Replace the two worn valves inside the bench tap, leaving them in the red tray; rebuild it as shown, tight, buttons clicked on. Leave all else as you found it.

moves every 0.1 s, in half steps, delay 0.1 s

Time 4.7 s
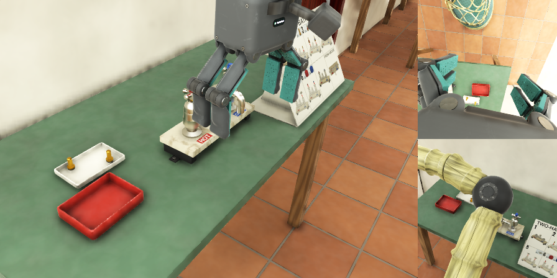C535 R511564351500600499427500432112e591506441

hold
B502500505
B506500517
B510500533
R496502497 B515501548
B519501559
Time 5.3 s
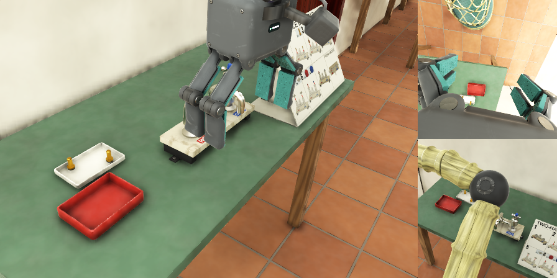C535 R508564344500600499431500427112e584506440

B522501566
B522501569
B521501567
B520501560
B516501549
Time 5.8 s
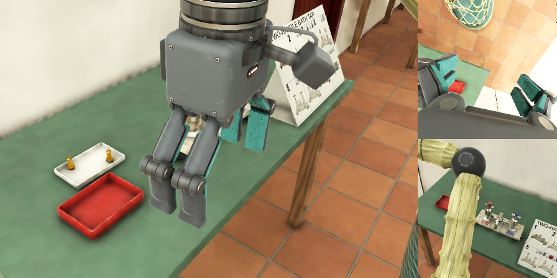C535 R500564318500600500451500413112e552506430

B511501534
B506500517
R502498502
hold
hold
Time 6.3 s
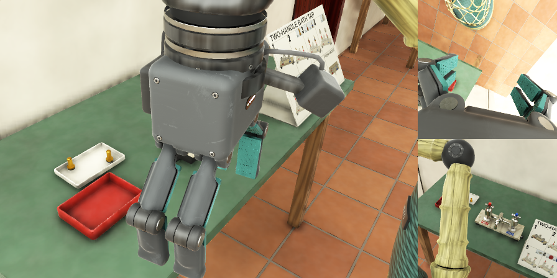C535 R499564309500600500458500409112e538506423

R500500500
hold
hold
E496502
E478512
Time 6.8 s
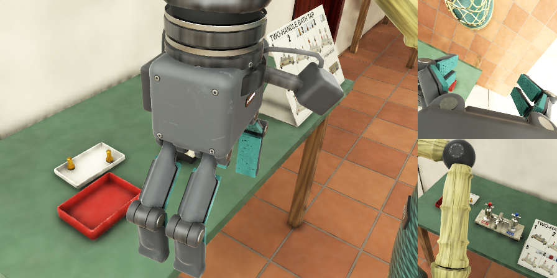C535 R499564309500600500458500409112e538506423

E448529
E414549
E385565
E367575
E364576
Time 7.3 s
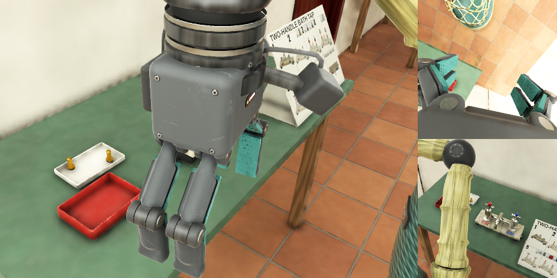C535 R499564309500600500458500409112e538506423

E377569
E404554
E440534
hold
hold
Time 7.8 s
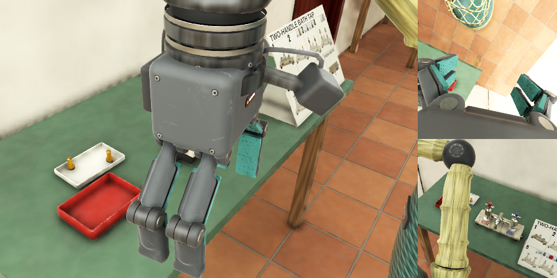C535 R499564309500600500458500409112e538506423

hold
hold
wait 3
R499500502
R496500507
R492498514
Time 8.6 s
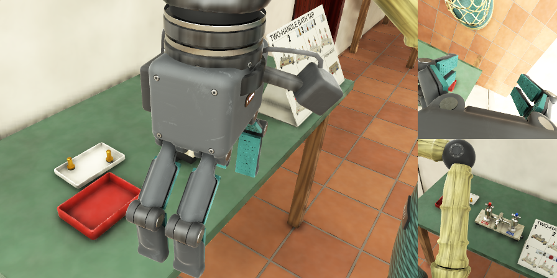C535 R498564309500600500458500409112e538506423

R486498522501502503500
R483498532e512492519
R480496540501502503500e515490526
R475494548502504504500e516492531
R470494557502504504500e517494537
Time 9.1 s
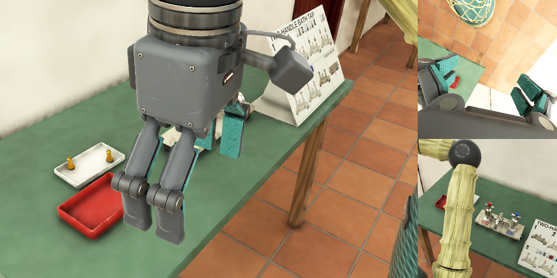C535 R494563317498600500457499410112e540506428

R469496565502504504500e520494540
R465494575502504504500e523494547
R466494582502504504500e528494550
R465494591504504505500e530494554
R467494599504506505500e535494557
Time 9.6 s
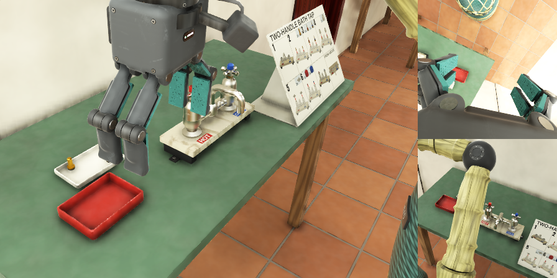C535 R485562337495600502453500412112e546504440

R467494607504506505500e538494561
R470496613504506505500e541496563
R473496620504506505500e544498565
R477498625504506505500e549500565
R480500631503508502500e552502568
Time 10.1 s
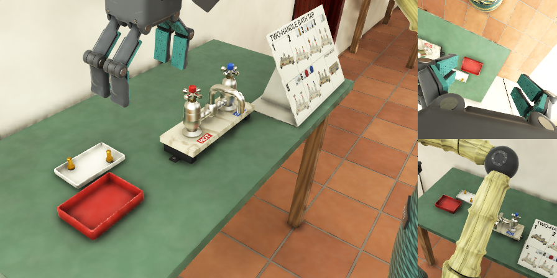C535 R477561368491599505449500414112e556504457

R485504634503508502500e555504567
R490506637503506502500e557506568
R497508642503506502500e561508568
R504510641503508502500e563512565
R511514643504508500500e564516563
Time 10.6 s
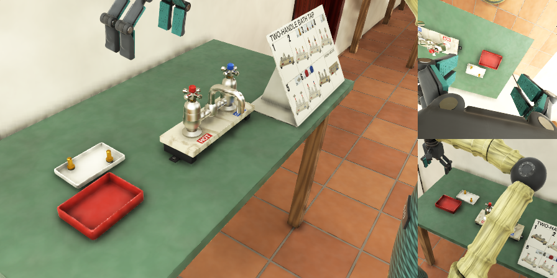C535 R474563405489599508443500418112e571505476

R516518642503506499500e565518562
R523522639501506498500e568520561
R529526636501506498500e568524558
R534528631502506497500e568524554
R537532626e569528552
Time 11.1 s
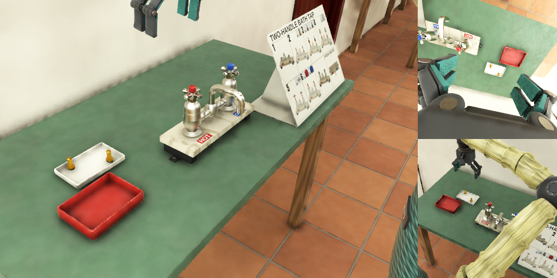C535 R480569443491599509439501421112e590511493

R540536621499504497500e568530549
R545538614499506497500e568532546
R547540607499504497500e564534542
R550542599498504496500e564534537
R550544590498504496500e562534533
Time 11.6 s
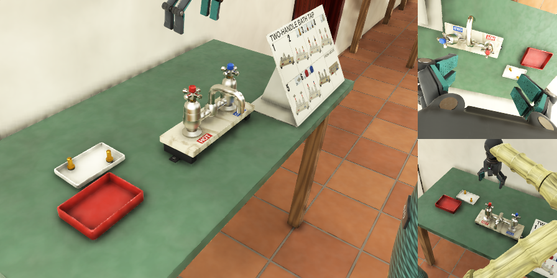C535 R492579474493599508436502423112e608520507

R550546583499502494500e558534531
R550544575498502496500e553534528
R548542567498502496500e553534525
R546542559498502496500e547534522
R543542552498502496500e543530517
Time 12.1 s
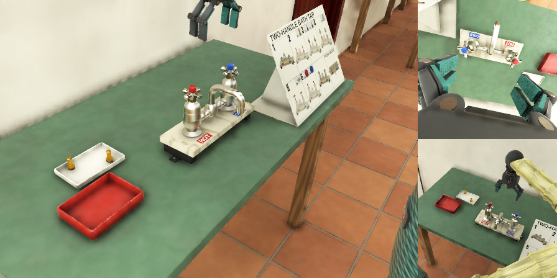C535 R505591495497600505434501425112e624530515

R540538546497500498500e540528515
R537534539497500498500e537526513
R534532533497500498500
R528530527498500496500
R522524521
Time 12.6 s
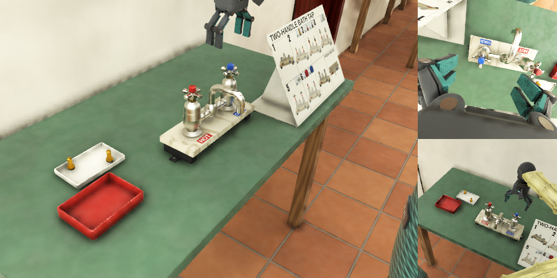C535 R515601507499600501434500425112e635538519

R518518516498500499500
R514512511498500499500
R509508508
R503504502
hold
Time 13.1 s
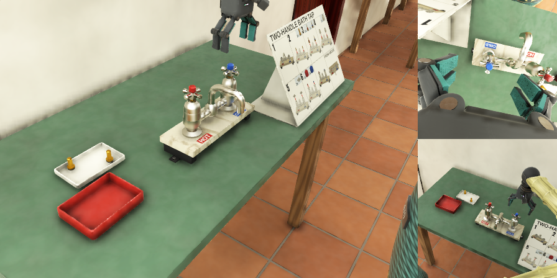C535 R519605511500600500434500425112e640542521

R501498498
hold
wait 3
R498498496
hold
hold
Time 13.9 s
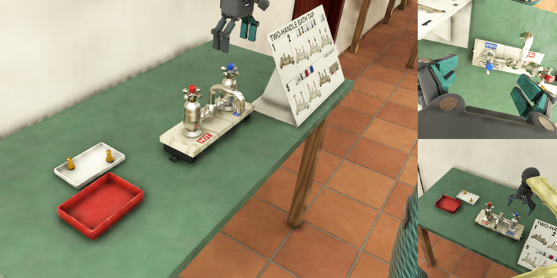C535 R519605511500600500434500425112e640542521

hold
R496516495500496500460
R491534495500490500460
R491546495500488500460
R493544496500490500460
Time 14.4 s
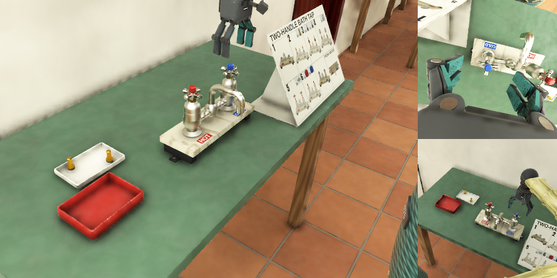C535 R518609510500600500437500422086e638543521

R498534496500496500463
R499524497
R501512498
R501508498
hold
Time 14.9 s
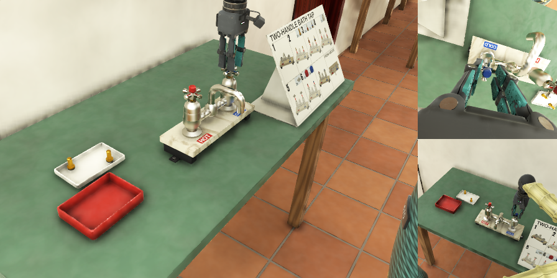C535 R518617510500600500440500420030e637545522

hold
R498498499500500500477
hold
hold
hold
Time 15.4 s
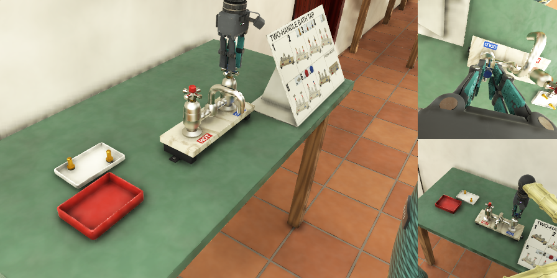C535 R518618510500600500440500420015e637545522

hold
hold
R501480498
R502464497
R514458490
R528470482
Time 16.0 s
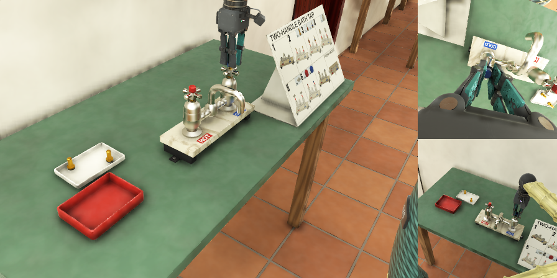C535 R518614510500600500440500420014e637544522

R547492470
R561512462
R565538460
R558560463
R547582470
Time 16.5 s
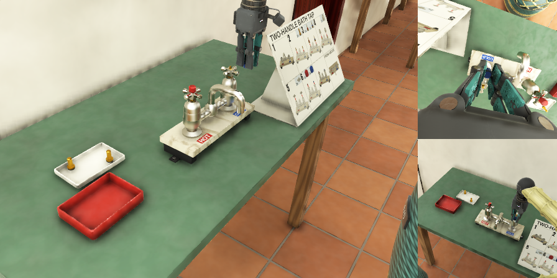C535 R531614502500600500440500420014e649549523

R536596475
R527602479
R518602485
R514604490
R509602494
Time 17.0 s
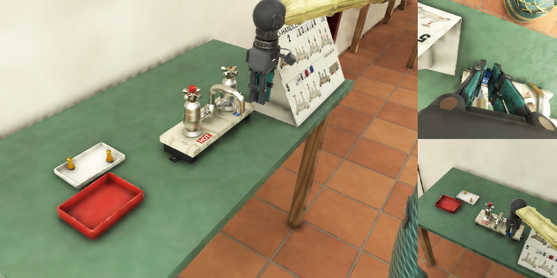C535 R540640496501600500440500420014e654560525

R505588496
R502570497
R501546498
R501526498
R501514498
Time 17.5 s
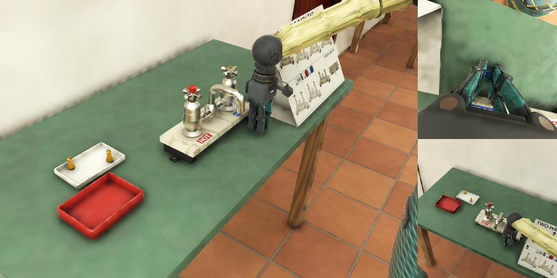C535 R541661495501600500440500420014e650563526

R501508498
R500504500
hold
hold
R500500500
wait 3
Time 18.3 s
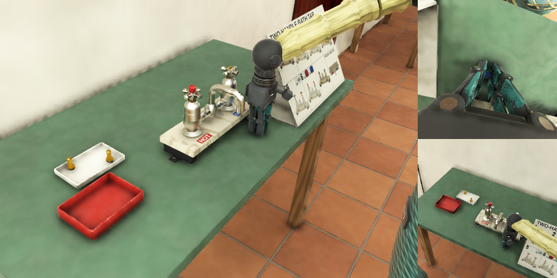C535 R541663495500600500440500420014e650564526

R499500497500500500515
hold
hold
R500498500
R500490500
R498472499
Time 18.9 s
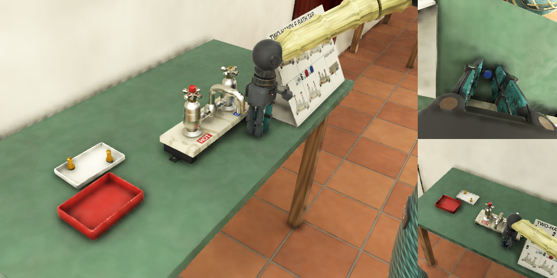C535 R541664495500600500440500420030e650564526

R498448499500502500500
R498420499500506500500
R494400501500512500504
R491390504500516500500
R487388506501520498512
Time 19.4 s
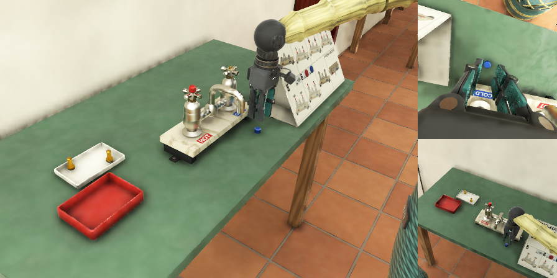C535 R541647495499600500437499423030e654561525

R482390510501526498500
R474396515501530498511
R464410520499534497500
R458426523498536499511
R454450525500536500500
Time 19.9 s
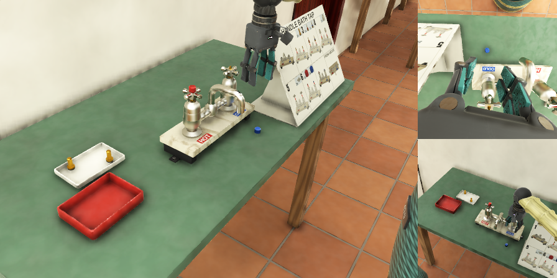C535 R535620499500600500419500441053e653551523

R454468528500536500500
R452484529500538500500
R452496529502538501500
R455510527502534501500
R466522521500528500500
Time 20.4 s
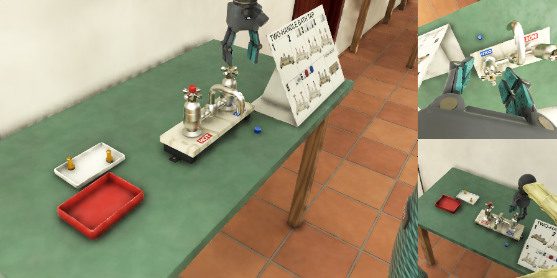C535 R523612507500600499404500472064e642541521

R481538512500516500500
R493544503502506501500e490516505
R498536499e496518507
R499522497
R501514498
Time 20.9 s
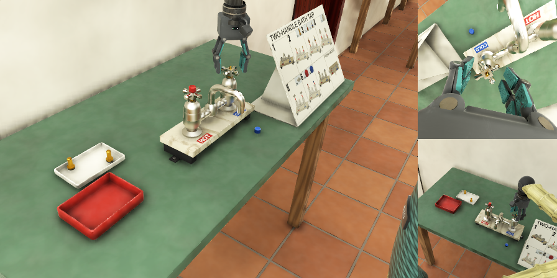C535 R518621510500600500401500485064e636543521

R501508498
hold
R499500497500500500472
hold
hold
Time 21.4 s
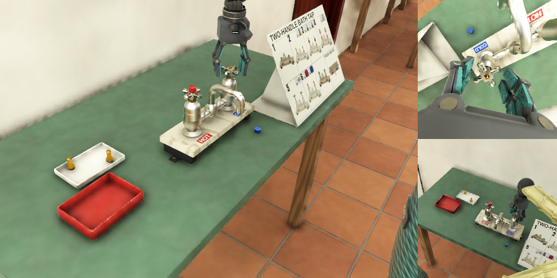C535 R518623510500600500401500485061e636543521

hold
hold
hold
R498480499
R498460499
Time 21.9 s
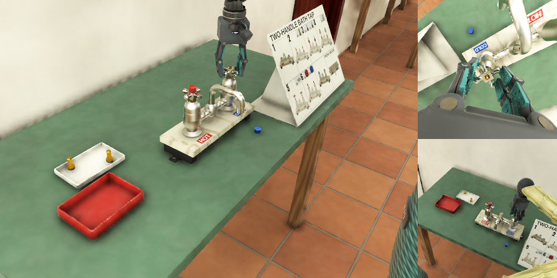C535 R518623510500600500401500485046e636543521

R497444498
R490444501
R468458506
R443476512
R420496516
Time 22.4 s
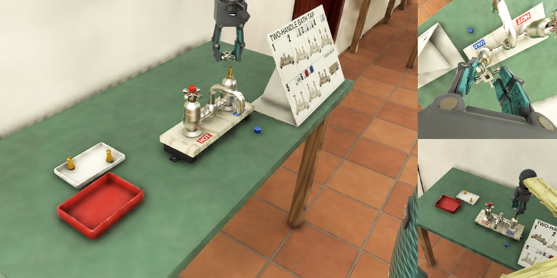C535 R513611511500600500401500485046e634539520

R404508518
R401520519
R403530520
R413546519
R421560517
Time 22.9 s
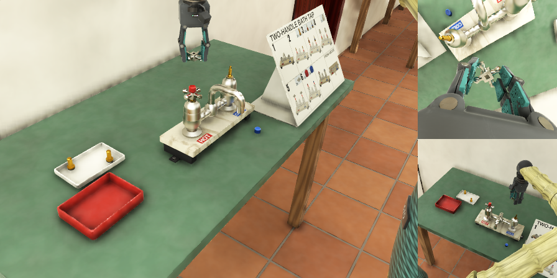C535 R488616516501600499401501485046e609536515

R432574515
R443584512
R454594509
R467598508
R478602505
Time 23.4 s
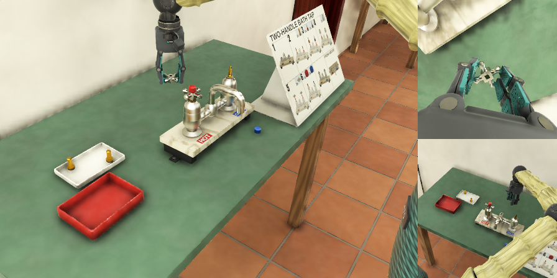C535 R472638519501600499401501485046e589545512

R486600503
R492586502
R497568501
R501544498
R503528499
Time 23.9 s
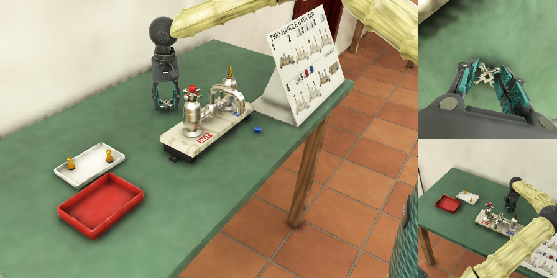C535 R469661520500600500401500485046e581556512

R501514498
R500508500
hold
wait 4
R503500499
hold
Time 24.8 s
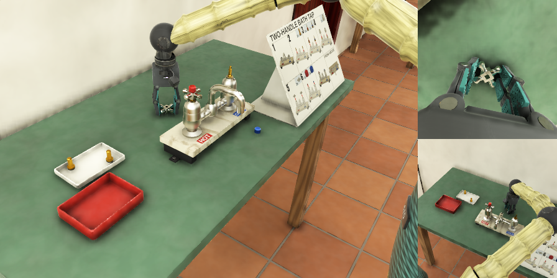C535 R469664520500600500401500485046e580559513

R503500499
hold
hold
R501500498500500500517
hold
hold
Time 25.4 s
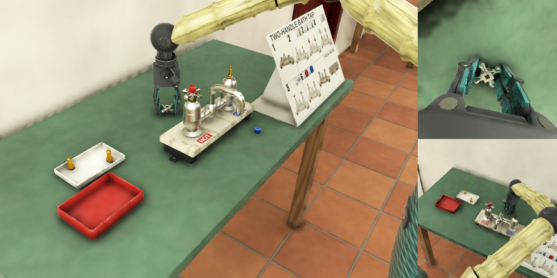C535 R470664520500600500401500485049e581559513

hold
R498488499
R498470499
R501444498
R504418498
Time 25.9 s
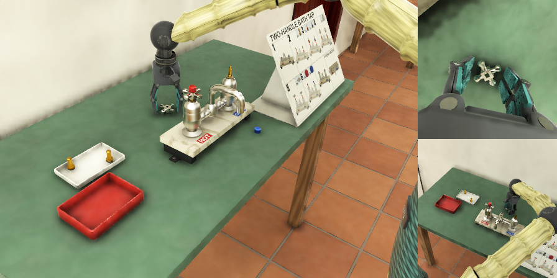C535 R470662520500600500401500485064e581557513

R507400497e522450495
R512394496
R520396494
R531398491
R544406490
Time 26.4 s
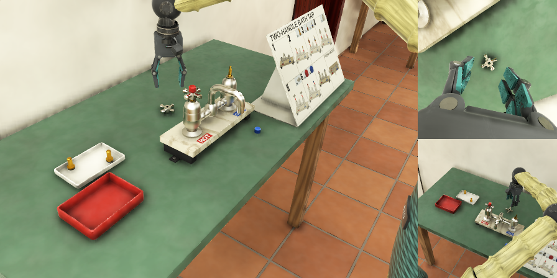C535 R472636520500600500401500485064e589546512

R555414487
R568428485
R582442482
R591460481
R598476478
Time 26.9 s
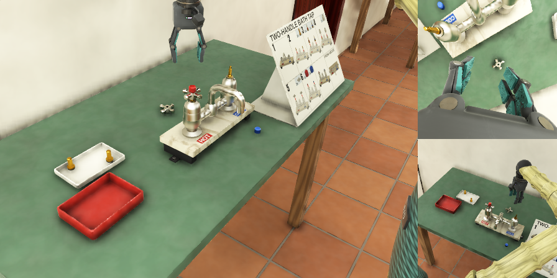C535 R488615516499600500401499485064e608537515

R602490476
R600500475
R584512479
R558522486
R533540492
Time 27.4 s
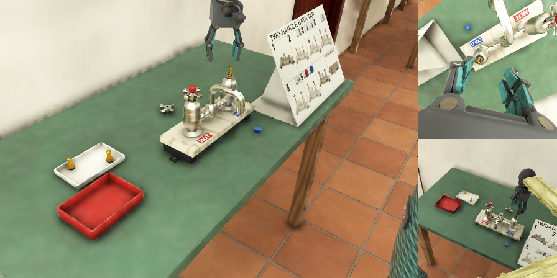C535 R514613510499600500401499485064e633540520

R512562496
R501572498
R498570499
R501552498
R501534498
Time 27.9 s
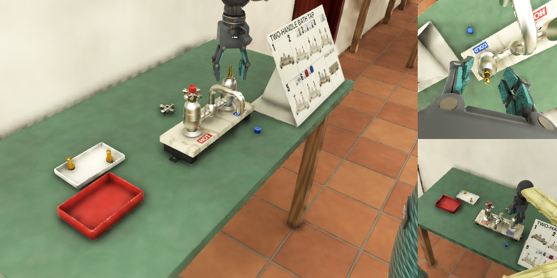C535 R518628510500600500401500485064e635545522

R499518497
R499510497
R501506498
hold
hold
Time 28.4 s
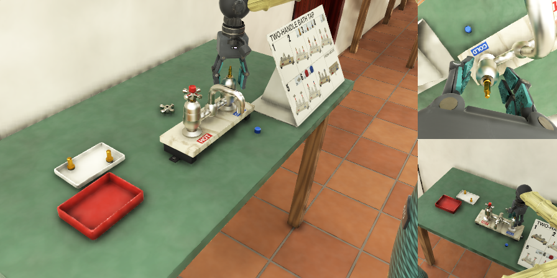C535 R518634510500600500401500485064e634547523

R498498499500500500469
hold
hold
hold
hold
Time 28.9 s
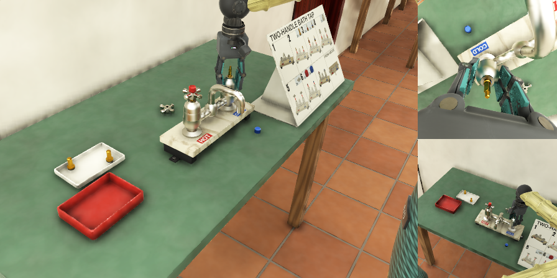C535 R518634510500600500401500485044e634547523

hold
R501478498
R501454498
R501422498
R499404497
R498404499
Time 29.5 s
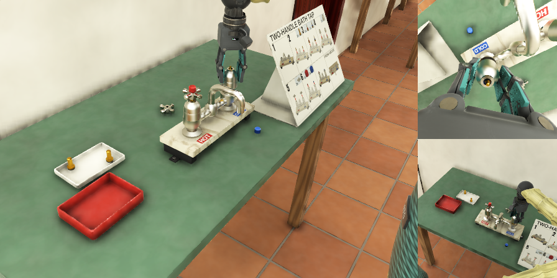C535 R518625510500600500401500485044e636544522

R498420503501504498500
R490446520501510498500
R479468541500518500500
R470488564500528500500
R463502578500536500500
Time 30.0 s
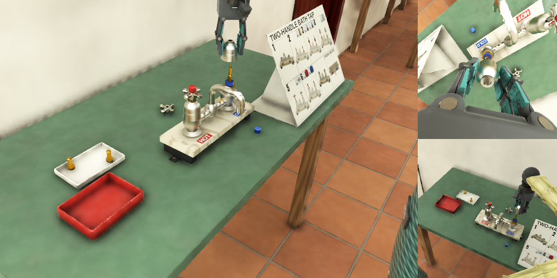C535 R516607514500600500400500492044e636538520

R460514584500538500500
R460524584502538501500
R462540580502536501500
R464554577502536501500
R469570570502534501500
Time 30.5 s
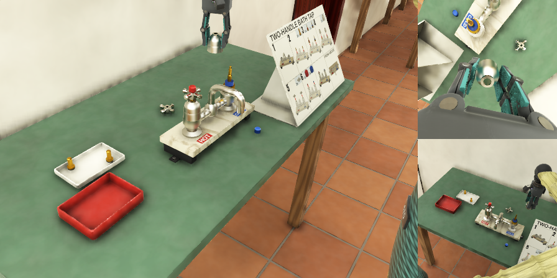C535 R506612536501600499403501526044e624539519

R472584560502532501500
R478596547503526502500
R482602536503522502500
R489606526502520501500
R492606516502516501500
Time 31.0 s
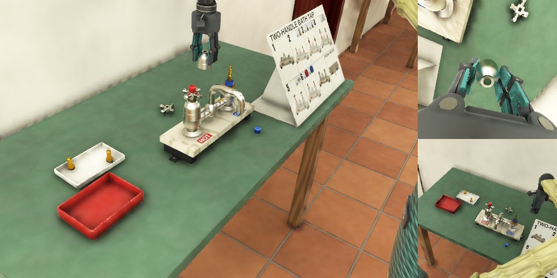C535 R499635551500600499414501551044e612547520

R496596507502512501500
R499576502502508501500
R500552500
R501530498500502500500
R499516497
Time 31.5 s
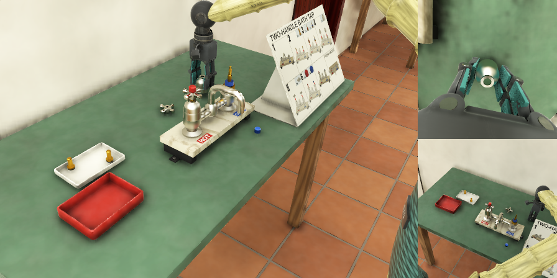C535 R498657554500600500419500559044e605556521

R499508497
hold
hold
R501502498500500500520
hold
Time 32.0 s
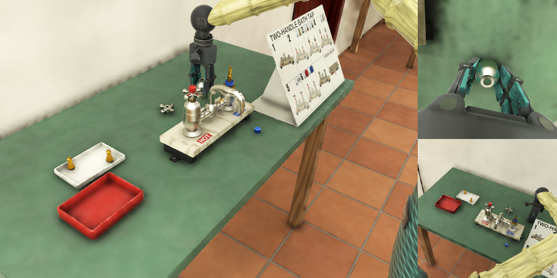C535 R498660554500600500420500559044e605557521

hold
hold
R499486497
R501468498
R501444498500504500500
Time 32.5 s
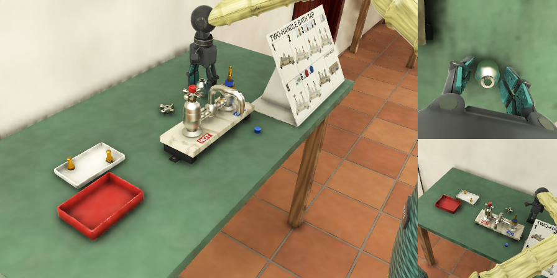C535 R498660554500600500420500559064e605557521

R501418498500512500500e512460491
R501402494500526500500
R503394488500542500500
R508396479500560500497
R514402469499574497500
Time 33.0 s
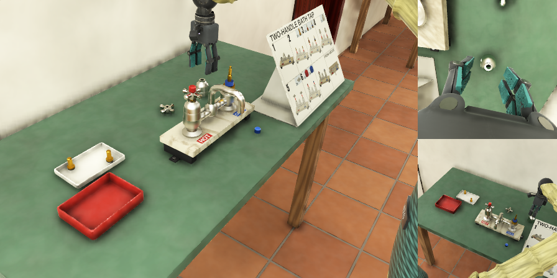C535 R498638553500600500432500574064e610546519

R519414458499582497497
R520428452499588497500
R522444445500590500497
R523458444500592500500
R526470443498592499497e523450479
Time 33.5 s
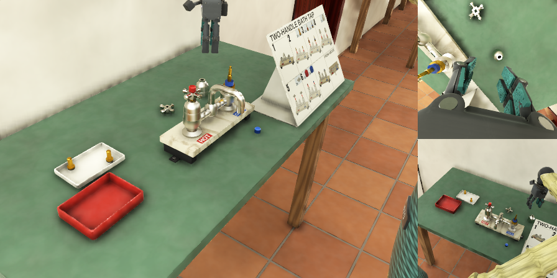C535 R503617542500600500502500600055e618532515

R526478443498592499500e520448475
R525484440498592499500
R525490440498592499500
R526494443498592499500
R526498443498592499500
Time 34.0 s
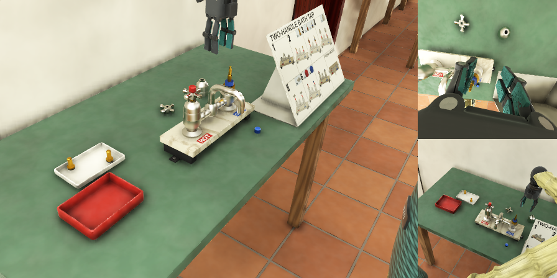C535 R510612527499600500577500564052e624519509

R527500441499592497497
R525504440499590497500
R522512450498578499500
R515524465500560500500
R510544480500536500500
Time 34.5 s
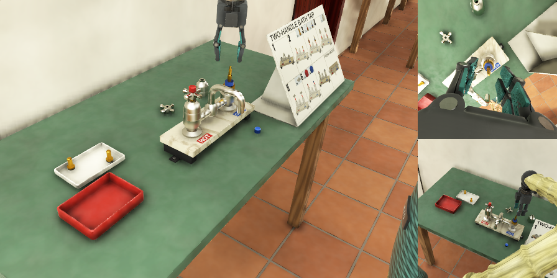C535 R517613512500600500599500488049e626505499

R502568492
R499578497498502499500
R500572500
R500554500
R501532498
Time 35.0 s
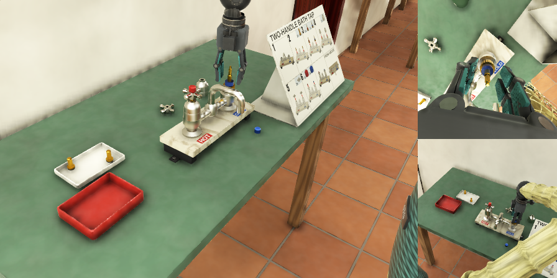C535 R518630510501600500596499472049e619507500

R499518497
R501510498
R500504500500500500473
hold
R499500497
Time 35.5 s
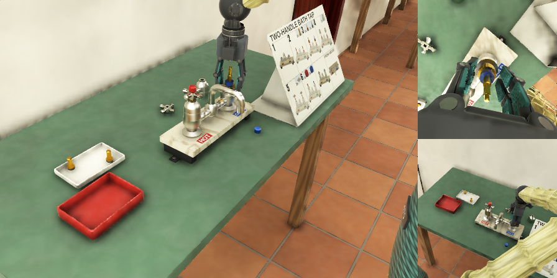C535 R518635510500600500596499472047e617509501

hold
hold
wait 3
R501500498500478500500
R501500498500450500500e514516516
R501500498500422500500
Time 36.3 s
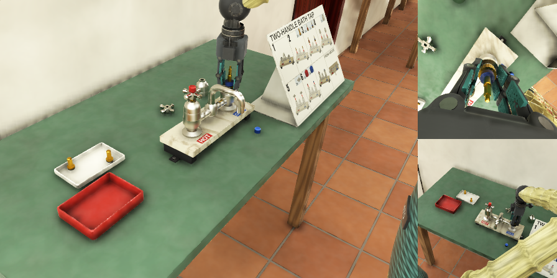C535 R518635510500600500597500477033e618510501

R499500497500402500500
R501500498499390502500
R501500498499388502500
R501500498499390502500
R501500498499390502500
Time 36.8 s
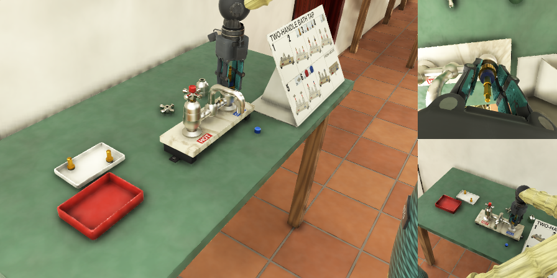C535 R518635510501600500580499560033e624520510

R499498497499390502500
R499498497499392502500
R499498497499392502500
R501498498499390502500
R501498498500392500500
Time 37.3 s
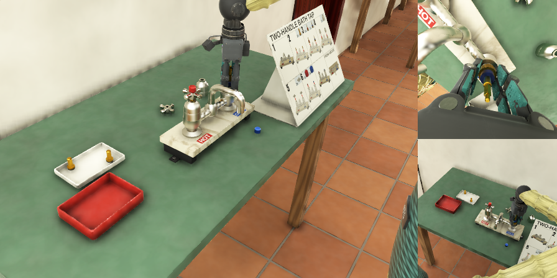C535 R518635510500600500491500600032e629531516

R501498498500392500500
R499498497500394500500
R499498497500396500500
R499498497500396500500
R501498498500394500500
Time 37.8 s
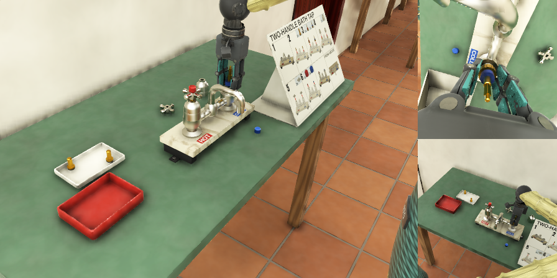C535 R518635510500600500412500547032e632539520

R501498498500396500500
R501498498500398500500
R499498497500396500500
R499498497500396500500
R501498498500396500500
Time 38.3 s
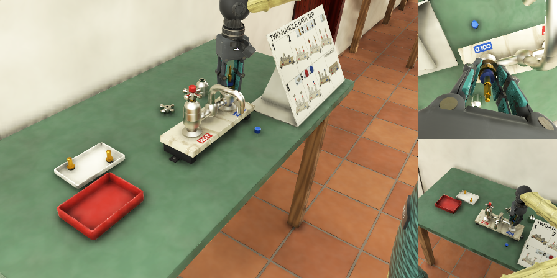C535 R518635510500600500411500454032e633545522

R501498498500396500500
R501498498500410500500
R499498497500438500500
R499498497500464500500
hold
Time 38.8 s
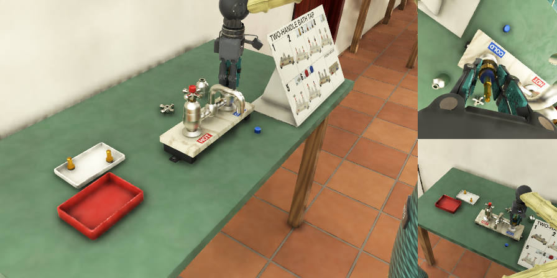C535 R518635510500600500474500404032e634548523

hold
hold
R501498498500500500513
hold
hold
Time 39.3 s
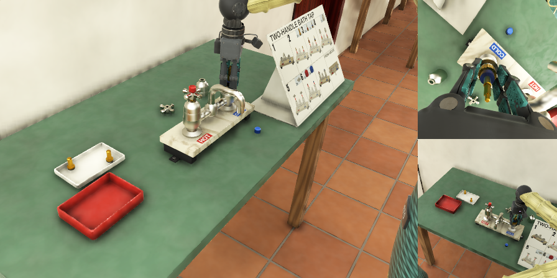C535 R518635510500600500480500402042e634548523

hold
R500500500500512500500
R500500500500534500500
R499500497500562500500
R499498497500586500500
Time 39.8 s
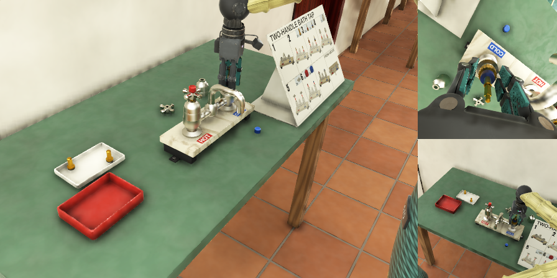C535 R518635510500600500464500407046e634548523

R498498499500598500500
R498498499500602500500
R501500498500604500500
R501498498500604500500
R501498498500604500500
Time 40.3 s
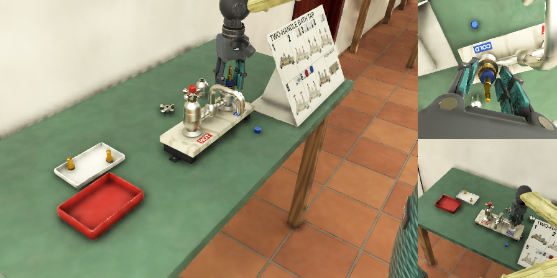C535 R518635510500600500404500473046e633544522

R498498499500602500500
R499500497500602500500
R499500497498604499500
R501498498498604499500
R500498500500604500500
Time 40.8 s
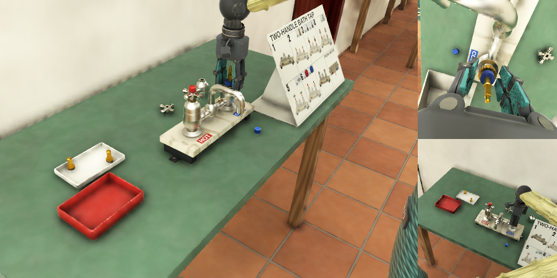C535 R518635510500600499423500564046e632539520

R498498499500608500500
R501498498501608498500
R501498498501608498500
R499500497500608500500e487460480
R500500500500608500500
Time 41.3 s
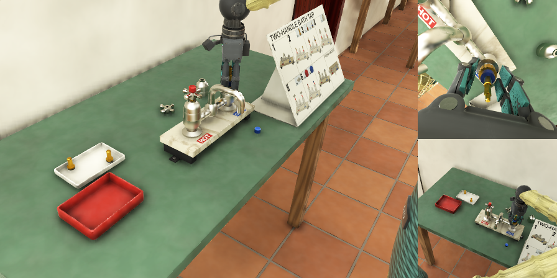C535 R518635510500600500512500599046e629531516

R500498500500610500500
R498498499500608500500
R501498498500608500500
R501500498500608500500
R499498497500608500500
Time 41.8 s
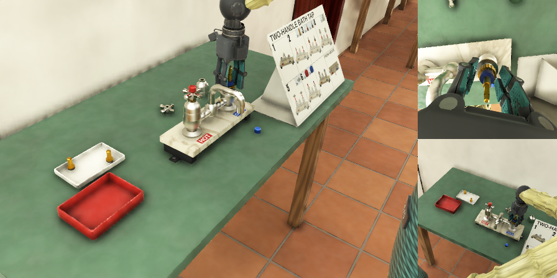C535 R518635510500600500590500543046e625520510

R499498497499604497500
R500498500501580498500
R500498500500550500500
R500500500500524500500
R500500500
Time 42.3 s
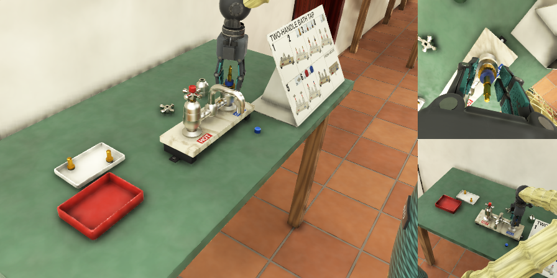C535 R518635510500600500596500472046e619511502

hold
R501498498500498500476
R501498498
R501500498500500500500
R501500498
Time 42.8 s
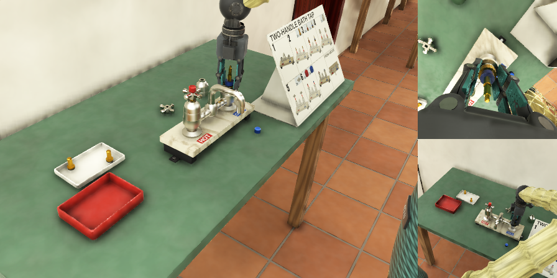C535 R518635510500600500596500472033e618510502

R501500498500496500500
R501500498500476500500
R501500498500452500500
R501500498500424500500
R501500498500402500500e523540531
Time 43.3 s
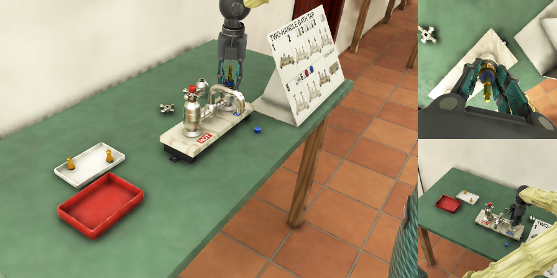C535 R518635510500600500600500496033e620513504

R501500498500392500500
R501500498500390500500
R501500498500390500500
R501500498500390500500
R501500498500390500500
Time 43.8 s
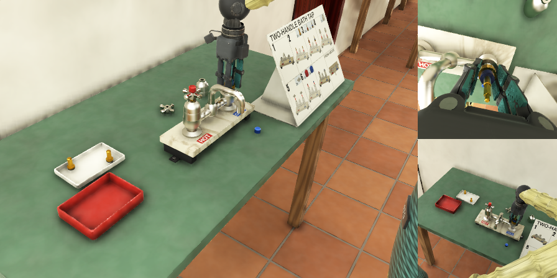C535 R518635510500600500559500581033e626524512

R501500498499390502500
R501500498499390502500
R501500498500392500500
R501500498500392500500
R501500498500394500500
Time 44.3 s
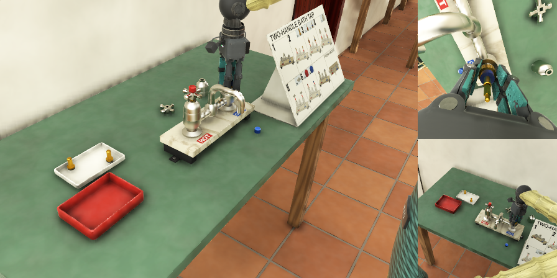C535 R518635510500600500462500593033e630534517

R501500498500396500500
R501500498500396500500
R501500498500396500500
R501500498500396500500
R501500498500396500500
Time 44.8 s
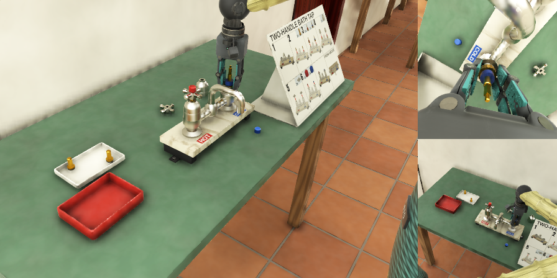C535 R518635510500600500402500521033e632540520

R501500498500398500500
R501500498500396500500
R501500498500396500500
R500500500500396500500
R500500500500396500500
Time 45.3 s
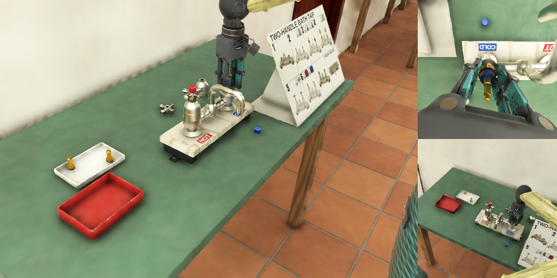C535 R518635510500600500427500432033e634545522

R500500500500410500500
R500500500500436500500
R501500498500462500500
R501500498500484500500
hold
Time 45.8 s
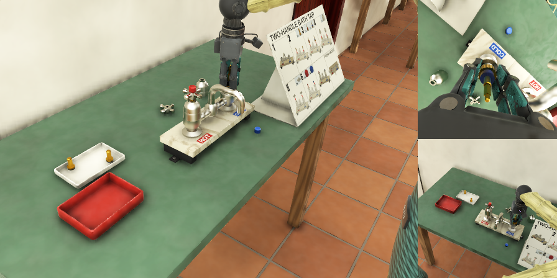C535 R518635510500600500479500402033e634548523

hold
R500500500500500500513
hold
hold
R499498497
R499498497500510500500
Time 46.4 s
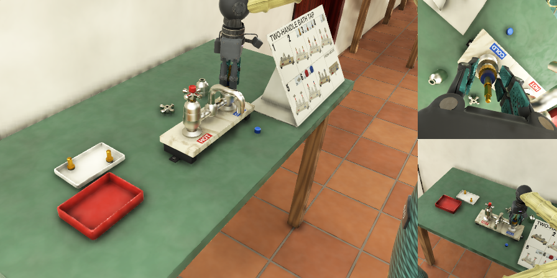C535 R518635510500600500480500402046e634549523

R499498497500532500500
R501498498500558500500
R501498498500582500500
R498498499500598500500
R498500499500604500500
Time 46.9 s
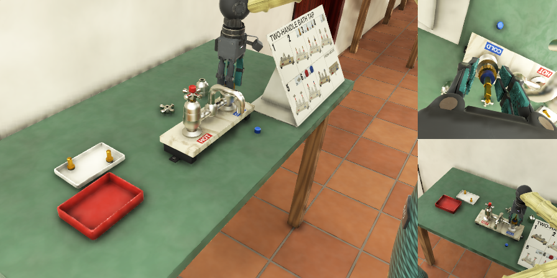C535 R518635510500600500443500418046e634547523

R499500497500604500500
R501498498500602500500
R501498498500604500500
R498500499500604500500
R498498499500602500500
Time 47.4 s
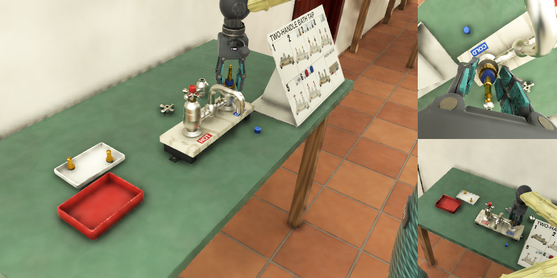C535 R518635510500600500400500500046e633542521

R501498498500604500500
R501500498500604500500
R500498500500602500500
R498498499500602500500
R499498497500606500500
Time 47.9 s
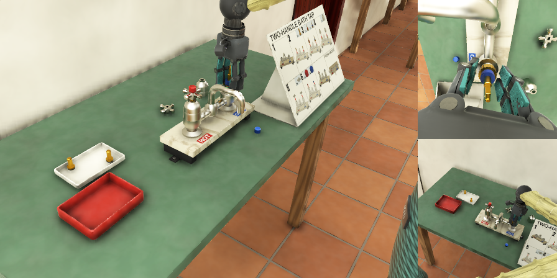C535 R518635510500600500442500582046e631537519

R501498498500608500500
R501500498498608499500
R500500500498608499500
R498498499500608500500e480458476
R499498497501608498500
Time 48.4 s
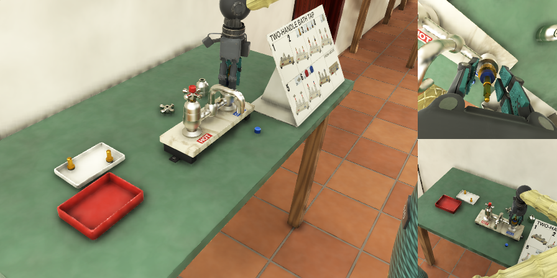C535 R518635510500600499538501593046e629529515

R499498497501608498500
R501500498500608500500
R502500501500608500500
R500498500500606500500
R499498497501586498500
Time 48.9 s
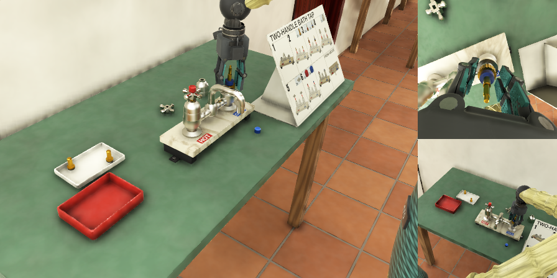C535 R518635510500600500598500518046e623517507

R499498497501556498500
R500498500500528500500
hold
hold
R499500497500500500476
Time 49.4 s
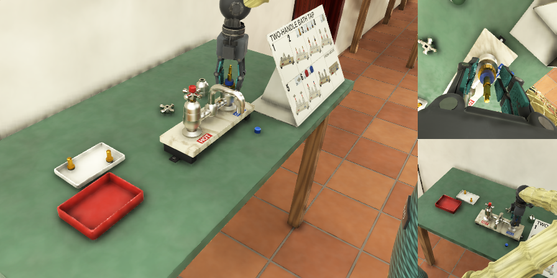C535 R518635510500600500596500471046e619511503

hold
hold
hold
R501500498500498500500
R501498498500480500500
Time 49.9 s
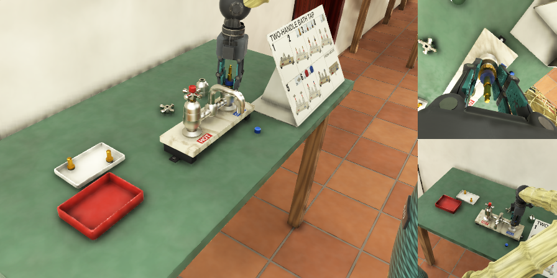C535 R518635510500600500596500471033e619511503

R501498498500458500500
R501498498500430500500
R501498498500406500500
R501498498500394500500
R501498498500392500500
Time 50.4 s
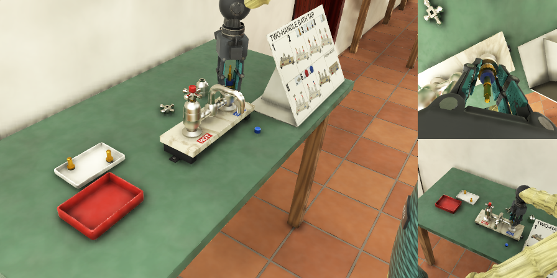C535 R518635510500600500595500530033e623517508

R501498498500392500500
R501498498499392502500
R501498498499392502500
R501498498500392500500
R501498498500392500500
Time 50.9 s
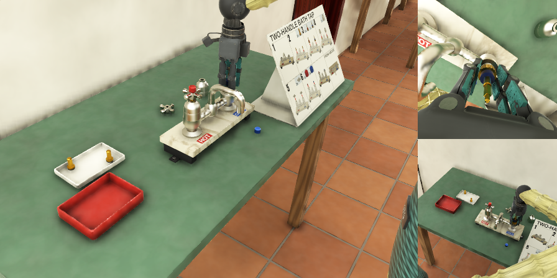C535 R518635510500600500525500597033e629529515

R501498498499392502500
R501498498499392502500
R501498498500394500500
R501498498500396500500
R501498498500396500500
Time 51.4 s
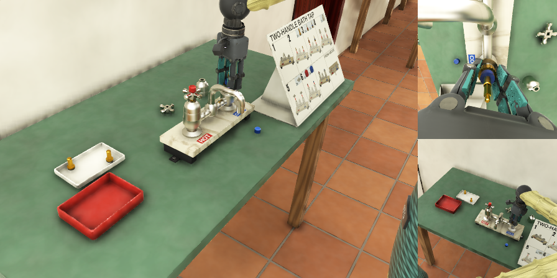C535 R518635510500600500433500574033e632537519

R501498498500396500500
R501498498500396500500
R501498498500396500500
R501498498500396500500
R501498498500396500500
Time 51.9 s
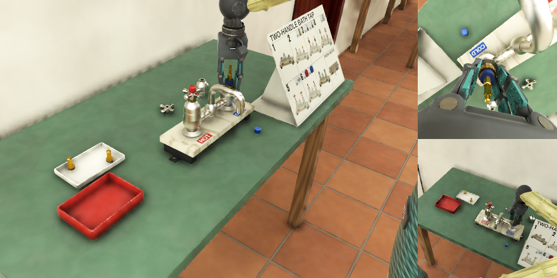C535 R518635510500600500401500487033e633543521

R501498498500398500500
R501498498500396500500
R501498498500396500500
R501498498500406500500
R501498498500430500500
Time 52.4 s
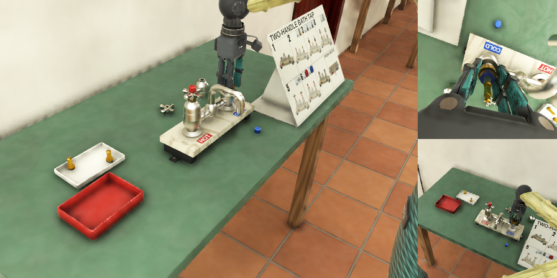C535 R518635510501600500454500411033e634548523

R501498498500456500500
R501498498499480502500
hold
R501498498500500500500
hold
R501498498500500500513
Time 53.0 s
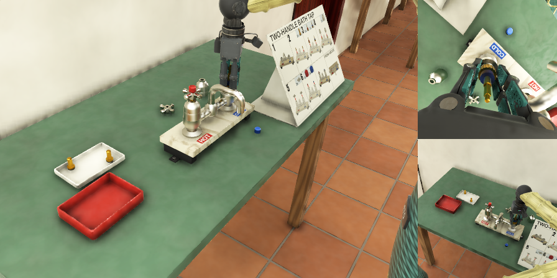C535 R518635510500600500480500402033e635549523

hold
hold
hold
R498500499500508500500
R498500499500528500500
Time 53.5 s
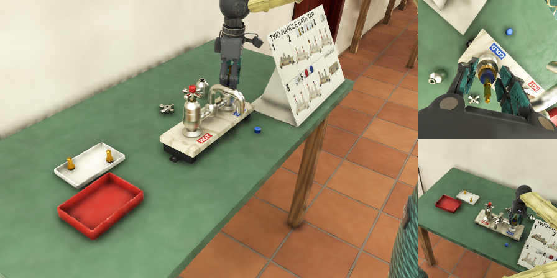C535 R518634510500600500480500402046e635549523

R501498498500554500500
R501498498500578500500
R501498498500596500500
R498498499500602500500
R498498499500602500500
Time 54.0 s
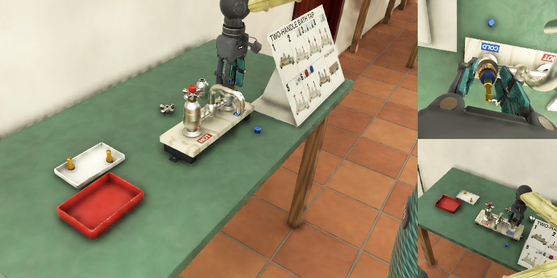C535 R518634510500600500425500434046e634547523

R499500497500602500500
R501498498500604500500
R501500498498604499500
R498498499500602500500
R498498499500604500500
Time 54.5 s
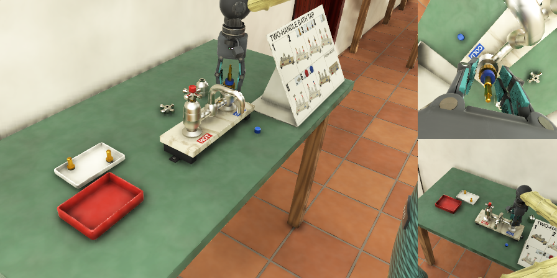C535 R518635510500600500403500524046e633542521

R499498497500604500500
R501500498500604500500
R501498498500602500500
R501498498500604500500
R500498500500608500500
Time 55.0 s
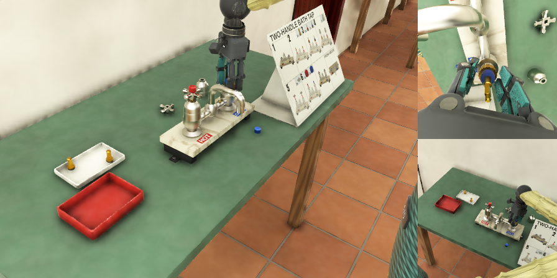C535 R518634510500600500464500593046e632536518

R498500499498608499500
R499500497498608499500e482462480
R500498500501608498500
R501496498501610498500
R501498498500608500500
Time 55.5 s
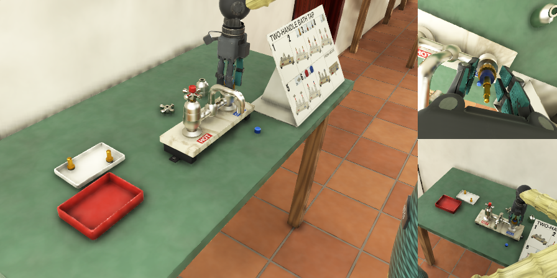C535 R518634510501600500560500580046e628527514

R500500500500608500500
R498500499500608500500
R499498497500610500500
R499498497501590498500
R501498498501560498500
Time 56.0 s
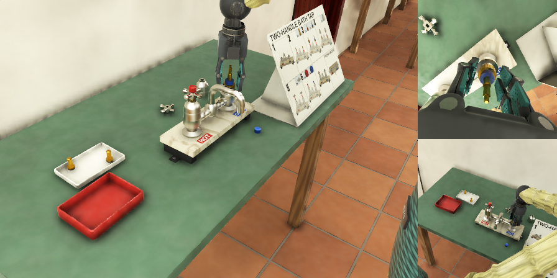C535 R518634510500600500600500493046e623516506

R500500500500534500500
hold
hold
R498498499500500500476
hold
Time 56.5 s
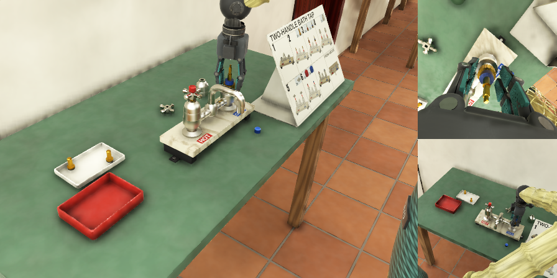C535 R518634510500600500596500471046e620512503

hold
R501500498
hold
R501500498500484500500
R501500498500462500500
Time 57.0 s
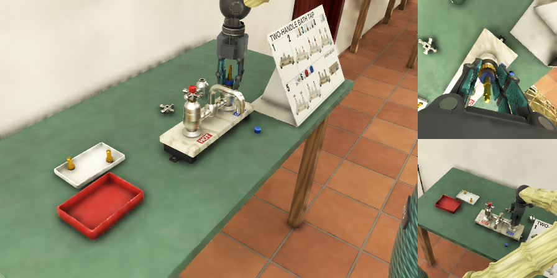C535 R518634510500600500596500472034e620512503

R501500498500434500500
R501500498500410500500
R501500498500396500500
R501500498500392500500
R501500498500390500500
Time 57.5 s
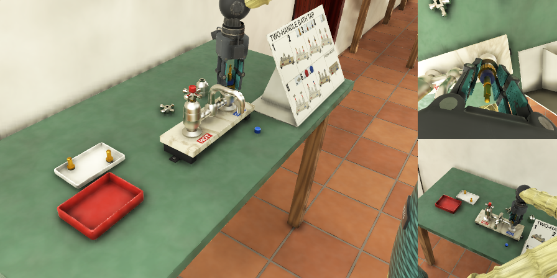C535 R518634510500600500590500544033e625520510

R501500498500390500500
R501500498499390502500
R501498498499390502500
R501498498499392502500
R501498498499392502500
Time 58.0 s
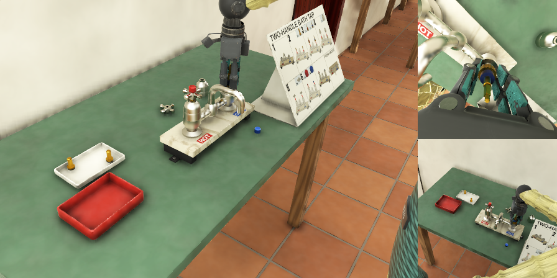C535 R518634510501600500510500600033e629531516

R501498498499392502500
R501498498500394500500
R501498498500396500500
R501498498499398502500
R501498498499396502500
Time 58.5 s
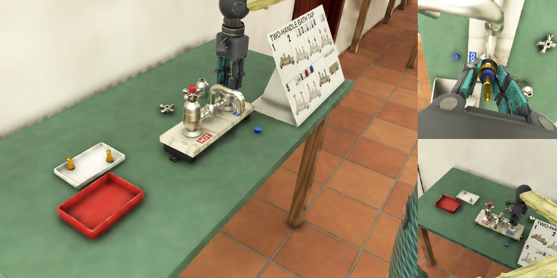C535 R518634510500600500422500563033e632539519

R501498498500396500500
R501498498500396500500
R501498498500396500500
R501498498500396500500
R501498498500396500500
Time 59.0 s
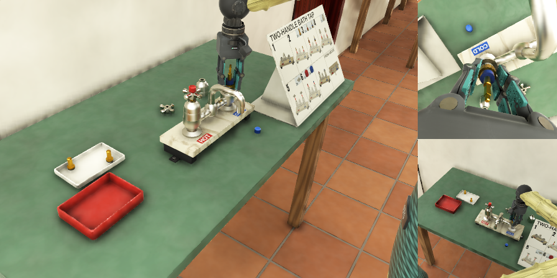C535 R518634510500600500404500472033e634544522

R501498498500398500500
R501498498500398500500
R501498498500400500500
R501498498499424502500
R501498498499452502500
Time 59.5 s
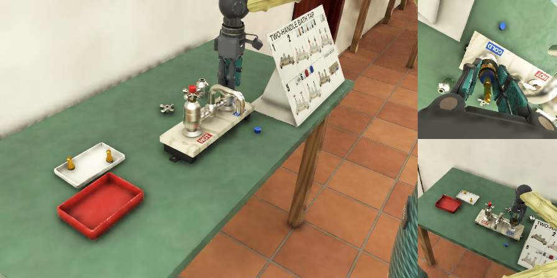C535 R518634510501600500465500406033e634548523

R501496498500476500500
hold
R501494498
R501492498500500500500
hold
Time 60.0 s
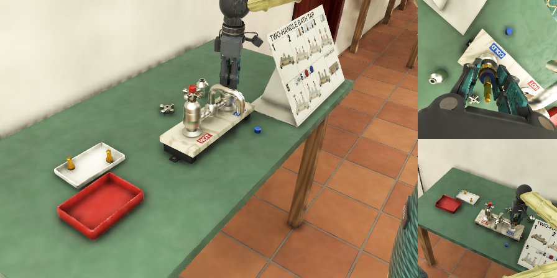C535 R518634510500600500480500402033e635549523

hold
R498498499
hold
R501494498
R501480498
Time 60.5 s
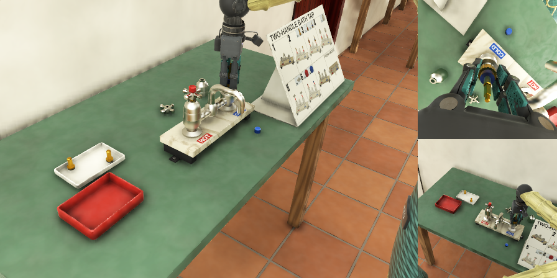C535 R518633510500600500480500402033e635549523

R498464499500502500500
R491458504500516500500
R482460510500536500500
R469476521500560500500
R458492530500580500500
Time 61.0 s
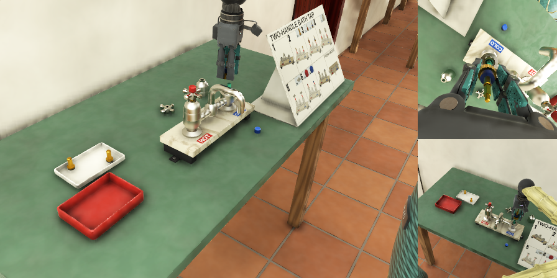C535 R515625512500600499462499407033e634546522

R451504533500588500500
R448508534501590498500
R451514533503590499500
R451522533502590501500
R454536533502590501500
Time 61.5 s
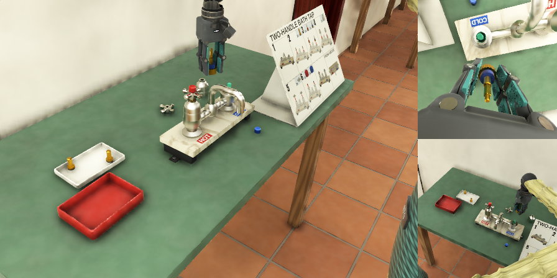C535 R502627521501600500406501465033e621540519

R454548533502588501500
R459566529502586501500
R464580525502582501500
R475592518501572503500e448520494
R484594511501558503500
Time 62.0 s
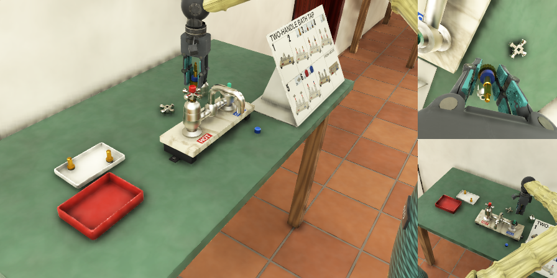C535 R491644529501600500409501542033e604542516

R492582505502542501500
R497564501500526500500
R500542500500512500500
R503524499
R501510498502502501500
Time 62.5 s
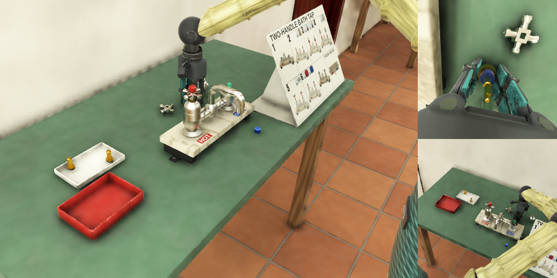C535 R490662531501600500425501566033e595548516

R501506498
R499502497
hold
hold
R500498500
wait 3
R499500497500500500516
hold
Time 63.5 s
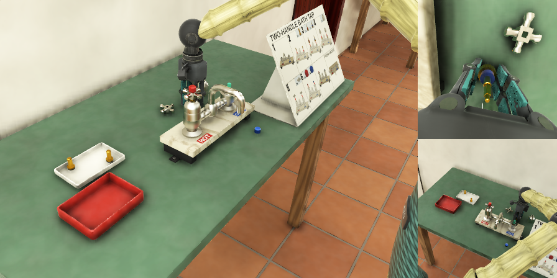C535 R490664531500600500425500567033e595549516

hold
R500498500
hold
R501484498
R501464498
R501434498
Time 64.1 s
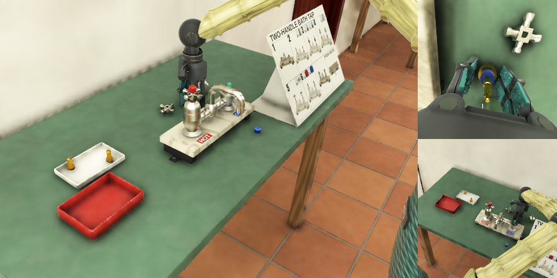C535 R490663531500600500425500567050e596548516

R501408498
R503396495500490500500
R507396493500476500492
R519406484500456500500
R537422471500436500485
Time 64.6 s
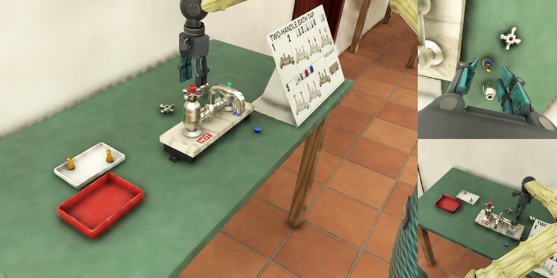C535 R491640530500600500420500560045e603540515

R555444461501420498500
R564460453501410498492e573496512
R569478449499404497500
R569490449499404497500
R565502451499408497500
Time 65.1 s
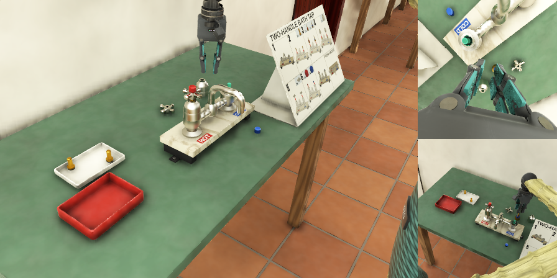C535 R505626520499600500400499491023e622538518

R562510453498412499500
R545524465498436499500
R523536481498464499500
R507538493
R501532498501496498500
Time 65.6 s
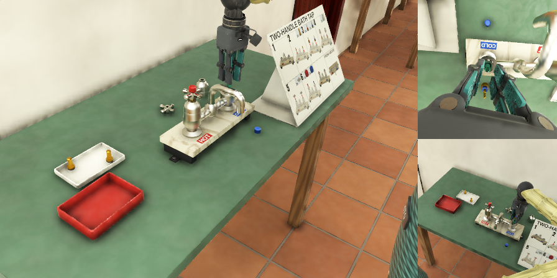C535 R518630510499600500426499433023e635545522

R501520498
R499510497500500500477
hold
hold
R501500498
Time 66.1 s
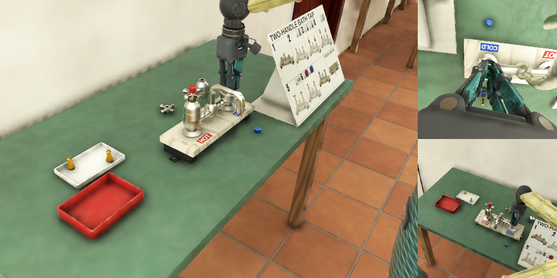C535 R518635510500600500427500431006e634546522

hold
hold
R501478498
R499454497
R495426492
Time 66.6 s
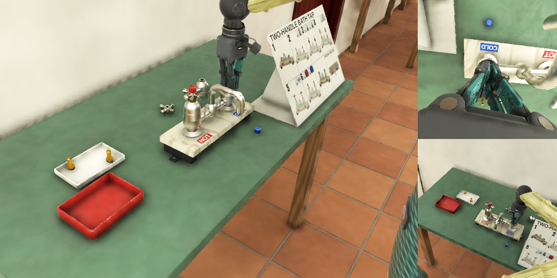C535 R518634510500600500427500431004e634546522

R489410484
R473410467
R460422450
R448442432
R439458420
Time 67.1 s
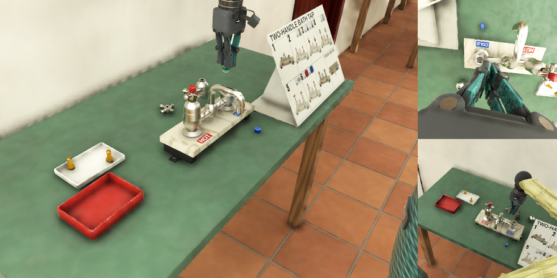C535 R513613503500600500427500431004e631537518

R435476415
R432488416
R433498414
R431502413
R431504413
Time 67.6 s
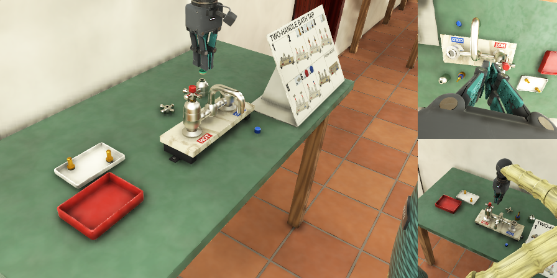C535 R496607481501600500427501431004e610526510

R431506413
R432510411
R433512414e416486453
R434514417e417490451
R433518414e416496450
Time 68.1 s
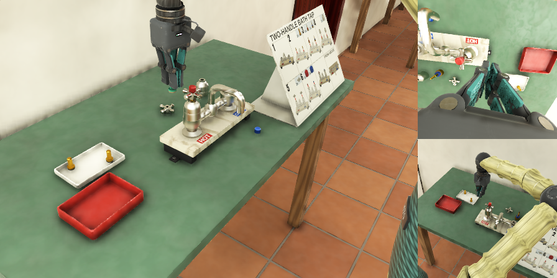C535 R477609458501600500427501431003e587521499

R434524417e417504449
R433530419e418508447
R436538421
R438544422
R442554427
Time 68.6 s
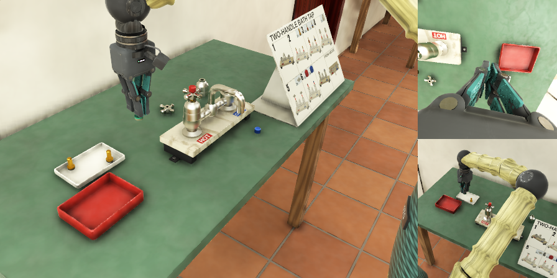C535 R460616436501600500427501431003e564522484

R448562435
R459570449
R467574458e449536468
R479574473e461532476
R486566484
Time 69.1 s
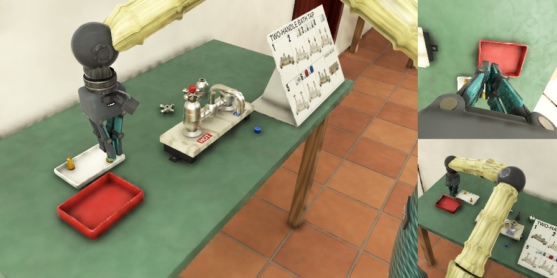C535 R447633419501600500427501431003e546531473

R493548496
R498530499
R500516500
R500508500
hold
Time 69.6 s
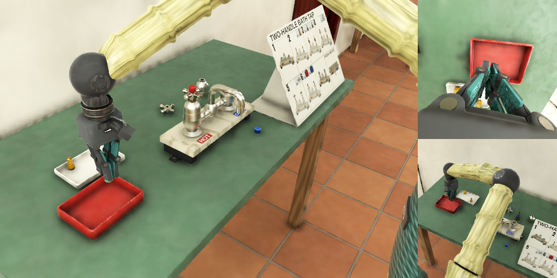C535 R445645417500600500427500431003e541537471

hold
R500500500
hold
R501502498
R501518498
R501538498
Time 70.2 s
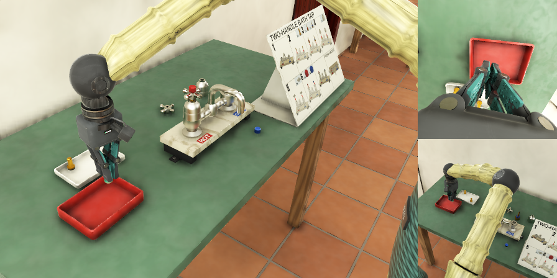C535 R445645417500600500427500431003e541537471

R500554500
R500556500
R500542500
R501526498
R501514498
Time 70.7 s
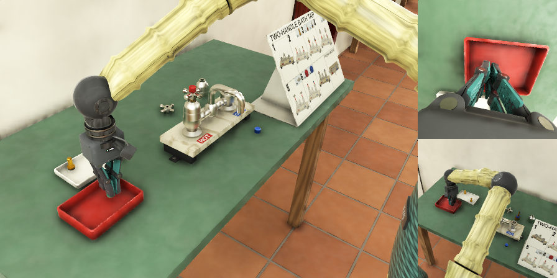C535 R445657417500600500428500431003e538544471

R500508500e496498495
hold
hold
hold
R500500500
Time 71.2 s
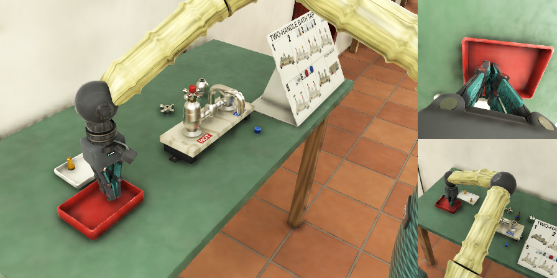C535 R445659417500600500427500431003e537544470

hold
hold
hold
R500500500500500500517
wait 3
R500492500
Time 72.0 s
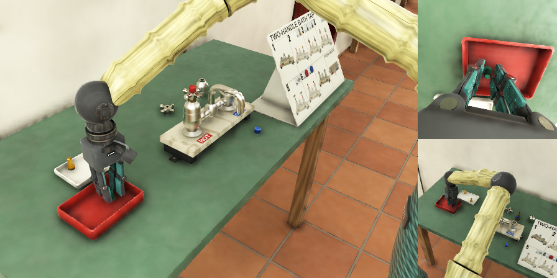C535 R445659417500600500427500431023e537544470

R500474500
R500450500
R502420501
R507400504500498500500
R510390511e537444509
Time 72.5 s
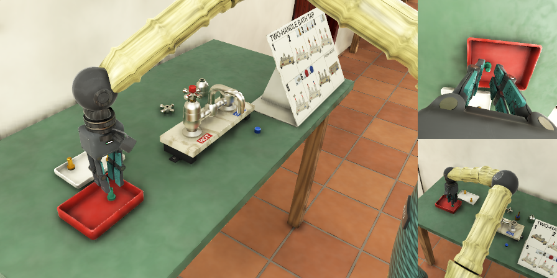C535 R445649417500600500427500431023e540539471

R517394518500496500500e540446511
R523398528501496498500e550450519
R532406539501496498503e554456526
R541414549500496500500e562462536
R547424557498494499500e567468544
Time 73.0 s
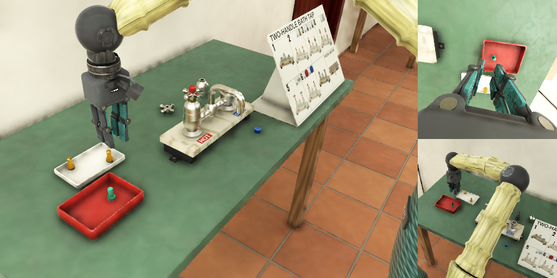C535 R450621424500600500430500429026e553525476

R555438567499494497500
R560452574501494498503
R566464580501494498500
R569474582501494498500
R571486584501492498500
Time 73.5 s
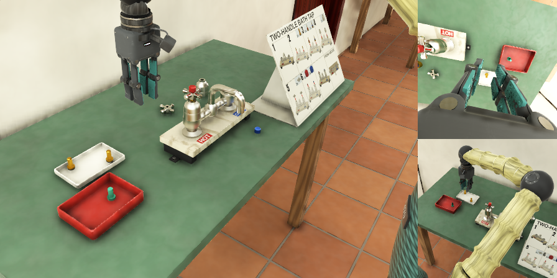C535 R465605442499600500434500425029e573519490

R570492585500492500500
R570500588499494497500e586514551
R568504584499494497500e579516544
R557508568501494498500e567516537
R543512552501496498500
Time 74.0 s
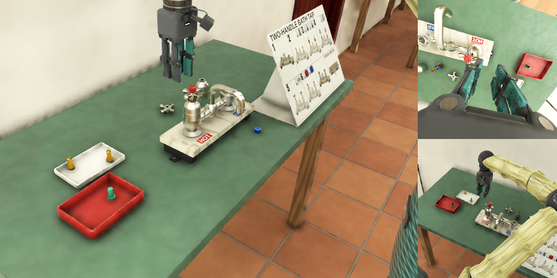C535 R484604465500600499439499421029e596522504

R528512531
R513510517501498498500
R505508508
R502506501
hold
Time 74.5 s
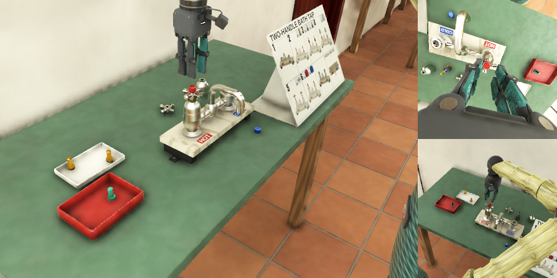C535 R491606473500600500441500420029e604526509

hold
hold
R503516499
R504532500
R504542500
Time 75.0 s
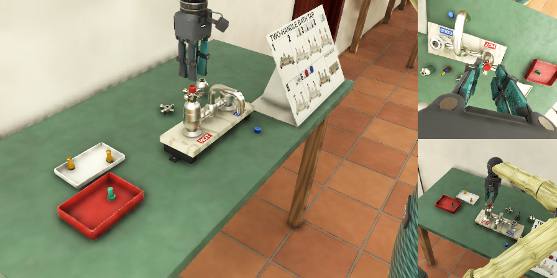C535 R491609473501600500441500420029e604526509

R500540500
R499532497
R499520497
R501510498
R500506500
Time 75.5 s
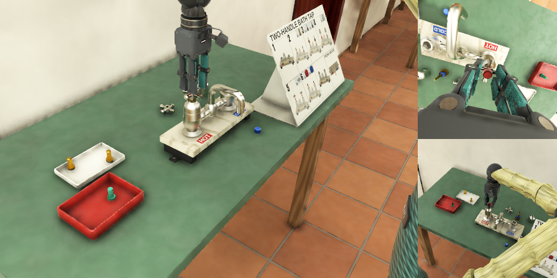C535 R492617473501600500441500420029e602529510

hold
hold
R501498498502500501478
hold
hold
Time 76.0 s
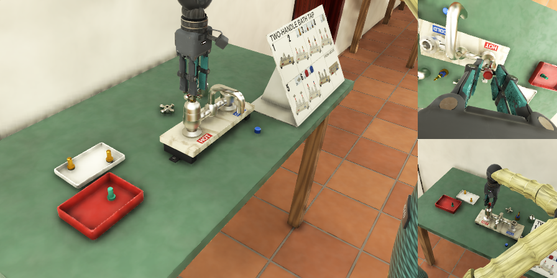C535 R492618473500600500441500420029e602529510

hold
hold
hold
hold
hold
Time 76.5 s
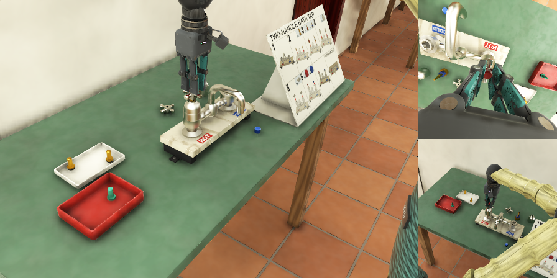C535 R492618473500600500441500420016e603529510

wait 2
R501482498
R502464497
R513460487
R527470475
R547492458
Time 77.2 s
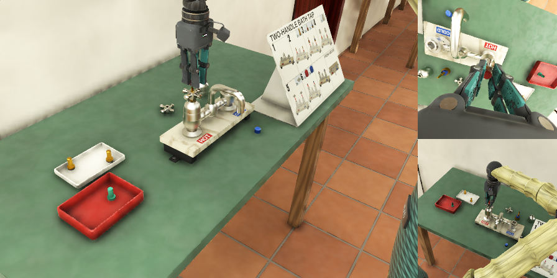C535 R493612472500600500440500420016e604527510

R560512445
R563536443498500499500
R559554447
R548576457
R540592466
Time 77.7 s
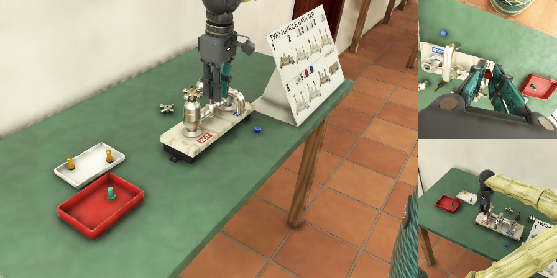C535 R507618459500600501441500420016e611527511

R530602474
R522604480
R514606485
R509606489
R506592494
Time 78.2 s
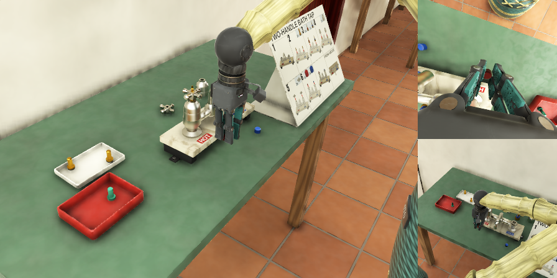C535 R515645453501600500441500420016e605535514

R504574498
R501548498
R501530498
R500516500
R500510500
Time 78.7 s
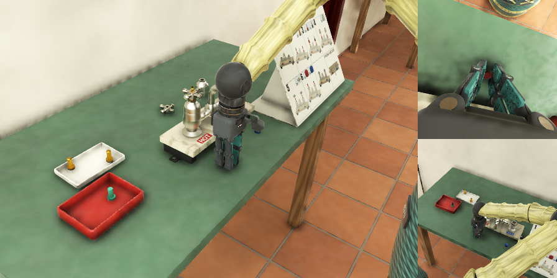C535 R516663452500600500441500420016e598542515

hold
hold
R500500500
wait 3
R498500499500500500514
hold
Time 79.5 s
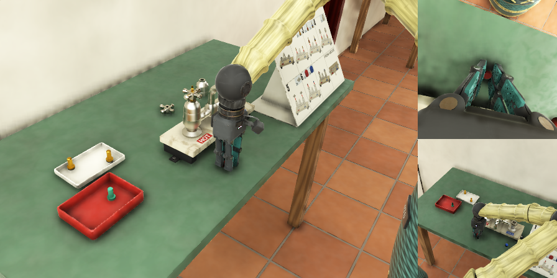C535 R516663452500600500441500420016e597542515

hold
hold
R501492498
R501474498
R501448498500502500500
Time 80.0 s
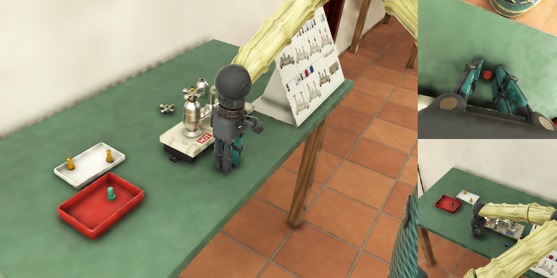C535 R516663452500600500441500420030e597542515

R500418500500508500500
R496398502500512500503
R492390505500516500500
R486388510501520498511
R479390515501524498500
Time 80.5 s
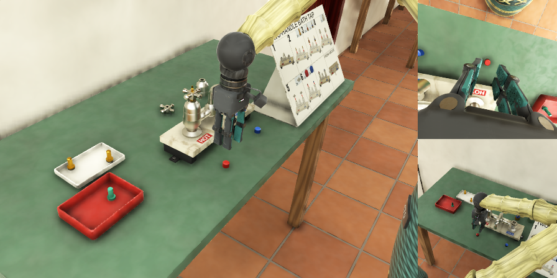C535 R515641453499600500434499425033e607533513

R472396523500530500511
R462410531500534500500
R455428538500536500511
R451452541501538498500
R450470542501538498500
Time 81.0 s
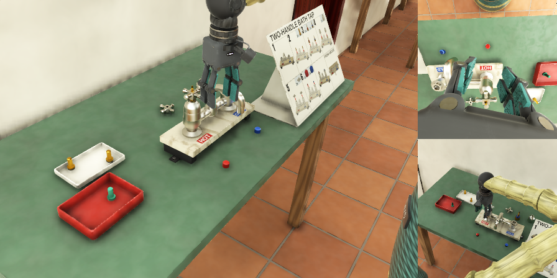C535 R507616460499600500416499446063e612524510

R450484542500538500500
R451498541500536500500
R454510537500534500500
R462522531502528501500
R480538518502516501500
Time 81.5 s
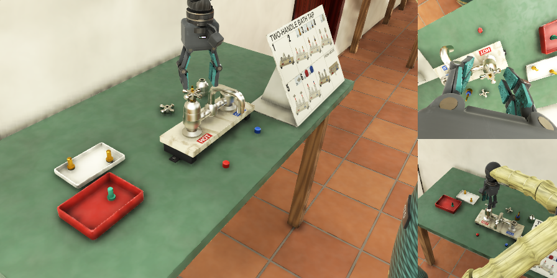C535 R494613471501600499403501477064e604522507

R494544506502506501500
R499536502
R501524498
R501514498
R501508498
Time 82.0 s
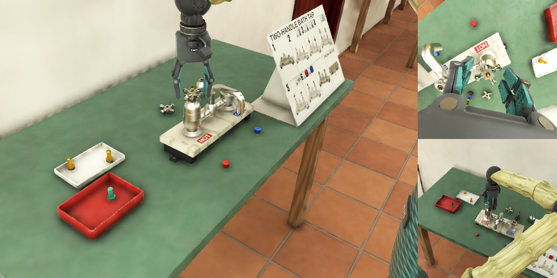C535 R491622474500600500401500485064e600525507

hold
hold
R498498499500500500472
hold
hold
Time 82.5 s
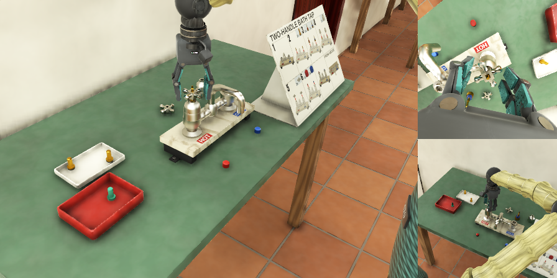C535 R491623474500600500401500485063e600525507

R501500498
hold
hold
R500480500
R500460500
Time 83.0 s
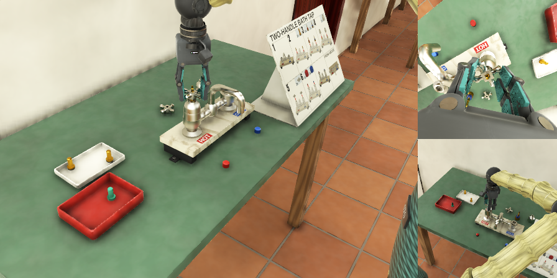C535 R491623473500600500401500485047e600525507

R498444499
R493444503
R472460518
R454482533
R438506544
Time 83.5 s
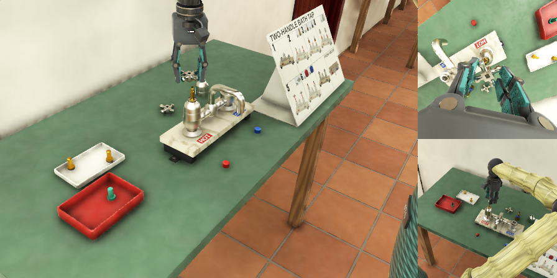C535 R487611476500600500401500485047e601522506

R429524550
R430542549
R438560544501500503500
R449578537
R458590530e452542498
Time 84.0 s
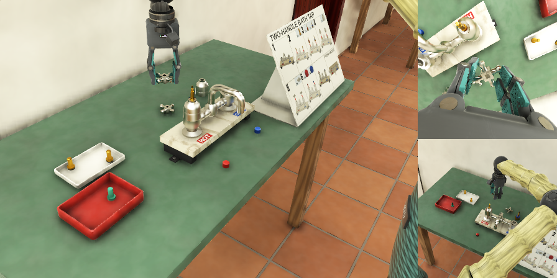C535 R470621489501600499401501485047e587529504

R467600522
R476602516
R485606509
R491602506
R496592502
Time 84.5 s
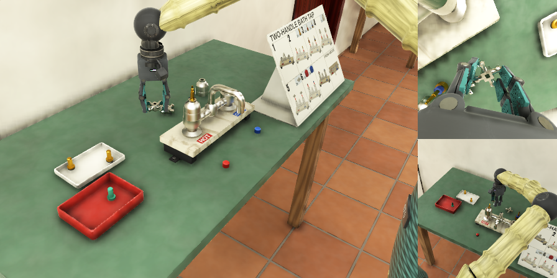C535 R463648494501600500401500485047e575542504

R498572499
R501548498
R501526498
R501514498
R500508500
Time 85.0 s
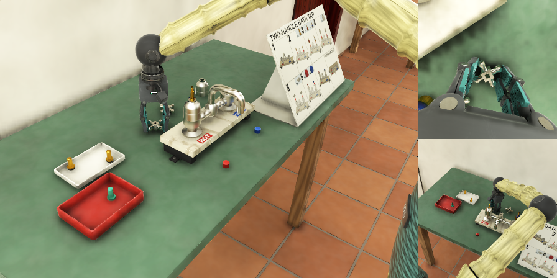C535 R463663494500600500401500485047e571551505

hold
hold
R499502497500500500517
hold
hold
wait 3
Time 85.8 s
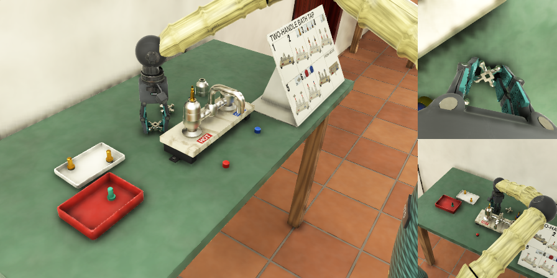C535 R463664494500600500401500485048e570551505

hold
hold
R500494500
R500480500e503482495
R501458498e508474495
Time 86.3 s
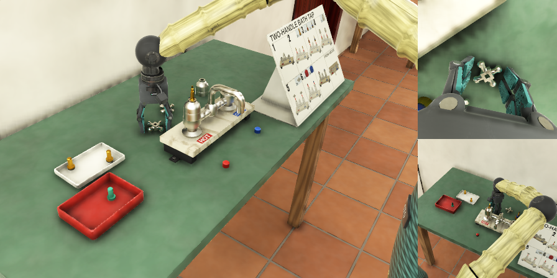C535 R463664494500600500401500485064e570552505

R502428497
R504408498
R505396496
R510394492
R517396487
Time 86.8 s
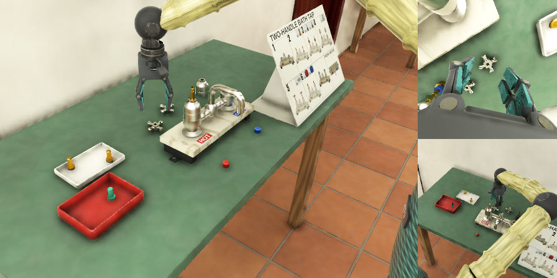C535 R464642493499600500401499485064e575542504

R525398482
R535404474e541446495
R544414466
R555432456
R565454451
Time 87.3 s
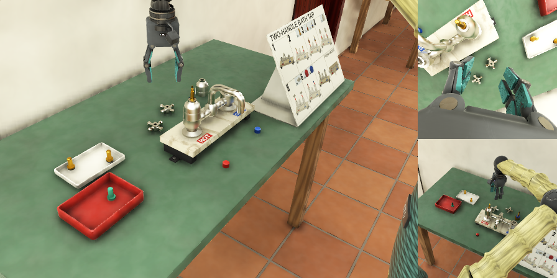C535 R473617487499600500401499485064e587528504

R573478446
R573496446
R559512454
R541528469
R520554487
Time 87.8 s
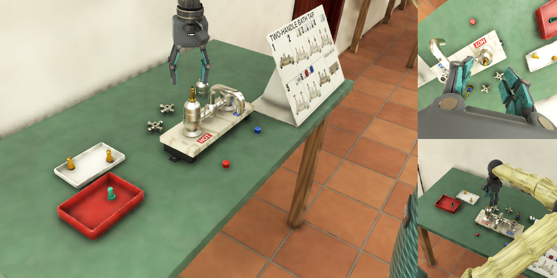C535 R490614474499600500401499485064e601522506

R505572496
R498574499
R499564497
R502546497
R501528498
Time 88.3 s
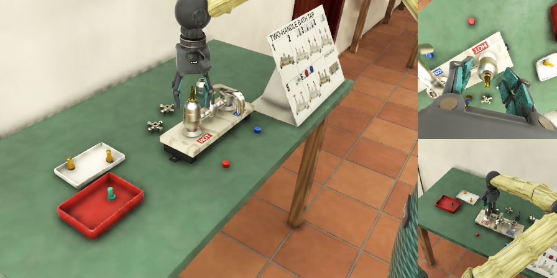C535 R491631473500600500401500485064e598528508

R500514500
R500508500
hold
hold
R499498497500500500469
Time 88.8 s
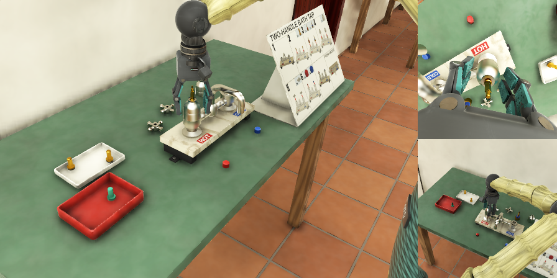C535 R491634474500600500401500485064e597530509

hold
R500500500
hold
hold
hold
R501480498e504486493
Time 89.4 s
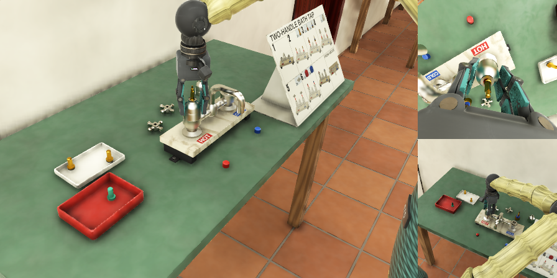C535 R491634473500600500401500485044e597530509

R501458498
R501426498
R501408498
R498406499
R497418498500502500500
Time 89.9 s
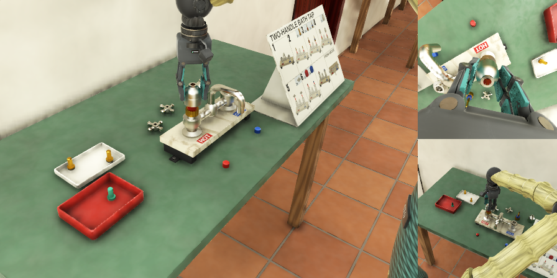C535 R491620474500600500401500485044e601524507

R485440491500512500500
R471464482501520498500
R456490473501528498500
R447504467500534500500
R446516466500536500500
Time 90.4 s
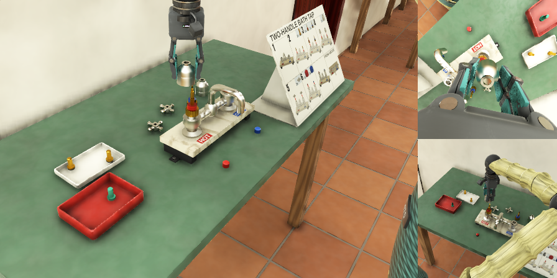C535 R486607470500600500400500499044e598518502

R447524467500536500500
R447540467501536503500
R449556469501534503500
R456574473499534502500e436512470
R463588477500532500500
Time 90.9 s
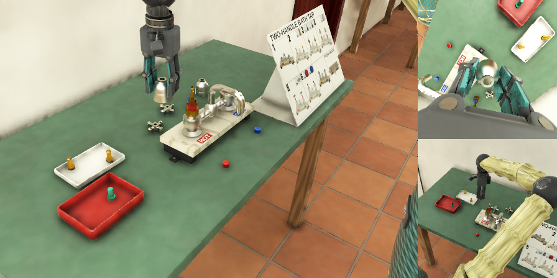C535 R471616462500600500405500532044e581517493

R471598482502528501500
R478604486501522503500
R486606492499518502500
R491602495499516502500
R495588497499512502500e465534492
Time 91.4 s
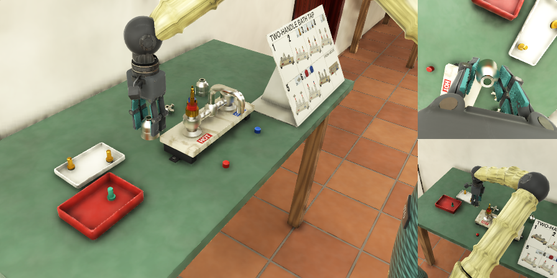C535 R464642457501600500416501554044e565526488

R498570496502508501500e472526492
R501544498502504501500e483518497
R500526500e491510499
R502514501
R501510498
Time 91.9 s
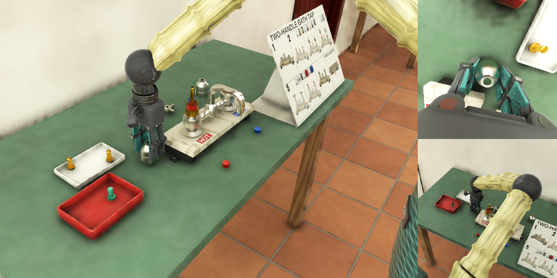C535 R463659457500600500419500559044e558532487

R501504498
hold
hold
R500502500500500500520
hold
hold
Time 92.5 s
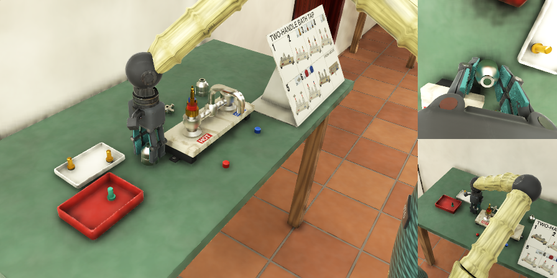C535 R463660457500600500419500559046e558533487

hold
R500488500
R500470500
R500444500500506500500
R501418498500514500500
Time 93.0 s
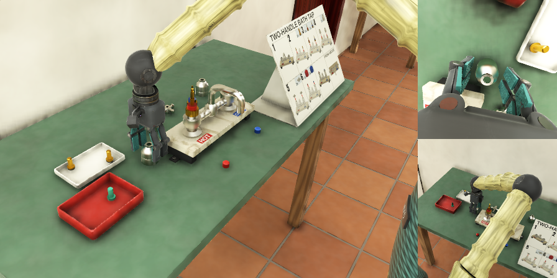C535 R463657457500600500419500559064e559532487

R503400499500528500500e532444489
R508394502500544500500e537434483
R515398507498560499496e540430478
R521402511498576499500
R528412515500584500493
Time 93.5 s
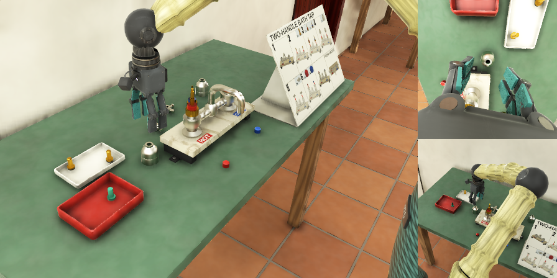C535 R465632458499600500443500582064e568517484

R533428518501588498500
R536446522499590497496e536438464
R537460523499592497500e534442460
R540472522501592498497e531446458
R542478524500592500500e533458473
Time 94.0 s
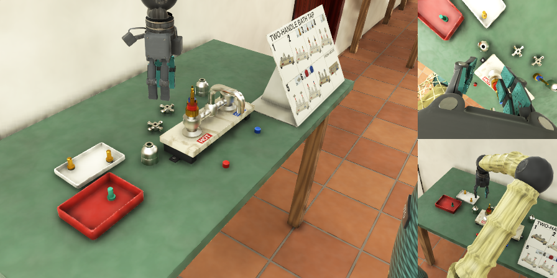C535 R474615463500600500521500598053e579499475

R541486525500592500500e537476497
R541494525500590500500e536488510
R541500525499590497500e534494514
R542502523499592497500e531490507
R537512520501584498500e524496510
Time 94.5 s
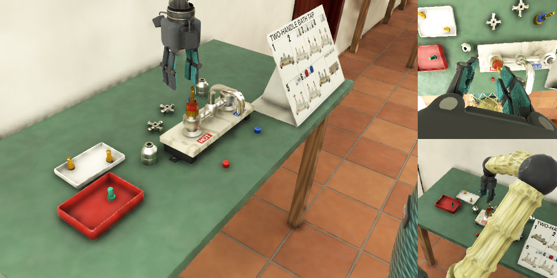C535 R485611470500600500588501548050e589492474

R528524515500566500500e511498505
R517546511500544500500e489504498
R507570504
R500578500
R500574500500500500500
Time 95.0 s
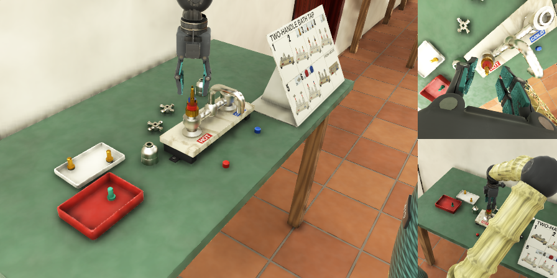C535 R491621473500600500600500497050e590493475

R500554500
R501534498
R499518497
R499512497
R500506500500500500472
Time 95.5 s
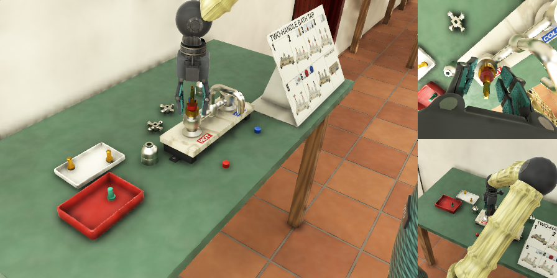C535 R491634473500600500600500497050e583498477

R500502500
hold
hold
hold
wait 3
R501498498500476500500
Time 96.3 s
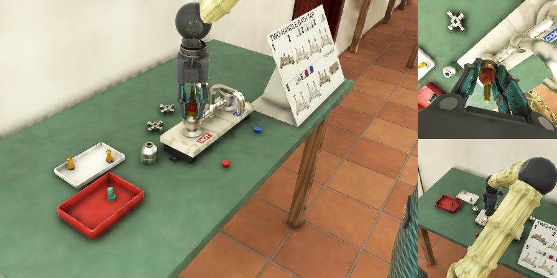C535 R491635474500600500600500497033e583498477

R501498498500450500500
R501498498500420500500e519530545
R500498500500400500500
R500498500500390500500
R500498500500390500500
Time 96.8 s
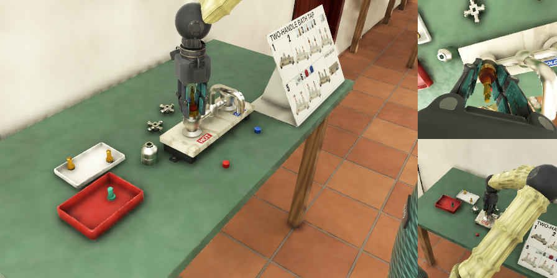C535 R491635474500600500588500548033e586504485

R500498500500392500500e523546550
R500498500500392500500
R500498500500392500500
R500498500500390500500
R500498500500392500500
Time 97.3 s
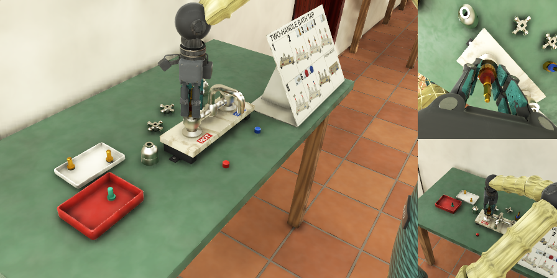C535 R491635473500600500505500600033e593517499

R500498500500392500500e514538530
R502498501500392500500
R502498501500392500500
R502498501500392500500
R502498501500392500500
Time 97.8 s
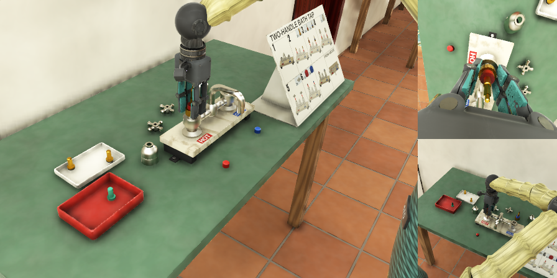C535 R491635473500600500418500558033e596528507

R500498500500390500500
R500498500500390500500
R500498500500394500500
R502498501500396500500
R502498501500396500500
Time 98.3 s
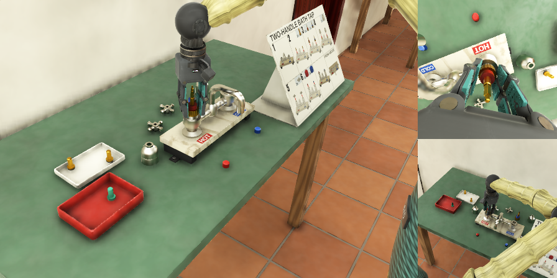C535 R491635473500600500408500462033e598537512

R502498501502396501500
R500498500502396501500
R500498500500398500500
R500498500500416500500
R500498500500442500500
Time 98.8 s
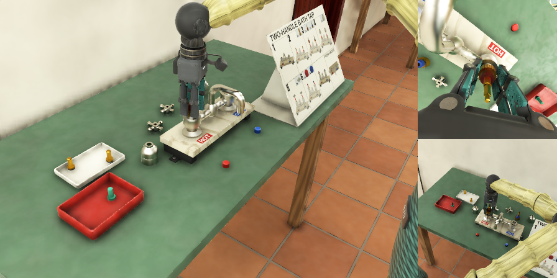C535 R491635473500600500478500402033e599543515

R500498500500470500500
hold
R500498500500498500500
hold
R500500500
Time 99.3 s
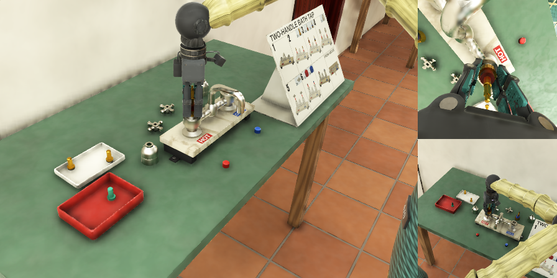C535 R491635473500600500507500400033e599545516

hold
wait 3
R500500500500500500513
hold
hold
hold
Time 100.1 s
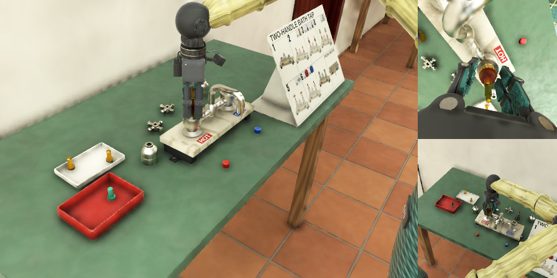C535 R491635474500600500507500400046e599545516

R499498497500514500500
R501498498500536500500
R501498498500562500500
R501500498500584500500
R498498499500598500500
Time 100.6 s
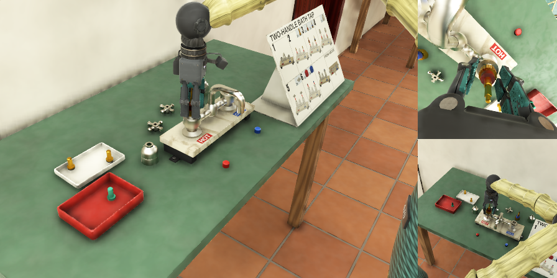C535 R491635474500600500474500404046e599543516

R499498497500604500500
R499500497500604500500
R500498500500604500500
R500498500500604500500
R501500498500606500500
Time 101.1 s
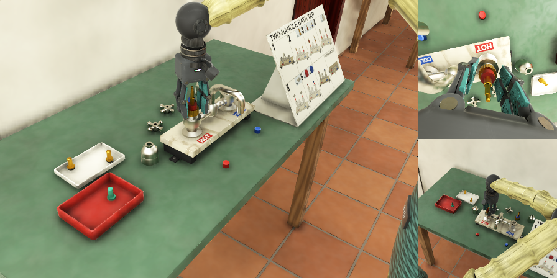C535 R491635474500600500406500466046e598537513

R499500497500608500500
R500498500500608500500
R500498500500608500500
R500500500500608500500
R498498499500608500500
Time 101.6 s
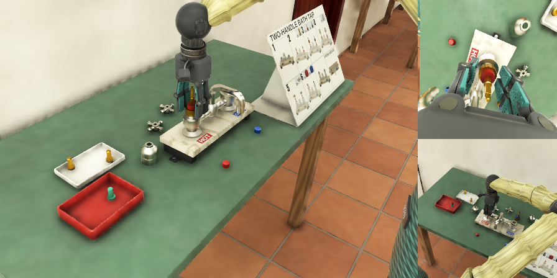C535 R491635474500600500421500561046e597529508

R500498500500608500500
R501498498500608500500e490458470
R501500498500608500500
R498498499500608500500
R498500499500608500500
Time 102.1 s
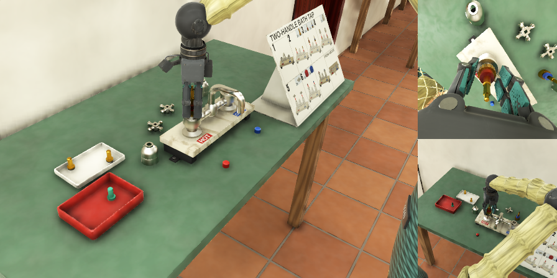C535 R491635474500600500510500600046e594519501

R500498500500608500500e482452456
R501498498500610500500
R499498497500608500500
R501500498500608500500
R500500500500600500500e475456442
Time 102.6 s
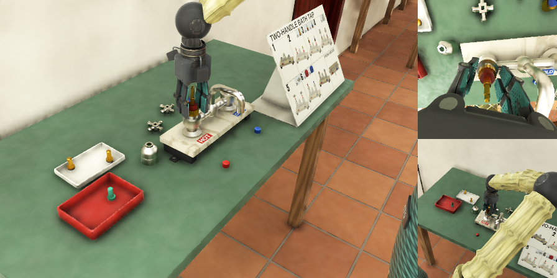C535 R491635474500600500590500544046e589508490

R500498500500572500500
R501498498500544500500
R502500501500520500500
R500500500
hold
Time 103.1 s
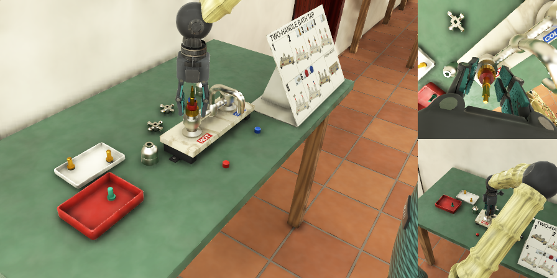C535 R491635474500600500600500497046e585501480

R499498497501500498476
hold
hold
hold
R500500500500492500500
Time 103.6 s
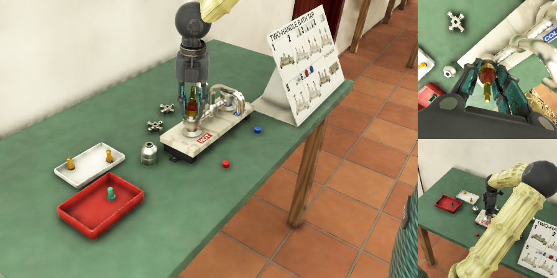C535 R491635474500600500600500497033e584500480

R500500500500472500500
R500500500500446500500
R500500500500418500500
R500500500500400500500
R500500500500392500500e525546555
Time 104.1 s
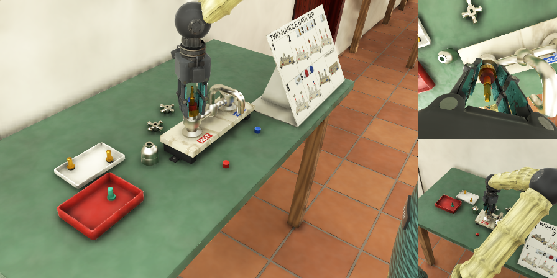C535 R491635474500600500590500543033e587505486

R500500500500390500500
R500500500500392500500
R500500500498392499500
R500500500498392499500
R502500501500392500500e513538532
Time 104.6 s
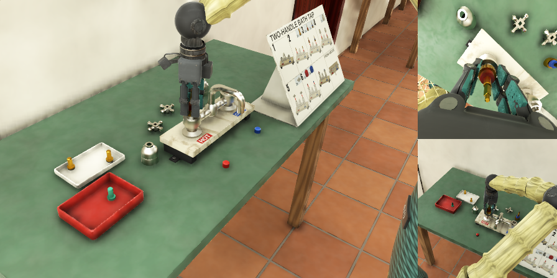C535 R491635473500600500511500599033e593518500

R502500501500392500500
R502500501500392500500
R502500501500392500500
R502500501500392500500
R502500501500392500500
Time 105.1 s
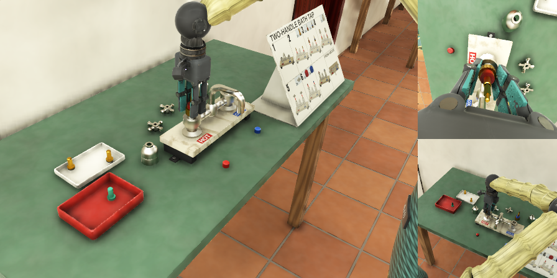C535 R491635473500600500422500562033e596528508

R502500501500392500500
R502500501500392500500
R502500501500392500500
R500500500500394500500
R500500500502396501500
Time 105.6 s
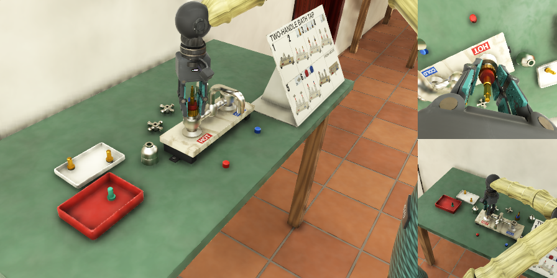C535 R491635473500600500405500467033e598537513

R500500500502396501500
R502500501500396500500
R500500500500398500500
R500500500500400500500
R500500500500420500500
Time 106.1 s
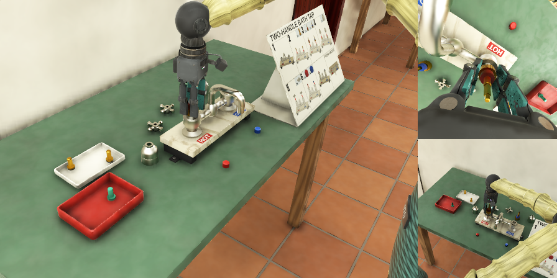C535 R491635473500600500473500404033e599543516

R500500500500448500500
R500500500500474500500
hold
hold
R500500500500500500513
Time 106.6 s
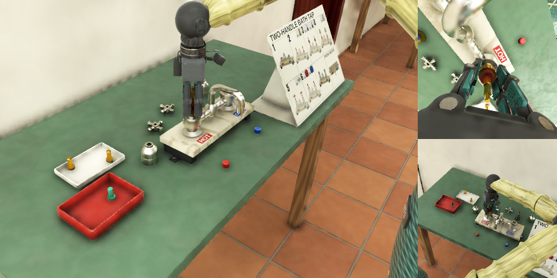C535 R491635473500600500506500400033e600545517

hold
hold
hold
R501498498500504500500
R501500498500522500500
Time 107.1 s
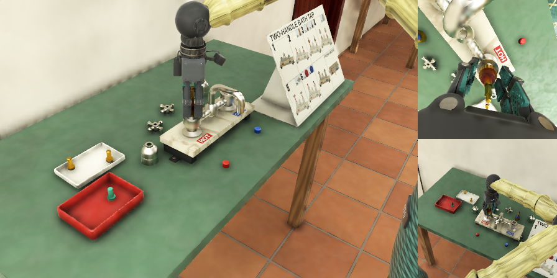C535 R491635474500600500506500400046e600546517

R499500497500546500500
R499500497500572500500
R499498497500592500500
R501498498500600500500
R500498500500602500500
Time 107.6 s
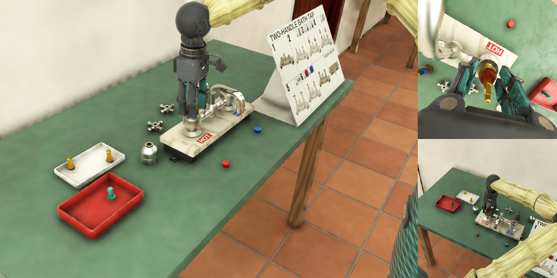C535 R491635473500600500449500414046e599543515

R501500498500604500500
R498498499500604500500
R500498500500604500500
R500500500500606500500
R499500497500608500500
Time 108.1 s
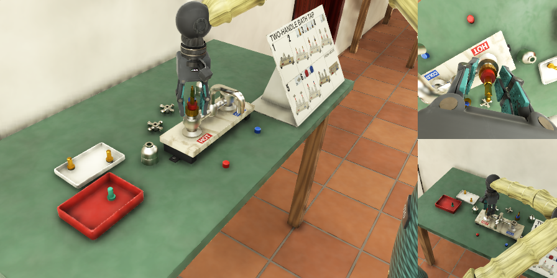C535 R491635474500600500400500493046e598536512

R499500497500608500500
R498498499500608500500
R500498500500608500500e491462476
R500498500500610500500
R501498498500608500500
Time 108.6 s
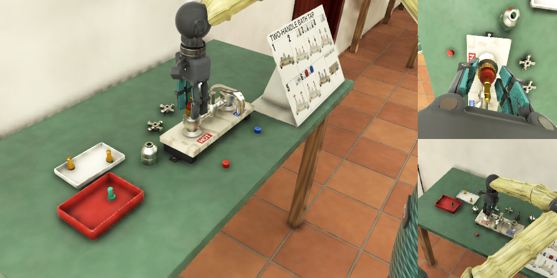C535 R491635474500600500441500581046e596528507

R501498498500608500500
R500500500500608500500
R500500500500608500500e485456463
R498500499500608500500
R499498497500608500500
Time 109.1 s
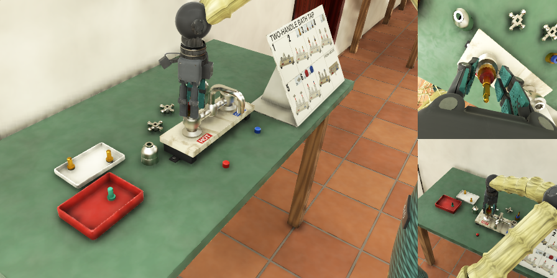C535 R491635474500600500538500593046e593517499

R501498498500608500500
R500498500500608500500
R500498500500608500500e474452444
R501498498500590500500
R499498497500562500500
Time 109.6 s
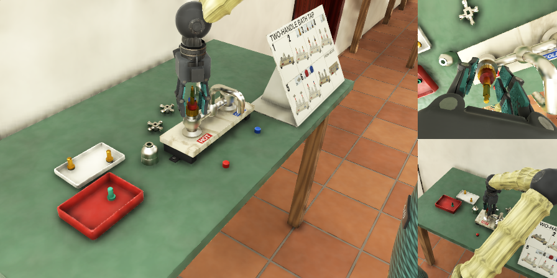C535 R491635474500600500598500519046e588505487

R500500500500532500500
R499502502500512500500
R500500500
R501498498500500500476
hold
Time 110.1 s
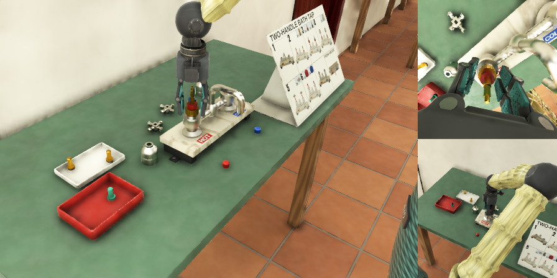C535 R491635474500600500600500497045e585501482

hold
hold
hold
R500500500501484498500
R500500500501462498500
R500500500500436500500
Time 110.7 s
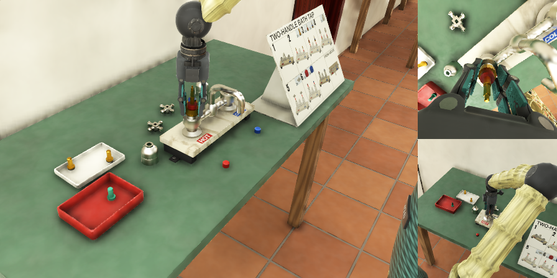C535 R491635474500600500600500502033e586502482

R500500500500410500500
R500500500500394500500e522544551
R500500500500392500500
R500500500500392500500
R500500500500390500500
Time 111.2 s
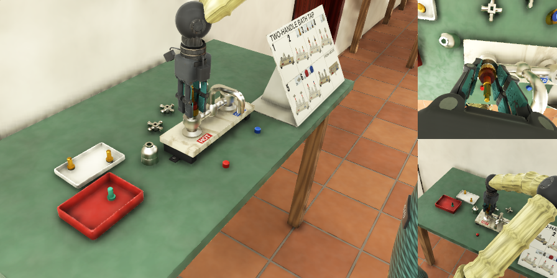C535 R491635473500600500568500574033e591512494

R500500500500390500500
R500500500500392500500
R500500500500392500500
R501500498500392500500
R501500498500392500500
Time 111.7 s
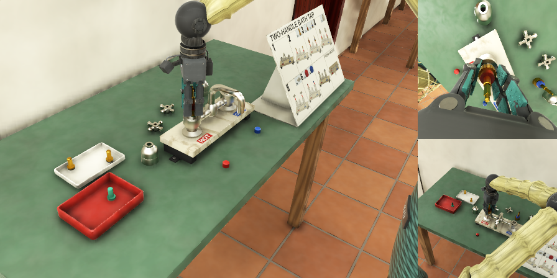C535 R491635473500600500473500596033e595524505

R501500498500390500500e507530519
R501500498502390501500
R501500498502392501500
R500500500500394500500
R500500500500394500500
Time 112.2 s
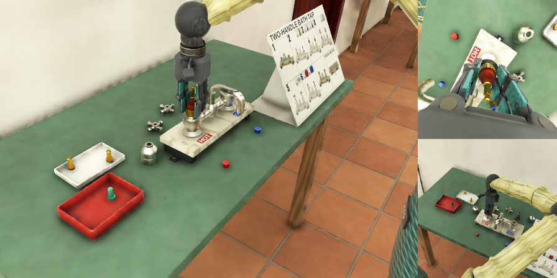C535 R491634473500600500404500529033e597533510

R501500498502396501500
R501500498500396500500
R500500500500396500500
R500500500500398500500
R500500500500398500500
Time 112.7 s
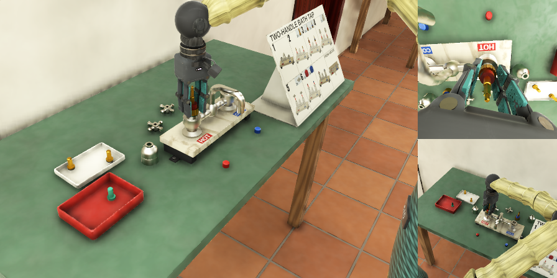C535 R491634473500600500423500437033e599540514

R500500500500396500500
R500500500500404500500
R500500500500430500500
R500500500500456500500
R501500498500480500500
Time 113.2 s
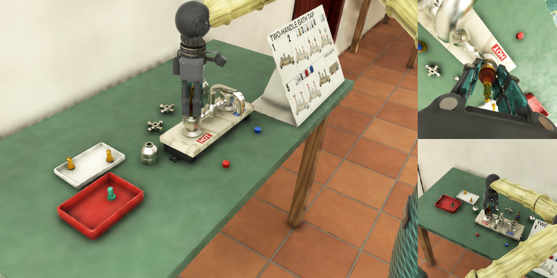C535 R491634473500600500497500400033e599545516

hold
hold
R501500498500500500513
hold
hold
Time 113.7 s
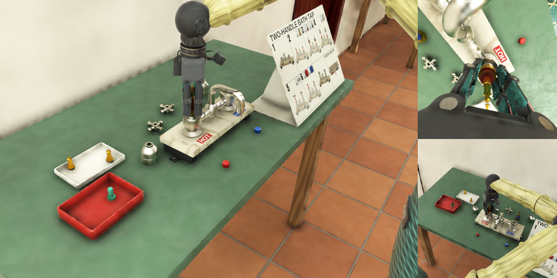C535 R491634473500600500506500400038e600546516

hold
R500498500500508500500
R500498500500528500500
R498498499500552500500
R499500497500578500500
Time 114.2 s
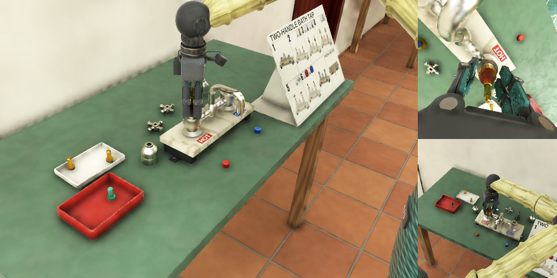C535 R491634473500600500492500400046e600545516

R499500497500596500500
R500498500500602500500
R500498500500602500500
R501500498500604500500
R499498497500604500500
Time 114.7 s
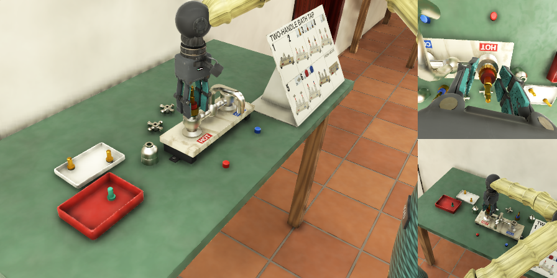C535 R491635473500600500417500444046e599540514

R498498499500604500500
R500500500500606500500
R500500500500608500500
R501500498500608500500
R499498497500608500500
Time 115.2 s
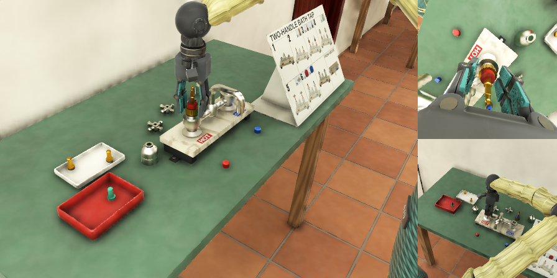C535 R491635473500600500408500538046e597533510

R501498498500610500500
R500498500500610500500
R500500500500608500500
R498498499500608500500
R500498500500608500500e486456466
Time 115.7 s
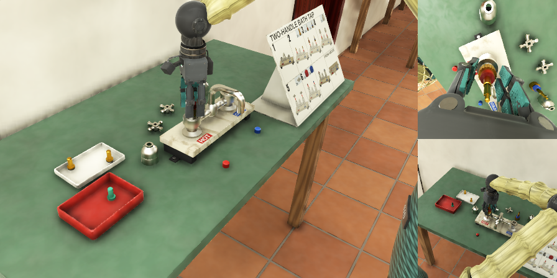C535 R491635473500600500484500599046e595524505

R498498499500608500500
R499500497500610500500
R501500498500610500500
R500498500500608500500
R500498500500608500500
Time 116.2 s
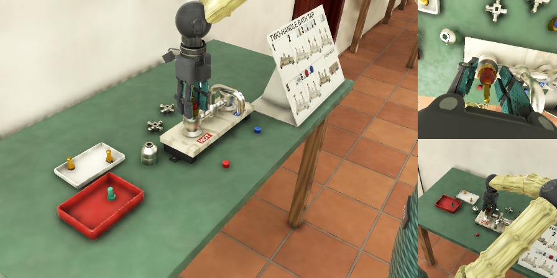C535 R491635474500600500575500566046e591513495

R499498497500604500500e474452444
R499498497500582500500
R500498500501552498500
R502500501500526500500
R500500500500508500500
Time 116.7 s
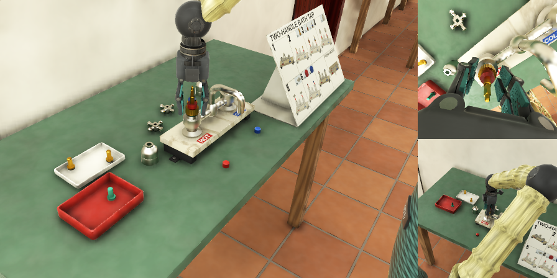C535 R491634474500600500600500499046e586503483

hold
R499500497500498500476
hold
R500500500
hold
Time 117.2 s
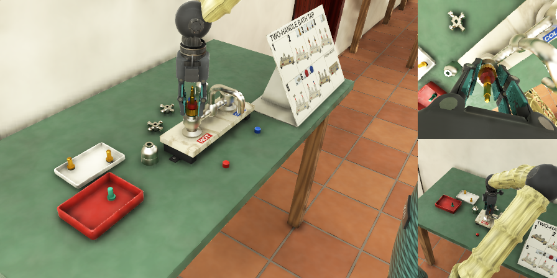C535 R491634473500600500600500498034e586502483

R500500500500498500500
R500500500500480500500
R500500500500456500500
R500500500500426500500
R500500500500404500500
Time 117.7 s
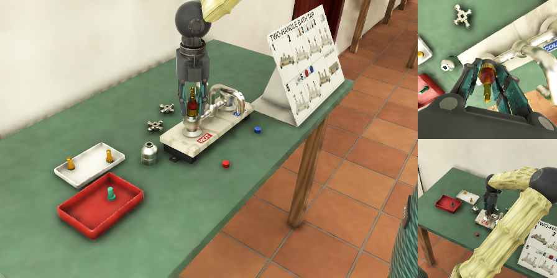C535 R491634473500600500598500520033e587504486

R500498500500394500500e523544550
R500498500500392500500
R500498500500390500500
R500498500500390500500
R500498500500392500500
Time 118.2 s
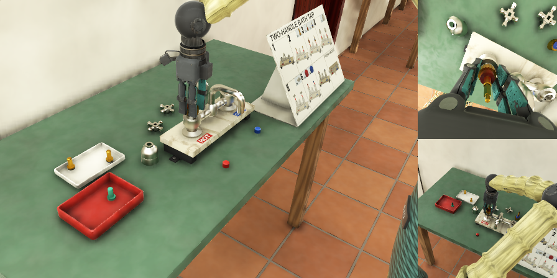C535 R491634473500600500537500593033e593516498

R500498500500392500500
R500498500500392500500
R500498500500392500500e510532522
R500498500500390500500
R501498498500390500500
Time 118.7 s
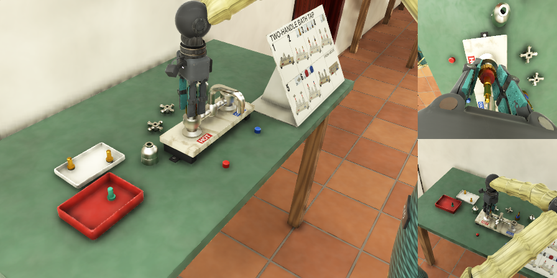C535 R491634473500600500441500581033e596527507

R501498498500392500500
R501498498500392500500
R501498498500394500500
R501498498500396500500
R501498498500396500500
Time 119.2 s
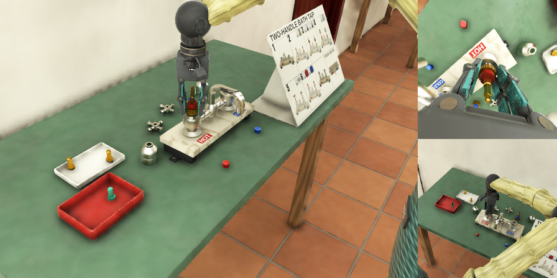C535 R491634473500600500400500494033e598536512

R501498498500396500500
R501498498500396500500
R501498498500396500500
R501498498500398500500
R501498498500396500500
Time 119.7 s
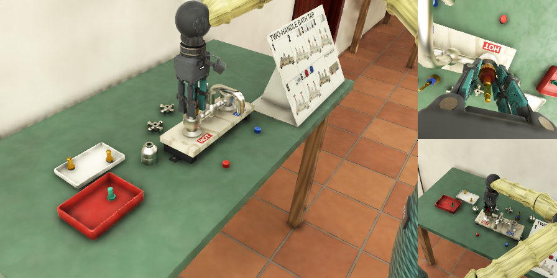C535 R491634473500600500449500414033e599542515

R501498498500410500500
R501498498500436500500
R498498499500466500500
R498496499500486500500
R501494498
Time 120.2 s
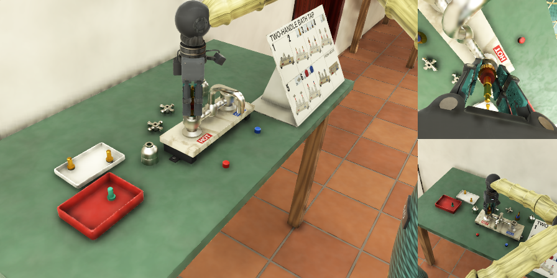C535 R491634473500600500506500400033e600546517

R501492498
hold
hold
hold
R501480498
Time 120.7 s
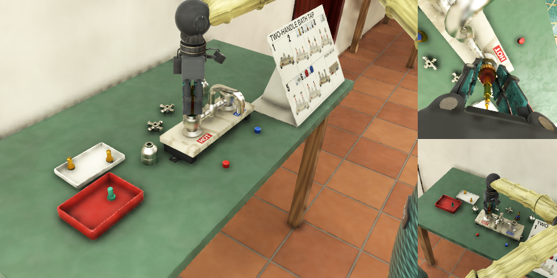C535 R491633473500600500506500400033e600546517

R499462497500504500500
R497454489502518501500
R495462478500536500500
R489476460500558500500
R486492447500578500500
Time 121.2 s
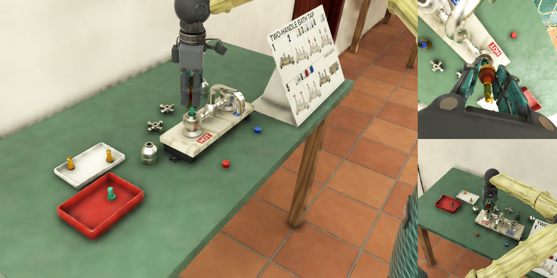C535 R490625470500600500487500401033e600542515

R483502440500588500500
R483508440500592500500
R485516441500592500500
R484524443498590499500
R484536443497590501500
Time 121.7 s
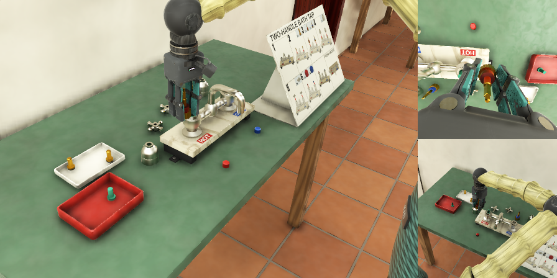C535 R486627455500600501419501442033e590533507

R484548446499588502500
R488566450500586500500
R489580458500582500500
R491592469499570502500
R494594480499558502500
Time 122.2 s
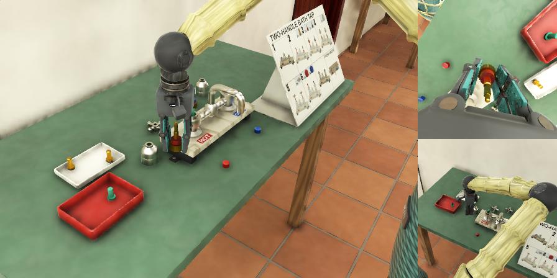C535 R482645442501600500401501517033e575530498

R497580489499542502500
R500562496500528500500e469514486
R501542498502514501500
R501524498502506501500
R500512500
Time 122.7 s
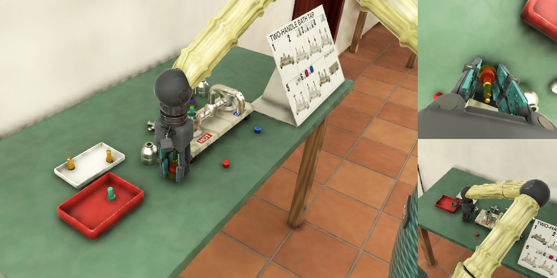C535 R482662440500600500410500544033e565534493

R500506500
R500502500
hold
hold
R500500500500500500517
hold
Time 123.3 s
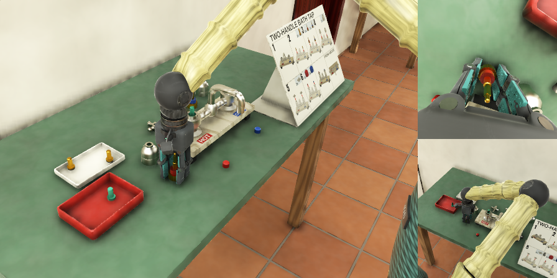C535 R482664440500600500411500545033e564535493

hold
hold
R501490498
R501472498
R500444500
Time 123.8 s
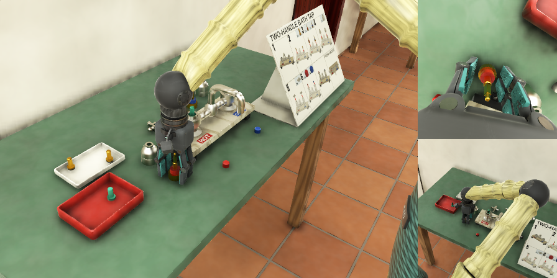C535 R482662440500600500411500545050e564535493

R500418500
R502402501500496500500
R502398504500486500500
R504406517500474500493
R508420533499458497500
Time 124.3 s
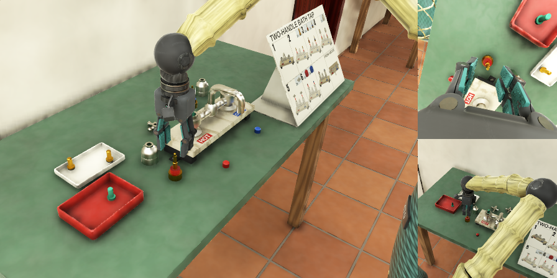C535 R482639441499600500408499538050e573526494

R516438554499440497480
R520454574500424500500
R525472588500414500491
R525486593501410498500
R523500585501416498500
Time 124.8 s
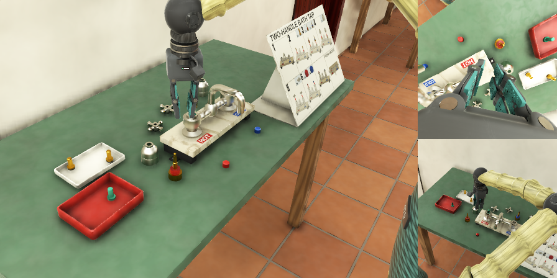C535 R487626459499600499403499475023e590529506

R520510574503428499500
R516522554503446499500
R508534529500470500500
R502538508500488500500
R500532500
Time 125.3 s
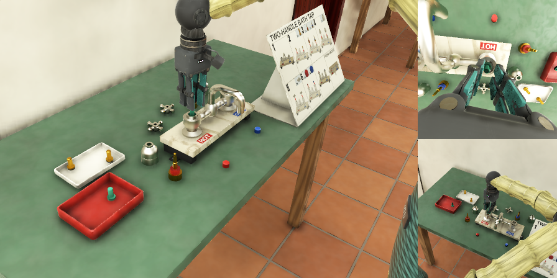C535 R491631473500600499427499432023e600539514

R499520497
R501510498
R500506500500500500477
hold
hold
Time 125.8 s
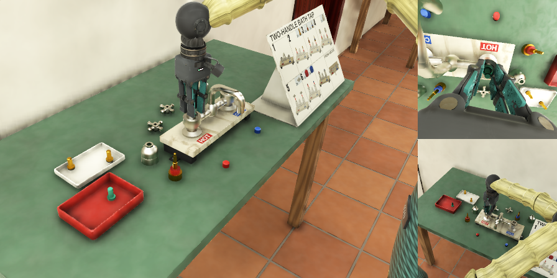C535 R491635473500600500428500431018e599541515

hold
hold
hold
hold
hold
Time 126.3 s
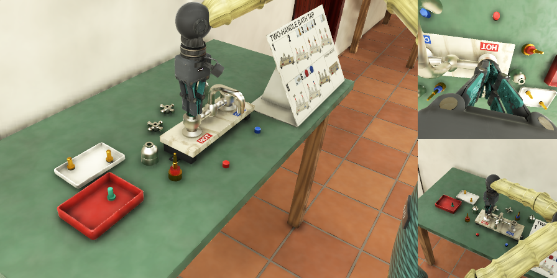C535 R491635473500600500427500431004e599541515

R499480497
R498464496
R491460488
R481466474
R460478450
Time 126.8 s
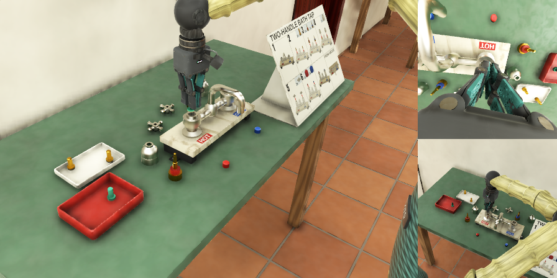C535 R490629472500600500427500431004e599539514

R444488430
R436496418
R433500414
R433502414
R432504416
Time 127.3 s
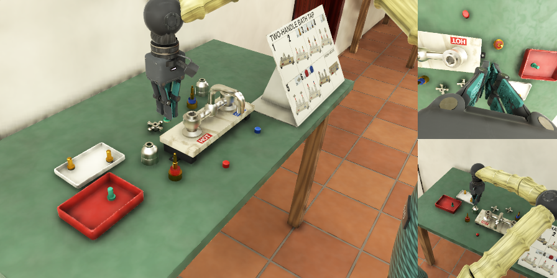C535 R474627452500600500427500431004e581535504

R432504416
R432506416
R432510416e421500435
R433514414
R435518415
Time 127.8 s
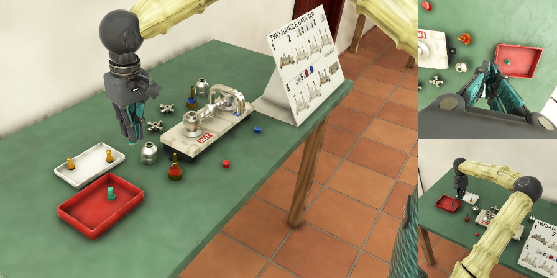C535 R456629430501600500427500431004e558534488

R434522417
R437532423
R441540428
R455546444
R469546462
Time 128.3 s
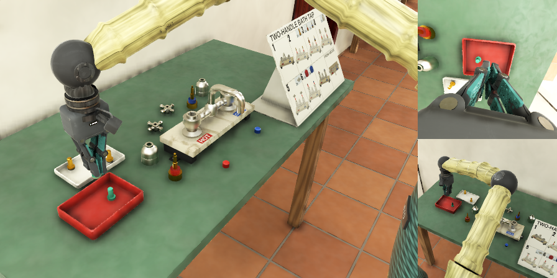C535 R439637409501600500428500431004e539541470

R484536481
R493526493
R498514499
R500508500
hold
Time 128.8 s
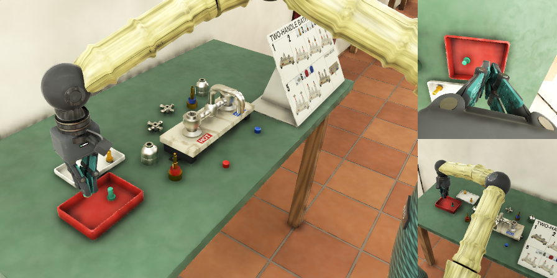C535 R436645405500600500428500431004e533546465

hold
R501500498
hold
R500502500
R500518500
R502538501e491512495
R502554501
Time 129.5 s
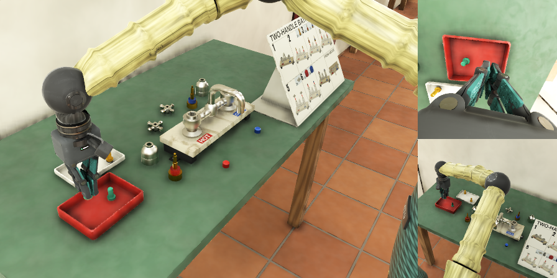C535 R436648405500600500428500431004e532547465

R500556500
R501544498
R500526500
R500514500
R500508500
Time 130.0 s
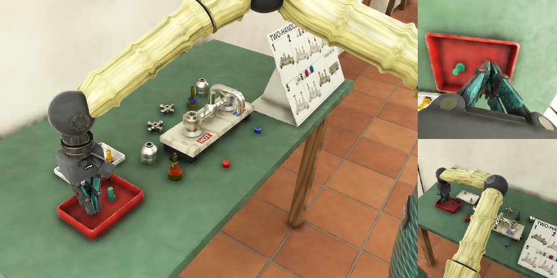C535 R436659405500600500428500431004e530553465

hold
hold
R500500500
hold
hold
hold
R500500500500500500517
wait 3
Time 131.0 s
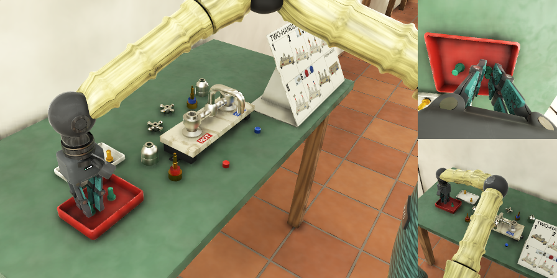C535 R436659405500600500428500431023e530553465

R500494500
R500478500
R502462501
R501452506
R500450519
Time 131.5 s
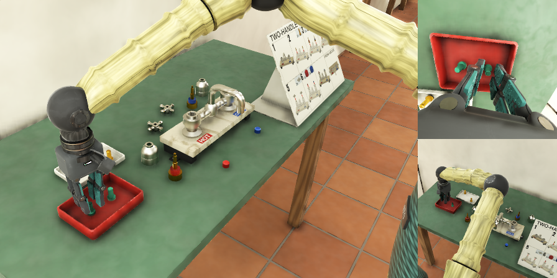C535 R436655405500600500427500431023e531551465

R499456547
R501468571
R501478590
R498486598
R497492599e531502541
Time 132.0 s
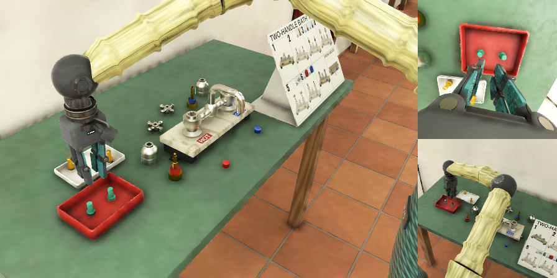C535 R436645419500600500428499431023e538548473

R500496599
R500498599
R501502590
R501508571
R500512549
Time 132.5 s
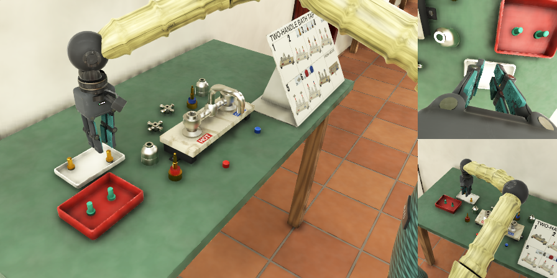C535 R436644445500600499428499431023e545550484

R499512528
R499510513
R500508507
hold
R500502500
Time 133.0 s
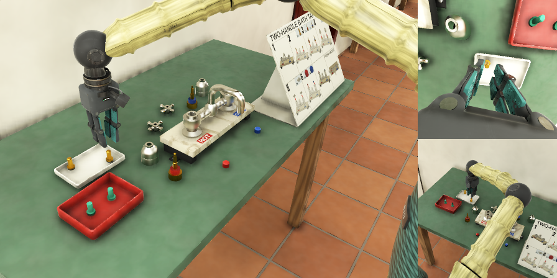C535 R436647453500600499428500431023e547553486

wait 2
R500498500
hold
R500500500
R501512498
R504528498
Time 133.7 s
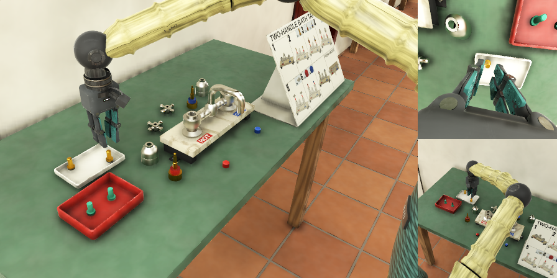C535 R436648454500600500428500431023e547553486

R507540497
R504544498
R501536498
R498522499
R500512500
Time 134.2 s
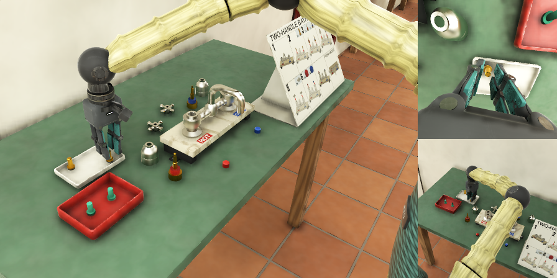C535 R437657453500600500428500431023e546557487

R501508498
hold
hold
R500498500500500500477
hold
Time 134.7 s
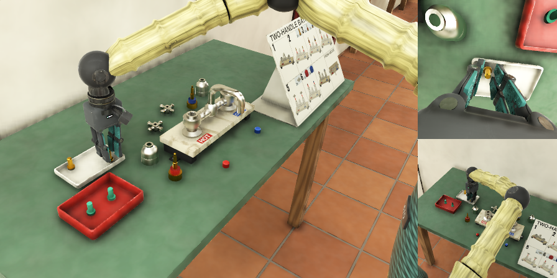C535 R437659453500600500428500431023e545558487

hold
hold
hold
hold
R501480498
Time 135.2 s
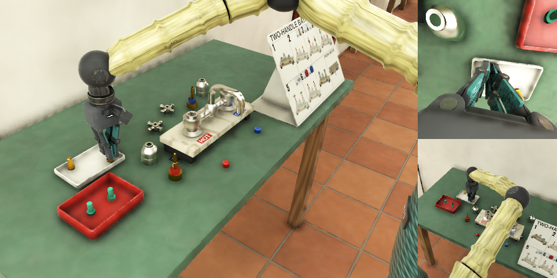C535 R437659453500600500428500431004e545558487

R501458498
R505430503e514458499
R510412506
R519402512
R531408519501500498500
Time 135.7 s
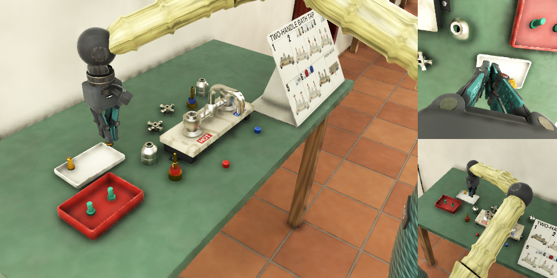C535 R438643454499600500428499431004e549551487

R542416528
R552424534
R563432543
R570442550
R577452554
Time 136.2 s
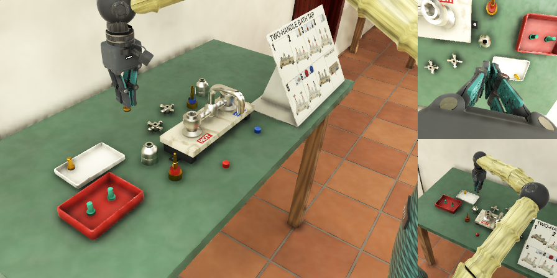C535 R452622463499600500427500431003e563539495

R581460555
R583470556
R585476560
R587482561
R587488561
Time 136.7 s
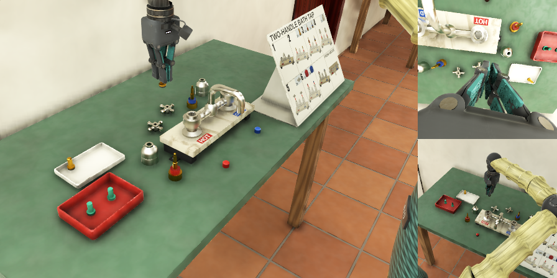C535 R473613479499600500427500431003e587535507

R587492561
R587496561
R587500561
R588506559
R586516558
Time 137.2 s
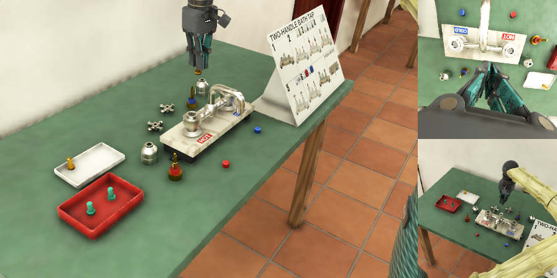C535 R497611495499600500427500431003e612539517

R582526558
R572542551
R561556542
R540560527
R522556514
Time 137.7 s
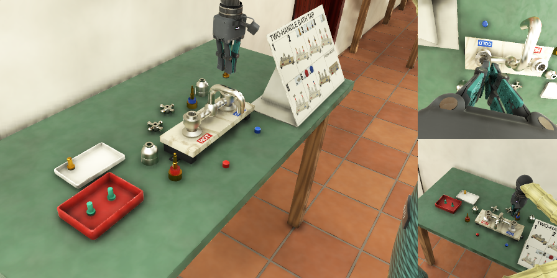C535 R516622509500600500427500431003e634549523

R507542504
R503526499
R501514498
R501506498
R500502500
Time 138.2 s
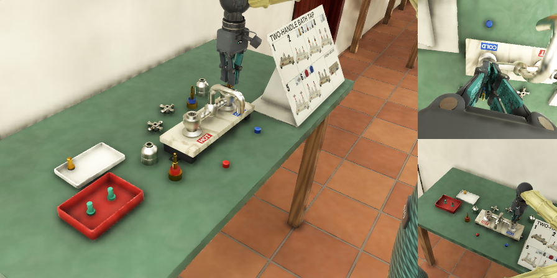C535 R518631510500600500427500431003e636553525

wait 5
R499498497
hold
hold
R498498499
hold
hold
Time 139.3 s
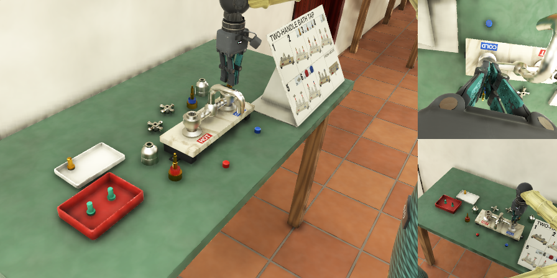C535 R518631510500600500427500431003e636553525

R501504498
R501508498
R499508497
R498508499
R500508500
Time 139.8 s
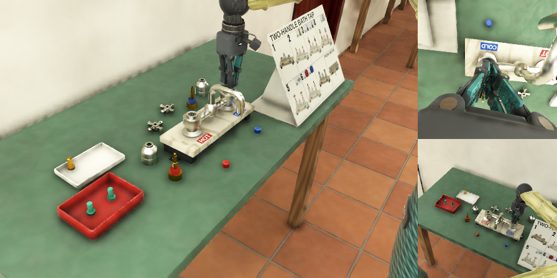C535 R518632510500600500427500431003e636553525

R501508498
R501510498
R500512500
R498508499
R499504497
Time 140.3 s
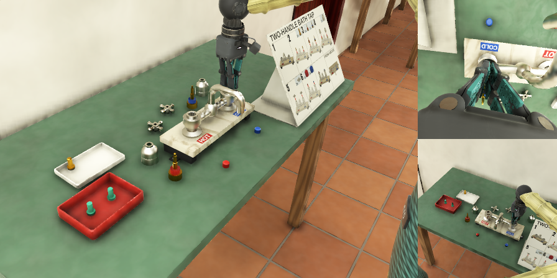C535 R518635510500600500427500431003e635554525

R499506497
R499508497
hold
hold
R501504498
R501502498499500502517
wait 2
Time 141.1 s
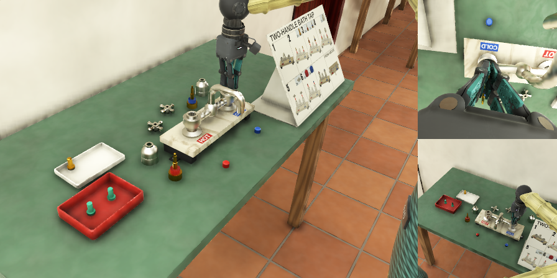C535 R518635510500600500427500431005e636554525

hold
R498494499
R499478497
R498458496
R493442493
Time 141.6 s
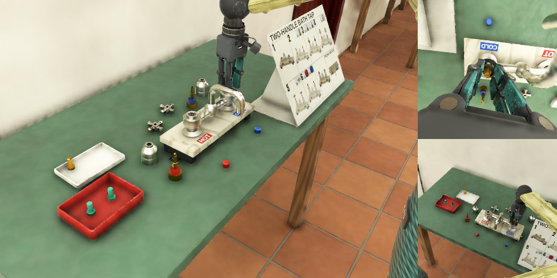C535 R518633510500600500427500431023e636554525

R481436488
R460442473
R438452459
R421466449
R412478445
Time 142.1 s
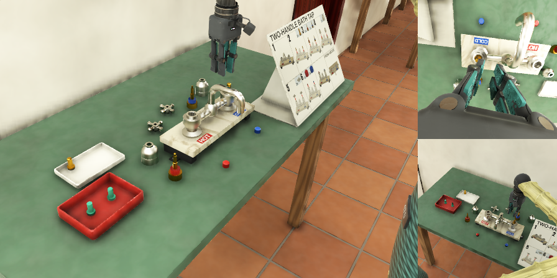C535 R510619505499600500427500431023e628546522

R409488442
R409494442500500500500
R407500441
R407502441
R406504442
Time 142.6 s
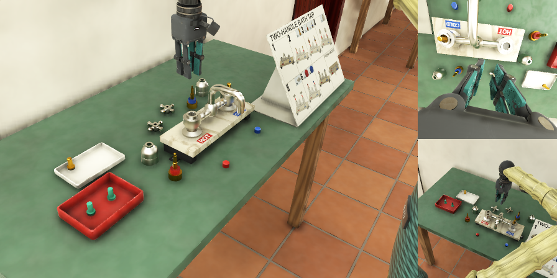C535 R485616490501600500427500431023e602537514

R408504443
R407506441
R409508442
R408510443
R408514443
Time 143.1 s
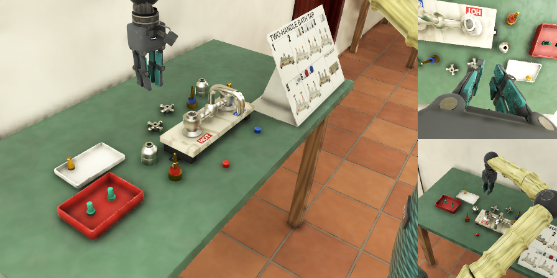C535 R461617474501600500428501431023e576536502

R408518443
R410522444
R410526444
R411532445
R415540447
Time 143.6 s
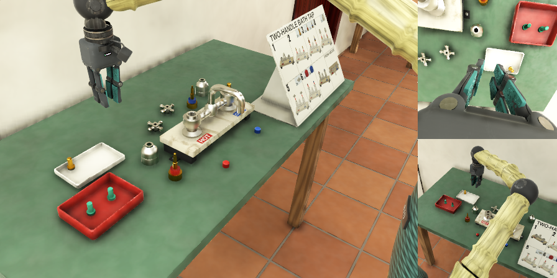C535 R436622459501600500428500431023e551542486

R420548451
R431556460
R444564468
R462564479e461540464
R475560487e475530475
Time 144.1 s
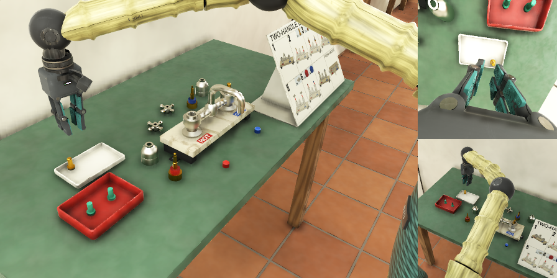C535 R417636446501600500428500431023e533555470

R489544495e487522490
R496528500
R499516502
R500510500
hold
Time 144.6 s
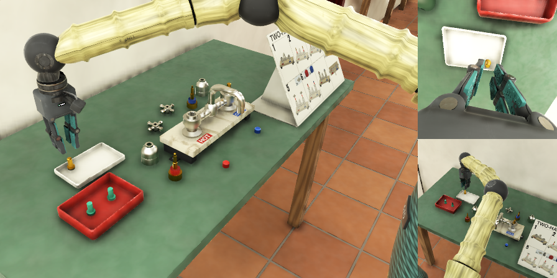C535 R413647444500600500428500431023e529561466

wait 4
R500500500
hold
hold
R503516499
R504534498
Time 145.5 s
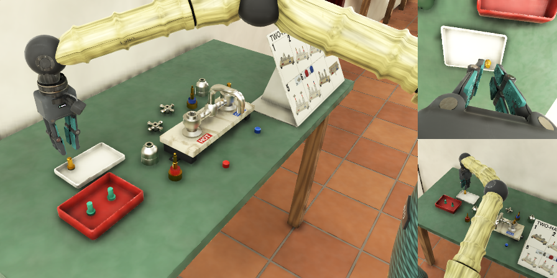C535 R413647445500600500428500431023e529561466

R504544498
R501542498
R501532498
R501520498
R500510500
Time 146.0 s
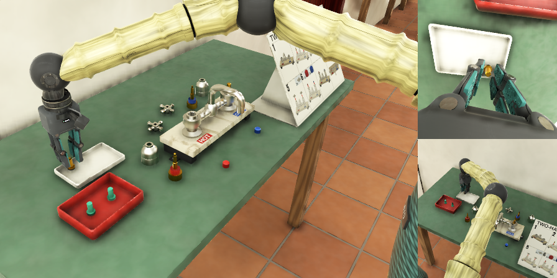C535 R414658444500600500428500431023e528566467

R500506500
hold
R501502498500500500477
R501500498
hold
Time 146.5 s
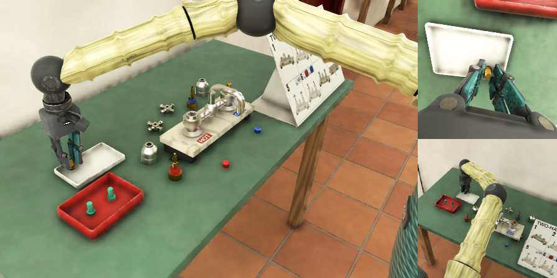C535 R414659444500600500428500431011e528567467

hold
hold
hold
R500480500
R502458501
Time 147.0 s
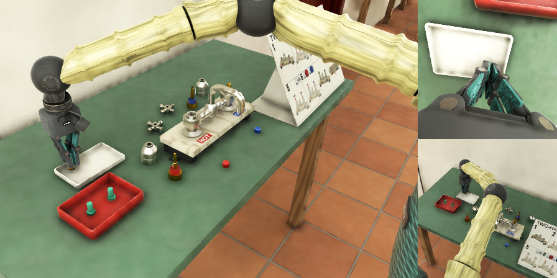C535 R414659444500600500428500431004e528567467

R508432502
R518420504
R537420513
R553426521
R569436526e560440551
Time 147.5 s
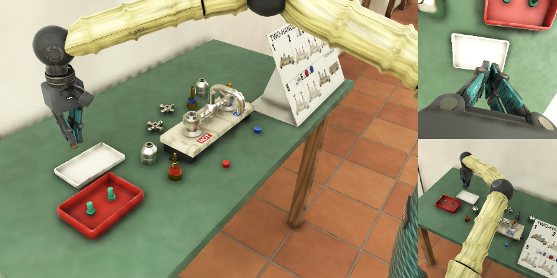C535 R419640446499600501427500431004e533557471

R580448530e569442556
R591460532
R596468535
R599478538
R601484539
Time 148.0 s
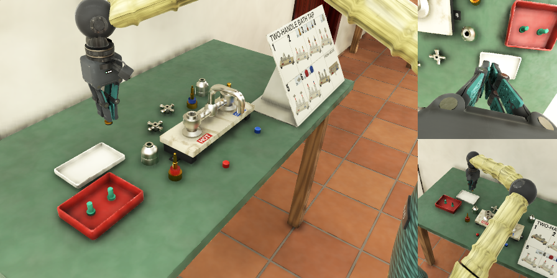C535 R442628455499600500428499431004e552542487

R601490539
R599494538
R600498536
R600500536
R599502538
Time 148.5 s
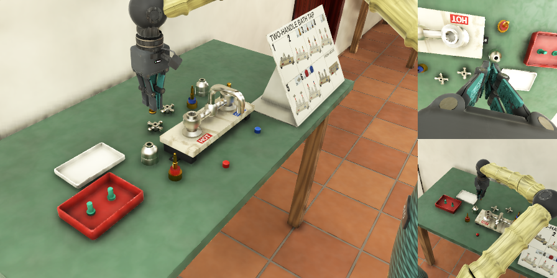C535 R469626465499600500427499431003e577537503

R597506537
R583510530
R564514523
R537514513
R517516506
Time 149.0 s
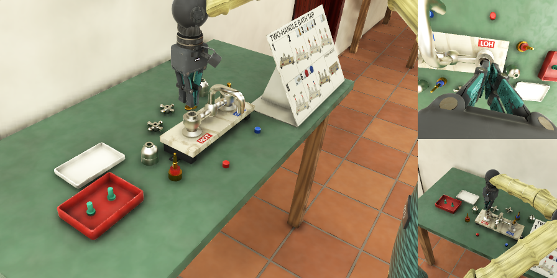C535 R490628473499600500428499431003e598538513

R506512501
R502508501
R500504500
hold
hold
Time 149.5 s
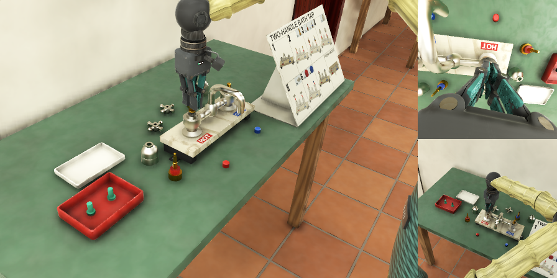C535 R491631474500600500427500431003e600540514

hold
R501500498
R501504498
R501508498
R498510499
R498508499
R500508500
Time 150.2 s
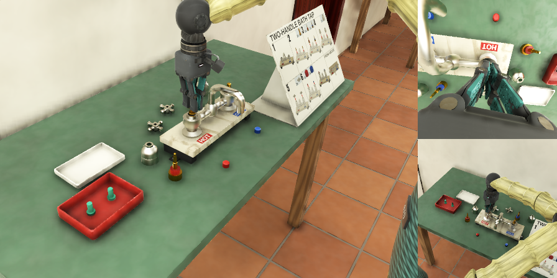C535 R491633473500600500427500431003e600540514

R501508498
R501508498
R501508498
R500506500
R500504500
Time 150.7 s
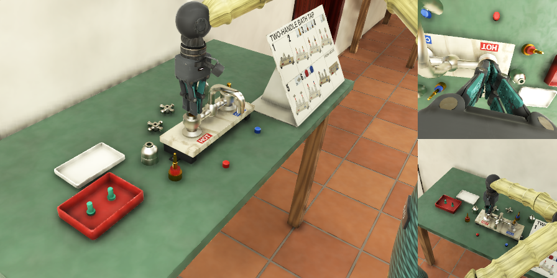C535 R491635473500600500427500431003e599541515

R498506499
hold
hold
R500504500
R500502500500500500517
hold
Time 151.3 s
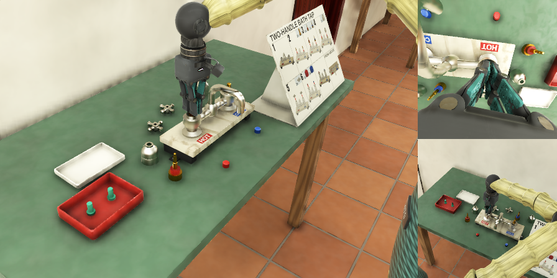C535 R491635473500600500427500431003e599541515

hold
hold
R499496497
R499480497
R499464497
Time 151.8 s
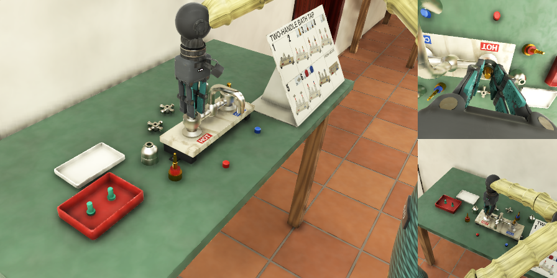C535 R491635473500600500427500431023e599541515

R498456492500508500500
R495460481500522500510
R488472455500546500500
R480486429500568500524
R475498414500580500500e444452454
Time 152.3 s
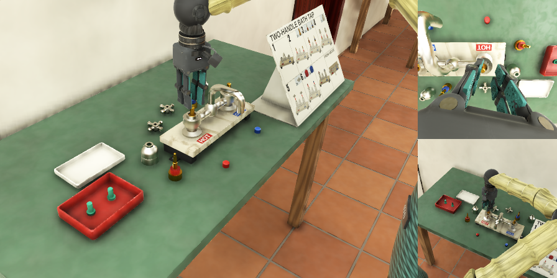C535 R490626469500600500416500445033e598536512

R475506412500586500505
R476516413500586500500
R479528416500584500500
R482538435499568502500
R487542457499548502500
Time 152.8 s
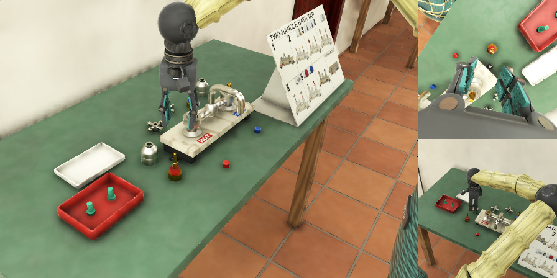C535 R483629446500600501402500519050e581524498

R495536478497528501500
R498526492497516501500
R499514497
R501508498500502500500
hold
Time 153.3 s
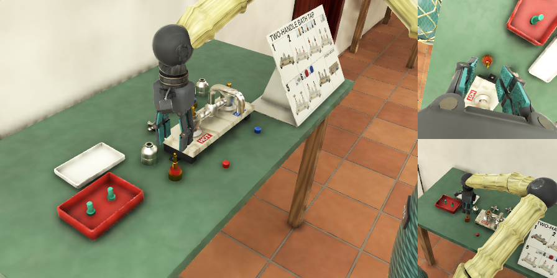C535 R482637440500600500410500544050e575524494

hold
hold
R498516499
R498534499
R500552500
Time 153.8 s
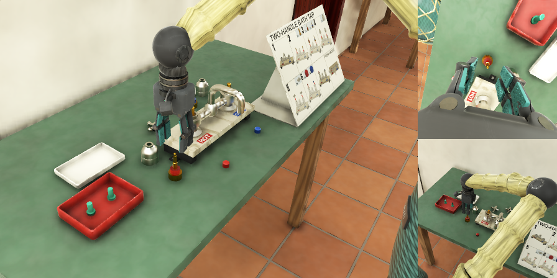C535 R482639440500600500410500544050e574525494

R500562500
R500568500
R500568500
R500558500
R501544498
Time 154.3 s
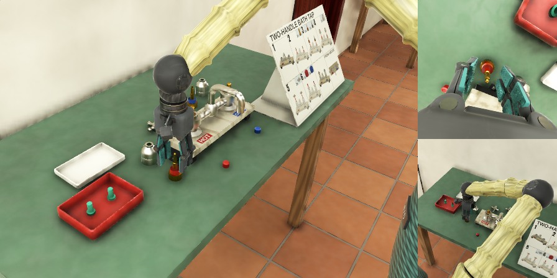C535 R482656440500600500410501544050e567532494

R501528498
R500518500
R500510500
R500508500
hold
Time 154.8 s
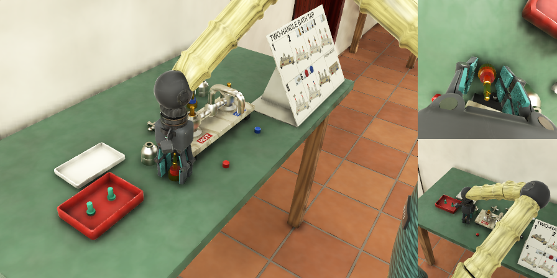C535 R482663440500600500410500544050e564536494

hold
R501498498500500500472
hold
hold
R500500500
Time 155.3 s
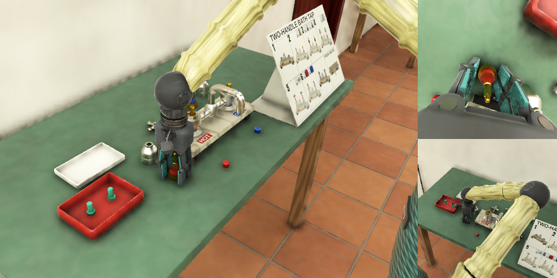C535 R482664440500600500410500544033e564536494

hold
hold
R500480500500498500500
R500456500500492500500e517474499
R501424503502478501500
R503402507500464500500
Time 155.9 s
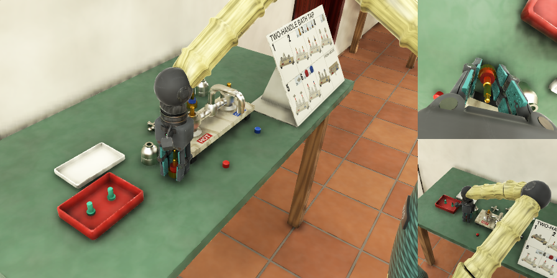C535 R482660440500600500409500542033e566534494

R506392518500452500500
R509396531501440498500
R512408545501424498500
R516420554501412498500
R518444563500408500500
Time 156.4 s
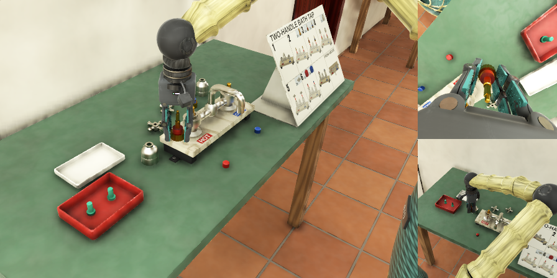C535 R484633446500600500400500493033e581528500

R517464567500408500500
R517482567501410498500
R517492567501408498500
R518502563501412498500
R517510560502418501500
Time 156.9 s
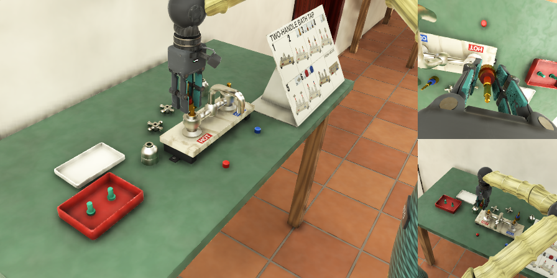C535 R488624464500600500439500420033e596536511

R513516541502440501500
R506518520500468500500
R501514506501488498500
R500508500
R501502498
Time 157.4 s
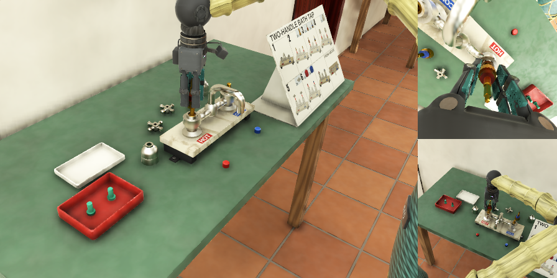C535 R491628474500600500481500402033e601543516

R501500498
hold
hold
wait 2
R499500497
R499504497
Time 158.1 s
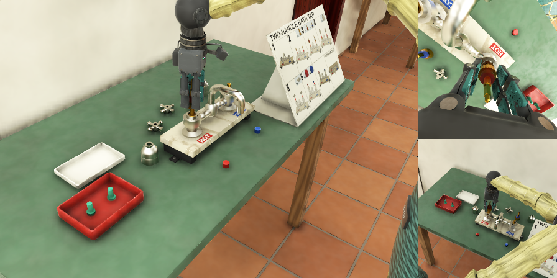C535 R491629474500600500480500402033e601543516

R501508498
R501508498
R500508500
R500508500
R499510497
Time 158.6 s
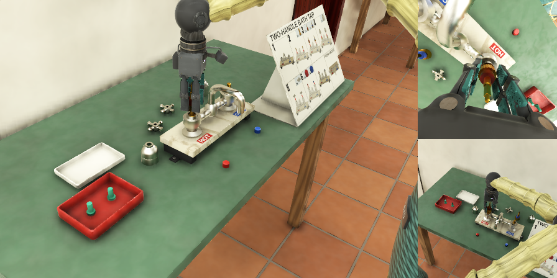C535 R491632473500600500481500402033e600544516

R499510497
R500508500
R500506500
R501504498
R501502498
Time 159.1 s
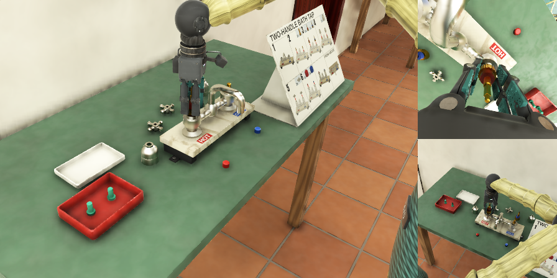C535 R491634473500600500481500402033e600545516

R500500500
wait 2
R500502500
R500504500500504500500
R500504500500522500500
R500504500500548500500
R500504500500574500500
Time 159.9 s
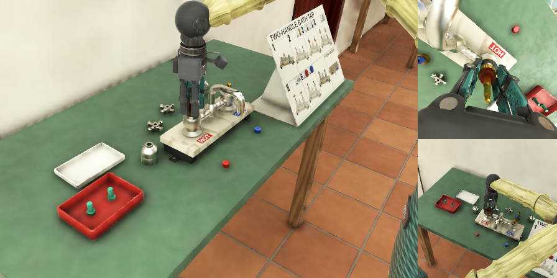C535 R491634473500600500470500405033e599545516

R500504500500594500500
R500504500500604500500
R500504500500606500500
R500504500500606500500
R500504500500606500500
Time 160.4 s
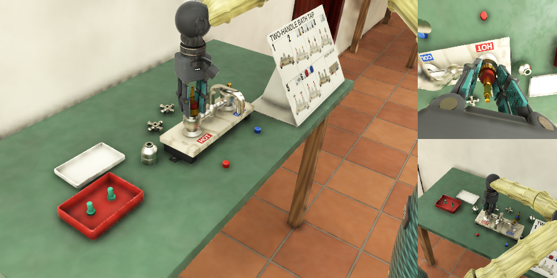C535 R491634473500600500407500463033e599539514

R500504500500606500500
R500504500500606500500
R500504500500604500500
R500504500500606500500
R500504500500606500500
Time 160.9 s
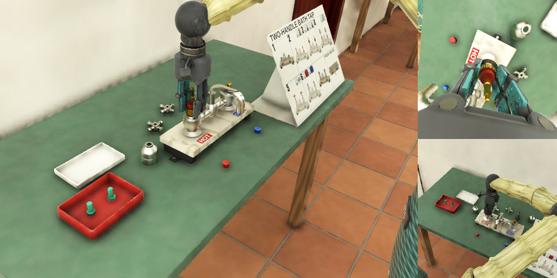C535 R491634473500600500417500556033e597532510

R500504500500606500500
R500504500500606500500
R500504500500606500500
R500504500500606500500e487458468
R500504500500606500500
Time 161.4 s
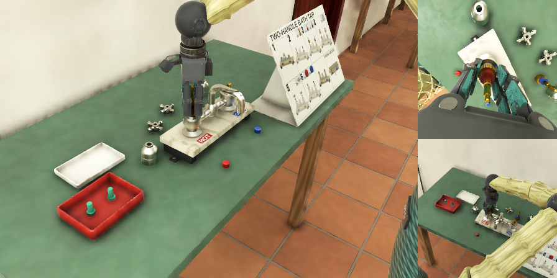C535 R491634473500600500500500600033e595524505

R500504500500606500500
R500504500500606500500
R500504500500606500500
R500504500500606500500
R500504500500604500500e475454449
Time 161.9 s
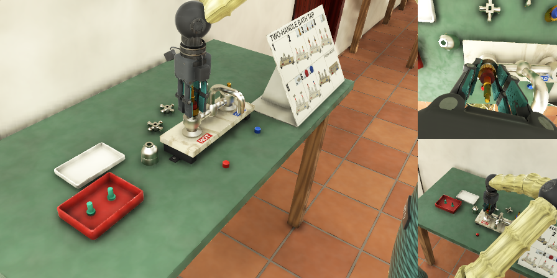C535 R491634473500600500583500556033e591513495

R500504500500600500500
R500504500500578500500
R500504500500550500500
R500504500500526500500
hold
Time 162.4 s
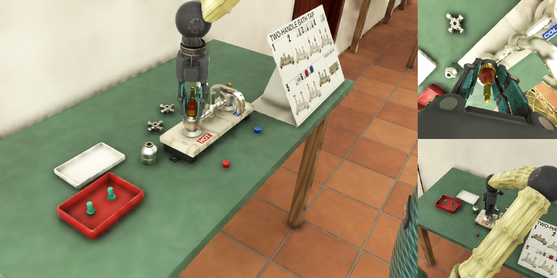C535 R491634474500600500600500491033e587503484

hold
R500500500
hold
hold
hold
R500498500
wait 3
R500498500500500500513
R500500500
hold
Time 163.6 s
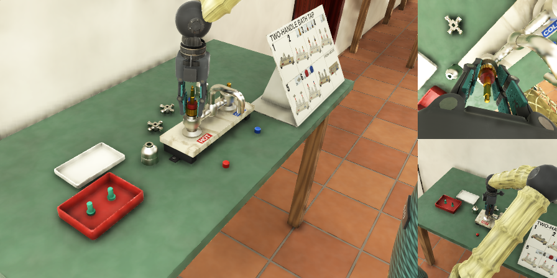C535 R491634474500600500599500489034e586503484

hold
hold
R501500498500486500500
R500504500500462500500
R500506500500434500500
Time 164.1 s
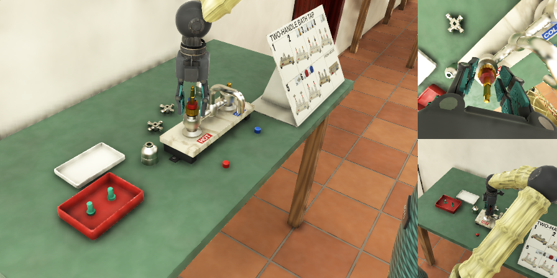C535 R491634473500600500600500497046e587503484

R500502500502408501500
R500500500502394501500
R501500498500390500500
R500500500500390500500
R500500500500390500500e516542536
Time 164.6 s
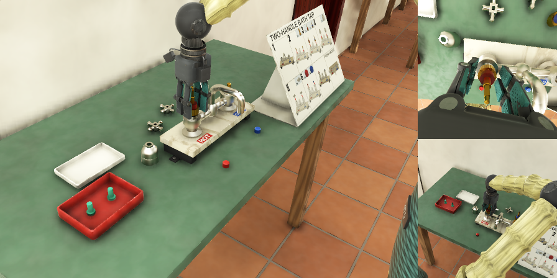C535 R491635474500600500565500576046e592514496

R500500500500388500500
R499498497500388500500
R499500497500390500500
R500500500500394500500
R501500498500396500500
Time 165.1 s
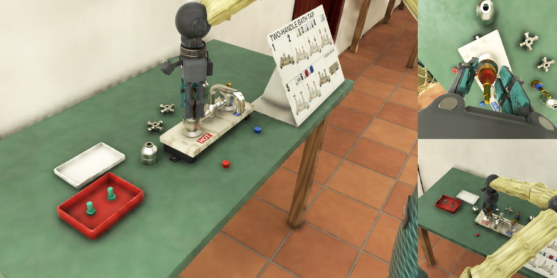C535 R491635474500600500469500595046e595525506

R501500498500396500500
R501500498500394500500
R498500499500394500500
R498500499500396500500
R499500497500396500500
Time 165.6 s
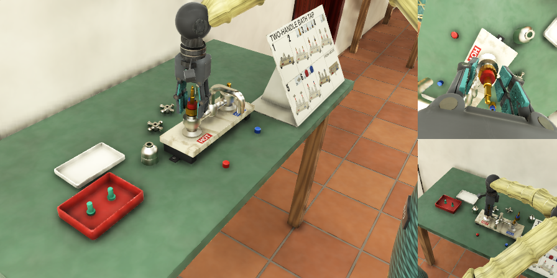C535 R491635473500600500404500527046e598535511

R501500498502394501500
R501498498502394501500
R500500500500394500500
R500500500500394500500
R498500499500396500500
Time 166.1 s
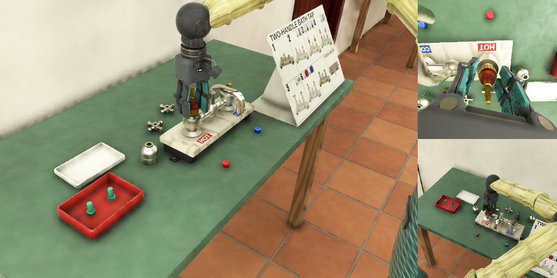C535 R491635473500600500424500435046e599541515

R501500498501396498500
R498498499500398500500
R500500500500420500500
R501500498500448500500
R501500498502474501500
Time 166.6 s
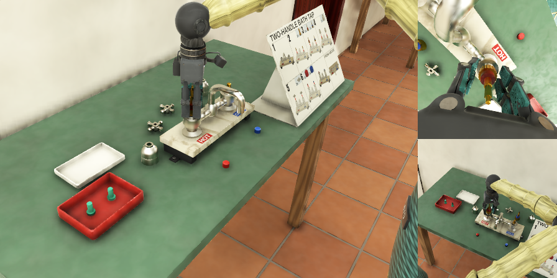C535 R491635474500600500499500400046e600547517

hold
R498498499500498500500
R498498499500500500476
hold
hold
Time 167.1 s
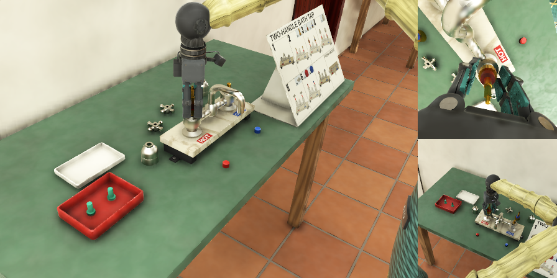C535 R491635473500600500506500400036e600547517

hold
R500500500500502500500
R500500500500522500500
R500500500500546500500
R500500500500572500500
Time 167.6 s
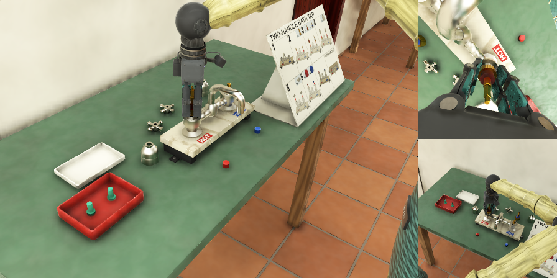C535 R491635473500600500495500400032e600547517

R500500500500592500500
R500500500500602500500
R500500500500606500500
R500500500500606500500
R500500500500604500500
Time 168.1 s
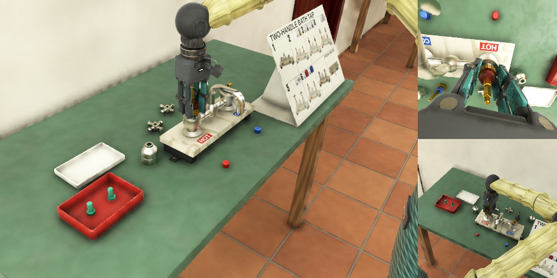C535 R491635473500600500420500440032e599542515

R500500500499606502500
R500500500499606502500
R500500500499606502500
R500500500499606502500
R500500500499606502500
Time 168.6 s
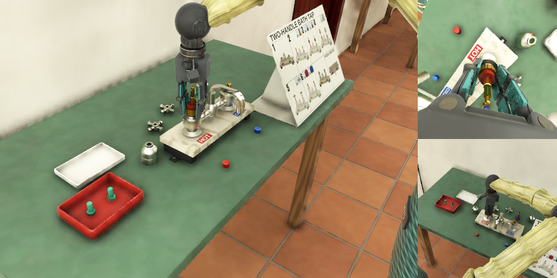C535 R491635473500600500406500534032e598535511

R500500500500604500500
R500500500500604500500
R500500500500606500500
R500500500500608500500
R500500500500608500500
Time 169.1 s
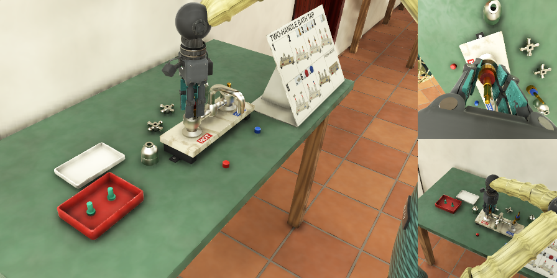C535 R491635473500600500475500597032e596527507

R500500500500610500500e487456468
R500500500500610500500
R500500500500610500500
R500500500500610500500
R499500502500610500500
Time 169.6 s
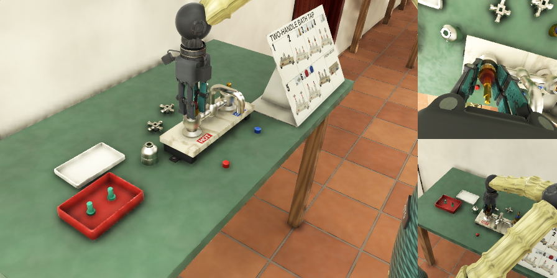C535 R491635473500600500570500571032e592516498

R500500500500612500500e478452449
R500500500500602500500
R500500500500574500500
R499500502500544500500
R499500502500522500500
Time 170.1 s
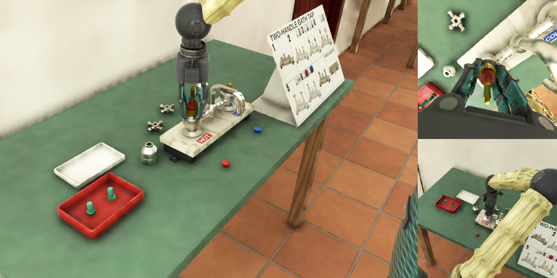C535 R491635473500600500600500495032e587506487

hold
hold
R500500500500500500500
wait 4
R500500500500500500513
hold
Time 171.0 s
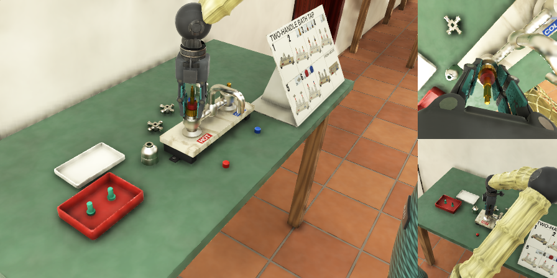C535 R491635473500600500599500488032e587504485

hold
hold
R498500499500484500500
R500500500500462500500
R500500500500436500500
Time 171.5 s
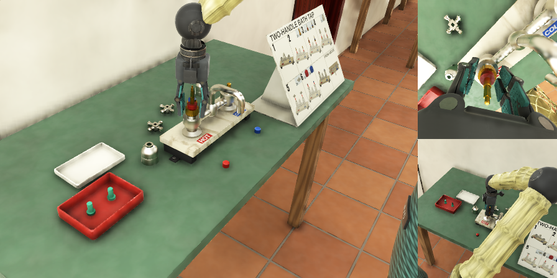C535 R491635474500600500600500492046e587505486

R500500500500412500500
R501500498500396500500
R500500500502390501500
R500500500500388500500
R499498497500388500500
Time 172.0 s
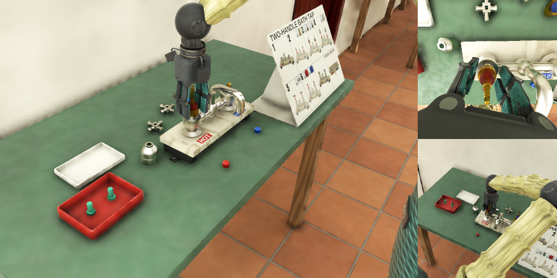C535 R491636474500600500574500567046e592515497

R499500497500390500500e513538532
R501500498500390500500
R500500500500392500500
R498500499500392500500
R501500498500394500500
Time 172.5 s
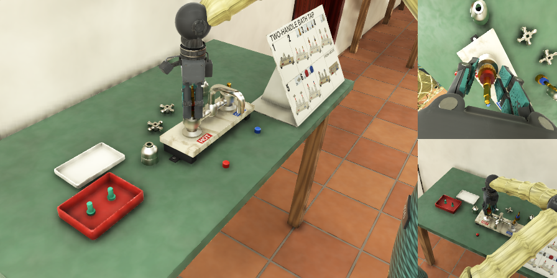C535 R491635474500600500481500598046e595526506

R501500498500394500500
R499498497500396500500
R498500499500396500500
R498500499500394500500
R500500500500394500500
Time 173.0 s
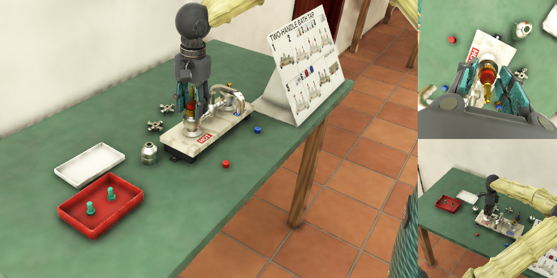C535 R491635473500600500408500538046e598535511

R501500498500394500500
R501500498500396500500
R501500498500394500500
R500500500502396501500
R501500498502394501500
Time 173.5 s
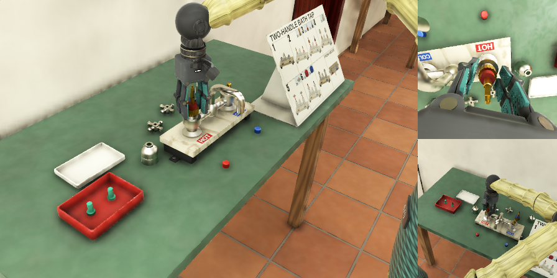C535 R491635473500600500417500444046e599542515

R499498497501394498500
R498498499501396498500
R498500499500418500500
R500500500500446500500
R501500498500472500500
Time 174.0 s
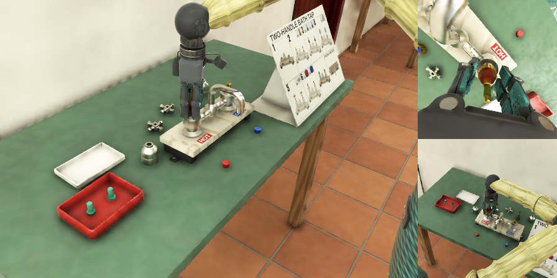C535 R491635473500600500494500400046e599547517

R499500497500490500500
hold
R500498500500500500476
hold
hold
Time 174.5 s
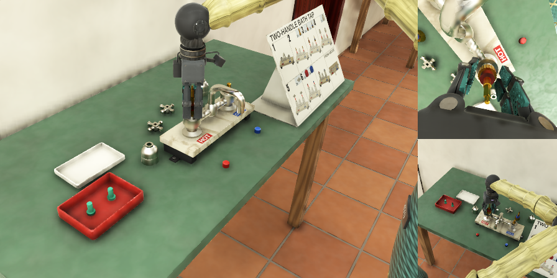C535 R491636473500600500507500400042e599547517

hold
R500500500502502501500
R500500500500520500500
R500500500500542500500
R500500500500570500500
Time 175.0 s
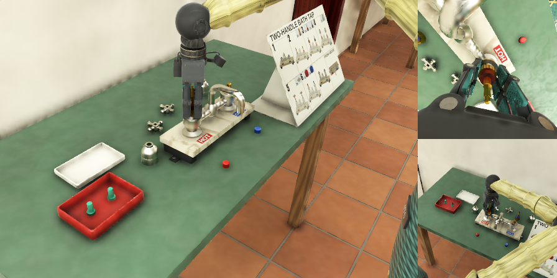C535 R491635473500600500501500400034e600547517

R500500500500592500500
R500500500500604500500
R500500500500606500500
R500500500500606500500
R500500500500604500500
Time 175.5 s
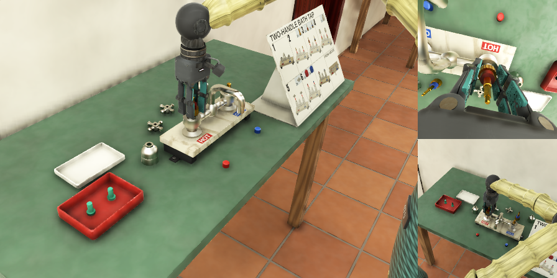C535 R491636473500600500427500431033e599542515

R500500500500606500500
R500500500500606500500
R500500500500606500500
R500500500500606500500
R500500500500606500500
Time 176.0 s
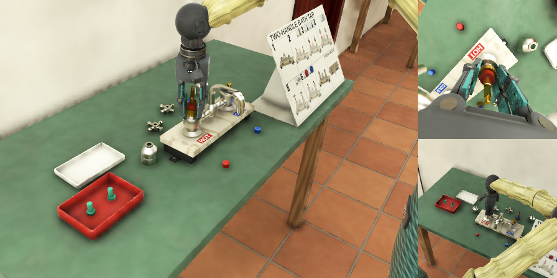C535 R491636473500600500402500522033e598536512

R500500500500606500500
R500500500500606500500
R500500500500606500500
R500500500500606500500
R500500500500608500500
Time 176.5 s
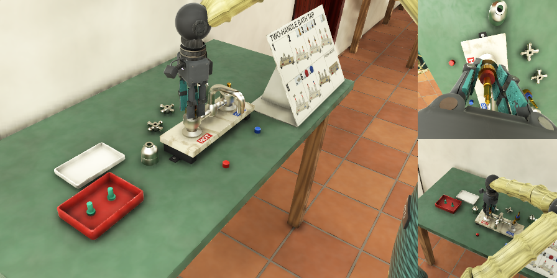C535 R491636473500600500464500593033e596528507

R500500500500610500500
R500500500500610500500
R500500500500610500500
R500500500500610500500
R500500500500612500500
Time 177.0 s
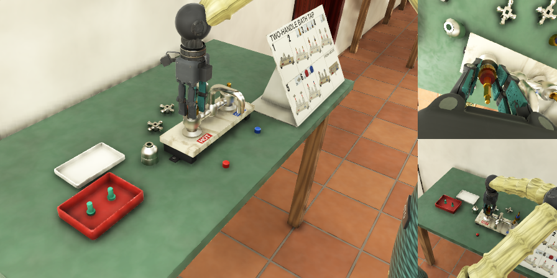C535 R491636473500600500561500580033e593518500

R500502500500612500500e478452451
R500500500500604500500
R500500500500576500500
R500500500500548500500
R500500500500522500500
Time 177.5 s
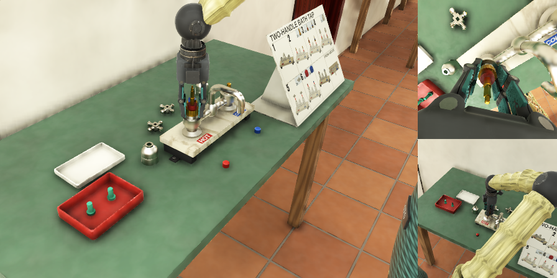C535 R491636473500600500600500499033e588507489

hold
hold
R500500500500500500513
hold
hold
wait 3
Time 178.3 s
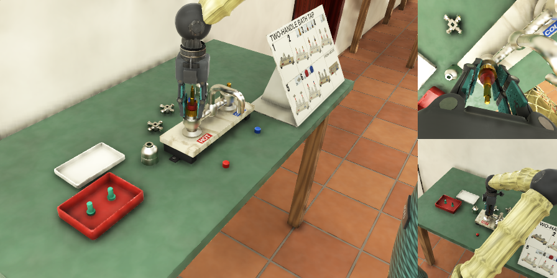C535 R491636473500600500599500489033e587506487

hold
R498500499
R498500499500494500500
R500500500500474500500
R500500500500450500500
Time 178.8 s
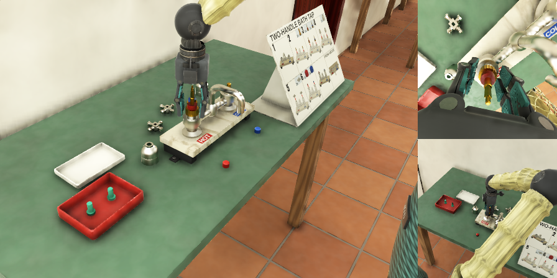C535 R491636474500600500600500493046e587506488

R501500498500424500500
R501500498500404500500
R500498500500396500500
R500500500500394500500e517540537
R498500499500394500500
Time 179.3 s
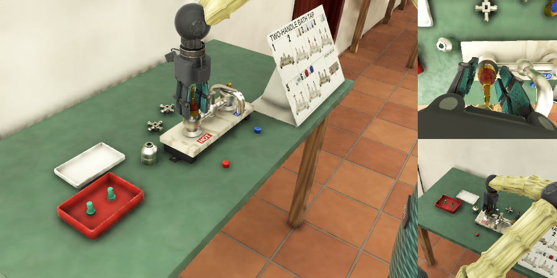C535 R491636474500600500575500566046e591515497

R499500497500394500500
R501498498499394502500
R501500498499394502500
R500500500500394500500
R498500499500394500500
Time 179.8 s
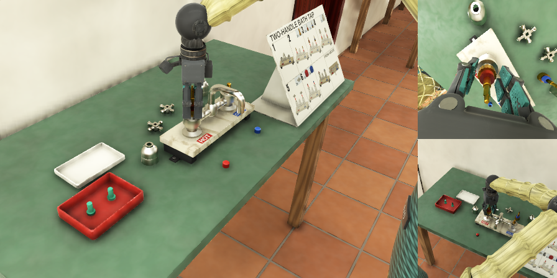C535 R491636474500600500485500599046e595526506

R499500497500396500500
R501500498500394500500
R501500498502394501500
R498500499502394501500
R498498499500394500500
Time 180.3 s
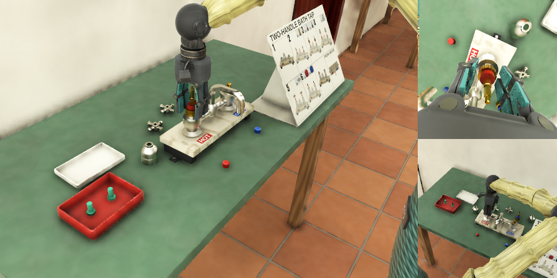C535 R491636473500600500409499542046e598535511

R501500498501394498500
R501500498500394500500
R501500498500394500500
R500498500500394500500
R498500499500394500500
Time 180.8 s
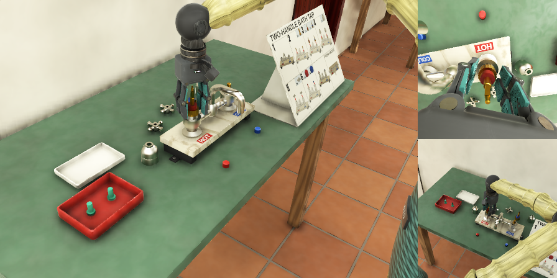C535 R491636473500600500415500447046e599542515

R498500499500396500500
R500500500502400501500
R501500498502424501500
R501500498501454498500
R500498500501478498500
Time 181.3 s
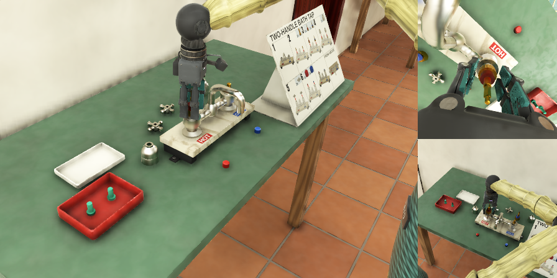C535 R491636473500600500482500402046e600547517

hold
hold
R499500497500502500476
R499500497
R501500498500500500500
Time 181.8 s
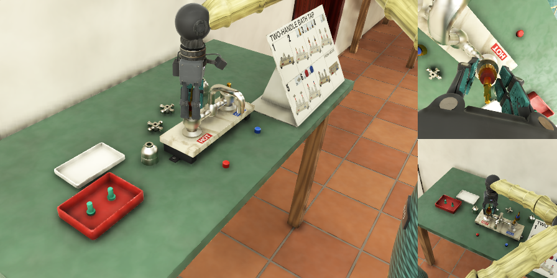C535 R491636473500600500487500401043e599547517

hold
R500500500500506500500
R500500500500526500500
R500500500500550500500
R501500498500576500500
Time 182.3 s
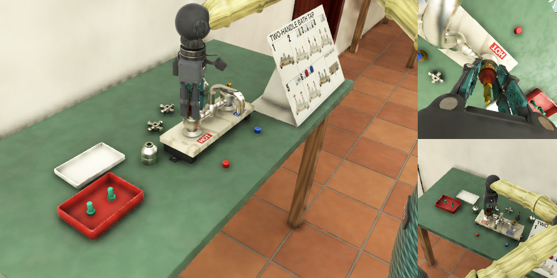C535 R491636473500600500474500403033e599547517

R501500498500594500500
R501500498500602500500
R501500498499604502500
R501500498499604502500
R501500498499602502500
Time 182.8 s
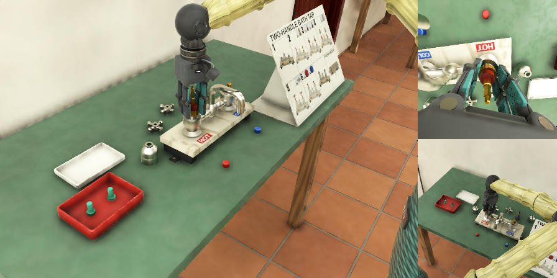C535 R491636473500600500409500459033e599542515

R499500497499604502500
R498500499499604502500
R498500499499604502500
R498500499499606502500
R498500499499610502500
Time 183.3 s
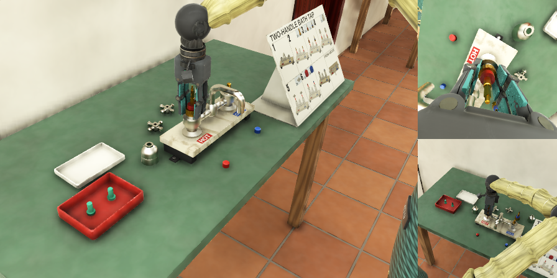C535 R491636473500600500414500552033e597535511

R498500499500610500500
R498500499500608500500
R498500499500608500500
R498500499500608500500
R498500499500610500500
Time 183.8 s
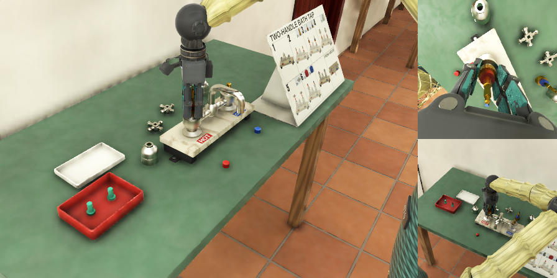C535 R491636473500600500498500600033e595527506

R497500501500610500500
R497500501500608500500
R497500501500600500500
R497500501500588500500
R499500502500576500500
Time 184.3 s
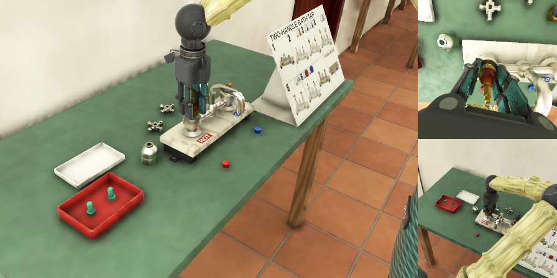C535 R491636473500600500582500558033e592517498

R499500502500568500500
R499500502500560500500
R500500500500554500500
R498500499502552501500
R498500499502550501500
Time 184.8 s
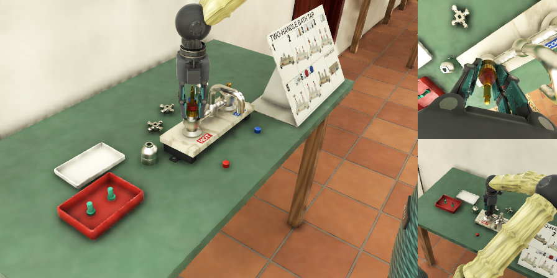C535 R491636473500600500600500504033e589510492

R498500499500546500500
R500500500500542500500e486478473
R500500500500530500500
hold
hold
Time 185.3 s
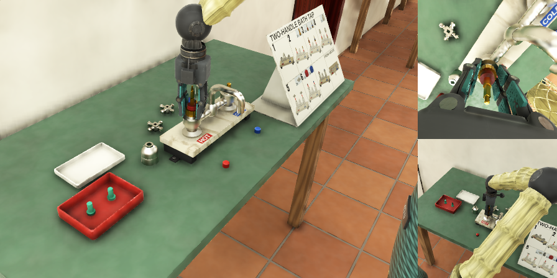C535 R491636473500600500596500472034e587505486

R499500502500504500516
hold
hold
hold
R501498498
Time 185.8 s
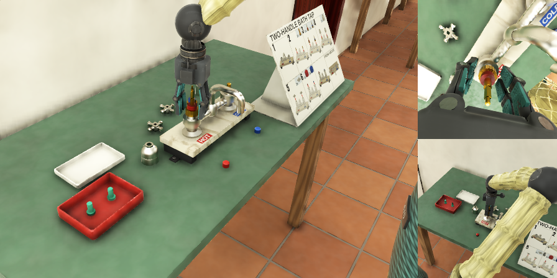C535 R491636474500600500596500471050e586505485

R499484497
R499464497
R501434498
R503412499
R500410500500496500500
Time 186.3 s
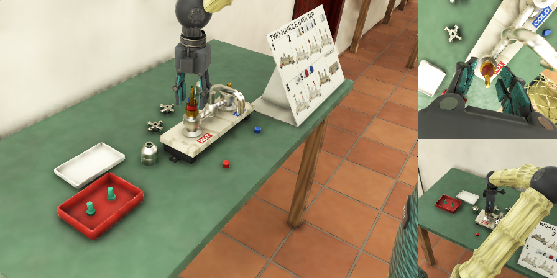C535 R491626474500600500596501471050e590502485

R500428504501490498500
R498452522501468498500
R498472546500438500500
R500490566498418499500
R499498574500408500500
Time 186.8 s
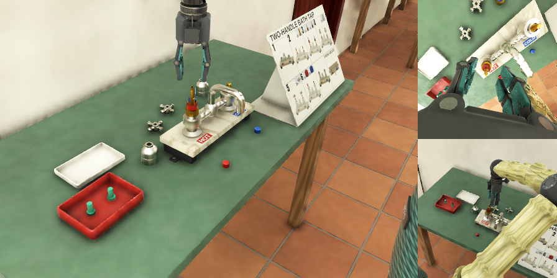C535 R491611480500600500600500503050e600501489

R497504573500404500500
R497504573501404498500
R499508574503404499500
R498512572502406501500
R499514570500408500500
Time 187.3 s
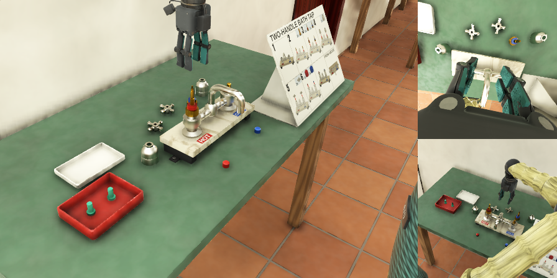C535 R490612500500600500561500579050e605518504

R497516569500408500500
R497522569502408501500
R498530567502408501500
R497540566502408501500
R496554563502408501500
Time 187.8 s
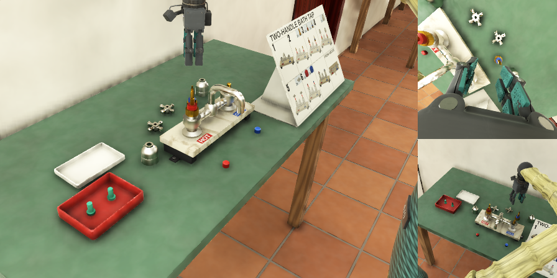C535 R490619519500600500480500598050e608532513

R500564554500416500500
R499566537500436500500
R499558521502456501500
R499540506502474501500
R500522500502488501500
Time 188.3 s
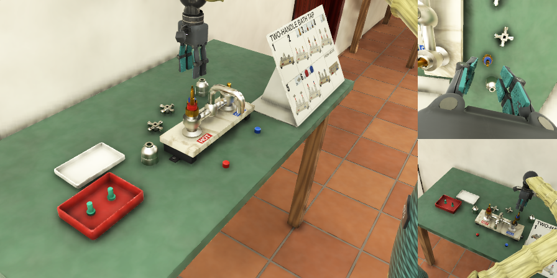C535 R490635530500600500428500569050e606545518

R501512498502494501500
R501506498
hold
hold
hold
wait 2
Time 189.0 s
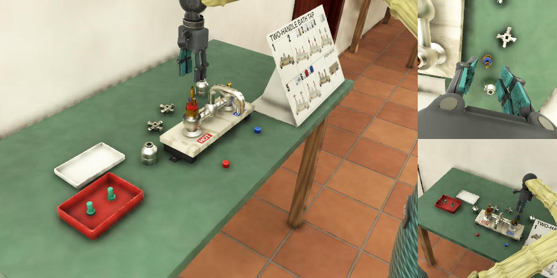C535 R490637530500600500425500566050e606547519

hold
R499498497
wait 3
R498514499
R500532500
R500552500
R501564498
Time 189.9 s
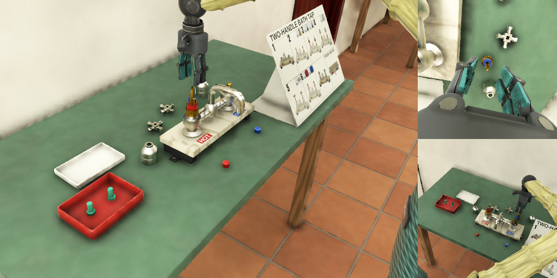C535 R490642530500600500425500566050e605548519

R499570497
R499568497
R500558500
R502544501
R501528498
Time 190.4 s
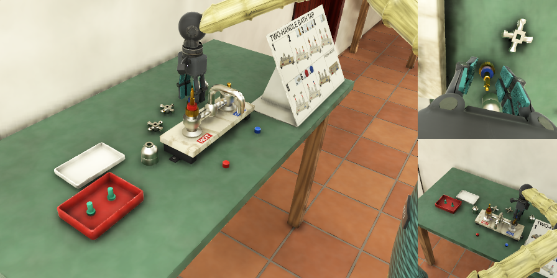C535 R489659530500600500425500566050e601555520

R501518498
R501510498
R500506500
hold
hold
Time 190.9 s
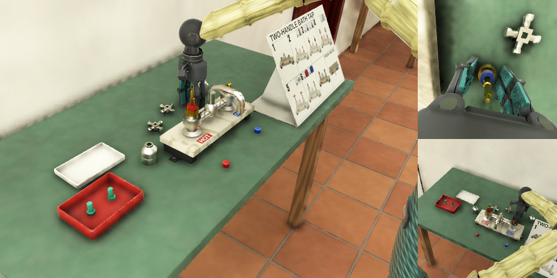C535 R490664530500600500425500566050e600557520

R499498497500500500472
hold
hold
hold
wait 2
R501480498500498500500
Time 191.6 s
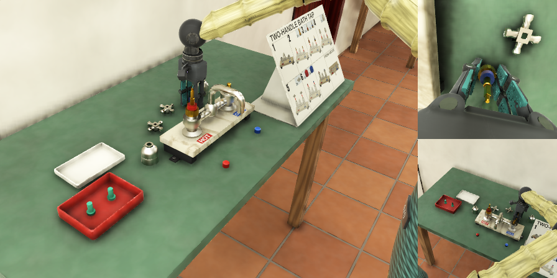C535 R490664530500600500425500566034e600557520

R501458498500492500500
R502430497500480500500
R507412493500468500500
R512400488500454500500
R519400484501444498500
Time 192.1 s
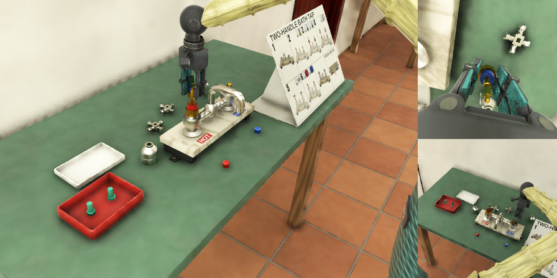C535 R490651530499600500417499555034e604553520

R528408477501430498500
R537418471499420497500
R544436466499414497500
R548454464500412500500
R549472462500412500500
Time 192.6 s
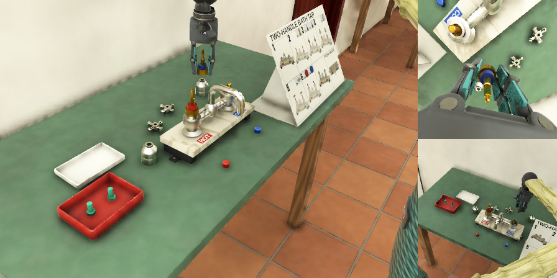C535 R499628524500600500400500492034e617547521

R550482460499410497500
R551492459499410497500
R550498460500410500500
R547506466500420500500
R539514470501432498500
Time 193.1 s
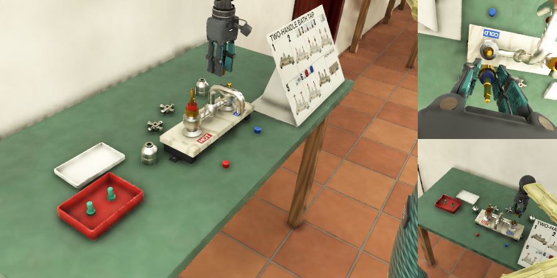C535 R512624514499600500438500422034e632551524

R522516480499456497500
R509514489498480499500
R502512497500494500500
R501508498
R500502500500500500500
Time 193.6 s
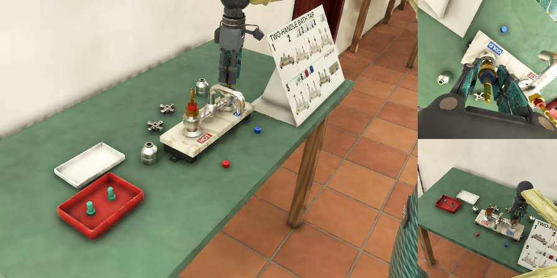C535 R518628510500600500469500405034e636554525

hold
hold
hold
R499500497
R499504497
R501508498
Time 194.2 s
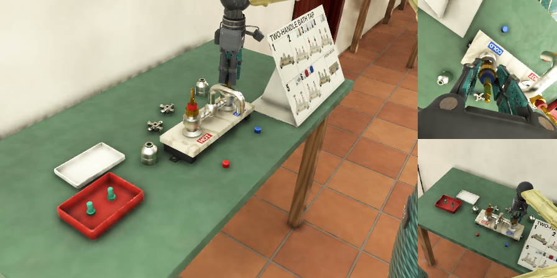C535 R518629510500600500469500405034e636554525

R501508498
R501508498
R499508497
R499510497
R498510499
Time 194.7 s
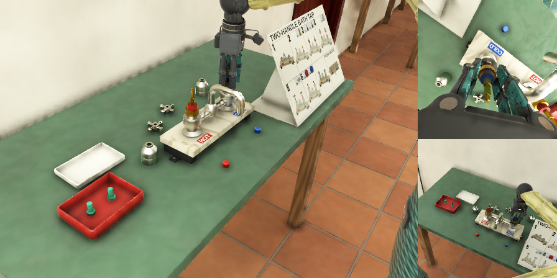C535 R518632510500600500469500405034e636555525

R500508500
R501504498
R499504497
R499502497
hold
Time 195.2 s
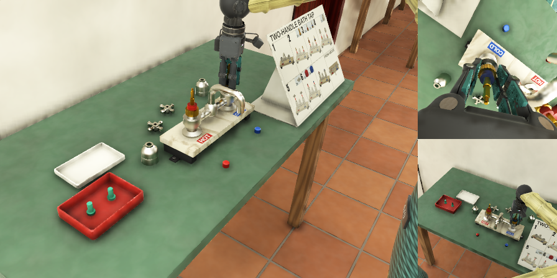C535 R518634510500600500469500405034e636556525

hold
R499502497500522500500
R499502497500550500500
R499502497500574500500
R499502497500592500500
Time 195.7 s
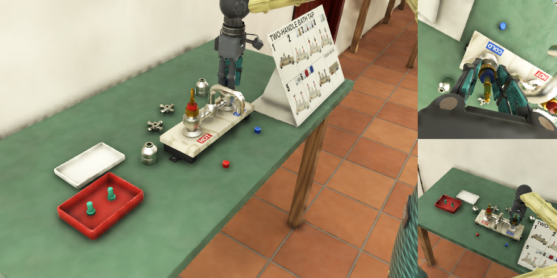C535 R518634510500600500453500412034e636555525

R499502497500602500500
R499502497500604500500
R499502497499604502500
R499502497499602502500
R499502497499602502500
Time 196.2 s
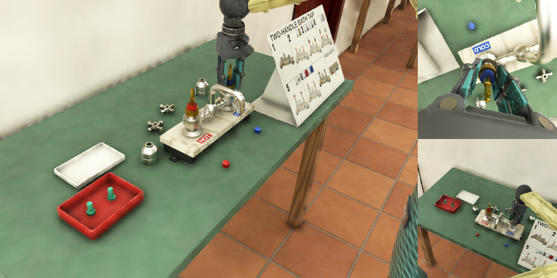C535 R518634510500600501402500482033e635552524

R499502497499602502500
R499502497499604502500
R499502497499604502500
R499502497499602502500e501496498
R499502497499602502500
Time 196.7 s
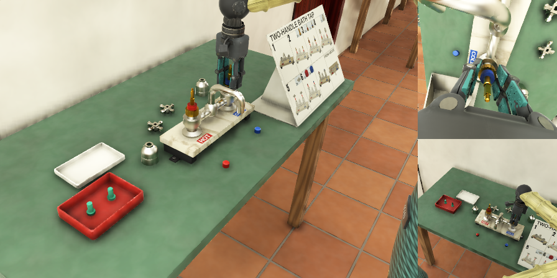C535 R518634510500600500428500570033e634548523

R499502497499604502500
R499502497499604502500
R499502497500604500500
R499502497500604500500
R499502497499604502500
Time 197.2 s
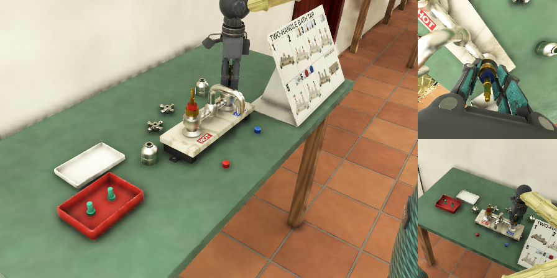C535 R518634510500600500515500599033e634545522

R499502497499606502500
R499502497500608500500e496488495
R499502497500608500500
R499502497499608502500
R499502497499608502500
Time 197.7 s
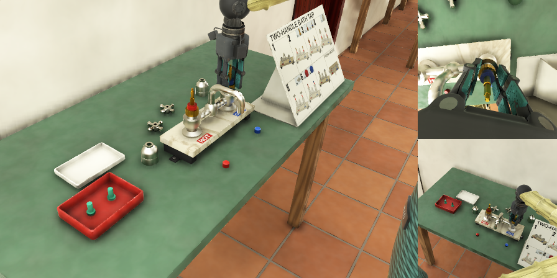C535 R518634510500600500590500543033e633541520

R499502497499600502500
R499502497499574502500
R499502497499546502500
R499502497499520502500
hold
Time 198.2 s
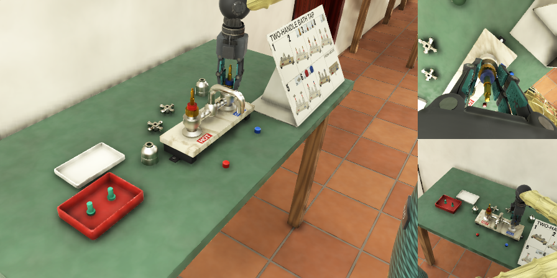C535 R518634510500600500595500469033e631536518

hold
R498498499500500500500
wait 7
R498500499500500500512
hold
hold
R501498498
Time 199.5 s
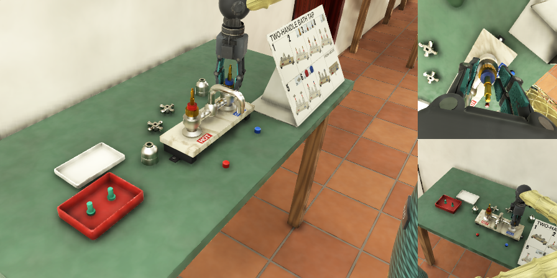C535 R518634510500600500594500467046e631535518

R501498498500498500500
R501500498500482500500
R499502497499458502500
R499502497499430502500
R500502500500408500500
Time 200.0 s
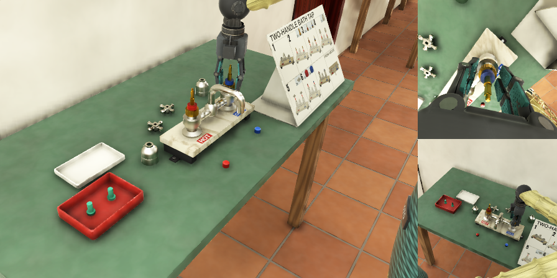C535 R518634510500600500598500481046e631537519

R500500500500398500500
R501500498502396501500
R499498497502396501500
R501500498500396500500
R498500499500396500500
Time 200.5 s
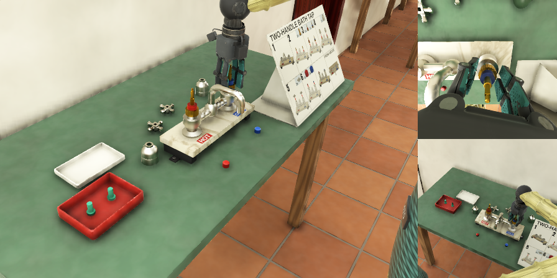C535 R518635510500600500574500567046e633542521

R500500500500396500500
R501498498502396501500
R501498498502396501500
R499498497500396500500e503520507
R499500497501396498500
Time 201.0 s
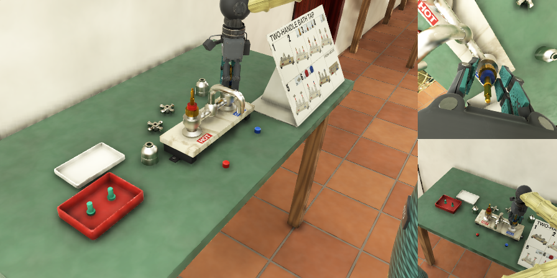C535 R518635510499600500487500599046e634546522

R498500499500396500500
R500498500500394500500
R501498498500394500500
R501500498502396501500
R498500499502396501500
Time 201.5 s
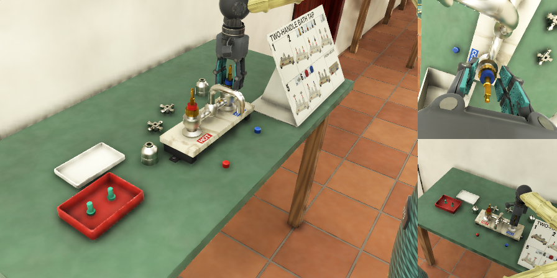C535 R518635510500600500411500545046e635550524

R498498499500396500500
R499500497501396498500
R501500498500396500500
R500498500500396500500
R500498500502396501500e502516504
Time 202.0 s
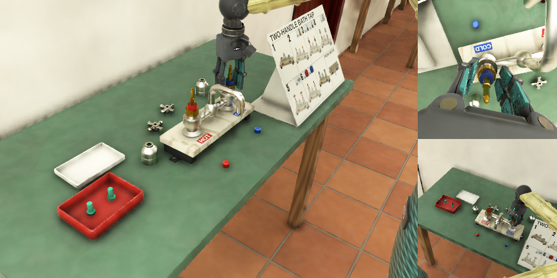C535 R518635509500600500413500451046e635553525

R499500497502398501500
R501500498500416500500
R500498500500442500500
R499498497500468500500
hold
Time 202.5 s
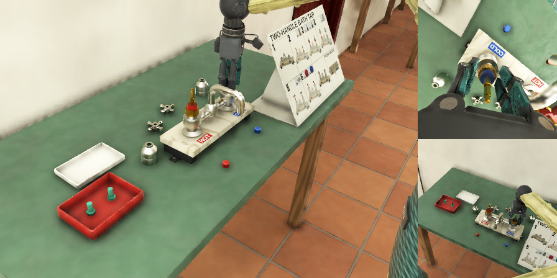C535 R518635510500600500475500403046e636556525

hold
R500500500500500500476
hold
hold
hold
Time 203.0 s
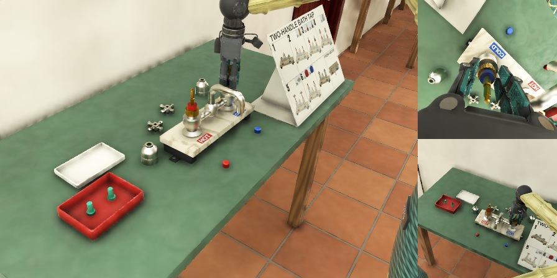C535 R518635510500600500481500402034e636556525

R499498497500502500500
R499498497500518500500
R499498497500540500500
R499498497500566500500
R499498497500590500500
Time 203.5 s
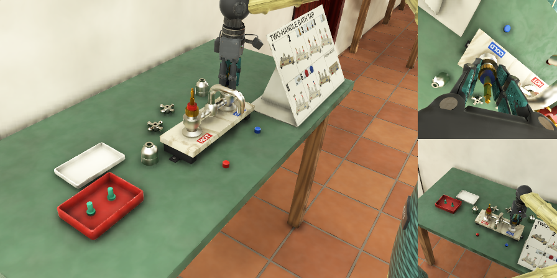C535 R518635510500600500467500406033e636556525

R499498497500602500500
R499498497500604500500
R499498497498604499500e498494499
R499498497498604499500
R499498497500604500500
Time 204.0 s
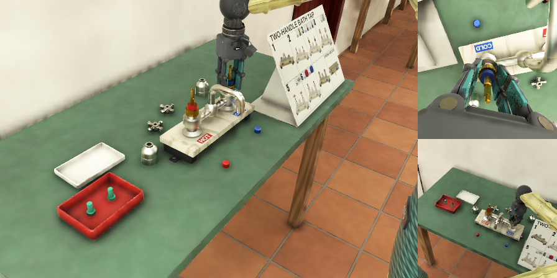C535 R518635510500600500405500468033e635553524

R499498497500604500500
R499498497500606500500
R499498497500606500500
R499498497499604502500
R498498496499604502500
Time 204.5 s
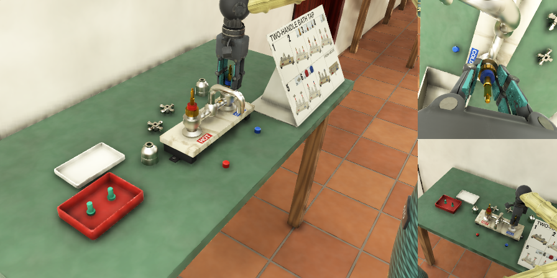C535 R518635510500600501420500561033e635550523

R498498496500604500500e497492498
R498498496499604502500
R499498497499604502500
R499498497499606502500
R498498499497604501500
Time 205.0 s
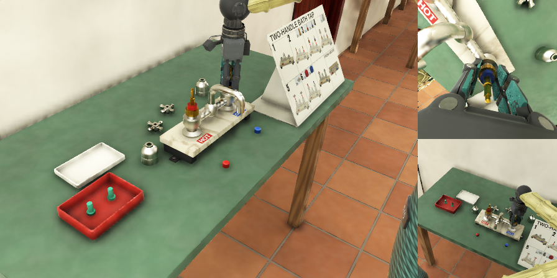C535 R518635510500600501505499600033e634546522

R498498499497604501500
R498498499499604502500
R498500499499606502500
R498500499499606502500
R498500499499604502500
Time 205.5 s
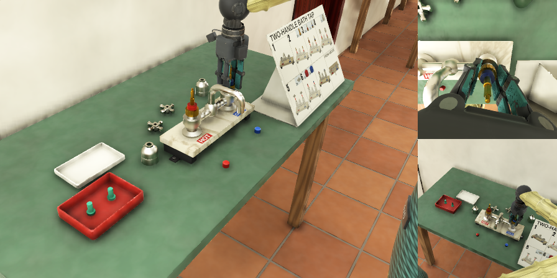C535 R518635510501600500585499552033e632541521

R498500499499604502500
R498500499499588502500e499488494
R499498497500560500500
R499498497500534500500
hold
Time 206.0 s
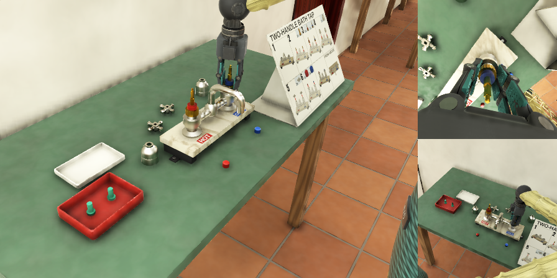C535 R518635510500600500596499473033e631536518

hold
R499498497500500500513
hold
hold
R500500500
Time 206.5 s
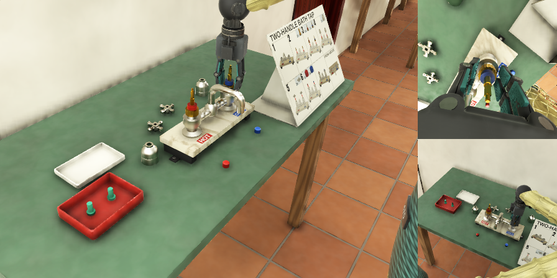C535 R518635510500600500594500466046e631536518

hold
R500500500502484501500
R499498497502462501500
R501498498500436500500
R501500498500412500500
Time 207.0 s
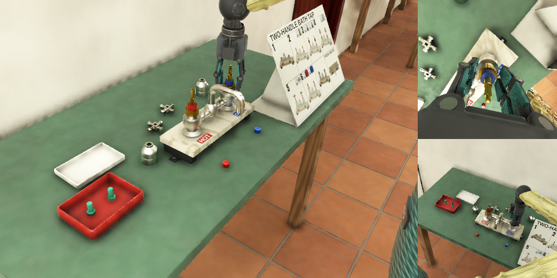C535 R518635510500600501598500479046e631537519

R500500500500400500500
R500500500500396500500
R498498499500396500500
R499500497500396500500
R499498497500394500500e506524509
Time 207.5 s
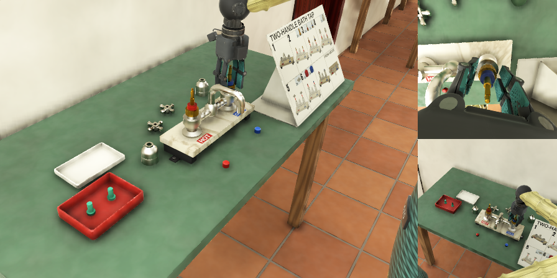C535 R518635510500600500577500563046e633542521

R501500498500394500500
R500500500500396500500
R498498499502396501500
R499498497502398501500
R501500498500396500500
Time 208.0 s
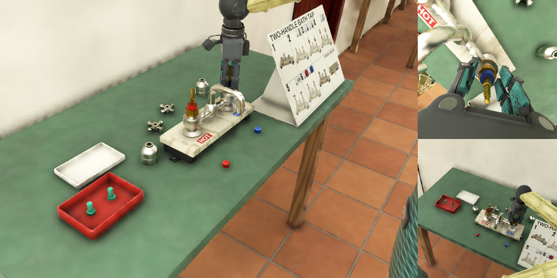C535 R518635510500600500491500600046e634547523

R501500498500396500500
R500500500500394500500
R499498497500394500500
R499498497500396500500
R501500498500396500500
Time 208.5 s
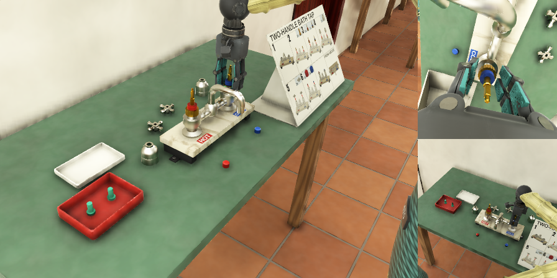C535 R518635510500600500412500548046e635550524

R500498500502396501500
R500498500502396501500e504516505
R499500497501396498500
R499500497501394498500
R498500499500394500500
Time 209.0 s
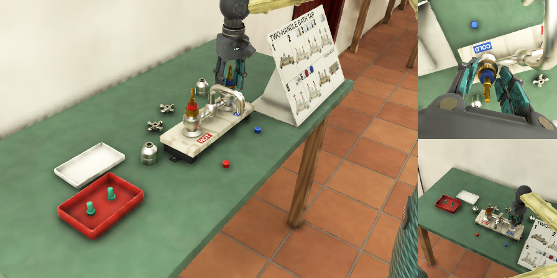C535 R518635510500600500411500455046e635554525

R500498500500396500500
R501498498500412500500
R501500498500438500500
R501500498500464500500
hold
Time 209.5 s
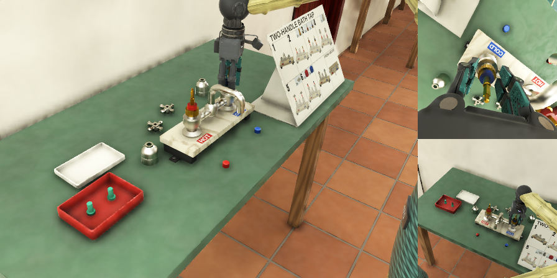C535 R518635510500600500474500404046e636556525

R498498499
R498498499502500501500
R499498497502500501476
R501498498500500500500
hold
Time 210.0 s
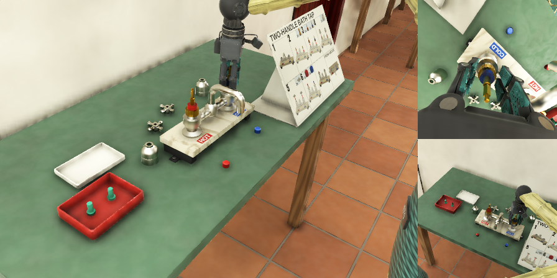C535 R518635509500600500480500402046e636556525

R499500497
hold
hold
R499500497500512500500
R499500497500534500500
R499500497500562500500
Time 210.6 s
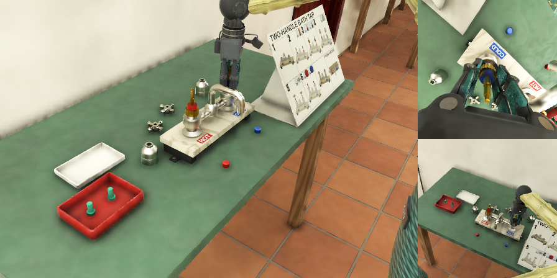C535 R518635510500600500477500403032e636556525

R499500497500586500500
R499500497500600500500e500498500
R499500497499606502500
R499500497499606502500
R499500497499606502500
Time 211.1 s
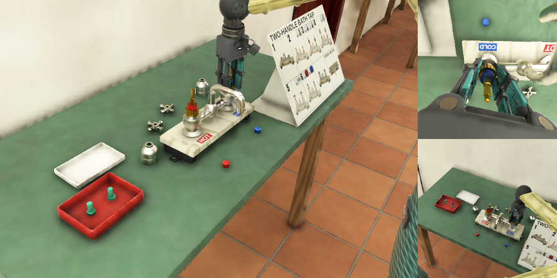C535 R518635510500600501415500447032e635554525

R499500497499604502500
R499500497499604502500
R499500497499604502500
R499500497499604502500
R499500497499604502500
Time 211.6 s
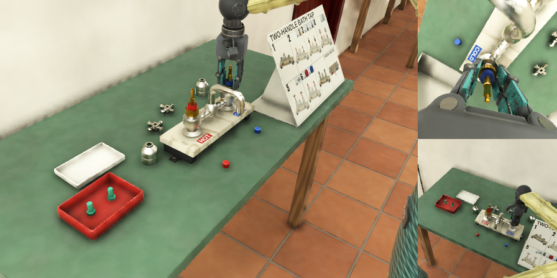C535 R518635510501600500409500540032e634551524

R499500497499604502500
R499500497499604502500
R499500497499606502500e499494497
R499500497499606502500
R499500497499604502500
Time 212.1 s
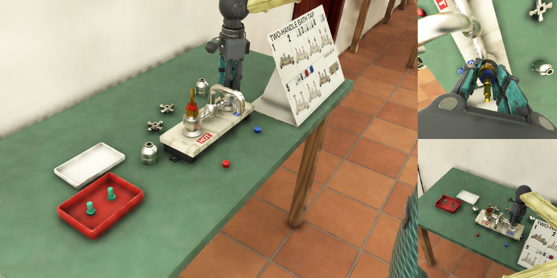C535 R518635510500600500482500598032e634547523

R499500497500604500500
R499500497500604500500
R499500497500606500500
R499500497500604500500
R499500497500604500500e496486495
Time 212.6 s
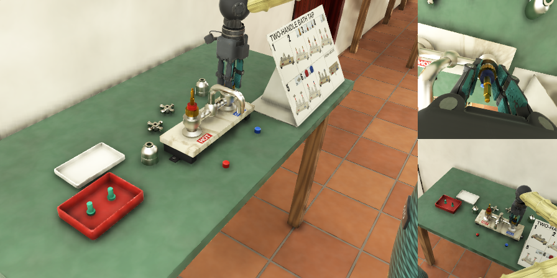C535 R518635510500600500571500570032e633543521

R499500497500606500500
R499500497500604500500
R499500497500592500500
R499500497500566500500
R499500497499540502500
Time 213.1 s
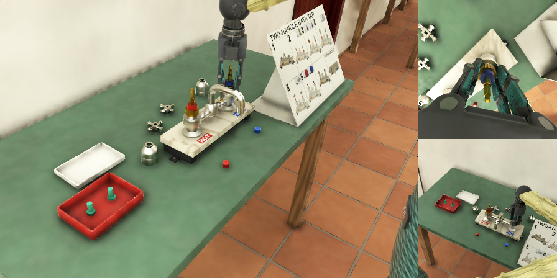C535 R518635510500600500599500484032e631538519

hold
R499500497500504500500
hold
hold
hold
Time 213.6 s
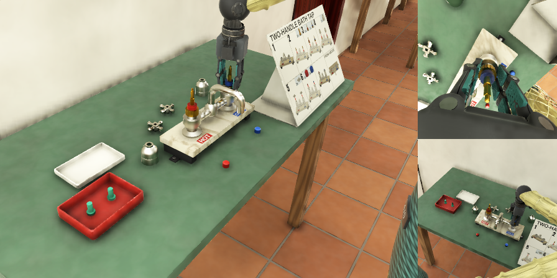C535 R518635510500600500594500466032e631536518

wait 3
R499498497500500500513
hold
hold
R500500500
R500500500500492500500
R500500500500470500500
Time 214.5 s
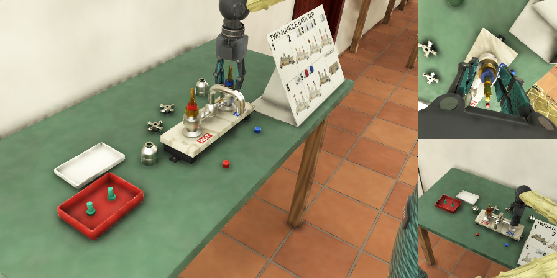C535 R518635510500600500594500466046e631536518

R499500497500446500500
R499500497500420500500
R498500499500402500500
R500500500500396500500
R501498498500394500500
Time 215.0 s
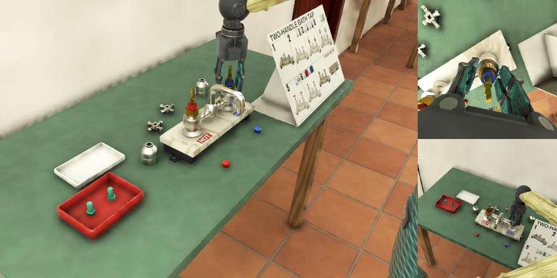C535 R518635510500600500597500522046e632540520

R501498498500394500500
R499498497500394500500
R498500499500396500500
R500500500500394500500
R501500498500394500500
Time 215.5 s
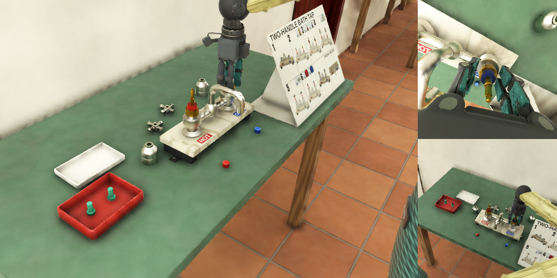C535 R518635509500600500535500594046e633545522

R501498498499394502500
R499500497500394500500e509522508
R498500499502394501500
R500500500502394501500
R501498498500394500500
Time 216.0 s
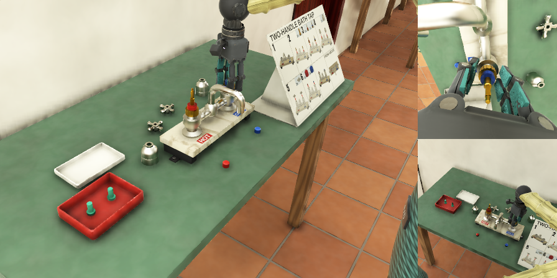C535 R518635510500600500441500581046e634550523

R501498498500394500500
R498498499500394500500
R499500497500394500500
R501500498500394500500
R500498500502394501500
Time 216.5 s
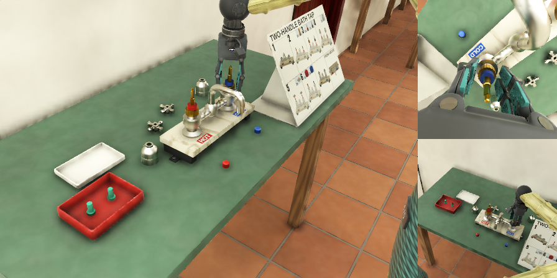C535 R518635509500600500400500495046e635552524

R500498500502394501500
R499500497501394498500
R499500497501396498500
R498500499500400500500
R501498498500424500500
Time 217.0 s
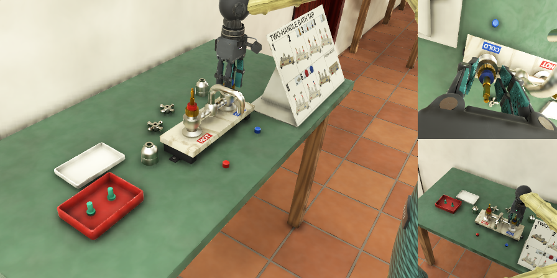C535 R518635509500600500449500414046e635555525

R501498498500452500500
R499498497502478501500
hold
R500500500500500500500
R500500500500500500476
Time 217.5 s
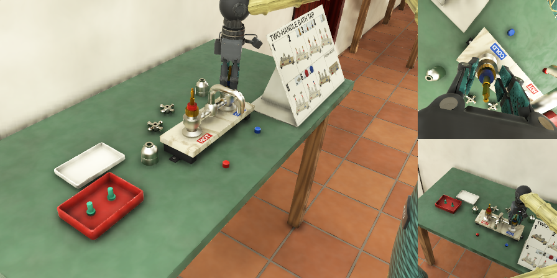C535 R518635509500600500486500401046e636555525

hold
hold
hold
R499498497500506500500
R499498497500526500500e503506502
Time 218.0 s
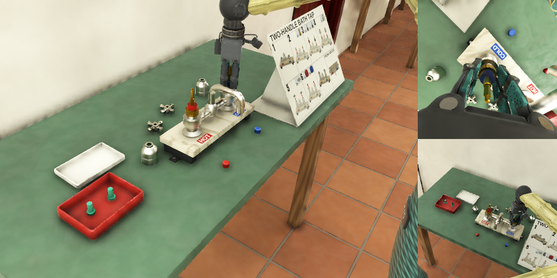C535 R518635510500600500486500401034e636556525

R499498497500550500500
R499498497498576499500
R499498497500594500500
R499498497499602502500
R499498497499604502500
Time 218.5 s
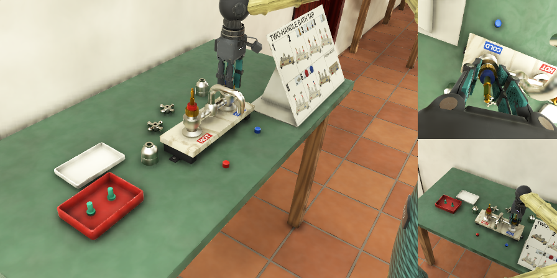C535 R518635510500600500438501422034e635555525

R499498497499604502500
R499498497499602502500
R499498497499602502500
R499498497499602502500
R499498497499602502500
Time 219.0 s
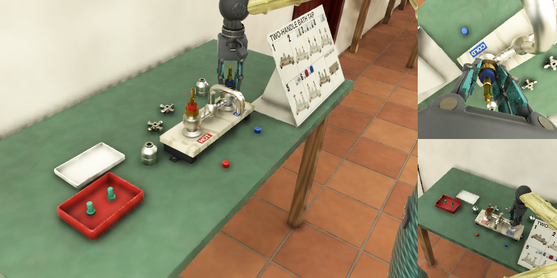C535 R518635510500600501400500506034e635552524

R499498497499604502500e501496498
R499498497499604502500
R499498497499604502500
R499498497499602502500
R498498496500602500500
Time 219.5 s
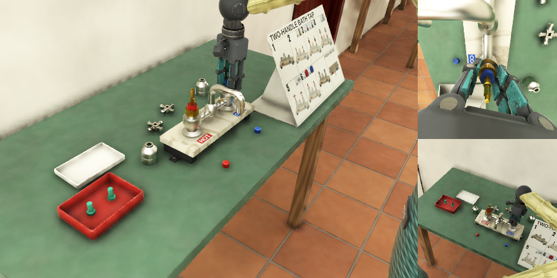C535 R518636510500600500447500585034e634549523

R499498497500602500500
R499498497500602500500
R499498497500604500500
R499498497500604500500e498490496
R499498497500600500500
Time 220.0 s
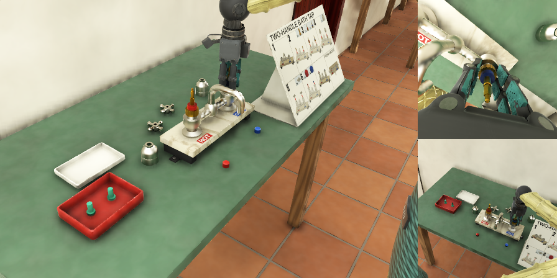C535 R518636510500600500539500592034e633545522

R499498497500592500500
R499498497500582500500
R499498497500570500500
R499498497500562500500
R499498497500558500500
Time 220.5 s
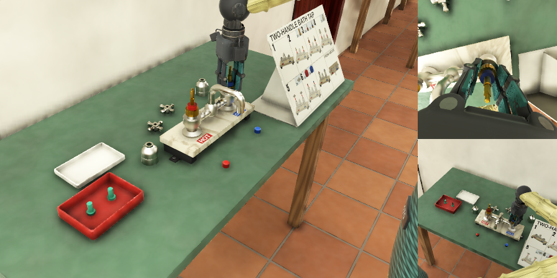C535 R518636510500600500593500536034e632541520

R498498499500554500500
R498498499500552500500
R499498497500546500500
R499498497500542500500
R499498497499536502500
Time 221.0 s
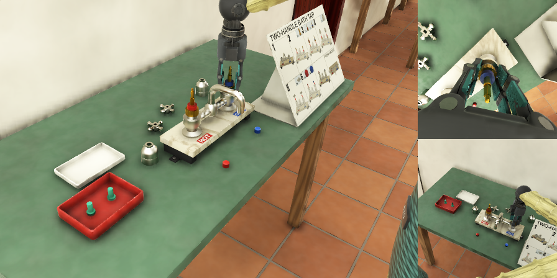C535 R518636510500600500599500489033e631538519

R499498497499522502500
R499498497500510500500
hold
hold
R499498497500500500500
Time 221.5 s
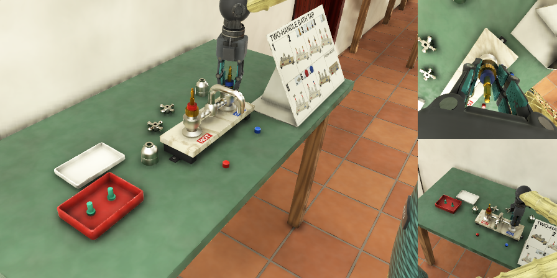C535 R518636510500600500597500474034e631537519

hold
hold
hold
R499498497500500500516
hold
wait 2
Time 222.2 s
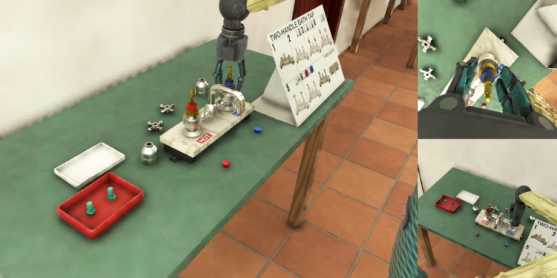C535 R518635510500600500597500474050e631536518

R500496500
R500480500500502500500
R501456498
R499426497500502500500
R501406498500500500500
R499412502500492500500
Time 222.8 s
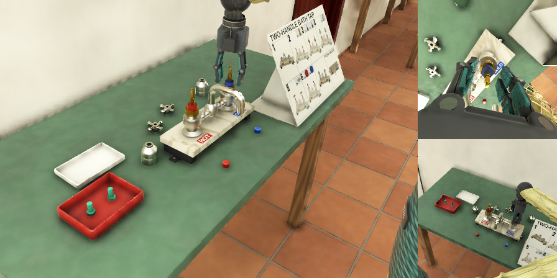C535 R518627510500600500596500473050e633534517

R495434509500480500500
R486462527500452500500
R477480545501426498505
R474494554501412498500
R474500554500406500506
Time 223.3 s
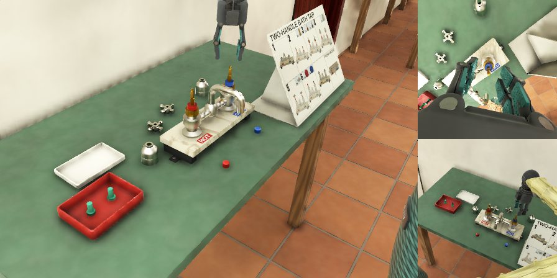C535 R515611515500600500600500506052e634532517

R475504555500406500500
R475506555502406501503
R473510556502408501500
R474512554502408501503
R474518554502408501500
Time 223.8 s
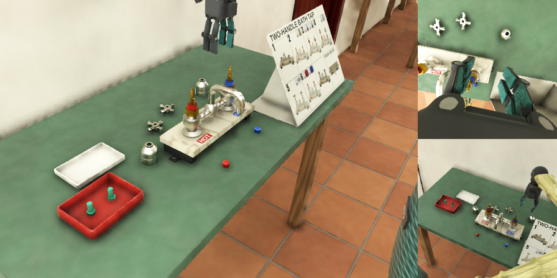C535 R508613530500600499560500580061e627538519

R475524553502406501500
R475532553502406501500
R476540551502408501500
R477554549502408501500
R477570545502408501500
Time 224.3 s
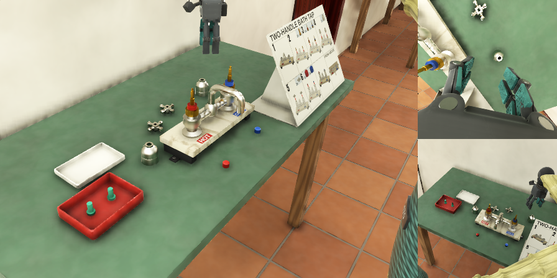C535 R502620545501600499478501598064e618546521

R482580536502418501500
R488578523501438503500
R494562510501460503500
R499540502502476501500
R499522497502488501500
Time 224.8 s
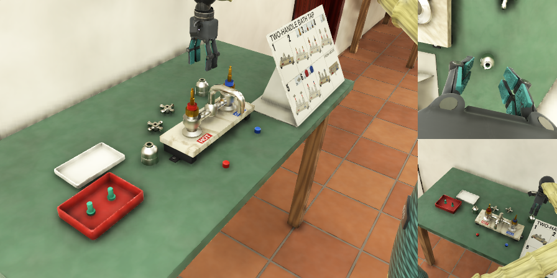C535 R498640554500600499424501564064e611556523

R499512497502494501500
R501506498
hold
hold
hold
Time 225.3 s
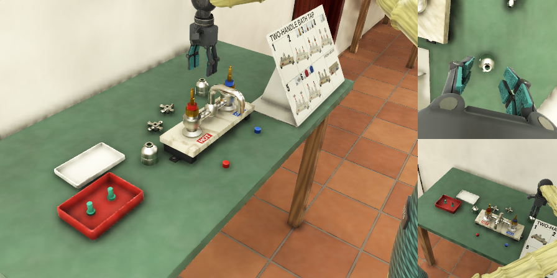C535 R498643554500600500420500559064e611558523

R500520500
R500542500
R500560500
R500562500
R499548497
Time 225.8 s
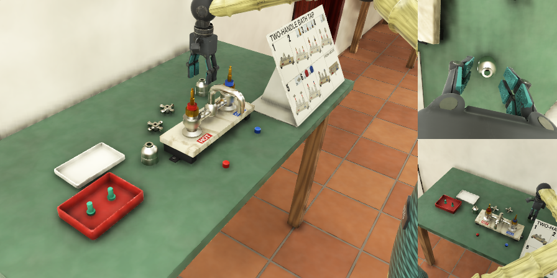C535 R498653554500600500420500560064e610560523

R499530497
R499514497
R500508500
hold
hold
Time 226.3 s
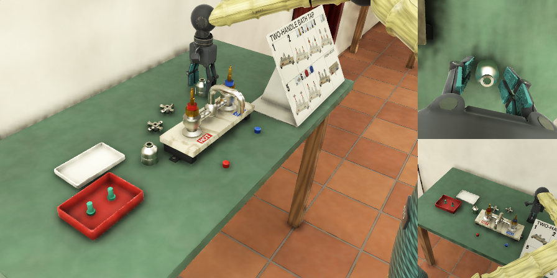C535 R498660554500600500420500560064e608564524

R499498497500500500468
hold
hold
hold
hold
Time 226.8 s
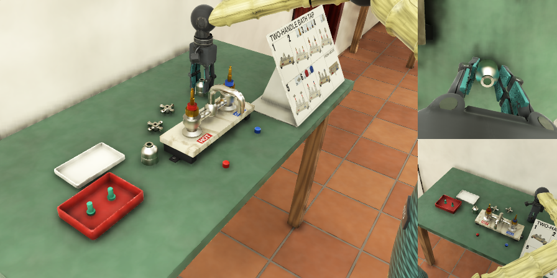C535 R498660554500600500420500560044e608564524

hold
R501478498500498500500
R501454498
R501424494500494500500
R502404492500490500500
R506394487500488500500
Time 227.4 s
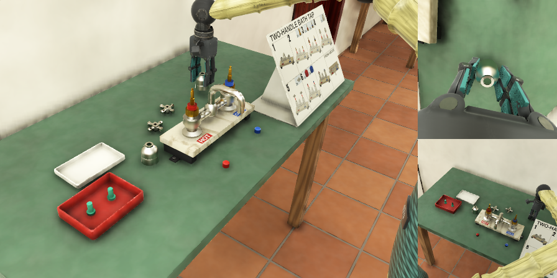C535 R498651554500600500418500558044e610560524

R509392482501484498500
R512392472501482498500
R516396463498478499500
R522404450498474499500
R527418441499472497500
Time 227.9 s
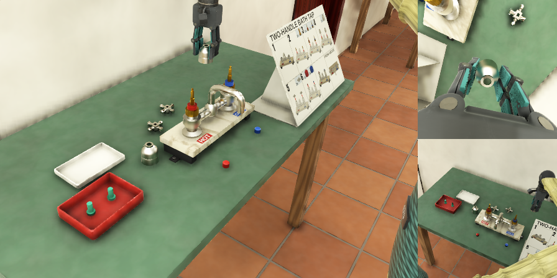C535 R500623548499600500410499544044e618551522

R531434430501468498500
R534450422500464500500
R537466417498464499500e542504505
R539480414498464499500
R537496413498464499500
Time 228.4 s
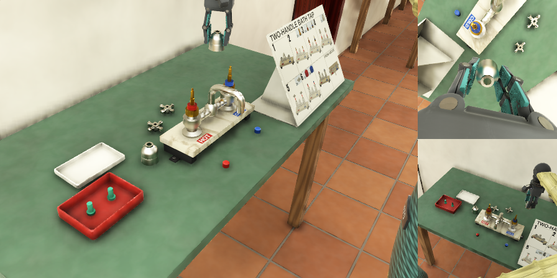C535 R509607530499600501401499516044e630547522

R537502417498464499500
R531512430499470497500
R522526450499478497500
R510548473498488499500
R504566490
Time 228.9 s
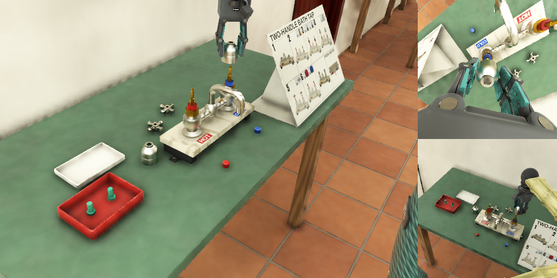C535 R517609511500600501401500487044e637549523

R501572498
R501564498
R499546497
R499528497
R501514498
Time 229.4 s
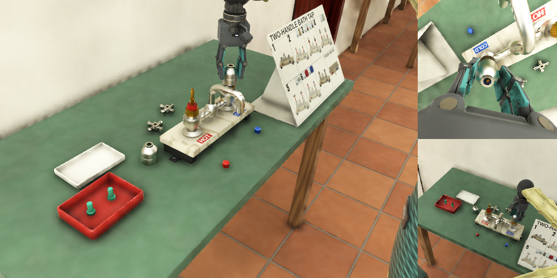C535 R518626510500600500401500486044e637554525

R501508498
hold
R498500499
hold
hold
hold
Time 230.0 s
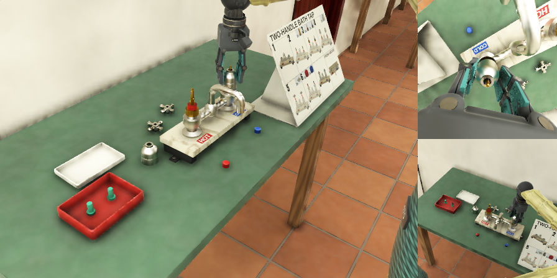C535 R518628510500600500401500486044e637555525

R499502497
R499506497
R501508498
R500508500
R500508500
R499508497
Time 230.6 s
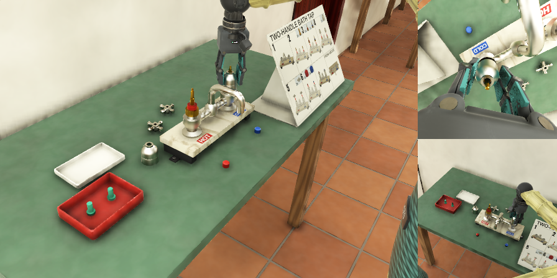C535 R518630510500600500401500486044e637555525

R499506497
R501506498
R501508498
R501508498
R498506499
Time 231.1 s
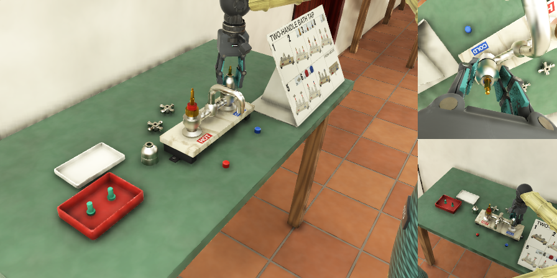C535 R518633510500600500401500486044e636556525

R498506499
hold
R501504498
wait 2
R501502498
R501500498500498500520
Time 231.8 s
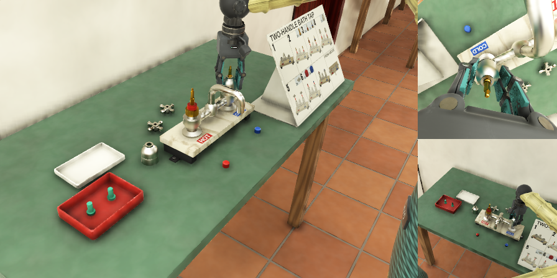C535 R518634510500600500401500485044e636556525

hold
R501500498500500500500
hold
R498496499
R498478499
R501454498
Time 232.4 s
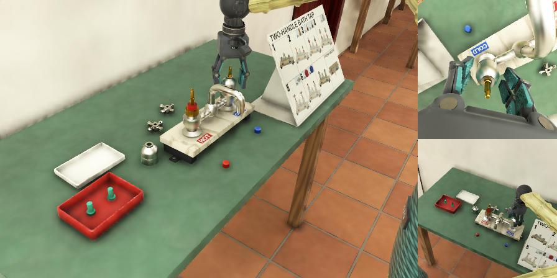C535 R518634510500600500401500485064e636556525

R501426498
R499410497
R494422491500502500500
R484444483501506498500
R463464465501516498500e459474491
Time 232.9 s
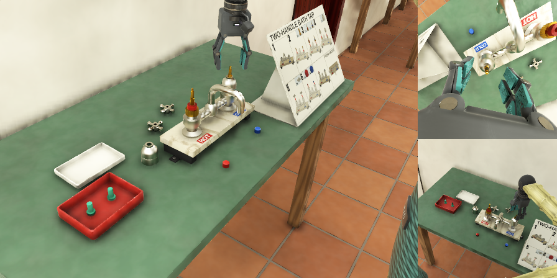C535 R517616509499600500401499485064e637551524

R441476443500522500500
R428486427500528500500
R422490421500530500500
R420494420500530500500
R419500422499530502500
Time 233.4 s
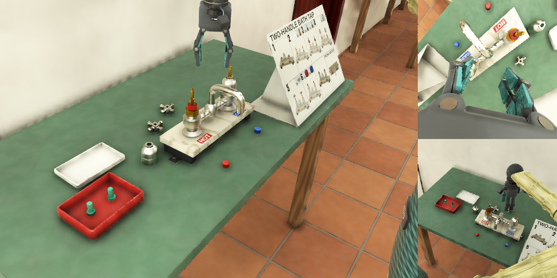C535 R502610494500600501400500507064e620541519

R421506423499530502500
R422512421499532502500
R422522421500530500500
R422532424499530502500
R428548430499528502500
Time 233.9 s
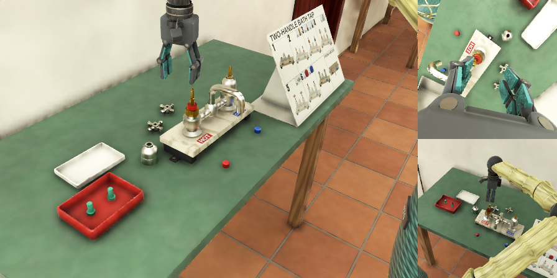C535 R481612473501600500406501534064e594533509

R436560440499526502500
R449576450499522502500
R460586461501520503500
R475586475501514503500
R487576487499510502500
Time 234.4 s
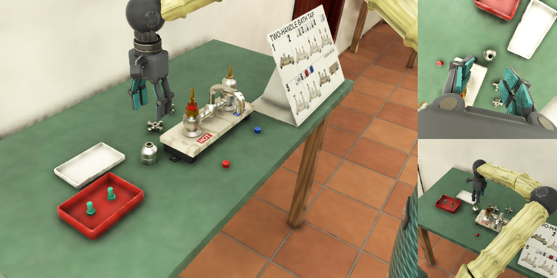C535 R465630458501600500416500555064e573536500

R495554497499506502500
R498532499
R500516500
R500510500500502500500
hold
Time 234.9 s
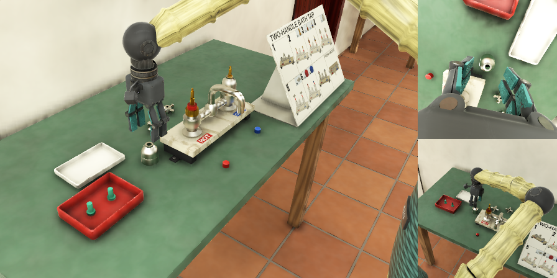C535 R463643456500600500419500559064e568541499

hold
hold
R501520498
R501544498
R500562500
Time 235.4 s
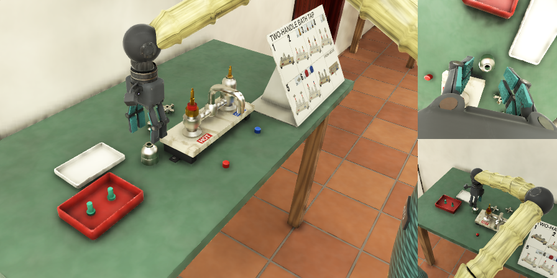C535 R463644456500600500420500560064e567542499

R500562500
R501550498
R500530500
R500516500
R501508498
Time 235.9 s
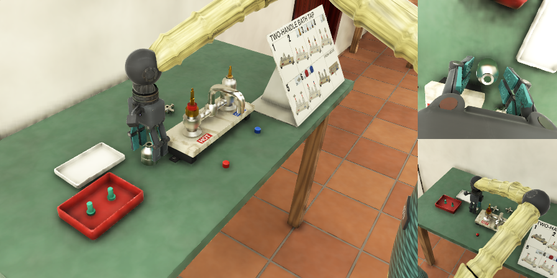C535 R463658456500600500420500560064e564549499

R499504497
hold
hold
R500498500500500500468
hold
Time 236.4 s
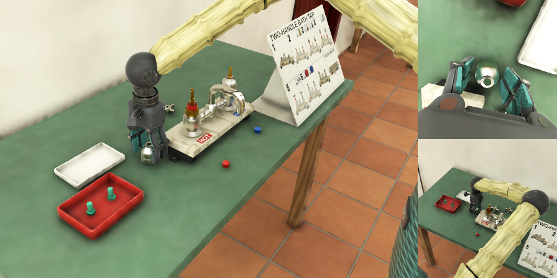C535 R463660456500600500420500560064e563549499

hold
hold
hold
hold
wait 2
R501482498500498500500
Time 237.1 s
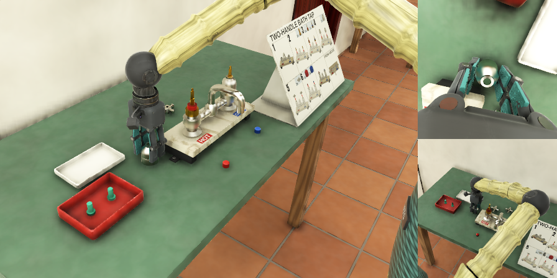C535 R463660456500600500420500560044e563549499

R501458498500496500500
R503428499502494501500
R504410500500490500500
R507398504500486500500
R510398506501484498500
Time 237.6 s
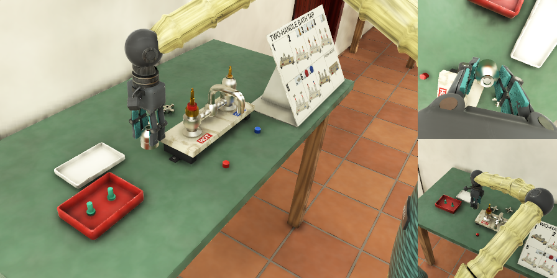C535 R464643457500600500416500554044e567543500

R516398508501482498500
R521398511500478500500
R530404516500474500500
R537412523501470498500
R543430526499466497500
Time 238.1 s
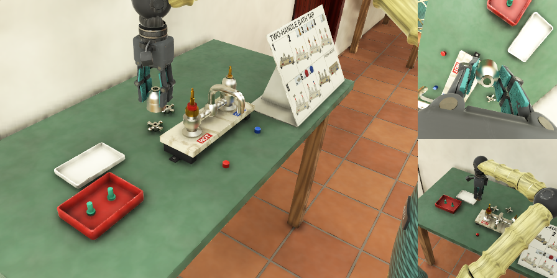C535 R470617460499600500407499536044e579533502

R549448528499464497500
R554468531501464498500
R553482533500466500500
R552494530500466500500
R549504530501466498500
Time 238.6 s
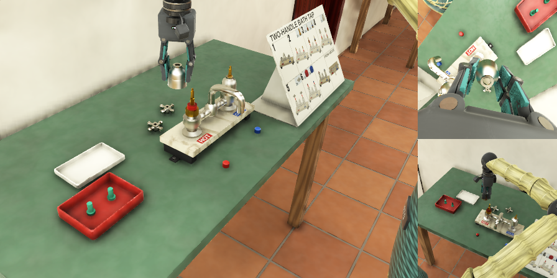C535 R483606468499600500400499505044e594532509

R541516525501472498500
R530528516498480499500
R516552508500488500500
R506570501501496498500
R498570499
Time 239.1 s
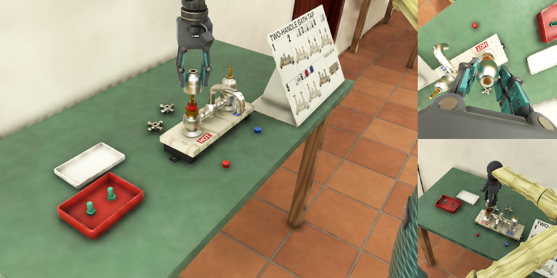C535 R492615473500600500401500485044e604538515

R498560499
R501542498
R501524498
R498512499
R498508499
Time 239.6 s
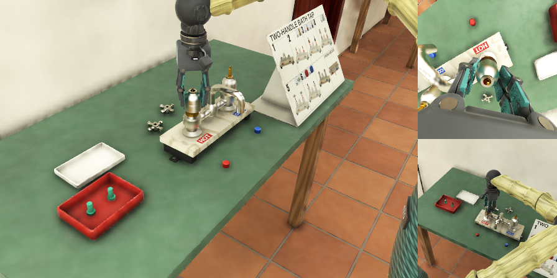C535 R491628473500600500401500485044e601543516

hold
hold
R501498498
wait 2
R501502498
R501506498
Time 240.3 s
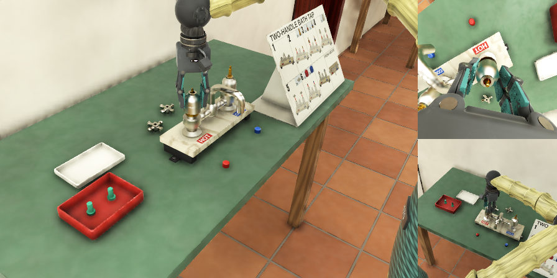C535 R491628473500600500401500485044e601543516

R500508500
R500508500
R500508500
R499508497
R499508497
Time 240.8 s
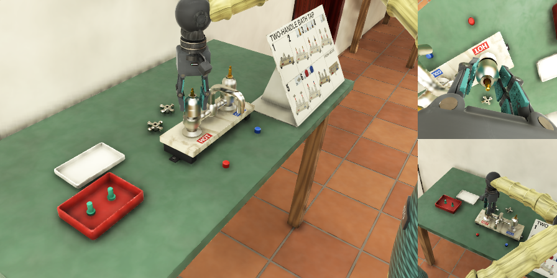C535 R491631473500600500401500485044e600544516

R500508500
R500508500
R500508500
R501506498
R501506498
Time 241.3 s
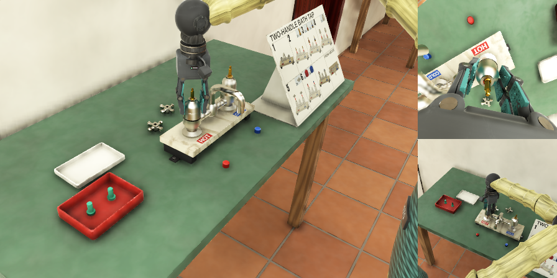C535 R491633473500600500401500485044e600545516

hold
R500504500
hold
hold
R500502500
R500500500500500500520
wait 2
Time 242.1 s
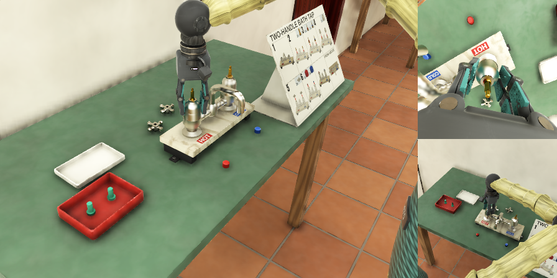C535 R491634473501600500401500485045e600545516

hold
R499496497
R499480497
R501458498
R501432498
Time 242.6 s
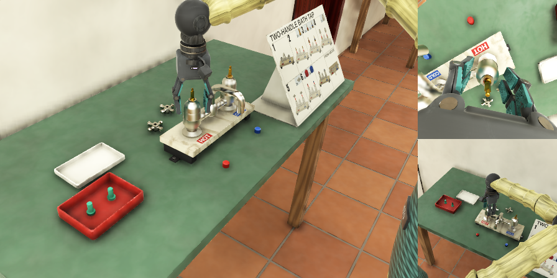C535 R491632473500600500401500485064e600545516

R500416500
R496422500
R490438505
R471466520500500500500
R453486534
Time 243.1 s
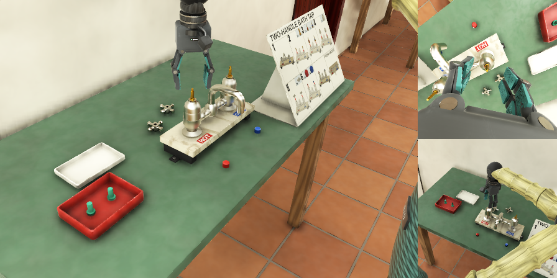C535 R490614474500600500401500485064e603538514

R436506547e454514491
R425520553e444520489
R426540551e441526489
R434558546
R448576538
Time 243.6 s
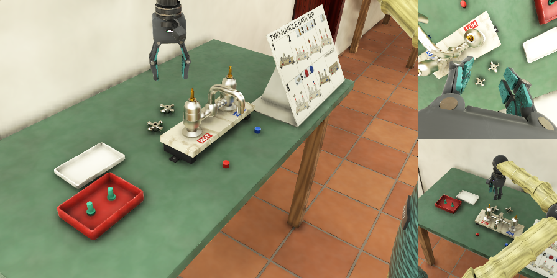C535 R474616486501600499401501485064e591541511

R458588530
R470598522
R480598513
R489586507
R494568501
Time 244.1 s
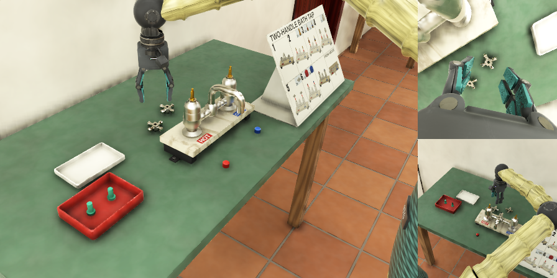C535 R464640494501600499401501485064e579552510

R498546499
R500526500
R501514498
R501508498
hold
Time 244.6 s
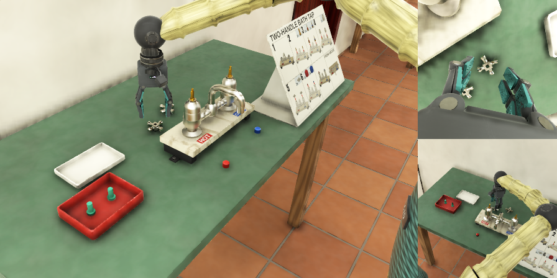C535 R463651494500600500401500485064e577557511

hold
hold
R498516499
R498534499
R500546500
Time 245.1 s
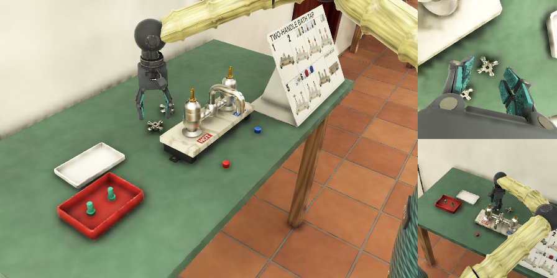C535 R463654494500600500401500485064e577558511

R500544500
R501534498
R501520498
R500510500
R500506500
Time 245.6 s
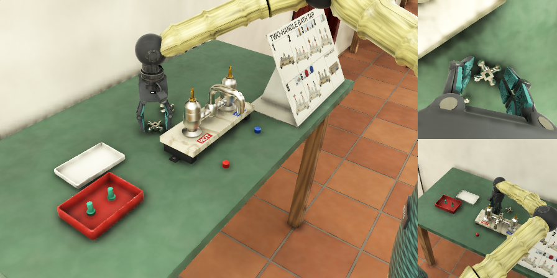C535 R463663494500600500401500485064e575563511

hold
hold
R501500498500500500472
hold
hold
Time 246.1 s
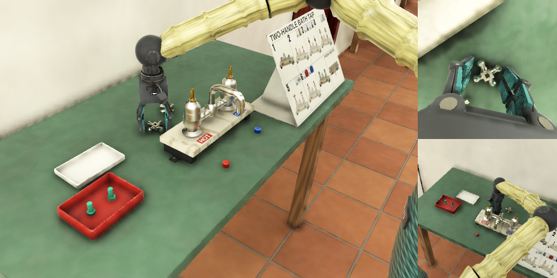C535 R463664494500600500401500485059e575563511

hold
hold
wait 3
R501480498
R501458498
R501428498
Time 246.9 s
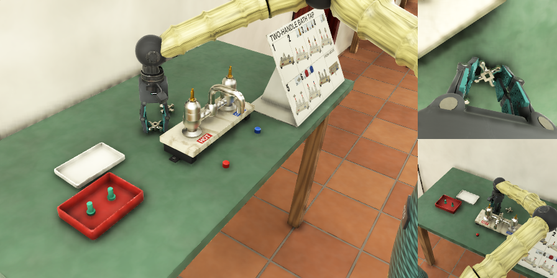C535 R463663494500600500401500485046e575562511

R502406497
R507396493
R511396490
R515396488
R522398483
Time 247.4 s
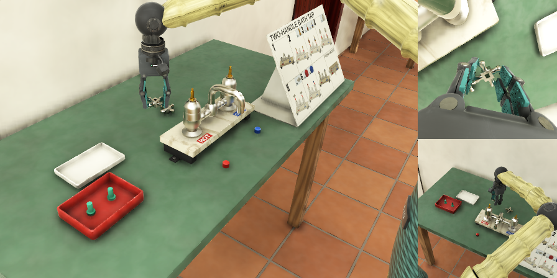C535 R464639493499600500401499485046e580552511

R531402477
R539410470
R549428462
R558446456
R568466448
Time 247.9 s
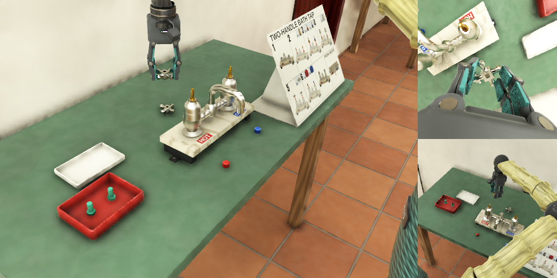C535 R473615487499600500401499485046e591541511

R571484445
R564504453
R549516462
R528520477
R511518490
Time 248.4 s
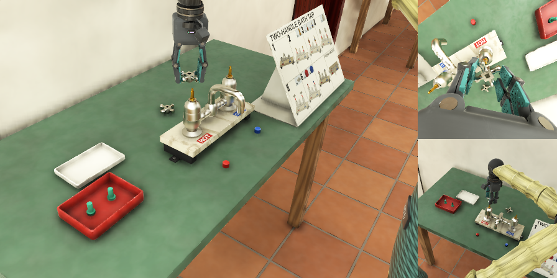C535 R490612474499600500401499485046e603538514

R502514497
R501508498
hold
hold
hold
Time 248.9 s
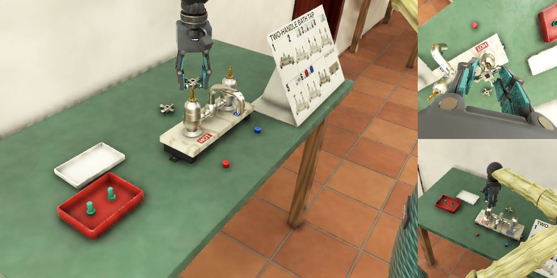C535 R491615473500600500401500485046e603539515

R498502499
R498506499
R500510500
R501510498
R501510498
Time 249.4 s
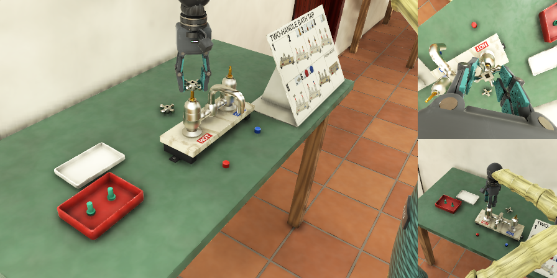C535 R491617473500600500401500485046e603539515

R500510500
R500512500
R499512497
R499510497
R501510498
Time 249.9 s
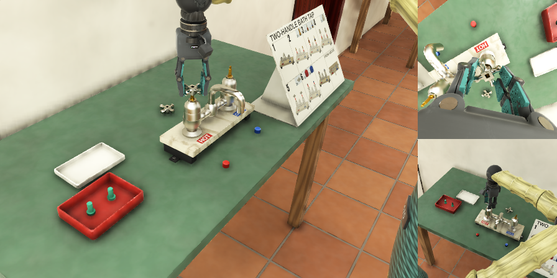C535 R491620473500600500401500485046e602540515

R501510498
R501510498
R501508498
R499506497
R499504497
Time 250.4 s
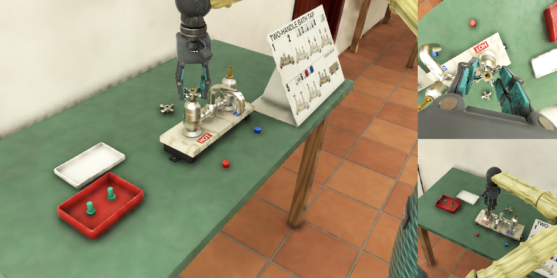C535 R491623473500600500401500485046e602541515

R501502498
R501504498
hold
hold
R500500500
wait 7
R500500500500500500517
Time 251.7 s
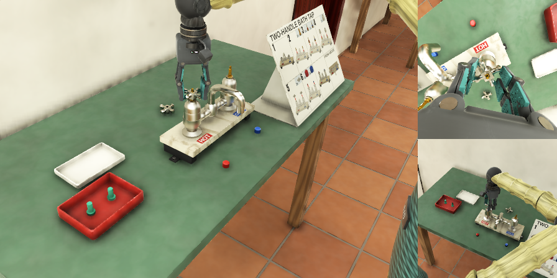C535 R491623473500600500401500485046e602541516

hold
hold
R499498497
R499494497
R499480497
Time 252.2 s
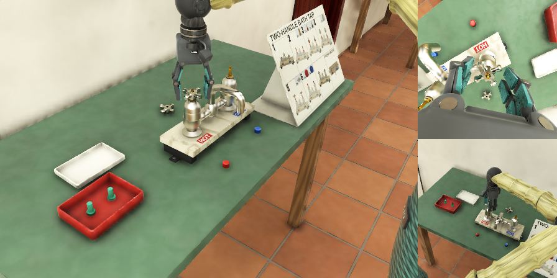C535 R491623474500600500401500485064e602541516

R501464498
R499452502
R495454511
R483466534
R470482559
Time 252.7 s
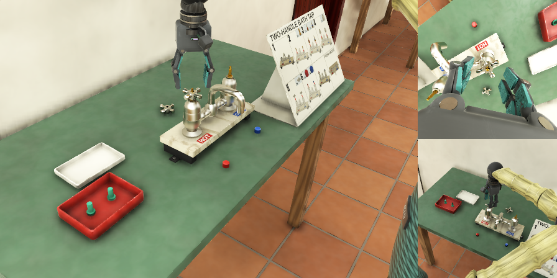C535 R491614475500600500401500485064e603538515

R462498580
R458510591
R457520593
R457528593
R458542587
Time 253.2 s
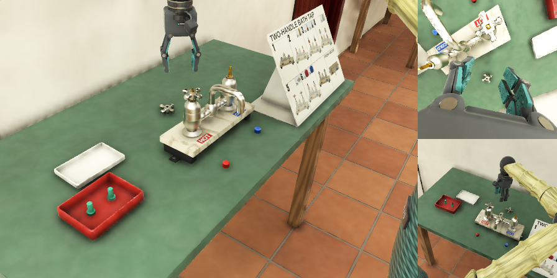C535 R481614496500600499401500485064e599542515

R462556577
R468572567
R474582554
R479592541
R485594528
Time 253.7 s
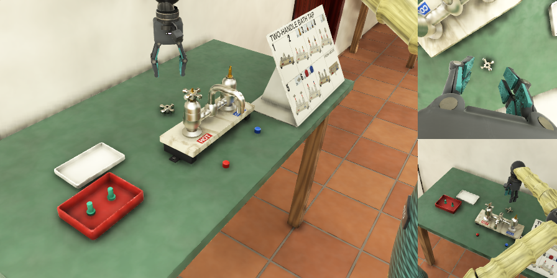C535 R472630516501600499401500485064e591551515

R491584515
R496566507
R499546502
R500526500
R501514498
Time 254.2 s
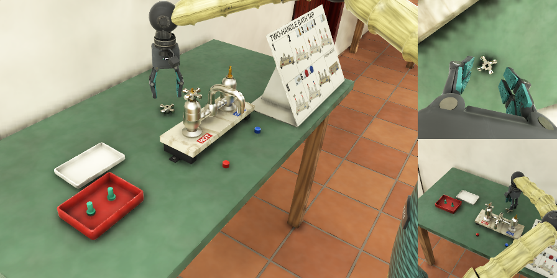C535 R470650520500600499401500485064e586560516

R501508498
hold
hold
hold
R499516497
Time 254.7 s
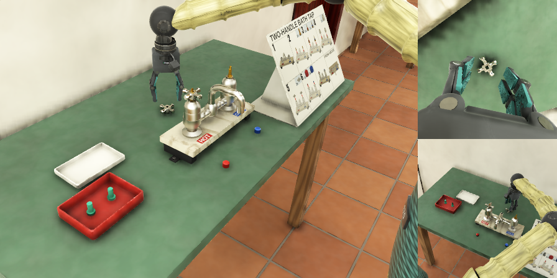C535 R470652520500600500401500485064e586561516

R498532499
R500544500
R500544500
R501534498
R499518497
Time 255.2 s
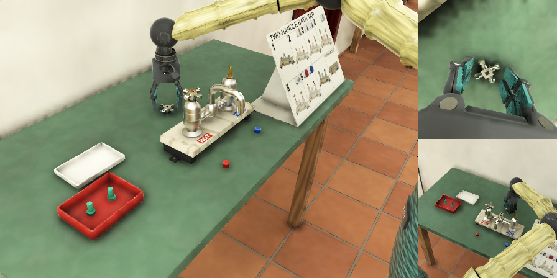C535 R470661520500600500401500485064e584564516

R499510497
R501506498
hold
hold
R498498499500500500472
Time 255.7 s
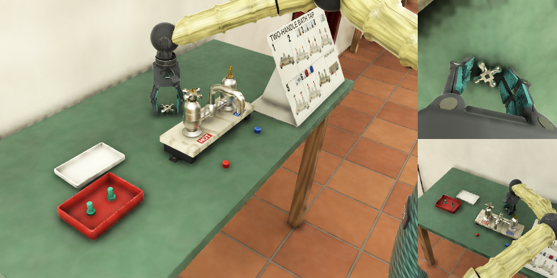C535 R470664520500600500401500485064e584566516

hold
hold
hold
hold
hold
R501482498
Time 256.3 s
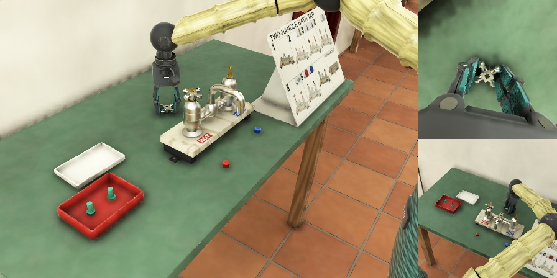C535 R470664520500600500401500485046e583566516

R501460498
R504430498
R507408497
R510398495
R517396496
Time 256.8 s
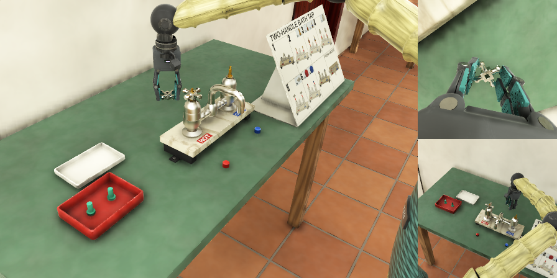C535 R470648520500600500401499485046e587560516

R525400494
R534402490
R545408488
R555416487
R566430484
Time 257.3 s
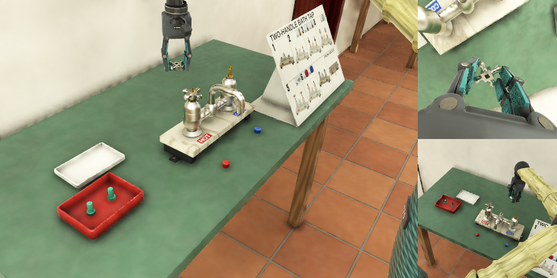C535 R479622518499600500401499485046e598549517

R577444482
R587460481
R595474479
R601490478
R598500478
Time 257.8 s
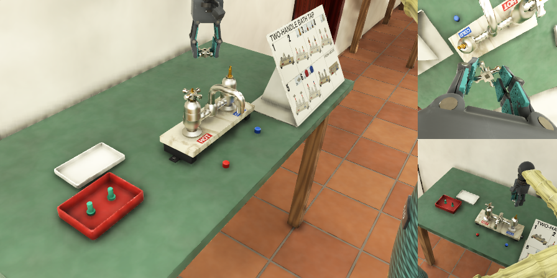C535 R501610513499600500401499485046e620545521

R580510481
R559514485
R532518489
R512518496501500498500
R503514499
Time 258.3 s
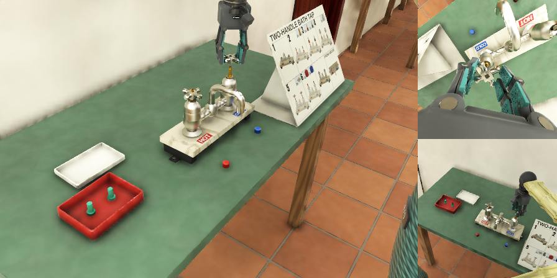C535 R517613510500600500401500485046e637551524

R501508498
hold
R501500498
hold
hold
hold
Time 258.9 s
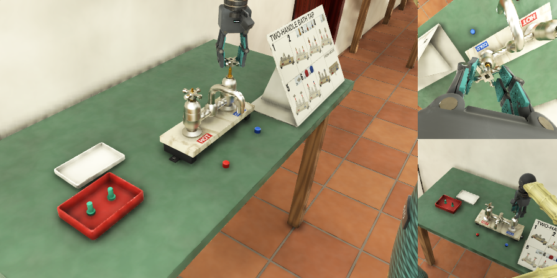C535 R518615510500600500401500485046e638551524

R499502497
R499508497
R498510499
R500510500
R501510498
R501510498
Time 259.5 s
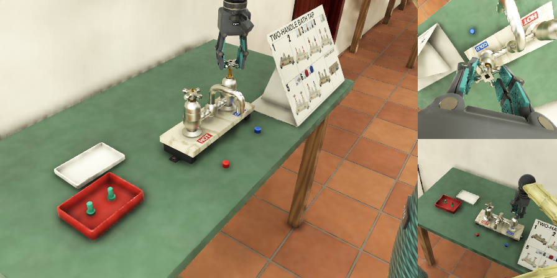C535 R518618510500600500401500485046e637552524

R499510497
R498510499
R500510500
R500510500
R498510499
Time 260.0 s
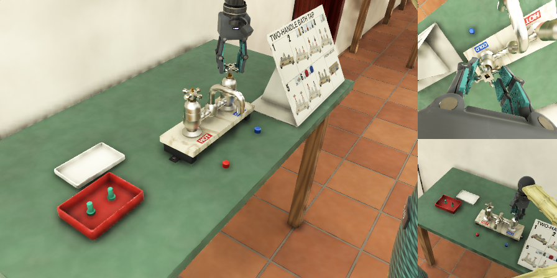C535 R518620510500600500401500485046e637553524

R498510499
R500508500
R500506500
R500504500
hold
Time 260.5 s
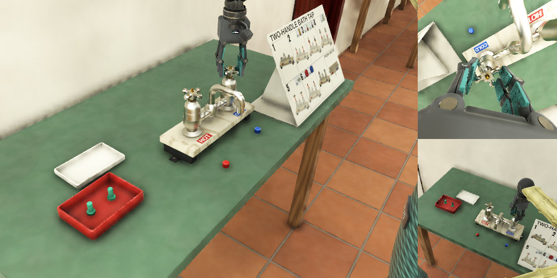C535 R518623510500600500401500485046e637553525

hold
hold
R498502499500500500517
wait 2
R501498498
R501494498
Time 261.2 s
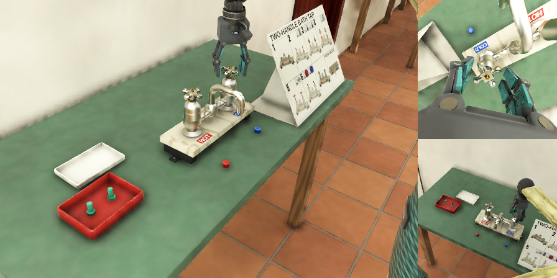C535 R518623510500600500401500485064e637553525

R501480498
R501462498
R503450495500496500500e506494499
R508450491500492500494
R521468485500482500500
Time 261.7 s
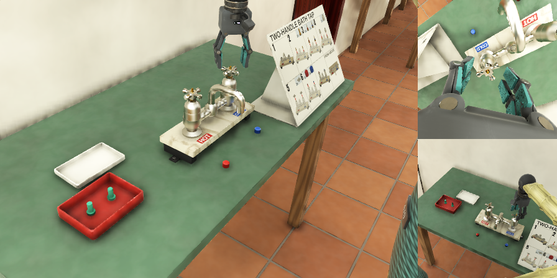C535 R518615509500600500401500483064e638552524

R534484479500472500485
R542498474500466500500
R544508471501466498489
R544520471501466498500
R541528471500464500492
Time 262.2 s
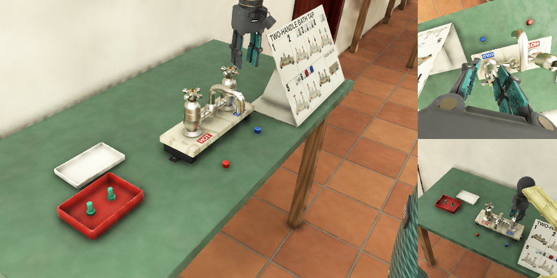C535 R528613503500600501410500457037e646555525

R540542473498464499500
R539556475498466499500
R535574477500468500500
R529588480500470500500
R521598485500474500500
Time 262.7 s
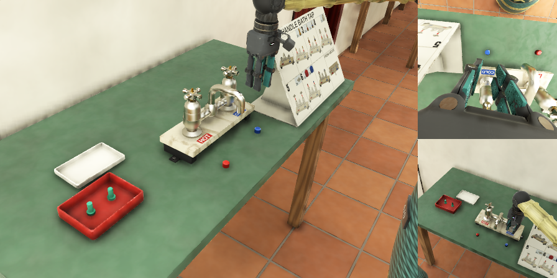C535 R538629497499600500427500431030e655564526

R514596490500478500500
R509582494500484500500
R505562496500490500500
R501540498500494500500
R501524498500496500500
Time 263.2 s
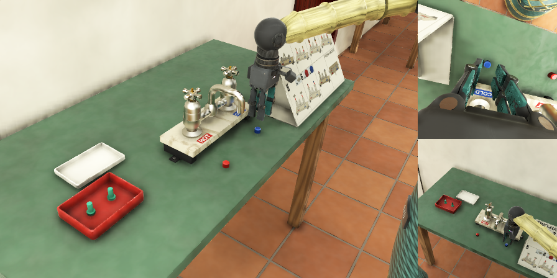C535 R541650495500600500439500420030e656570527

R501512498
R499506497
R498502499
hold
hold
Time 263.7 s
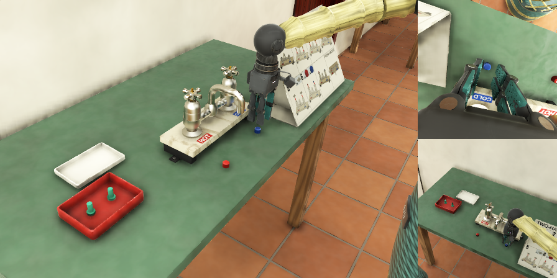C535 R541653495500600500440500420030e655570527

hold
R501514498e497510501
R501530498
R500538500
R500536500
R499528497
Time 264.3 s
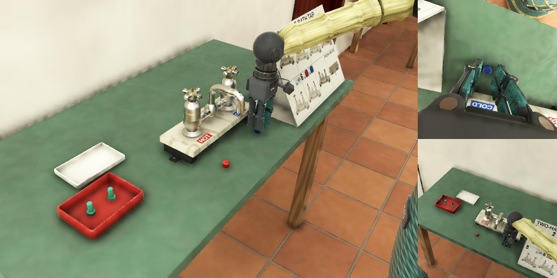C535 R541660495500600500440500420030e654572527

R499516497
R500510500
R500506500
hold
R499500497
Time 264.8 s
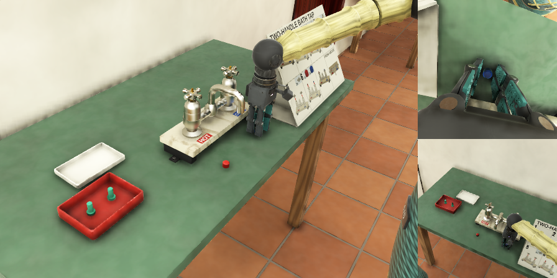C535 R541664495500600500440500420030e653572527

R499500497500498500477
hold
R500498500500500500500
hold
hold
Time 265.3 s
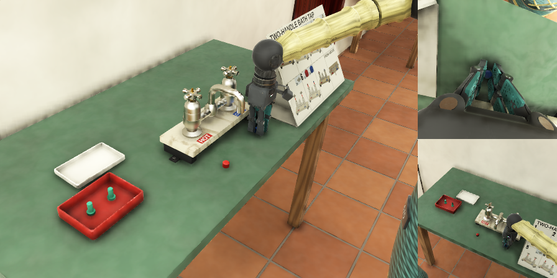C535 R541664495500600500441500419014e653572527

hold
R501478498
R501454498
R498424499
R496404500
R493392503
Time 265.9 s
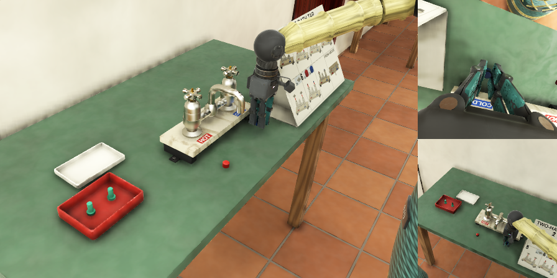C535 R541654495499600500441500419014e655571527

R490388505
R482388510
R475392513e479468496
R465400518
R456412525
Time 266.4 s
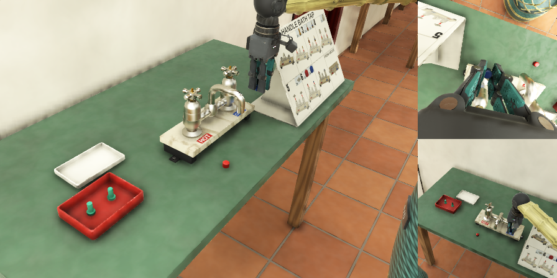C535 R538625497499600500441500420014e655564526

R443434535
R434460539
R434488539
R440508536
R463520522
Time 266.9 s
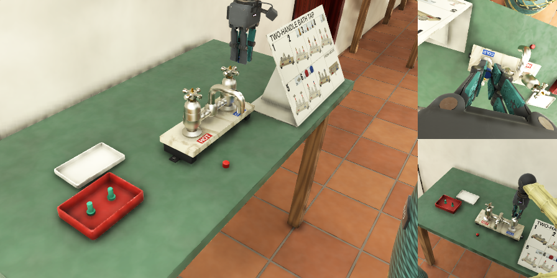C535 R523611506500600500441500419014e642553525

R485520509
R497516501
R501510498
hold
hold
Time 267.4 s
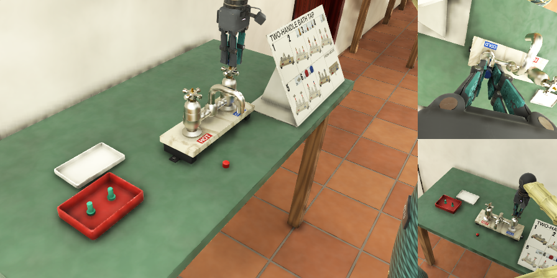C535 R518615510500600500441500419014e638553525

hold
R498500499
R498504499
R498508499
R501510498
R501508498
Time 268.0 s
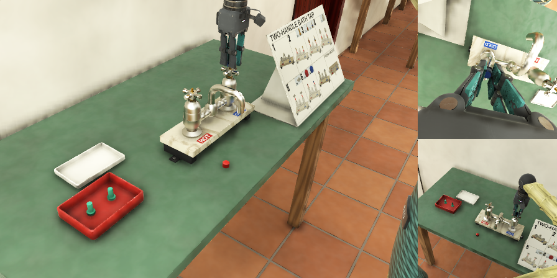C535 R518616510500600500441500419014e638553525

R501508498
R499508497
R499510497
R498512499
R500514500
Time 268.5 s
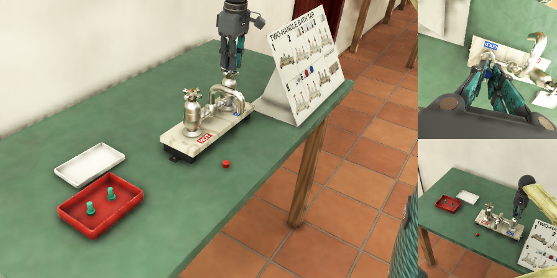C535 R518618510500600500441500419014e638554525

R500516500
hold
R500518500
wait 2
R500510500
R501502498500500500516
hold
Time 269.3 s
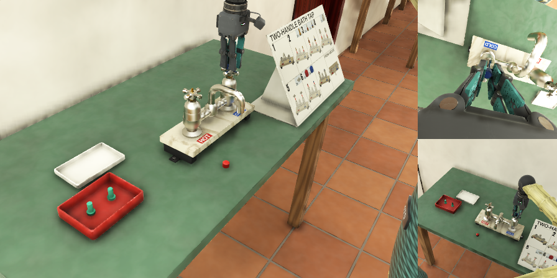C535 R518618510500600500441500419014e638554525

hold
hold
R498494499
R498478499
R499462497
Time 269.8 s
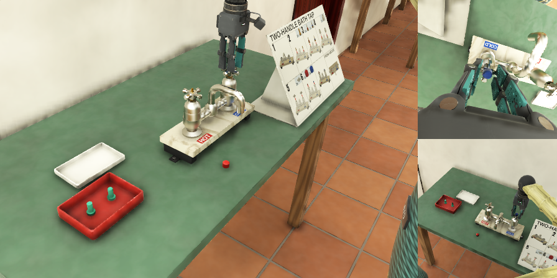C535 R518618510500600500441500419030e638554525

R501458484
R498466466
R497480437
R496492411
R496504396e471484494
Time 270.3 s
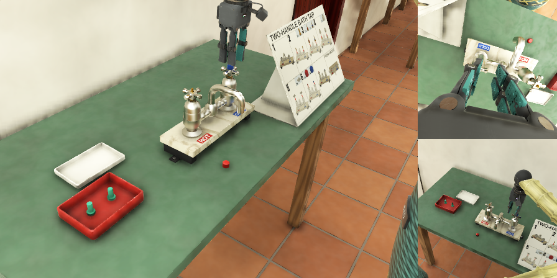C535 R517610500499600500441500419030e637550524

R495512391e464486494
R493524393498500499500
R496534396
R497548402
R496558411
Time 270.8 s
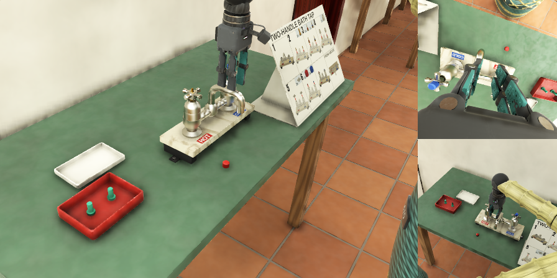C535 R516616472500600501441501419030e627545522

R496574422
R497586437
R497594451
R499598464
R499590478e465536504
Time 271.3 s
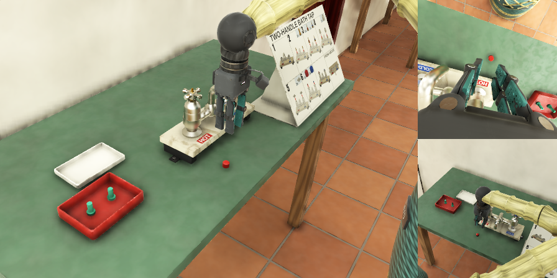C535 R515637455500600501441501419030e612546520

R497576489
R499552494
R499530497
R501516498
R500508500
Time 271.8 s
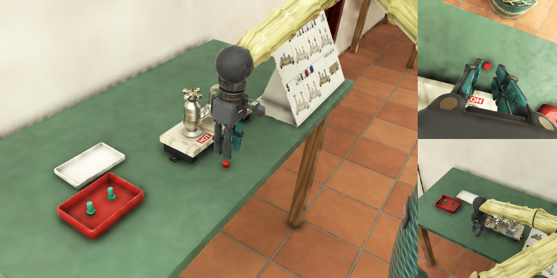C535 R515652452500600500441500419030e605552520

R500504500
hold
hold
hold
R500514500
R500530500
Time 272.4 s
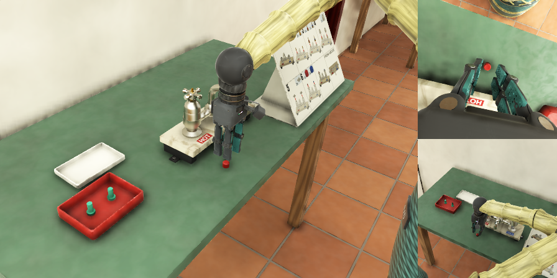C535 R515653452500600500441500419030e605553520

R500540500
R501538498
R499526497
R501516498
R500510500
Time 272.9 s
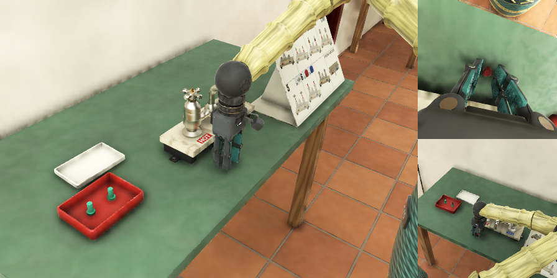C535 R515662452500600500441500419030e602556520

R500506500
hold
R498500499500500500476
hold
hold
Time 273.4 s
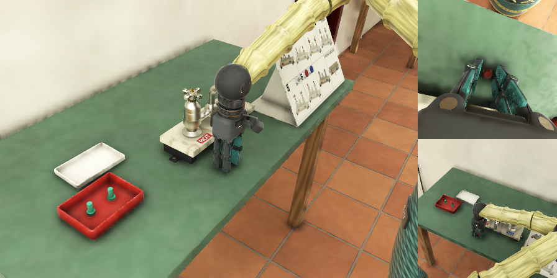C535 R515663452500600500441500419028e602556520

hold
R501500498
hold
hold
hold
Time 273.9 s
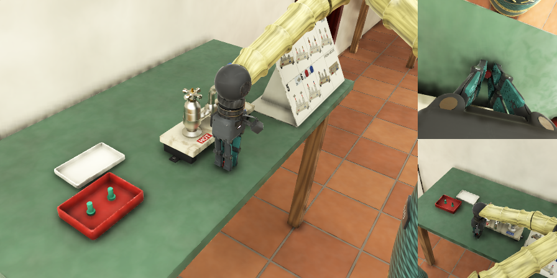C535 R515664452500600500441500419014e602556520

R500482500
R500460500
R500432500
R498414499e525468497
R493402503e525470497
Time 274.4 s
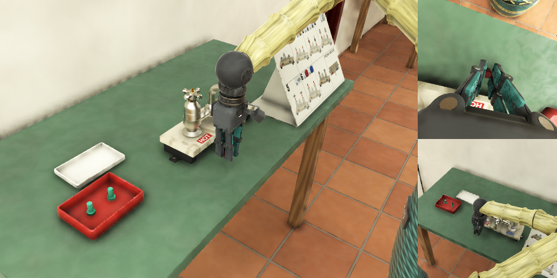C535 R515653453500600500441500419014e605553520

R491398506
R486398510
R483402513
R476404520
R469410528
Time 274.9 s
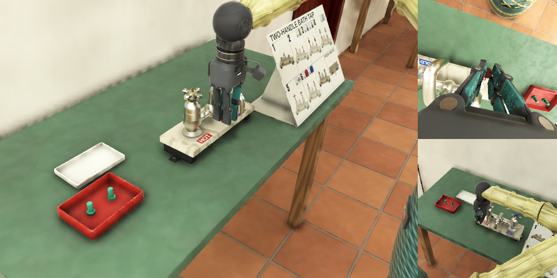C535 R512626455500600500441500419014e611544519

R457424535
R449444541
R441466550
R437486553
R446504546
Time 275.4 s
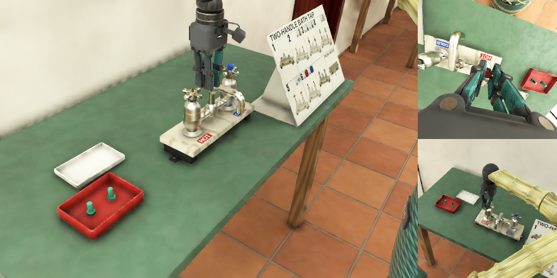C535 R499611467501600499441500419014e609538516

R457516535
R476520520
R491518506
R500514500
R501508498
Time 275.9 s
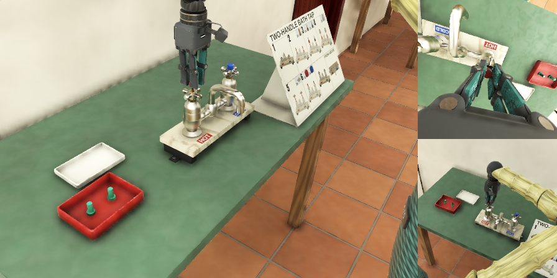C535 R491614473500600500441500419014e603540515

hold
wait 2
R500502500
R500506500
R498510499
R499510497
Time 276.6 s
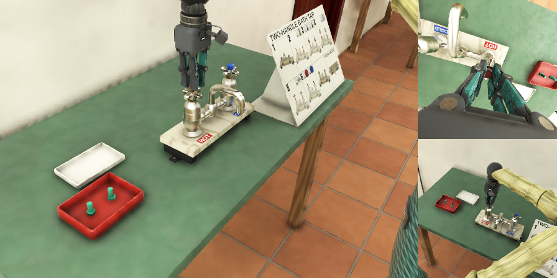C535 R491616473500600500441500419014e603540515

R501508498
R501508498
R501508498
R501512498
R500514500
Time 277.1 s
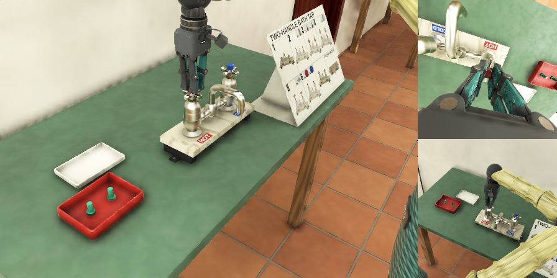C535 R491618473500600500441500420014e603541516

R501516498
R501518498
hold
R501520498
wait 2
R501512498
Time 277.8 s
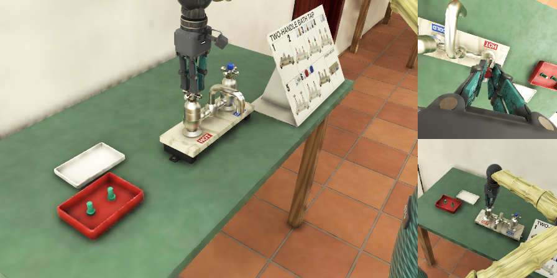C535 R491618473499600500441500420014e603541516

R501504498499500497516
R501502498
R501502498500500500500
hold
R500494500
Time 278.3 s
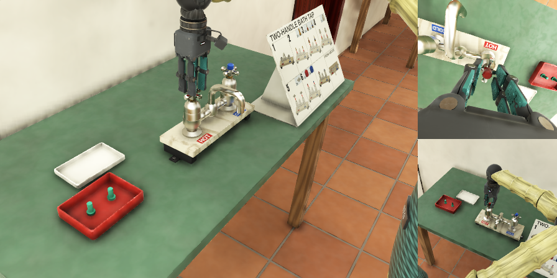C535 R491618473500600500441500420031e602541516

R498478499
R501458498500500500527
R503430495
R508412491500500500540
R520408479500500500533
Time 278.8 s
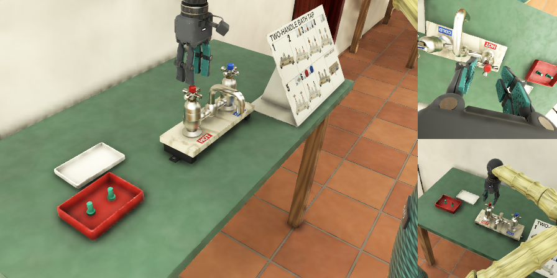C535 R492607473500600500441500420064e604538515

R534422467501500498539e524478496
R551440452e532480498
R563458440
R565474437
R559484442
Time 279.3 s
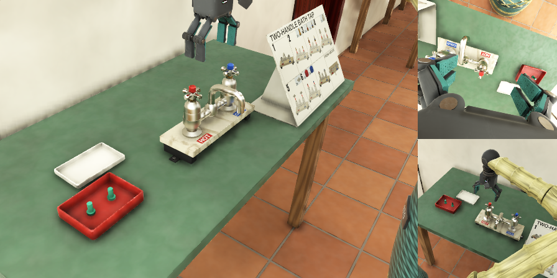C535 R504590461500600501441500420112e612531513

R542492458
R528498473
R515500483
R509498489
R504498493
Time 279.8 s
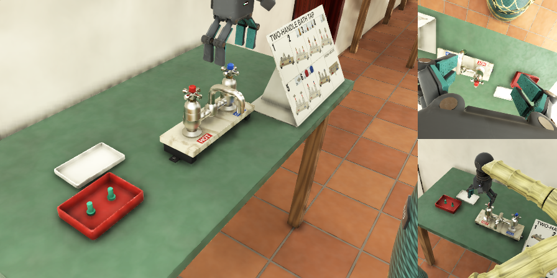C535 R512588453500600500441500420112e617529513

hold
hold
hold
hold
hold
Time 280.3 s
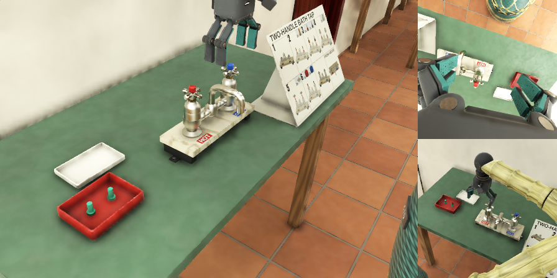C535 R513588453500600500441500420112e617529513

hold
hold
hold
hold
hold
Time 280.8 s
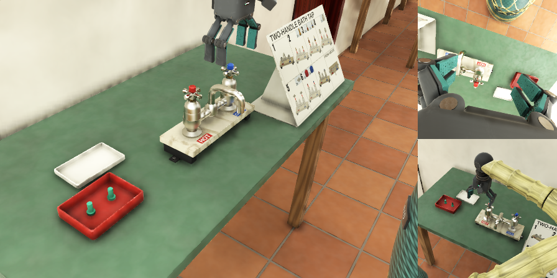C535 R513588453500600500441500420112e617529513

done
